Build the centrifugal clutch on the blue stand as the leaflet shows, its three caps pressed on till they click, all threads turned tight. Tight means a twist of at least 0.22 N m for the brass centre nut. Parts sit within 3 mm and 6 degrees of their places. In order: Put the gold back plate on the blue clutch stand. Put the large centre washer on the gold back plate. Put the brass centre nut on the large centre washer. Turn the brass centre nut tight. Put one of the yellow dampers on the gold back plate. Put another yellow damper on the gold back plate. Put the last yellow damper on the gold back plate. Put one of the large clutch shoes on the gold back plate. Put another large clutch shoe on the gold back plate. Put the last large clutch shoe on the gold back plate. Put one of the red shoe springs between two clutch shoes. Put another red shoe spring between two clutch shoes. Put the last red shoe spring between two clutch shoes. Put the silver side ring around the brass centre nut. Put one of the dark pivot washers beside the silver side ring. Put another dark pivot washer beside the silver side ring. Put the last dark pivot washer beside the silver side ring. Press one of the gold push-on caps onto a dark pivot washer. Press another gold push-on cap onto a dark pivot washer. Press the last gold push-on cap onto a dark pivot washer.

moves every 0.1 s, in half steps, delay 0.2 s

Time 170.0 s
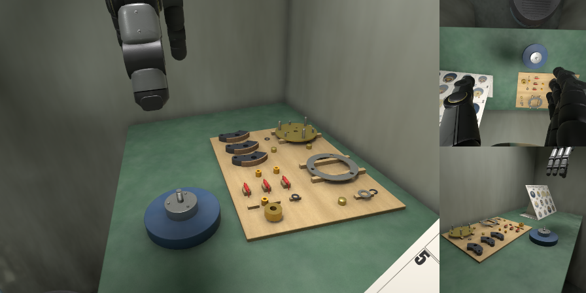C528 R481511322500600500482500598152t500408676i530590678m500590678r470590678e387376336

hold
B505500496
B518500485
B533499473
R506504498 B539499468
B533499474
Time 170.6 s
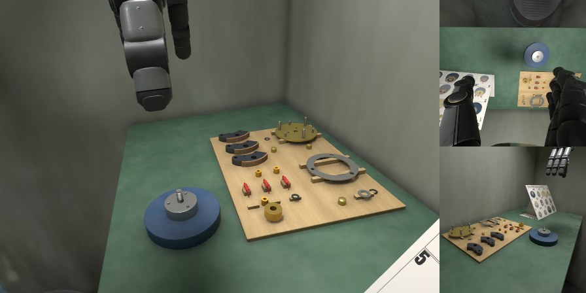C528 R484510319500600500484500599152t500408676i530590678m500590678r470590678e389376335

B518500486
R494496502
hold
hold
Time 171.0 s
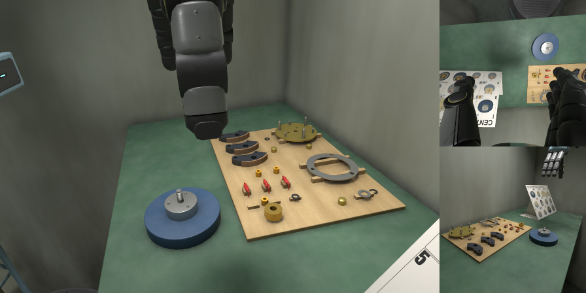C528 R493511311499600500490500600152t500408676i530590678m500590678r470590678e400376332

R502500500
hold
hold
R507500517t500503500i500497500m500497500r500497500
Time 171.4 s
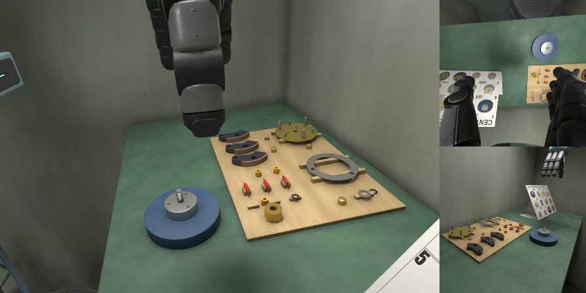C528 R493511311500600500490500600152t500408676i530590678m500590678r470590678e400376332

R517502539500502500500t500506500i500494500m500494500r500494500
R532500570t500509500i500491500m500491500r500491500
R541500593500504500500t500504501i500499500m500499500r500499500
R551500612t500509503i500496501m500496501r500496501
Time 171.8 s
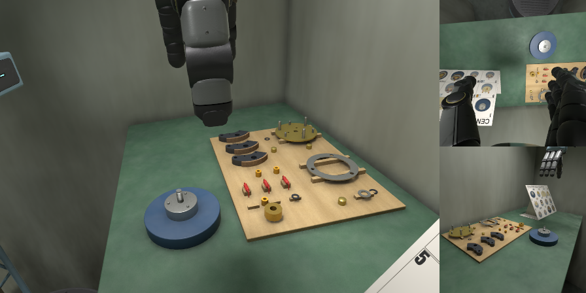C528 R495511316500600500491500600150t500412676i530585679m500585679r470585679e401376333

R556500622500504500500t500499499i500499499m500499499r500499499
R558500628500504500500t500501499i500496500m500496500r500496500
R556500628500504500500t500500498i500498499m500498499r500498499
R556500626502504500500t500501500i500499500m500499500r500499500
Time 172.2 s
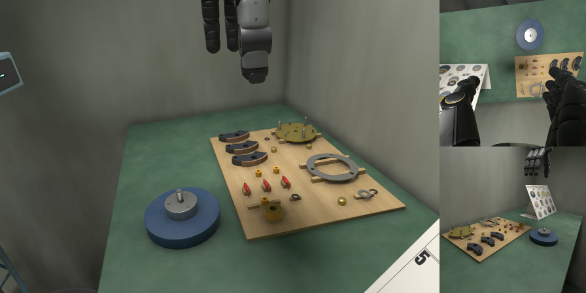C528 R505511336499600500493500600140t500418678i530582679m500582679r470582679e408378339

R558500626502504498500t500511502i500494501m500494501r500494501
R556500626502504498500t500501500i500499500m500499500r500499500
R556500628500504498500t500504500i500498500m500498500r500498500
R556500628500504500500t500497498i500502499m500502499r500502499
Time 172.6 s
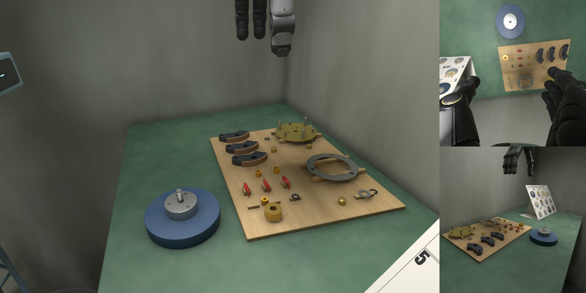C528 R517511361499600500497500600137t500419677i530579678m500579678r470579678e418383346

R556506626502504500500
R556514624502504498500t500497499
R556524622502504498500
R554540620500504498500
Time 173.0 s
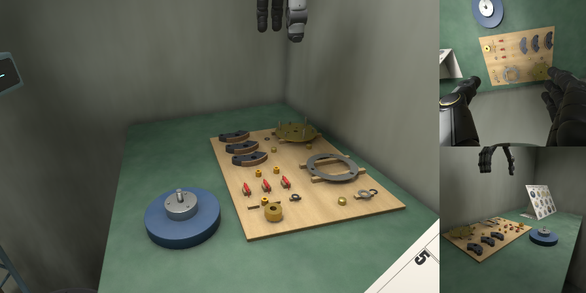C528 R530512390499600500500500600135t500420676i530578678m500578678r470578678e430390357

R553556616500504498500
R546574605500504498500
R541588593502504498500
R536606575502506498500
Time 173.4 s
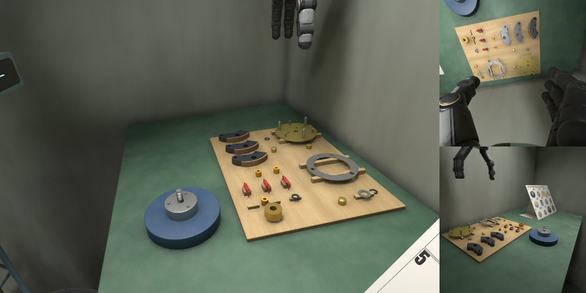C528 R541520415499600499503501600137t500419676i530579678m500579678r470579678e443403369

R531618562
R522630544502504498500
R517632533502504498500
R509624517500504498500
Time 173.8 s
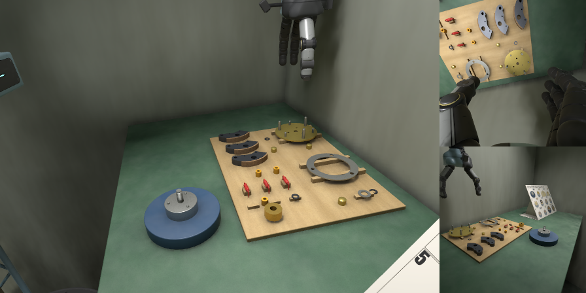C528 R548542430499600499507501600137t500419676i530579678m500579678r470579678e455420381

R507608508500504498500
R502580502
R502550498
R500524498
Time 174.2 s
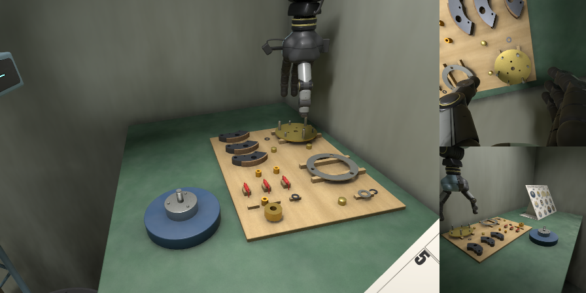C528 R550566434499600499510501600137t500419676i530579678m500579678r470579678e463435387

R500510498
hold
hold
R500500500
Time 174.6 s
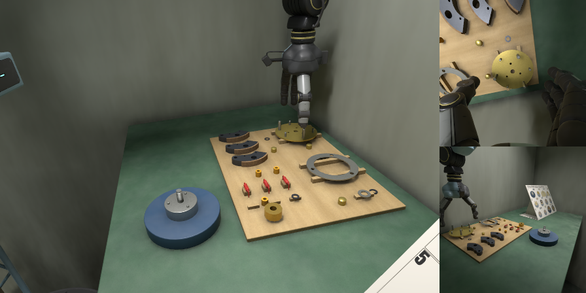C528 R550571434500600500510500600137t500419676i530579678m500579678r470579678e465439388

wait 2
R498520500t500504500i500496500m500496500r500496500
R496542500t500506501i500497501m500497501r500497501
R494566500t500502500i500499500m500499500r500499500
R496570500t500501500i500499500m500499500r500499500
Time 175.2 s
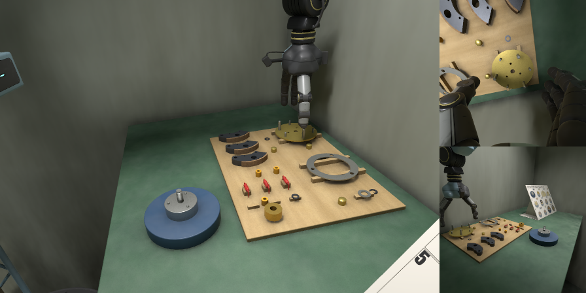C528 R550572434500600500510500600136t500419676i530578678m500578678r470578678e465440388

R498558500t500505501i500496500m500496500r500496500
R500540500t500499500i500499500m500499500r500499500
R500518500t500501500i500499500m500499500r500499500
Rt500499499i500501500m500501500r500501500
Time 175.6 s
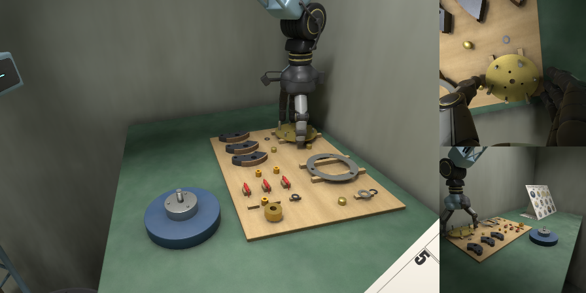C528 R549586434500600500510500600129t500423676i530575678m500575678r470575678e468448389

R500500498
hold
hold
hold
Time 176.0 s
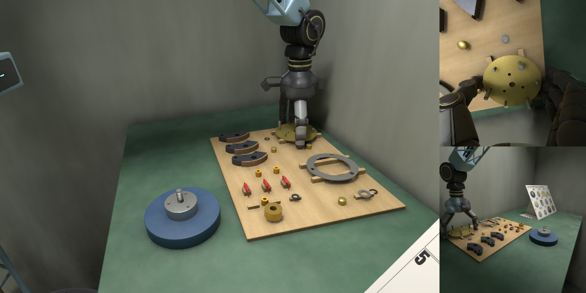C528 R549588434500600500510500600128t500423676i530575678m500575678r470575678e468449389

Rt500504500i500497500m500497500r500497500
Rt500505500i500495500m500495500r500495500
Rt500505500
Ri500495500m500495500r500495500
Rt500502500i500495500m500495500r500495500
Rt500502500i500495500m500495500r500495500
Rt500503500i500495500m500495500r500495500
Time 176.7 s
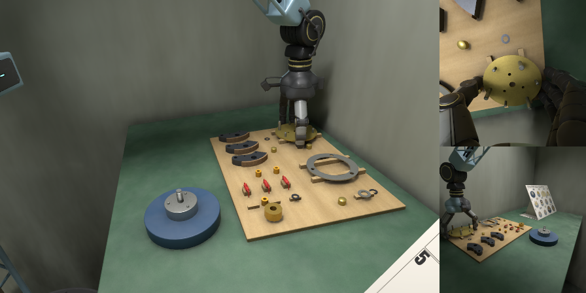C528 R549588434500600500510500600120t500428676i530570678m500571678r470571678e468449389

Rt500498500i500495500m500499500r500494500
Ri500500501r500494500
Ri500501500r500494500
Ri500501500r500494500
Rr500494500
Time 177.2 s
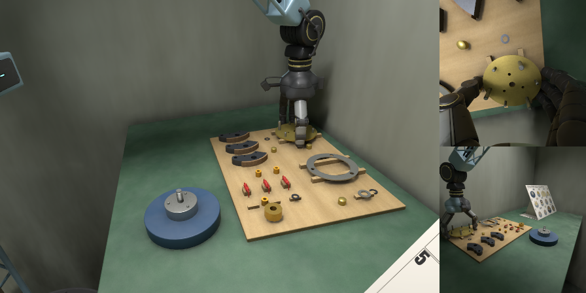C528 R549588434500600500510500600118t500427676i530566678m500568678r470564678e468449389

R500500500500500500500r500494500
Rt500506501i500499500m500497501r500498501
Rt500513501i500496500m500494501r500496501
Rt500519501i500492501m500492501r500493501
Rt500518501i500492501m500491501r500491500
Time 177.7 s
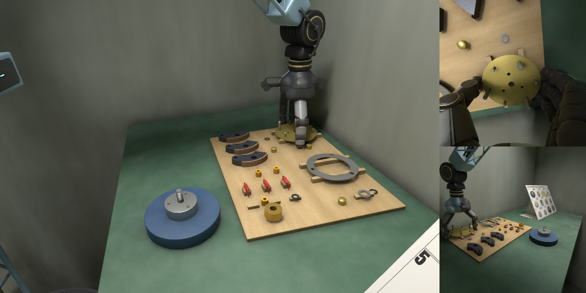C528 R549588434500600500510500600118t500426676i530567678m500568678r470560678e468449389

Rt500517501m500489501r500488500
Rm500488501
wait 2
R500498498
R500496498
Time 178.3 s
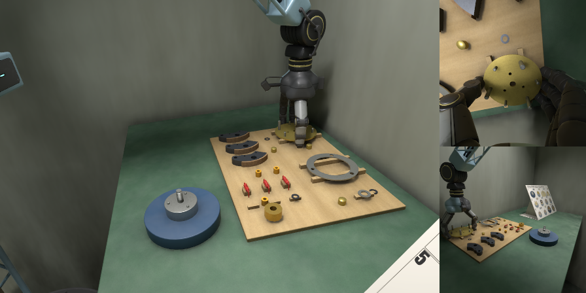C528 R549588434500600501510499600113t500431676i530562679m500568678r470560678e468449389

R500490500
R500482500
R498468498
R493456491
R480440472
R466432451
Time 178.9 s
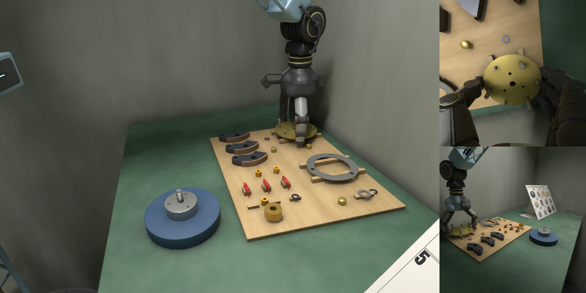C528 R549585434500600500510500600113t500431676i530561679m500568678r470560678e467447389

R450436426
R439450409
R430466397
R428476395500498502500
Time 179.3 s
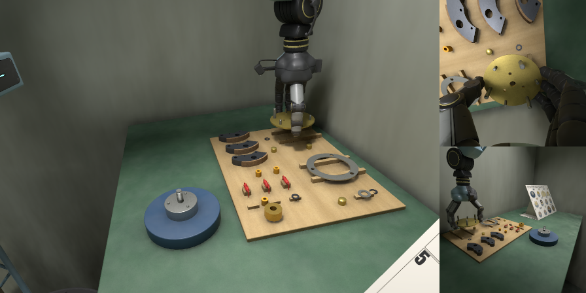C528 R543573425501600500510500600113t500431676i530561679m500567678r470560678e462432382

R428484395
R428490395
R427494393
R427494393
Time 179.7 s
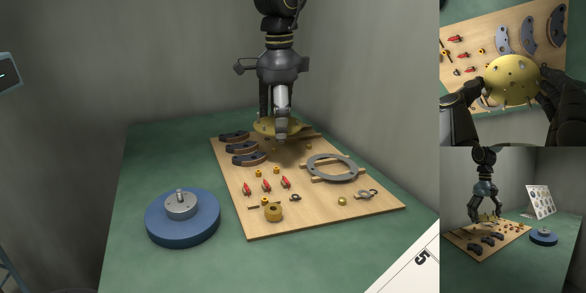C528 R528568404501600501509499600113t500431676i530561679m500567678r470560678e455416369

R427496393
R428498395
R428498395
R430498397
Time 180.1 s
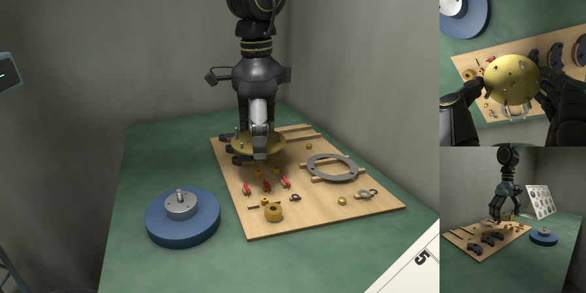C528 R513568383501600501509499600113t500431676i530561679m500567678r470560678e447406357

R434496405498498500500
R443498418
R459500443
R475502464
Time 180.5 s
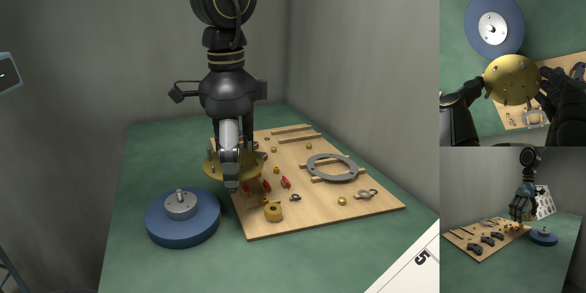C528 R500568365501600501509499600113t500431676i530561679m500567678r470560678e440399346

R488502481
R495502492
hold
hold
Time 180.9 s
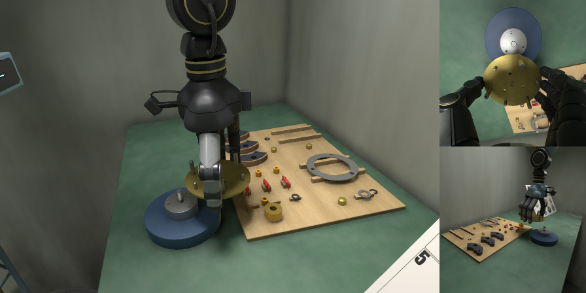C528 R493568354501600500508500600113t500431676i530561679m500567678r470560678e437397341

hold
hold
hold
R478498502500500502500
R456500503500498502500
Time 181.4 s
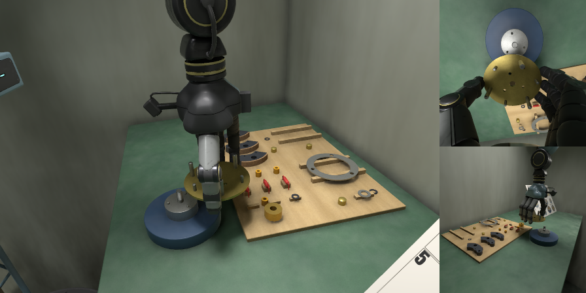C528 R492569353500600500508500600113t500431676i530561679m500567678r470560678e438397341

R430504506502498502500
R420506506502498502500
R430512504500498504500
R454512504500498502500
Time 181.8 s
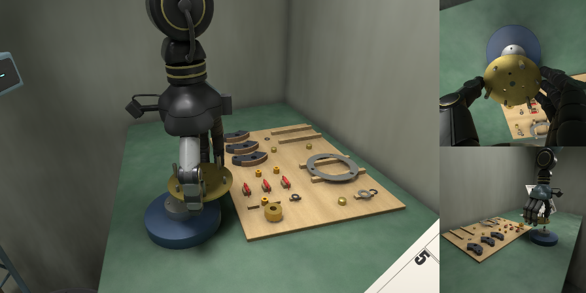C528 R482570354499600501507499600113t500431676i530561679m500567678r470560678e436396342

R478512504
R492508501
hold
hold
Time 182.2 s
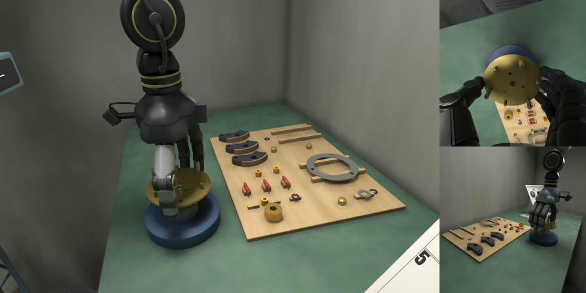C528 R474572355498600501506499600113t500431676i530561679m500567678r470560678e435395343

hold
hold
R500500500
R500506500
R500508500
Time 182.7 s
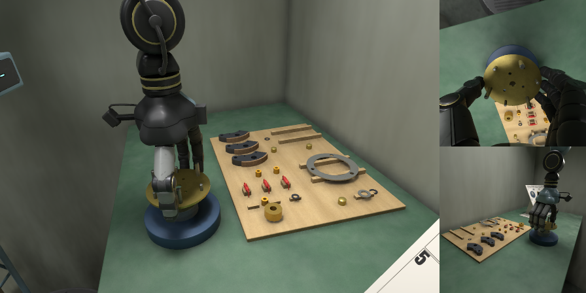C528 R474573355498600501506499600113t500431676i530561679m500567678r470560678e435395343

R500510500
R498510500
R498510500
R500510500
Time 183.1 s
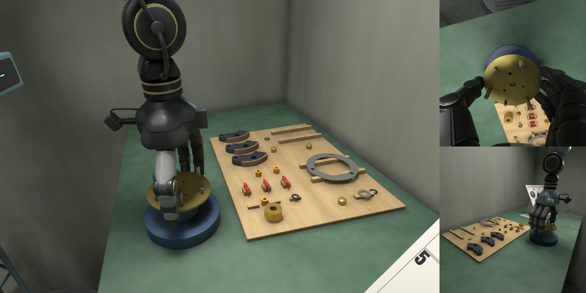C528 R474575355498600501506499600113t500431676i530561679m500567678r470560678e437396343

R500510500
R500510500
R500508500
R500508500
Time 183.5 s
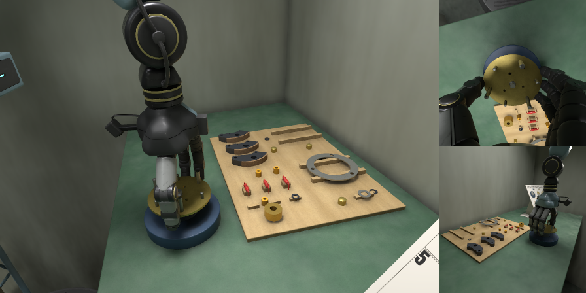C528 R474578355498600501506499600113t500431676i530561679m500567678r470560678e439398344

R500510500
R500510500
R500508500
hold
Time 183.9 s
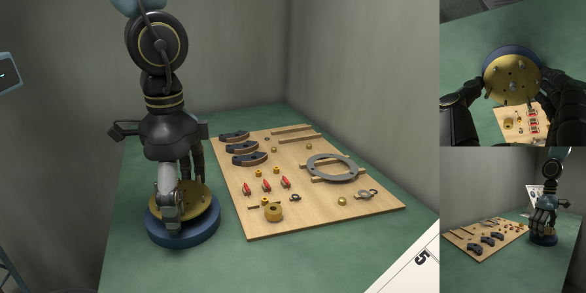C528 R474580355498600501506499600113t500431676i530561679m500567678r470560678e441400344

hold
R500502500t500516501i500499500r500494500
Rt500510503i500508500m500493502r500499501
Rt500497504i500529497m500505503r500520500
Rt500482501i500546490m500514501r500541494
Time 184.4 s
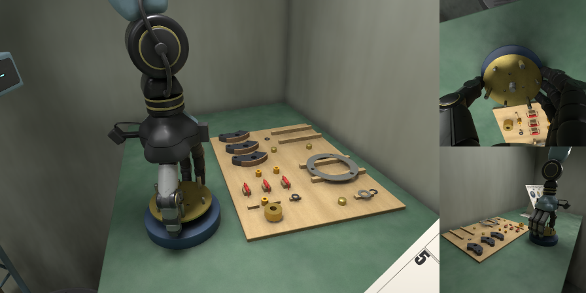C528 R474581355498600501506499600114t500431676i530562679m500567678r470560678e442401345

Rt500479499i500552480m500517500r500556482
R500500500t500484498i500534483r500538485
Ri500519487m500511498r500521488
Ri500508493r500512491
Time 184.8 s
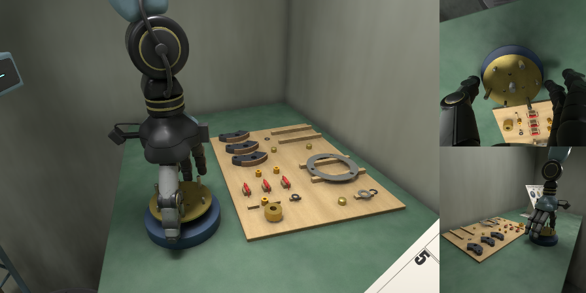C528 R474581355498600501506499600138t500418678i530605671m500580680r470598674e442401345

Rt500496499r500509493
Rt500499499m500499500
R500494500t500504499m500495500
R500488500t500508500m500491500
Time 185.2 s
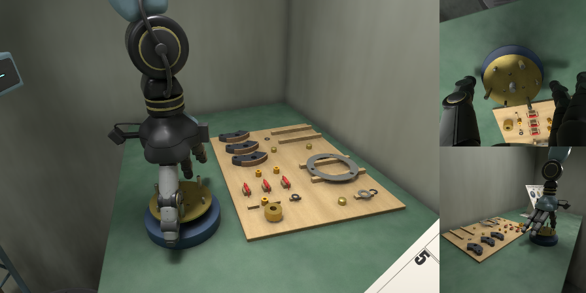C528 R474581355498600501506499600152t500410677i530623658m500590678r470623658e442401345

R500480500t500510499m500490499
R500474500t500510499m500490499
R504468500t500509499m500490499
R510464501t500507500m500489500
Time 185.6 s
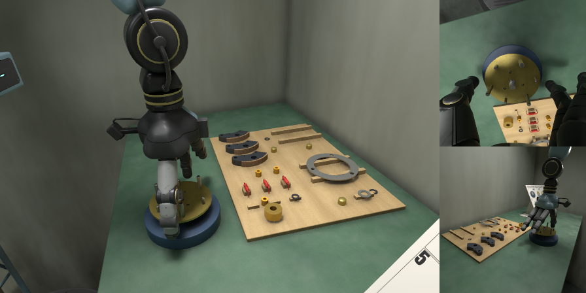C528 R474579355498600501506499600141t500417676i530624657m500581679r470625657e440399344

R520462502t500506500m500489500
R530464502t500506500m500489500
R546472502t500507500m500489500
R554484504t500508500m500488500
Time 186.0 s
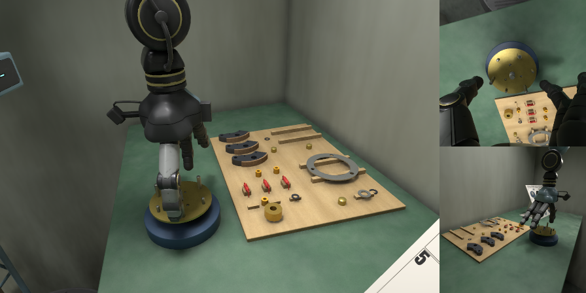C528 R477571355498600501506499600116t500427676i530624657m500566678r470625657e435395343

R561494505502502500500t500508500m500488501e516514497
R561498505t500509500m500488500
R561498505t500509500m500488494
R561500505t500509500m500488489
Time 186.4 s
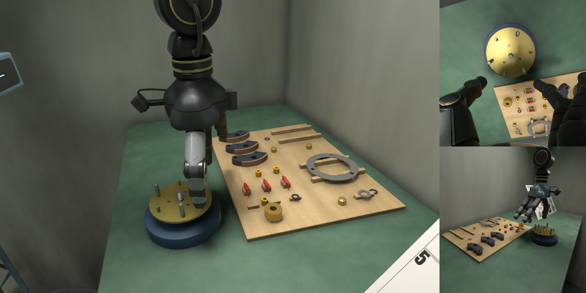C528 R488568356498600502506499600095t500435676i530624657m500553678r470625657e436396341

R562500503t500509500m500489485
R560500503t500509500m500490487
R560500503502500498500t500509498m500490492
R561500505t500510494m500490497
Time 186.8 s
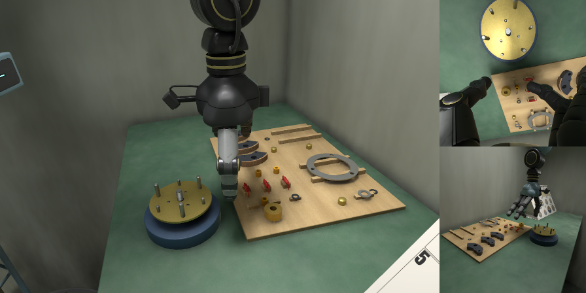C528 R501568357498600502507498600069t500444676i530624657m500537666r470625657e440400341

R561500505t500511488m500497499
R561498505t500511485m500497500
R561500505t500511487m500498500
R563500505t500510492
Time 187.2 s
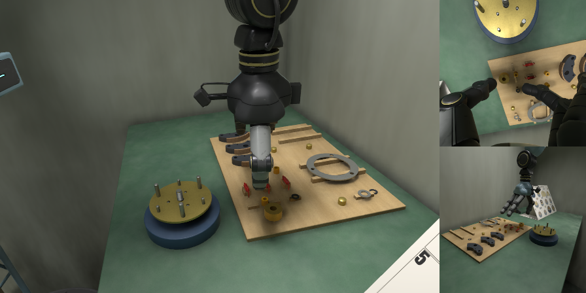C528 R513568357498600502507498600047t500457669i530624657m500528660r470625657e445405340

R561502505502502498500t500508497
R561500505t500506500
R558502503t500495504i500499501m500497499
R560502503t500503500i500501500m500499500
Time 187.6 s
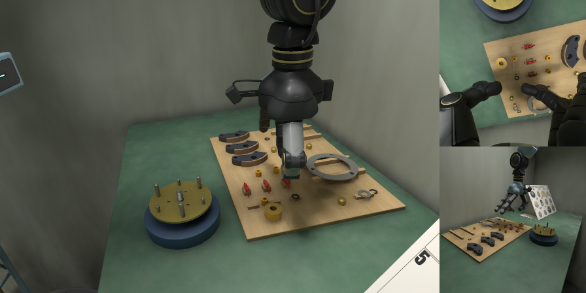C528 R526568358499600503507497600034t500469657i530624657m500526660r470625657e450411339

R561504505m500501500
R561504505m500501500
R559508505
R560510503502500498500
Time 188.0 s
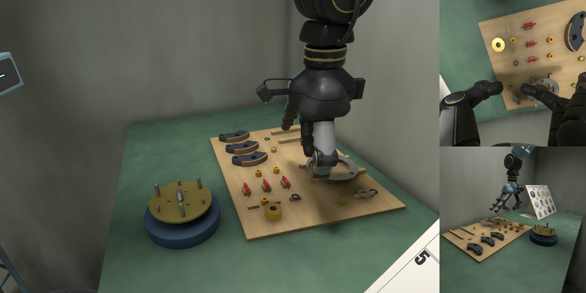C528 R538568359499600503507497600031t500471658i530625656m500525660r470625657e456418340

R560512503
R558514503
R557518506
R555522506
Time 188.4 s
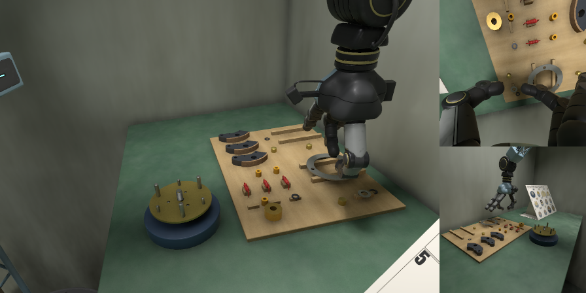C528 R550570360499600504507496600030t500472658i530625656m500525660r470625657e462427340

R548528502
R540530503
R530532502
R522530502
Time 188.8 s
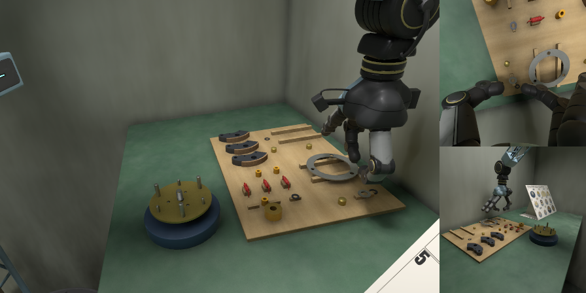C528 R560575360499600504507496600030t500472658i530625656m500525660r470625657e467438341

R514528501502502498500
R508524501
R502518500500500498500
R500510500
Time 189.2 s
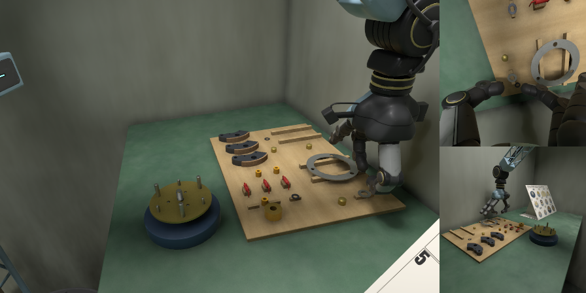C528 R565581361499600504508496600030t500472658i530625656m500525660r470625657e471446342

R500506500
hold
hold
R500500500
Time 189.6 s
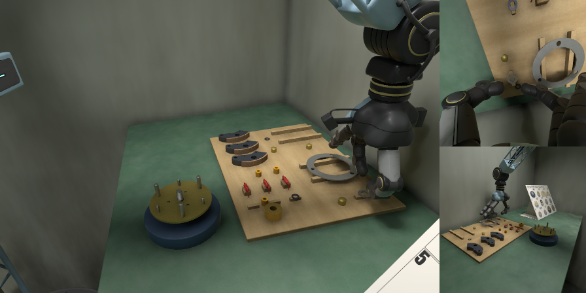C528 R565584361500600504508496600030t500472658i530625656m500525660r470625657e472448342

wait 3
R500518502
R500534502
R500542502
R502530502
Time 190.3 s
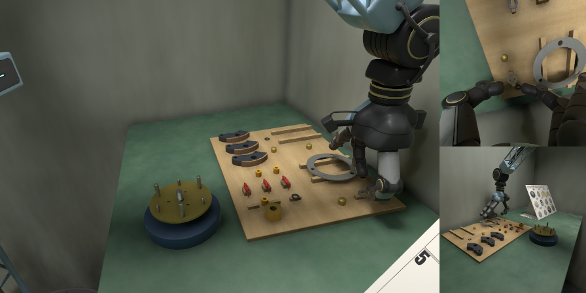C528 R566585361500600504508496600030t500472658i530625656m500525660r470625657e472449342

R500516502
hold
hold
hold
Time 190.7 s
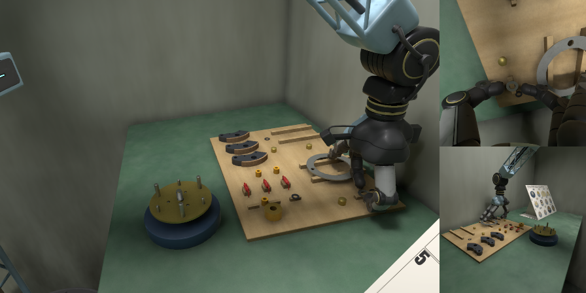C528 R566592361500600504508496600030t500472658i530625656m500525660r470625657e474453343

hold
Rm500498500
Rt500504500m500495500
hold
Rt500504500m500495500
Rt500504500m500495500
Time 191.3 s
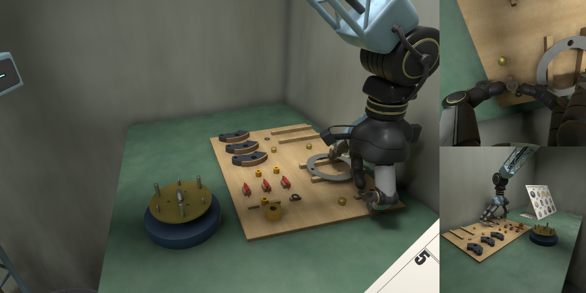C528 R566591361500600504508496600026t500474658i530625656m500523660r470625657e474453343

Rm500495500
Rt500503500m500495500
Rt500504500m500495500
Rt500500499i500499501m500499499
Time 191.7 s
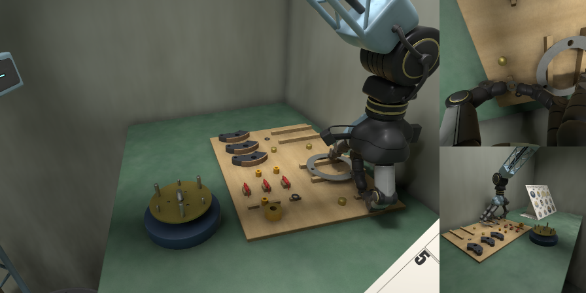C528 R566591361500600504508496600016t500477658i530625656m500517660r470625657e474453343

Rt500501498i500496503m500497498r500497502
Ri500493506r500494505
Rt500502499i500493506m500496499r500493506
Ri500492506r500492506
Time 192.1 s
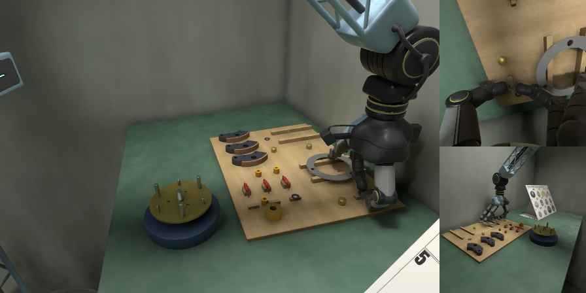C528 R566591361500600504508496600014t500478657i530623659m500515659r470623659e474453343

Ri500492506r500492506
Ri500493505r500493505
Ri500493505r500493505
R500500500i500494504r500494504
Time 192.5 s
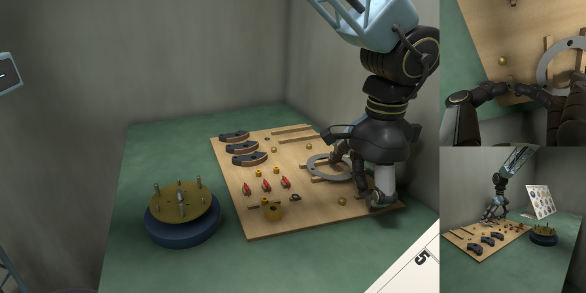C528 R566591361500600504508496600013t500479657i530614666m500515660r470614666e474453343

R500498498
R500492498
R498484498
R496468500t500503500i500497502m500496499r500498501
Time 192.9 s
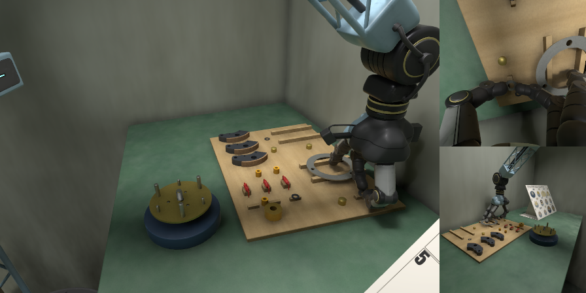C528 R566591361500600505508495600012t500479657i530609669m500514660r470608670e473453343

R490454499
R468432499500504500500
R439420495500506500500
R407424491500508500500
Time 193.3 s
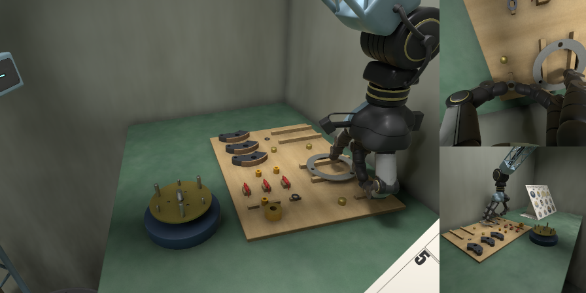C528 R564584361501600504508496600012t500479658i530606671m500514660r470606671e472448342

R385444489500510502500
R371464490500510502500
R365476491500508502500
R361486489500508502500
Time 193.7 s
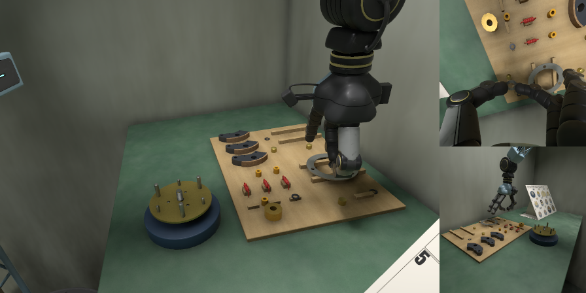C528 R545570360501600504514496599012t500479658i530606671m500514661r470605671e461426341

R361494489500510502500
R359498489500510504500
R359500489500510504500
R361500489500510502500
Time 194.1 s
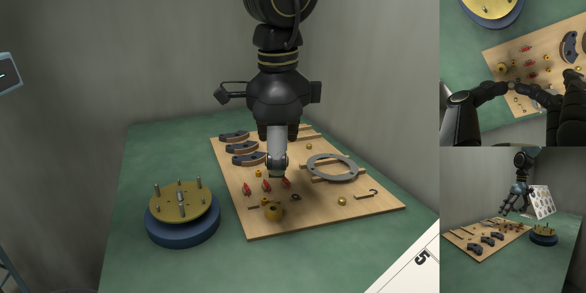C528 R520568358502600504520495598012t500479658i530606671m500514661r470605671e448408340

R363502489500510502500
R371504490500508502500
R385508491500508502500
R419518492
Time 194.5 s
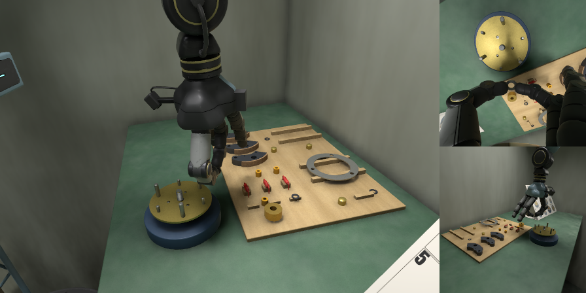C528 R492568356502600504527495596012t500479658i530606671m500514661r470605671e436396341

R456524495
R486522499
R496514500
hold
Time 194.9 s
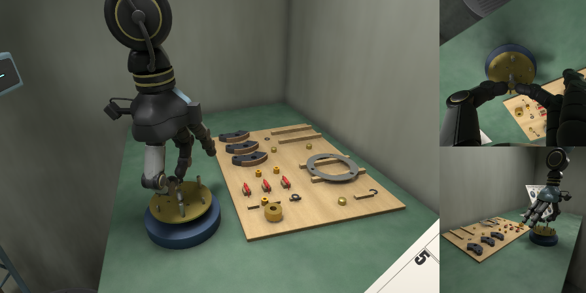C528 R474571355502600504530495595012t500479658i530606671m500514661r470605671e433393342

hold
Rm500496497
hold
hold
R500502500
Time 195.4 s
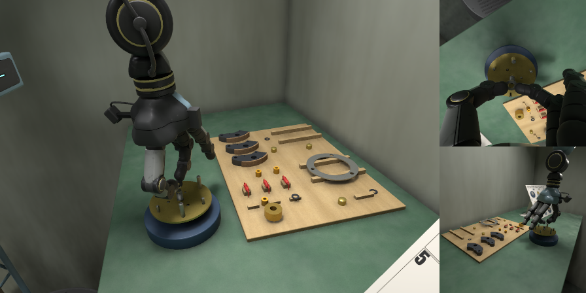C528 R473572355501600504530495595012t500479658i530606671m500514660r470605671e434394342

R502506502496502502500
R502510502494502502500
R504512506494500502500
R502512502494498502500
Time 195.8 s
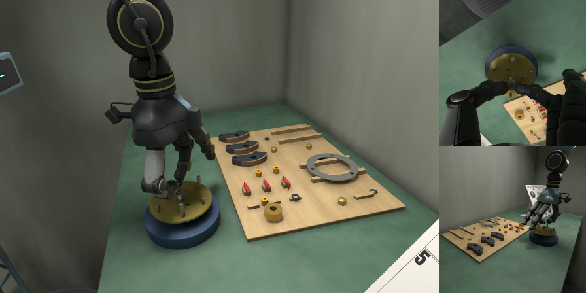C528 R473573355501600504531496595012t500479658i530606671m500514660r470605671e435395343

R502510500
R500512500
R500512500
R500512500
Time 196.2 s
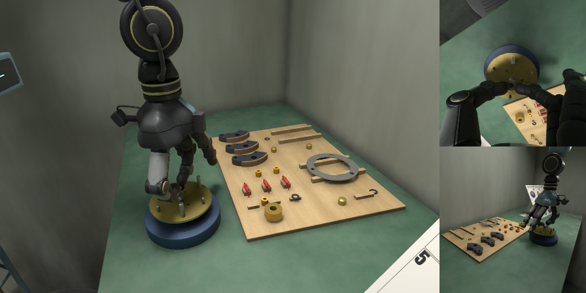C528 R474575355499600500530500595012t500479658i530606671m500514660r470605671e437396348

R500512500
R500512500
R500512500
R500512500
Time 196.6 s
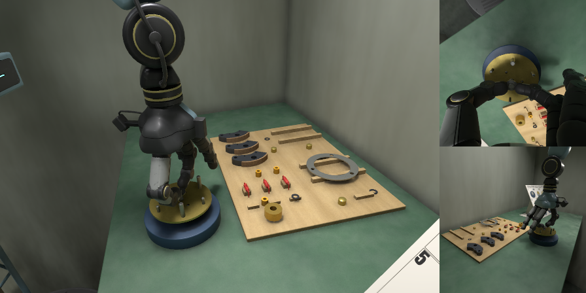C528 R474578355499600500530500595012t500479658i530606671m500514660r470605671e440398349

R500512500
R500512500
R500508500
hold
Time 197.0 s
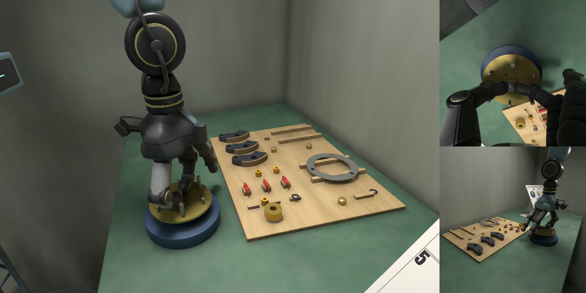C528 R474580355499600500530500595012t500479658i530606671m500514660r470605671e442400349

hold
hold
hold
hold
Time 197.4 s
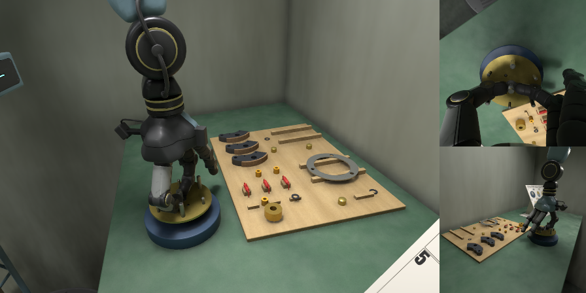C528 R474581355499600500530500595012t500479658i530606671m500514660r470605671e442401350

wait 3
Rt500501499m500498499
Rt500501500m500499500
Rt500499500m500501500
hold
Rt500498500m500502500
Rt500498500m500502500
Rt500495500m500505500
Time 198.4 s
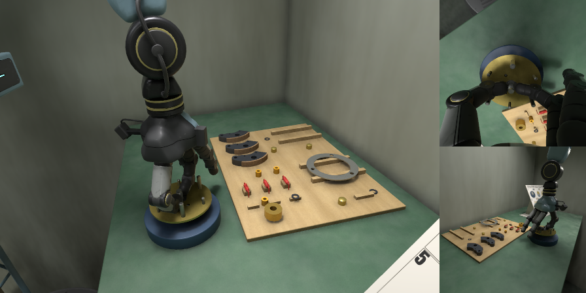C528 R474581355499600500530500595013t500479658i530606671m500515660r470605671e442401350

Rm500504500
hold
hold
hold
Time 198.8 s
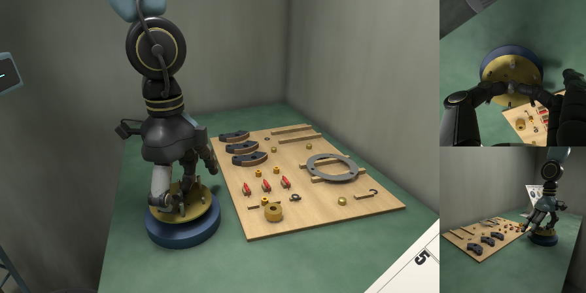C528 R474581355499600500530500595020t500475658i530606671m500519660r470605671e442401350

Rt500501500i500508494m500502500r500509494
Rt500502500i500513491r500514491
Ri500515489r500515489
Ri500512491r500511492
R500492500i500507494r500506494
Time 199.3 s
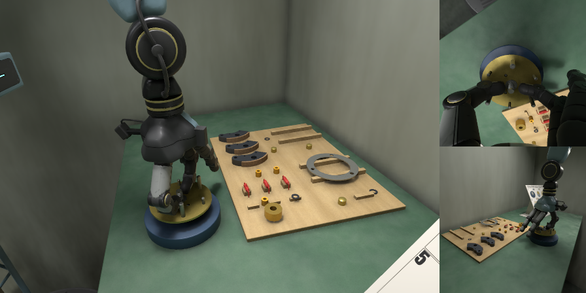C528 R474581355499600500530500595023t500475658i530614665m500521660r470615665e442401350

R500478500t500501500r500504496
R500460500500502498500i500502498
R498446498
R498442500
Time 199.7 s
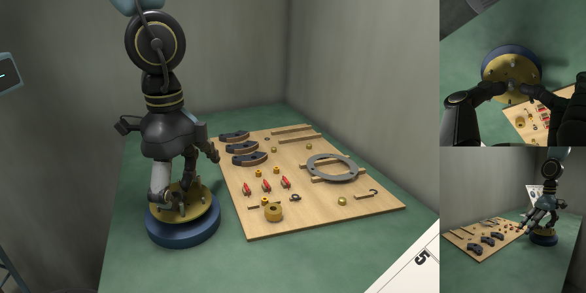C528 R474579355500600500530500595022t500476658i530623658m500521660r470623658e441399349

R500450500r500501500
R500468500
R500486500
hold
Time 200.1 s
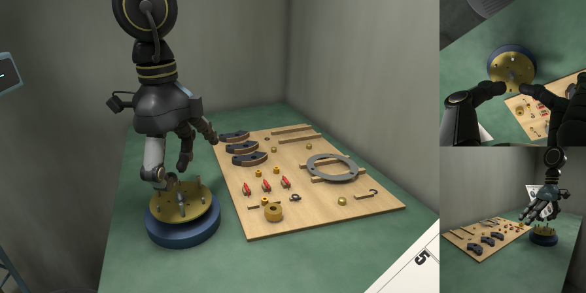C528 R474568355500600500531500595022t500476658i530624657m500521660r470625656e432392348

hold
Rt500498502m500502502
Rt500487512m500515512
Rt500464520m500540520
Rt500443517m500553517
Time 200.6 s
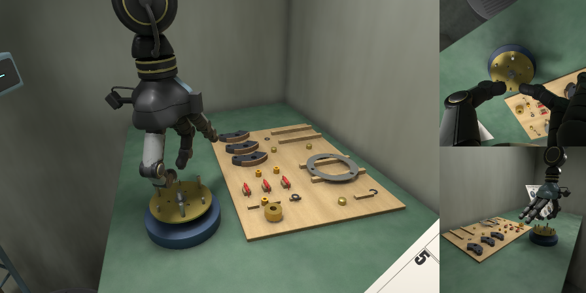C528 R474567355500600500531500595022t500476658i530624657m500522660r470625657e430391348

Rt500447508m500548507
Rt500463500
Rt500480497m500518497
Rt500490497
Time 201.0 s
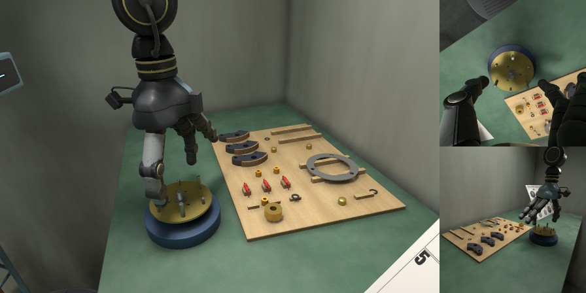C528 R474567355500600500531500595121t500428680i530624657m500573681r470625657e430391348

hold
R502498500t500501499m500497500
R504496500t500505499m500492500
R506496500t500509500m500489500
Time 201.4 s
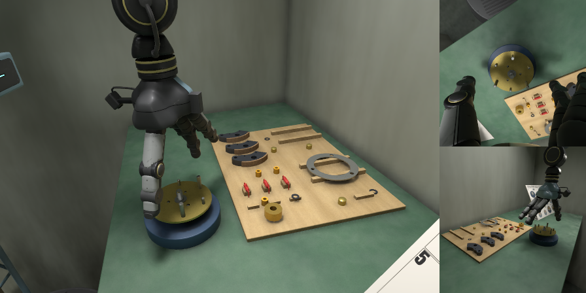C528 R474567355500600500531500595152t500409677i530624657m500590678r470625657e430391348

R508498499502502500500t500510499m500490499
R512498499502504500500t500510499m500490499
R514498497500506500500t500508500m500490500
R514498497500506500500t500507500m500489500
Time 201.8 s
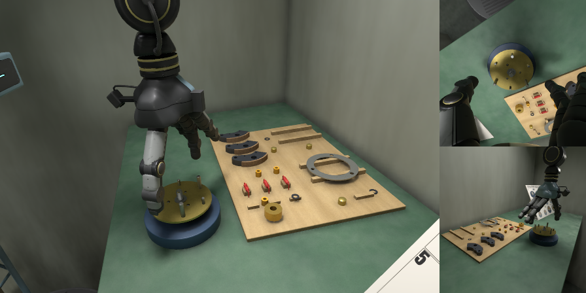C528 R475566355500600500531500595142t500415676i530624657m500580679r470625657e430391347

R516500499500506500500t500507500m500489500
R520500498500508500500t500507500m500488500
R524500498500508500500t500508500m500489500
R524500498500508500500t500508500m500489500
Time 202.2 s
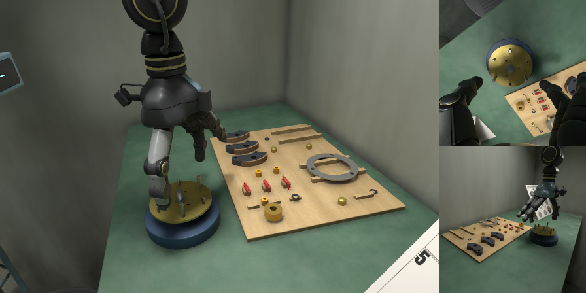C528 R478566355500600500535500594119t500425676i530624657m500567678r470625657e431391347

R526500496500510500500t500509500m500488500
R528500496500512500500t500509500m500488500
R530500498500512498500t500509500m500488500
R532500497500512498500t500509500m500488500
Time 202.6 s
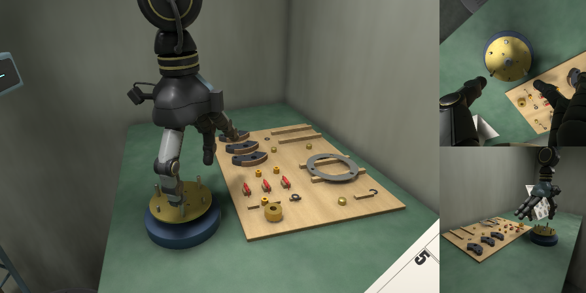C528 R483566354500600500541500591095t500434676i530624657m500552678r470625657e433393347

R532500497500512500500t500510500m500488500
R534500497500512500500t500509500m500495500
R534500497500512500500t500509500m500495500
R534498495500514500500t500510500m500497500
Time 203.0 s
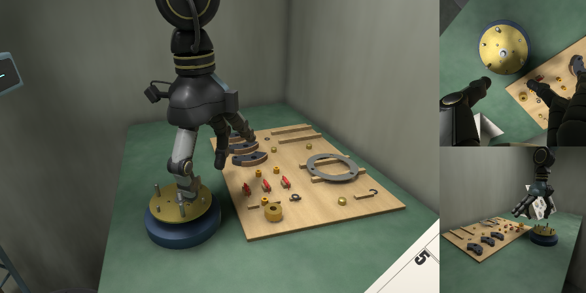C528 R489566354500600500549500587071t500444676i530624657m500538678r470625657e435395347

R534498495500514500500t500511500
R534500495500514500500t500512500m500498500
R534500497500512500500t500501500m500498500
R534500497500512498500t500503499i500497503m500493499r500498502
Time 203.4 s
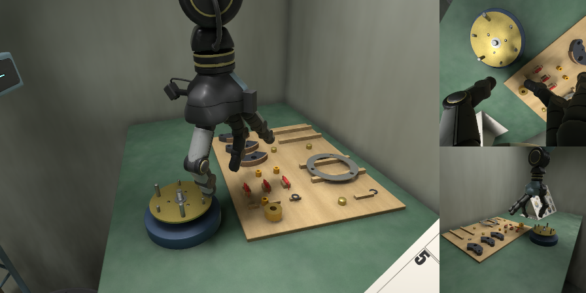C528 R496566353500600500557500582056t500454676i530624657m500534678r470625657e438397347

R534500495500512498500t500503499i500501500m500499500r500499500
R532500495500512500500t500506500m500501500
R532500497500512500500t500505500r500501499
R530500498500512500500t500501500m500500499
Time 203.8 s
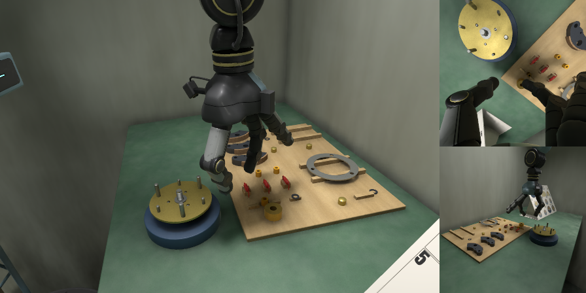C528 R503566352500600500563500577048t500459676i530623658m500530678r470624658e441399348

R528498498500512500500t500502500m500501500r500503497
R526498498500510498500r500504496
R524500498500508498500r500504496
R522502498500508500500
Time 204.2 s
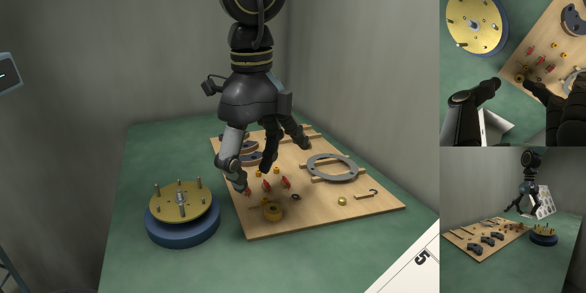C528 R510566351500600500571500571044t500463676i530624658m500531677r470621660e443402349

R520500496500508500500
R518500497500506500500
R516500497500504500500
R514502499
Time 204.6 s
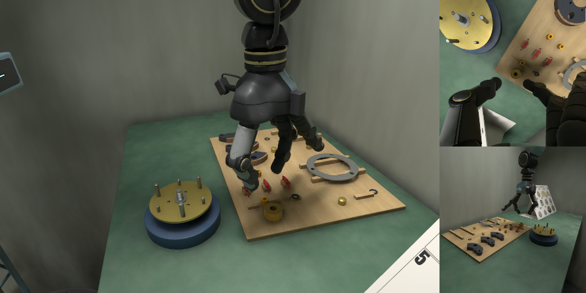C528 R514566351500600500574500567044t500465676i530624658m500532678r470621660e445404349

R512504499
R508502499
R504502500
R504502500
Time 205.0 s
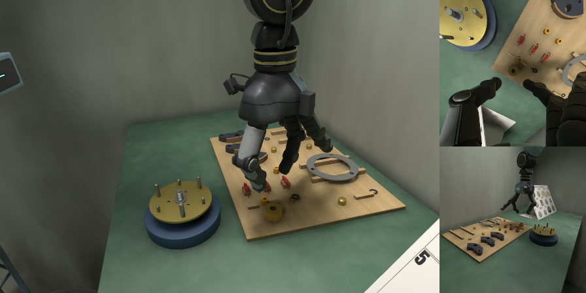C528 R517567351500600500576500565044t500465676i530624658m500532678r470621660e447405349

R502502500
hold
hold
hold
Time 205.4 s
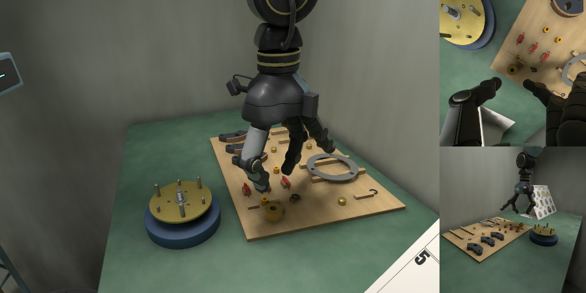C528 R518567351500600500576500565044t500465676i530624658m500532678r470621660e447406349

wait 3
R500516500
R500534500
R500554500
R500564500
R498564500
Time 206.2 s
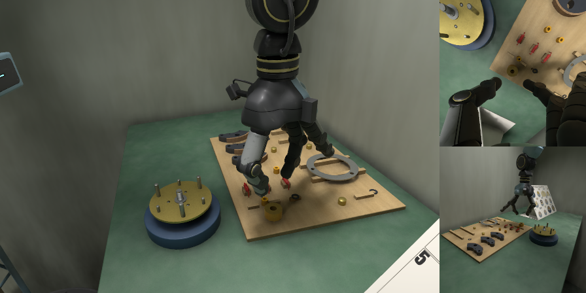C528 R518570351500600500576500565044t500465676i530624658m500532678r470621660e449408349

R500554500
R500538500500502498500
R500526500
R498514500
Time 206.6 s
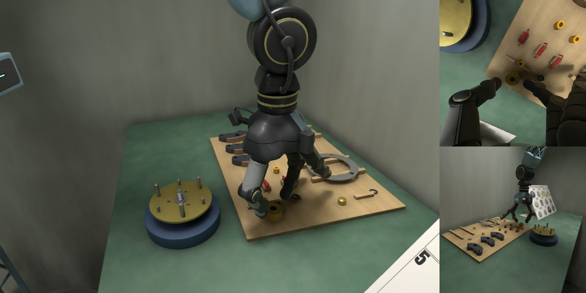C528 R518583351500600500576500565044t500465676i530624658m500532678r470621660e455416349

hold
hold
hold
hold
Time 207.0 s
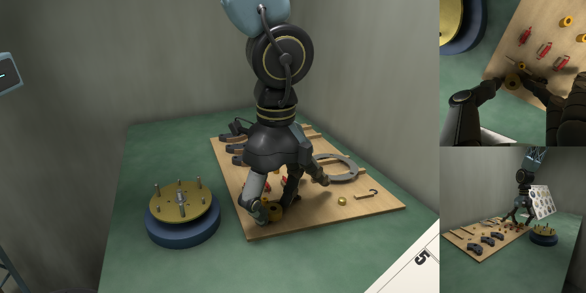C528 R518586350500600500577500564044t500465676i530624658m500532678r470621660e457418349

Rt500502500m500499500r500504497
Rt500505500m500495500
Rt500505500
Rt500505500
Rt500505500m500495500
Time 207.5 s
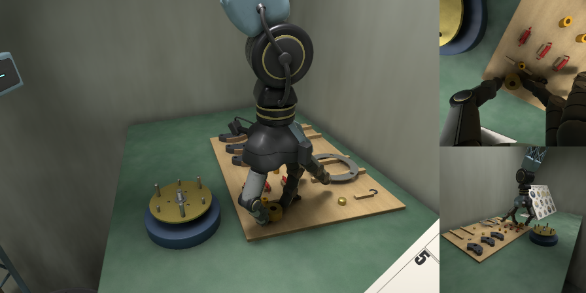C528 R518586351500600500577500564039t500467676i530624658m500530678r470624658e457418349

Rt500505500
Rt500502500m500496500
Rm500498499
Rt500504499i500499501m500493498r500496504
Rt500506498i500493505m500491497r500493506
Ri500490508r500493506
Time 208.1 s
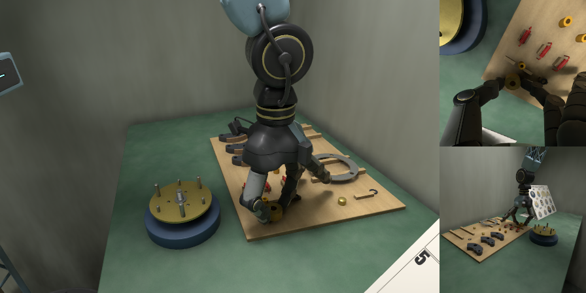C528 R518586351500600500577500564031t500471676i530624658m500526678r470625657e457418349

Rt500507498r500492506
Ri500492506r500492506
Ri500492505m500491498r500492506
Ri500492505r500492505
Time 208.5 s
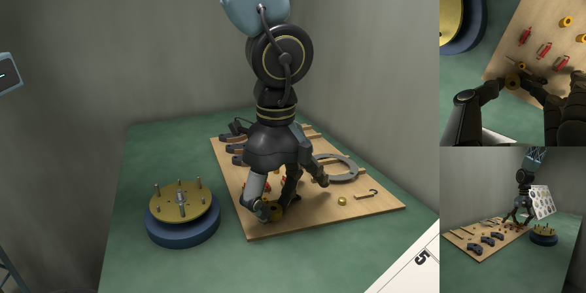C528 R518586351500600500577500564029t500472676i530615665m500525678r470617663e457418349

Ri500492505r500492505
R500498502i500492505r500492505
R500496502i500493504r500492505
R500490500
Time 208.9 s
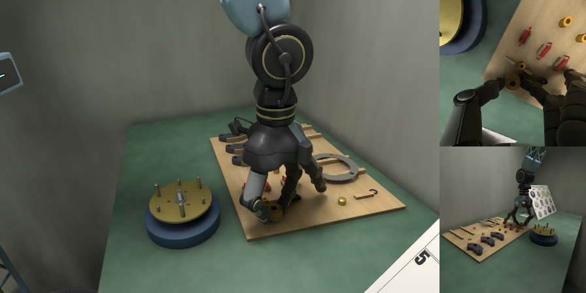C528 R518586351500600500577500564029t500472676i530606671m500525678r470607670e457418349

R500482498
R500468500i500498501m500491497r500499500
R494454500500496500500
R482430501500478500500
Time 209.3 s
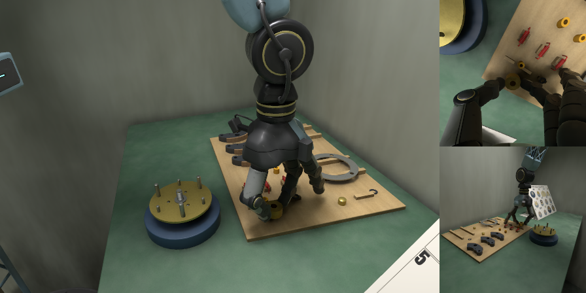C528 R518584351501600500577500564029t500473676i530600674m500525678r470600675e456417349

R464416503500458500500i500498501r500497501
R430428504500444500500
R396458508500436502500
R378484510500432502500r500497501
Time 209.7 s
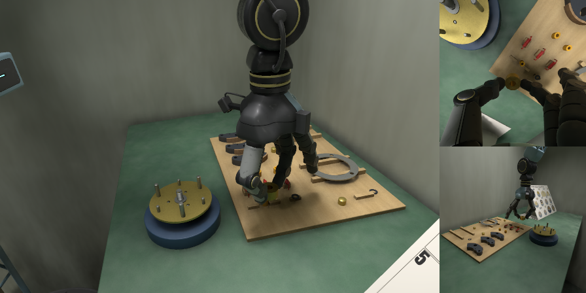C528 R515572351501600500566499575029t500473676i530598675m500525678r470599674e448407347

R377494512500432502500
R383500511500438502500
R396502510500446502500
R422502506500462502500
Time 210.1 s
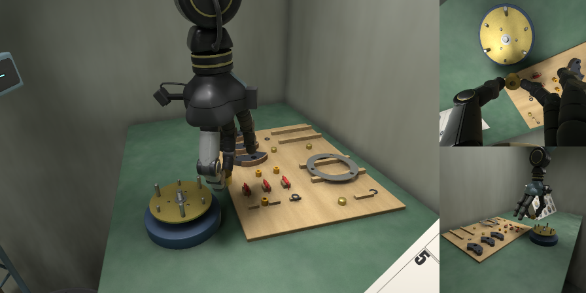C528 R492566353501600500525499597029t500473676i530597676m500525678r470595676e436396342

R450504504500480502500
R474504502500492502500
R488504501
R498502500
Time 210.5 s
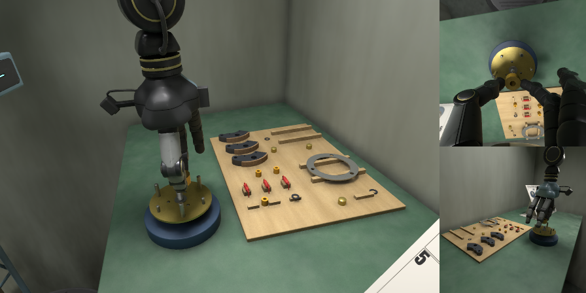C528 R475566355501600501497499600029t500473676i530597676m500525678r470595676e430391341

hold
hold
hold
hold
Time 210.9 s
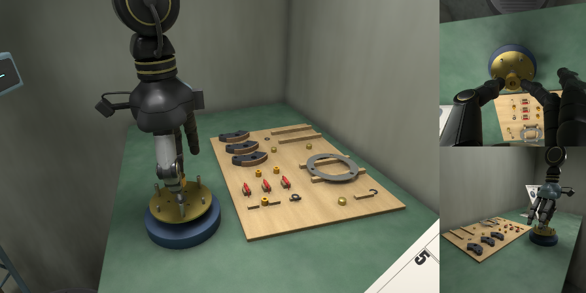C528 R474567355500600501495499600029t500473676i530597676m500525678r470595676e430391341

R500502500
R502506500
R502510500
R502512500
R500512500
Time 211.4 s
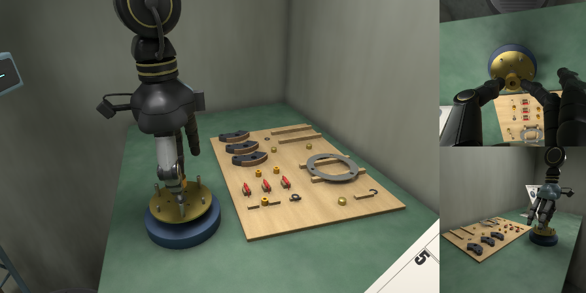C528 R474568355500600501496499600029t500473676i530597676m500525678r470595676e431392341

R500510500
R500510500
R500512500
R500512500
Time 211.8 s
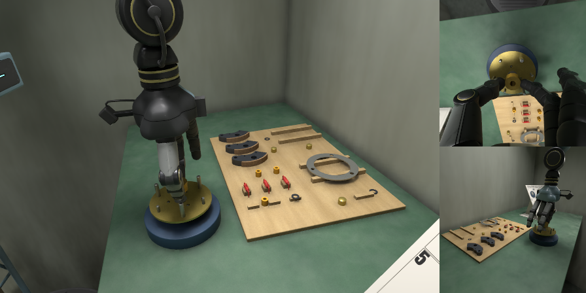C528 R474570355500600501496499600029t500473676i530597676m500525678r470595676e433393342

R500512500
R500510500
hold
R500498500
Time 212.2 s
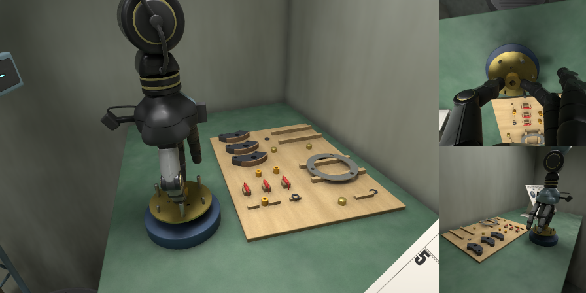C528 R474573355500600501496499600028t500473676i530597676m500524678r470595676e435395342

hold
hold
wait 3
R500500500500544498500m500490497
R500500500500588500500t500507498m500489497
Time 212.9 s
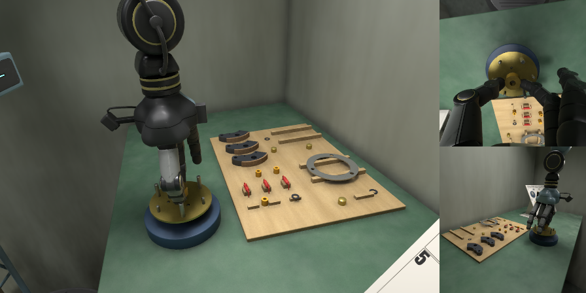C528 R474573355500600501496499600028t500473676i530597676m500524678r470595676e435395342

R500500502500612500500t500508498
R500500500500612500500
R500500500500612500500
R500500502500612500500
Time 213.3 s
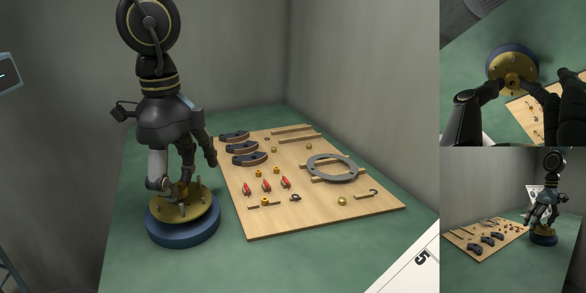C528 R474573355500600501543499590028t500472676i530597676m500523677r470595676e435395348

R500500502500614500500
R500500502500614500500
R500500502500612500500
R500500502500612500500
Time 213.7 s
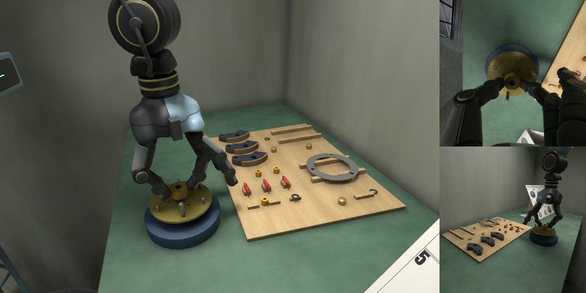C528 R474573354500600500595500532028t500472676i530597676m500523678r470595676e435394357

R500500502500612500500
R500498502500612500500
R500498502500612500500
R500500502500612500500
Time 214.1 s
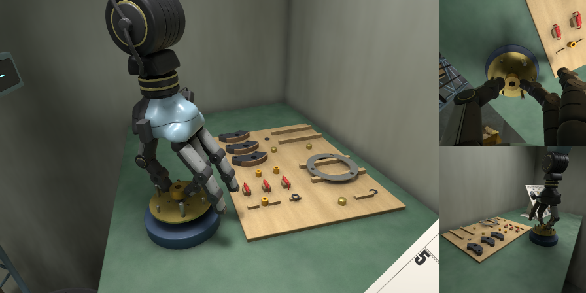C528 R474573354500600500589500454027t500473676i530597676m500523678r470595676e436395367

R502500502500612500500e499512560
R502500502500612500500
R502500502500612500500
R500500502500612500500
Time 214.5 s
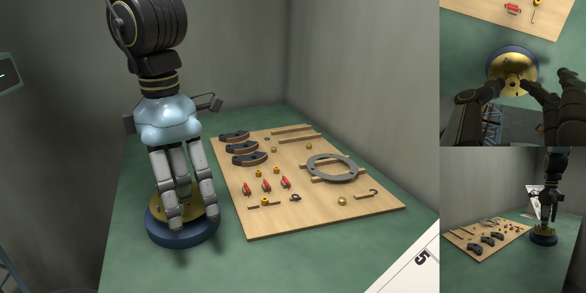C528 R474573355500600500529500404027t500473676i530597676m500523678r470595676e435397377

R500500502500610500500e497522566
R500500504500608500500
R500500504500606500500
R500500502500604500500
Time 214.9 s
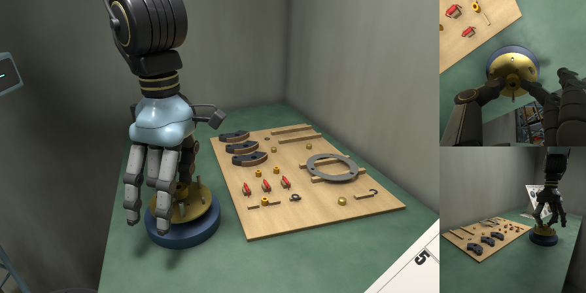C528 R474573355499600500452500412027t500474676i530597676m500524678r470595676e435400390

R500500504500600500500
R502500504500598500500i500499500m500487496
R502500504500596500500e496528552
R502500504500594500500
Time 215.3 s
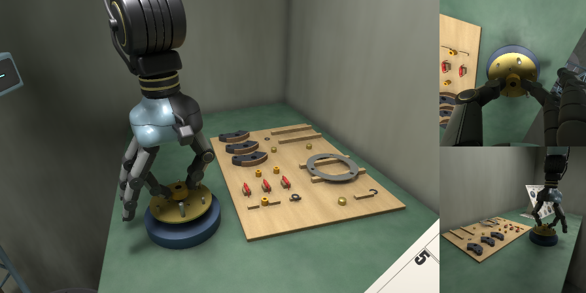C528 R474573355500600500409500459027t500475676i530597676m500525678r470595676e435405401

R502500504500594500500t500505498i500498500m500488496
R502500504502594500500
R502500502502592500500e497526538
R502500502500570500500
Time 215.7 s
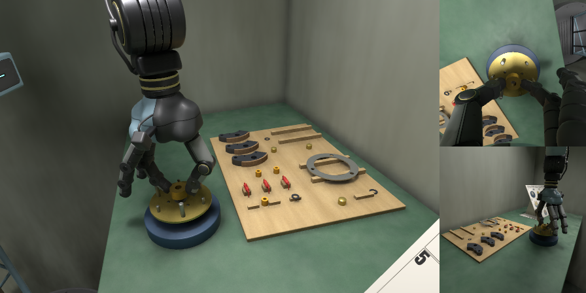C528 R474573355500600500406500534027t500475676i530596676m500525678r470595676e434411411

R502500502500534500500
hold
R502500500500500500500
hold
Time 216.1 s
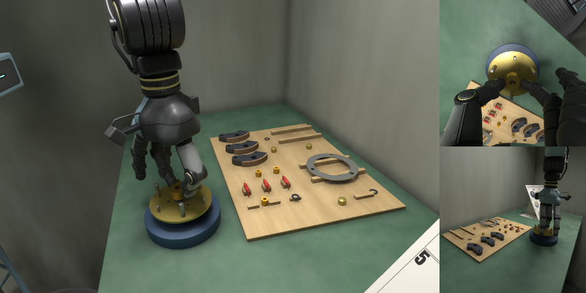C528 R474573355500600500432500574027t500474676i530594676m500524678r470595676e434415417

hold
hold
R502498500t500503499m500495498
R500496500500492500500t500499500m500499500
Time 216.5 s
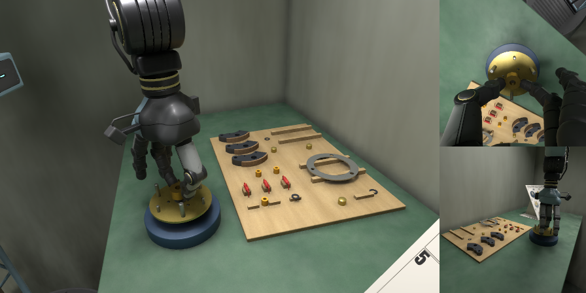C528 R474573355500600500433500574027t500474676i530594676m500524678r470595676e434415417

R500496500500462500500m500501500
R500496498500430500500t500499500
R500498498500412500500t500499500m500501500
R500498498500406500500t500498500i500502499m500501500r500502499e503476464
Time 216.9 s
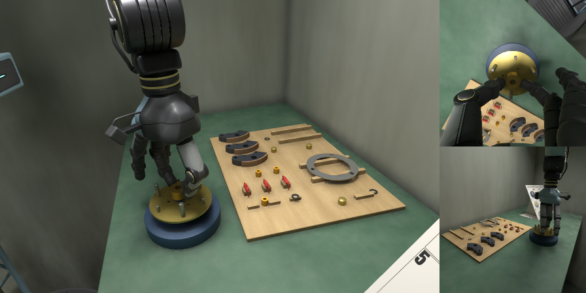C528 R474573355500600500426500567029t500473676i530594676m500525678r470595676e433413415

R500500498500406500500t500497500m500502500
R500500498500406500500m500501499
R500500498500406500500
R500498498500404500500
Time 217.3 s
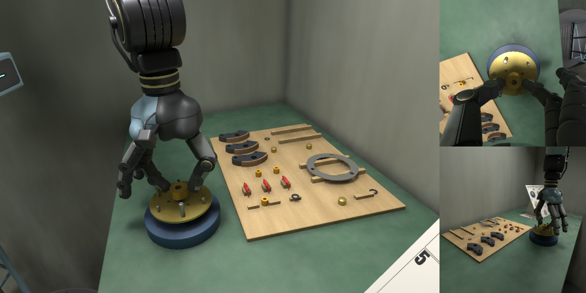C528 R474572355500600500400500509034t500471676i530595675m500528678r470596676e434408408

R500498500500402500500m500499500
R500500500500400500500
R500500498500398500500
R500500500500396500500e502480448
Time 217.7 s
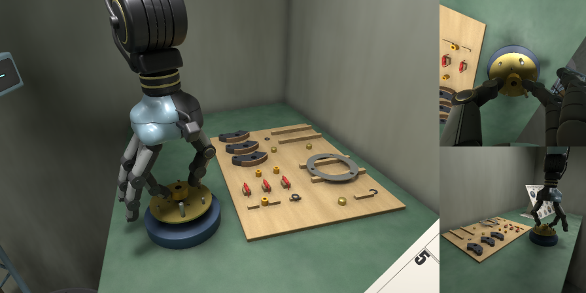C528 R474572355499600500417500444036t500470676i530596675m500529678r470596675e434403397

R500500500500392500500i500509496r500508496
R500500500500390500500i500510495r500510495
R502498498500388500500t500499500i500515492m500501500r500515491
R500498500500388500500i500515491r500515490
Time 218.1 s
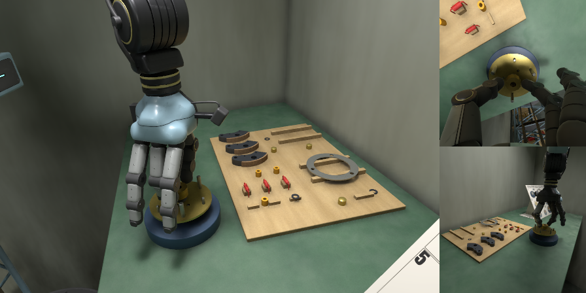C528 R474572355499600499478499403035t500470676i530597675m500528678r470598675e435399387

R500498500500386500500i500514491r500514490
R500500500500386500500i500512491r500510493
R500500500502386500500i500509493r500507495
R500500500502386500500r500505496
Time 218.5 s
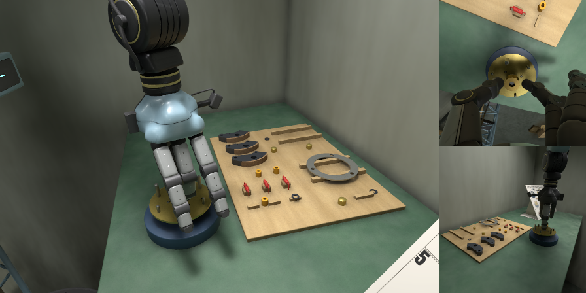C528 R474572355500600499555499416037t500469676i530615665m500529678r470615664e435396375

R500500500500386500500r500504497
R500500500500386500500
R500500500500386500500
R500500498500386500500
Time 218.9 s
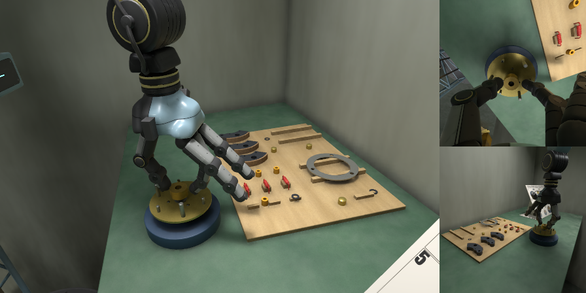C528 R474572355500600500599500484037t500468676i530624657m500529678r470623658e435394364

R500500500500386500500
R500500502500386500500e501500462
R498502500500386500500
R498504500500386500500
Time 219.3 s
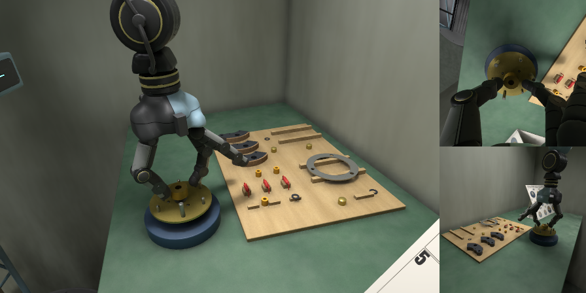C528 R474572355501600500585500553038t500468676i530624657m500529678r470624657e435394354

R500504500500386500500
R500502500500394500500
R500500500500432500500
R500500498500472500500
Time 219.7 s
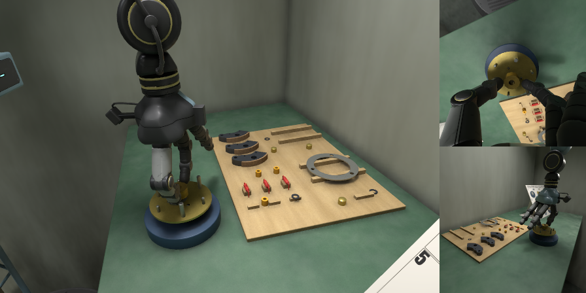C528 R474573355500600500509500600037t500468676i530624657m500529678r470624657e435395345

hold
hold
R496500500t500501500i500500499m500499500r500501499
R494502498500502500500t500504500m500496500
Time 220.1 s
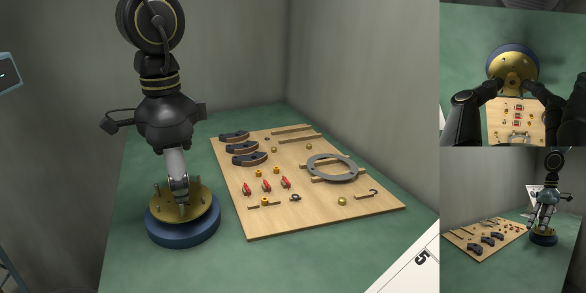C528 R474573355500600500477500597037t500469676i530624657m500529678r470624657e435395341

Ri500501499
R498500500500508500500t500504500m500496500
R500500500500546500500t500504500m500496500
R500500500500588500500t500501500m500499500
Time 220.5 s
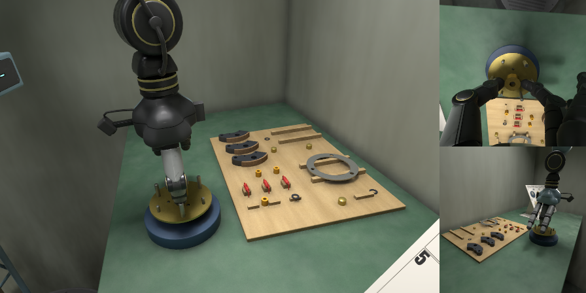C528 R474573355500600500478500598032t500471676i530624657m500526678r470625657e435395341

R502500502500612500500t500503499i500497503m500495498r500497503
R502500502500616500500t500505498i500493506m500490497r500493506
R500500500500614500500t500507498i500493506m500489497
R500498500500614500500t500508498i500493506m500489497r500493506
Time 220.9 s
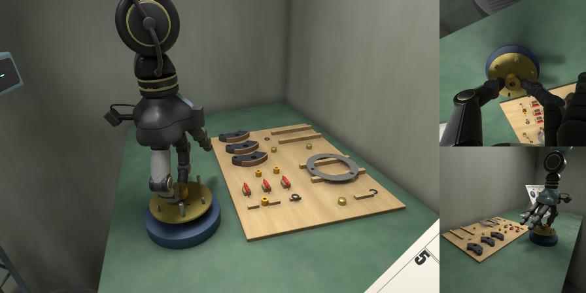C528 R474573355500600500529500596029t500472676i530625657m500525678r470625657e435395347

R500498500500614500500i500492506r500492506
R502498500500614500500i500492506r500492506
R500498500500614500500i500492506r500492506
R500498500500614500500i500492505r500492505
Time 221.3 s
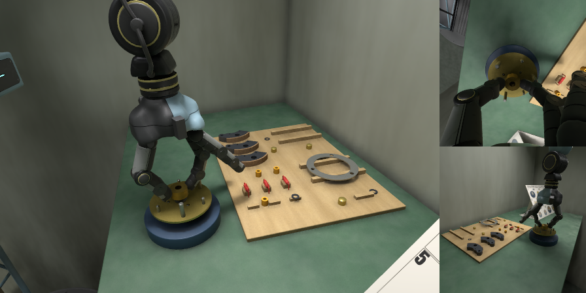C528 R474573355500600500590500543028t500473676i530617664m500524678r470617664e436394356

R500500500500614500500
R500498500500616500500
R500498500500616500500i500496502r500495503e497508558
R500500500500614500500i500495503r500494503
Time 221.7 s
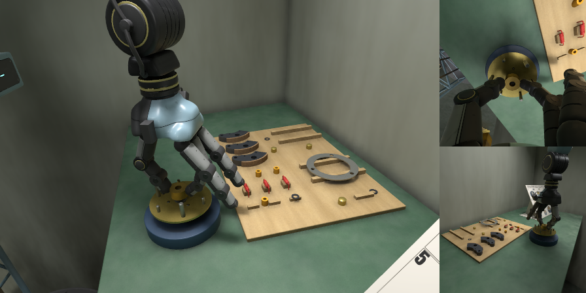C528 R474573355500600500596500474027t500473676i530608670m500524678r470608670e436395365

R500498500500614500500
R500498500500614500500i500495502
R500498500500612500500i500498501r500496501
R500498500500610500500i500498501r500496501
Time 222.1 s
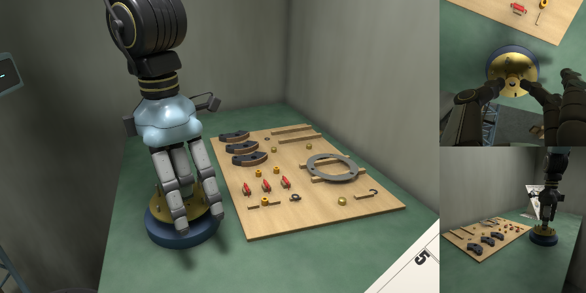C528 R474573354500600500537500407028t500473676i530602674m500524678r470600674e436397377

R500500500500608500500i500497501r500496502
R500498500500606500500
R500498500500602500500e495524567
R500500500500600500500i500498501
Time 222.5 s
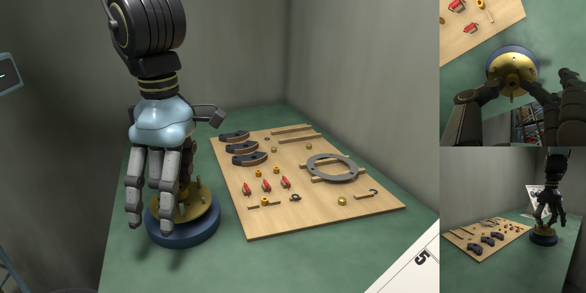C528 R473573354500600500459500409027t500473676i530598675m500524678r470596676e435400388

R500498500500598500500
R500498500500598502500
R498500500500596502500
R498500502500594500500
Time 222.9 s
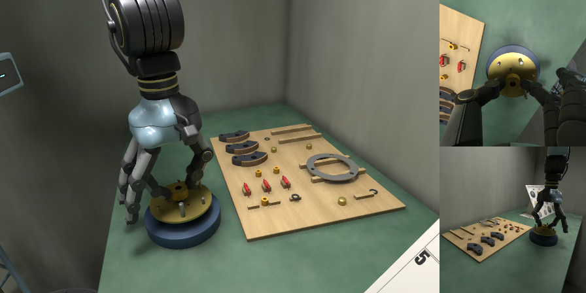C528 R473573355500600500409500459028t500474676i530595676m500524678r470595677e435405400

R498498502500592500500
R500498500500592500500e495526544
R500498502500592500500
R500498502500586500500
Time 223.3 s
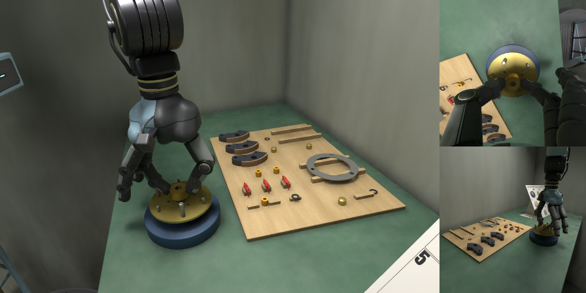C528 R473573355500600500403500525027t500473676i530594677m500524678r470595677e434410409

R500498502500556500500
R500498502500522500500
hold
hold
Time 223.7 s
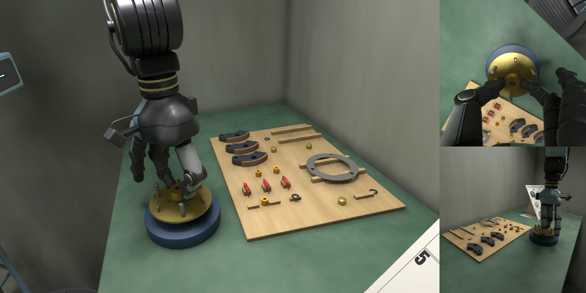C528 R473573355500600500432500573027t500473676i530594677m500524678r470595677e434414416

Rt500504499m500495499
R500494500500492500500t500499500m500499500
R500494500500462500500m500501500
R498494500500430500500t500499500e500480476
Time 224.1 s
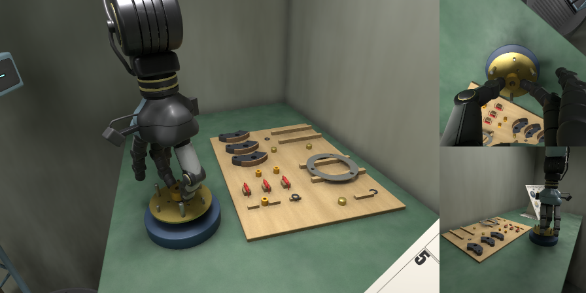C528 R473573355500600500433500574028t500473676i530594677m500524678r470595677e434414416

R498496498500410500500t500499500m500501500
R500498498500406500500t500499500m500502500
R500500500500406500500t500497500m500503500
R500500500500406500500t500497500m500503500
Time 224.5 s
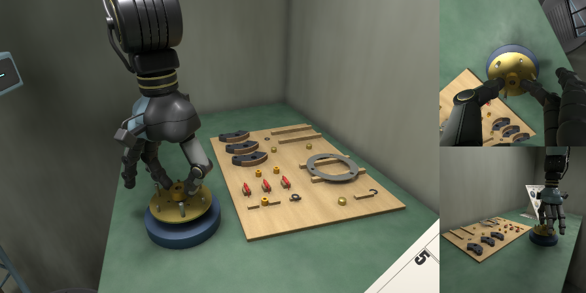C528 R473572355500600500409500541031t500471676i530594677m500525678r470595677e434411412

R500500498500406500500i500504498r500504498
R500500498500404500500t500499500i500516491r500517491e501480460
R500500498500402500500i500523486r500520488
R500498500498400500500i500522486r500520487
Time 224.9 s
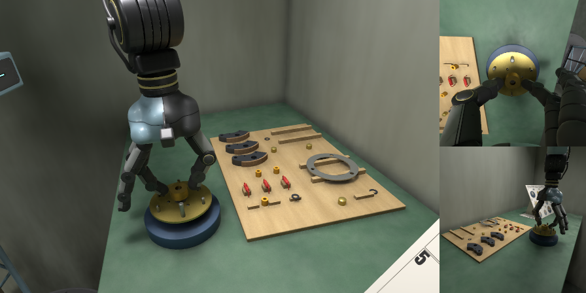C528 R473572355500600500403500475037t500469676i530595676m500528678r470595676e434405402

R500498500500398500500i500514490r500513490
R500500498500396500500i500509493r500511492
R502500498500394500500
R502498500500392500500i500504497r500504496
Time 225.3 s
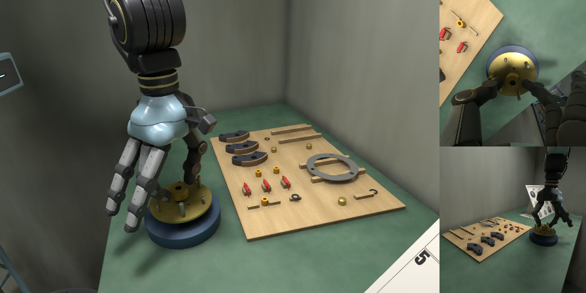C528 R473572355499600500443499418037t500468676i530619662m500529678r470617663e434401393

R500498500500388500500r500502498
R500500498500386500500
R500500500500386500500i500501499
R500500500500386500500
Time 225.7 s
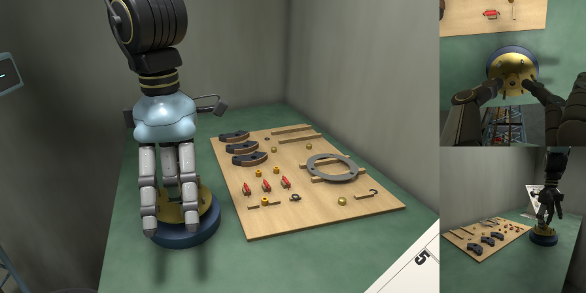C528 R474572355500600499517499401037t500468676i530624658m500529678r470623658e435397381

R500500500500386500500
R500498500500386500500
R500498500500386500500
R500500502500386500500
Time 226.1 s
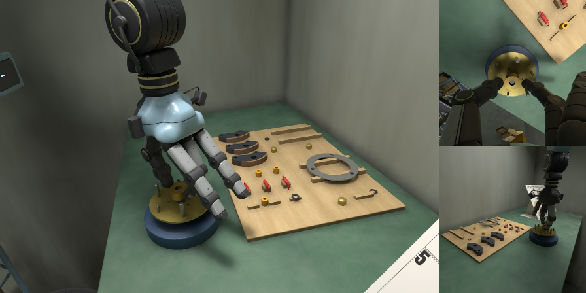C528 R474572355500600499584499446037t500468676i530623658m500529678r470625657e435395370

R500500500500386502500
R500500500500386502500
R498500500500386500500
R498500500500386500500
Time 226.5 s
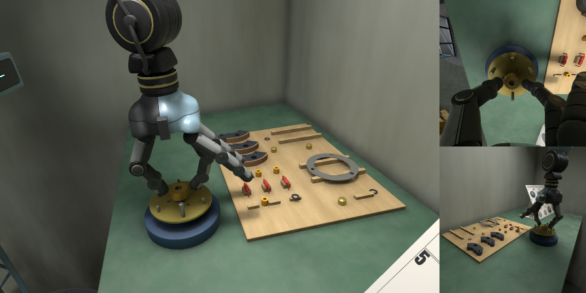C528 R474572355501600499597500525037t500468676i530623658m500529678r470625657e435394360

R498502498500386500500e503502458
R500502500500386500500
R500504500500386500500
R500504500500394500500
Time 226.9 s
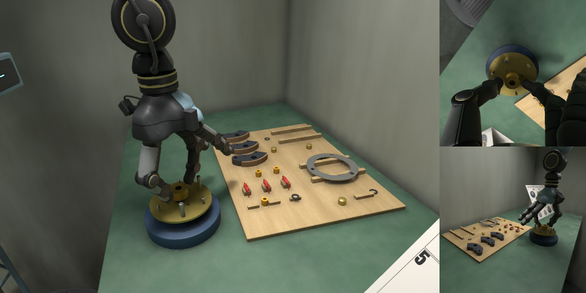C528 R474572355501600500557500582037t500468676i530623658m500529678r470625657e435394351

R500502498500432500500
R500500500500474500500
hold
hold
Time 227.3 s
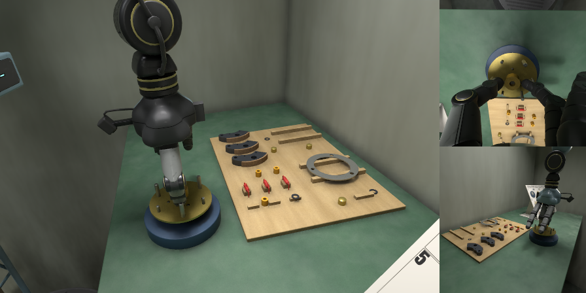C528 R474573355500600500480500598036t500469676i530623658m500529678r470625657e435395342

Rt500502500m500498500
R498500500t500506500m500494500
hold
R500500500500508500500t500506500m500494500
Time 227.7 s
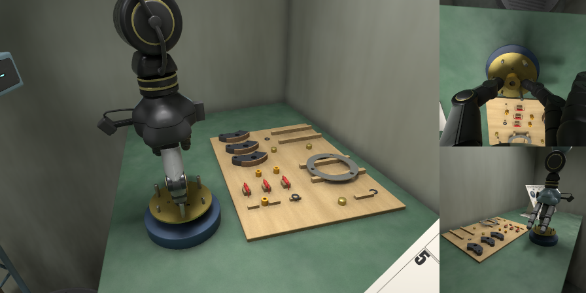C528 R474573355500600500479500598035t500470676i530623658m500528678r470625657e435395342

R500500502500544500500t500501500m500499500
R500500502500588500500t500504499i500500499m500494498r500499501
R500500502500612500500t500506497i500497502m500489496r500494505
R500500500500616500500t500509497i500493506m500487496r500493506
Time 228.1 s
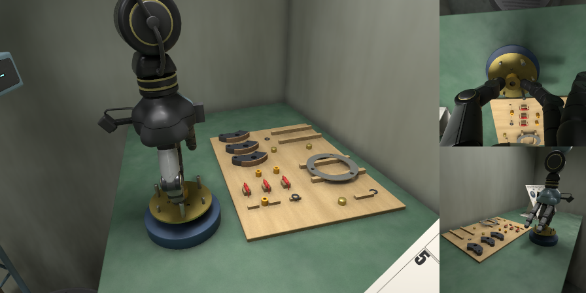C528 R474573355500600500499500600029t500473677i530623658m500525679r470625657e435395344

R500500500502616500500i500493506r500492506
R500498500502616500500t500509497i500494504m500488496r500492506
R500498500500614500500i500494504r500492506
R500500500500614500500i500495503r500492505
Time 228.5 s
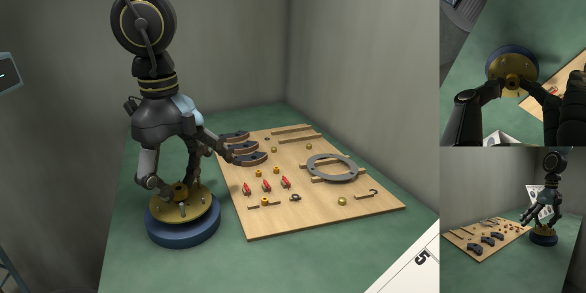C528 R474573355500600500565500576027t500473676i530615665m500523678r470618662e436394352

R500498500500614500500i500493504r500492505
R500498500500614500500i500493504r500492505
R500498500500614500500i500493504r500492505e499506558
R500498500500616500500i500493503r500492505
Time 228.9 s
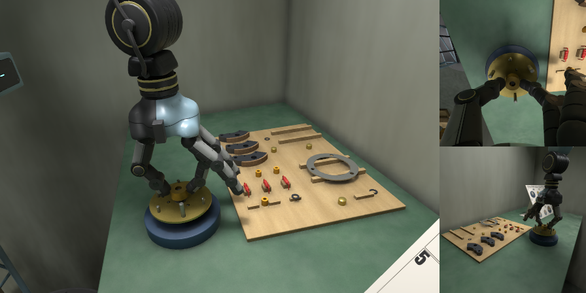C528 R474573355500600500600500494027t500473676i530607671m500523678r470608669e436395361

R500498500500616500500i500495503r500491504
R500498500500614500500i500495502
R500498500500614500500i500495502r500495502
R500498500500614500500i500497501
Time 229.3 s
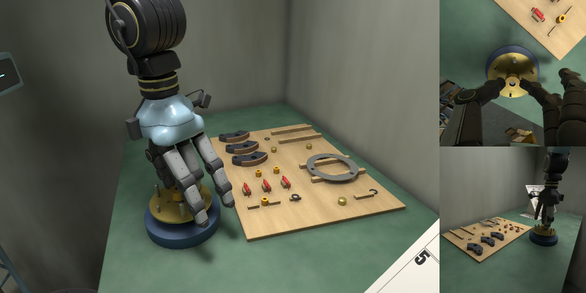C528 R474573355500600500563500422027t500473676i530599674m500523678r470598675e436396372

R498498500500612500500i500498501
R498498500500610500500
R498498500500608500500
R500498502500606500500
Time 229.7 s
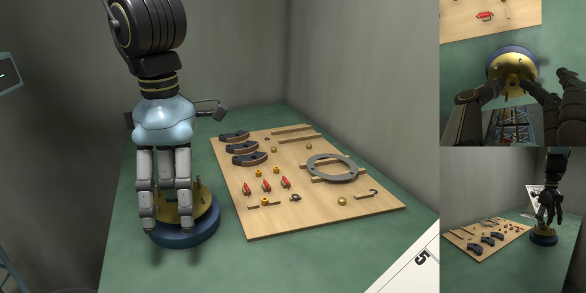C528 R473573354500600500487500401027t500473676i530595676m500523678r470595676e435399384

R498498502500602500500
R498498502500600500500e494524557
R498498502500600500500
R498498502500598500500
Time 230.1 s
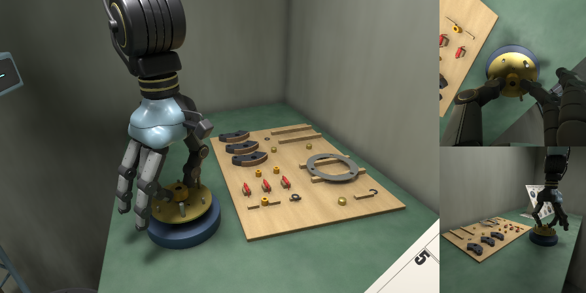C528 R473573355500600500429499430027t500474676i530595676m500524678r470594676e435403396

R498498502500596500500
R498498502502594500500e498526546
R500498502502592500500
R500498502500592500500
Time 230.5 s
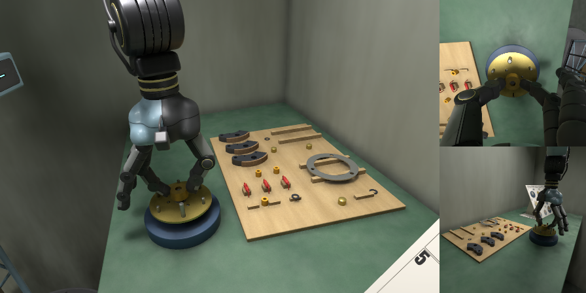C528 R473573355500600500400500501027t500474676i530595676m500524678r470594676e435408406

R498498502500592500500
R498498502500586500500
R500498502500554502500
R500498502500522502500e497510514
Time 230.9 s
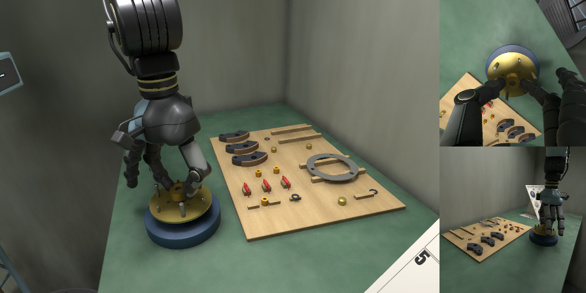C528 R473573355500600500421500562027t500473676i530595676m500523678r470594676e434413414

hold
hold
Rt500507498m500491497
R498496502500492500500t500502499m500497499
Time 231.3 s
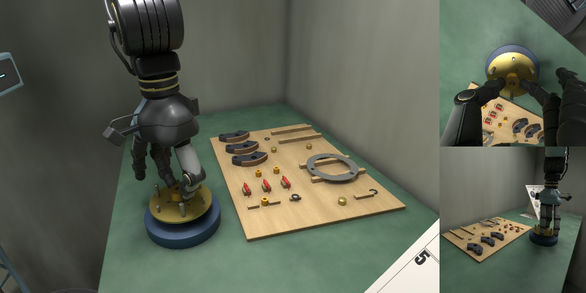C528 R473573355500600500433500575027t500473676i530595676m500523678r470594676e434415417

R498494502500460500500t500499500m500501500
R498494500500428500500
R498496498500410500500m500502500e501474464
R500498498500406500500t500499500
R498500500500406500500t500497500m500503500
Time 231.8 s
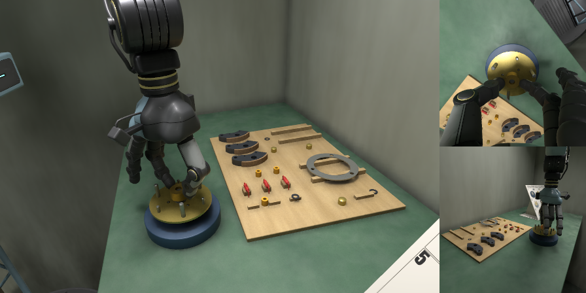C528 R473573355500600500422500562029t500472676i530595676m500524678r470594676e433412414

R500500498500406500500t500496500m500503500
R500500496500404500500t500497500i500504498m500503500r500504498e503478458
R500498500500402500500t500499500i500516491r500515492
R500500500500402500500i500520488r500517491
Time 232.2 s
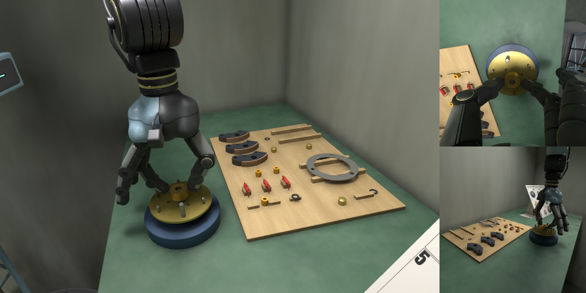C528 R473572355500600500400500501033t500470676i530595676m500526678r470594676e434407406

R500500498500400500500i500519488r500516490
R502500498500398500500i500514490r500515490
R500498500500396500500i500510492r500512491
R500498500500394500500i500507494r500509493
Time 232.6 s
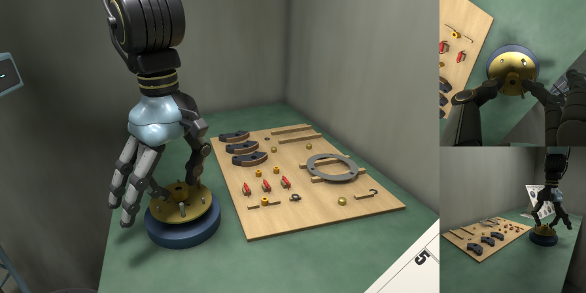C528 R473572355499600500429499430037t500468676i530613666m500529678r470610668e434403396

R500500500500392500500i500505496r500505495
R502500500500390500500
R500500500500386500500r500502498
R500498500500386500500
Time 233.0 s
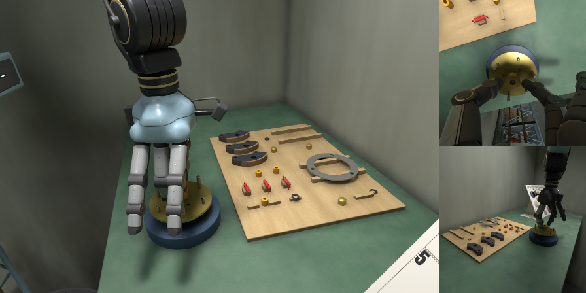C528 R473572355500600499497499400037t500468676i530623658m500529678r470622659e434398385

R500498500500386500500
R500500500500386500500
R500500500502386500500
R500500498500386500500
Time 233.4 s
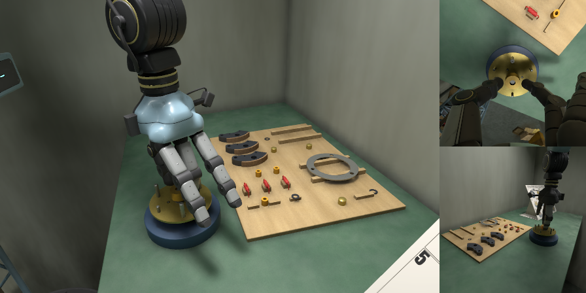C528 R474572355500600499571499429037t500468676i530625657m500529678r470624657e434395373

R500500498500386500500e503496456
R498500502500386500500
R498500502500386502500
R500500498500386500500
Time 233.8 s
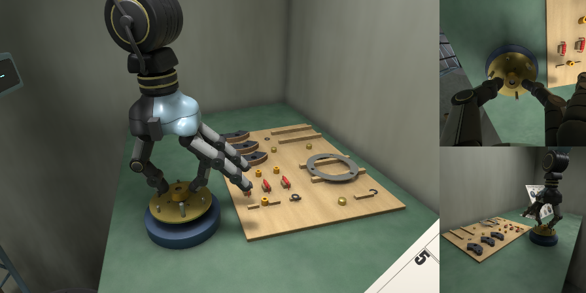C528 R474572355501600499600499504037t500469676i530625657m500529678r470624657e435394363

R500500498500386500500
R500500500500386500500
R498502500500386500500
R498504500500386500500
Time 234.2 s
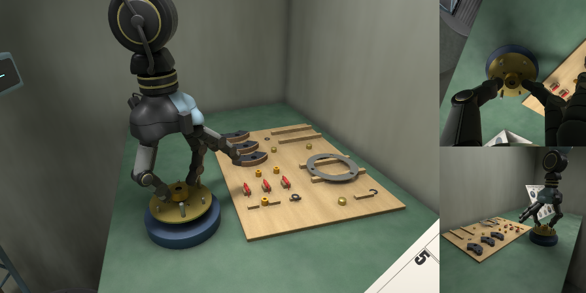C528 R474572355501600500565500576037t500469676i530625657m500529678r470624657e435394353

R498504498500394500500
R500502500500432500500
R502500500500474500500
hold
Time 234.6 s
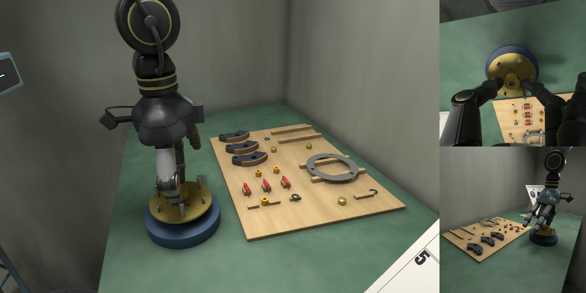C528 R473573355500600500490500599037t500469676i530625657m500529678r470624657e435395344

R500500500
Rt500502500m500497500
R500500500t500505500m500494500
Rt500505500
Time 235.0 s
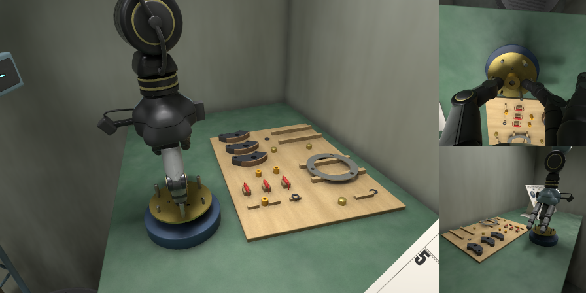C528 R474573355500600500478500598037t500469676i530625657m500529678r470624657e435395342

Rt500505500m500494500
R502500500500508500500t500501499m500498499
R502500502500546500500t500504499i500498502m500493498r500498502
R502500502500586500500t500507498i500493506m500489496r500496504
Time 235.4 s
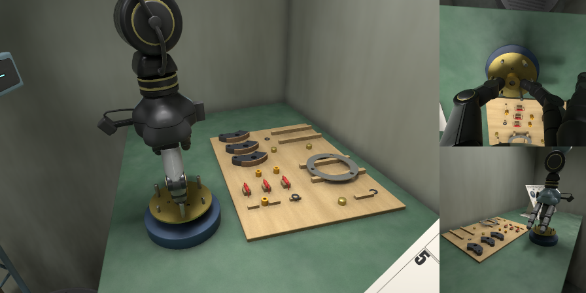C528 R474573355500600500479500598029t500472676i530625657m500525679r470624657e435395342

R500500502500610500500t500508498m500487496r500493506
R500500500500616500500i500492506m500489496r500492506
R500500500500616500500i500492506r500492506
R500500500500616500500i500492506r500492506
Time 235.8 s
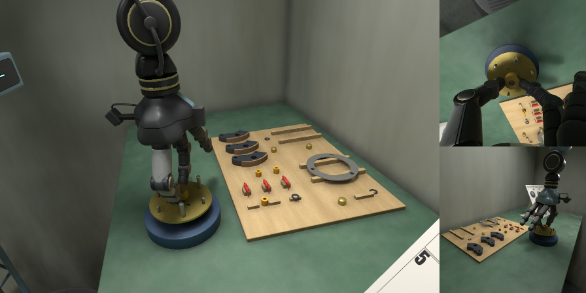C528 R474573355500600500529500596027t500472676i530620661m500522678r470621660e435395348

R500500500502614500500i500492505r500492505e500500548
R500500502502614500500i500492505r500492505
R500500502500614500500i500492505r500492505
R500500502500616500500i500492505r500492505
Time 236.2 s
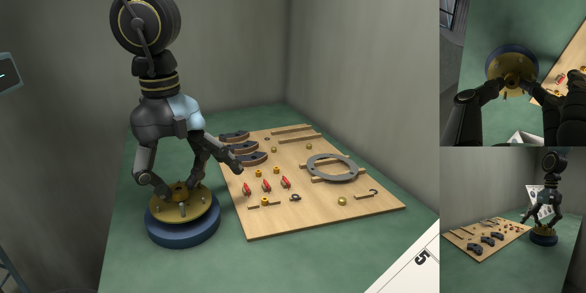C528 R474573355500600500590500544026t500472676i530611668m500522678r470611667e436395358

R500500502500616500500i500492504r500492505
R500498502500614500500r500491504
R500498504500614500500
R500500504500614500500t500508497i500496502r500495502
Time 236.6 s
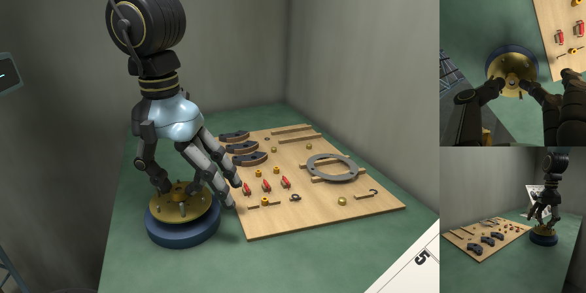C528 R474573354500600500596500473026t500472676i530602673m500522678r470603672e436395368

R500500502500616500500
R500500502500616500500
R500500502500612500500
R500500502500610500500
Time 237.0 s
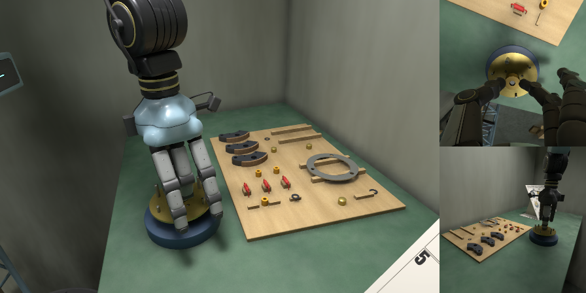C528 R474573355500600500546500411026t500473676i530597675m500523678r470595675e436397379

R500500502500608500500
R500500502500606500500
R500500502500602500500
R500500502500602500500
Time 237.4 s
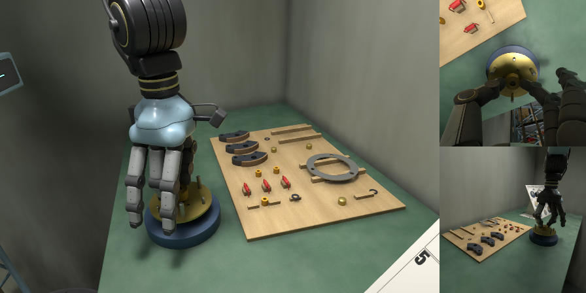C528 R474573355500600500459500409026t500474675i530595676m500524678r470595676e435401390

R498500502500600500500e497528560
R498500502500598502500t500505499m500487496
R500500504500596502500
R500500502500594500500
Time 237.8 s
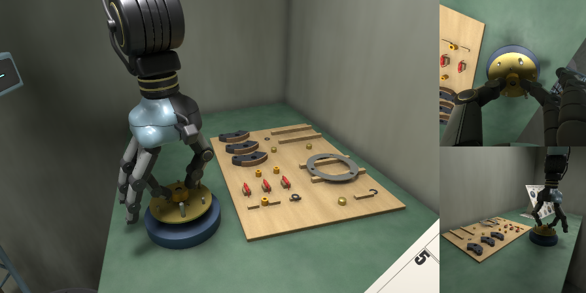C528 R474573355500600500413500451026t500475675i530595676m500524678r470595676e435405401

R500500502500592500500
R500500504500592500500e495528542
R500502504502592502500
R500502502502586502500
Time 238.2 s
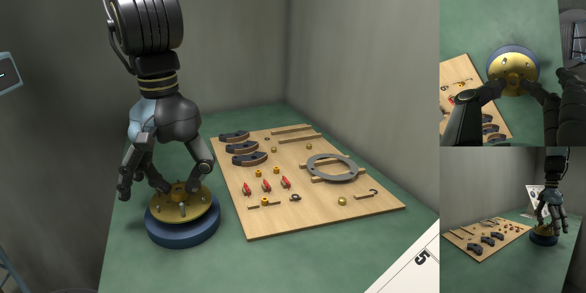C528 R474573355500600500403500525026t500475675i530595676m500524678r470595676e434410411

R500502502500554500500
R500502502500520500500
hold
hold
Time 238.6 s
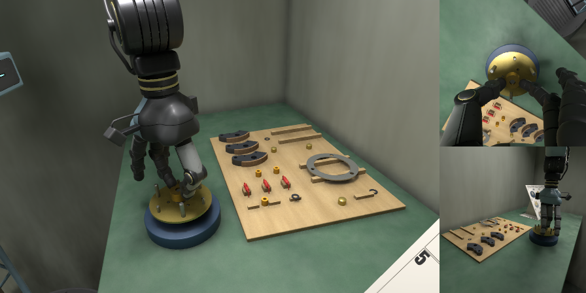C528 R474573355500600500432500573026t500474675i530595676m500523678r470595676e434415417

R500496502t500504499m500491497
R500490502500492500500t500501500m500497499
R500490500500462500500t500499500m500501500e493488492
R498496498500428500500
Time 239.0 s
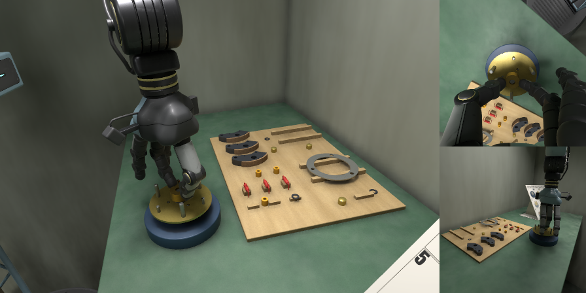C528 R474573355500600500433500574025t500474675i530595676m500523678r470595676e433414417

R498498498500408502500t500496500i500509496m500506501r500509496
R500496498500406500500t500494500i500517491m500507500r500519490
R500496498498406500500t500496500i500521487m500506500r500520489
R500498498500404500500i500518487r500517488
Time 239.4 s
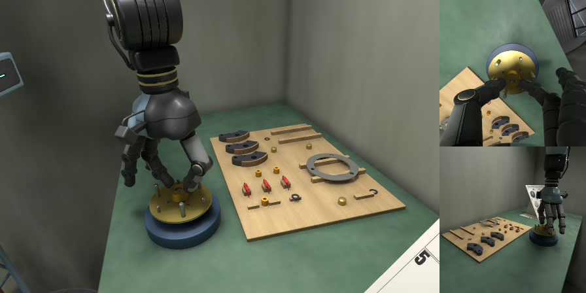C528 R474571355500600500408500540026t500473675i530596676m500523678r470596675e433411413

R500498500500402500500t500499500i500512491r500512490e501476458
R500496498500402500500i500509493r500509492
R498496500500402500500i500506495
R500498500500402500500r500504497
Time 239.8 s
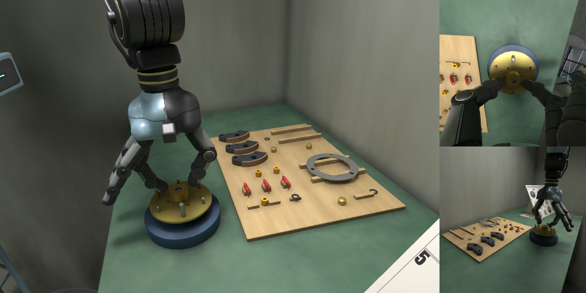C528 R474571355500600500402500482036t500470675i530617663m500529678r470616664e433405404

R502500498500400500500
R502500498500398500500i500503498
R500498500500394500500
R500498500500392500500i500502498
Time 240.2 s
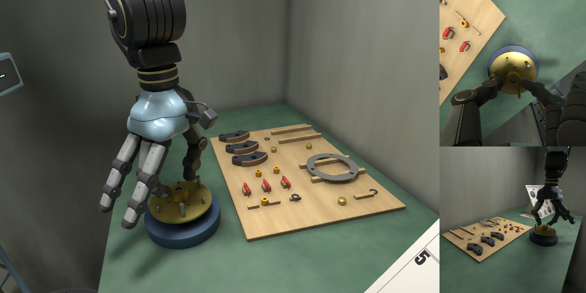C528 R474570355499600500444499417036t500469675i530622659m500529678r470625657e433400394

R500500500500390500500
R500500500500390500500
R500500500500388500500
R500498500500388500500
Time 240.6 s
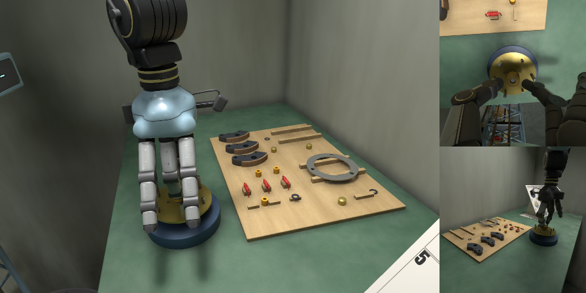C528 R474570355500600499518499402036t500469675i530625657m500529678r470625657e433396382

R500498500502388500500
R500500500502388500500
R500500498500388500500
R500500500500388500500
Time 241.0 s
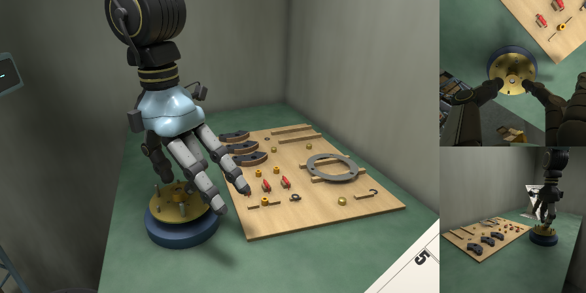C528 R474570355500600499577499437036t500469675i530625657m500529678r470625657e433394370

R500500502500390500500e501496460
R500500500500390500500
R500500500500388500500
R498500500500388500500
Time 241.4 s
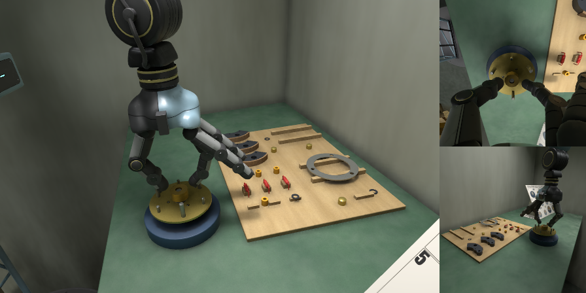C528 R474570355500600500598500522036t500469675i530625657m500529678r470625657e433393361

R498500500500388500500
R500500500500406500500
R500500500500446500500
hold
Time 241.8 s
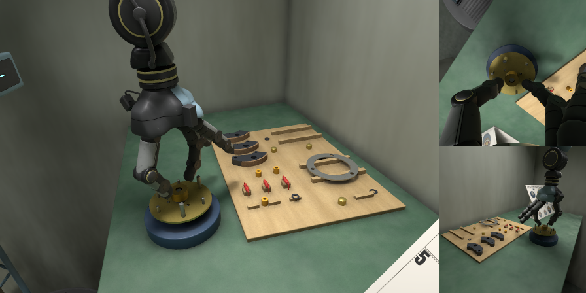C528 R474570355500600500552500586036t500469675i530625657m500529678r470625657e433393352

hold
hold
R500500500500506500500t500502500m500498500
R500500500500516500500t500504500m500496500
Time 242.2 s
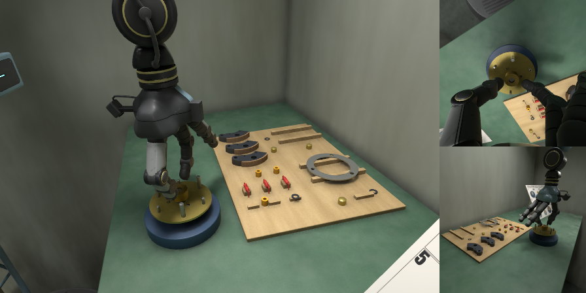C528 R474570355500600500530500596036t500469675i530625657m500529678r470625657e433393349

R500498500500524500500
R500498500500528500500t500504500m500496500
R500500500500526500500t500504500m500496500
Rt500504500m500496500
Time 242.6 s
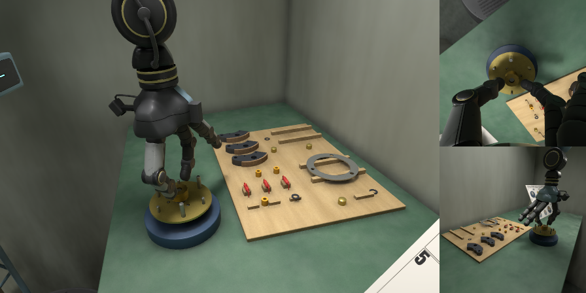C528 R474570355500600500539500592031t500472675i530625657m500526678r470625657e433393350

Rt500504500m500496500
R500502500t500502500i500499501m500496499r500498502
R500504500t500499500i500500499m500500501r500499500
R500506500t500499500i500500499m500499500
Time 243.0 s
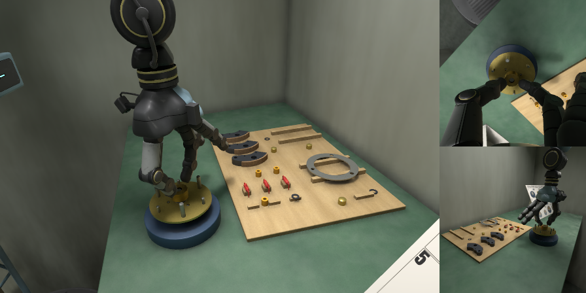C528 R474570355500600500549500587022t500476675i530625657m500522678r470625657e433393351

R500506500t500503500i500498501m500496499r500499501
R500504500t500502500i500501500m500499500r500502499
R500504500m500497499r500500501
R500506500t500503499i500497503m500494498r500494505
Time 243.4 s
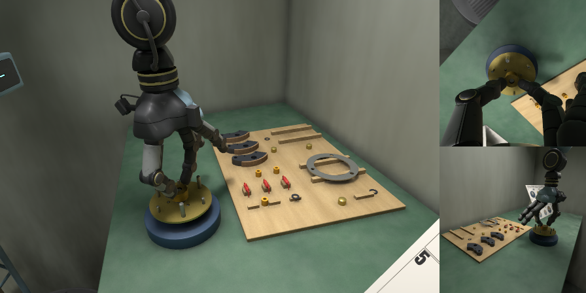C528 R474571355500600500549500587020t500476675i530624657m500520678r470624657e434393351

R500500500i500493506r500493506
Rt500504499i500492506m500494498r500493506
Ri500492506m500494499r500492506
Rt500503499i500492506m500494499r500492506
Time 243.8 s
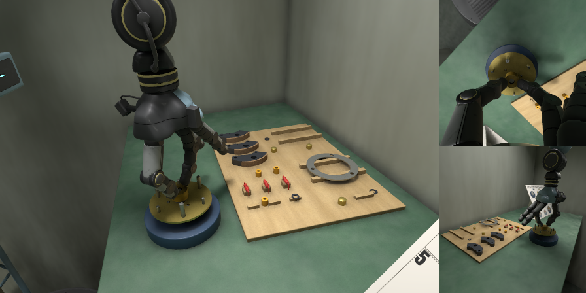C528 R474572355500600500549500587017t500478675i530621660m500518677r470620661e434393351

Ri500492505r500493505
Ri500492505m500495498r500492505
Rt500504499i500492505m500491497r500495503
Rt500505498m500490496r500498501
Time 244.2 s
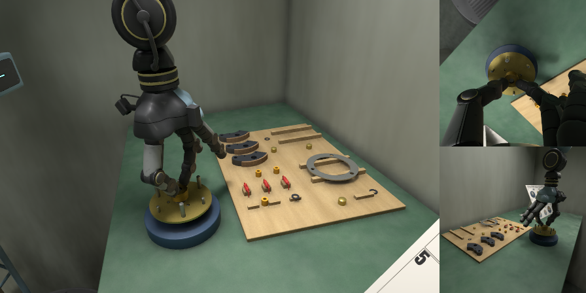C528 R474571355500600500549500587013t500480675i530613666m500516677r470613667e434393351

Rt500505498i500499501m500489495r500499500
Rt500505498i500502499m500488495
Rt500506498m500487495r500500499
Rt500507498m500485494
R498502498500514500500m500484493r500501500
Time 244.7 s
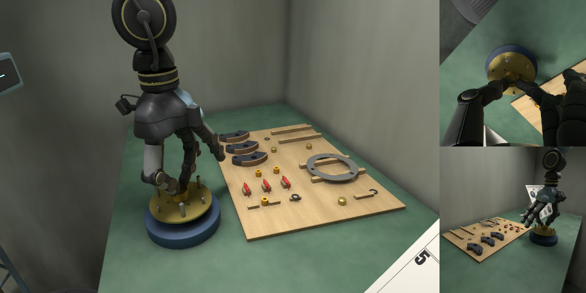C528 R474571355501600500549500587011t500481674i530606671m500516677r470606670e434393351

R500502498500552500500t500508497i500499500m500483493r500500501
R500502498500590500500t500509496m500482492r500498501
R500502498500608500500i500498501m500481491r500497502
R500502498502612500500t500510496i500498501m500480491r500497501
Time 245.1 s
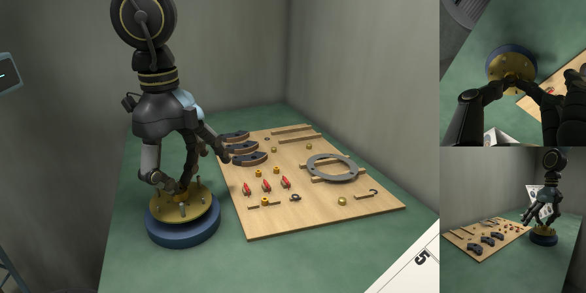C528 R474571355501600500561499579011t500482674i530607670m500516677r470608670e434393353

R500502498502612500500
R498502498500612500500t500512495i500497502m500478490r500497501
R498502498500612500500i500497502m500477489r500498501
R498502500500612500500t500513494i500497502m500476488r500497502
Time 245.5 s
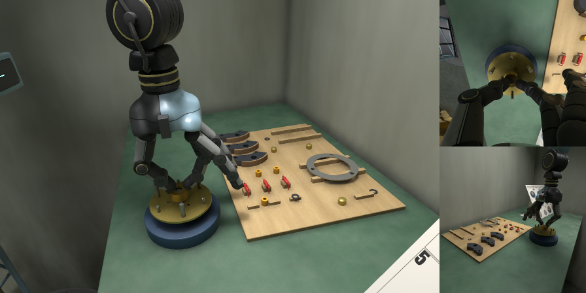C528 R474571355500600500599499514011t500482674i530605671m500516677r470604672e434393360

R498502500500612500500t500514494i500497502m500475488r500497502
R498502500500610500500t500515494i500497502m500474487r500497502
R498502502500610500500t500515493i500497502m500473486r500497502
R498502502500602500500
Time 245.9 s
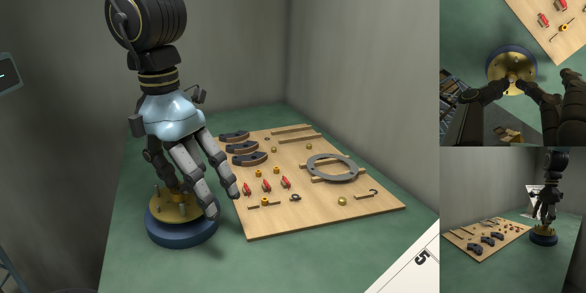C528 R474571354500600500574500432011t500482674i530601673m500516677r470600673e434395370

R500502502500574500500t500517493i500498501m500471485r500497501
R500502504500548500500e501508532
R500502502500534500500t500517492r500497501
R500502504500532500500i500498500
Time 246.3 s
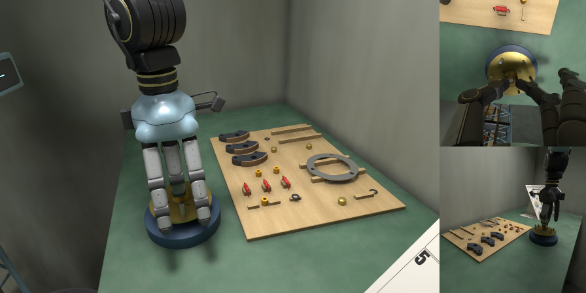C528 R474572354500600500521500402011t500482674i530598675m500516677r470597675e434396379

R500502504500532500500
R502502502500532500500i500498501
R502502502502532500500
R502502502502532500500
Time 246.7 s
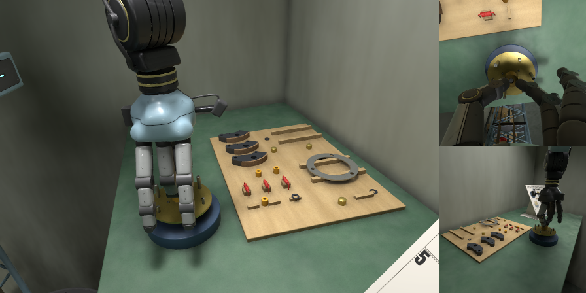C528 R473572354500600499498499400011t500482674i530596675m500516677r470595676e434397384

R502502502500532500500
R502502504500532500500
R502502504500532498500
R502502502502532498500
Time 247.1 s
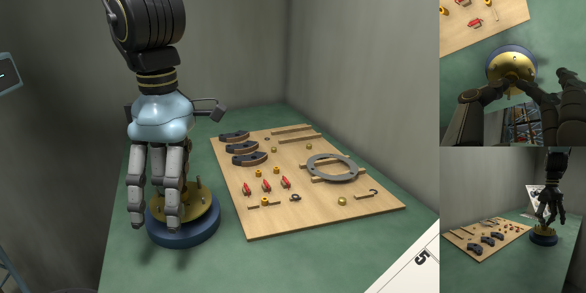C528 R473572354499600499476499403011t500482674i530595676m500516677r470595676e434399387

R502502502502532500500
R502502502500532500500
R502502504500532500500
R502502502502534500500
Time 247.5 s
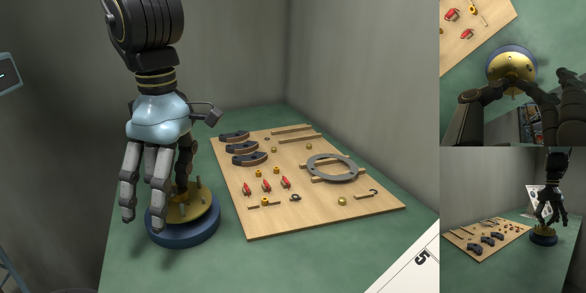C528 R473572354499600500455499411011t500482674i530595676m500516677r470595676e434399390

R502502502502532500500e502510520
R502502502500532500500
R502502502500532498500
R502502502502532498500
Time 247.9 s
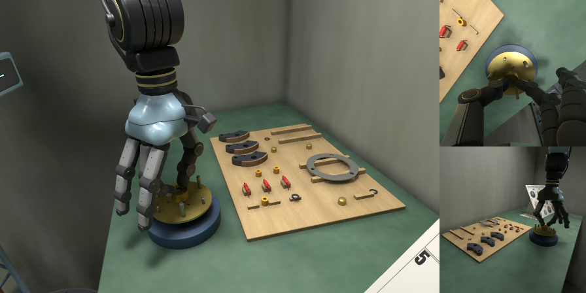C528 R473572354499600500436499423011t500482674i530595676m500516677r470595676e434401394

R502502502502532500500
R502502502500532500500
R502502502500532500500
R502502502502532500500
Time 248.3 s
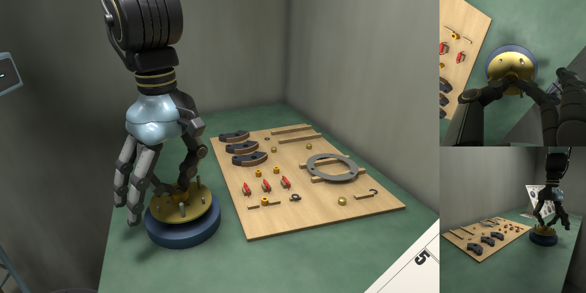C528 R473572354499600500420499440011t500482674i530595676m500516677r470595676e434403398

R502502502502532500500
R502502502500534498500
R502502502500532498500
R502502502500532500500
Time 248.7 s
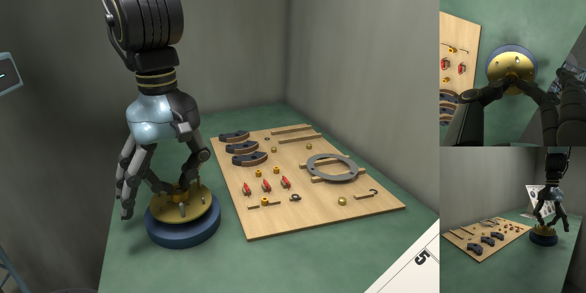C528 R473572354499600500409499459011t500482674i530595676m500516677r470595676e434404401

R502502502502532500500
R502502502500530500500
R502502502500518498500
hold
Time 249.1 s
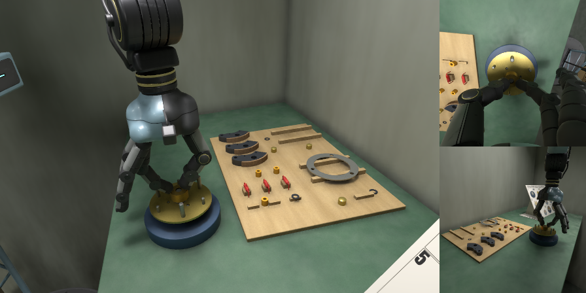C528 R473572355499600500402499481011t500482674i530595676m500516677r470595676e433406404

hold
R504502502502512500500
R502502502502526500500e501510514
R502502502500532500500
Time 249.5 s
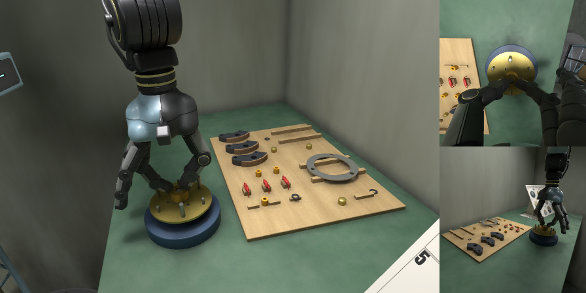C528 R473572355499600500401499486011t500482674i530595676m500516677r470595676e433406405

R502502502500532498500
R502502502500532498500
R502502500502534500500
R502502502500532500500
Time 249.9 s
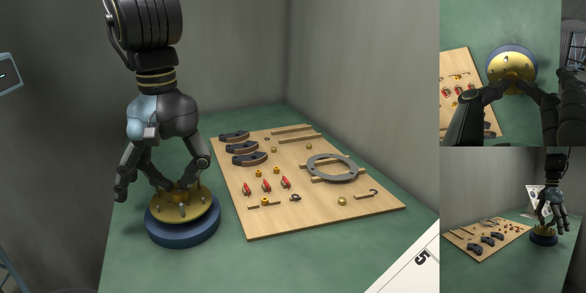C528 R473572355499600500400499504010t500482674i530595676m500516677r470595676e433408409

R502502502500532500500
R502502502500532500500
R504502502500534500500
R502502502500534498500
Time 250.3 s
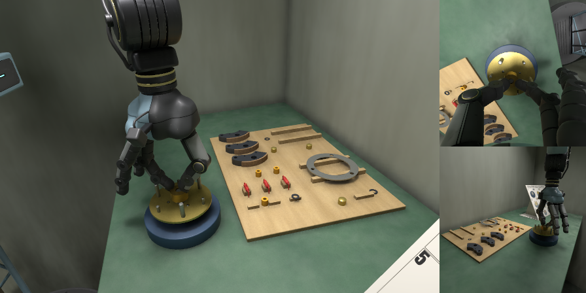C528 R473572355499600500404499529009t500482674i530595676m500515677r470595676e433410411

R502502502500532498500
R504502502502532500500e501512516
R504502502502532500500
R502502502500526500500
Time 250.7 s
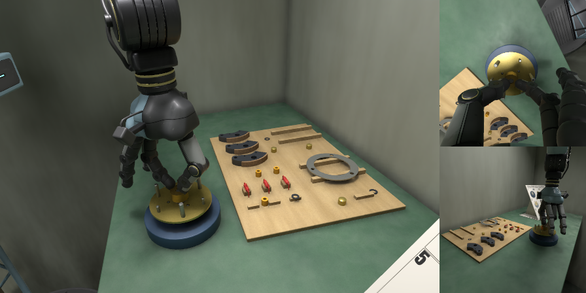C528 R473572355500600500412500547009t500482674i530595676m500515677r470595676e433411413

R500500500500492500500
hold
hold
hold
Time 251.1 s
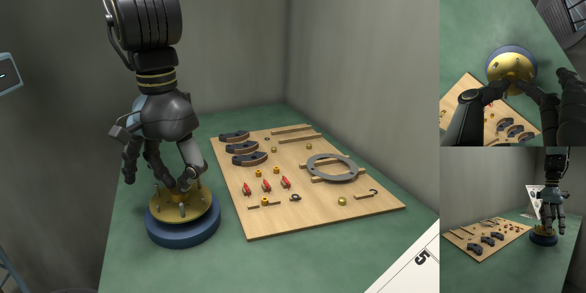C528 R473572355499600500415499553009t500482674i530595676m500515677r470595676e433412415

hold
Rt500515493i500501499m500474486r500501500
Rt500507497i500511494m500485493r500511495
Rt500496501i500519489m500502499r500517491
Rt500490502i500521487m500511501r500521487
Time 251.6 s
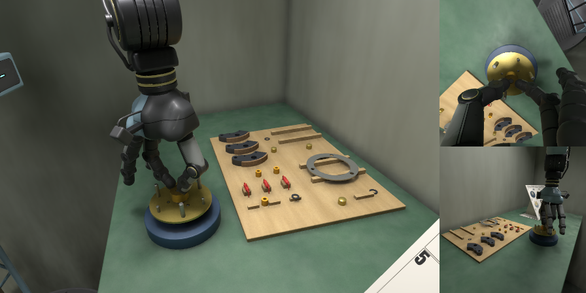C528 R473572355499600500415499553009t500482674i530596676m500514677r470596676e433412415

Rt500489503i500518488m500513502r500516489
Rt500488502i500513490m500511502r500513490
R500500500t500493501i500508493m500504501r500509493
Rt500498500
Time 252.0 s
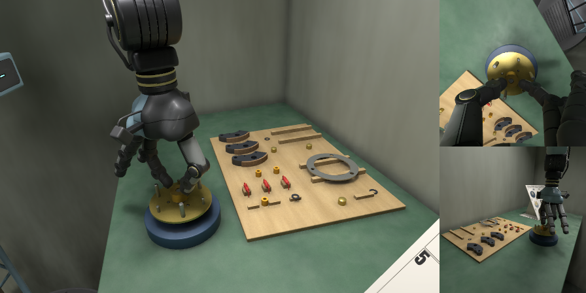C528 R473572355499600500415499553026t500475676i530619662m500524678r470618663e433412415

R500498500t500501500
R500496500t500502500
R500494500r500502498
R500492500
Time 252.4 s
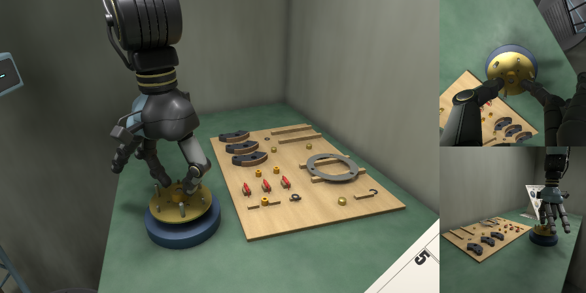C528 R473571355499600500415499553032t500471676i530624657m500526678r470623658e433412415

R500492500
R500494498
hold
hold
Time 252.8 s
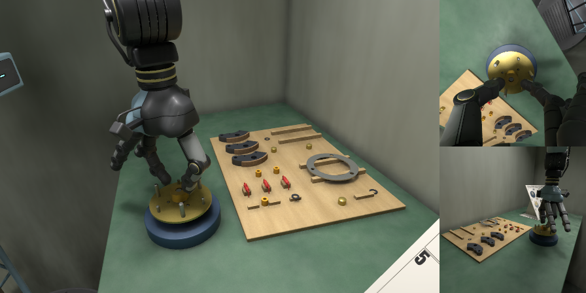C528 R473570355499600500415499553031t500472676i530624657m500526678r470623659e432411415

R500500500
R500496500
R500484500
R500478500500500498500
R498484500
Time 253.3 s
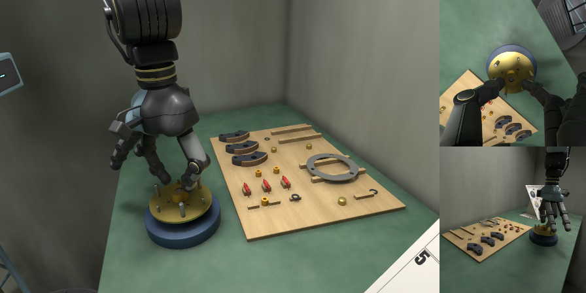C528 R473570355499600500415499553031t500472676i530624657m500526678r470623659e431411415

hold
R500500500
hold
Rt500498501m500501501
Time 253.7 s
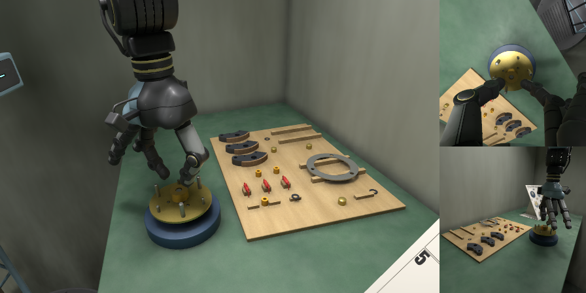C528 R473567355500600500415500553031t500472676i530624657m500526678r470623659e429408414

Rt500486505m500514504
Rt500463506m500535505
Rt500447502m500554501
Rt500447496m500551496
Rt500465494
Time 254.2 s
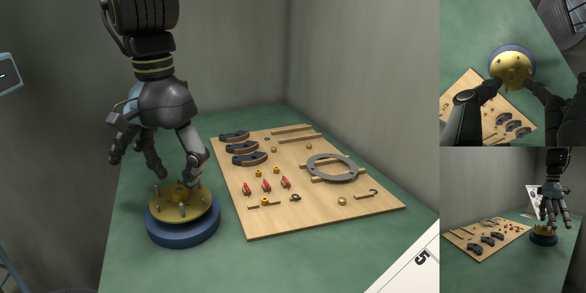C528 R473567355500600500415500553044t500466679i530624657m500533681r470623659e429408414

hold
Rt500491496m500505498
Rt500495498
R502500500500496500500t500500499m500498500r500502498
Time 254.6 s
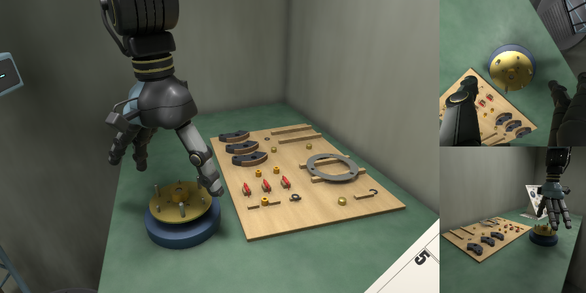C528 R473567355500600500415500553152t500411678i530624657m500589679r470623659e429408414

R508500501500486500500t500505499m500494500
R516500503500476500500t500509500m500491500
R520500502500468500500t500510499m500490499
R520500502500466502500t500510500m500490500
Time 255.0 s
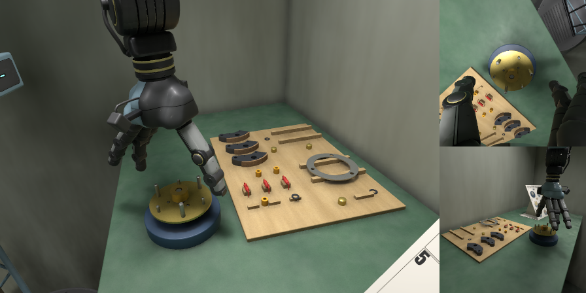C528 R473567355500600500414500551152t500409676i530624657m500589678r470622659e429408414

R520498500500466502500t500509500m500490500
R520500502500466500500t500507500m500489500
R522500502500466500500t500506500m500489500
R520500502500466500500t500506500m500489500e508504495
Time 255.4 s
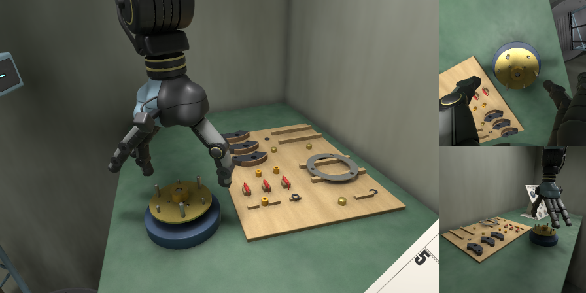C528 R477567356499600500405499531132t500421676i530624657m500576678r470622660e431408412

R522498502500466500500t500507499m500489500
R520500502500466500500t500508499m500488500
R520500502500466500500t500508499m500488500
R520500502500468500500t500508500m500488499
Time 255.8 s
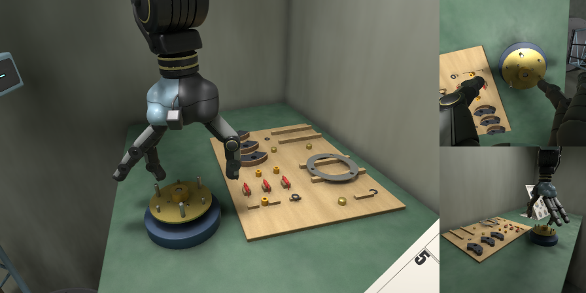C528 R482567356499600500400499503109t500429676i530624657m500561678r470622660e432408410

R520500502500468500500t500509500m500488494
R520500502500466500500t500509500m500489489
R522500502500466500500t500510500m500489485
R520498502500466500500t500510500m500490487
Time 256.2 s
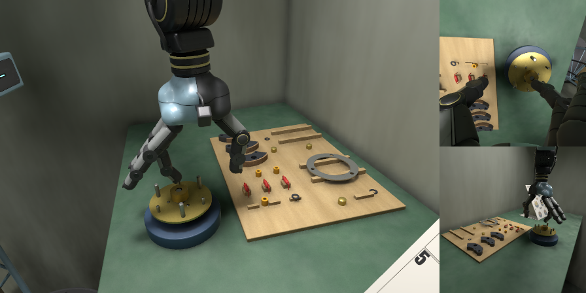C528 R486567357498600500402498480085t500438676i530624657m500546677r470622660e434408408

R520498502500466500500t500509498m500490492
R520500502500466500500t500510493m500490497
R520500502498466500500t500511488m500490499
R522500502498466500500t500511484m500489500
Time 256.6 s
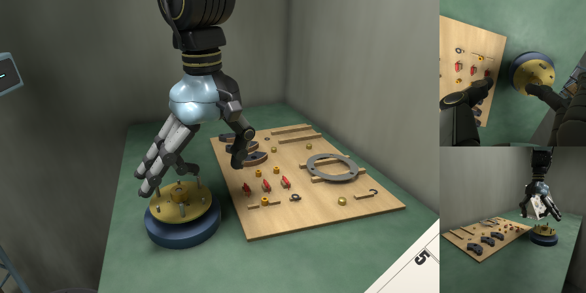C528 R490566357498600499409498459063t500447676i530624657m500534662r470622660e435408405

R520500504500468500500t500511488m500495500
R520500502500468500500t500510492m500495500
R522498500500466500500t500508497m500496500
R520498502500466500500t500506500
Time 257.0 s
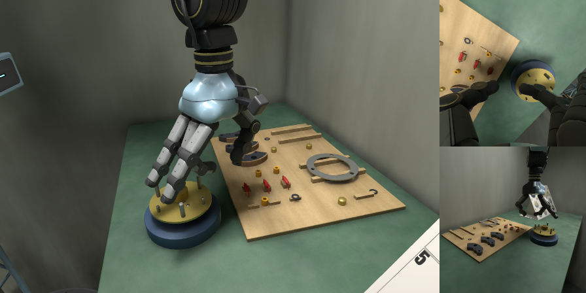C528 R495567358498600498423497436035t500463660i530624657m500521660r470622660e437408403

R520500502500466500500t500505501m500498500
R520500502498466500500t500506501
R520500504498466500500t500505500
R520500502500466500500t500505500
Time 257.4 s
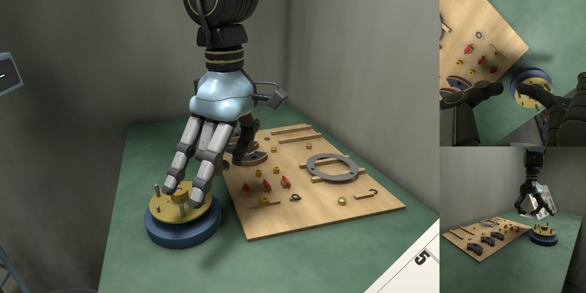C528 R499566358498600498441497419023t500471658i530624657m500518660r470622660e438408400

R520500500500466500500t500505500
R520500500500466500500t500502500
R520498504500466500500t500501499i500499502m500497499r500502498
R520498504500468500500t500501500i500501500m500499500r500503497
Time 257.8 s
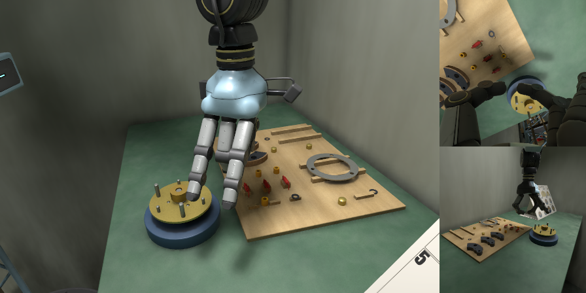C528 R503567358498600497460496408018t500476658i530624657m500518660r470622660e440409398

R520500500498468500500t500501500
R520502502498466498500t500502500m500502500r500505496e506504494
R520502504500466498500t500502500m500501500e507504491
R520502502500466500500r500503497e507502487
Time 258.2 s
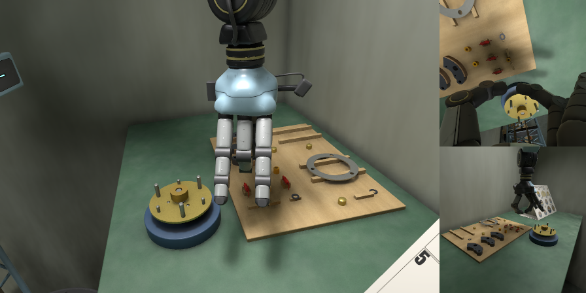C528 R507566359499600496483496402015t500478658i530625656m500516660r470621660e441409396

R520502500500466500500
R520506502500468500500
R518508503500474500500
R514512501500480500500
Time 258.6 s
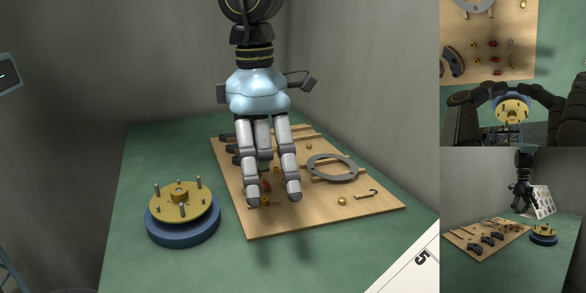C528 R511567359500600495507495400014t500480658i530623658m500517660r470625657e443410393

R508512501
R504510500
R502506500
R500504500
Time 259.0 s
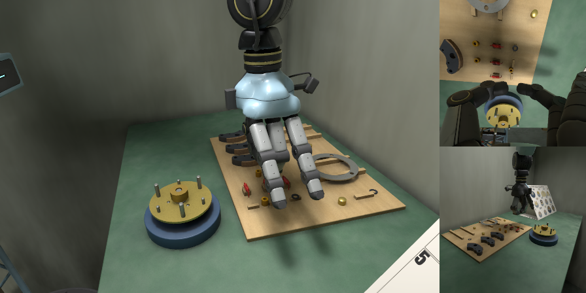C528 R515569360501600495525495403014t500480658i530623658m500517660r470625657e445411391

hold
hold
hold
hold
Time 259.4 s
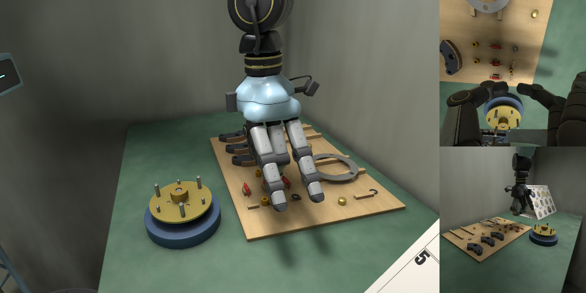C528 R515570360501600495525495403014t500480658i530623658m500517660r470625657e446412391

hold
R500516500
R500534500
R500556498
R500566498
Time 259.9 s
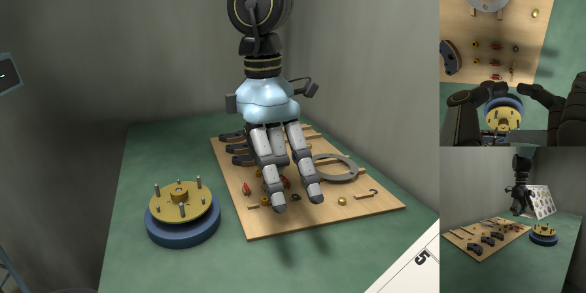C528 R515572360501600495525495403014t500480658i530623658m500517660r470625657e446412391

R498566500
R500558500500500498500
R500542500
R500528500
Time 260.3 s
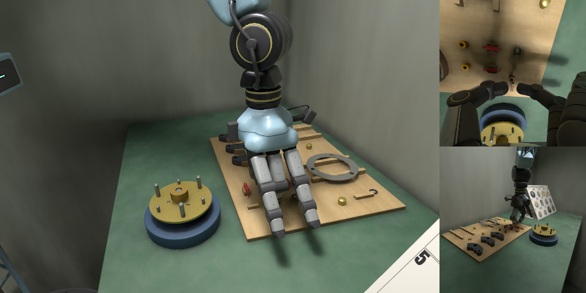C528 R515584360501600495525495403014t500480658i530623658m500517660r470625657e452420390

hold
hold
hold
R500500500
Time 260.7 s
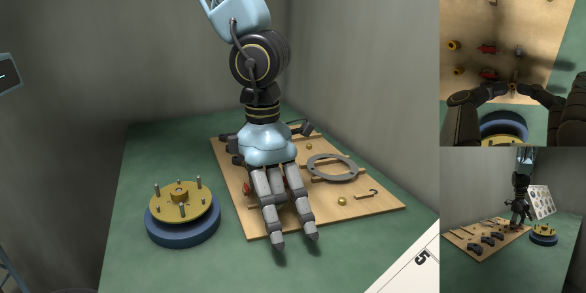C528 R515590360501600495525495403014t500480658i530623658m500517660r470625657e456424389

Rt500502500m500499500
Rt500505500m500495500
hold
Rt500505500m500495500
Rt500504500m500499500
Rt500500499i500501499m500498499r500498501
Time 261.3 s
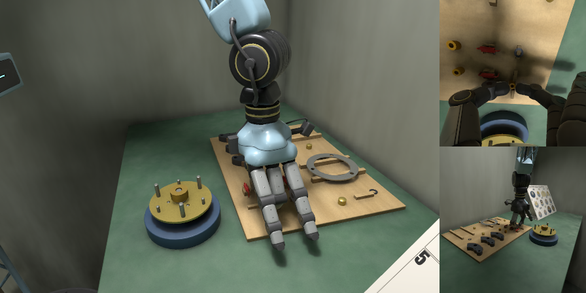C528 R515590360502600495525495403008t500483658i530623658m500514660r470625657e456424389

Rt500501498i500497502m500496498r500493506
Rt500500498i500495505r500493506
Rt500502499i500494505m500495498r500493506
Ri500497503r500492506
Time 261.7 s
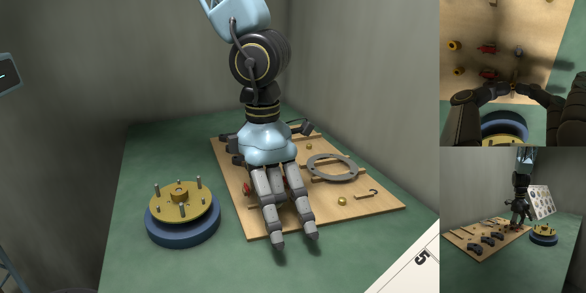C528 R515590360502600495525495403006t500484658i530622660m500514660r470622658e456424389

Rt500503499i500497502r500492506
Rr500492505
R500498500r500493504
R500496500
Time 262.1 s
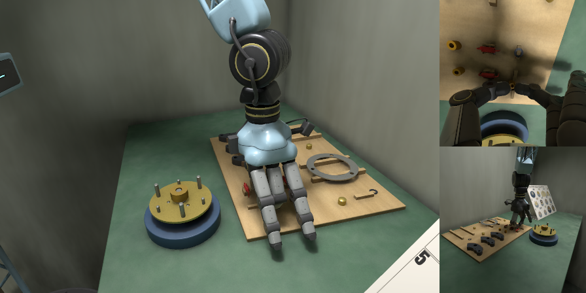C528 R515590360502600495525495403006t500483658i530617664m500513660r470615665e456424389

R500490500r500497502
R498484500
R498470498
R498456498500498500500
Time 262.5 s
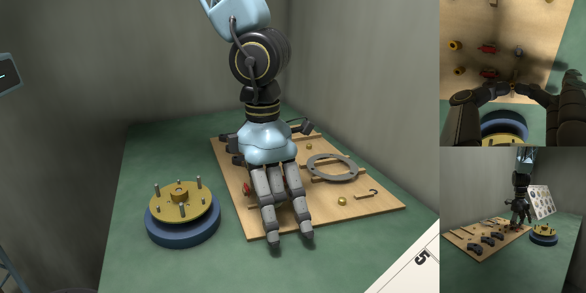C528 R515589360502600495525495403006t500484658i530610669m500513660r470606670e455423389

R492432497500492500500
R475416494498484500500
R445420486498478500500
R414438477500474502500
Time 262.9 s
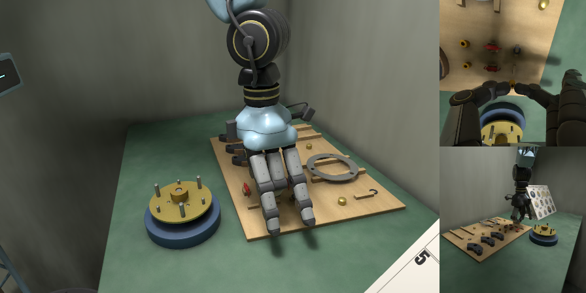C528 R514580359502600495527495404006t500484658i530609669m500513660r470605671e451417389

R393466466500474502500
R383488463500472502500
R377500466500472502500
R379502465500474502500
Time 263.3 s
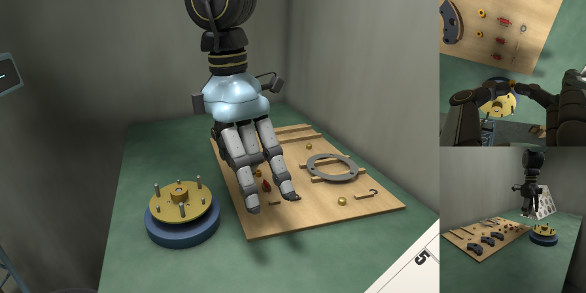C528 R502568356503600495541494409006t500484658i530609669m500513660r470605671e438401383

R387502469500476502500
R404506473500478502500
R434512481500486502500
R461516487500494502500
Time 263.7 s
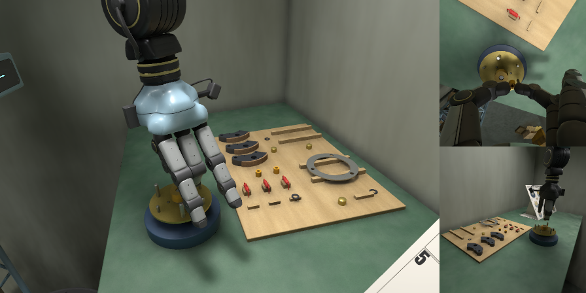C528 R474567349504600496559494420006t500484658i530609669m500513660r470605671e430392370

R484514495
R494510500
R498504500500500500500
hold
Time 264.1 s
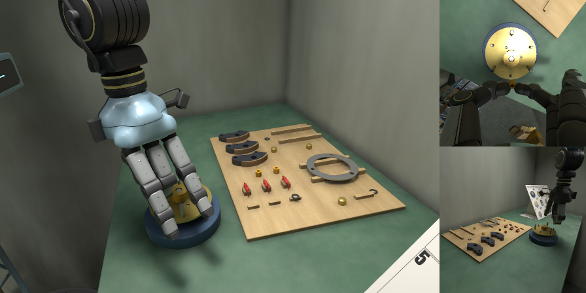C528 R465570346504600496565495424006t500484658i530609669m500513660r470605671e430390363

hold
hold
hold
R500504500
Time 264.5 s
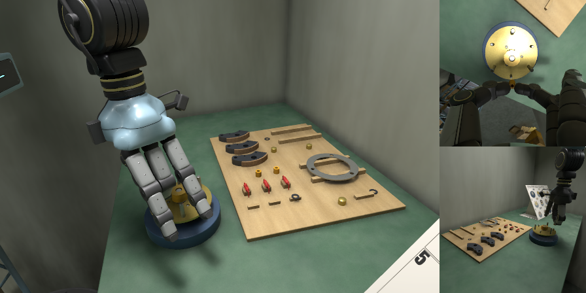C528 R464571346504600496565495424006t500484658i530609669m500513660r470605671e430391363

R500508500
R500512500
R500512500
R500512500
R500512500
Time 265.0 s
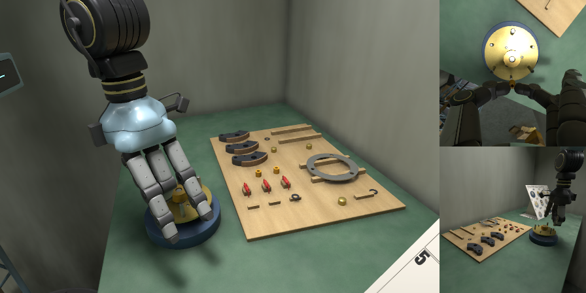C528 R465572346504600496565495424006t500484658i530609669m500513660r470605671e432392362

R500512500
R500512500
R500512502
R500512500
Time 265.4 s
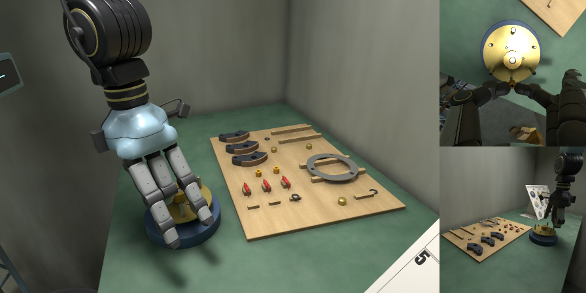C528 R464575346503600496565495424006t500484658i530609669m500513660r470605671e434394361

R500512500
R500512500
R500512500
R500510500
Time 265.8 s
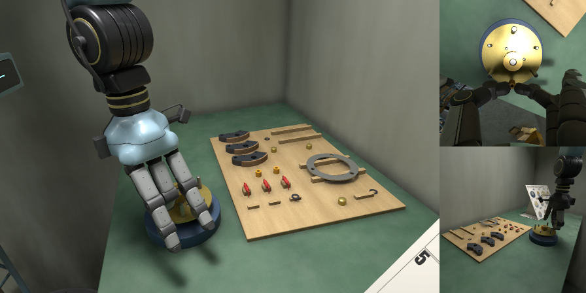C528 R465577346503600496565495424006t500484658i530609669m500513660r470605671e436395360

hold
hold
hold
Rt500501499i500502499m500498499
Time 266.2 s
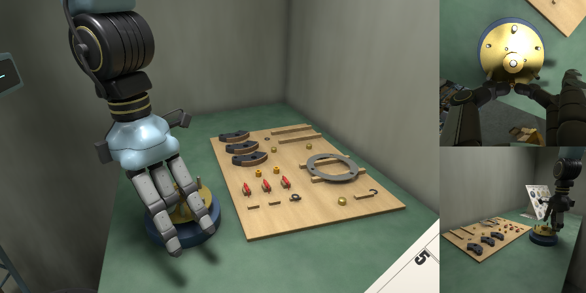C528 R465579347504600496565495424006t500484658i530609669m500513660r470605671e438397359

Rt500499500i500501500m500499500
Rm500501500
Rt500499500
Rt500498500m500502500
Rt500498500m500503500
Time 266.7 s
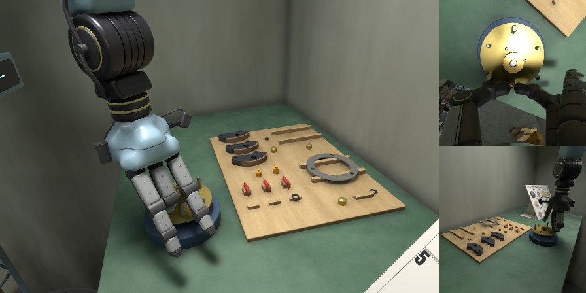C528 R465579347504600496565495424006t500483658i530610669m500513660r470605671e438397359

Ri500508494m500503500r500509494
Ri500507495r500514490
Ri500513490r500515490
Ri500509492r500511492
Ri500509493r500507495
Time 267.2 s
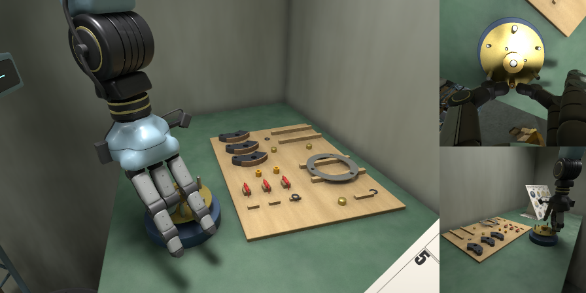C528 R465579347504600496565495424012t500481658i530614666m500516660r470615665e438397359

Ri500505496r500503497
hold
Ri500504496r500503498
Rr500503497
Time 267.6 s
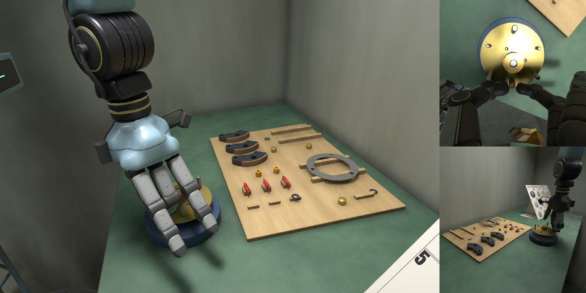C528 R465579347504600496565495424012t500481658i530621661m500516660r470623659e438397359

R500488500t500499500m500501500r500504496
R502468502r500502498
R521450514500496500500r500501499
R551444534500488500500e460472555
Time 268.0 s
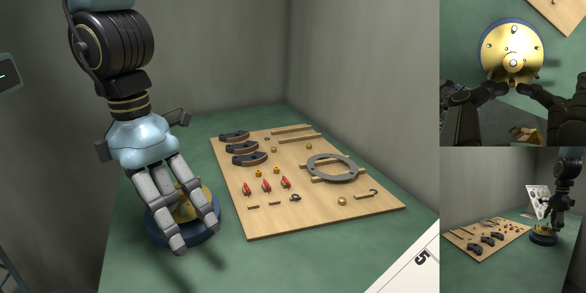C528 R465577346503600496565495424013t500481658i530624657m500517660r470624657e437396360

R583458556500482500500e481492564
R602480570498480500500e507514566
R612496577498478500500e525530562
R617500579500478500500
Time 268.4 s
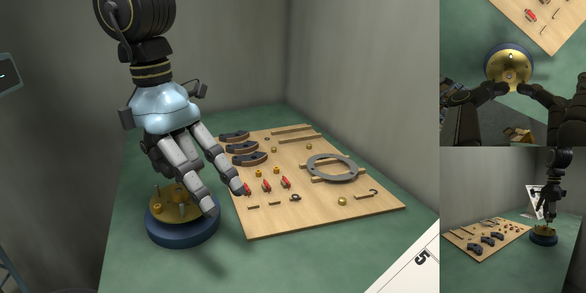C528 R474568352504600497570495429014t500480658i530625657m500517660r470625657e431392369

R615500579500478500500
R615498579500478500500
R615502579500478498500
R615508579502478498500
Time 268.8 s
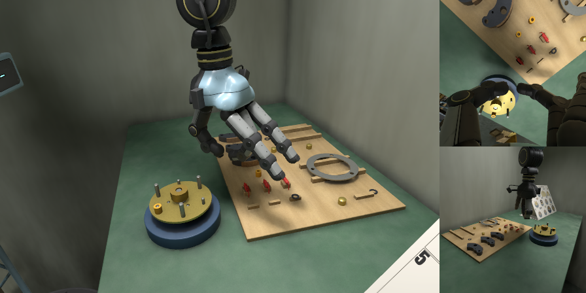C528 R497568368504600497580495440014t500480658i530625657m500517660r470625657e437399381

R600532566502480498500
R576560550502480498500
R547570530502486498500
R521556514502492498500
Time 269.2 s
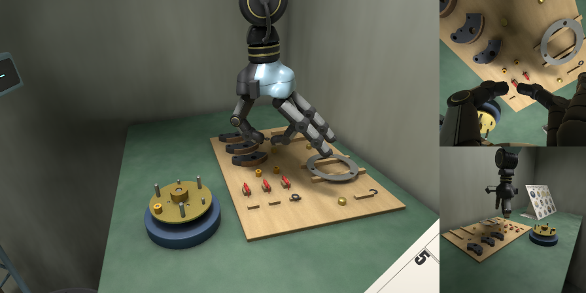C528 R520570383504600497588495453014t500480658i530625657m500517660r470625657e445410388

R504534502
R500518498
R498508498500500498500
hold
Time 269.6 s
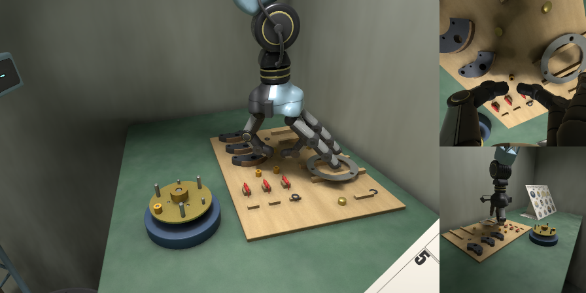C528 R526582388504600498592495460014t500480658i530625657m500517660r470625657e453420389

hold
R500500500
hold
hold
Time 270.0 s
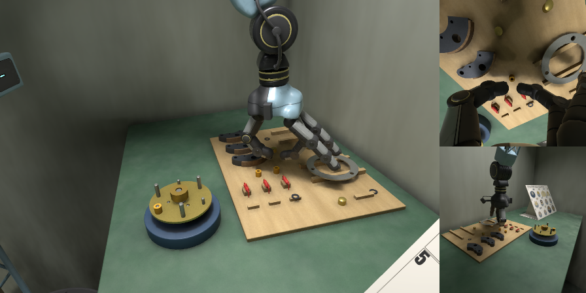C528 R526583388505600498592495460014t500480658i530625657m500517660r470625657e453421389

hold
R500518498
R502534498
R500540500
R500530500
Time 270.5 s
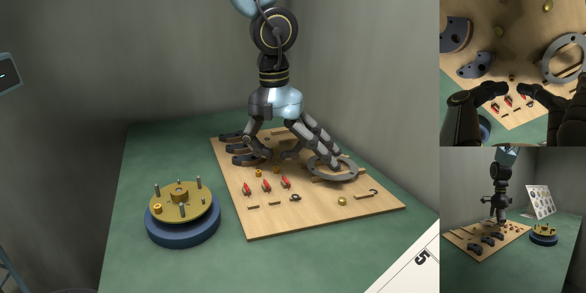C528 R526584388505600498591494460014t500480658i530625657m500517660r470625657e454421389

R498518500
hold
hold
hold
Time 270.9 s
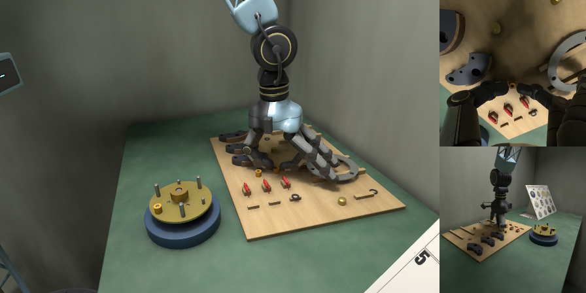C528 R526590388505600498591495460014t500480658i530625657m500517660r470625657e457426390

Rt500504500m500496500
Rt500505500m500495500
Rt500505500m500495500
Rt500504500m500495500
Rt500500499i500499501m500497498r500499501
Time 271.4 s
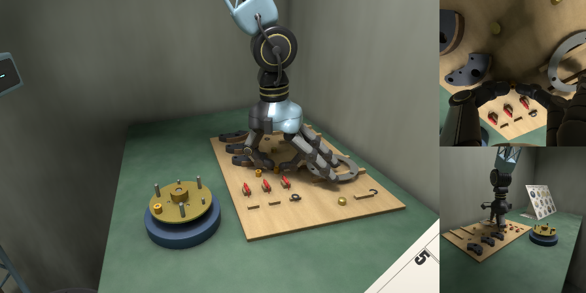C528 R526590388505600498591495460008t500483658i530625657m500514660r470625657e457426390

Rt500501498i500494505m500496497r500494505
Ri500493506r500493506
Rt500503499i500492506m500496499r500492506
Ri500492506m500496499r500492506
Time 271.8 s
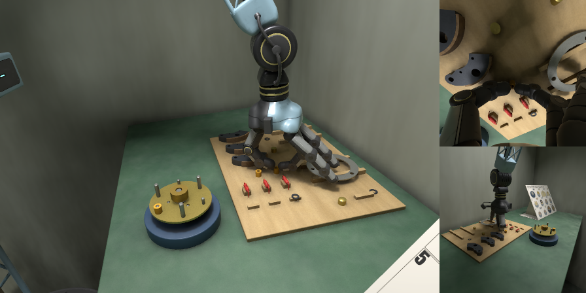C528 R526590388505600498591495460006t500484658i530622659m500513660r470622659e457426390

Ri500492506r500492506
Ri500493505r500493505
Ri500493505r500493505
R500498500
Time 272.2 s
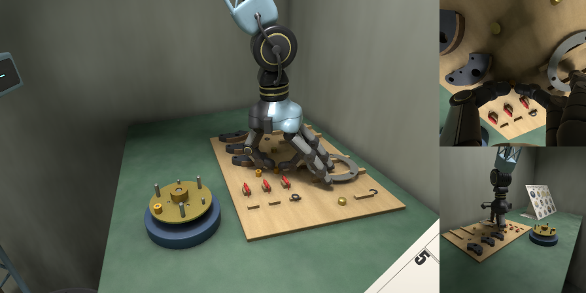C528 R526590388505600498591495460006t500484658i530614665m500513660r470614665e457426390

R500494500i500496503r500496503
R500488500
R500476498
R500462498
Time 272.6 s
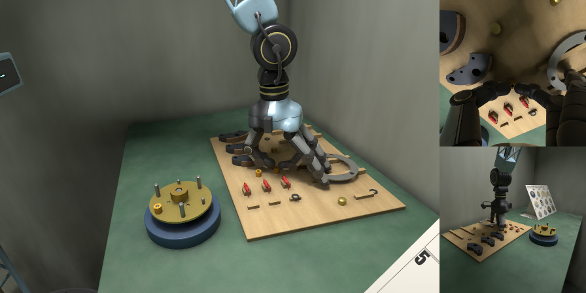C528 R526590388505600498591495460006t500484658i530607670m500513660r470607670e456426390

R492438497500494500500i500500499r500501499
R479414494500482500500
R454410482500474500500
R419432466500468500500i500500501r500499500
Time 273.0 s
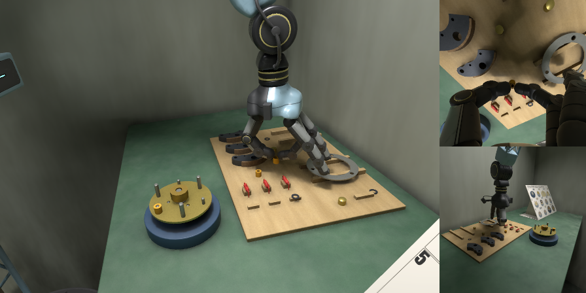C528 R525580387505600498593494463006t500484658i530605671m500513660r470606671e453420389

R390464454500466502500
R376486450500464502500
R374498448500464502500i500501499
R374500448498466502500i500503498
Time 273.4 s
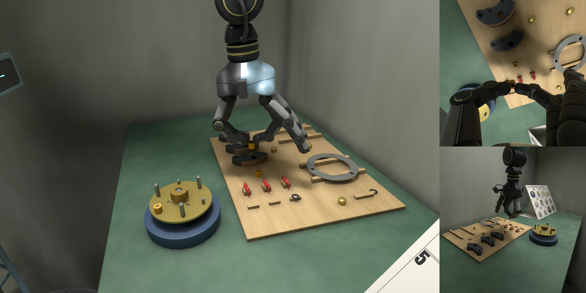C528 R508568380506600499599494485006t500484658i530606671m500513660r470605671e441403380

R378502449498468502500
R386504455500470502500i500500499
R411508463500476502500i500500499
R442514476500486502500i500499500
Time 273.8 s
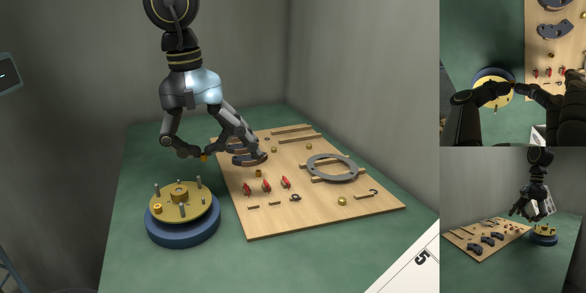C528 R482568371506600500599494509006t500484658i530609670m500513660r470605671e433393369

R471518490500492502500i500498501
R490514497
R498508498
hold
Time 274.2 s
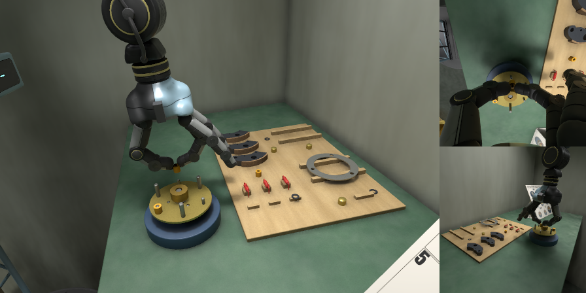C528 R472570367506600501598494519006t500484658i530607670m500513660r470605671e431391363

hold
hold
R500500498
hold
hold
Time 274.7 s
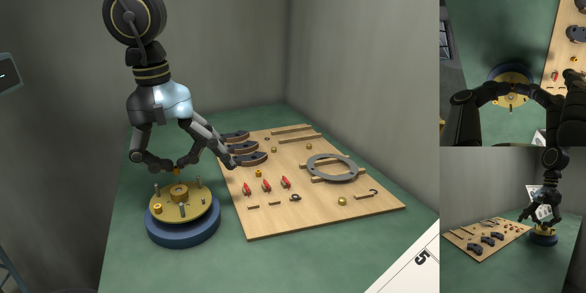C528 R471571366505600501598494519006t500484658i530605671m500513660r470605671e432392362

hold
R500502500
R500506500
R500510500
R500512500
R500512498
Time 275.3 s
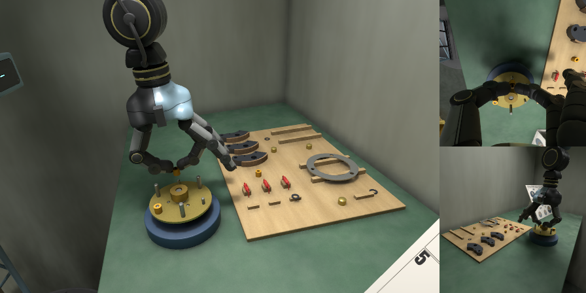C528 R471572366505600501598494519006t500484658i530605671m500513660r470605671e432392362

R500512498
R500512500
R500512500
R500512500
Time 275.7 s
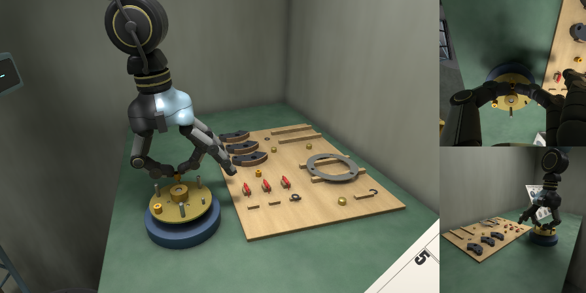C528 R471575366505600501598494519006t500484658i530605671m500513660r470605671e435394362

R500512500
R500512500
R500512500
R500510500
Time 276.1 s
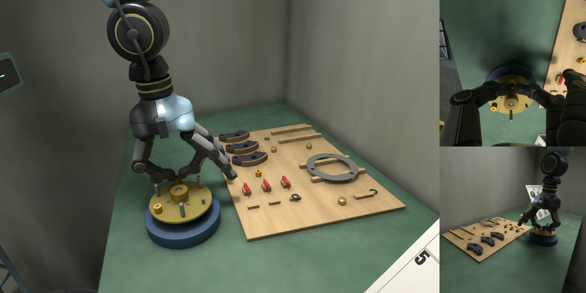C528 R472577366505600501598494519006t500484658i530605671m500513660r470605671e437396362

R500506498
hold
hold
R500500500
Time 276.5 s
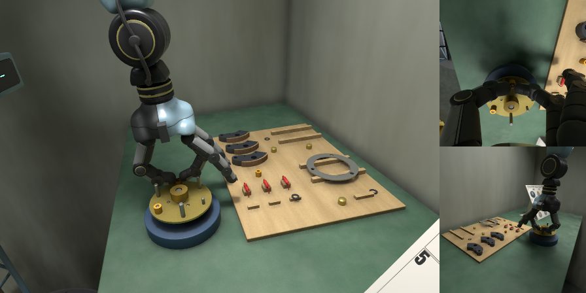C528 R472579366505600501598494519006t500484658i530605671m500513660r470605671e438397362

Rt500501499m500498499
Rt500499500m500501500
hold
Rt500499500
Rt500497500i500506496m500503500r500506496
Ri500512492m500503500r500512492
Ri500513491r500515490
Ri500511492r500513491
Ri500509493r500508494
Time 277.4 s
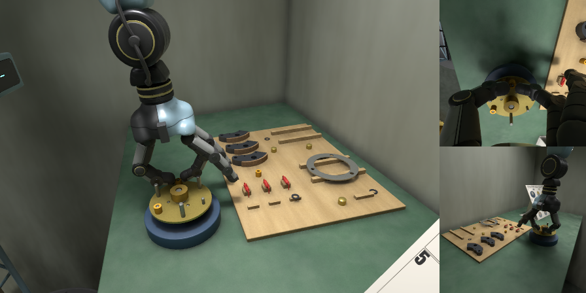C528 R472579366505600501598494519010t500482658i530610668m500515660r470610668e439397362

Rr500504496
Ri500504497
Ri500502498r500502498
Rr500503497
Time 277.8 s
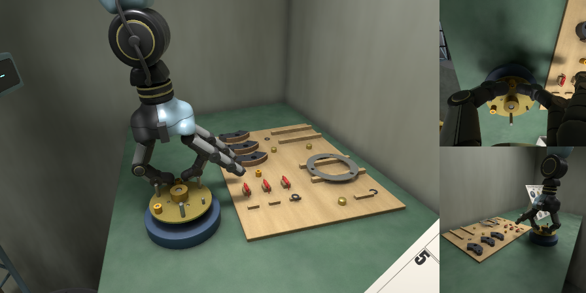C528 R472579366505600501598494519012t500481658i530622659m500516661r470623659e439397362

R500490500m500501500r500503497
R502472502r500505496
R517454509500496500500
R540444519500488500500r500505496
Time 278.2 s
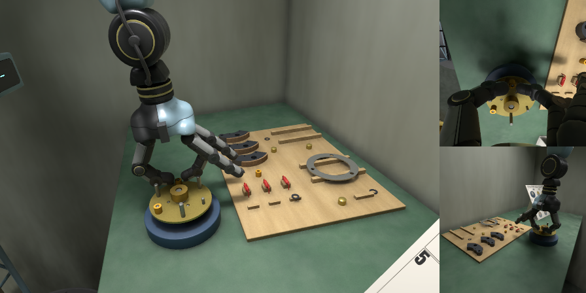C528 R472578366505600501598494519012t500481658i530624657m500517661r470620661e438397362

R571454533500480500500r500504496
R596474545500476502500r500502498
R608494552500474502500
R614500551500472500500
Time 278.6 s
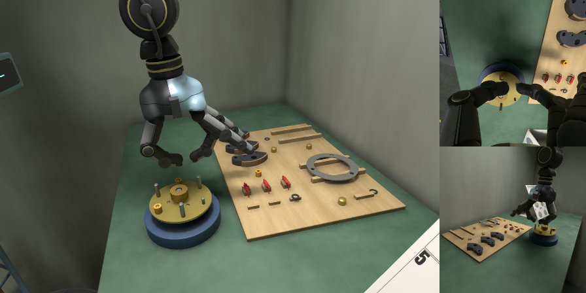C528 R477569369506600502597494524013t500481658i530624657m500517661r470623658e432392363

R612504549500472498500
R608512550500472498500
R588536541500476498500
R556564526500478498500
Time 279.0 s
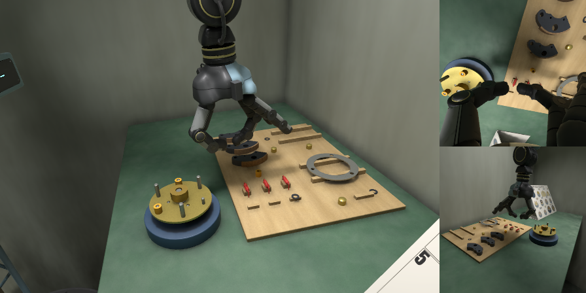C528 R502568380504600502589495544013t500481658i530624657m500517661r470625657e440399366

R525570512502484498500
R508554503502490498500
R500530500
R498514498
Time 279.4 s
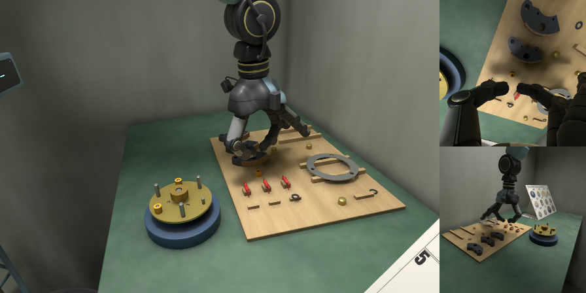C528 R515577386503600502582496557013t500481658i530624657m500517661r470625657e452412367

R500506498
hold
R500500500
hold
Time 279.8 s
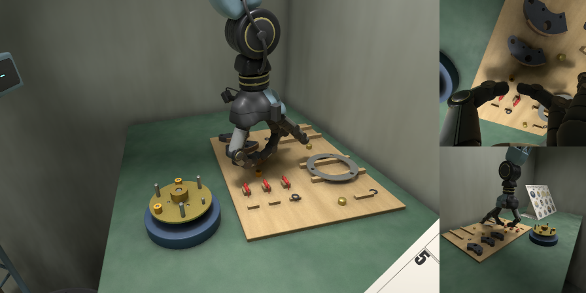C528 R515583386504600503580495559013t500481658i530624657m500517661r470625657e454415367

hold
hold
R500518500
R500534500
R500540500
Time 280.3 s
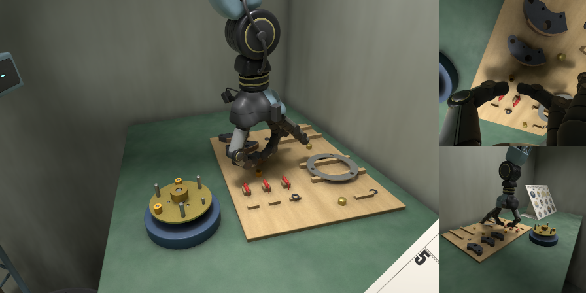C528 R515583386504600503580495559013t500481658i530624657m500517661r470625657e454415367

R500530500
R498516500
hold
hold
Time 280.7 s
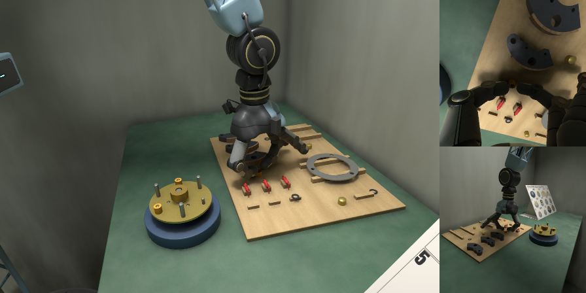C528 R515590386504600503581495559013t500481658i530624657m500517661r470625657e457420368

hold
Rt500504500m500496500
Rt500505500m500494500
hold
Rt500504500m500494499
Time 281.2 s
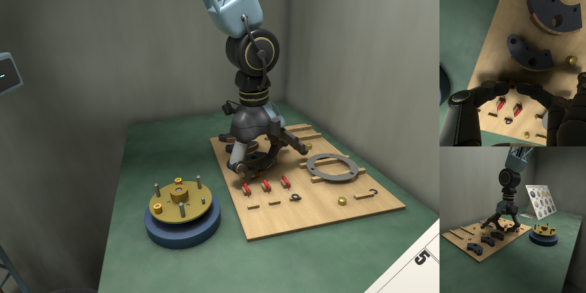C528 R515590386504600503580495559010t500482658i530624657m500516661r470625657e458420368

Rt500500499i500499501m500497498r500499501
Rt500501498i500496504m500496497r500494505
Ri500494505r500493506
Rt500503498i500492506m500495498r500493506
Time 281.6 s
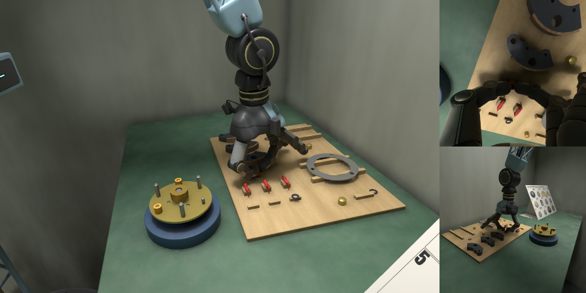C528 R515590386504600503580494559006t500484659i530624657m500513661r470625657e457420368

Rt500503499i500492506r500492506
Ri500492506r500492506
hold
Ri500493505m500496498r500495504
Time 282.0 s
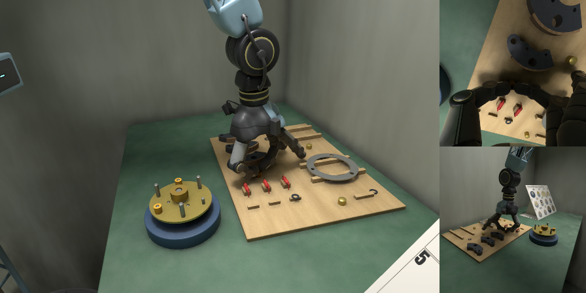C528 R515590386504600503580495559006t500484658i530615664m500513660r470615665e458420368

R500498500i500493504
R500494500r500499501
R500488500i500497502r500503498
R500476498
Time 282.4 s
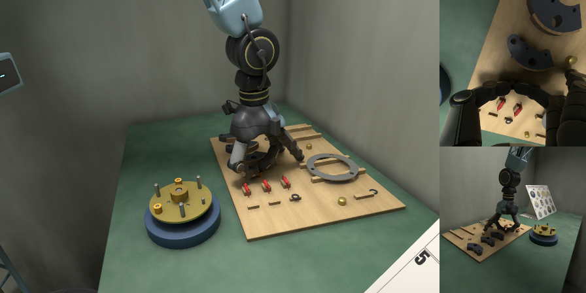C528 R515590386504600503580495559006t500484658i530607670m500513660r470610669e457420368

R500460498
R495436492500492500500e465454493
R485412483500478500500e452436476
R465410461500466500500e444428448
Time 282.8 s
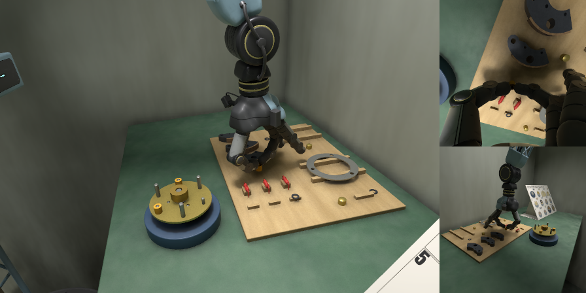C528 R515584386504600503580494559006t500484658i530606671m500513660r470613667e455416367

R442434428500460500500e448436424
R422466404498458502500e453450411
R413488394498456502500e459462407
R414498396500456502500e463472411
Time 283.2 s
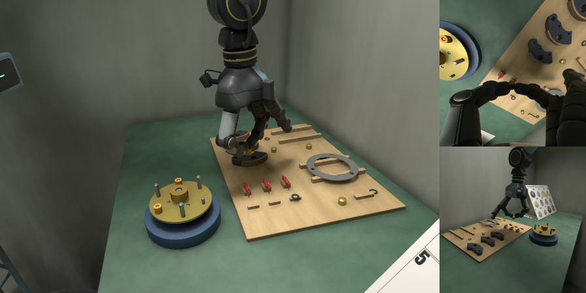C528 R506568376504600504564494577006t500484658i530606671m500513660r470613667e444403358

R418502404500460502500e467478418
R436508423500470502500e477488436
R458516451500482502500
R480518475500492502500
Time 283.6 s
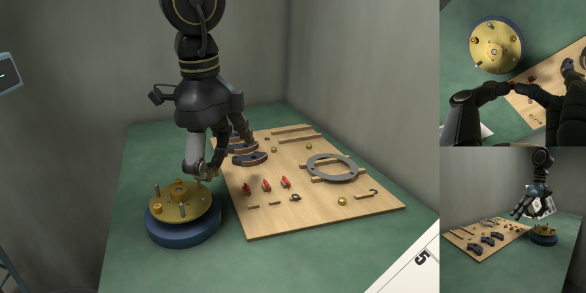C528 R489568356503600505538495592006t500484658i530606671m500513660r470613667e436396341

R491514491
hold
R500502500
hold
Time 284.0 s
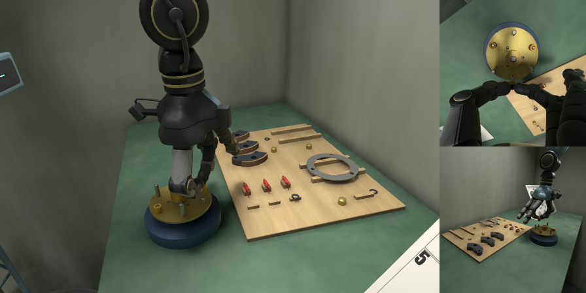C528 R485571351502600505533494594006t500484658i530606671m500513660r470613667e435397335

hold
R500500500
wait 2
R500502500
R498508500
R498512502
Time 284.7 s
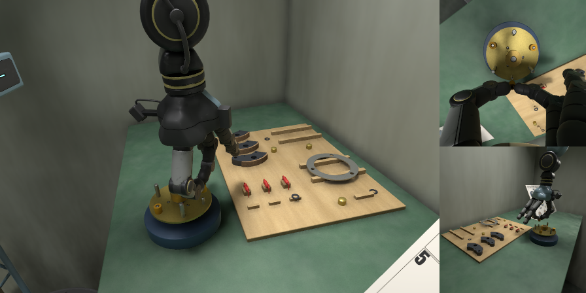C528 R485571351501600505533495594006t500484658i530606671m500513660r470613667e436397335

R498512502
R498510502
R498510500
R498512500
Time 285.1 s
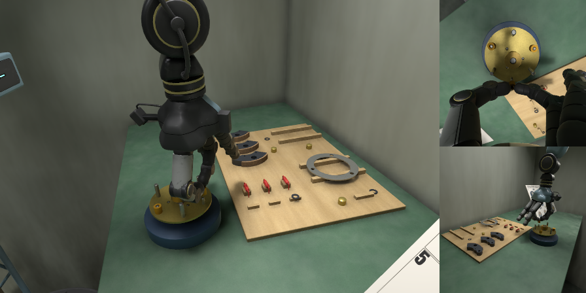C528 R485573351501600505533495594006t500484658i530606671m500513660r470613667e437398335

R500512500
R500512500
R500512500
R500512500
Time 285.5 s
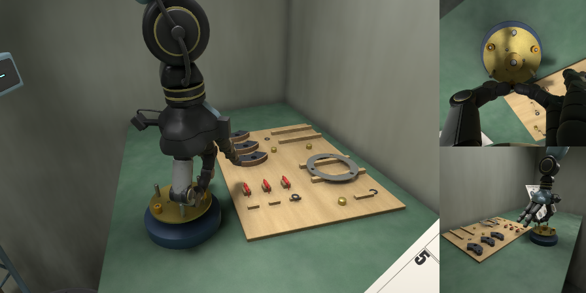C528 R485576351501600505533495594006t500484658i530606671m500513660r470613667e439400335

R500512500
R500512500
R500510500
hold
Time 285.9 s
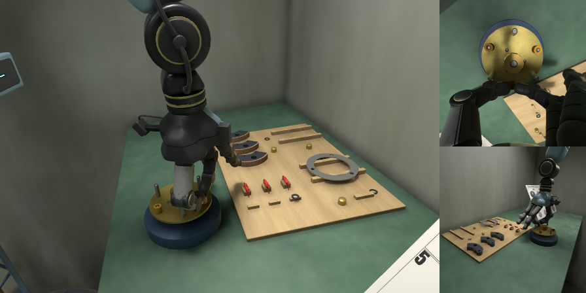C528 R485578351501600505533495594006t500484658i530606671m500513660r470613667e441401336

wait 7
Rt500502499m500498499
Rt500501500m500499500
Rt500499500m500501500
hold
Rt500498500m500502500
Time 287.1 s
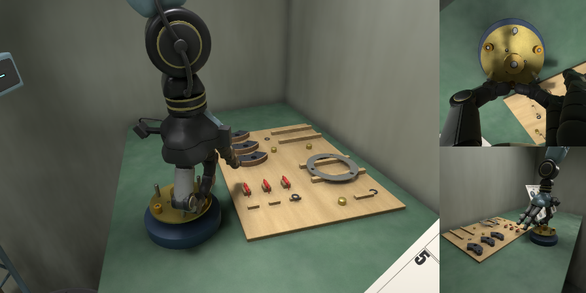C528 R485579351501600505533495594006t500484658i530606671m500513660r470613667e442402336

Rt500498500m500502500
Rt500497500m500503500
Rt500498500i500509494r500506496
Rt500499500i500514490r500507495
Ri500515489
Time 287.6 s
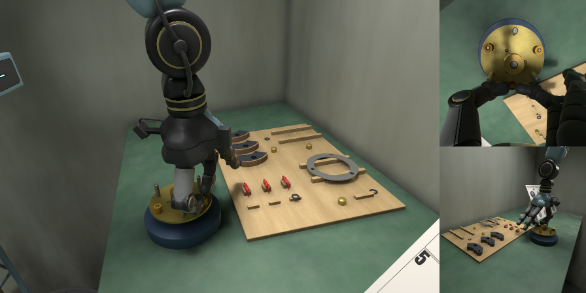C528 R485579351501600505533495594010t500482658i530606671m500515660r470613667e442402336

Ri500511492r500506495
Ri500507495r500506494
hold
Ri500501499r500502498
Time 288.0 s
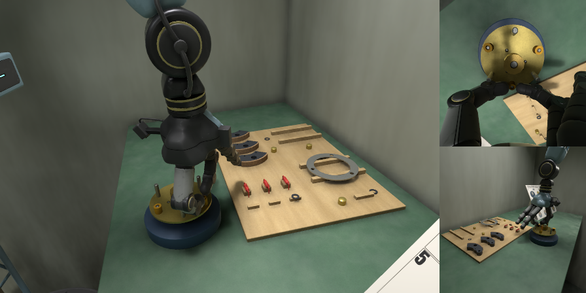C528 R485579351501600505533495594012t500481658i530622659m500516660r470621661e442402336

Rr500505496
R500492500t500498500i500502498m500503500r500505496
R500472502t500494500m500506500r500504496
R507454513500496498500t500491500i500503497m500509500r500501499
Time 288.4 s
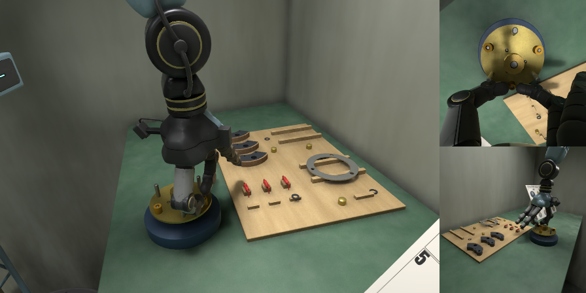C528 R485579351501600505533495594013t500481658i530622659m500517660r470622659e442402336

R521444540504486498500t500490500m500510500r500501499
R538452573506476498500r500503497
R554472596508470499500t500495500
R563492613508466499500
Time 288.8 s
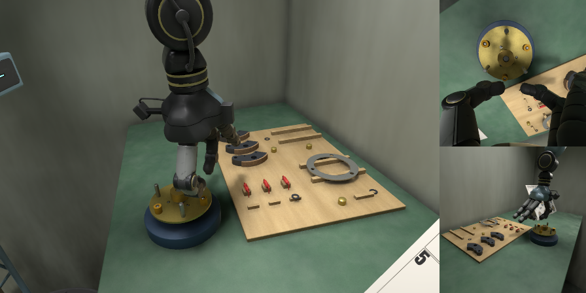C528 R487570357502600507527493596030t500472658i530622659m500526660r470622659e437398336

R566500619510466499500
R566502619510466499500
R563502617510466499500r500504496
R559518608510468499500
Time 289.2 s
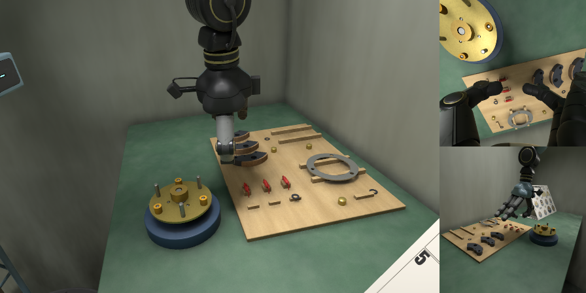C528 R500568379500599512504488599037t500469658i530622659m500529661r470622659e442402339

R545548583510470501500
R528568550510476501500
R514562521506484500500
R504542506504492498500
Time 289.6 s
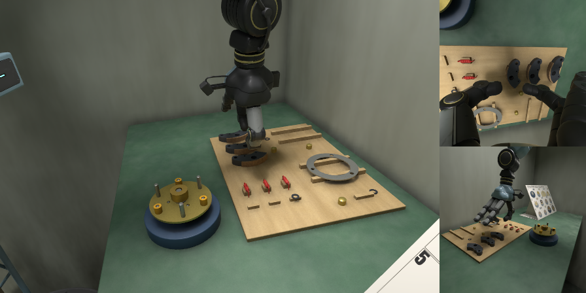C528 R511574399496598518482482597037t500468658i530622659m500529661r470622659e453414341

R500522500
R500512498
hold
hold
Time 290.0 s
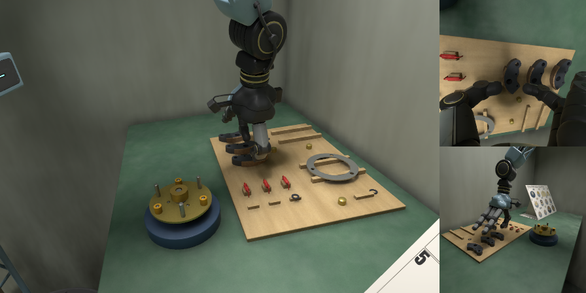C528 R512581401495598520476479595037t500468658i530622659m500529661r470622659e459423340

hold
hold
hold
R500520500
R500538500
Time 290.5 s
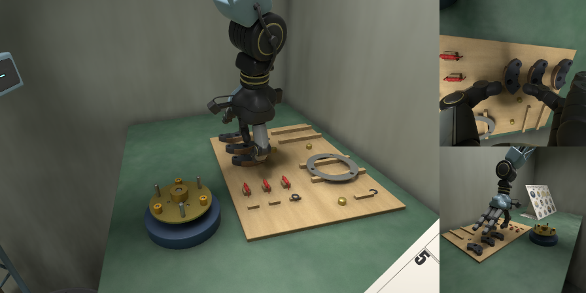C528 R512582401495598520477479595037t500468658i530622659m500529661r470622659e460424340

R500544500
R500534500
R498520500
hold
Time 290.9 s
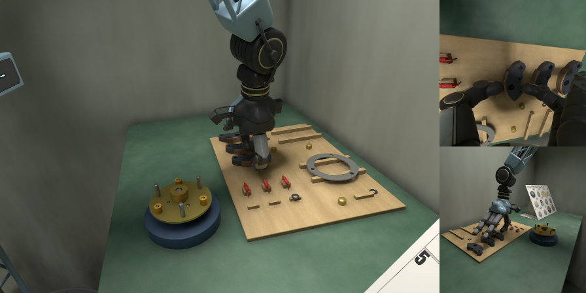C528 R512589401495598520477479595037t500468658i530622659m500529661r470622659e462428341

R500500500
hold
hold
hold
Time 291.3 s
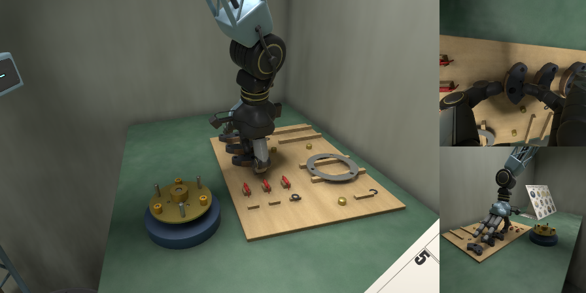C528 R512590401495598520477479595037t500468658i530622659m500529661r470622659e463429342

Rt500504500i500503497m500496500r500503498
Rt500506500m500494500
hold
Rt500504500i500503497m500498500
Rt500499499m500497498
Rt500501498i500501499m500494497r500496504
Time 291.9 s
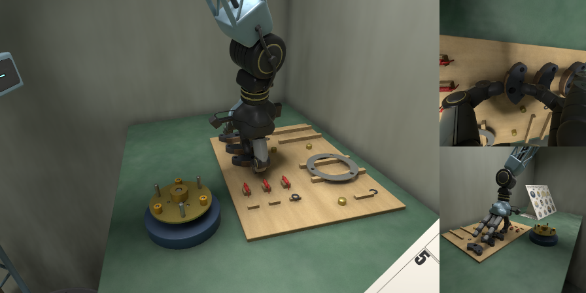C528 R512590401496598520477479595030t500472658i530622660m500525661r470624657e463429342

Ri500499501r500493506
Rt500503499i500498502m500493498r500493506
Rt500504499i500497502m500493498r500494505
Rt500505498i500496503m500492497r500493505
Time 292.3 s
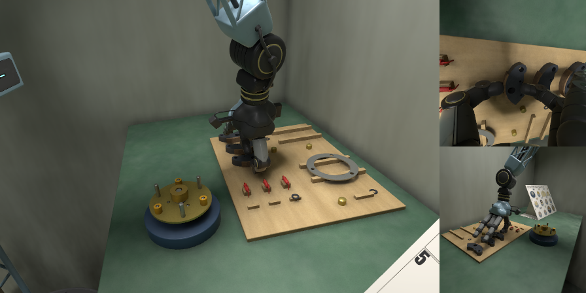C528 R512590401496598520477479595029t500472658i530620662m500524660r470620661e463429342

Ri500496503m500491496r500493505
Rt500506498i500493505m500490496r500494504
Ri500493505m500489496r500493505
Rt500507497i500493505m500488495r500493505
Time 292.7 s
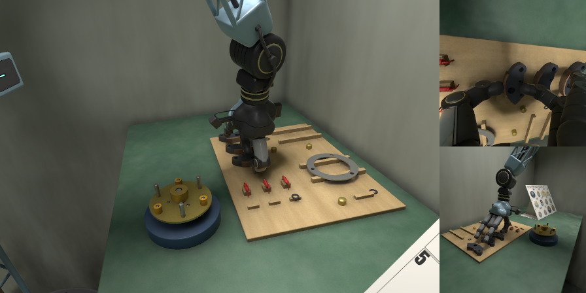C528 R512590401496598520477479595029t500472658i530616664m500524660r470613666e463429342

Rt500508497i500494504r500493504
R500500500i500494503m500487494r500496502
R500498500r500497501
R500494500i500496502r500495502
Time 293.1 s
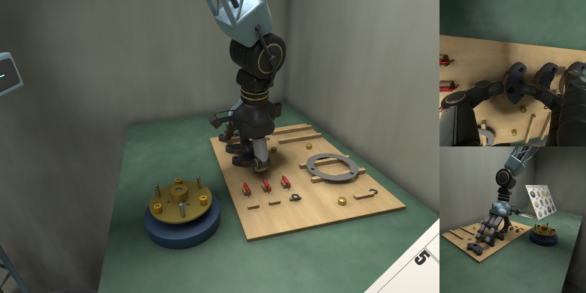C528 R512590401496598520477479595029t500472658i530607670m500524660r470604672e463429342

R500488500i500494503r500494503
R500474500i500493504r500494503
R498460498r500495502
R495436492500492500500
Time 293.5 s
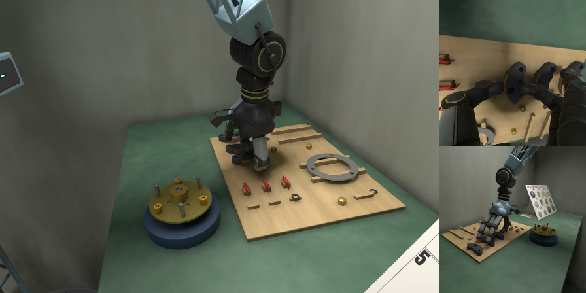C528 R512589401495598520477479595029t500472658i530601674m500524661r470599674e463429341

R491414485500478500500
R479410462500464500500
R460430429500454502500
R444458404500450502500
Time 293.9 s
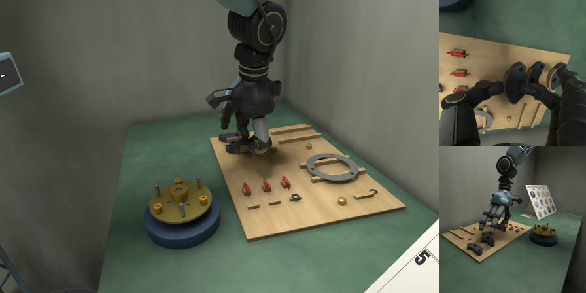C528 R511575399494598520467480592029t500472658i530597676m500524661r470595676e457421338

R437480391500450502500
R433494387500450502500
R431500385500450502500
R435500391500452502500
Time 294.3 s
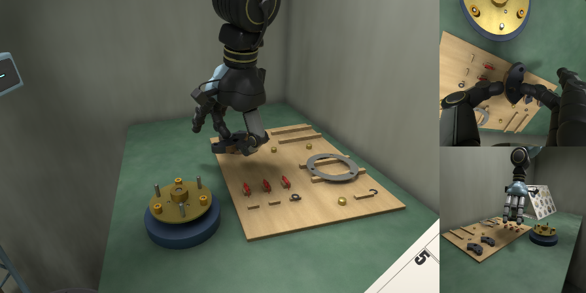C528 R501568382488598517441480578029t500472658i530597676m500524661r470595676e448414322

R440502400498458502500
R454504421498468500500
R468508446498480500500
R482510469500490502500
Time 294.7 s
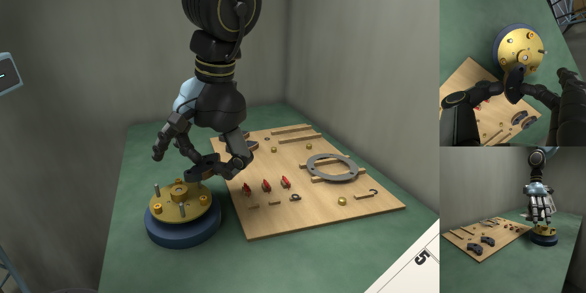C528 R486568358483598511417479552029t500472658i530597676m500524661r470595676e439412307

R493508489
R498504496
R500500500
hold
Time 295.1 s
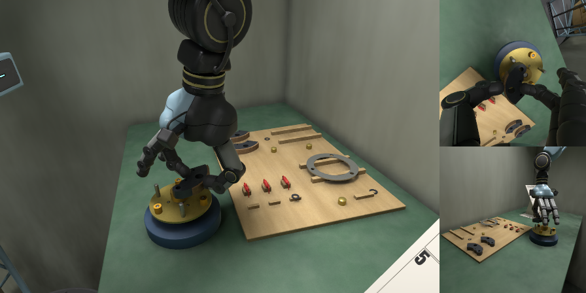C528 R483570353482598510414479546029t500472658i530597676m500524661r470595676e436412302

hold
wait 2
R500498498
R501498492
R503498488500500498500
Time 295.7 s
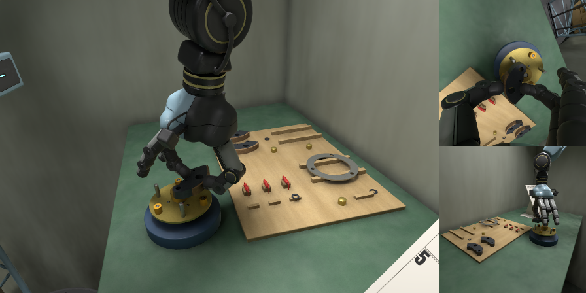C528 R483570353482598510414479546029t500472658i530597676m500524661r470595676e437412303

R503498488
R503496490498502498500
R503498492
R502502494
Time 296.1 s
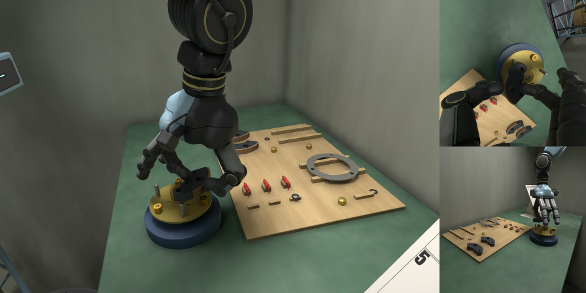C528 R483570351482598510414480546029t500472658i530597676m500524661r470595676e436412302

R500508498
R500510500
hold
R500504500
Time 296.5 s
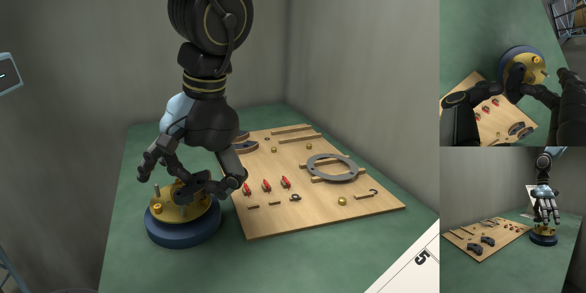C528 R484571349483598509414480547029t500472658i530597676m500524661r470595676e436412302

R500502498
R500504500
R500504500
R500504500
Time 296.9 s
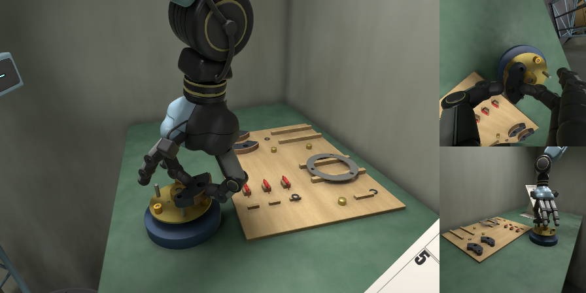C528 R484572349483598509414480547029t500472658i530597676m500524661r470595676e437413302

R500506500
R500508500
R500510500
R500510500
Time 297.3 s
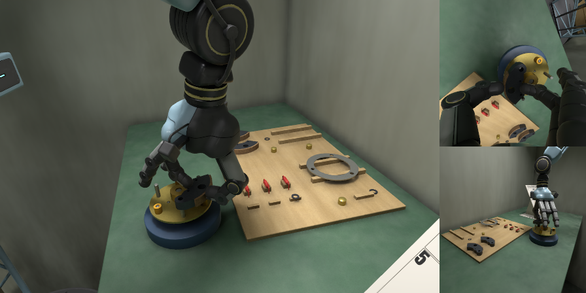C528 R484573349483598509414480547029t500472658i530597676m500524661r470595676e438414302

R500510500
R500510500
R500510500
R498512500
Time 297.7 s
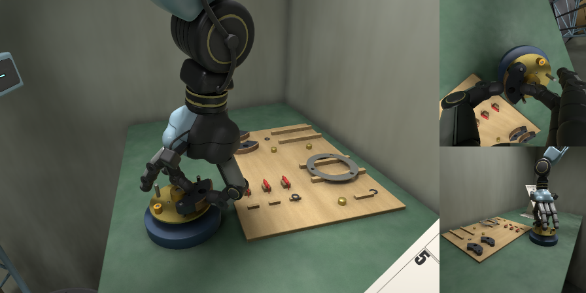C528 R484576349483598509414480547029t500472658i530597676m500524661r470595676e439415302

R498512500
R500498500
hold
hold
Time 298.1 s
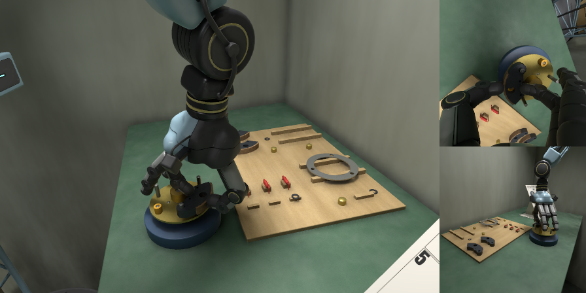C528 R484578349483598510414480547029t500472658i530597676m500524660r470595676e441417302

hold
hold
hold
Rt500506497m500490496
Rt500502499m500496499
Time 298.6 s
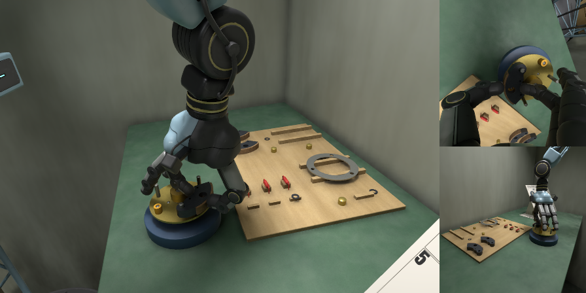C528 R484578349483598509414480547029t500472658i530597676m500524661r470595676e440416302

Rt500499500m500501500
hold
Rt500498500m500502500
Rt500497500i500513493m500505500r500513493
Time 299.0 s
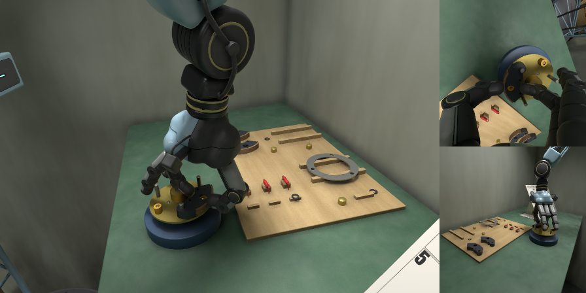C528 R484577349483598509414480547029t500472658i530597676m500524661r470595676e440416302

Rt500498500i500515492m500504500r500514492
Rm500504500r500513493
Rm500503500r500507496
Ri500502498m500503500
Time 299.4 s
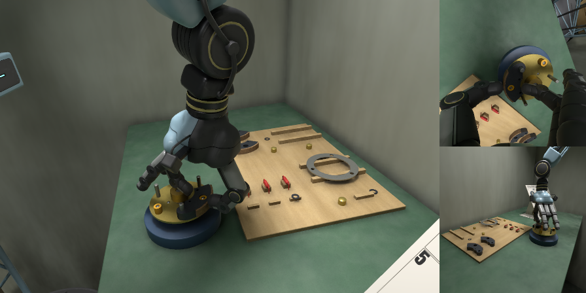C528 R484577349483598509414480547034t500470658i530609670m500527660r470606670e440416302

Ri500503498
Ri500502498
Ri500499500m500502501
hold
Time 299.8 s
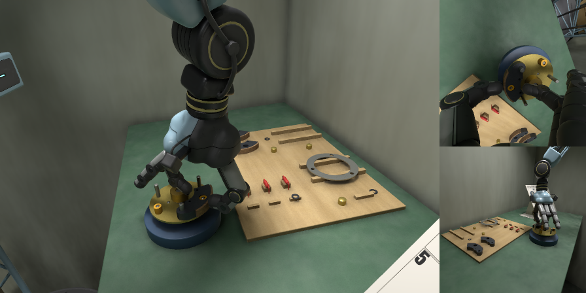C528 R484577349483598509414480547036t500469658i530613667m500528660r470610668e440416302

hold
R500482502t500499500m500503501
R503462510500502500500
R513450537500512500500i500505497m500501500r500505497
R524456570500524500500i500509493m500499500r500509494
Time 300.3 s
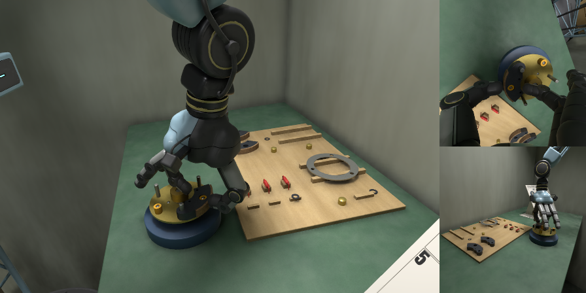C528 R484576349483598509414480547037t500469658i530611668m500529660r470610668e440416302

R536474601500532500500i500510492r500510492
R541490619502538500500i500508493r500509493
R544498625502540500500i500506495r500506495
R544500623502540500500i500504497r500504497
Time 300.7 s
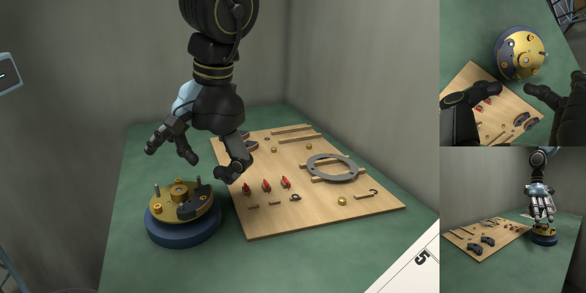C528 R488568362484598512422481559038t500468658i530618662m500530660r470618663e440411310

R544500625500540500500
R544500625502540500500r500501499
R544508625502540500500
R542520619502540498500
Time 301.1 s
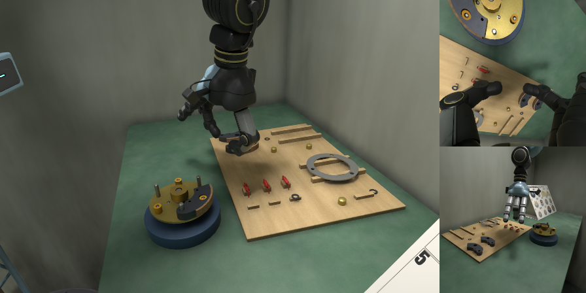C528 R498568387488598516442480579038t500468658i530625657m500530660r470624658e448413326

R536542599500538498500r500501499
R526558576502532498500
R515556541502522498500
R507542515502510498500
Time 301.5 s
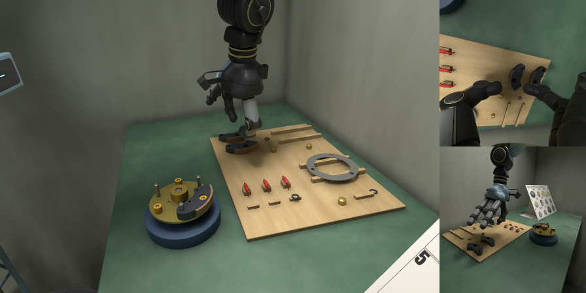C528 R506571409492598519464480591038t500468658i530625657m500530660r470624657e456417345

R502524500500504498500
R500514498
hold
hold
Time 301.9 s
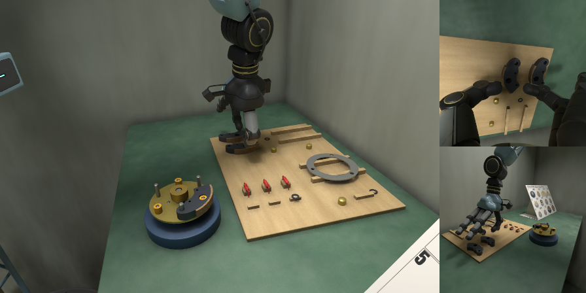C528 R509581417495598520477480595038t500468658i530625657m500530660r470625657e460423352

hold
hold
hold
R500520500
R500540498502498500500
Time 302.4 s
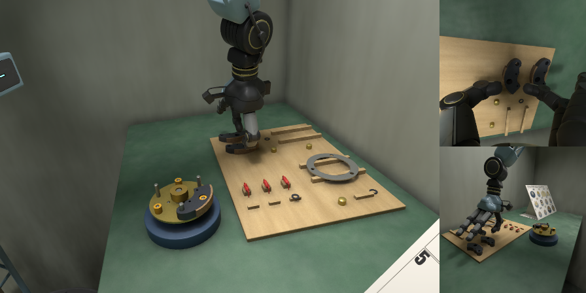C528 R509582417495598520477480595038t500468658i530625657m500530660r470625657e460423352

R498546498
R500534498500500500500
R500518500
hold
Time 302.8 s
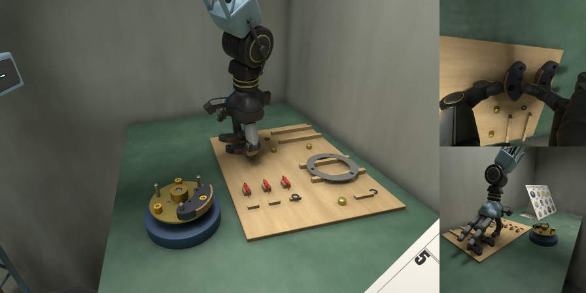C528 R509589417495598521476479595038t500468658i530625657m500530660r470625657e463428352

hold
hold
Rt500502500m500498500
Rt500505500m500495500
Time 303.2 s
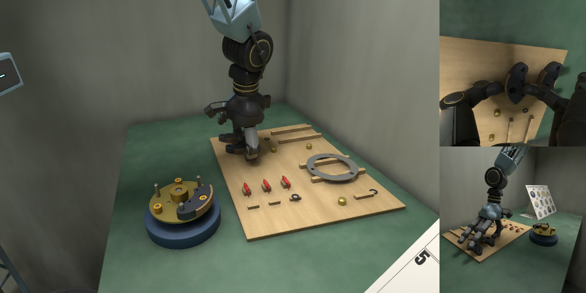C528 R509590417495598520476479595038t500468658i530625657m500530660r470625657e464429353

Rm500495500
Rt500504500m500495500
Rt500503500m500500499
Rt500499499m500497498
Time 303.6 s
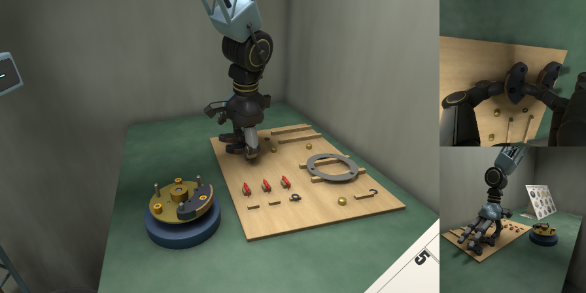C528 R509590417495598520476479595032t500471658i530625657m500527661r470625657e464429353

Rt500501498i500496503m500494497r500496504
Ri500494505r500494505
Rt500503499i500493506m500493498r500493506
Ri500492506r500492506
Rt500504499i500492506r500492506
Ri500492506r500492506
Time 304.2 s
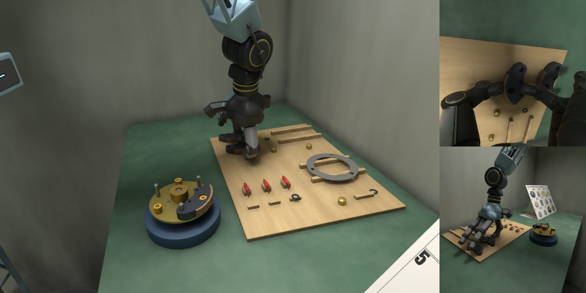C528 R509590417495598520476479595030t500472658i530620661m500525660r470619661e464429353

Ri500492505r500492505
Ri500492505r500492505
Ri500492505r500492505
Ri500492505r500492505
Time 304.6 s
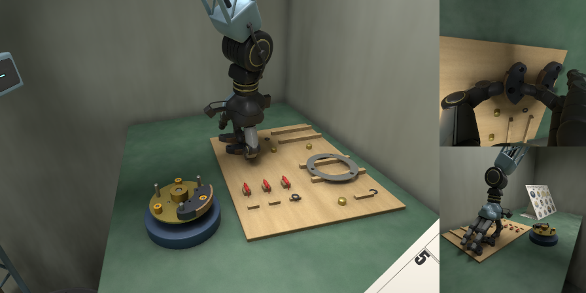C528 R509590417495598520476479595029t500472658i530610668m500525660r470611668e464429353

Ri500492504r500492504
hold
R500498500
R500496500t500504498i500496502m500493497r500496502
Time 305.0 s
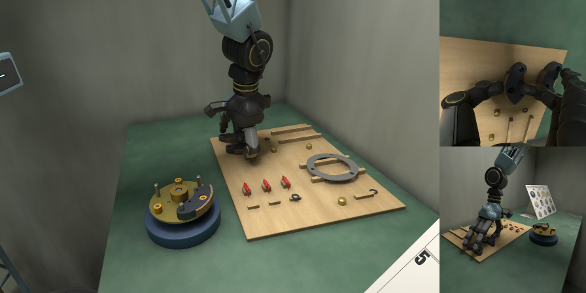C528 R509590417495598520476479595029t500472658i530601674m500525660r470601674e464429353

R500490500t500505498m500492497
R500482500
R498470498t500506497m500491496
R496456496500502500500m500489495
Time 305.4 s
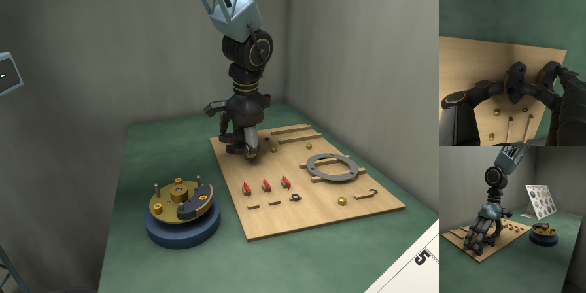C528 R509590417495598520476479595029t500472658i530597676m500524660r470596676e464429353

R491434485500514500500t500507497m500488495
R481418467500530500500
R467420440500542500500t500508496m500487494
R451434418500550500500
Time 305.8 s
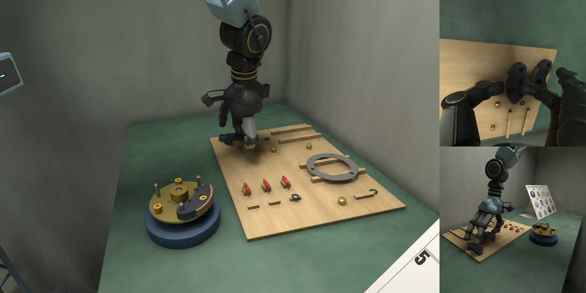C528 R508583416495598520477479595029t500472658i530595676m500524661r470595676e460422351

R440460400500554502500
R435480393502554502500
R435496391500554502500
R437498389500554500500
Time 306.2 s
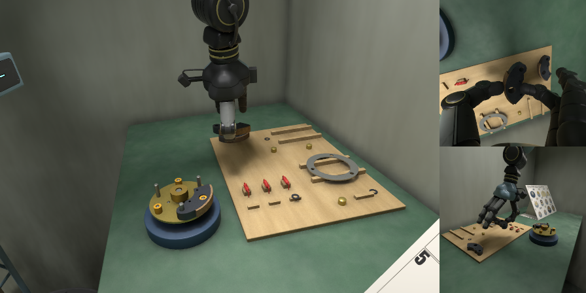C528 R499568401503598520512479597029t500472658i530595676m500524661r470595676e445404346

R435498393500554500500
R435498391498552502500
R435500391498552502500
R436500395498552502500
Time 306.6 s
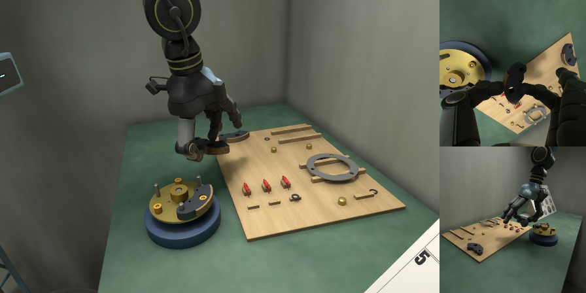C528 R486568379511598519548478585029t500472658i530595676m500524661r470595676e435395340

R440500402498548500500
R451502416498540500500
R465506443500526500500
R479510464500514502500
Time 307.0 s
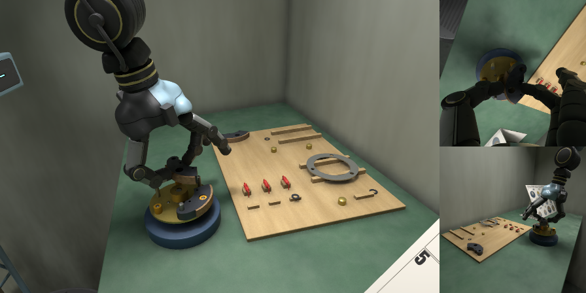C528 R473568357517598513576479562029t500472658i530595676m500524661r470595676e427390334

R491510483
R498506494
R500502500498500500500
hold
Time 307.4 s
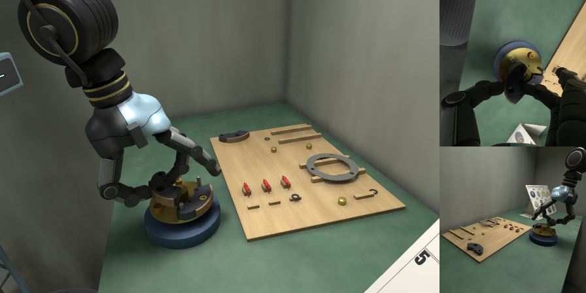C528 R467569348518598512583479551029t500472658i530595676m500524661r470595676e426390329

hold
hold
hold
R498498502
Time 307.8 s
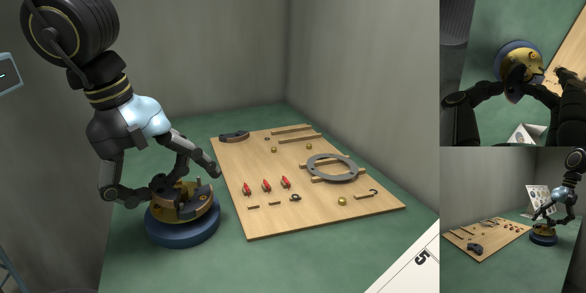C528 R467570348518598511583479551029t500472658i530595676m500524661r470595676e426391330

R492496503502500498500
R488496503
R486496501502500498500
R488498503502500498500
R488498503
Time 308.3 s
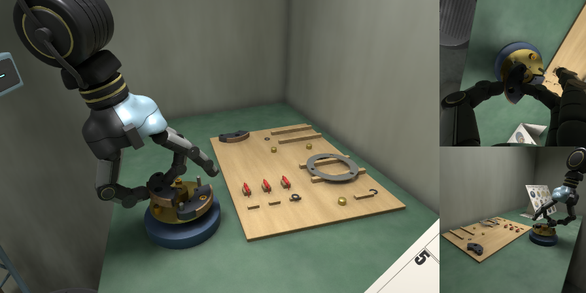C528 R466570348519598511583478551029t500472658i530595676m500524661r470595676e425390329

R492502501
R496506500
R500510500
R500508500
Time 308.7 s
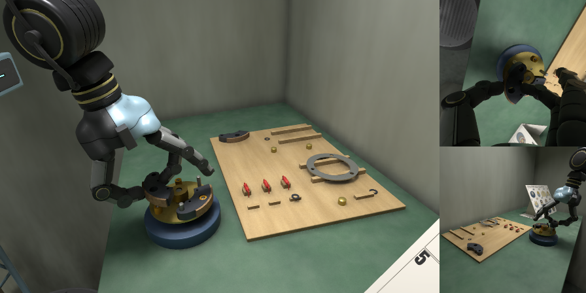C528 R464570349520597512583477551029t500472658i530595676m500524661r470595676e425390328

R498506500
hold
R500502500
R500502500
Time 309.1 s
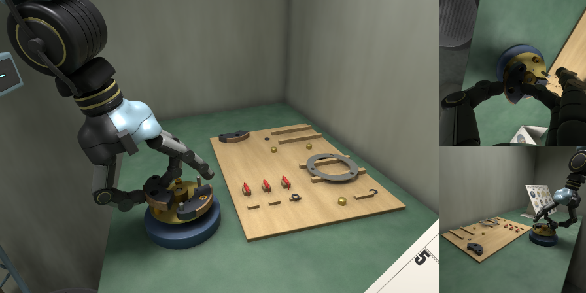C528 R464572349519597512583477551029t500472658i530595676m500524661r470595676e427392327

R500504500
R500508500
R500510500
R500510500
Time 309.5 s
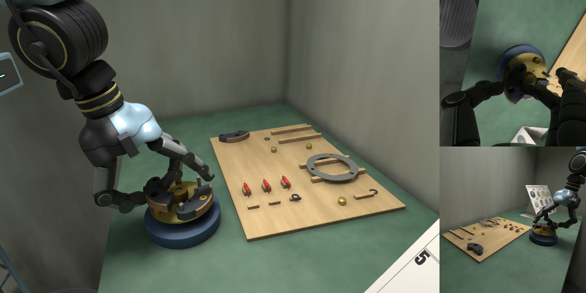C528 R464573349519597512583477551029t500472658i530595676m500524661r470595676e428392327

R500510500
R498510500
R500510500
R500510500
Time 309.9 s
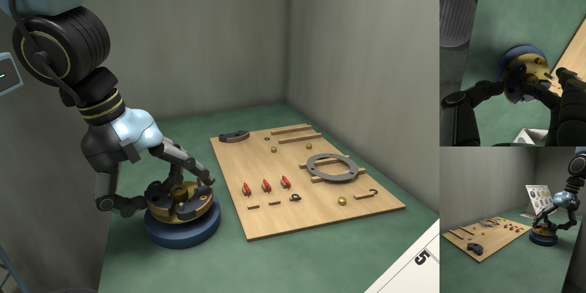C528 R464576349519597512583477551029t500472658i530595676m500524661r470595676e430395327

R500510500
R500510500
R500498500
hold
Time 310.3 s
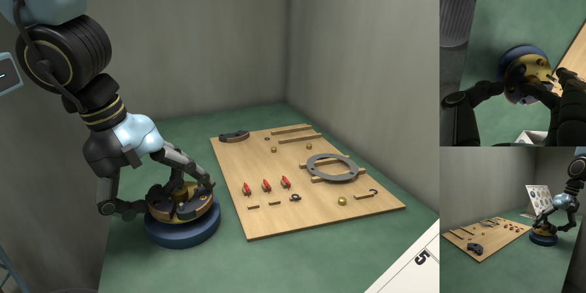C528 R464577349520597512583477551029t500472658i530595676m500524660r470595676e432396326

R500498500
hold
hold
hold
R500500500t500506498m500491495
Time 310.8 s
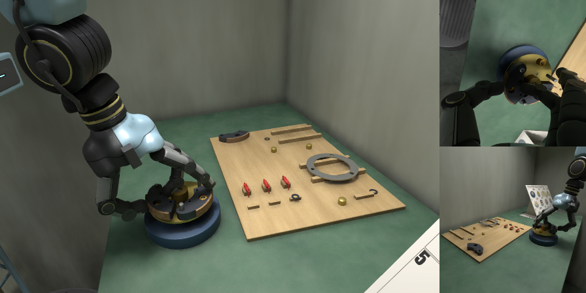C528 R464577349520597512583477551029t500472658i530595676m500524661r470595676e432396326

Rt500502500m500497499
Rt500499500m500501500
hold
Rt500498499i500502499m500503500r500502499
Rt500497500i500512493m500505500r500512493
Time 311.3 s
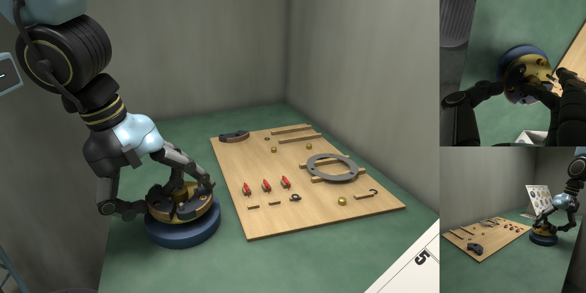C528 R464577349520597512583477551029t500472658i530595676m500524660r470595676e432396326

Rt500498500
Ri500510495m500504500r500510495
Rm500503500
Rm500503501
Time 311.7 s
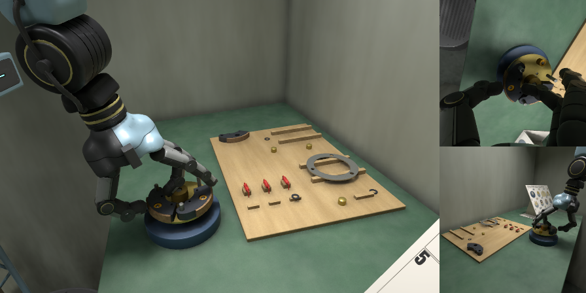C528 R464577349520597512583477551033t500470658i530600674m500526660r470600673e432396327

hold
hold
R500480502t500499500m500502501
R505460512500498500500
R519450543500484500500i500505496m500500499r500505496
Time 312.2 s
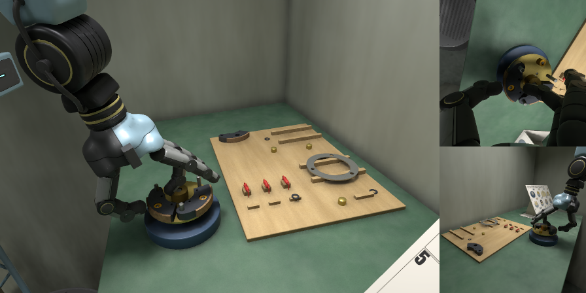C528 R464577349520597512583477551037t500469658i530608670m500529660r470607670e432396327

R534460580500466500500i500511492m500499499r500511492
R551476608500454502500t500501500i500513490r500513490
R556492622500450502500i500512491m500499500r500512491
R560498628500448500500r500508494
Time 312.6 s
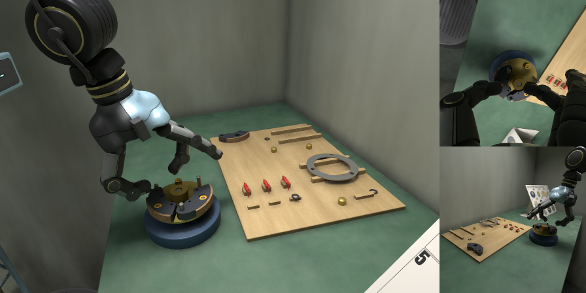C528 R468569357518597514577477560039t500468658i530611667m500530660r470611667e427390332

R560500630500448500500i500504496
R558500630500448500500i500502498r500502498
R558500628500448500500
R558502628500450500500
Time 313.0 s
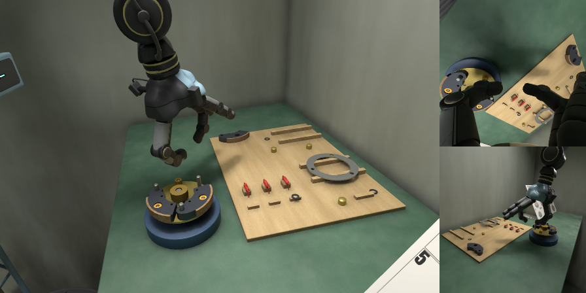C528 R480568382511598519550478584037t500469658i530623658m500529660r470624658e434394344

R558504628500450500500r500503497
R558512628502448500500r500505496
R558522624502448498500
R551540608500454498500r500503497
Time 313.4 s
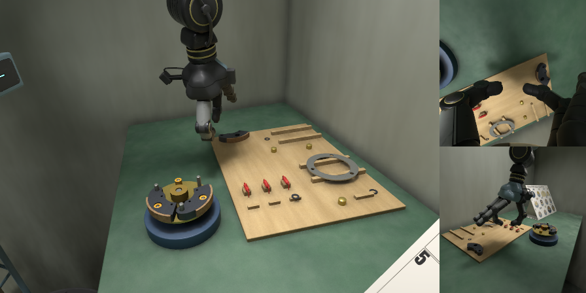C528 R492568409503598520517479596037t500469658i530625657m500529660r470621660e444402353

R541552591500460498500
R525552556502472500500
R512540525502484498500
R502524504
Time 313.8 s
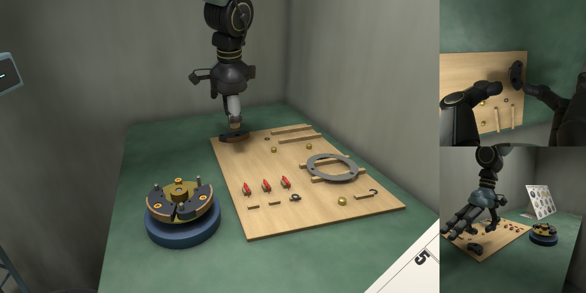C528 R502576431496598520484480597037t500469658i530625657m500529660r470625657e457418362

R500512502
hold
hold
hold
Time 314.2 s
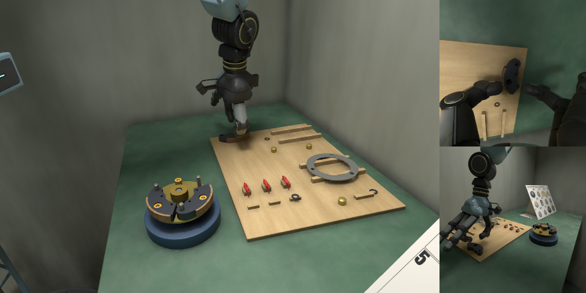C528 R504582435495598520477479595037t500469658i530625657m500529660r470625656e461424364

hold
hold
R500520498500498502500
R500538498500496502500
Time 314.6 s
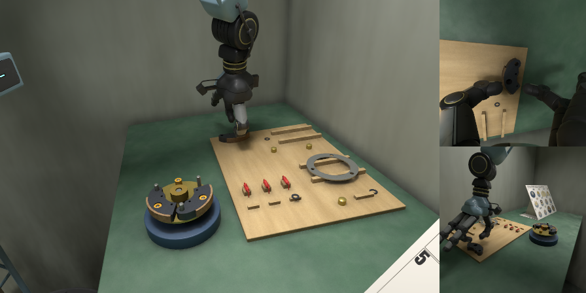C528 R504582435495598520477479595037t500469658i530625657m500529660r470625656e461424364

R500546498
R500534498
R498518498
hold
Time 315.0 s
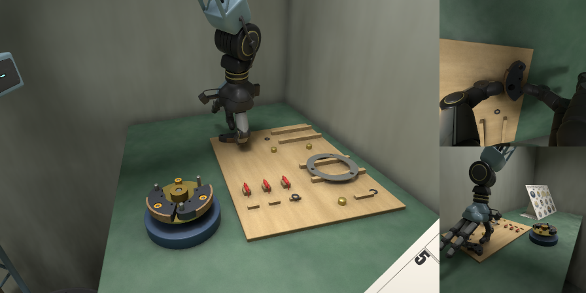C528 R504589434494598520475479595037t500469658i530625657m500529660r470625656e464429364

hold
hold
Rt500502500m500498500
Rt500505500m500495500
R500500500m500495500
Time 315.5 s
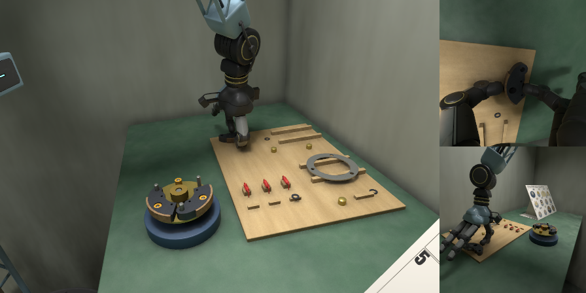C528 R504590434494598520475479595037t500469658i530625657m500529660r470625656e464431364

Rt500504500m500495500
Rt500503500m500500499
Rt500499499i500499501m500497498r500499501
Rt500502498i500494505m500492497r500494505
Rt500504497i500493506m500487495r500493506
Rt500505497i500492506r500493506
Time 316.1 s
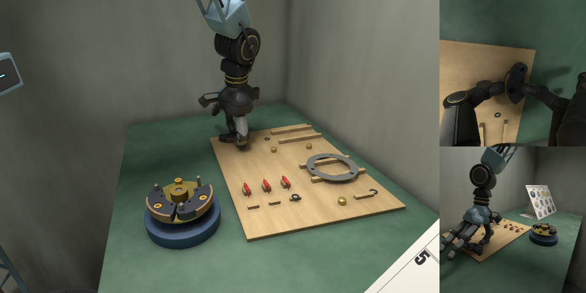C528 R504590434494598520475479595030t500473658i530625657m500526660r470625656e464431364

Rt500507497i500492506m500488495r500492506
Ri500492506r500492506
Ri500492505r500492506
Ri500492505r500492505
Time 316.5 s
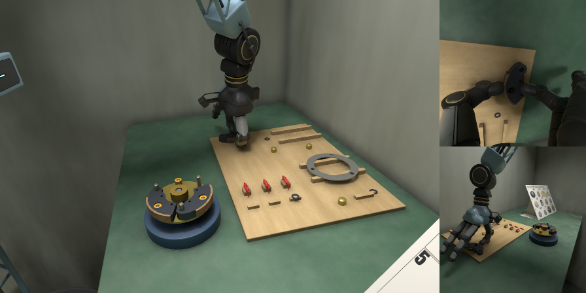C528 R504590434494598520475479595029t500472658i530617663m500525660r470618662e464431364

Ri500492505r500492505
Ri500492505r500492505
Ri500492505r500492505
Ri500491504r500493504
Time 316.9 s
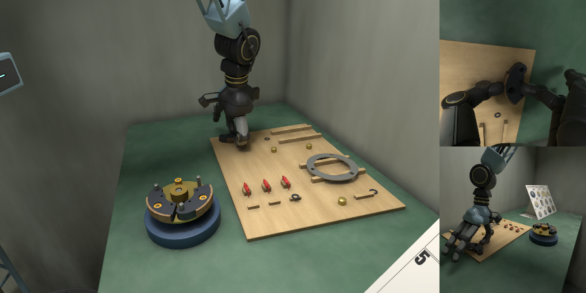C528 R504590434494598520475479595029t500472658i530607670m500525660r470607670e464431364

hold
R500498500
R500496500
R500490500
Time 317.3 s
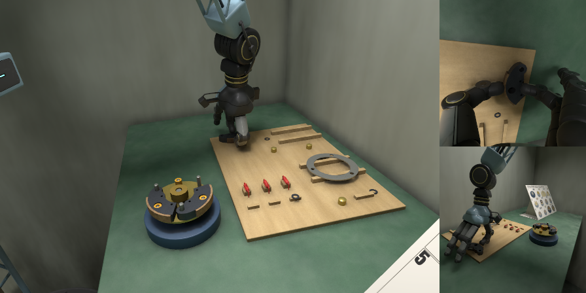C528 R504590434494598520475479595029t500472658i530598675m500525660r470600675e464431364

R500482500
R498466496
R498454494500504500500
R495444486500524500500
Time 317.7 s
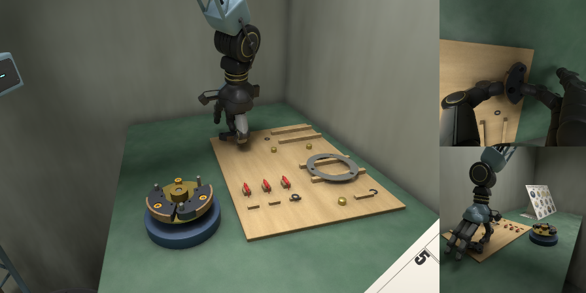C528 R504589434494598520475479595029t500472658i530595676m500525660r470598675e464429364

R490442481500548500500
R484446471500564500500
R481454463500570500500
R478464456500572500500
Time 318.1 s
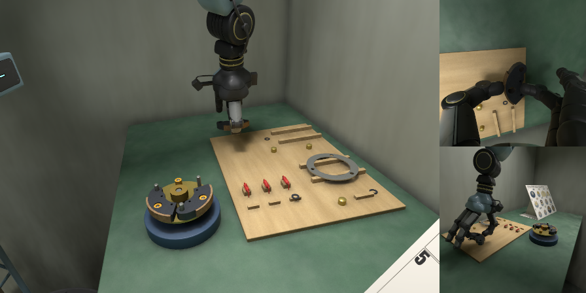C528 R503579432498598521491479597029t500472658i530595676m500525660r470598675e458419364

R476470454500570500500
R474476452498570500500
R474480450498570500500
R474486448498570500500
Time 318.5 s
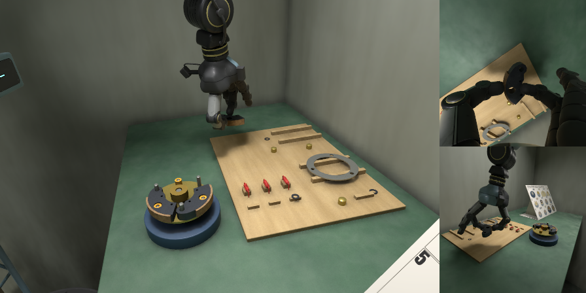C528 R499571424508598520540479589029t500472658i530595676m500525660r470598675e446406369

R474490446500570500500
R474494446500570500500
R474496448498570500500
R474498448498570502500
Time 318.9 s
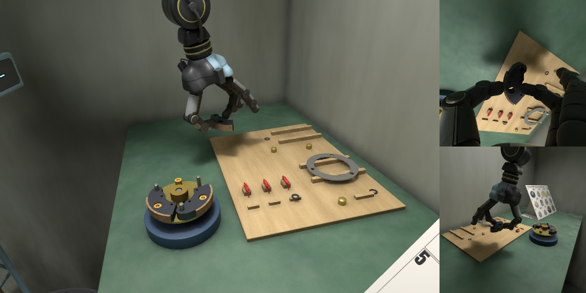C528 R494568413517598513578479559029t500472658i530595675m500525660r470598675e436397378

R476498448498570500500
R476498446498572500500
R474500448498572500500
R474500450498570500500
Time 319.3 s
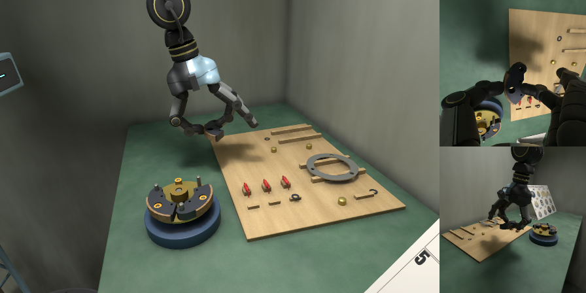C528 R488568400521598502598479507029t500472658i530595675m500525660r470598675e428394388

R474500448498570502500
R476500446498570502500
R476500448498570500500
R476502448498570500500e481520562
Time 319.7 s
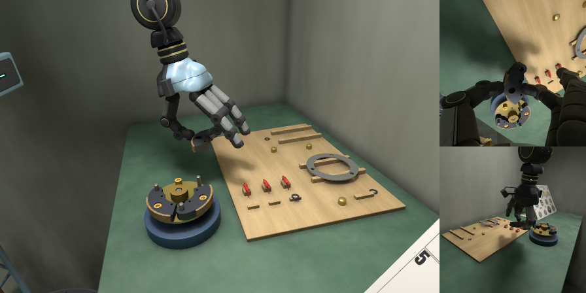C528 R483568391519598493591479464029t500472658i530595675m500525660r470598675e422394399

R476500448498570500500e485522559
R478500448498570502500e490526553
R478500446498570502500e496528548
R478502446498570500500e501530544
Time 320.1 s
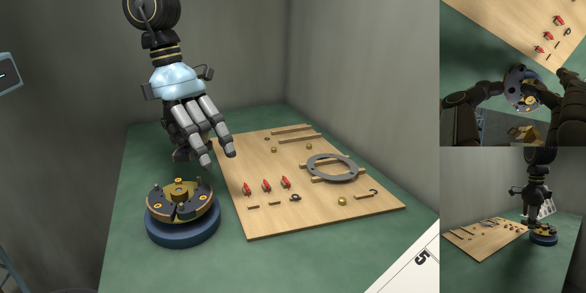C528 R478568380513598484562479424029t500472658i530595675m500525660r470598675e419397409

R478502448498566500500e507530538
R480506455500552500500e512526523
R485510465500532500500e515520509
R490512479498514500500e514514503
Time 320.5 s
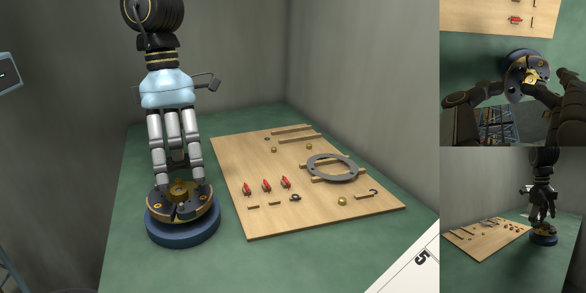C528 R473568369504598480518479404029t500472658i530595675m500525660r470598675e420402417

Re508508499
R500502500
R500500500500500500500
hold
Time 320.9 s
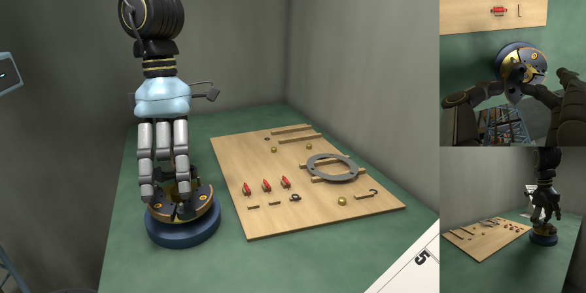C528 R471570364501598479503479402029t500472658i530595675m500525660r470598675e422405417

hold
hold
R502498502
R504496506
R509496507500502500500
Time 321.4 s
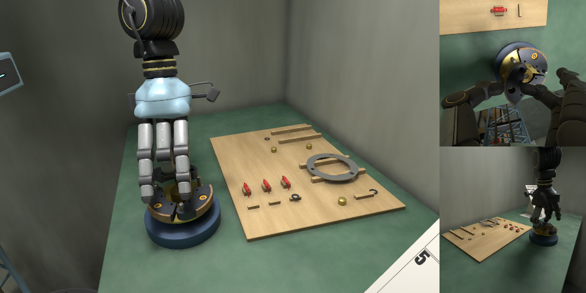C528 R471570364501598479503479402029t500472658i530595675m500525660r470598675e423405417

R509496509
R509498507
R504502504
R502506500
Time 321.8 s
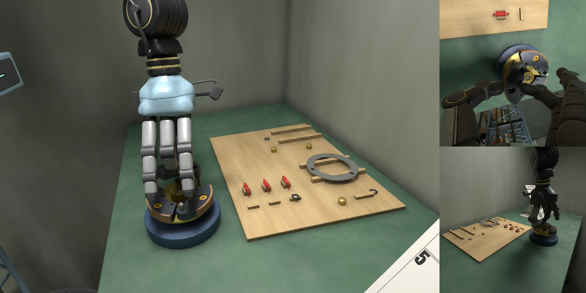C528 R473570365501598479502479402029t500472658i530595675m500525660r470598675e422405419

R500510500
R500508500
R500504500
R500502500
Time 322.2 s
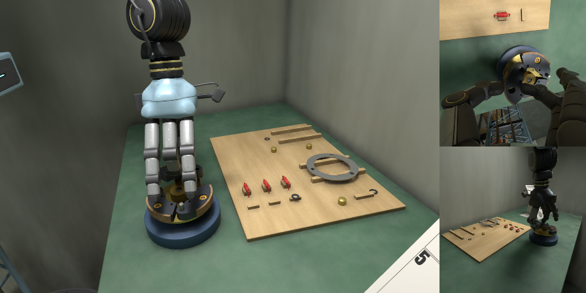C528 R473572366501598479502479402029t500472658i530595675m500525660r470598675e423407419

R500504500
R500504500
R500504500
R500504500
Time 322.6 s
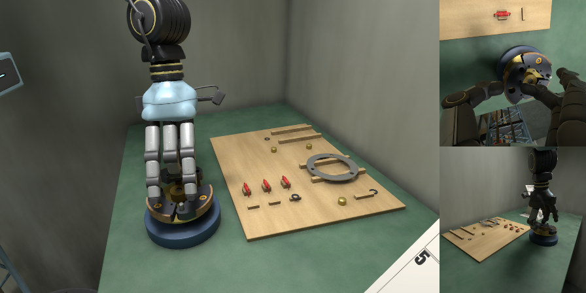C528 R473573366501598479502479402029t500472658i530595675m500525660r470598675e424407419

R500508500
R500510498
R498510498
R498510500
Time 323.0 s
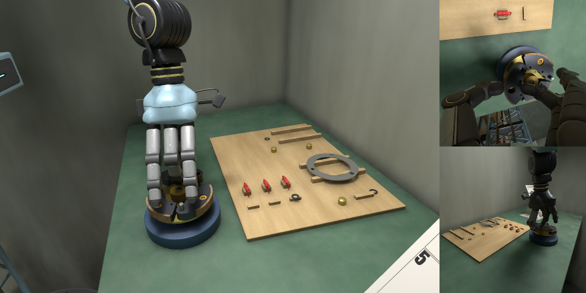C528 R473574366501598479502479402029t500472658i530595675m500525660r470598675e425408419

R498510500
R500512500
R500510500
R500510500
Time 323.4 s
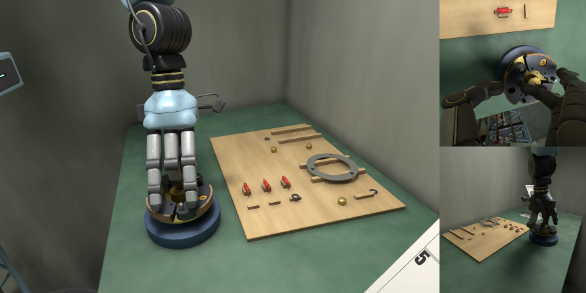C528 R473577366501598479502479402029t500472658i530595675m500525660r470598675e427409418

R500498500
hold
hold
hold
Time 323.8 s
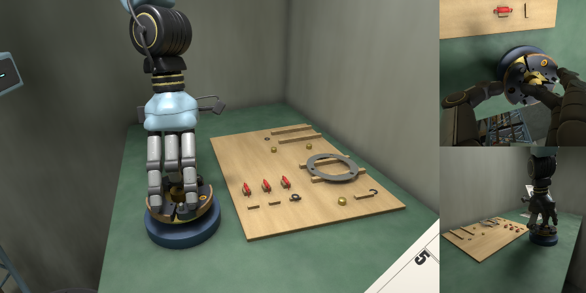C528 R473577366501598478502478402029t500472658i530595675m500524660r470598675e428410419

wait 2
Rt500504498m500493497
Rt500501500m500499500
Rt500499500m500501500
hold
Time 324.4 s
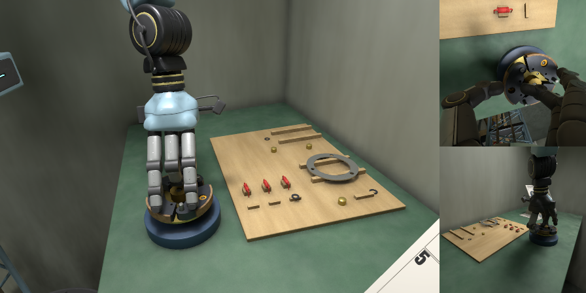C528 R473577366501598479502479402029t500472658i530595675m500524660r470598675e428410418

Rt500498500i500505498m500503500r500505497
Rt500498500i500516491m500503500r500514491
R500502500i500518490m500503500r500515490
Rr500513492
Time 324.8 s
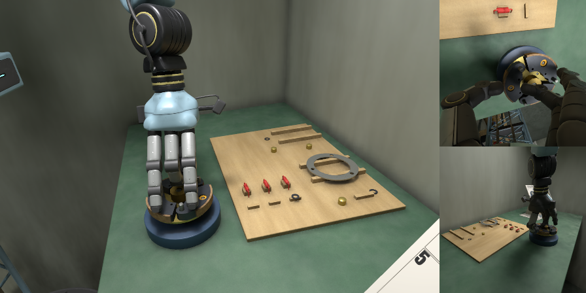C528 R473577366501598479502479402031t500471658i530598675m500526660r470600674e428410418

Ri500507496m500502500
Rm500503501
hold
hold
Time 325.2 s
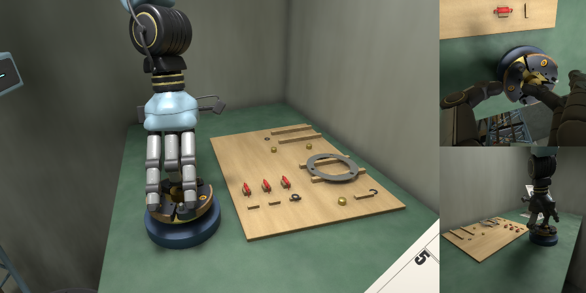C528 R473577366501598479502479402034t500470658i530614665m500527659r470616664e428410418

R502480500t500499500m500504501
R512460501502500500500
R544450505506496500500i500503497m500502501r500502498
R579458510508492499500i500506495m500499500r500505495
R613476513512490501500i500508494r500507494
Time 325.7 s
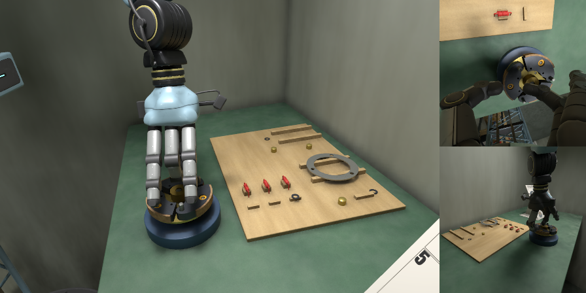C528 R474574366501598479502479402037t500469658i530615665m500530660r470616664e425408418

R628492518512490503500i500507495r500507494
R636500517514488501500i500504497
R632506518514488501500i500502498e566544467
R603532512514490501500
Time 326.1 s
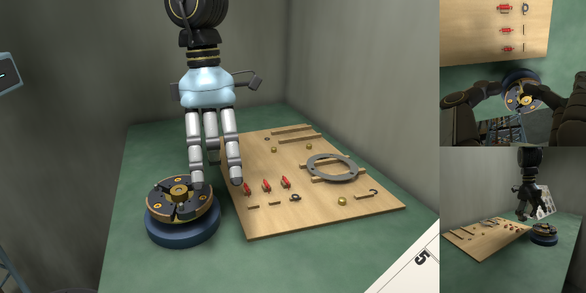C528 R491568368501599485507485401037t500469658i530622660m500530660r470621660e431409414

R571564510512490501500r500501499
R537568505i500503498
R514550501506496498500
R500526502i500502498
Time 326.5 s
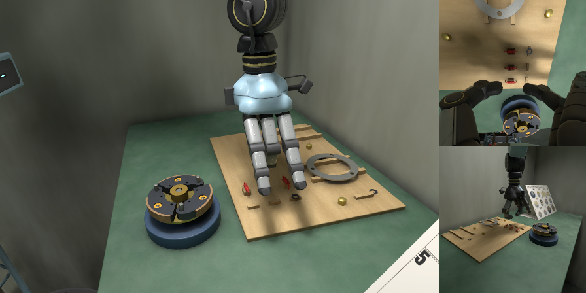C528 R515572371500600494515494401037t500469658i530623659m500529660r470624657e444420407

R500514500
R500506500
hold
hold
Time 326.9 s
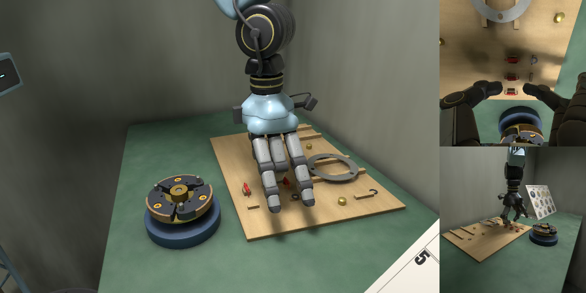C528 R518581372500600497518497402037t500469658i530625657m500529660r470625657e449424404

hold
hold
R498518500
R498534500500498500500
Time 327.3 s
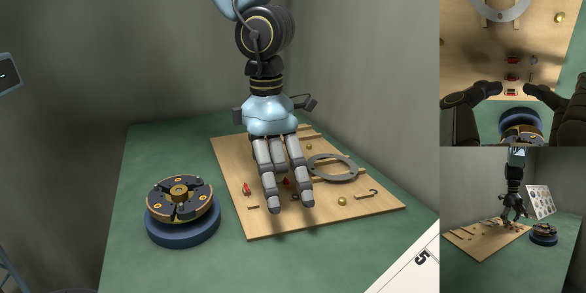C528 R518582372501600497518497402037t500469658i530625657m500529660r470625657e449424404

R498540500
R498530500
R498516498
hold
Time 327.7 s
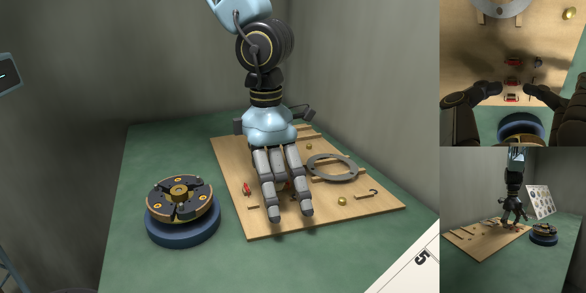C528 R518588372501600497519497402037t500469658i530625657m500529660r470625657e451427404

R500502500
hold
hold
hold
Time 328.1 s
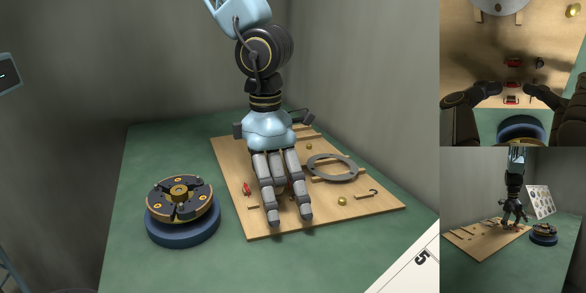C528 R518589372501600497519497402037t500469658i530625657m500529660r470625657e453428403

Rt500503500m500496500
Rt500505500m500495500
Rm500495500
Rt500504500m500495500
Rt500498500m500499500
Rt500500499i500498502m500497498r500498502
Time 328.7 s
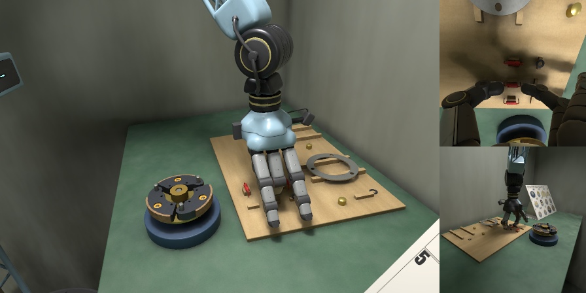C528 R517589372501600497519497402030t500472658i530625657m500525660r470625657e453428403

Rt500501498i500493506m500495497r500493506
Rm500496498
Rt500503499i500493506m500496499r500492506
Ri500492506r500492506
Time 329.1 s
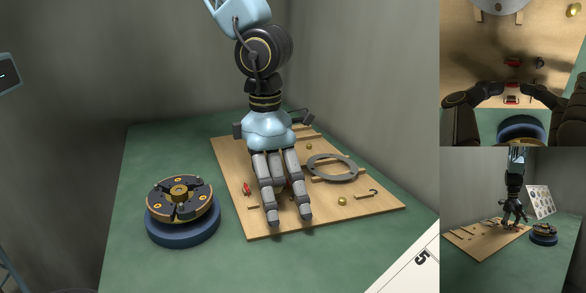C528 R517589372501600497519497402029t500472658i530623659m500524659r470623658e452428403

Ri500492506r500492506
Rm500495499r500492505
Ri500494504r500492505
R500498500r500492505
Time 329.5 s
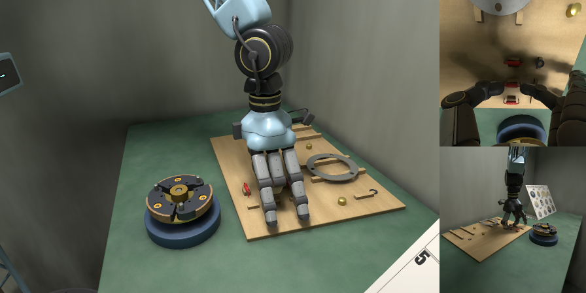C528 R517589372501600497519497402028t500472658i530615665m500524660r470614665e452428403

Ri500496502r500492504
R500494500i500497502r500494503
R500488498t500504499i500497502
R500474498i500496502
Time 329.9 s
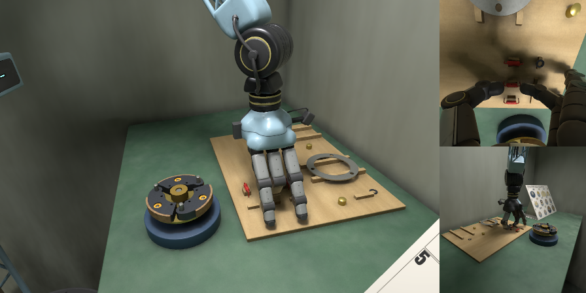C528 R517589372501600497519497402028t500472658i530607670m500523660r470604672e452428404

R498460498i500498501
R494442496500486500500
R487428491500462500500i500498501e468440480
R475426482502440502500e467428458
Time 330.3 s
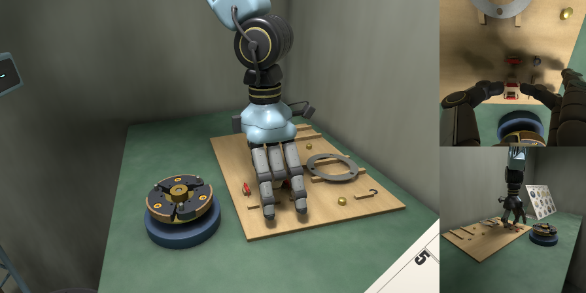C528 R517584372501600497519497402028t500472658i530603672m500524660r470600673e450425403

R458436473504432504500e467428440
R443458464504430504500
R433480459502430504500
R426494456502428504500
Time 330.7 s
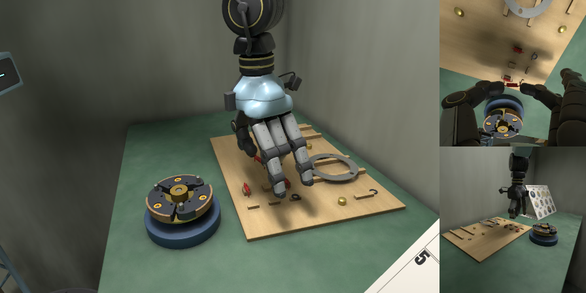C528 R514572369501600498547498412028t500472658i530602673m500524661r470600673e443411396

R426500454502430506500i500498500
R426500454502430506500
R426500454500430506500
R426500456500430504500
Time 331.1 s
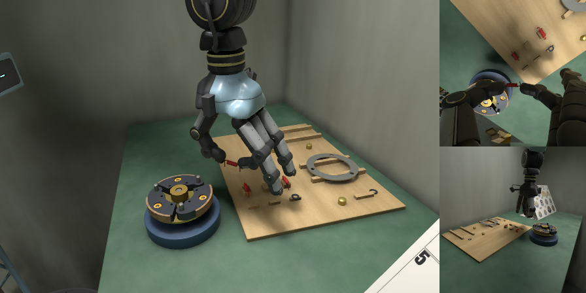C528 R500568361499600501584501446028t500472658i530601673m500524661r470600673e439401380

R426502456500430504500
R437506461500442504500
R454512472498460504500
R473516484498480504500
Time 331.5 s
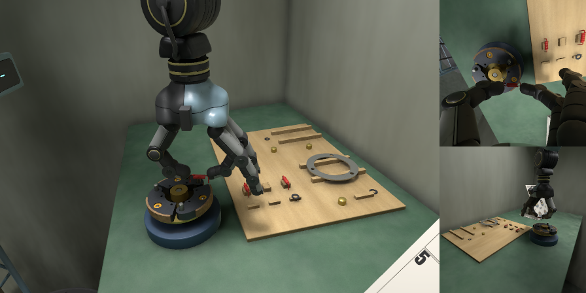C528 R482568351496600500600504499028t500472658i530600673m500524661r470600673e436395367

R488514495
hold
R500502498
R500500500500500500500
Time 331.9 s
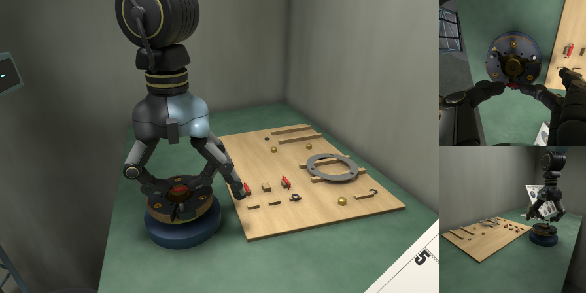C528 R476570347494600499598506518028t500472658i530600673m500524661r470600673e436395363

hold
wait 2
R500502498
R502506498500502500500
R502510498500504500500
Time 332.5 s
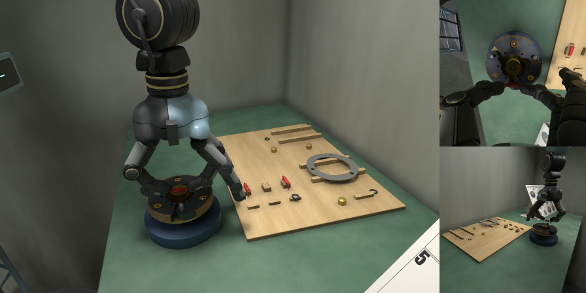C528 R475571347494600499598506518028t500472658i530600673m500524661r470600673e436395363

R500512500
R500514500
R500512500
R500512500
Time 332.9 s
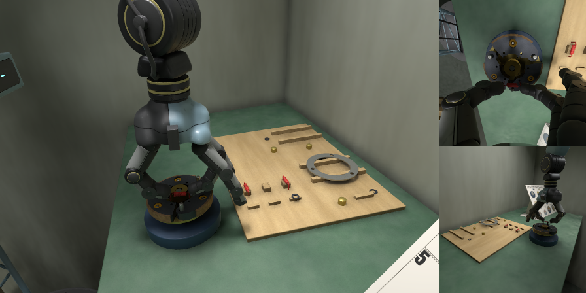C528 R476573347494600499598506516028t500472658i530600673m500524661r470600673e438397362

R500506500
R500502500
R502502500
R500506500
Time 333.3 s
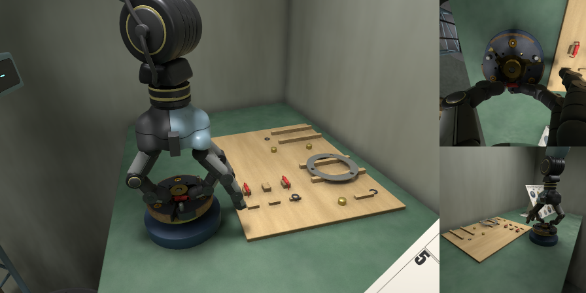C528 R476575347494600499598506516028t500472658i530600673m500524661r470600673e439398362

R498508500
R496508500
hold
R500502500
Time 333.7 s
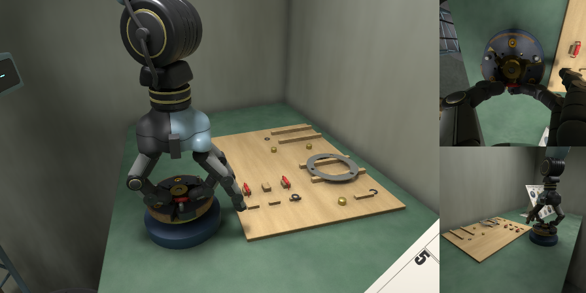C528 R476576347494600499598506517028t500472658i530600673m500524661r470600673e440399362

hold
hold
Rt500502499m500496498
Rt500501500m500499500
Rt500499500m500501500
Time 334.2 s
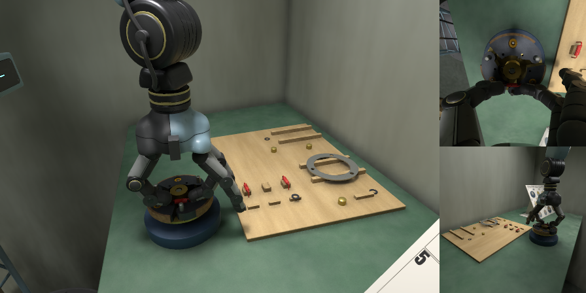C528 R476576347494600499598506517028t500472658i530600673m500524660r470600673e440399361

hold
Rt500498500m500502500
Rm500502500
Rt500498500i500512494m500503500r500512493
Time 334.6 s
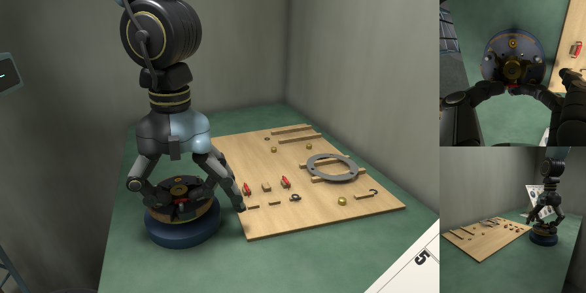C528 R476577347494600499598506517029t500472658i530600673m500524661r470600673e440399361

Rt500499500i500515491r500518489
Ri500516490r500519488
Ri500514490r500513491
Ri500510492r500507494
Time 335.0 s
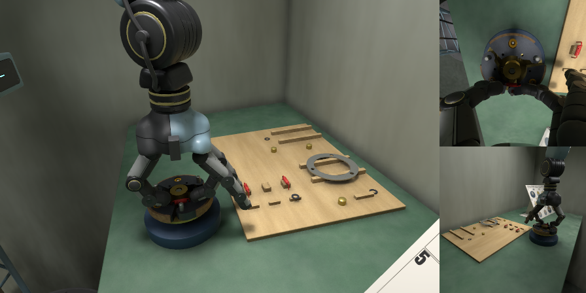C528 R476577347494600499598506516034t500470658i530611667m500527661r470613666e441399361

Ri500507494r500504496
Rr500503497
Ri500503498
hold
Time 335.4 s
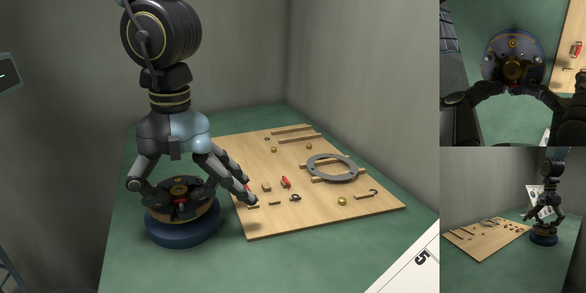C528 R476577347494600499598506516034t500470658i530623658m500527661r470620661e441399361

R500496500t500499500m500502500r500505496
R502478502
R513460507500494500500r500503497
R540454523500470498500
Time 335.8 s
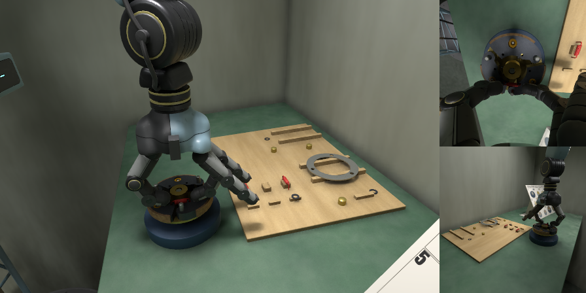C528 R476576347494600499598506516035t500470658i530625657m500528661r470622660e440399361

R569464537502446496500
R588482545502432496500e511508511
R592494547502428496500
R592500549502428496500
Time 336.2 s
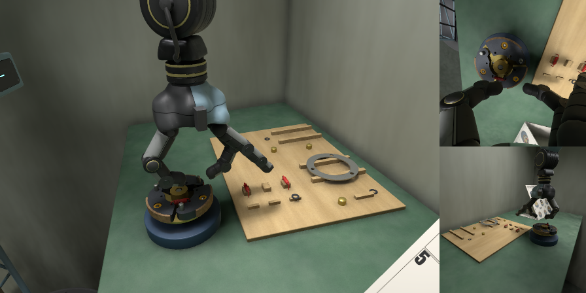C528 R483569351496600498593505535037t500469658i530625657m500529661r470625657e436395363

R592502549504428496500
R592500547504428498500
R592500547504428498500
R592502549506430498500
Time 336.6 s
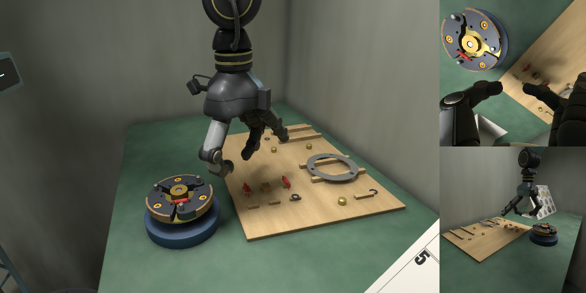C528 R504568362499600499559502581037t500469658i530625657m500529661r470625657e442400363

R588512545506430498500
R573538536506430498500
R554562528506436498500
R529562516504454498500
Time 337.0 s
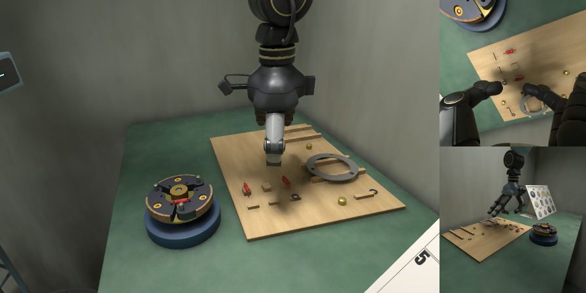C528 R521569370499600501518499598037t500469658i530625657m500529661r470625657e450409358

R512546505502474498500
R500526502502490498500
R498514500
hold
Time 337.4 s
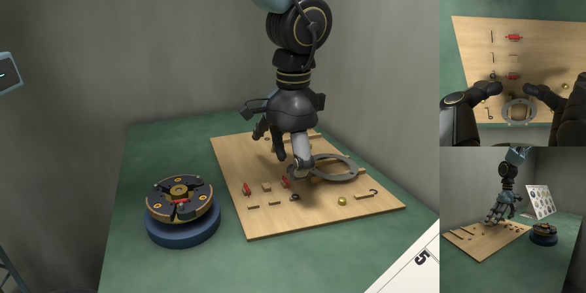C528 R529580374499600503483497598037t500469658i530625657m500529661r470625657e459420354

hold
hold
hold
hold
R500518502500498500500
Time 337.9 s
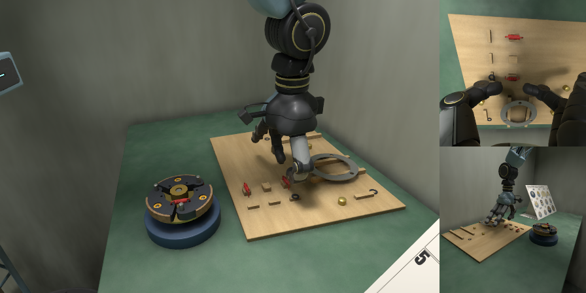C528 R529582374499600504482496598037t500469658i530625657m500529661r470625657e460422353

R500534502
R500542502
R500532500
R498516500
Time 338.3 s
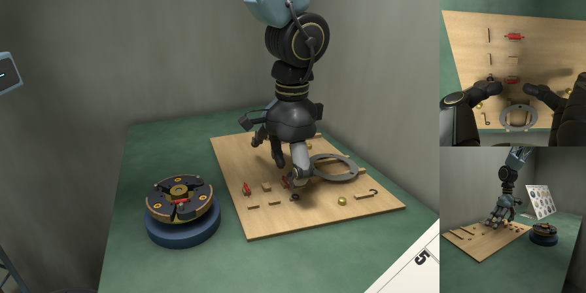C528 R529586375499600504481496598037t500469658i530625657m500529661r470625657e461424353

hold
hold
hold
Rt500504500m500496500
Rt500506500m500494500
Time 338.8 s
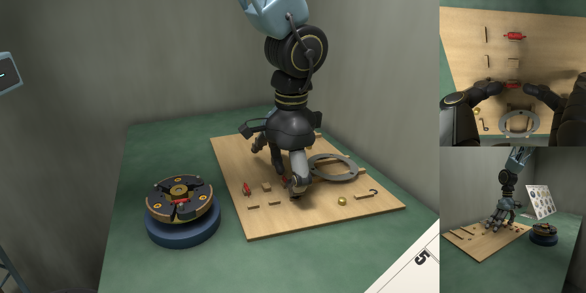C528 R529589375499600504481496598037t500469658i530625657m500529661r470625657e463427354

hold
Rm500494500
Rt500498499m500498499
Rt500500498i500498502m500495497r500497503
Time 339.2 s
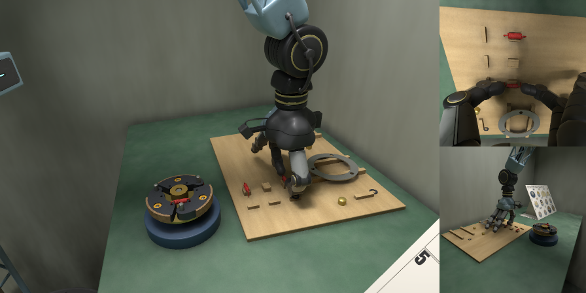C528 R529589375499600504481496598029t500473658i530625657m500525661r470625657e463427354

Rt500501498i500494505m500495497r500493506
Rt500503499i500491508m500495498
Rt500504499i500492507r500492506
Ri500492506r500492506
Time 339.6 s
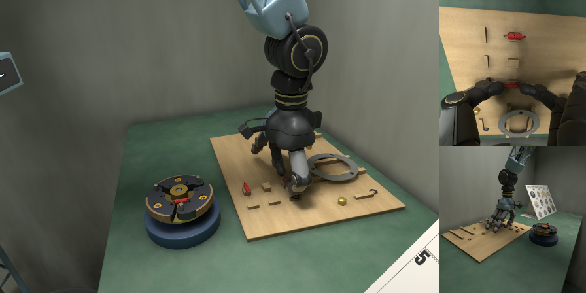C528 R529589375499600504481496598028t500472658i530623659m500523660r470623659e463427354

Rr500492506
Rr500492505
Ri500501499r500492505
Ri500503498r500493504
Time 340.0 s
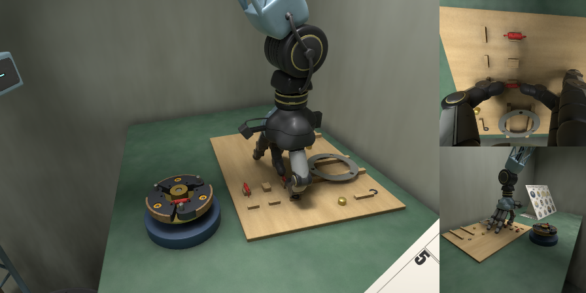C528 R529589375499600504481496598028t500472658i530609670m500523660r470612667e463427354

R500498500r500493504
R500492500
R500486500
R500478500
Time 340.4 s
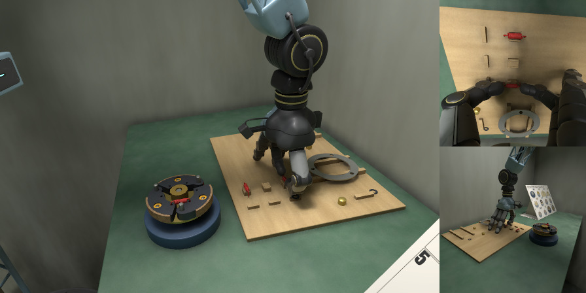C528 R529589375499600504481496598028t500472658i530608670m500524660r470604672e463427354

R500466500
R494446498500504500500e473460508
R484426495498510500500e459440513
R459420489496518500500
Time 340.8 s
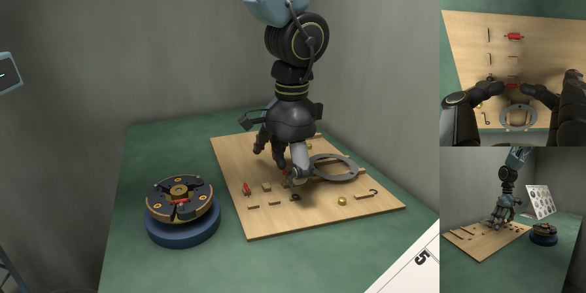C528 R529583375499600504482496598028t500472658i530610669m500524660r470601673e461424353

R428432482496522500500
R401458472496526500500
R387482467494526500500
R381496465494526500500
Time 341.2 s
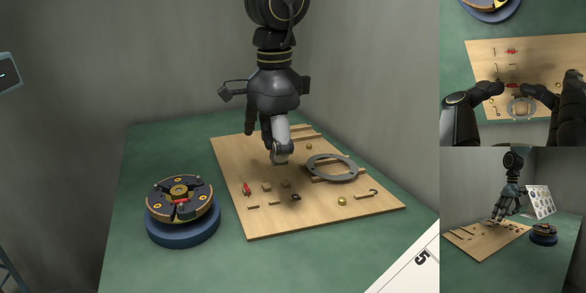C528 R518569372500600502494498600028t500472658i530610669m500524660r470601673e451410356

R381502467494526502500
R381500465494526502500
R381500465494526502500
R387502469494524502500
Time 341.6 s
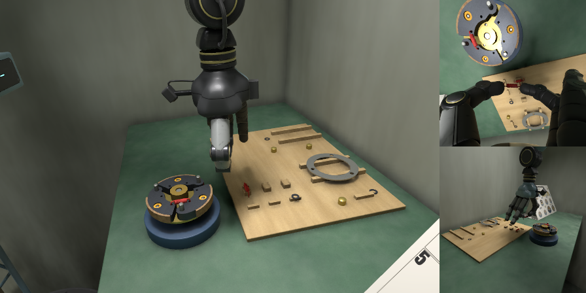C528 R494568365500600498513502599028t500472658i530610669m500524660r470601673e440398359

R397502472496522502500
R422506478496516502500
R449512484498510502500
R475516492
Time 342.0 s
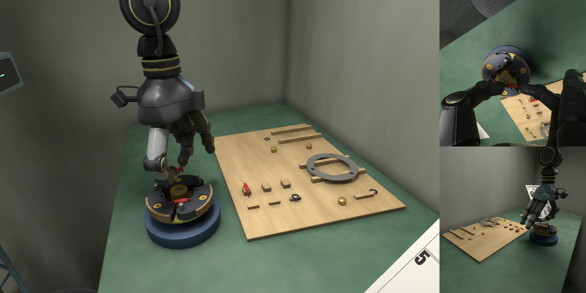C528 R472568359499600495530505595028t500472658i530610669m500524660r470601673e431391362

R492512497
R498506500
hold
hold
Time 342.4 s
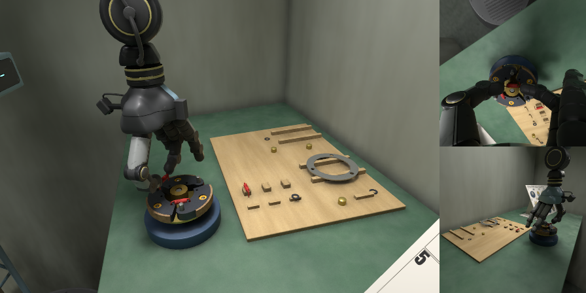C528 R467571357499600494532506594028t500472658i530610669m500524660r470601673e431391362

hold
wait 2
R500504500
R500508498
R500510498
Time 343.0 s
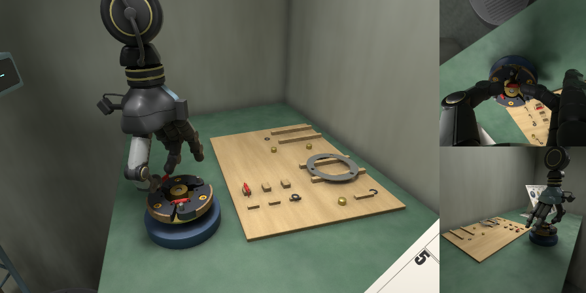C528 R467571358498600494532506595028t500472658i530610669m500524660r470601673e432391363

R500512500
R500512500
R500512500
R500508500
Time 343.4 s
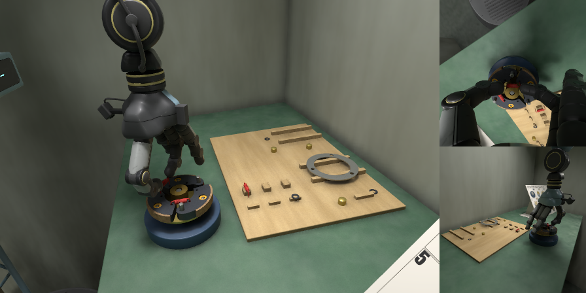C528 R467573357498600494532506595028t500472658i530610669m500524660r470601673e434393363

R500504502
R500502502
R500504502
R498508500
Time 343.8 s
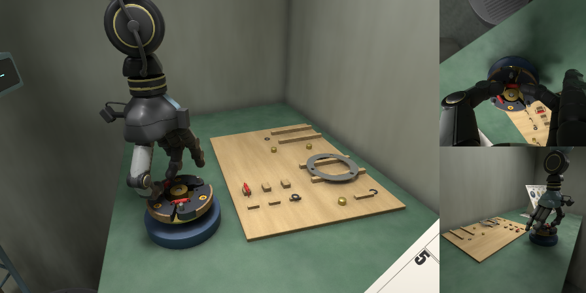C528 R467575358498600494532506595028t500472658i530610669m500524660r470601673e435394363

R498510498
hold
R500502498
hold
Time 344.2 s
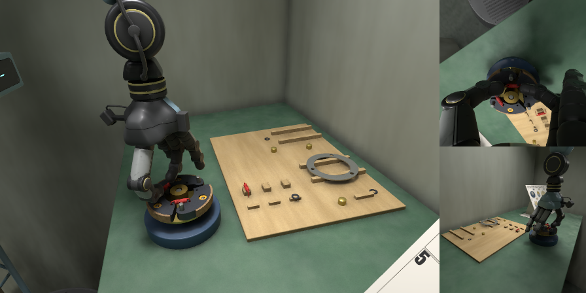C528 R467576358498600494532506595028t500472658i530610669m500524660r470601673e436395363

hold
Rt500502499i500501499m500497499r500499500
Rt500501500i500501500m500499500r500499500
Rt500499500m500501500r500501500
Ri500501499r500501500
Rt500498500m500502500
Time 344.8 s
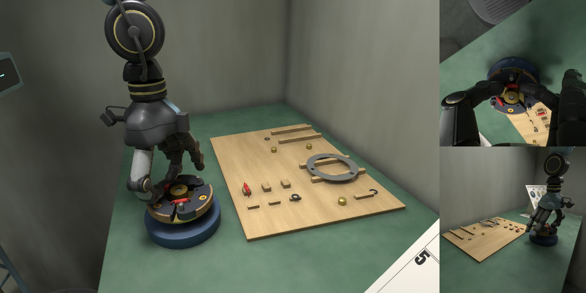C528 R467576357498600494532506595028t500472658i530609670m500524660r470600673e437396363

Rt500497500i500505497m500504500r500507496
Rt500499500i500510493m500503500r500515490
Ri500512491r500516489
Rr500515489
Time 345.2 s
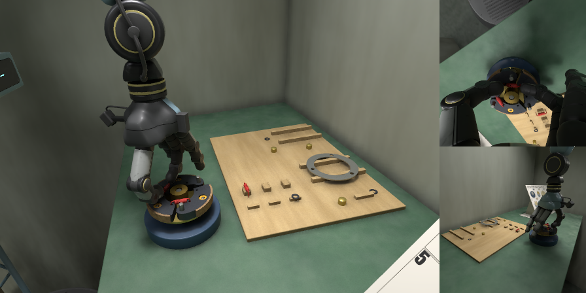C528 R467576357498600494532506595032t500471658i530610668m500525660r470603673e437395363

Ri500506494r500510492
Ri500504496r500507495
Ri500504496
Rr500502498
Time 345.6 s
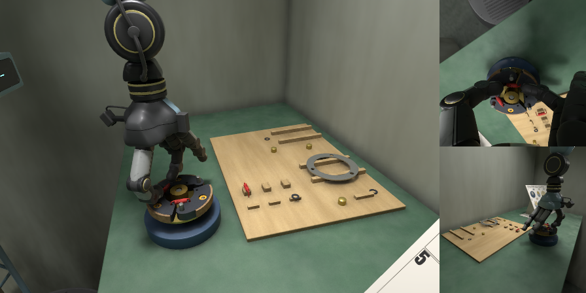C528 R467576357498600494532506595034t500470658i530621661m500527661r470621660e437395363

R502494500t500498500m500502500
R504476502
R519458507500496500500
R554456518504482500500
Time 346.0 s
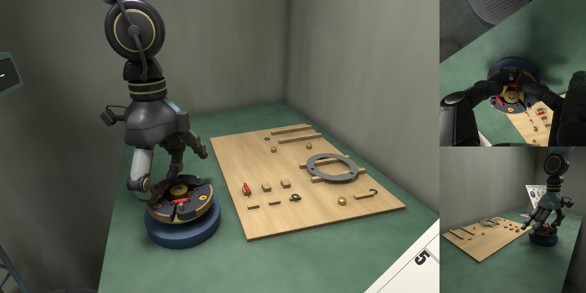C528 R467576357498600494532506595035t500470658i530620661m500528661r470624657e436395363

R591468529506466500500e502500474
R617484537508454499500e528522468
R624496540508450499500e543536463
R619500539510454499500e549544458
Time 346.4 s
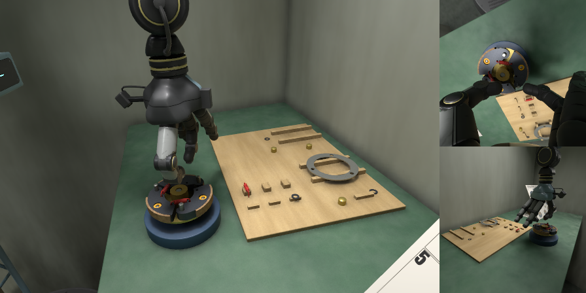C528 R480568362499600497516503599037t500469658i530620661m500529661r470624657e433392360

R605504532508462499500
R574510522506474500500
R541516515504486500500
R517514507
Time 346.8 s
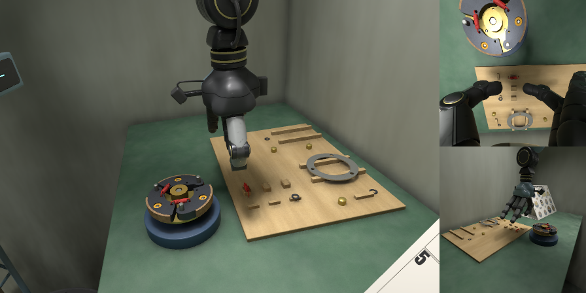C528 R503568369499600502486498599037t500469658i530620661m500529661r470624657e442400353

R504510502
R500504500500500498500
hold
hold
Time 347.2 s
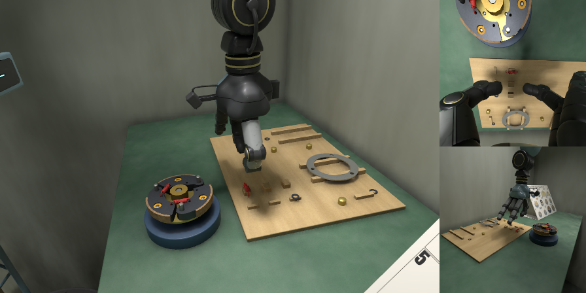C528 R506571370499600503482497598037t500469658i530620661m500529661r470624657e446404351

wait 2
R502514500
R502532500500498500500
R502552500
R502562500500498500500
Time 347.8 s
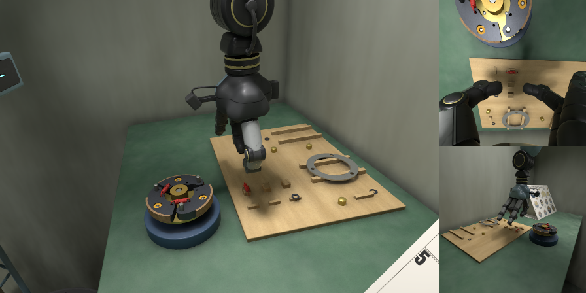C528 R506571370499600503482497598037t500469658i530620661m500529661r470624657e446405352

R500562500
R500552500
R500538500
R500526500
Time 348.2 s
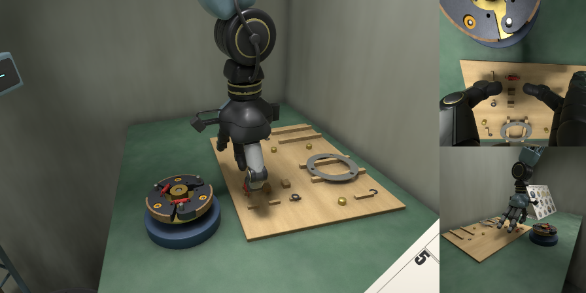C528 R507583370499600503481497598037t500469658i530620661m500529661r470624657e453413352

R500514500
hold
hold
hold
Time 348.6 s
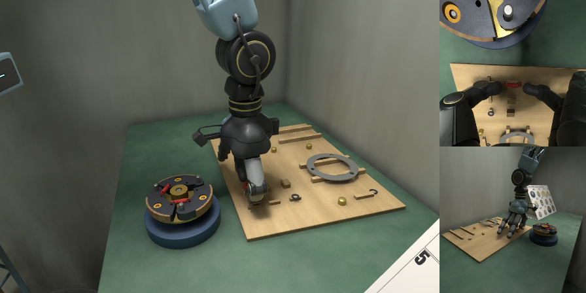C528 R507589370499600503481497598037t500469658i530620661m500529661r470624657e456417353

Rt500505500m500496500
Rt500506500m500494500
hold
Rt500504500m500494500
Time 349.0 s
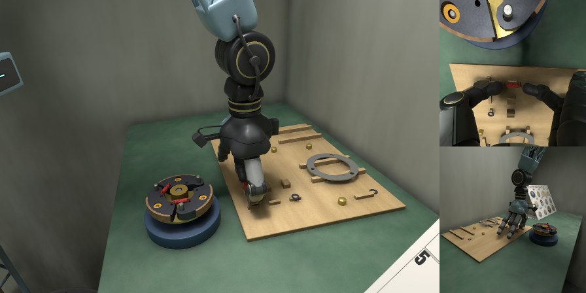C528 R507589370499600503481497598034t500470658i530620661m500528661r470624657e456417353

Rt500499500i500504496m500498499
R500500500t500500498i500502498m500495497r500496503
Rt500501498i500498502m500495497r500493506
Rt500503498i500495504m500495498r500492506
Ri500495504r500492506
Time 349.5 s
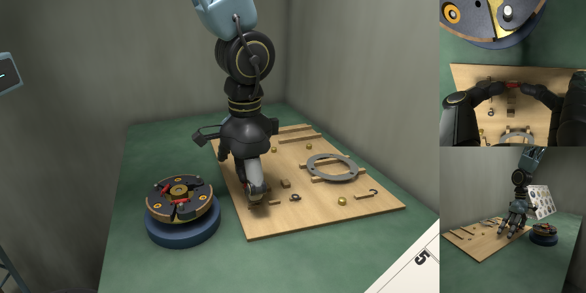C528 R507589370499600503481497598028t500473658i530620661m500524661r470624657e456417353

Ri500495504r500492506
Ri500496503r500493505
Rr500493505
R500496500r500492505
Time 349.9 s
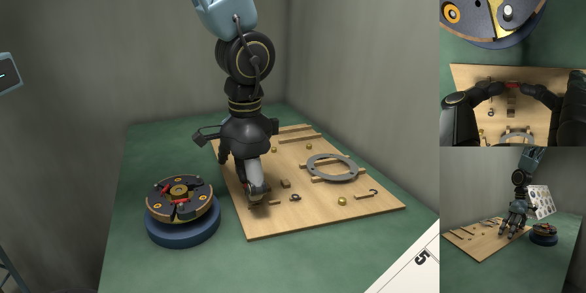C528 R507589370499600503481497598028t500472658i530615665m500523660r470615664e456417353

R500492500i500499501r500493504
R500488500r500493504
R498478500r500494503
R498462500
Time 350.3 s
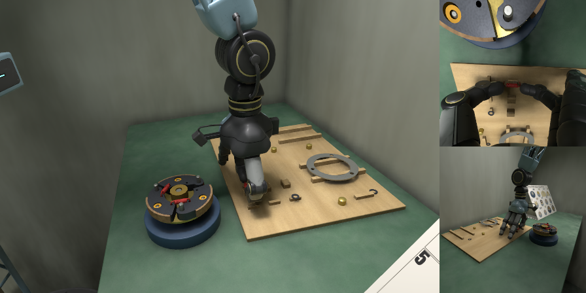C528 R507589370499600503481497598028t500472658i530612668m500524660r470606670e456417353

R492440497498490500500
R479418494496476498500
R455416484494460496500
R419436470492452497500
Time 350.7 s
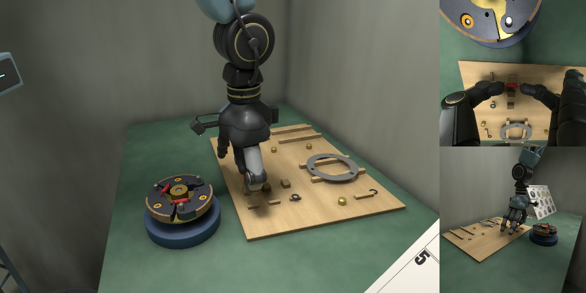C528 R507583370499600503480497598028t500472658i530610669m500524660r470600673e452411352

R399466462492450497500
R397488460492454497500
R415502469494464498500
R442512480496478500500
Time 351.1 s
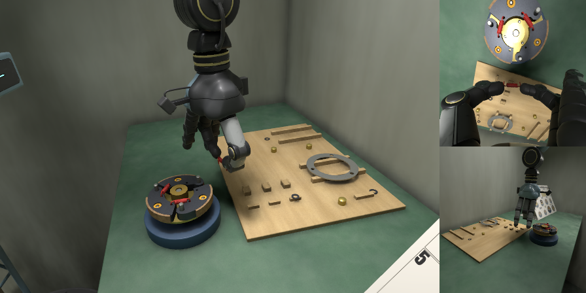C528 R492568365502600498449503586028t500472658i530610669m500524660r470600673e438397350

R471516488498490500500
R490514495
R496508498
hold
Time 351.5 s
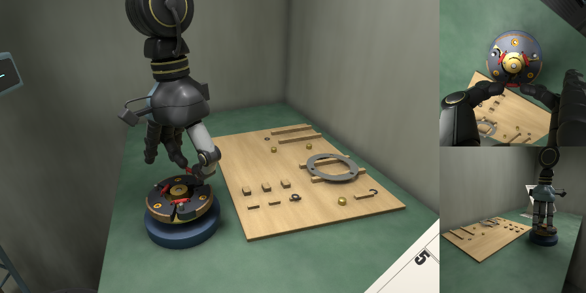C528 R480569360504600496435506576028t500472658i530610669m500524660r470600673e434393351

R500500500
hold
hold
hold
R500502500
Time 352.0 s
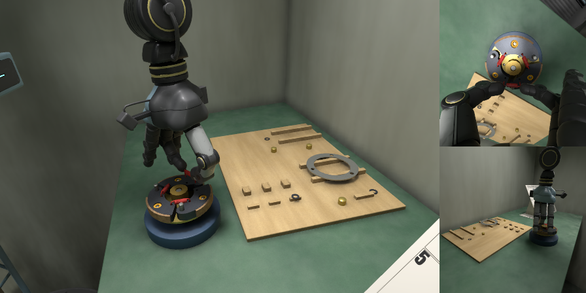C528 R479571360504600496434506575028t500472658i530610669m500524660r470600673e434394352

R502508500
R502512502500498500500
R502512502
R500510500
R500510500
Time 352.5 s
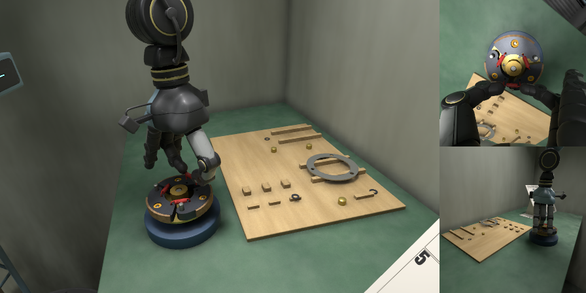C528 R479572360504600496434506575028t500472658i530610669m500524660r470600673e436395352

R500512500
R500508500
R500504500
R500502500
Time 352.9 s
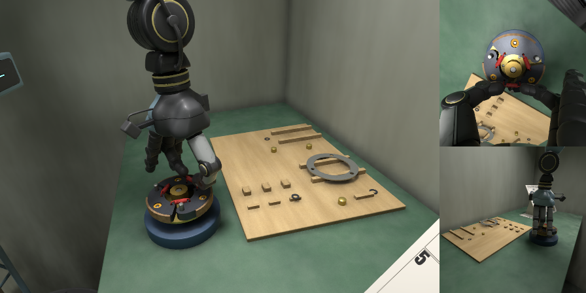C528 R479575360504600496434506575028t500472658i530610669m500524660r470600673e438396353

R500504500
R500508500
R500510498
hold
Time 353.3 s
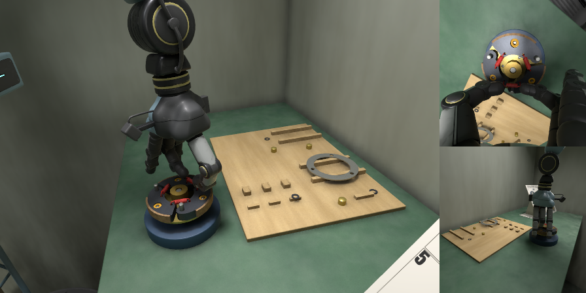C528 R479575360504600496434506575028t500472658i530610669m500524660r470600673e438397353

R500502500
hold
hold
Rm500496499
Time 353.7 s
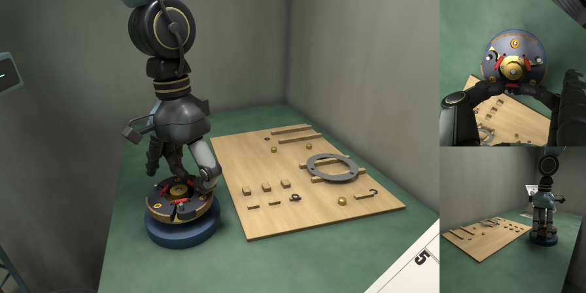C528 R479577360504600496434506575028t500472658i530610669m500524660r470600673e439398354

Rt500501500i500501500m500498500
Rt500499500m500501500
hold
Rt500498500i500500501
Rt500498500i500501500m500503500r500503498
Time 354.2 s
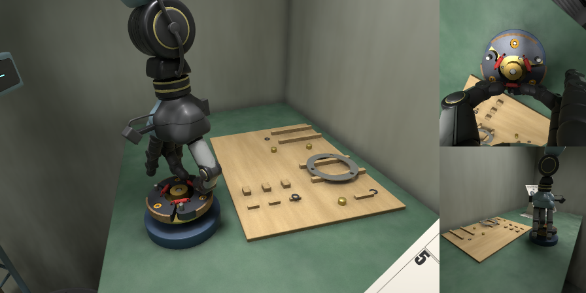C528 R479577360504600496434506575028t500472658i530609669m500524660r470600673e439398354

Rt500499500i500508494m500503500r500512493
Ri500509493r500518489
hold
Ri500508493r500511493
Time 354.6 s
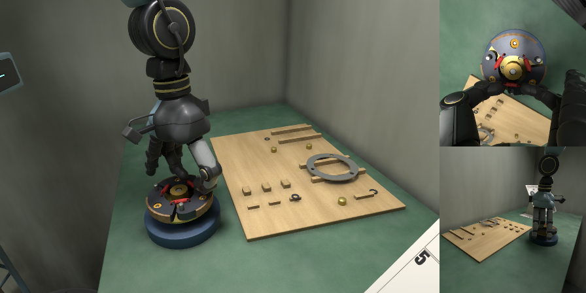C528 R479577360504600496434506575032t500470658i530611668m500526660r470603671e439398354

Ri500506494r500508493
Rr500506495
Ri500503497
Rm500501500
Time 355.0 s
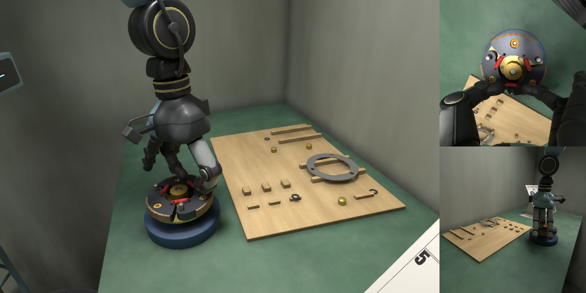C528 R479577360504600496434506575034t500470658i530621660m500527660r470622660e439398354

R500494500t500496500m500505500
R500486500t500493501m500508501r500505496
R504474502t500489507m500510506
R508468503t500488512m500511511
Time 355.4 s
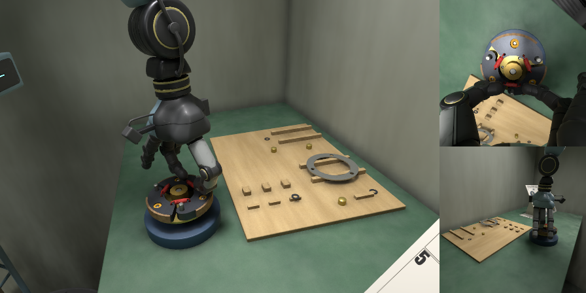C528 R479576360504600496434506575034t500470658i530624657m500528660r470621661e439398354

R523468506t500489515m500510514r500501499e483486491
R539472513500498502500t500489512m500511512e493494491
R554480518t500490507m500511507
R564490521502498502500t500489503m500511503
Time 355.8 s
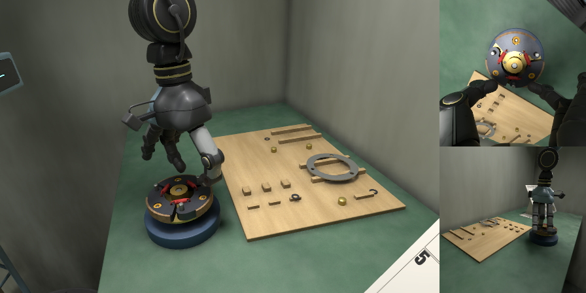C528 R480571361504600496434506575058t500459666i530624657m500540668r470625657e435394352

R570496523t500489501m500511501
R572498524502498502500t500489500m500511500
R570500525t500488500m500512500
R570500525502498500500t500488500m500512500
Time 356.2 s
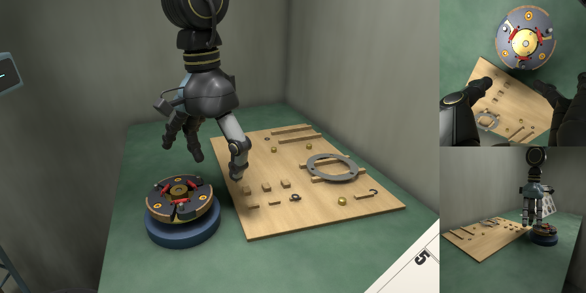C528 R492568364503600496433505574085t500445676i530624657m500553678r470625657e438397349

R570500525502498500500t500486500m500512500
R572500524502498500500
R572500524502498500500
R570500525502498500500
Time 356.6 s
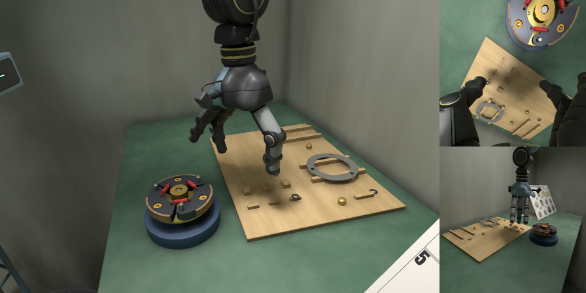C528 R506568369502600497432503573112t500432676i530624657m500568678r470625657e445403348

R570500525502496500500t500499500
R570502523
R572502522502498500500
R570502525502498502500
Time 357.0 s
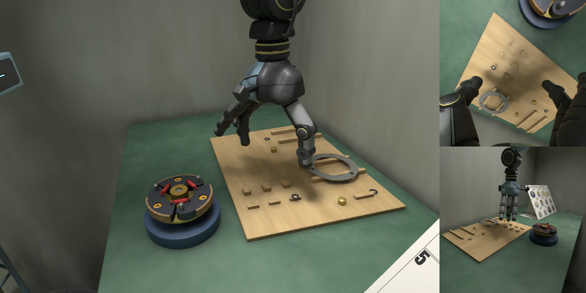C528 R523568375501600499430502572126t500424676i530624657m500573678r470625657e451411348

R570504525
R570506525502498500500
R570510525
R568512523502498500500
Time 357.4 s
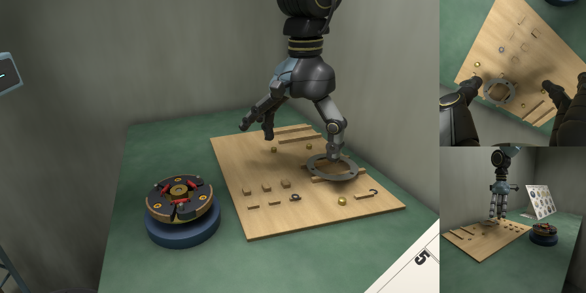C528 R536568379499600500429500571126t500424676i530624657m500573678r470625657e458420349

R562516521500498500500
R554520518500498500500
R539522515
R529524510502498498500
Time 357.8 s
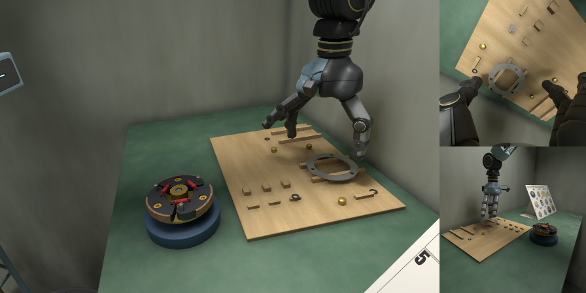C528 R550570384499600501429498570126t500424676i530624657m500573678r470625657e465432351

R517522507
R508518501
R502510502500500500500
R500504500
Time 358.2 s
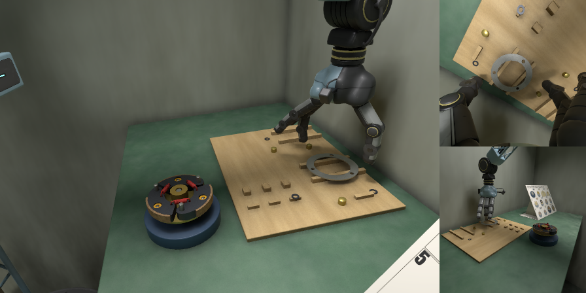C528 R558575386499600501428498569126t500424676i530624657m500573678r470625657e469440353

R500502500
hold
hold
hold
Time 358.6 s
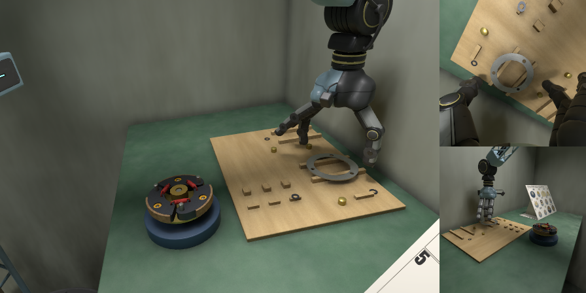C528 R558577386498600501428498569126t500424676i530624657m500573678r470625657e470441353

hold
R500514500
R500530500
R500542500
R500542500
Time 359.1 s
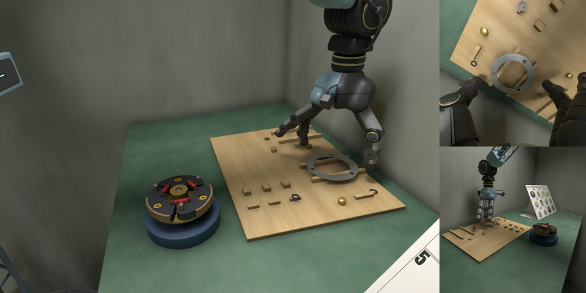C528 R558579386499600501428498569126t500424676i530624657m500573678r470625657e470442353

R500536500
R500526502
R500512500
hold
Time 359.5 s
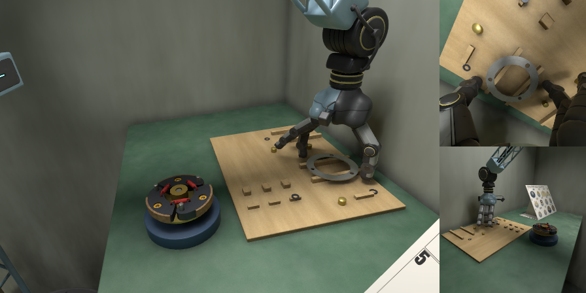C528 R558587386498600501428498569126t500424676i530624657m500573678r470625657e472447354

R500500498
R500500500
Rt500502500m500499500
Rt500505500m500495500
hold
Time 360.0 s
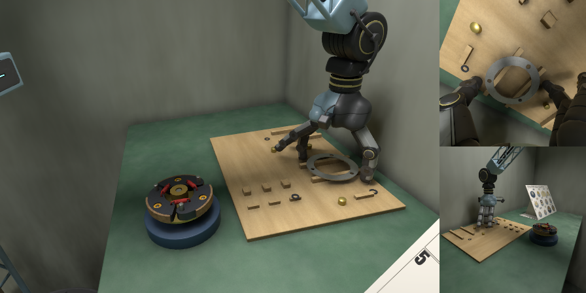C528 R558588386499600501428498569126t500424676i530624657m500573678r470625657e473448354

Rm500495500
Rt500502500m500495500
Rt500502500m500495500
Rt500503500m500495500
Rt500503500m500495500
Rt500504500m500495500
Rt500500499m500498500
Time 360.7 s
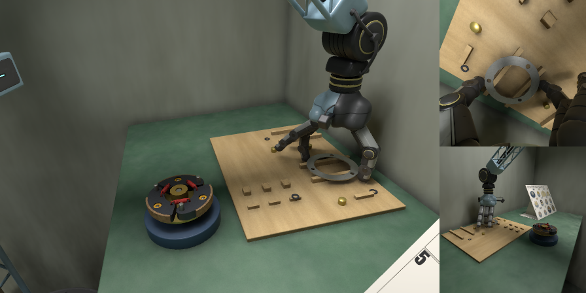C528 R558588387499600501428498569112t500430676i530624657m500564678r470625657e473448354

Rt500503500i500498503m500493500r500497503
Rt500505501i500494505m500490501r500493506
Ri500493506r500493506
Rt500509501i500492506m500489501r500492506
Ri500492506m500490500r500492506
Ri500492506r500492506
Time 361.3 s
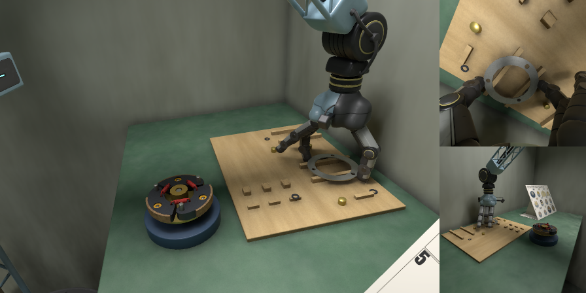C528 R558588386499600501428498569108t500430676i530620661m500562678r470620662e473448354

Rt500508500i500492505r500492505
Ri500492505m500489500r500492505
R500498500i500492505r500492505
R500496500i500492505r500492505
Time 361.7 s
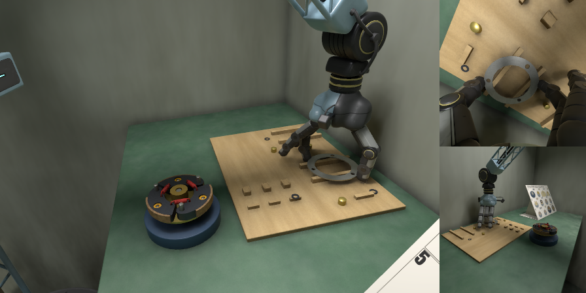C528 R558588386499600501428498569108t500431676i530611667m500562678r470611668e473448354

R500490500i500492505r500493504
R498482500i500492504r500496502
R496468498e490474505
R490454497r500498500
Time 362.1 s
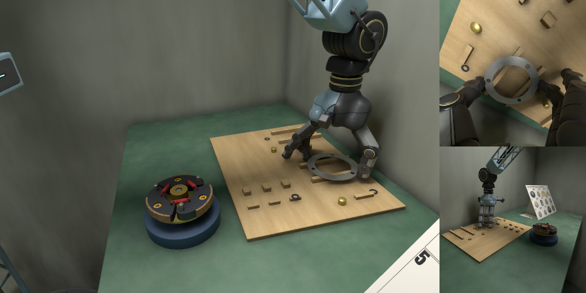C528 R558587386499600501428498569108t500431676i530601673m500562678r470601674e472448354

R471436488500506500500i500497501r500498501
R446426478500512500500
R417430466500518500500r500497501
R395444460500520500500
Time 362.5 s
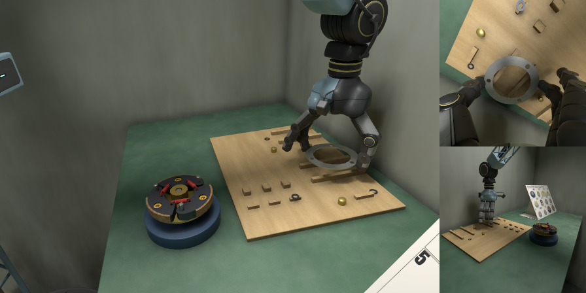C528 R557580386499600501428498569108t500432676i530596676m500563678r470598675e469440353

R380464455500520502500
R376476452500520502500
R374488450500520502500
R374494452500520502500
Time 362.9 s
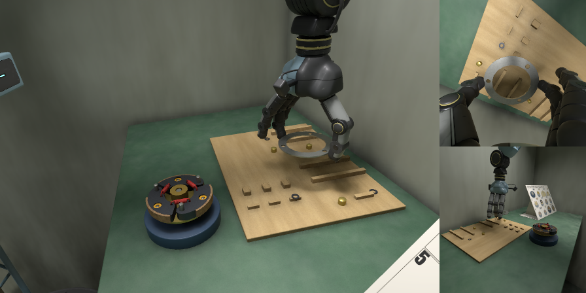C528 R536567378500600501438499579108t500431675i530594676m500562678r470595676e457418349

R374498452500520504500
R374500452500520504500
R374500450500520502500
R376500452500520502500
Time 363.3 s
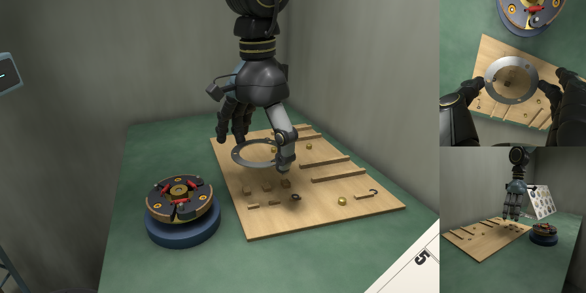C528 R513565370500600502449499586108t500431675i530594676m500562678r470595676e444403346

R386500457498518502500
R401500462498516502500
R428502474500510502500
R454502482500506502500
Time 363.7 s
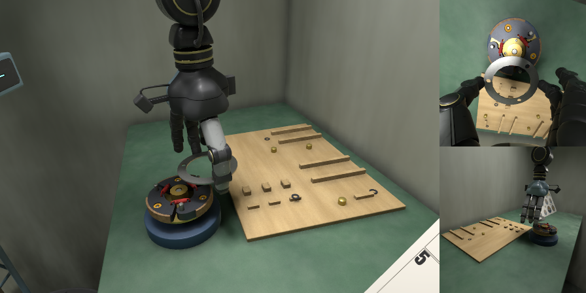C528 R485565359500600502463499593108t500431675i530594676m500562678r470595676e433393344

R477504490
R492504497
R498502500
hold
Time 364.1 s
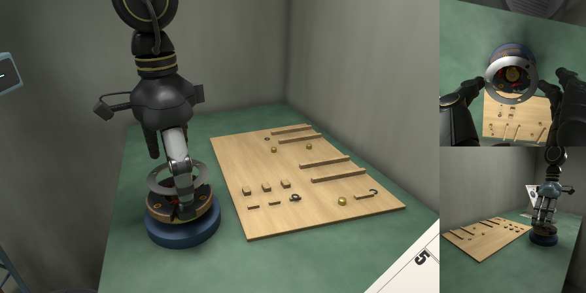C528 R474566355500600502468498595108t500431675i530594676m500562678r470595676e429390343

R500500500
hold
hold
R500502500
R500506500
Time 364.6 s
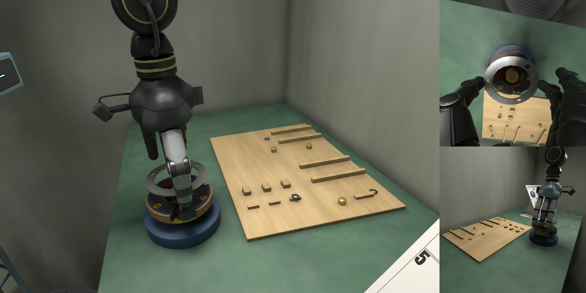C528 R474566355499600501468498595108t500431675i530594676m500562678r470595676e430391343

R500510500502500502500
R500512500
R500512500
R500512500502498500500
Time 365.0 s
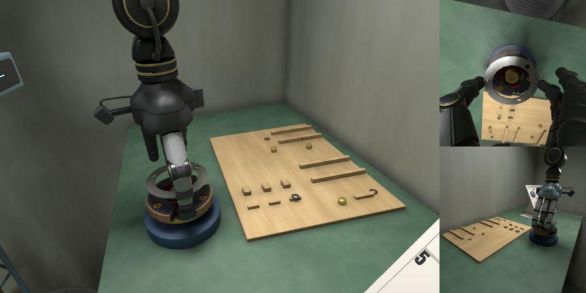C528 R474567355499600502468498595108t500431675i530594676m500562678r470595676e431391342

R498510502
R498510500
R500512500
R500512500
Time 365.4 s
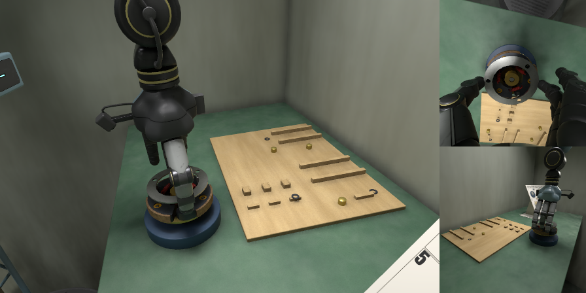C528 R474570355499600503467496594108t500431675i530594676m500562678r470595676e433393341

R500512500
R500510500
R500510500
R500512500
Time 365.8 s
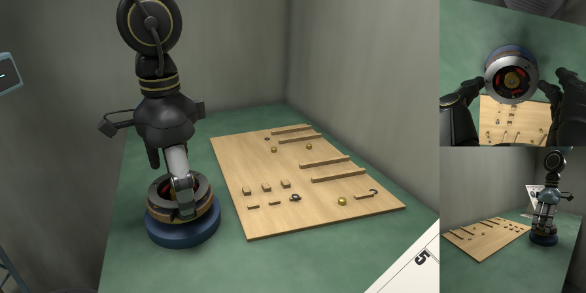C528 R474573355499600503467496594108t500431675i530594676m500562678r470595676e435395341

R498512500
R500496500
hold
hold
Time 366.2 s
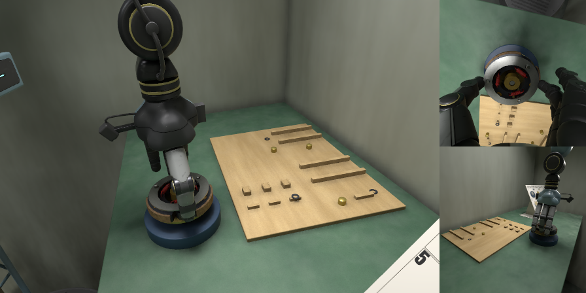C528 R474574355499600503467497594108t500431675i530594676m500562678r470595676e436396342

hold
hold
hold
R498500502t500504501m500495500
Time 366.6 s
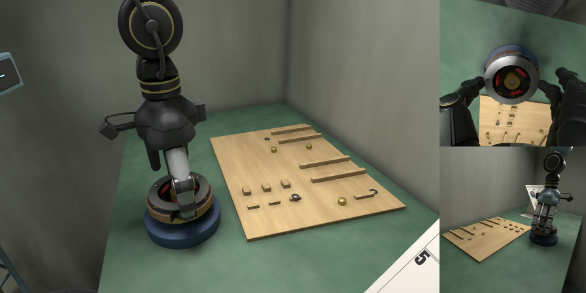C528 R474574355499600503467497594108t500431675i530594676m500562678r470595676e436396341

Rt500501500m500500501
Rt500499500m500501500
R500500500m500501500
Rt500499500
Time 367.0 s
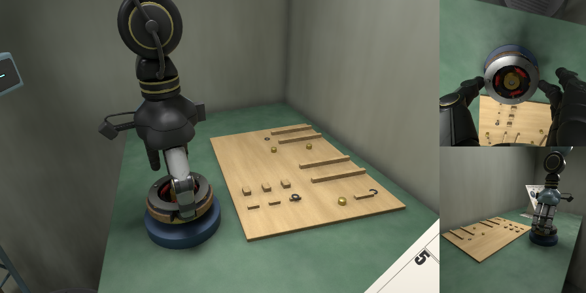C528 R474574355499600503467497594110t500430675i530594676m500564678r470595676e436396341

Rm500501500
hold
Rt500499501
hold
R500496500t500496500i500530481m500496500r500530481
R500492500t500499500m500493500
R500486500t500504500m500490500
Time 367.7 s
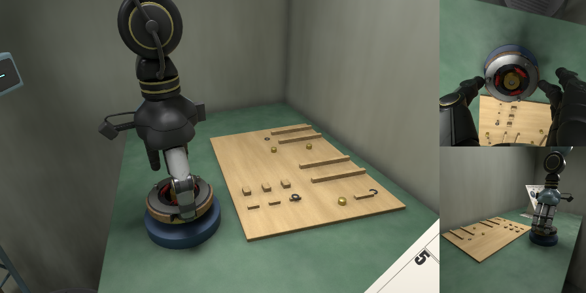C528 R474574355499600503467497594112t500428676i530595676m500564678r470595676e436396341

R502482500m500489500
R510480499i500503497m500488500
R522482502t500503500m500488495
R530486504t500505500m500488490
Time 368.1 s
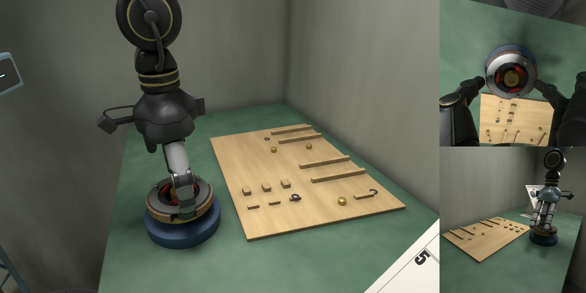C528 R474571355499600503467497594100t500430676i530624658m500553678r470624658e434394341

R539492507502498500500t500509499m500489485
R545494507t500511500m500490487
R549498506500498500500t500512500m500490492
R551498506500498500500t500512500m500490496
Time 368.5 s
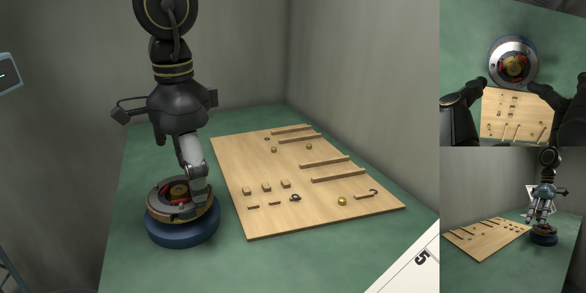C528 R481568356499600504466496594078t500436676i530624657m500537666r470624657e433394340

R553500508500496500500t500512498m500491499
R555500506t500511494m500490499
R555500508500496500500t500511489m500495500
R555498508t500511486m500495500
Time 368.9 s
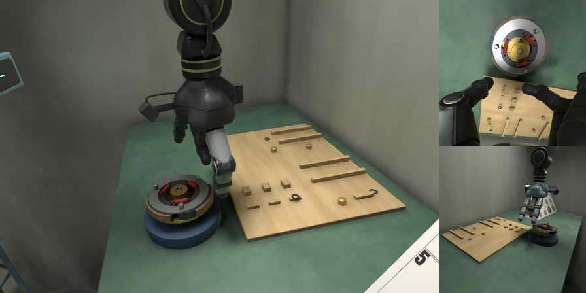C528 R491568357498600504465496593053t500450675i530624657m500526660r470624657e437397339

R555500508t500510487m500496500
R555500508500498498500t500510492
R553500508t500509496
R553500508500496500500t500508499
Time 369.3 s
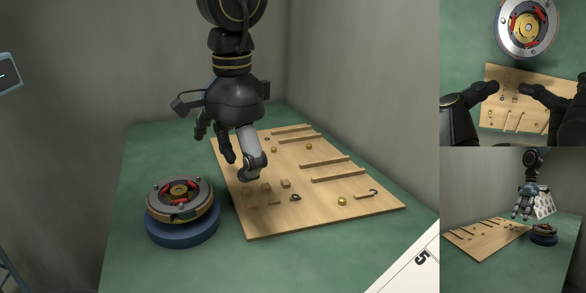C528 R501568359498600504463496593035t500462662i530624657m500521660r470624657e441402338

R555500508t500506500
R555500508502496500500t500506500
R555500508t500505500
R551502506500498498500t500505500
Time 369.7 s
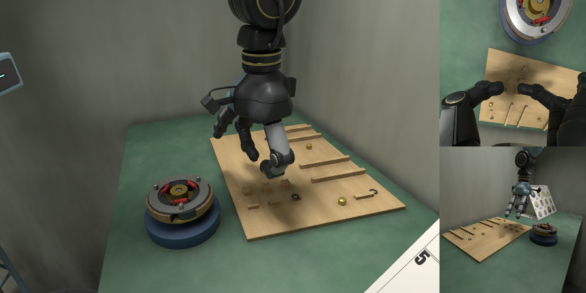C528 R512568360497600504461496592024t500472658i530624657m500519660r470624657e446407338

R553508508500498498500t500505500
R547518508500496498500t500501499i500500501m500498499
R541530505t500502499i500497503m500495498r500498502
R528538502500498500500t500502500i500500501m500499500r500500499
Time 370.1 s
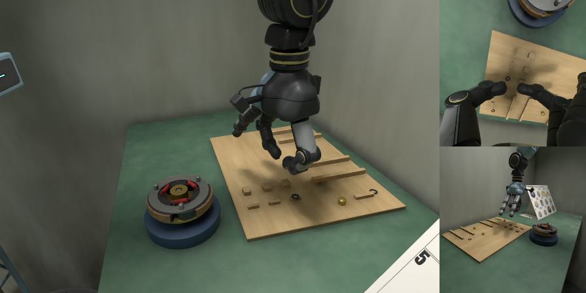C528 R524569362498600504459495591018t500477658i530624657m500518660r470624657e451412338

R518540501500498500500t500501500i500499501m500499500r500499500
R512538501t500502500i500501499m500503501r500502498e521528508
R506534502500498498500t500501500i500501499m500502501r500505496
R504528502i500503497r500505496
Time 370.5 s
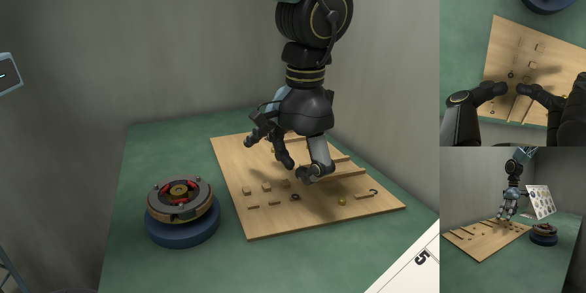C528 R530577362497600504458495590014t500479658i530623658m500516659r470620661e457420338

R502524500
R500520500
R500514500
R500508500
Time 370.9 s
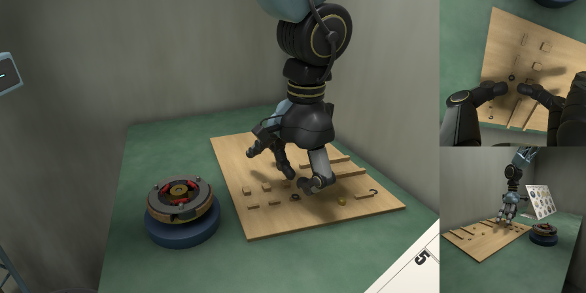C528 R531582362498600504457495590015t500479658i530622659m500518660r470624658e460424339

hold
hold
Rr500502498
hold
hold
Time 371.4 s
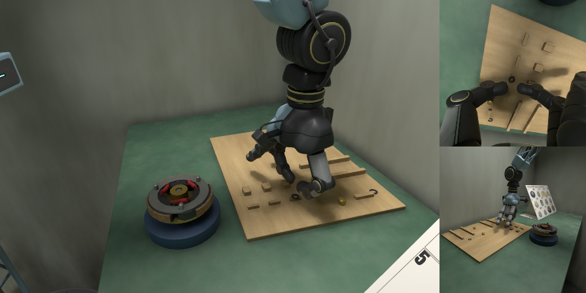C528 R531584362498600504457495590015t500479658i530622659m500518660r470623658e461426339

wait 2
R500516500
R500532502
R500538502
R500530500
R500514498
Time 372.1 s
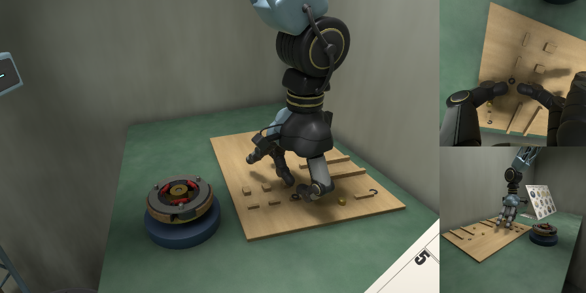C528 R531587362498600504457495590015t500479658i530622659m500518660r470623659e462428339

hold
R500500500
hold
Rt500502500i500503497m500498500r500502498
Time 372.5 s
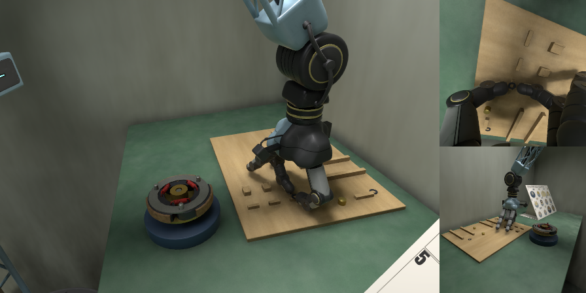C528 R531591363498600504457495590015t500479658i530622659m500518660r470623659e463430340

Rt500505500m500495500
Rm500495500
Rt500504500i500503497m500495500
Rt500504500m500495500
Rt500499500m500499500
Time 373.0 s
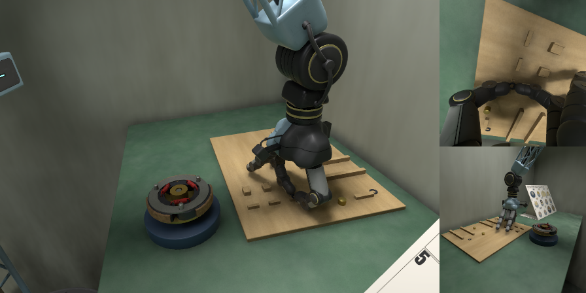C528 R531591363498600504457496590007t500483658i530622660m500514660r470622659e463430340

Rt500500499i500502498m500497498r500501499
Rt500501498i500498501m500497497r500497502
Rt500503499i500496503m500496498r500495504
Rt500503499i500496503r500495504
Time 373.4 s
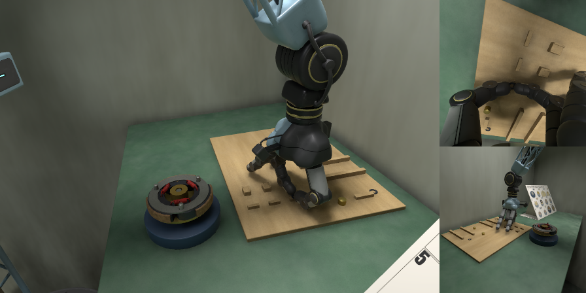C528 R531591363498600504457496590005t500483658i530620661m500512660r470621660e463430340

hold
hold
R500498500i500502498r500501499
R500496500
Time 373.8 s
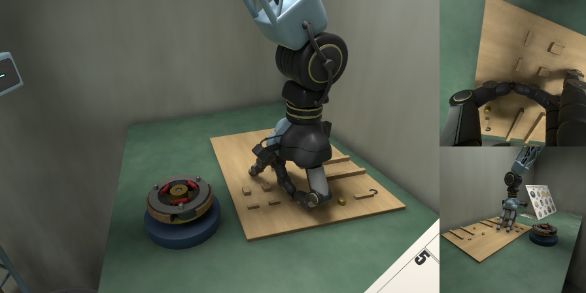C528 R531591362498600504457496590005t500484658i530612667m500512660r470613667e463430340

R500490500
R500484500
R500472500
R498458500
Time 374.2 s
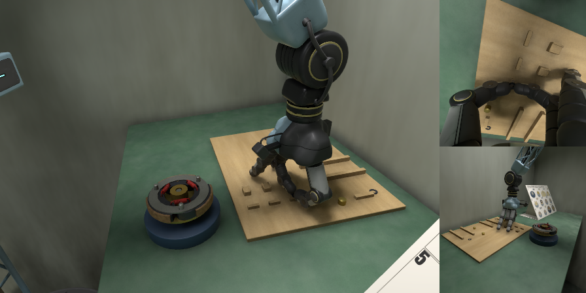C528 R531590363498600504457496590005t500484658i530608670m500512660r470610669e463430340

R492436501500498500500
R480420500
R452418502500498500500
R422430500500498502500
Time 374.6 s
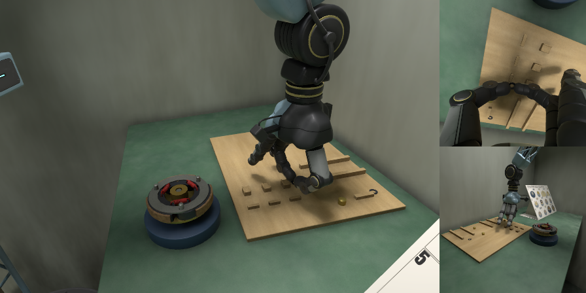C528 R530582363498600504457496590005t500484658i530608670m500512660r470610669e460424339

R396458500500498502500
R384484499500498502500
R378500502500496502500
R380502501
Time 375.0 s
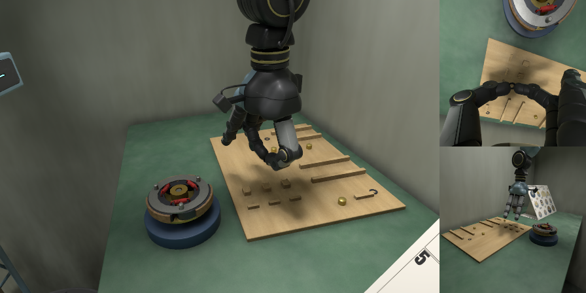C528 R513568363498600504455496589005t500484658i530608670m500512660r470610669e448408338

R390502501
R406504499500498502500
R436510501
R462514501
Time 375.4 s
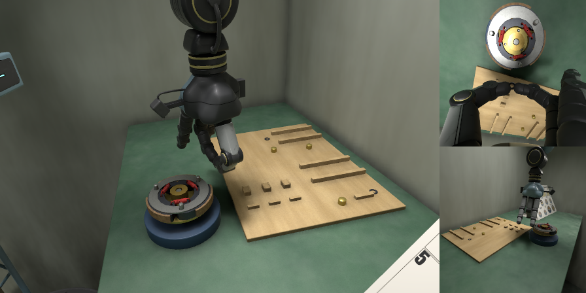C528 R490568363499600504454496589005t500484658i530608670m500512660r470610669e439399340

R484514501
R494510500
hold
hold
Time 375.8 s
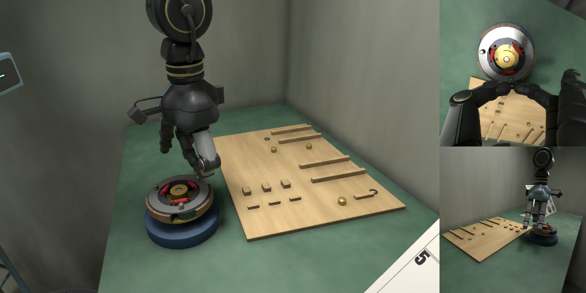C528 R482570363498600504453495588005t500484658i530608670m500512660r470610669e437397341

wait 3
R500502498
R500506498
R500510500
R500512500
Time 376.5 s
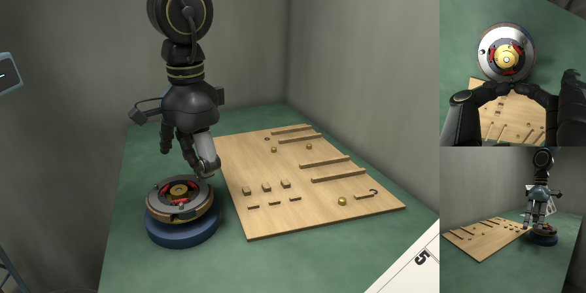C528 R482571363498600504453495588005t500484658i530608670m500512660r470610669e437397341

R500512500
R500512500
R500512500
R498514500
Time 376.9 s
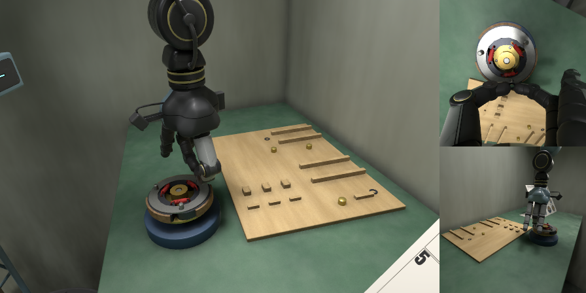C528 R482573363497600504453495588005t500484658i530608670m500512660r470610669e439399341

R498512500
R500498500
hold
hold
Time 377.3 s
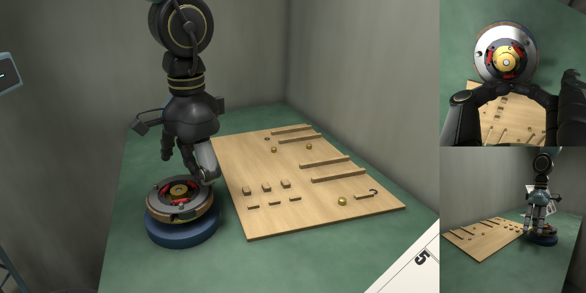C528 R482576363498600504453495588005t500484658i530608670m500512660r470610669e441400342

hold
hold
hold
hold
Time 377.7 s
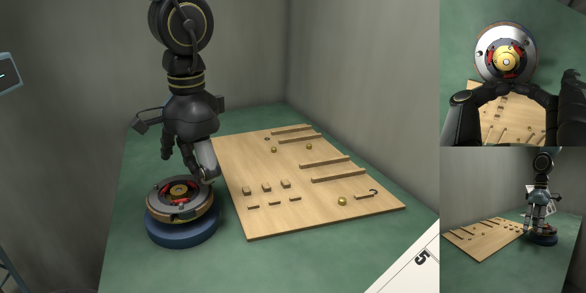C528 R482575363498600504453495588005t500484658i530608670m500512660r470610669e440400341

R500502500
R500506500
R500510500
R500512500
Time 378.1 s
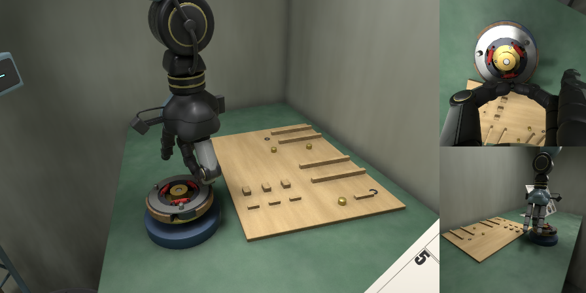C528 R482575363498600504453495588005t500484658i530608670m500512660r470610669e440400341

R500510500
hold
hold
Rt500502499i500505496
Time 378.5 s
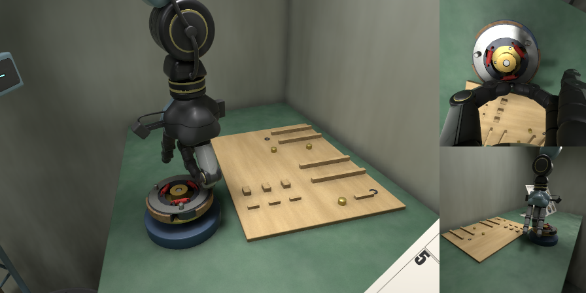C528 R482577363497600504453495588005t500484658i530608670m500512660r470610669e442401342

Rt500501499i500502498m500498499r500502499
Rt500499500i500501500m500501500r500501500
hold
Rt500499500
Rt500498500i500501499m500501500
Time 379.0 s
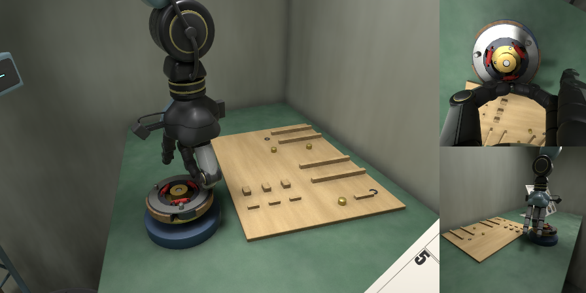C528 R482577363498600504453495588005t500484658i530606671m500512660r470610669e442401342

Rt500497500m500503500
Rt500496500
hold
Rt500497501
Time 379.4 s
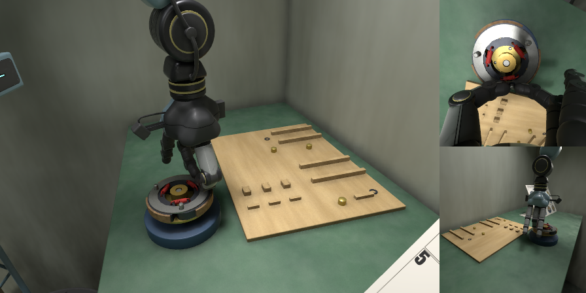C528 R482577363498600504453495588007t500483657i530608670m500513660r470610669e442401342

hold
Rt500498501
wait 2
R502480500t500498501m500501500
R512462501
R544452501500492498500t500499500i500506496m500502500r500505496
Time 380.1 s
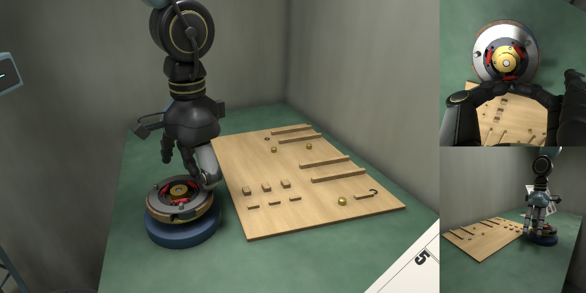C528 R482577363498600504453495588013t500479657i530608670m500516660r470610669e442401342

R582458502500484498500t500501500i500511492r500508494
R617474503498478500500i500513490r500510492
R633490504498476500500t500502500i500510492r500508494
R639500503498474498500i500507494
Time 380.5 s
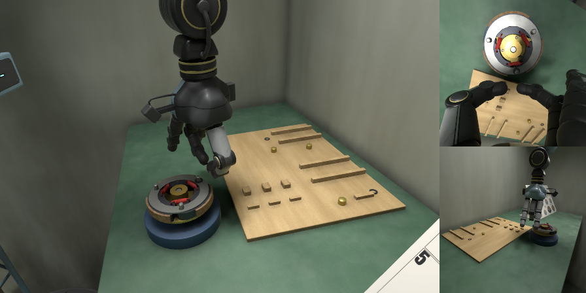C528 R491569363498600504448496585016t500478658i530613667m500517660r470611668e439399339

R639502503500474498500r500505496
R639502503500474498500i500502498r500505496
R639502503500476496500r500505495
R639506503498476496500i500501499r500505495
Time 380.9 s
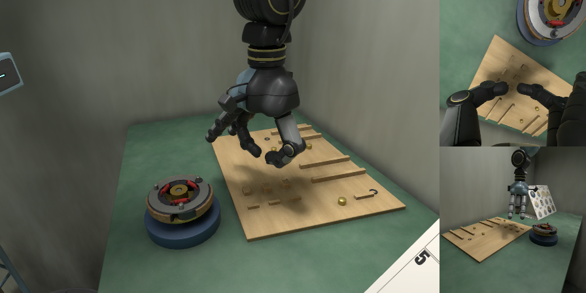C528 R518567364497600502434496575015t500480658i530623658m500518661r470618663e449411335

R637512503498474496500r500505496
R633524506500474496500r500503497
R627536504500476496500r500505496
R609552503500478496500r500502498
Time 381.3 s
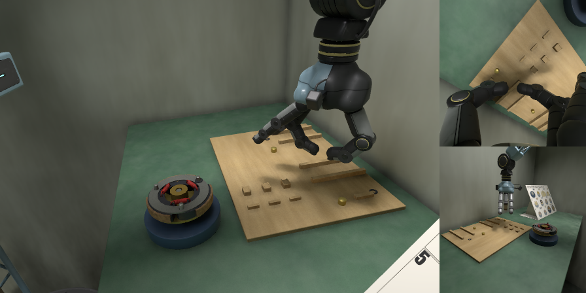C528 R547568364497600501421497562015t500480658i530624657m500518661r470620661e461428334

R587566503498480494500
R552564504498486494500
R524550502500492496500
R506528502
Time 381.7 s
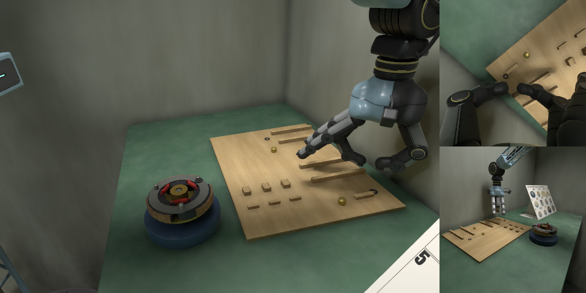C528 R569578364498600501412498548015t500480658i530624657m500518661r470624657e473453337

R502514500
hold
hold
hold
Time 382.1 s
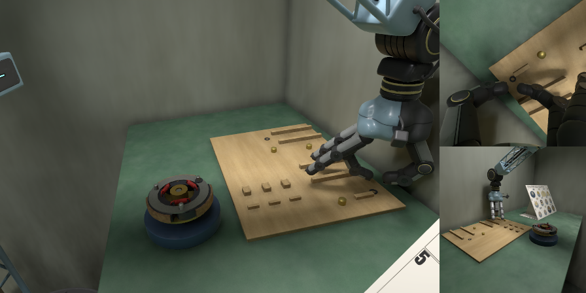C528 R572585364499600501411499545015t500480658i530624657m500518661r470625657e475460338

R500500500
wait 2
R500516500
R498530502500498500500
R498536502
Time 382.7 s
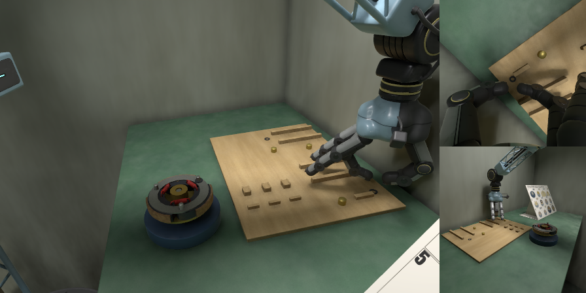C528 R572586364499600501411499545015t500480658i530624657m500518661r470625657e475460339

R500526502
R498514500
hold
R500500498
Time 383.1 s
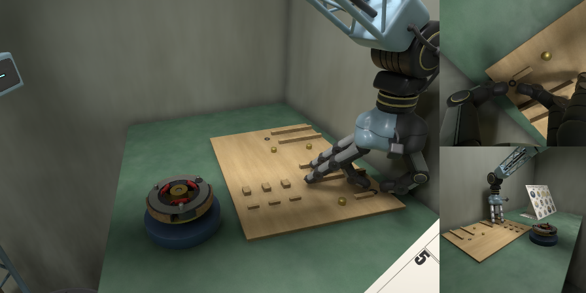C528 R572591365499600501410499544015t500480658i530624657m500518661r470625657e476464339

hold
hold
hold
hold
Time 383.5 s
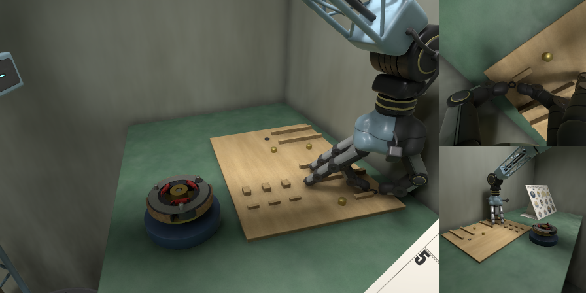C528 R572592365499600501410499544015t500480658i530624657m500518661r470625657e476464339

R500502500
R500504500
R500504500
R500504500
R500506500
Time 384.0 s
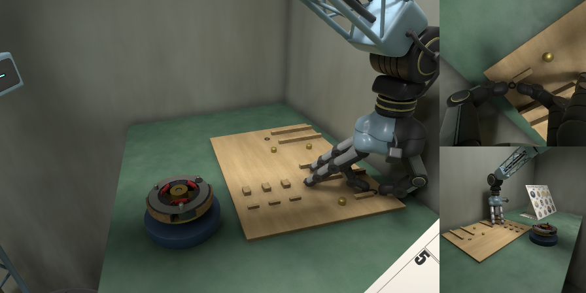C528 R572593365499600501410499544015t500480658i530624657m500518661r470625657e476464339

R500500500
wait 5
Rt500501500m500498500
Rt500505500m500495500
hold
Rm500495500
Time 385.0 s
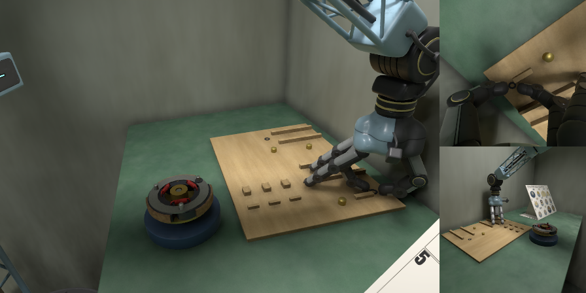C528 R572593365499600501410499544014t500480658i530624657m500518660r470625657e476465339

Rt500499500m500499500
Rt500500499i500498502m500497498r500498502
Rt500501498i500493506m500496497r500493506
Rt500502499m500496498
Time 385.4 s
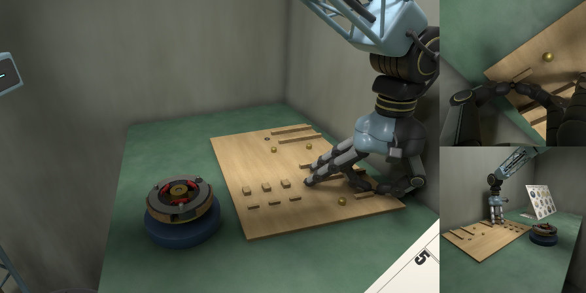C528 R572593365499600501410499544007t500483658i530624657m500514661r470625657e476464339

Ri500492506r500492506
Ri500493505r500492506
Ri500492506r500492506
Ri500492506r500492506
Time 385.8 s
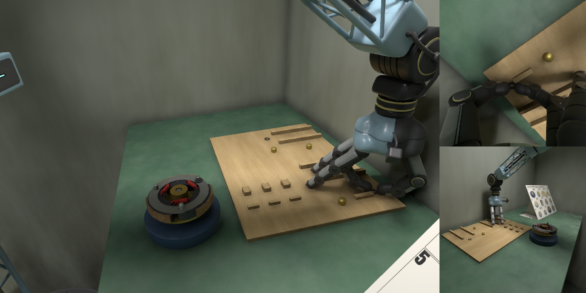C528 R572593365499600501410499544008t500483658i530619662m500513660r470618662e476465339

R500500500
R502498500
R502494500
R502488500
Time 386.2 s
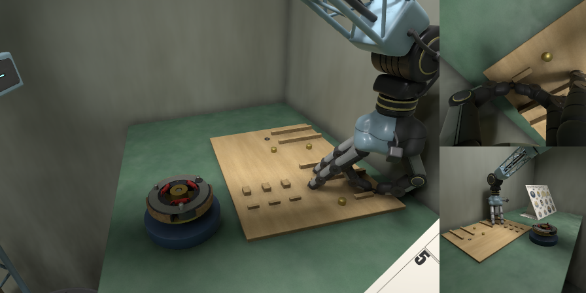C528 R572592365498600501410498544007t500483658i530614666m500513660r470614666e476465339

R498474498
R494460498498502498500
R476440498498510498500
R454426498500520500500
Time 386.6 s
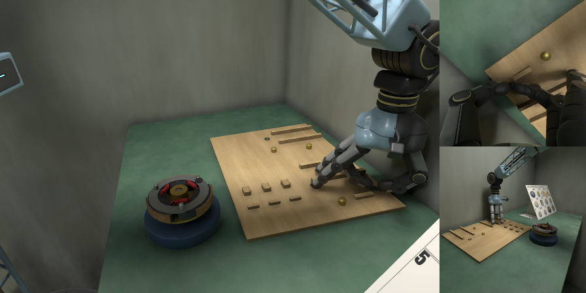C528 R572591365499600501410498544007t500483658i530610669m500513660r470610669e476462339

R425426494500528500500e458390471
R403438494500532502500
R387454493500536502500
R377464494500538502500
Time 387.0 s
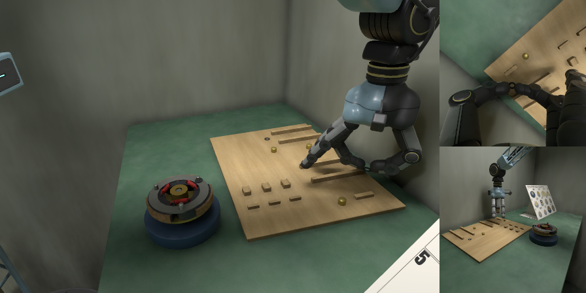C528 R564576364500600500417500555007t500483658i530609669m500513660r470609669e470445336

R371476492500538502500
R371486490500536502500
R371494490502536504500
R369496492500538504500
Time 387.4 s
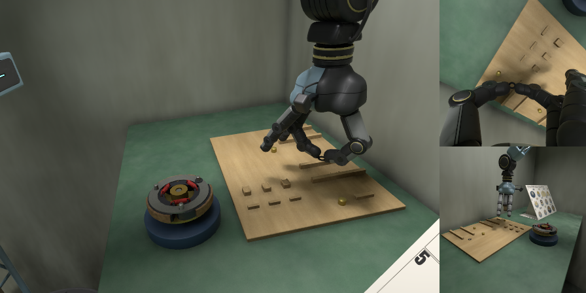C528 R539569363501600500434501575007t500483658i530609669m500513660r470609669e457422334

R369498492500538502500
R371500494500538502500
R371500492500538502500
R371500490500536504500
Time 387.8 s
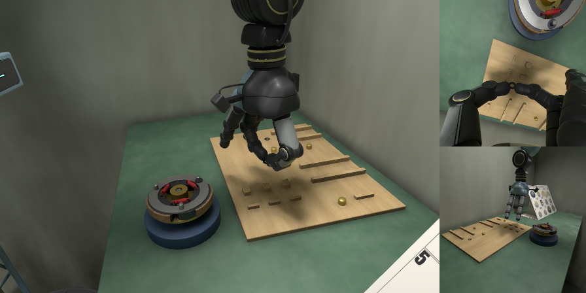C528 R513568361501600500456500590007t500483658i530609669m500513660r470609669e446406338

R371500490500536502500
R371502492500536502500
R381502493500534502500
R395502494500530502500
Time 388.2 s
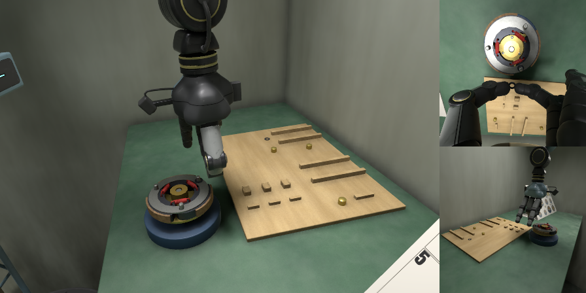C528 R486568360501600500481500598007t500483658i530609669m500513660r470609669e435395343

R425508494500520502500
R454512496500510502500
R480514500500504502500
R492510499
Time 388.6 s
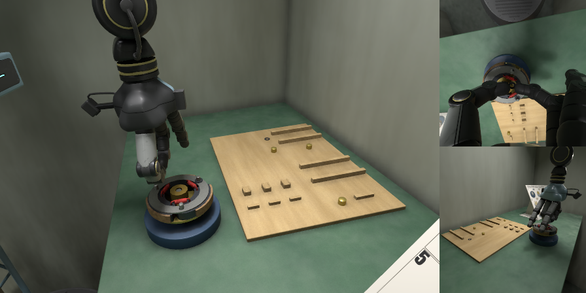C528 R465568359501600500502499600007t500483658i530609669m500513660r470609669e428389348

hold
hold
hold
hold
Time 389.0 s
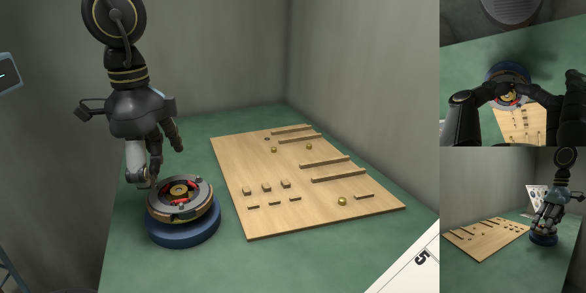C528 R462570358500600501504499600007t500483658i530609669m500513660r470609669e430390349

hold
R500502500
R502506502
R502510502
R502512500
R500512500
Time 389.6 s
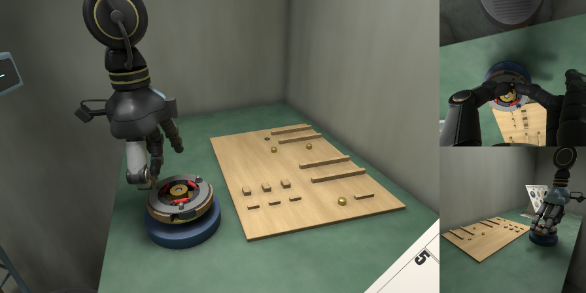C528 R462571359500600501504499600007t500483658i530609669m500513660r470609669e430390349

R500512500
R500512500
R500512500
R500512500
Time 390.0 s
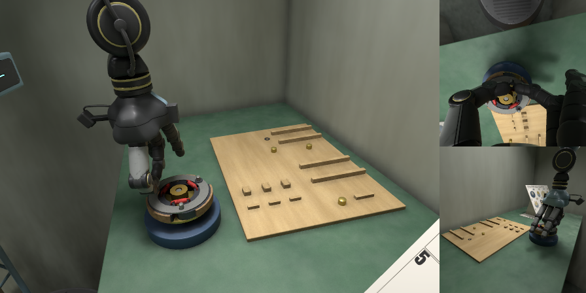C528 R462573359500600501503499600007t500483658i530609669m500513660r470609669e433392350

R500512500
R500512500
R500508500t500503498i500499500m500497499r500499500
hold
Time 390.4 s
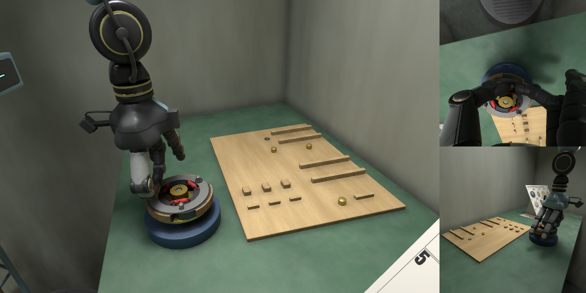C528 R462576359500600501504499600007t500483658i530609669m500513660r470609669e435394351

Ri500498501r500499501
Ri500497502r500497501
Ri500498501m500497499r500497501
Rt500501500i500499500m500499500r500499500
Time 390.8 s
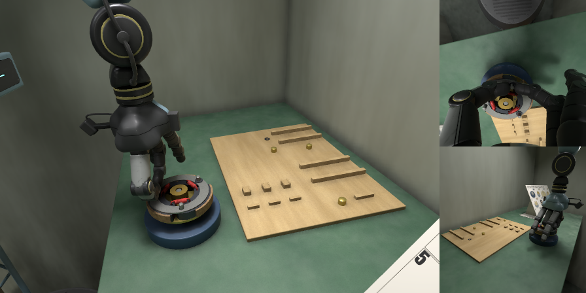C528 R462577359500600501504499600007t500483658i530608669m500514660r470608669e436395351

Rt500499500i500502499m500501500r500503499
Rr500503499
hold
Rt500498500m500502500
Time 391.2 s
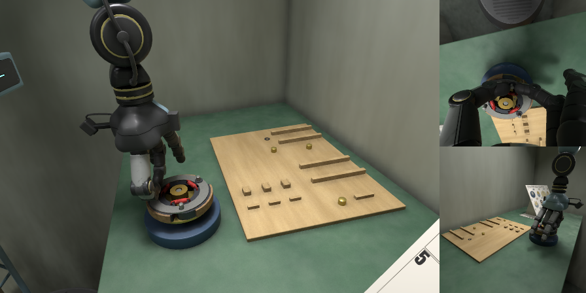C528 R462577359500600501503499600008t500483658i530607670m500514660r470608670e436395351

Ri500507495m500503500r500507495
Ri500511492r500511491
Ri500513490r500513490
Ri500510492r500510492
Ri500506495r500507495
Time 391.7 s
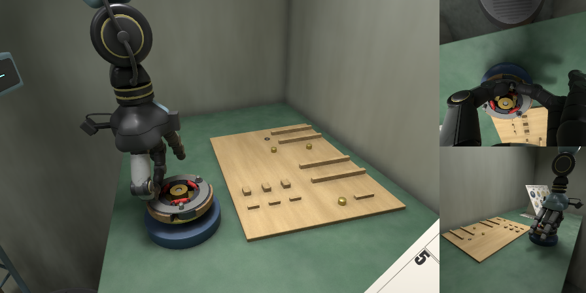C528 R462577359500600501503499600012t500481658i530613666m500516660r470613666e436395351

Ri500504497
hold
Ri500501499
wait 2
Rr500500499
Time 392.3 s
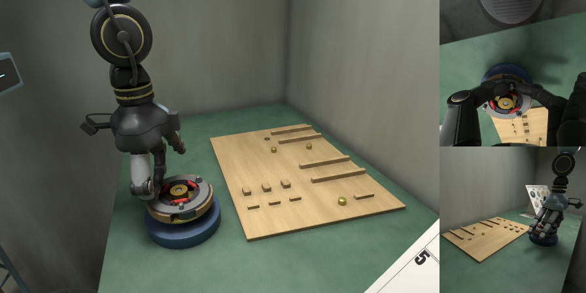C528 R462577359500600501503499600013t500481658i530624657m500517660r470624657e436395351

hold
Rr500501499
hold
hold
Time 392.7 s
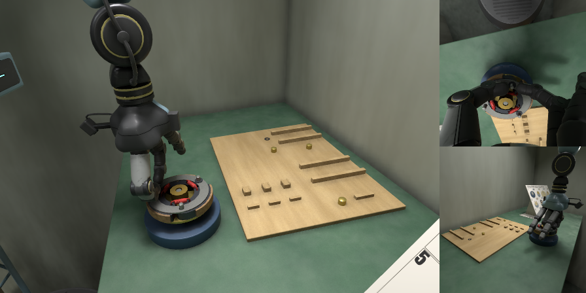C528 R462577359500600501503499600013t500481658i530624657m500517660r470623658e436395351

R502482502t500499500m500501499
R507462508
R526452530m500501500
R549458556
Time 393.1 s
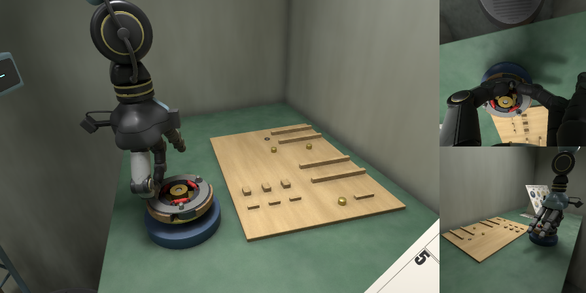C528 R463576359500600501503499600013t500481658i530624657m500517660r470625657e435394351

R573476583
R582490596
R586500602e534530553
R586502602e536532555
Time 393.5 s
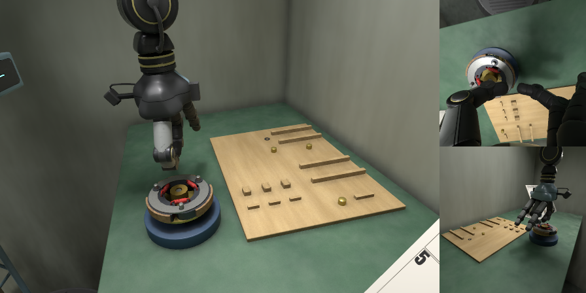C528 R474567371500600500503500600015t500480658i530624657m500518660r470625657e431391354

R586500602e536536551
R586498600e536538549
R586502600e536542549
R588504601502498500500e538548549
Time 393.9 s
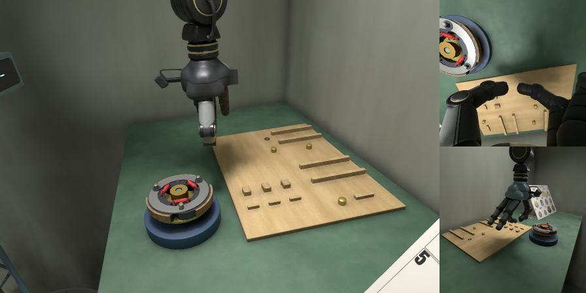C528 R492568392499600500504500600015t500480658i530624657m500518660r470625657e438397365

R586508602
R586514600
R584526598
R579540592
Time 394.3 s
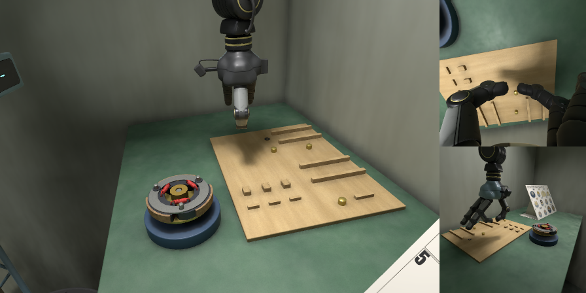C528 R510569412499600500503500600015t500480658i530624657m500518660r470625657e446407375

R566556577
R551564558
R529558532
R513542513
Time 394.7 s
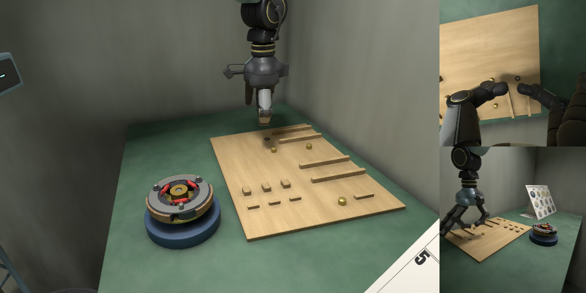C528 R524576428498600500503500600015t500480658i530624657m500518660r470625657e456423386

R504522502
R500512498
hold
hold
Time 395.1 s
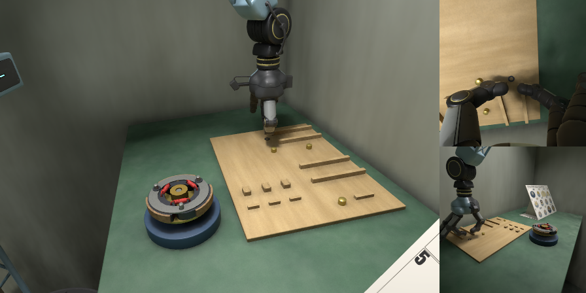C528 R528585433499600501503499600015t500480658i530624657m500518660r470625657e460432390

hold
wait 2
R502514498
R502528498
R502534496
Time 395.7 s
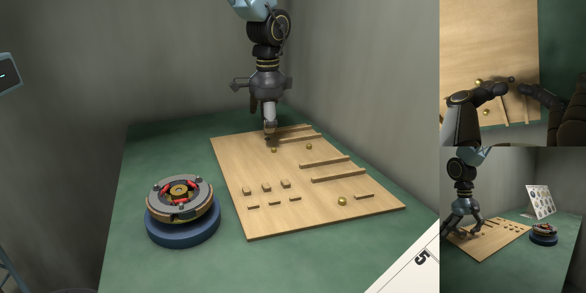C528 R528586433499600501503499600015t500480658i530624657m500518660r470625657e460432390

R500526498
R500512498
R500504500
hold
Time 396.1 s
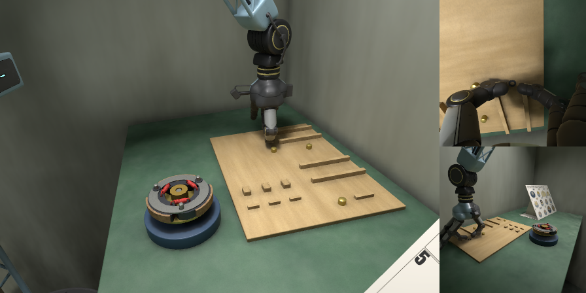C528 R528592432499600501503499600015t500480658i530624657m500518660r470625657e462436390

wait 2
R500502500
R500504500
R500504500
R500504500
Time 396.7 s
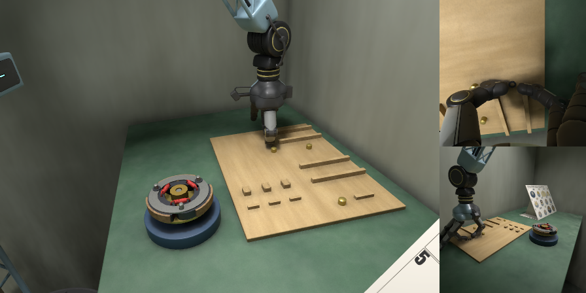C528 R528592432500600501503499600015t500480658i530624657m500518660r470625657e462437390

R500504500
R500500500
hold
hold
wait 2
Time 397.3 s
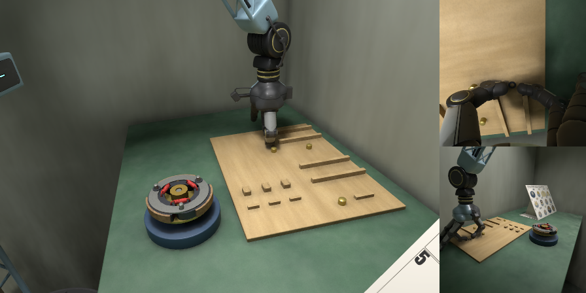C528 R528593432500600501503499600015t500480657i530624657m500518660r470625657e463437391

hold
Rt500501500m500499500
Rt500504500m500495500
Rt500505500
Rm500495500
Rt500504500m500495500
Rt500500499i500499501m500497498r500498502
Rt500501498i500493506m500496497r500493506
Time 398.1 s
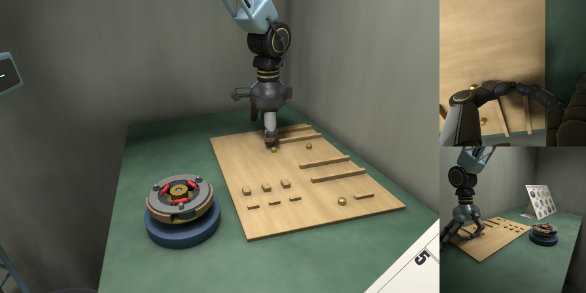C528 R528593432500600501503499600008t500483658i530624657m500515661r470625657e463437391

hold
Rt500503499i500492506m500495498r500493506
Ri500492506r500492506
Ri500492506
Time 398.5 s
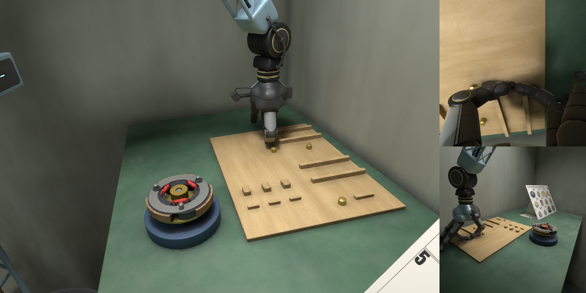C528 R528593432499600501503499600009t500482657i530619662m500514660r470619662e463437391

Ri500492505r500496503
R500498500i500494504r500496503
R500496500
R500492500i500497502r500498501
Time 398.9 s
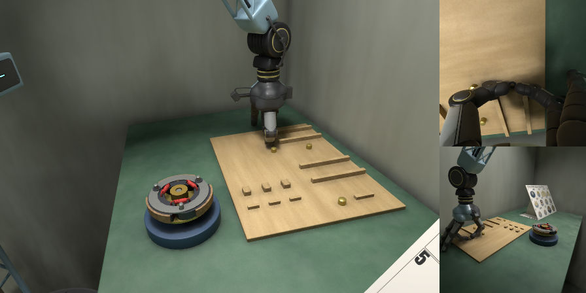C528 R528593432500600501503499600008t500483658i530609669m500514660r470613667e463437391

R498486498
R498472496
R498458494r500497501
R488438479500514500500
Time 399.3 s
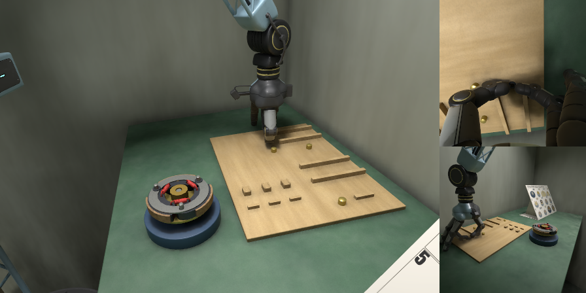C528 R528591432500600501503499600008t500482658i530606671m500514660r470610668e462436390

R477422460500532500500r500496502
R462418431500546500500
R447432408500552500500
R439454390500556502500
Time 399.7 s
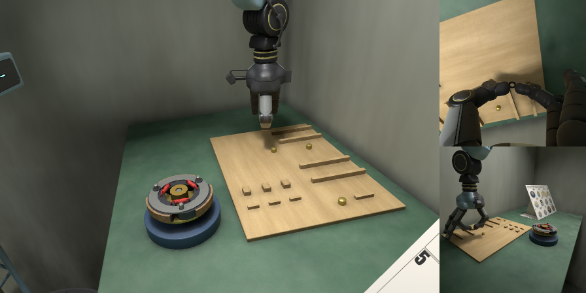C528 R526580428500600501513499599008t500483658i530606671m500514660r470607670e457426387

R437468385500558502500
R434482381500558502500
R435490383498558502500
R434496381498558502500
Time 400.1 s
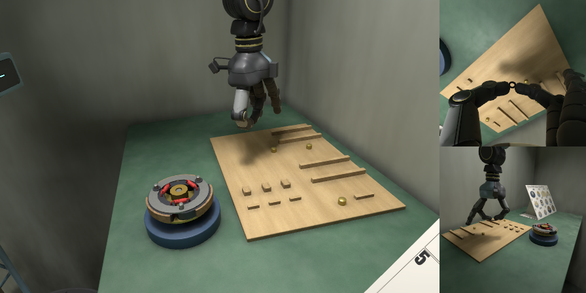C528 R512568405501600501554498584008t500483658i530606671m500514660r470606670e447409379

R434498381498556500500
R434500381500556500500
R435500383500556502500
R434500381500558502500
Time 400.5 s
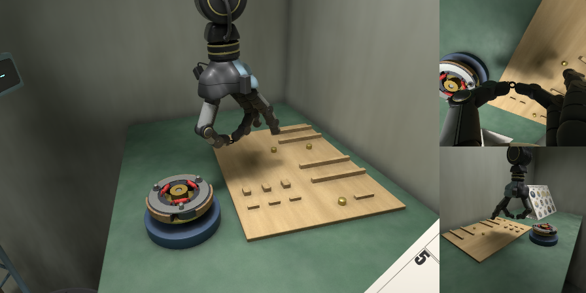C528 R500568383501600501580498559008t500483658i530606671m500514660r470606670e439399372

R434500381498558502500
R437500391498552502500
R444502402498546500500
R460508427500534500500
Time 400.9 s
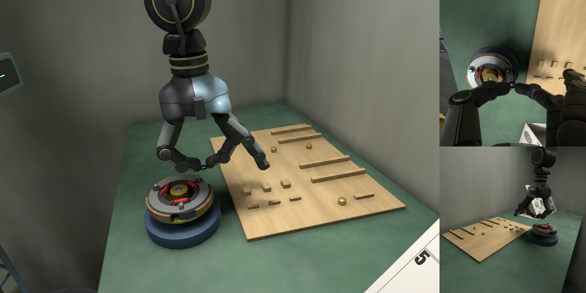C528 R486567359501600500597498522008t500483658i530606671m500514660r470606670e434394362

R476512454500518500500
R488512477498506502500
R495510492
hold
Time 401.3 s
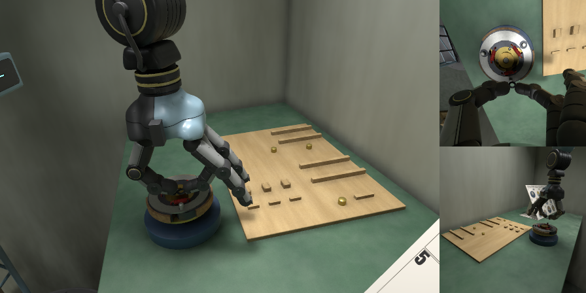C528 R477569343502600500600498497008t500483658i530606671m500514660r470606670e433392353

R500502500500500500500
hold
hold
hold
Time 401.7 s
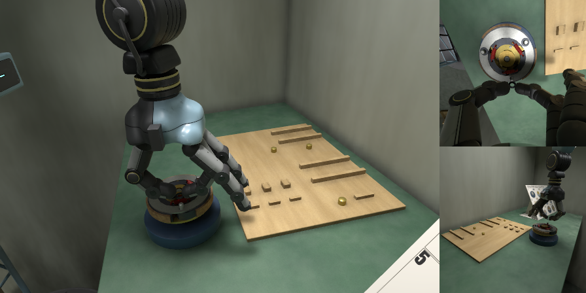C528 R477570343501600500600499497008t500483658i530606671m500514660r470606670e434393354

hold
R500506500
R500510498
R500512498
R500512498
R498512500
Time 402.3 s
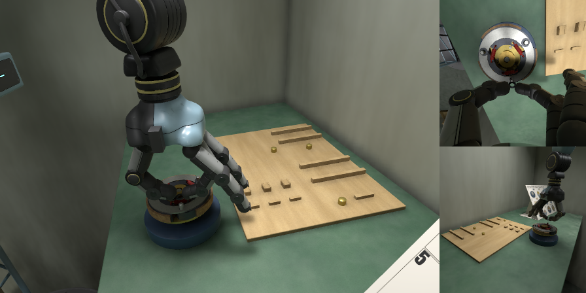C528 R477571343501600500600499497008t500483658i530606671m500514660r470606670e435394353

R500512500
R500512500
R500512500
R500512500
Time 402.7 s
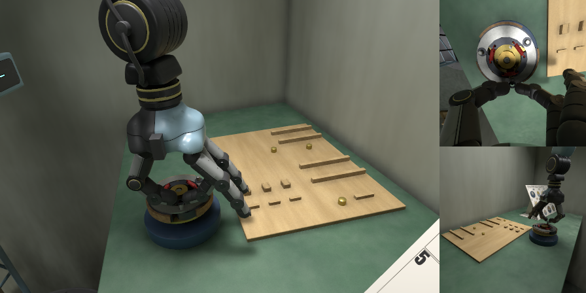C528 R477573343501600500600499497008t500483658i530606671m500514660r470606670e437396353

R500512500
R500510500
hold
hold
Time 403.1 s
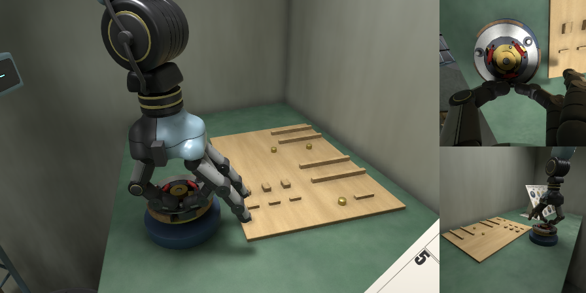C528 R477576342501600500600499497007t500483658i530606671m500513660r470606670e439397352

hold
Rt500501499m500498499
Rt500499500m500501500
hold
Rt500499500
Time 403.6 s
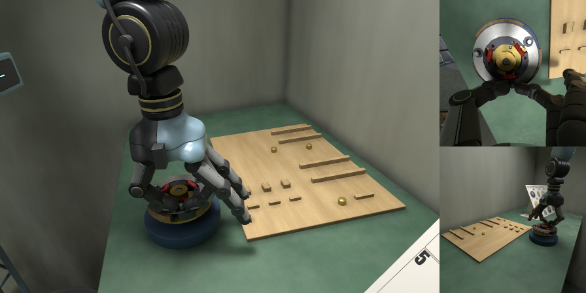C528 R477577342501600500600499497007t500483658i530606671m500513660r470606670e439398352

Rt500498500i500507496m500503500r500507496
Ri500513491m500503500r500512492
Ri500514490r500513491
Ri500511491r500512491
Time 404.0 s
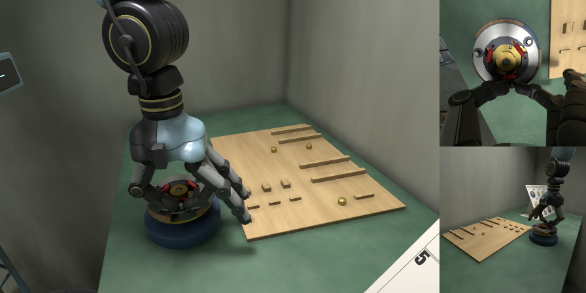C528 R477577343501600500600499497009t500482658i530606671m500514660r470606670e439398352

Ri500507494
Ri500505496r500505496
Rr500503498
hold
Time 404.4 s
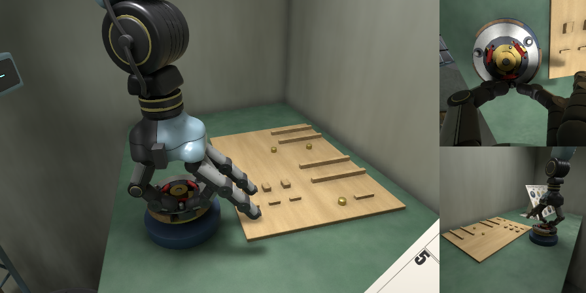C528 R477577343501600500600499497013t500481658i530621660m500517660r470622659e439398352

hold
R502486500t500497500m500504500
R506466502r500502498
R531454508
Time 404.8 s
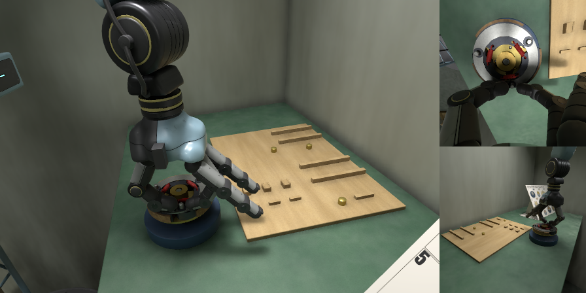C528 R477577343501600500600499497013t500481658i530625657m500517660r470623659e439398352

R567458515
R606472520500502500500e517516539
R628488526e537536539
R637498527
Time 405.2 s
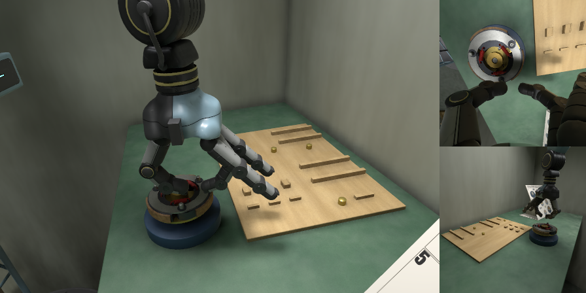C528 R486568344501600500600499497020t500478658i530624657m500521660r470623659e435394355

R637500527
R637500527500502498500
R637502529
R637510529
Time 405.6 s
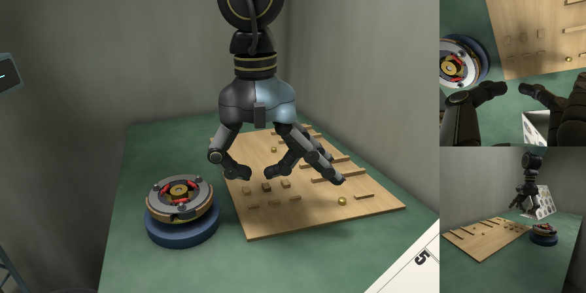C528 R514568349500600500600500496020t500478658i530624657m500521660r470623659e444403362

R636520525500502498500
R620538523
R598560520
R565564515502500496500
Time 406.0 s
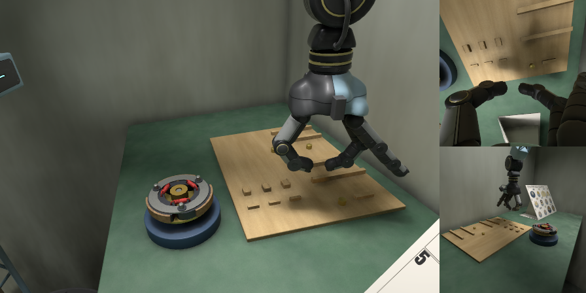C528 R542570355500600499600500494020t500478658i530625657m500521660r470623659e457418366

R535554505
R510534501
R500518500
R500508500
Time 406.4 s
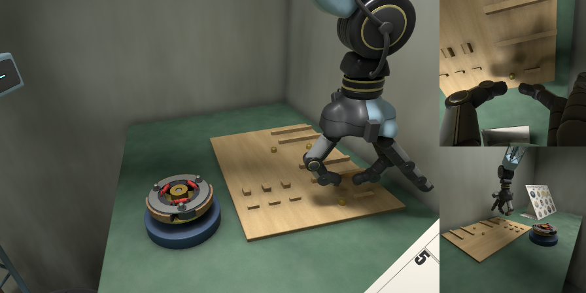C528 R553581357501600500600499494020t500478658i530625657m500521660r470623659e466435367

hold
hold
hold
hold
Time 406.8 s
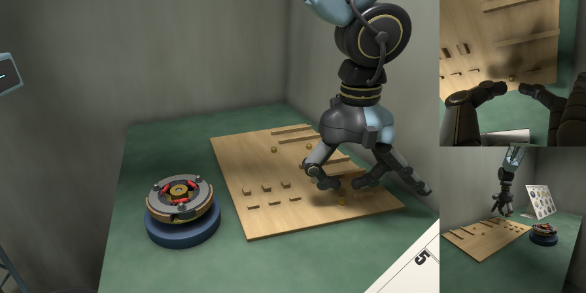C528 R553583357502600500600498494020t500478658i530625657m500521660r470623659e467436366

R500518498
R498536498
R498542498
R500532498
R500516500
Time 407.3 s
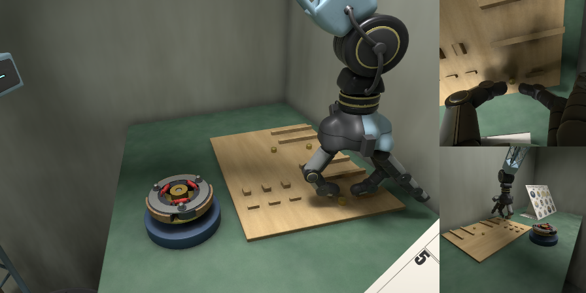C528 R553587357502600500600498494020t500478658i530625657m500521660r470623659e468438366

hold
hold
hold
Rt500503500m500498500r500502498
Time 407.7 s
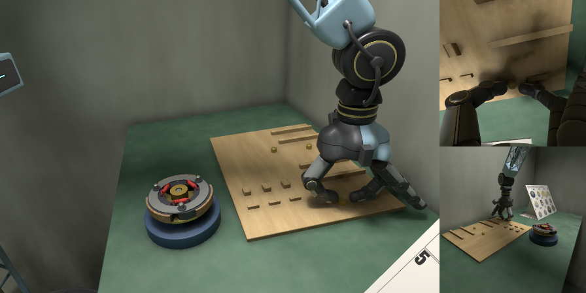C528 R553591357502600500600498494020t500478658i530625657m500521660r470623659e469441366

Rt500506500m500494500
Rt500506500
Rm500494500
Rt500503500m500494500
Rt500498500m500499500
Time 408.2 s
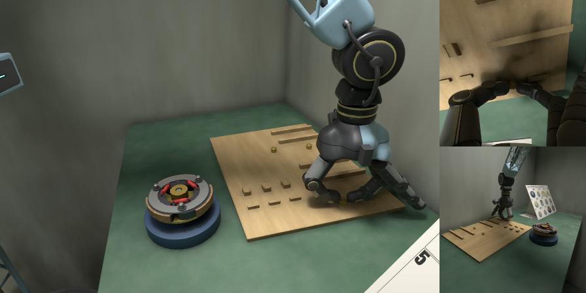C528 R553591357502600500600498494012t500482658i530625657m500517661r470622659e469441366

Rt500500498i500499501m500496497r500502498
Rt500501497i500496503m500495496r500499501
Rt500504498i500495505m500495497r500497502
Ri500495505m500497499r500496503
Ri500492506m500496499r500496503
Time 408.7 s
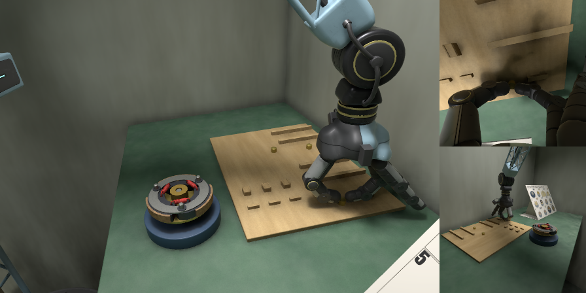C528 R553591357502600500600498494007t500482657i530623658m500513659r470621660e469441366

Rm500495498r500492506
Rt500504498m500494497r500492506
Rt500505498i500499500m500493497r500492505
R500500500i500502499m500492496r500492505
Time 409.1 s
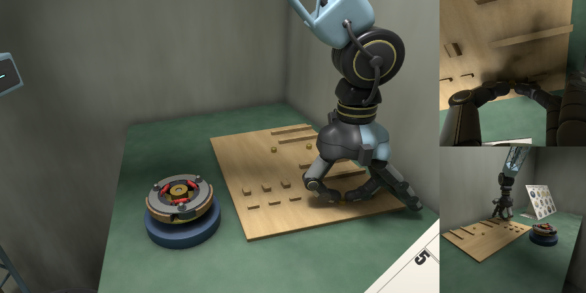C528 R553591357502600500600498494007t500483657i530612667m500513660r470616664e469441366

R500496500i500502499r500492505
R500490500t500506497i500502499r500492505
R500482498
R498468498
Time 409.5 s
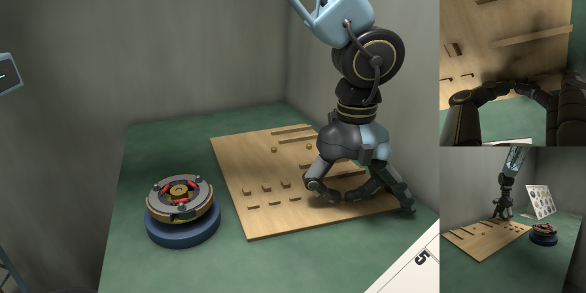C528 R553591357502600500600498494007t500483658i530607671m500513660r470607670e469441366

R492452499
R474430496i500499500r500498501
R449416490
R418418482
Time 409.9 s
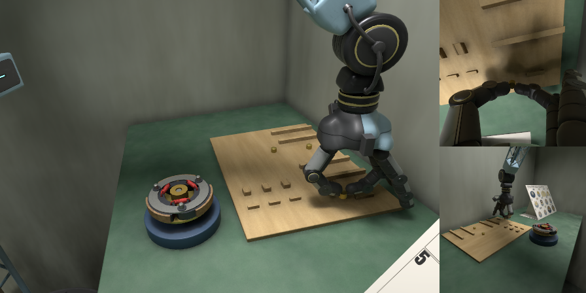C528 R553585357502600500600498494006t500483658i530608670m500513660r470601674e467436366

R390438477e434400497
R372464474500498502500
R366482474
R364494475
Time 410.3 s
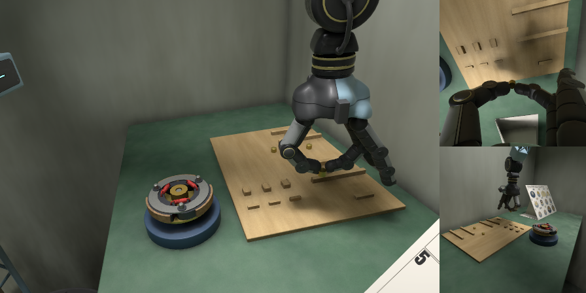C528 R537570354503600500600497494006t500483658i530601674m500513660r470599675e456417365

R361500473
R361502473498498502500
R365500473
R376500476
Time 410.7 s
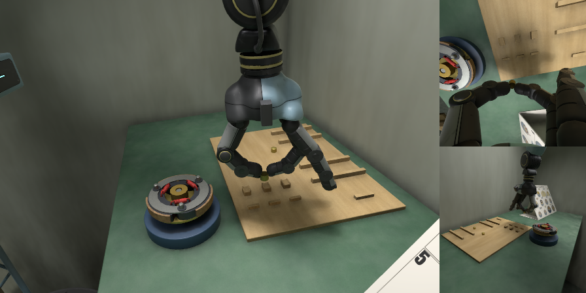C528 R510567349503600500600497495006t500483658i530601674m500513660r470599675e443402361

R388500479
R419504484
R447504490
R475506494
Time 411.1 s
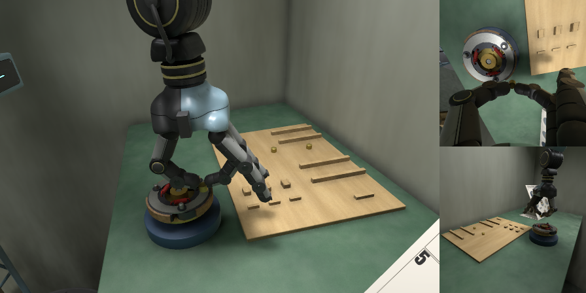C528 R487567345503600499600497496006t500483658i530601674m500513660r470599675e434393356

R490506499500498502500
R496504500
R498500500500500502500
hold
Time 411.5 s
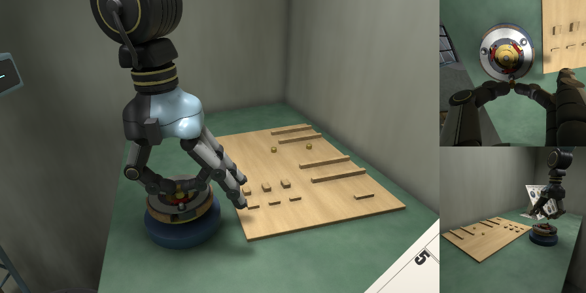C528 R477568343503600500600497496006t500483658i530601674m500513660r470599675e432392354

hold
hold
R500504500i500507496m500493497r500498500
R500508500
R500512500
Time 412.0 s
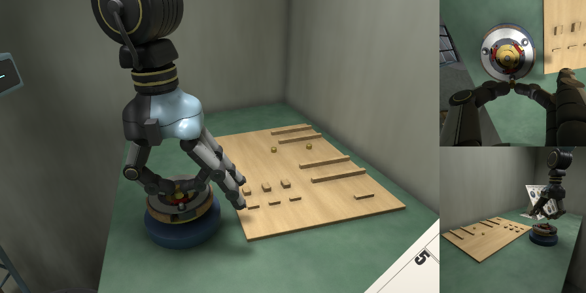C528 R476568343502600500600498496006t500483658i530601674m500513660r470599675e432392354

R500512498r500497501
R498510498
R500510500
R500512500
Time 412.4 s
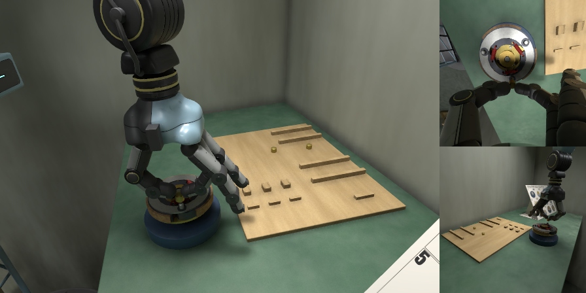C528 R476570343502600500600498496006t500484658i530606671m500513660r470597675e434393354

R500512500
R500512498
R500512500
R500508500
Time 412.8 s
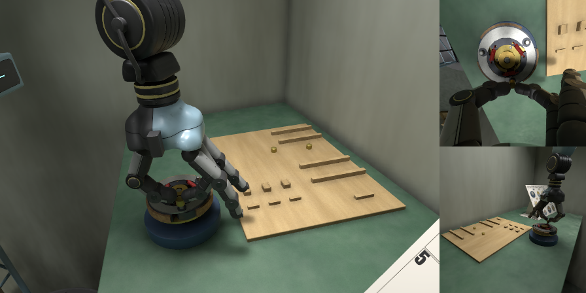C528 R476572343502600500600498496006t500484658i530607671m500513660r470595676e436395353

hold
hold
hold
hold
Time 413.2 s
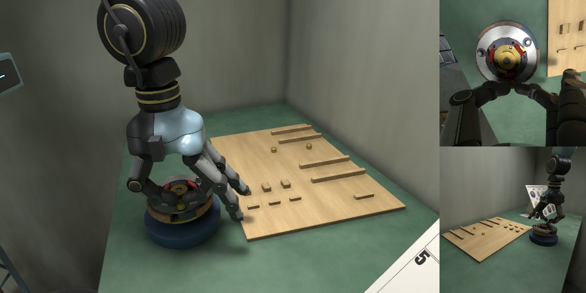C528 R476574343502600500600498496006t500484658i530607671m500513660r470595676e437396353

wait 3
R500506500t500507496i500502499m500490495r500502500
R500510500t500511493i500503498m500483491r500503499
R500514500t500513492i500502499m500480489r500502499
R500520500r500499500
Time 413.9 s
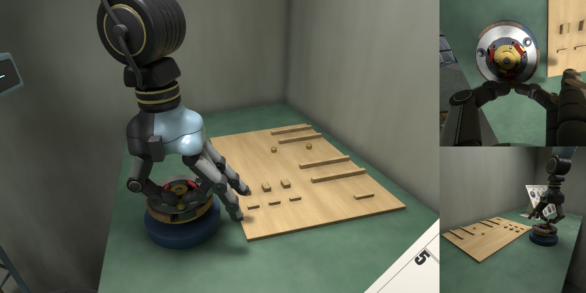C528 R476574343502600500600498496006t500484658i530607671m500513660r470595676e437396353

R500522500t500512493i500499500m500479487
R500524498m500479488
hold
hold
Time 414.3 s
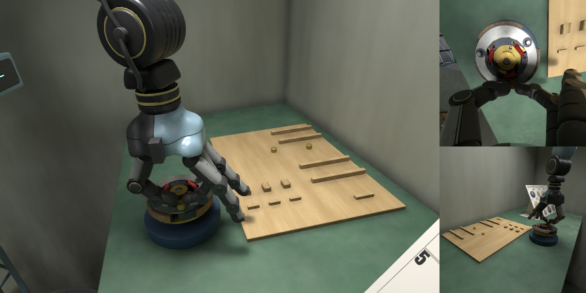C528 R476575343502600500600498496007t500484657i530607671m500514659r470596676e438396353

hold
R498506500
R498492500
R498492498
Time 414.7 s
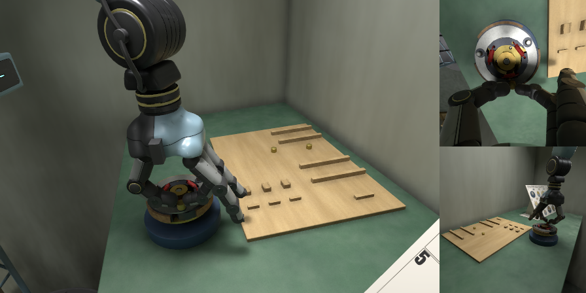C528 R476575343502600500600498496007t500483656i530602674m500514658r470596676e438397352

hold
Rr500499501
Rm500479486
R500500500
hold
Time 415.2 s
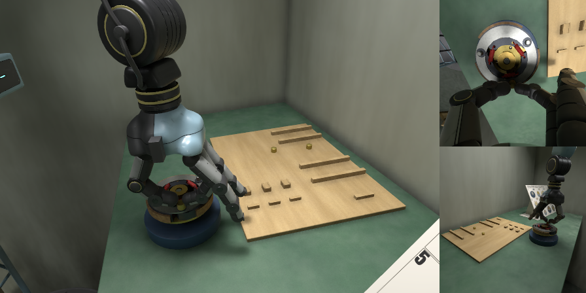C528 R476574343502600500600498496006t500484658i530602674m500513660r470595676e437396353

hold
hold
Rt500511493i500506497m500482489
Rt500505497i500502499m500492496
Rt500499500i500499500m500499500
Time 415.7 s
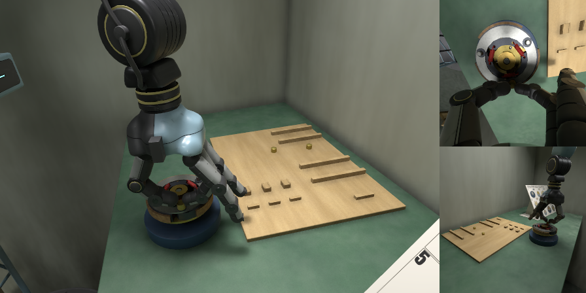C528 R476574343502600500600498496006t500484658i530602674m500513660r470595677e437396353

Ri500497502m500501500
Rt500499500
Rt500498500i500497502m500502500
Rt500497500i500504498m500503500r500506497
Ri500510493m500503500r500515492
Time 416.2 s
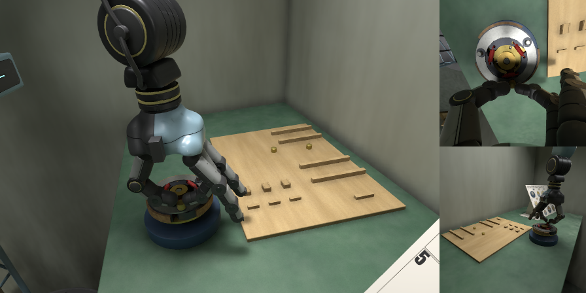C528 R476574343502600500600498496007t500483658i530603674m500514660r470595677e437396353

Ri500516489r500518489
Ri500512492r500516490
Ri500515488r500516489
Ri500509492r500512491
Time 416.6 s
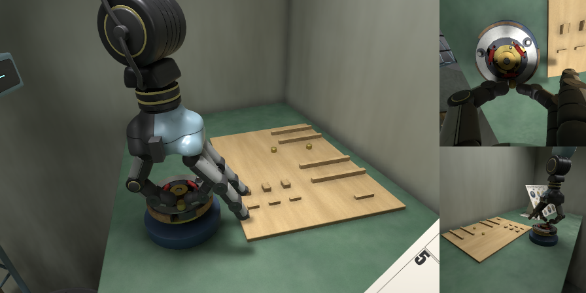C528 R476574343502600500600498496013t500481658i530607671m500516660r470607670e437396353

Ri500508493r500508493
Ri500505495r500504496
hold
R500498500m500501500
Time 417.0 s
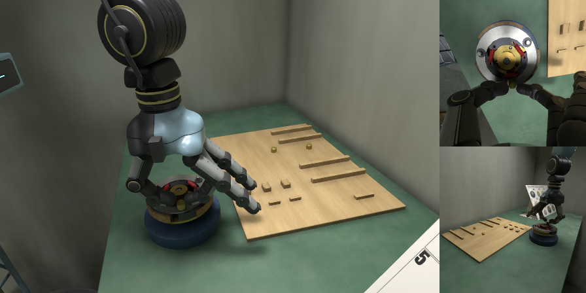C528 R476574343502600500600498496013t500480658i530621660m500517661r470622659e437396353

R502484502t500497500m500504500
R505466510i500501500r500501500
R523462534
R547472564500498500500
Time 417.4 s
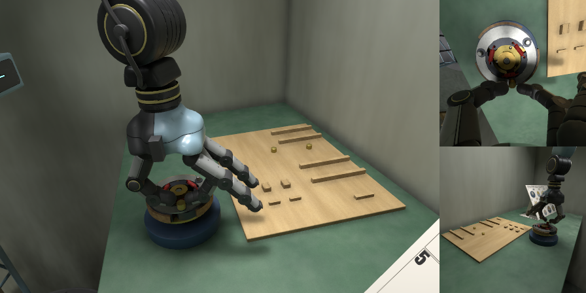C528 R476574343502600500600498496014t500480658i530624657m500517661r470624657e436395353

R569486591
R576496604500498500500
R577500608
R579500608500498500500
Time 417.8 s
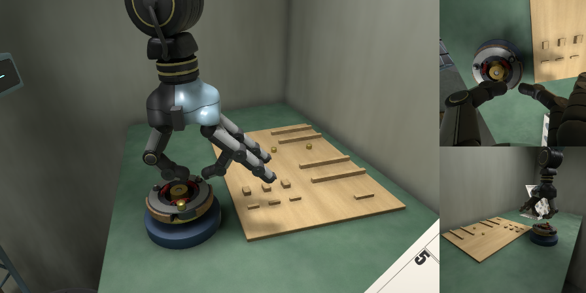C528 R485567354502600500600498497020t500478658i530625657m500521661r470625657e434394362

R581500608
R581500608502498498500
R579502608502498498500
R579504608
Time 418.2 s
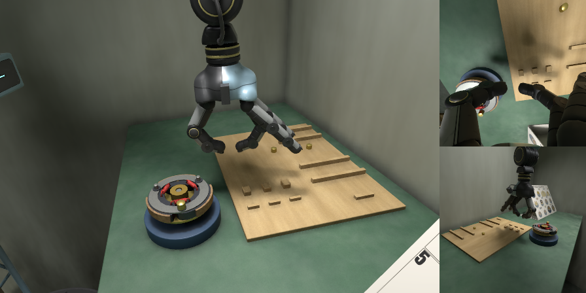C528 R502567376501600499600499498020t500478658i530625657m500521661r470625657e439400378

R579516606500498498500
R576528602502496498500
R565546587
R550560568
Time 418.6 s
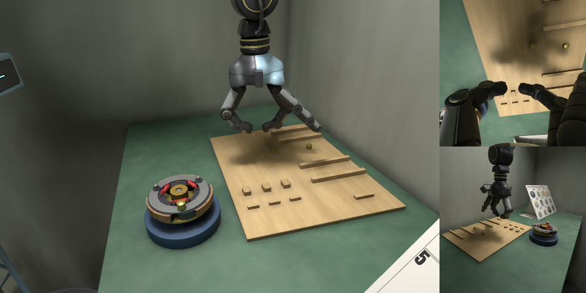C528 R518569398501600499600499499020t500478658i530625657m500521661r470625657e444410390

R529560542
R516546519
R504528504
R500514498
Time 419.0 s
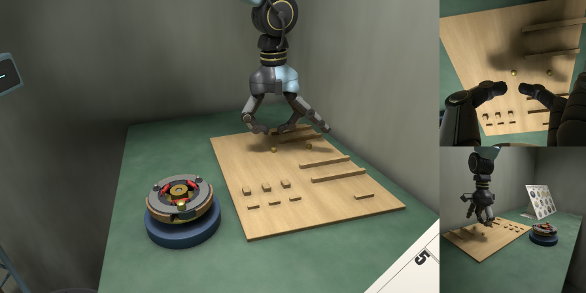C528 R529579413501600500600499501020t500478658i530625657m500521661r470625657e452424399

hold
hold
R500500498
hold
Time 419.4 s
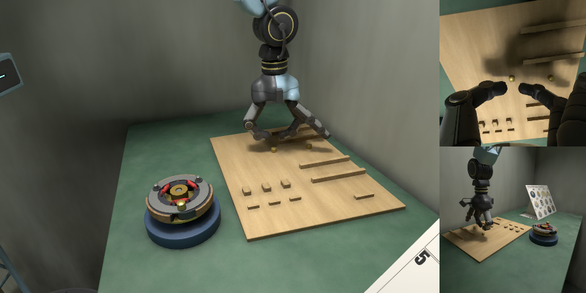C528 R530583413502600500600498501020t500478658i530625657m500521661r470625657e453427399

hold
hold
R500518498
R498536498498498500500
R498542498
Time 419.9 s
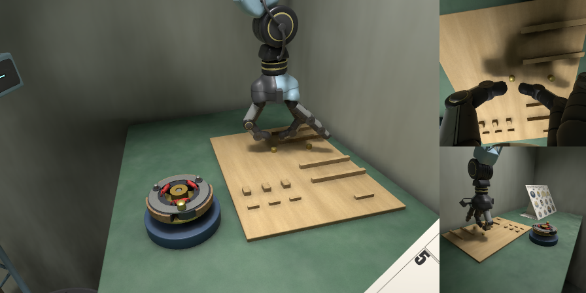C528 R530583413502600501600498501020t500478658i530625657m500521661r470625657e453427399

R500530500500500500500
R500516498
hold
R500500500500500500500
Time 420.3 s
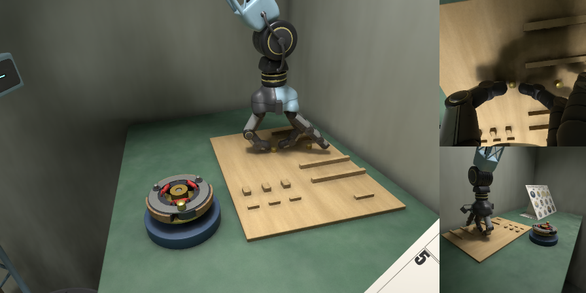C528 R529591413502600500600498501020t500478658i530625657m500521661r470625657e456431400

hold
Rt500503500m500498500
Rt500506500m500494500
Rt500506500
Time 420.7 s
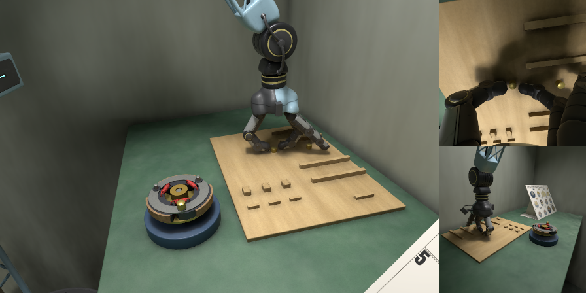C528 R529591413502600500600498501020t500478658i530625657m500521661r470625657e456432400

Rm500494500
Rt500503500m500494500
Rt500498500m500498499
Rt500500498i500499501m500496497r500498501
Rt500501497i500496504m500495496r500495504
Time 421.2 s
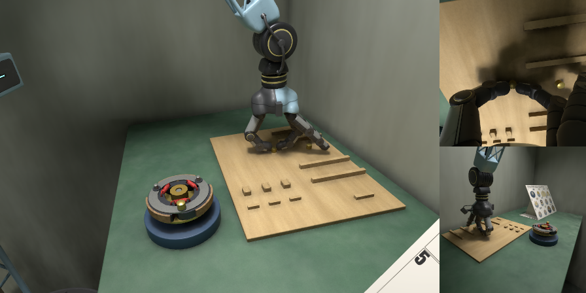C528 R529591413502600500600498501009t500483658i530625657m500515661r470625657e456432400

Rt500504498i500494505m500495498r500493506
Ri500494505r500493506
Ri500494505r500492506
Rt500504498i500492506m500495498r500492506
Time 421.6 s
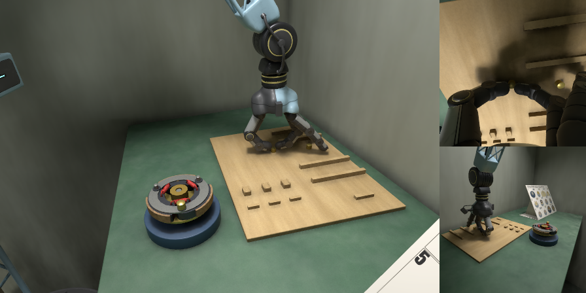C528 R529591413502600500600498501008t500482657i530623659m500513659r470622659e456432400

Rt500505498m500494497r500492505
Ri500494504m500493497r500492505
R500500500t500506497i500493504m500492496r500492505
R500496500i500492505r500492505
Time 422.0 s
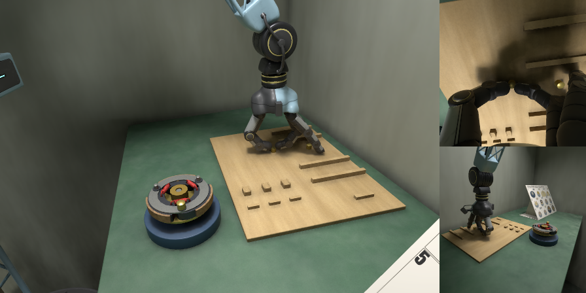C528 R529591413502600500600498501007t500482658i530613667m500513660r470611667e456432400

R500492500i500492505r500492505
R500484500i500492505r500493504
R500472498
R498456496500502500500
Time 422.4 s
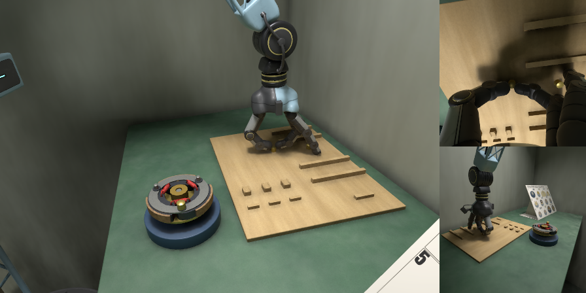C528 R529590413502600500600498501007t500483658i530605672m500513660r470603673e456431400

R487432487500516500500
R476414476500530502500r500498501e452434502
R456416453500544502500
R437432433500552502500
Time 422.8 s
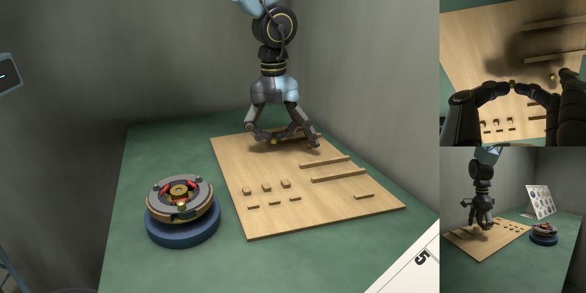C528 R528582412502600500600498497007t500483658i530599675m500513660r470599675e452425399

R421460414500554500500
R414480406500554500500
R412496405500554502500
R414500402498554502500
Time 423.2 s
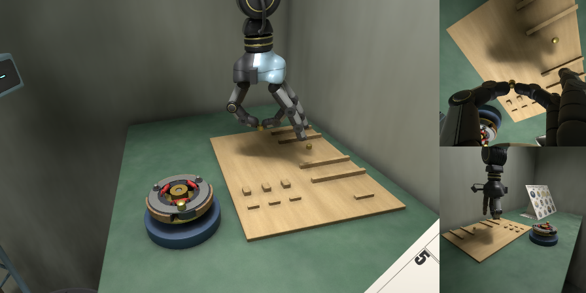C528 R517568399502600500593498464007t500483658i530599675m500513660r470597676e441409397

R412502403498554502500
R412500405500554502500
R421500414500550502500
R432502423498542502500
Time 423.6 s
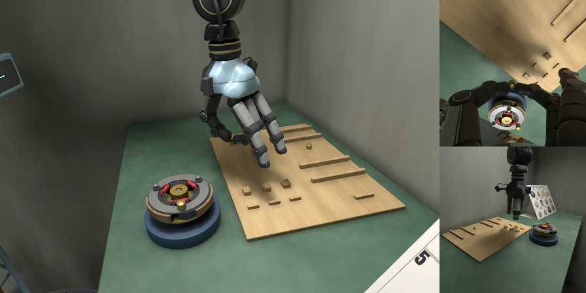C528 R501567382502600499576498435007t500483658i530599675m500513660r470597676e435401391

R450504446498528502500
R467504466500514502500
R485504483
R493504492
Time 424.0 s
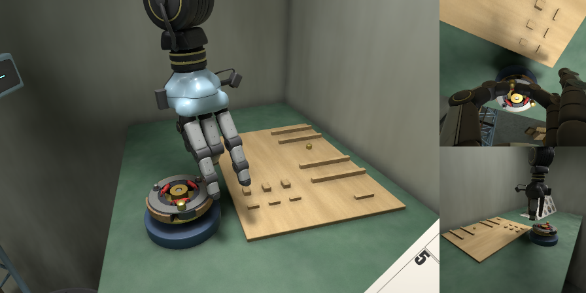C528 R485567366501600499550498414007t500483658i530599675m500513660r470597676e432396384

R498504498498500500500
hold
hold
hold
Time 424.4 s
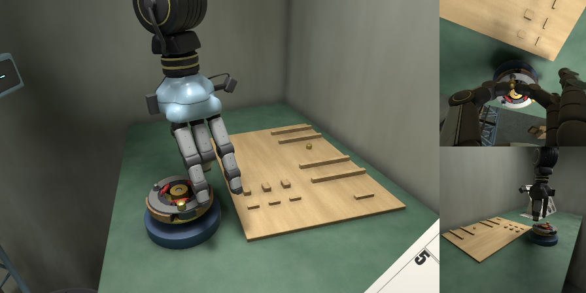C528 R482568362501600499547499412007t500483658i530599675m500513660r470597676e432396382

hold
R500502500
R500506498
R500510498
R500512498
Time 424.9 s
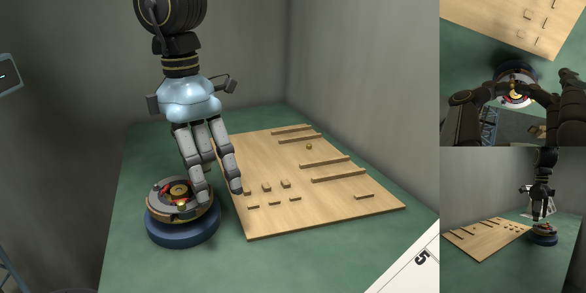C528 R482568362501600498547498412007t500483658i530599675m500513660r470597676e432396383

R500512498
R500512498
R500512498
R500512500
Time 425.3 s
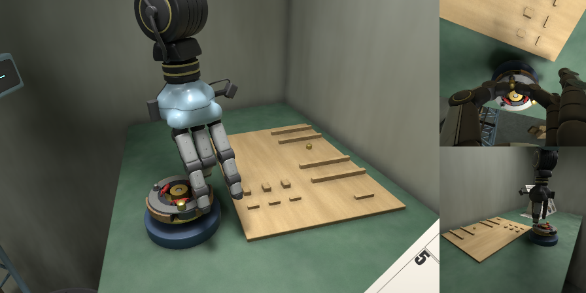C528 R482571362501600498547498412007t500483658i530599675m500513660r470597676e434397382

R500512500
R500512500m500493497r500499500
R500512500
R500508498
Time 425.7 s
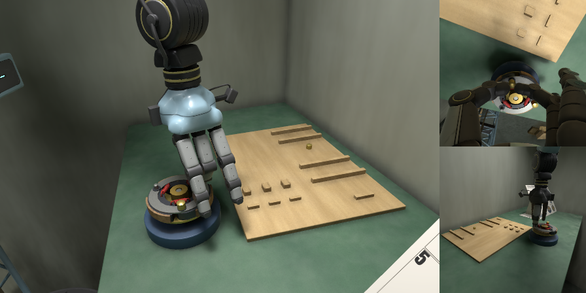C528 R482573362501600498547498412007t500483658i530599675m500513660r470597676e436399381

Rr500498500
R500500500
hold
hold
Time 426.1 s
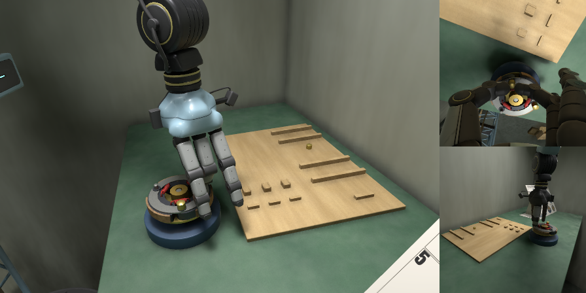C528 R482574362501600498547498412007t500483658i530599675m500513660r470595676e437400381

hold
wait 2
R500506498t500509495i500502499m500487494r500503499
R500510498t500513492m500481489
R500514498i500501499r500502500
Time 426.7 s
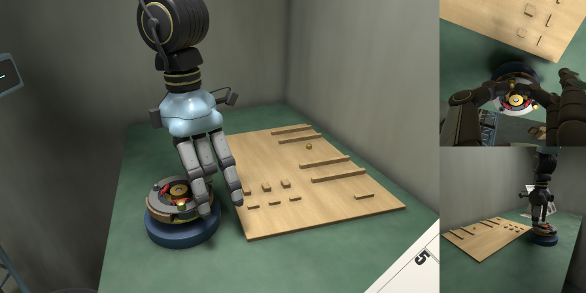C528 R482574362501600498547498412007t500483658i530599675m500513660r470594676e437400381

R500520498
R500522498t500513493m500479488r500498501
R500524498i500497501
hold
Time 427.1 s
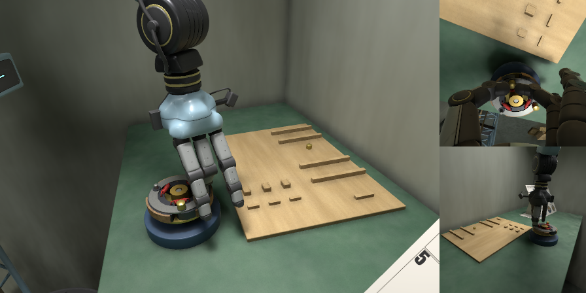C528 R482575362501600498547498412007t500483657i530600674m500513659r470597676e438400381

Rt500513494i500496502m500480489
hold
hold
R500506498
R500494498
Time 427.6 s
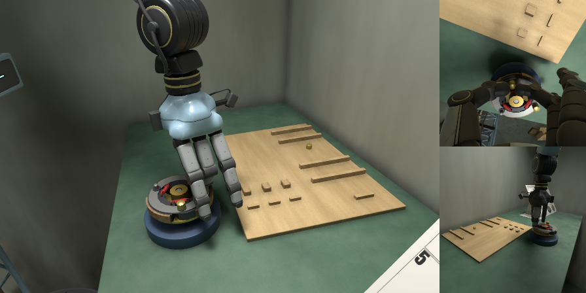C528 R482575362501600499547498412008t500483656i530597676m500514658r470595676e438400380

R500492498
hold
hold
hold
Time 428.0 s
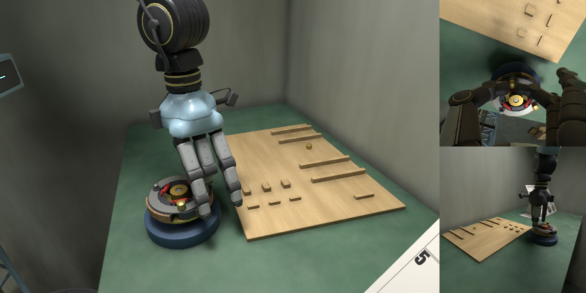C528 R482575362501600498547498412007t500483658i530596676m500513660r470595676e437400381

R500500500
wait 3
Rt500508496i500499500m500487493
Rt500501499i500499500m500498499
Rt500499500i500501500m500501500
Ri500501500
Rt500498500m500502500
Ri500501499m500502500r500502499
Rt500498500i500512494m500504500r500512494
Rt500499500i500517490m500503500r500517491
Ri500516490r500517490
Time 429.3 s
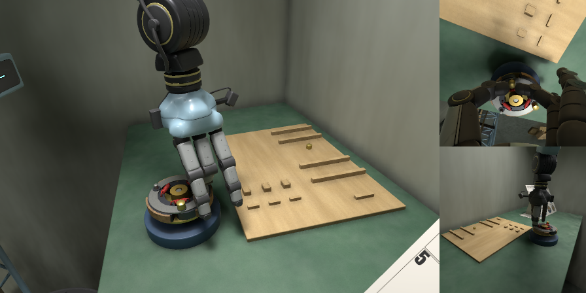C528 R482574362501600498547498412009t500482658i530596676m500514660r470595676e437400381

Ri500511492r500516489
Ri500512490r500514489
Ri500510492
Ri500508493r500506495
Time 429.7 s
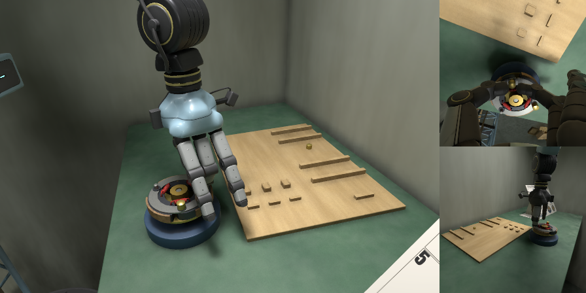C528 R482574362501600498547498412013t500481658i530612667m500517660r470611667e437400381

hold
Rr500502499
R500492500t500498500m500503500
R504474504t500497500
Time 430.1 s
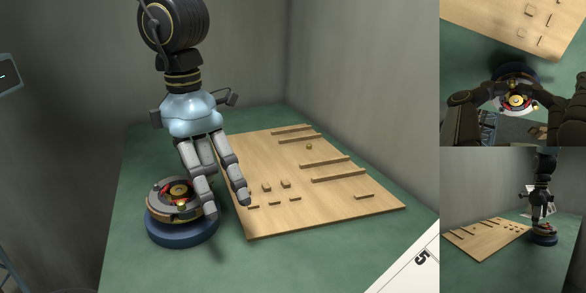C528 R482574362501600498547498412013t500480658i530624658m500517660r470624658e437400381

R519464515500506500500m500503500
R549468536500522500500
R577480558500540500500
R596492573500552500500
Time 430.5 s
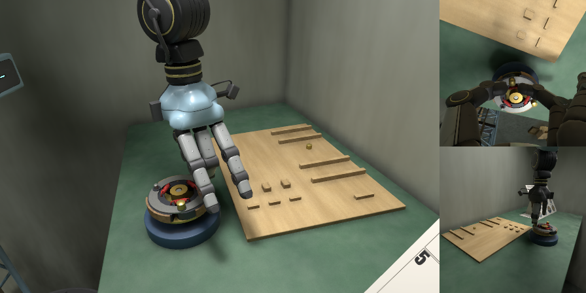C528 R484570363501600498546498411018t500478658i530624657m500520660r470625657e434398383

R605498580500558500500
R607500580500558500500
R607500580500558500500
R607502580500560498500
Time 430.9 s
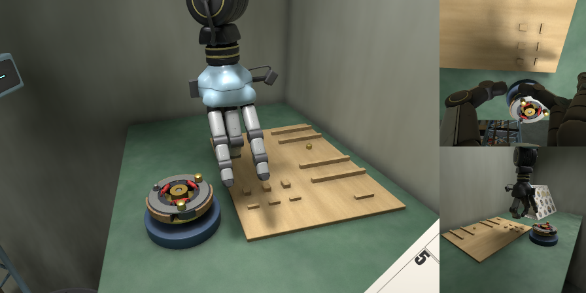C528 R502568376500600498513498401020t500478658i530624657m500520660r470625657e436406400

R607502580502560498500
R607506580502560498500
R604512578502560498500
R602524578500560498500
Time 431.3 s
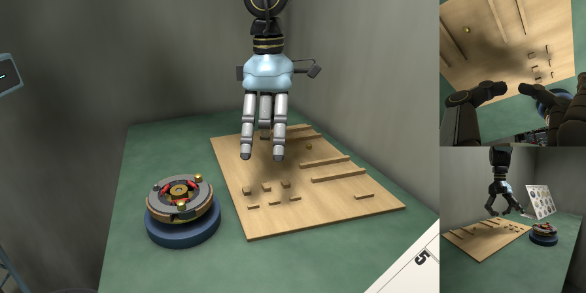C528 R521568390499600498476498403020t500477658i530624657m500520660r470625657e441421415

R596538573500556498500
R581554560502552498500
R559560541502542498500
R534550519502528498500e521564506
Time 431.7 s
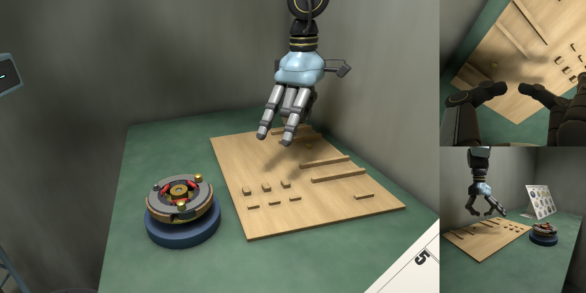C528 R545572408498600498435497424020t500477658i530624657m500520660r470625657e448442423

R514536505502514498500
R504520500
hold
R500502498
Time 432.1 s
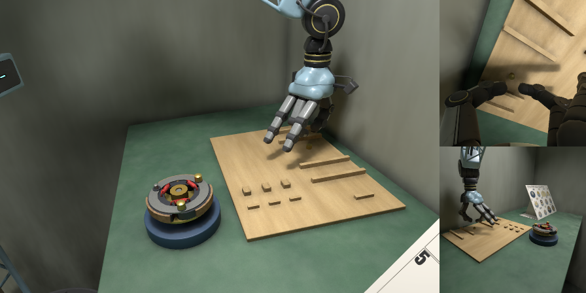C528 R553582415498600498420497440020t500477658i530624657m500520660r470625657e453457425

hold
hold
hold
hold
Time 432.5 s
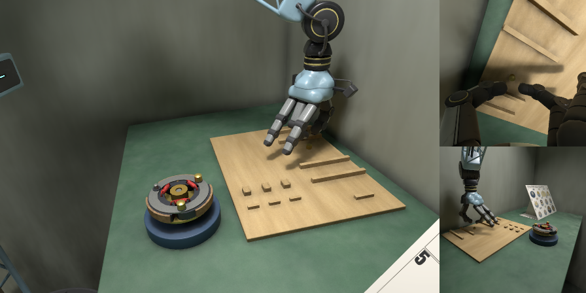C528 R553583414498600499420498441020t500477658i530624657m500520660r470625657e454458425

R500518498
R500536496500500498500
R500542496
R500530500
R500514500
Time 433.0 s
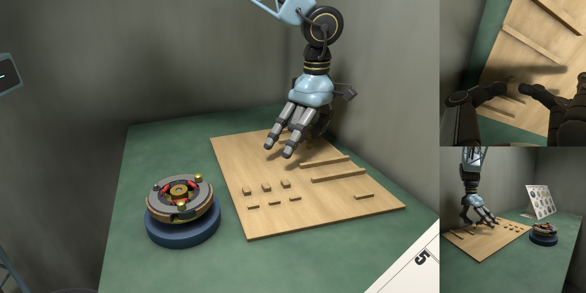C528 R553586414498600499420498441020t500477658i530624657m500520660r470625657e454460425

hold
hold
hold
hold
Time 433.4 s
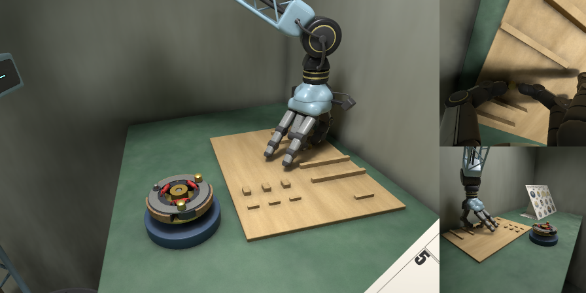C528 R553591414499600499420499441020t500477658i530624657m500520660r470625657e455462425

Rt500503500m500498500
Rt500506500m500495500
Rm500495500
Rt500505500m500495500
Rm500495500
Rt500503500m500495500
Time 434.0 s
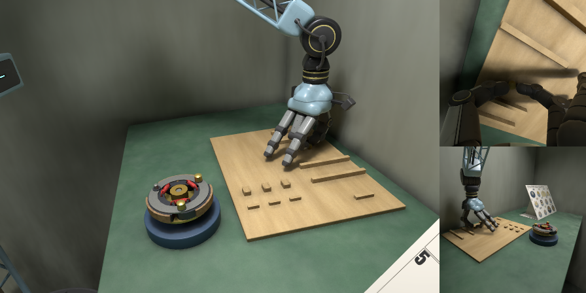C528 R553591414499600499420499441011t500482658i530624657m500516660r470625657e455462425

Rt500499499i500500501m500498498
Rt500501498i500497503m500495497r500497503
Ri500494505r500495505
Rt500503498i500493506r500494505
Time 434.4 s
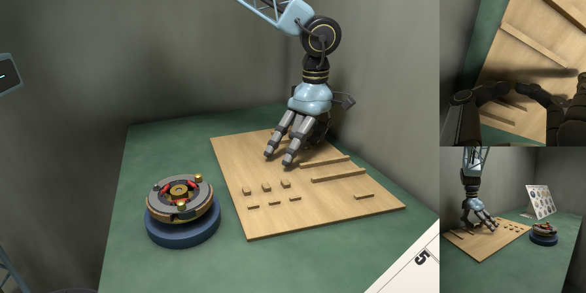C528 R553591414499600499420499441008t500483659i530625657m500514661r470625657e455462425

Ri500492506m500496499r500495504
Ri500492506m500495498r500496503
Rt500504498i500492506r500498501
Rt500505498i500492505m500494498r500499501
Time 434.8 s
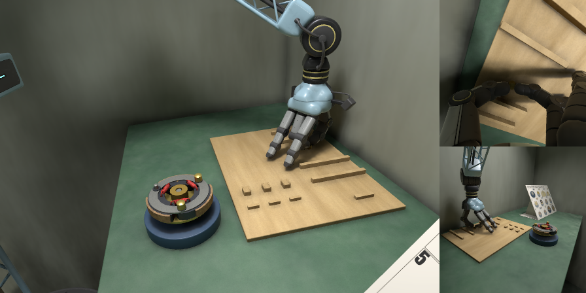C528 R553591414499600499420499441007t500483657i530618663m500513659r470616664e455462425

Ri500492505m500493497r500499500
R500498500t500506497i500492505r500499500
R500492500i500492505m500492496r500499501
R500484500i500492505
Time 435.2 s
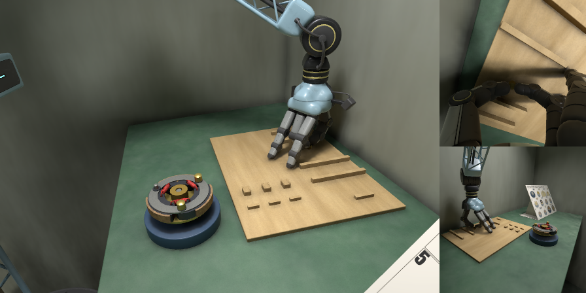C528 R553591414499600499420499441007t500483658i530607670m500513660r470610669e455462425

R496470496i500493503r500502499
R489454493
R473434482500496500500i500497501
R449424466500492500500i500497501
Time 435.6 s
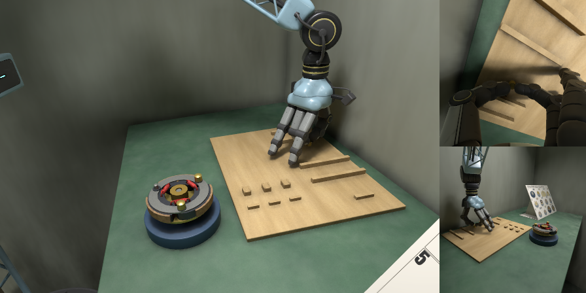C528 R553587413499600499420499441007t500483658i530598675m500513660r470608670e454459425

R422428448500488500500e450398502
R401442438500486502500e446396496
R388460431500486502500e447402490
R386474429498486502500e452408482
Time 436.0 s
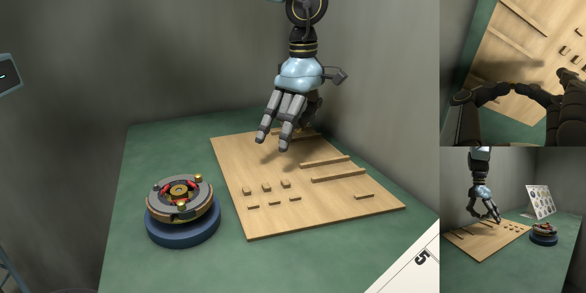C528 R543574408500600499423500437007t500483658i530595676m500513660r470608670e447442425

R382486425498488502500e456418477
R382492425498488502500
R384496425498486502500
R384498425498486502500
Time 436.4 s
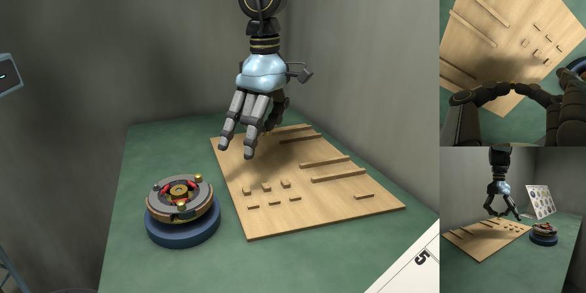C528 R520568394500600499429500429007t500483658i530595676m500513660r470608670e437423421

R384500425498486502500
R384500425498488502500
R382500425500486504500
R384500425500486502500
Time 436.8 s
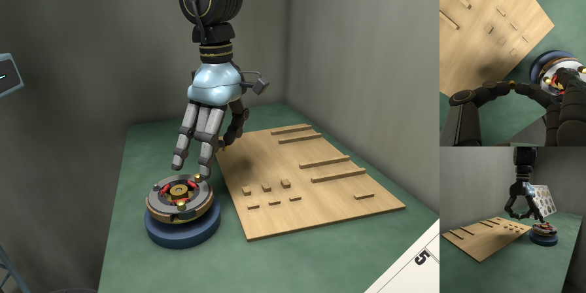C528 R493567377500600499437499422007t500483658i530595676m500513660r470608670e430408412

R394500430498488502500
R407500441498490502500e486468449
R432502457
R456506471500496502500
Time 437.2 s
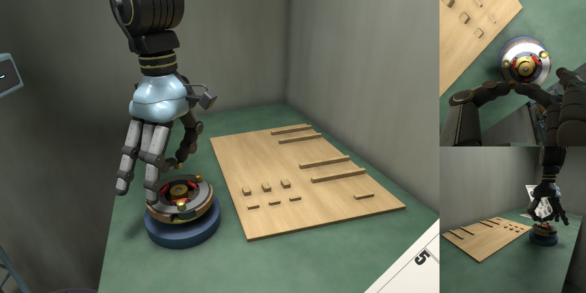C528 R470567362500600499445499417007t500483658i530595676m500513660r470608670e426397397

R479506486
R492504495
R498502500
hold
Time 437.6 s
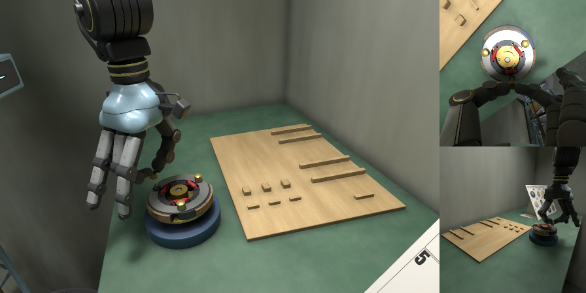C528 R462568358500600499447499415007t500483658i530595676m500513660r470608670e426393389

hold
hold
hold
R500502500
R500508500
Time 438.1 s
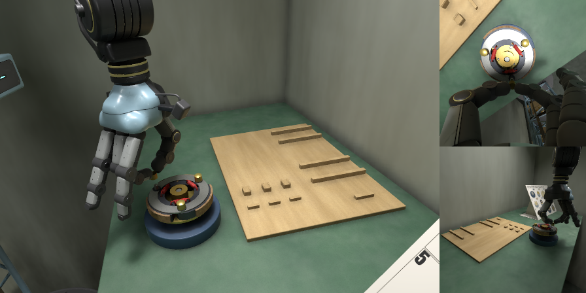C528 R462568358499600499447499415007t500483658i530595676m500513660r470608670e426394390

R500512500
R500512498
R500512498
R500512500
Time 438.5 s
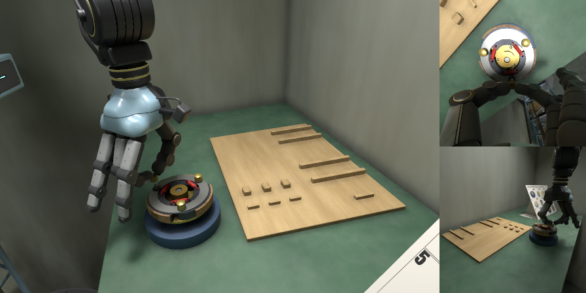C528 R462570358499600499447499415007t500483658i530595676m500513660r470608670e427394389

R500512500
R500510500
R500510500
R500500500
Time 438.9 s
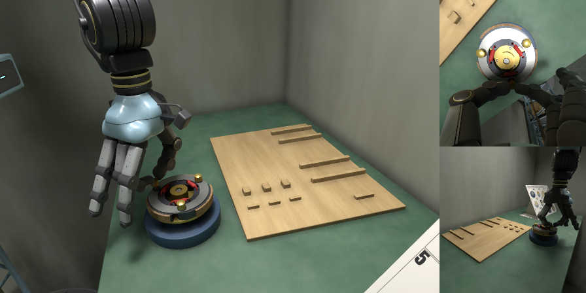C528 R462572358499600499447499415007t500483658i530595676m500513660r470608670e430396388

hold
hold
hold
hold
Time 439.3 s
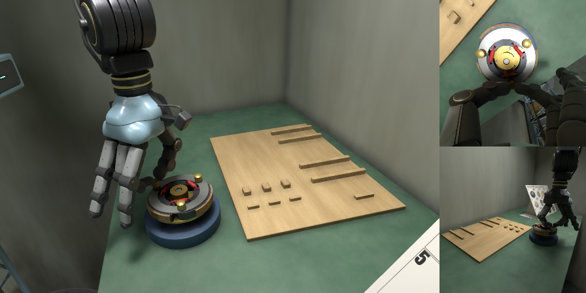C528 R462572358499600499447499415006t500483658i530595676m500513660r470608670e430396388

hold
hold
hold
R500502500
R500506500
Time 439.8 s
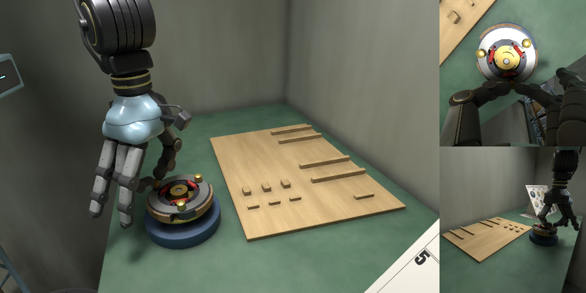C528 R462573358499600499447499415006t500483658i530595676m500513660r470608670e430396388

R500510500
R500510500
hold
R500500500
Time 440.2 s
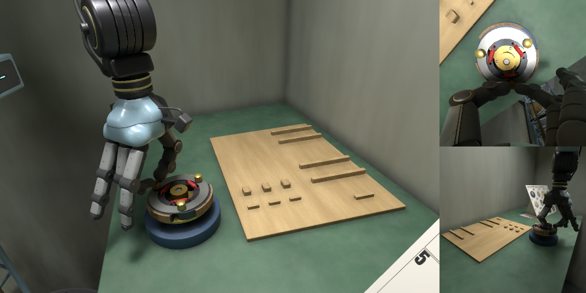C528 R462574358499600499447499415006t500483658i530595676m500513660r470608670e431397387

hold
hold
hold
hold
hold
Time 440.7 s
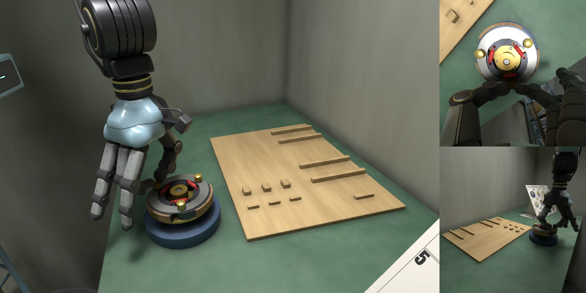C528 R462574358499600499447499415007t500483658i530595676m500513660r470608670e431397387

R500506498
R500510498t500509495i500502499m500486493r500501499
R500514500t500513493m500481489
R500518500i500501500m500480489
R500522500m500480488r500497502
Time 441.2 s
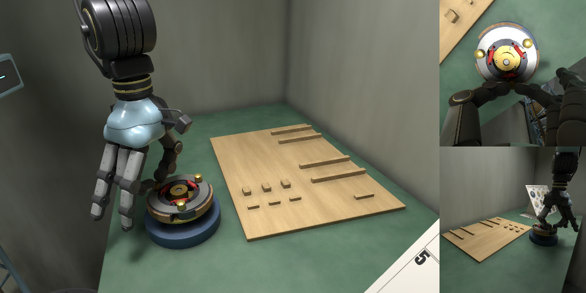C528 R462574358499600499447499415007t500483657i530595676m500513659r470608670e432397387

R500522500i500499501r500495503
R500522500
hold
Ri500499500m500479490r500497501
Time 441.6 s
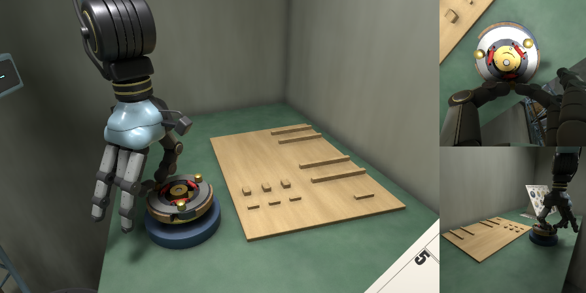C528 R462575358500600499447499415007t500483656i530596676m500514658r470607671e433397386

hold
R500518498i500499500r500497502
R500506498r500495502
R500494498
R500492500r500498501
Rr500497501
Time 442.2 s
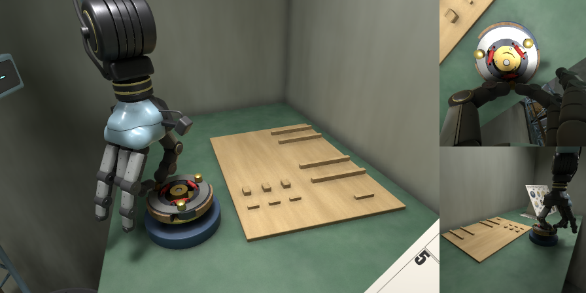C528 R462575358499600499447499415007t500483657i530594676m500513659r470599675e432397386

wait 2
Rt500507496m500489494r500501500
Rt500500499m500499500r500503499
Rt500499500m500501500
hold
Rt500498500m500502500
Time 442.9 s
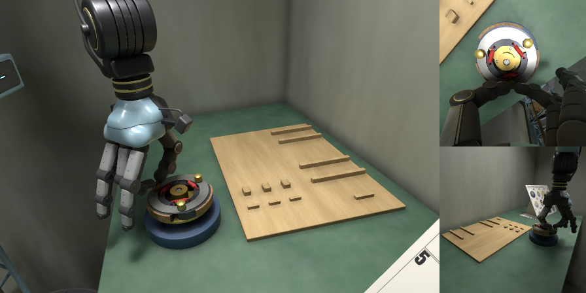C528 R462574358499600499447499415006t500484659i530594676m500513661r470597676e431397387

Rt500497500
Rt500496500m500504499
Rt500498500i500510495r500509495
Ri500517491r500517490
Ri500522488m500501500r500516490
Ri500519487r500516489
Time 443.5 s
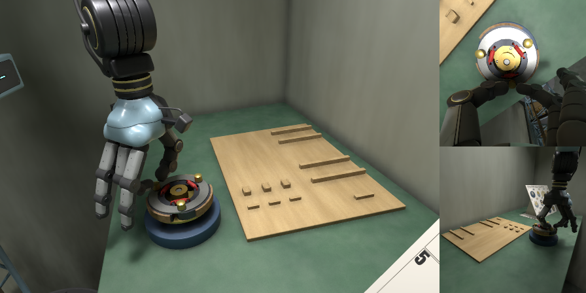C528 R462574358499600499447499415014t500480658i530599674m500517660r470601673e431397387

Ri500513490r500512490
Rt500501499i500505496r500510492
Ri500505496
Ri500505496
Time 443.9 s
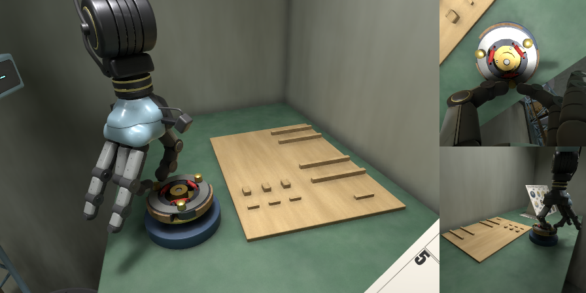C528 R462574358499600499447499415014t500480658i530617663m500517660r470620661e431397387

R500488498t500497500i500505496m500504500
R500468498t500493500m500507500
R494442500t500490501m500510500
R484418501t500489501m500510500
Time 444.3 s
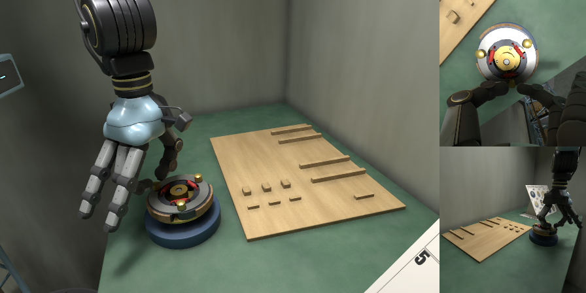C528 R462572357499600499447499415016t500479658i530623659m500519660r470624657e431396388

R470406500i500501499
R454408500500500500500
R446428498t500497500m500502500
R452450498500500500500
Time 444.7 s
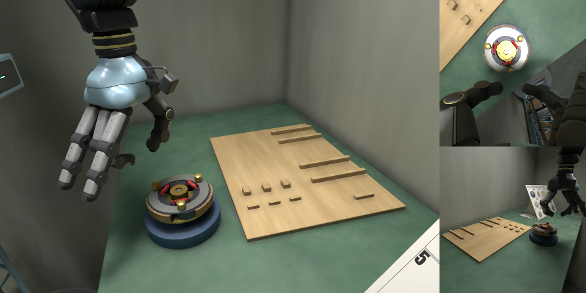C528 R458556358500600499447499415037t500469658i530624657m500529660r470624657e415387391

R468472499
hold
R496500500
hold
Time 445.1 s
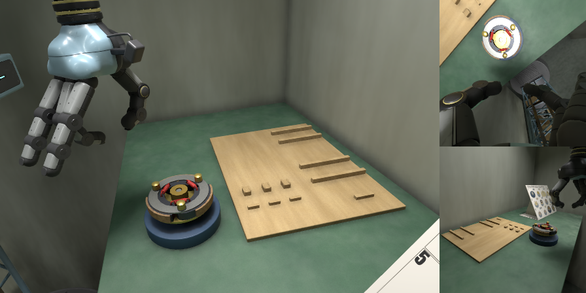C528 R450546357500600500447500415040t500467658i530625657m500530660r470624657e398378387

R500500500
hold
hold
hold
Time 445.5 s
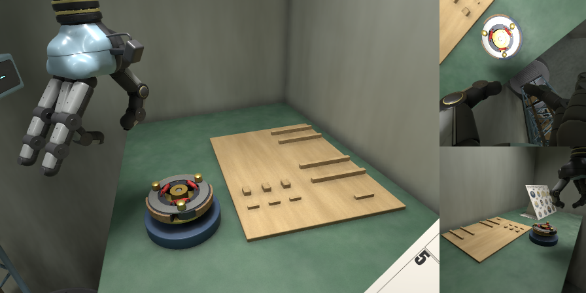C528 R449546357500600499447499415040t500467658i530625657m500531660r470624657e398378388

hold
hold
hold
hold
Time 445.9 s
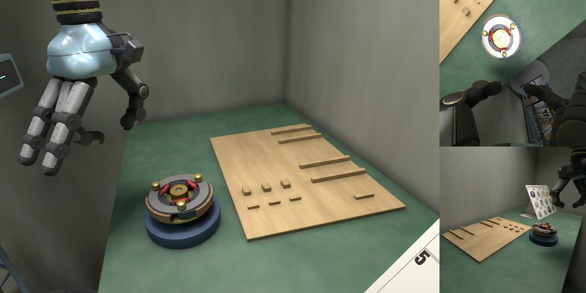C528 R449546357500600499447499415040t500467658i530625657m500531660r470624657e398378388

hold
hold
hold
hold
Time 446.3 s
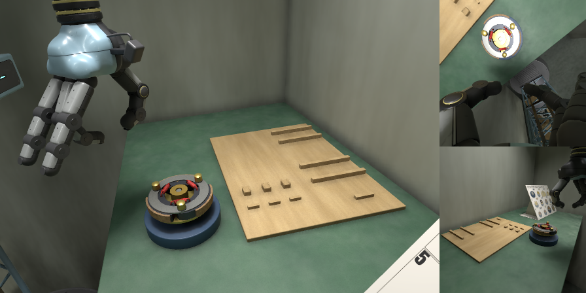C528 R449546357500600499447499415040t500467658i530625657m500531660r470624657e398378388

done
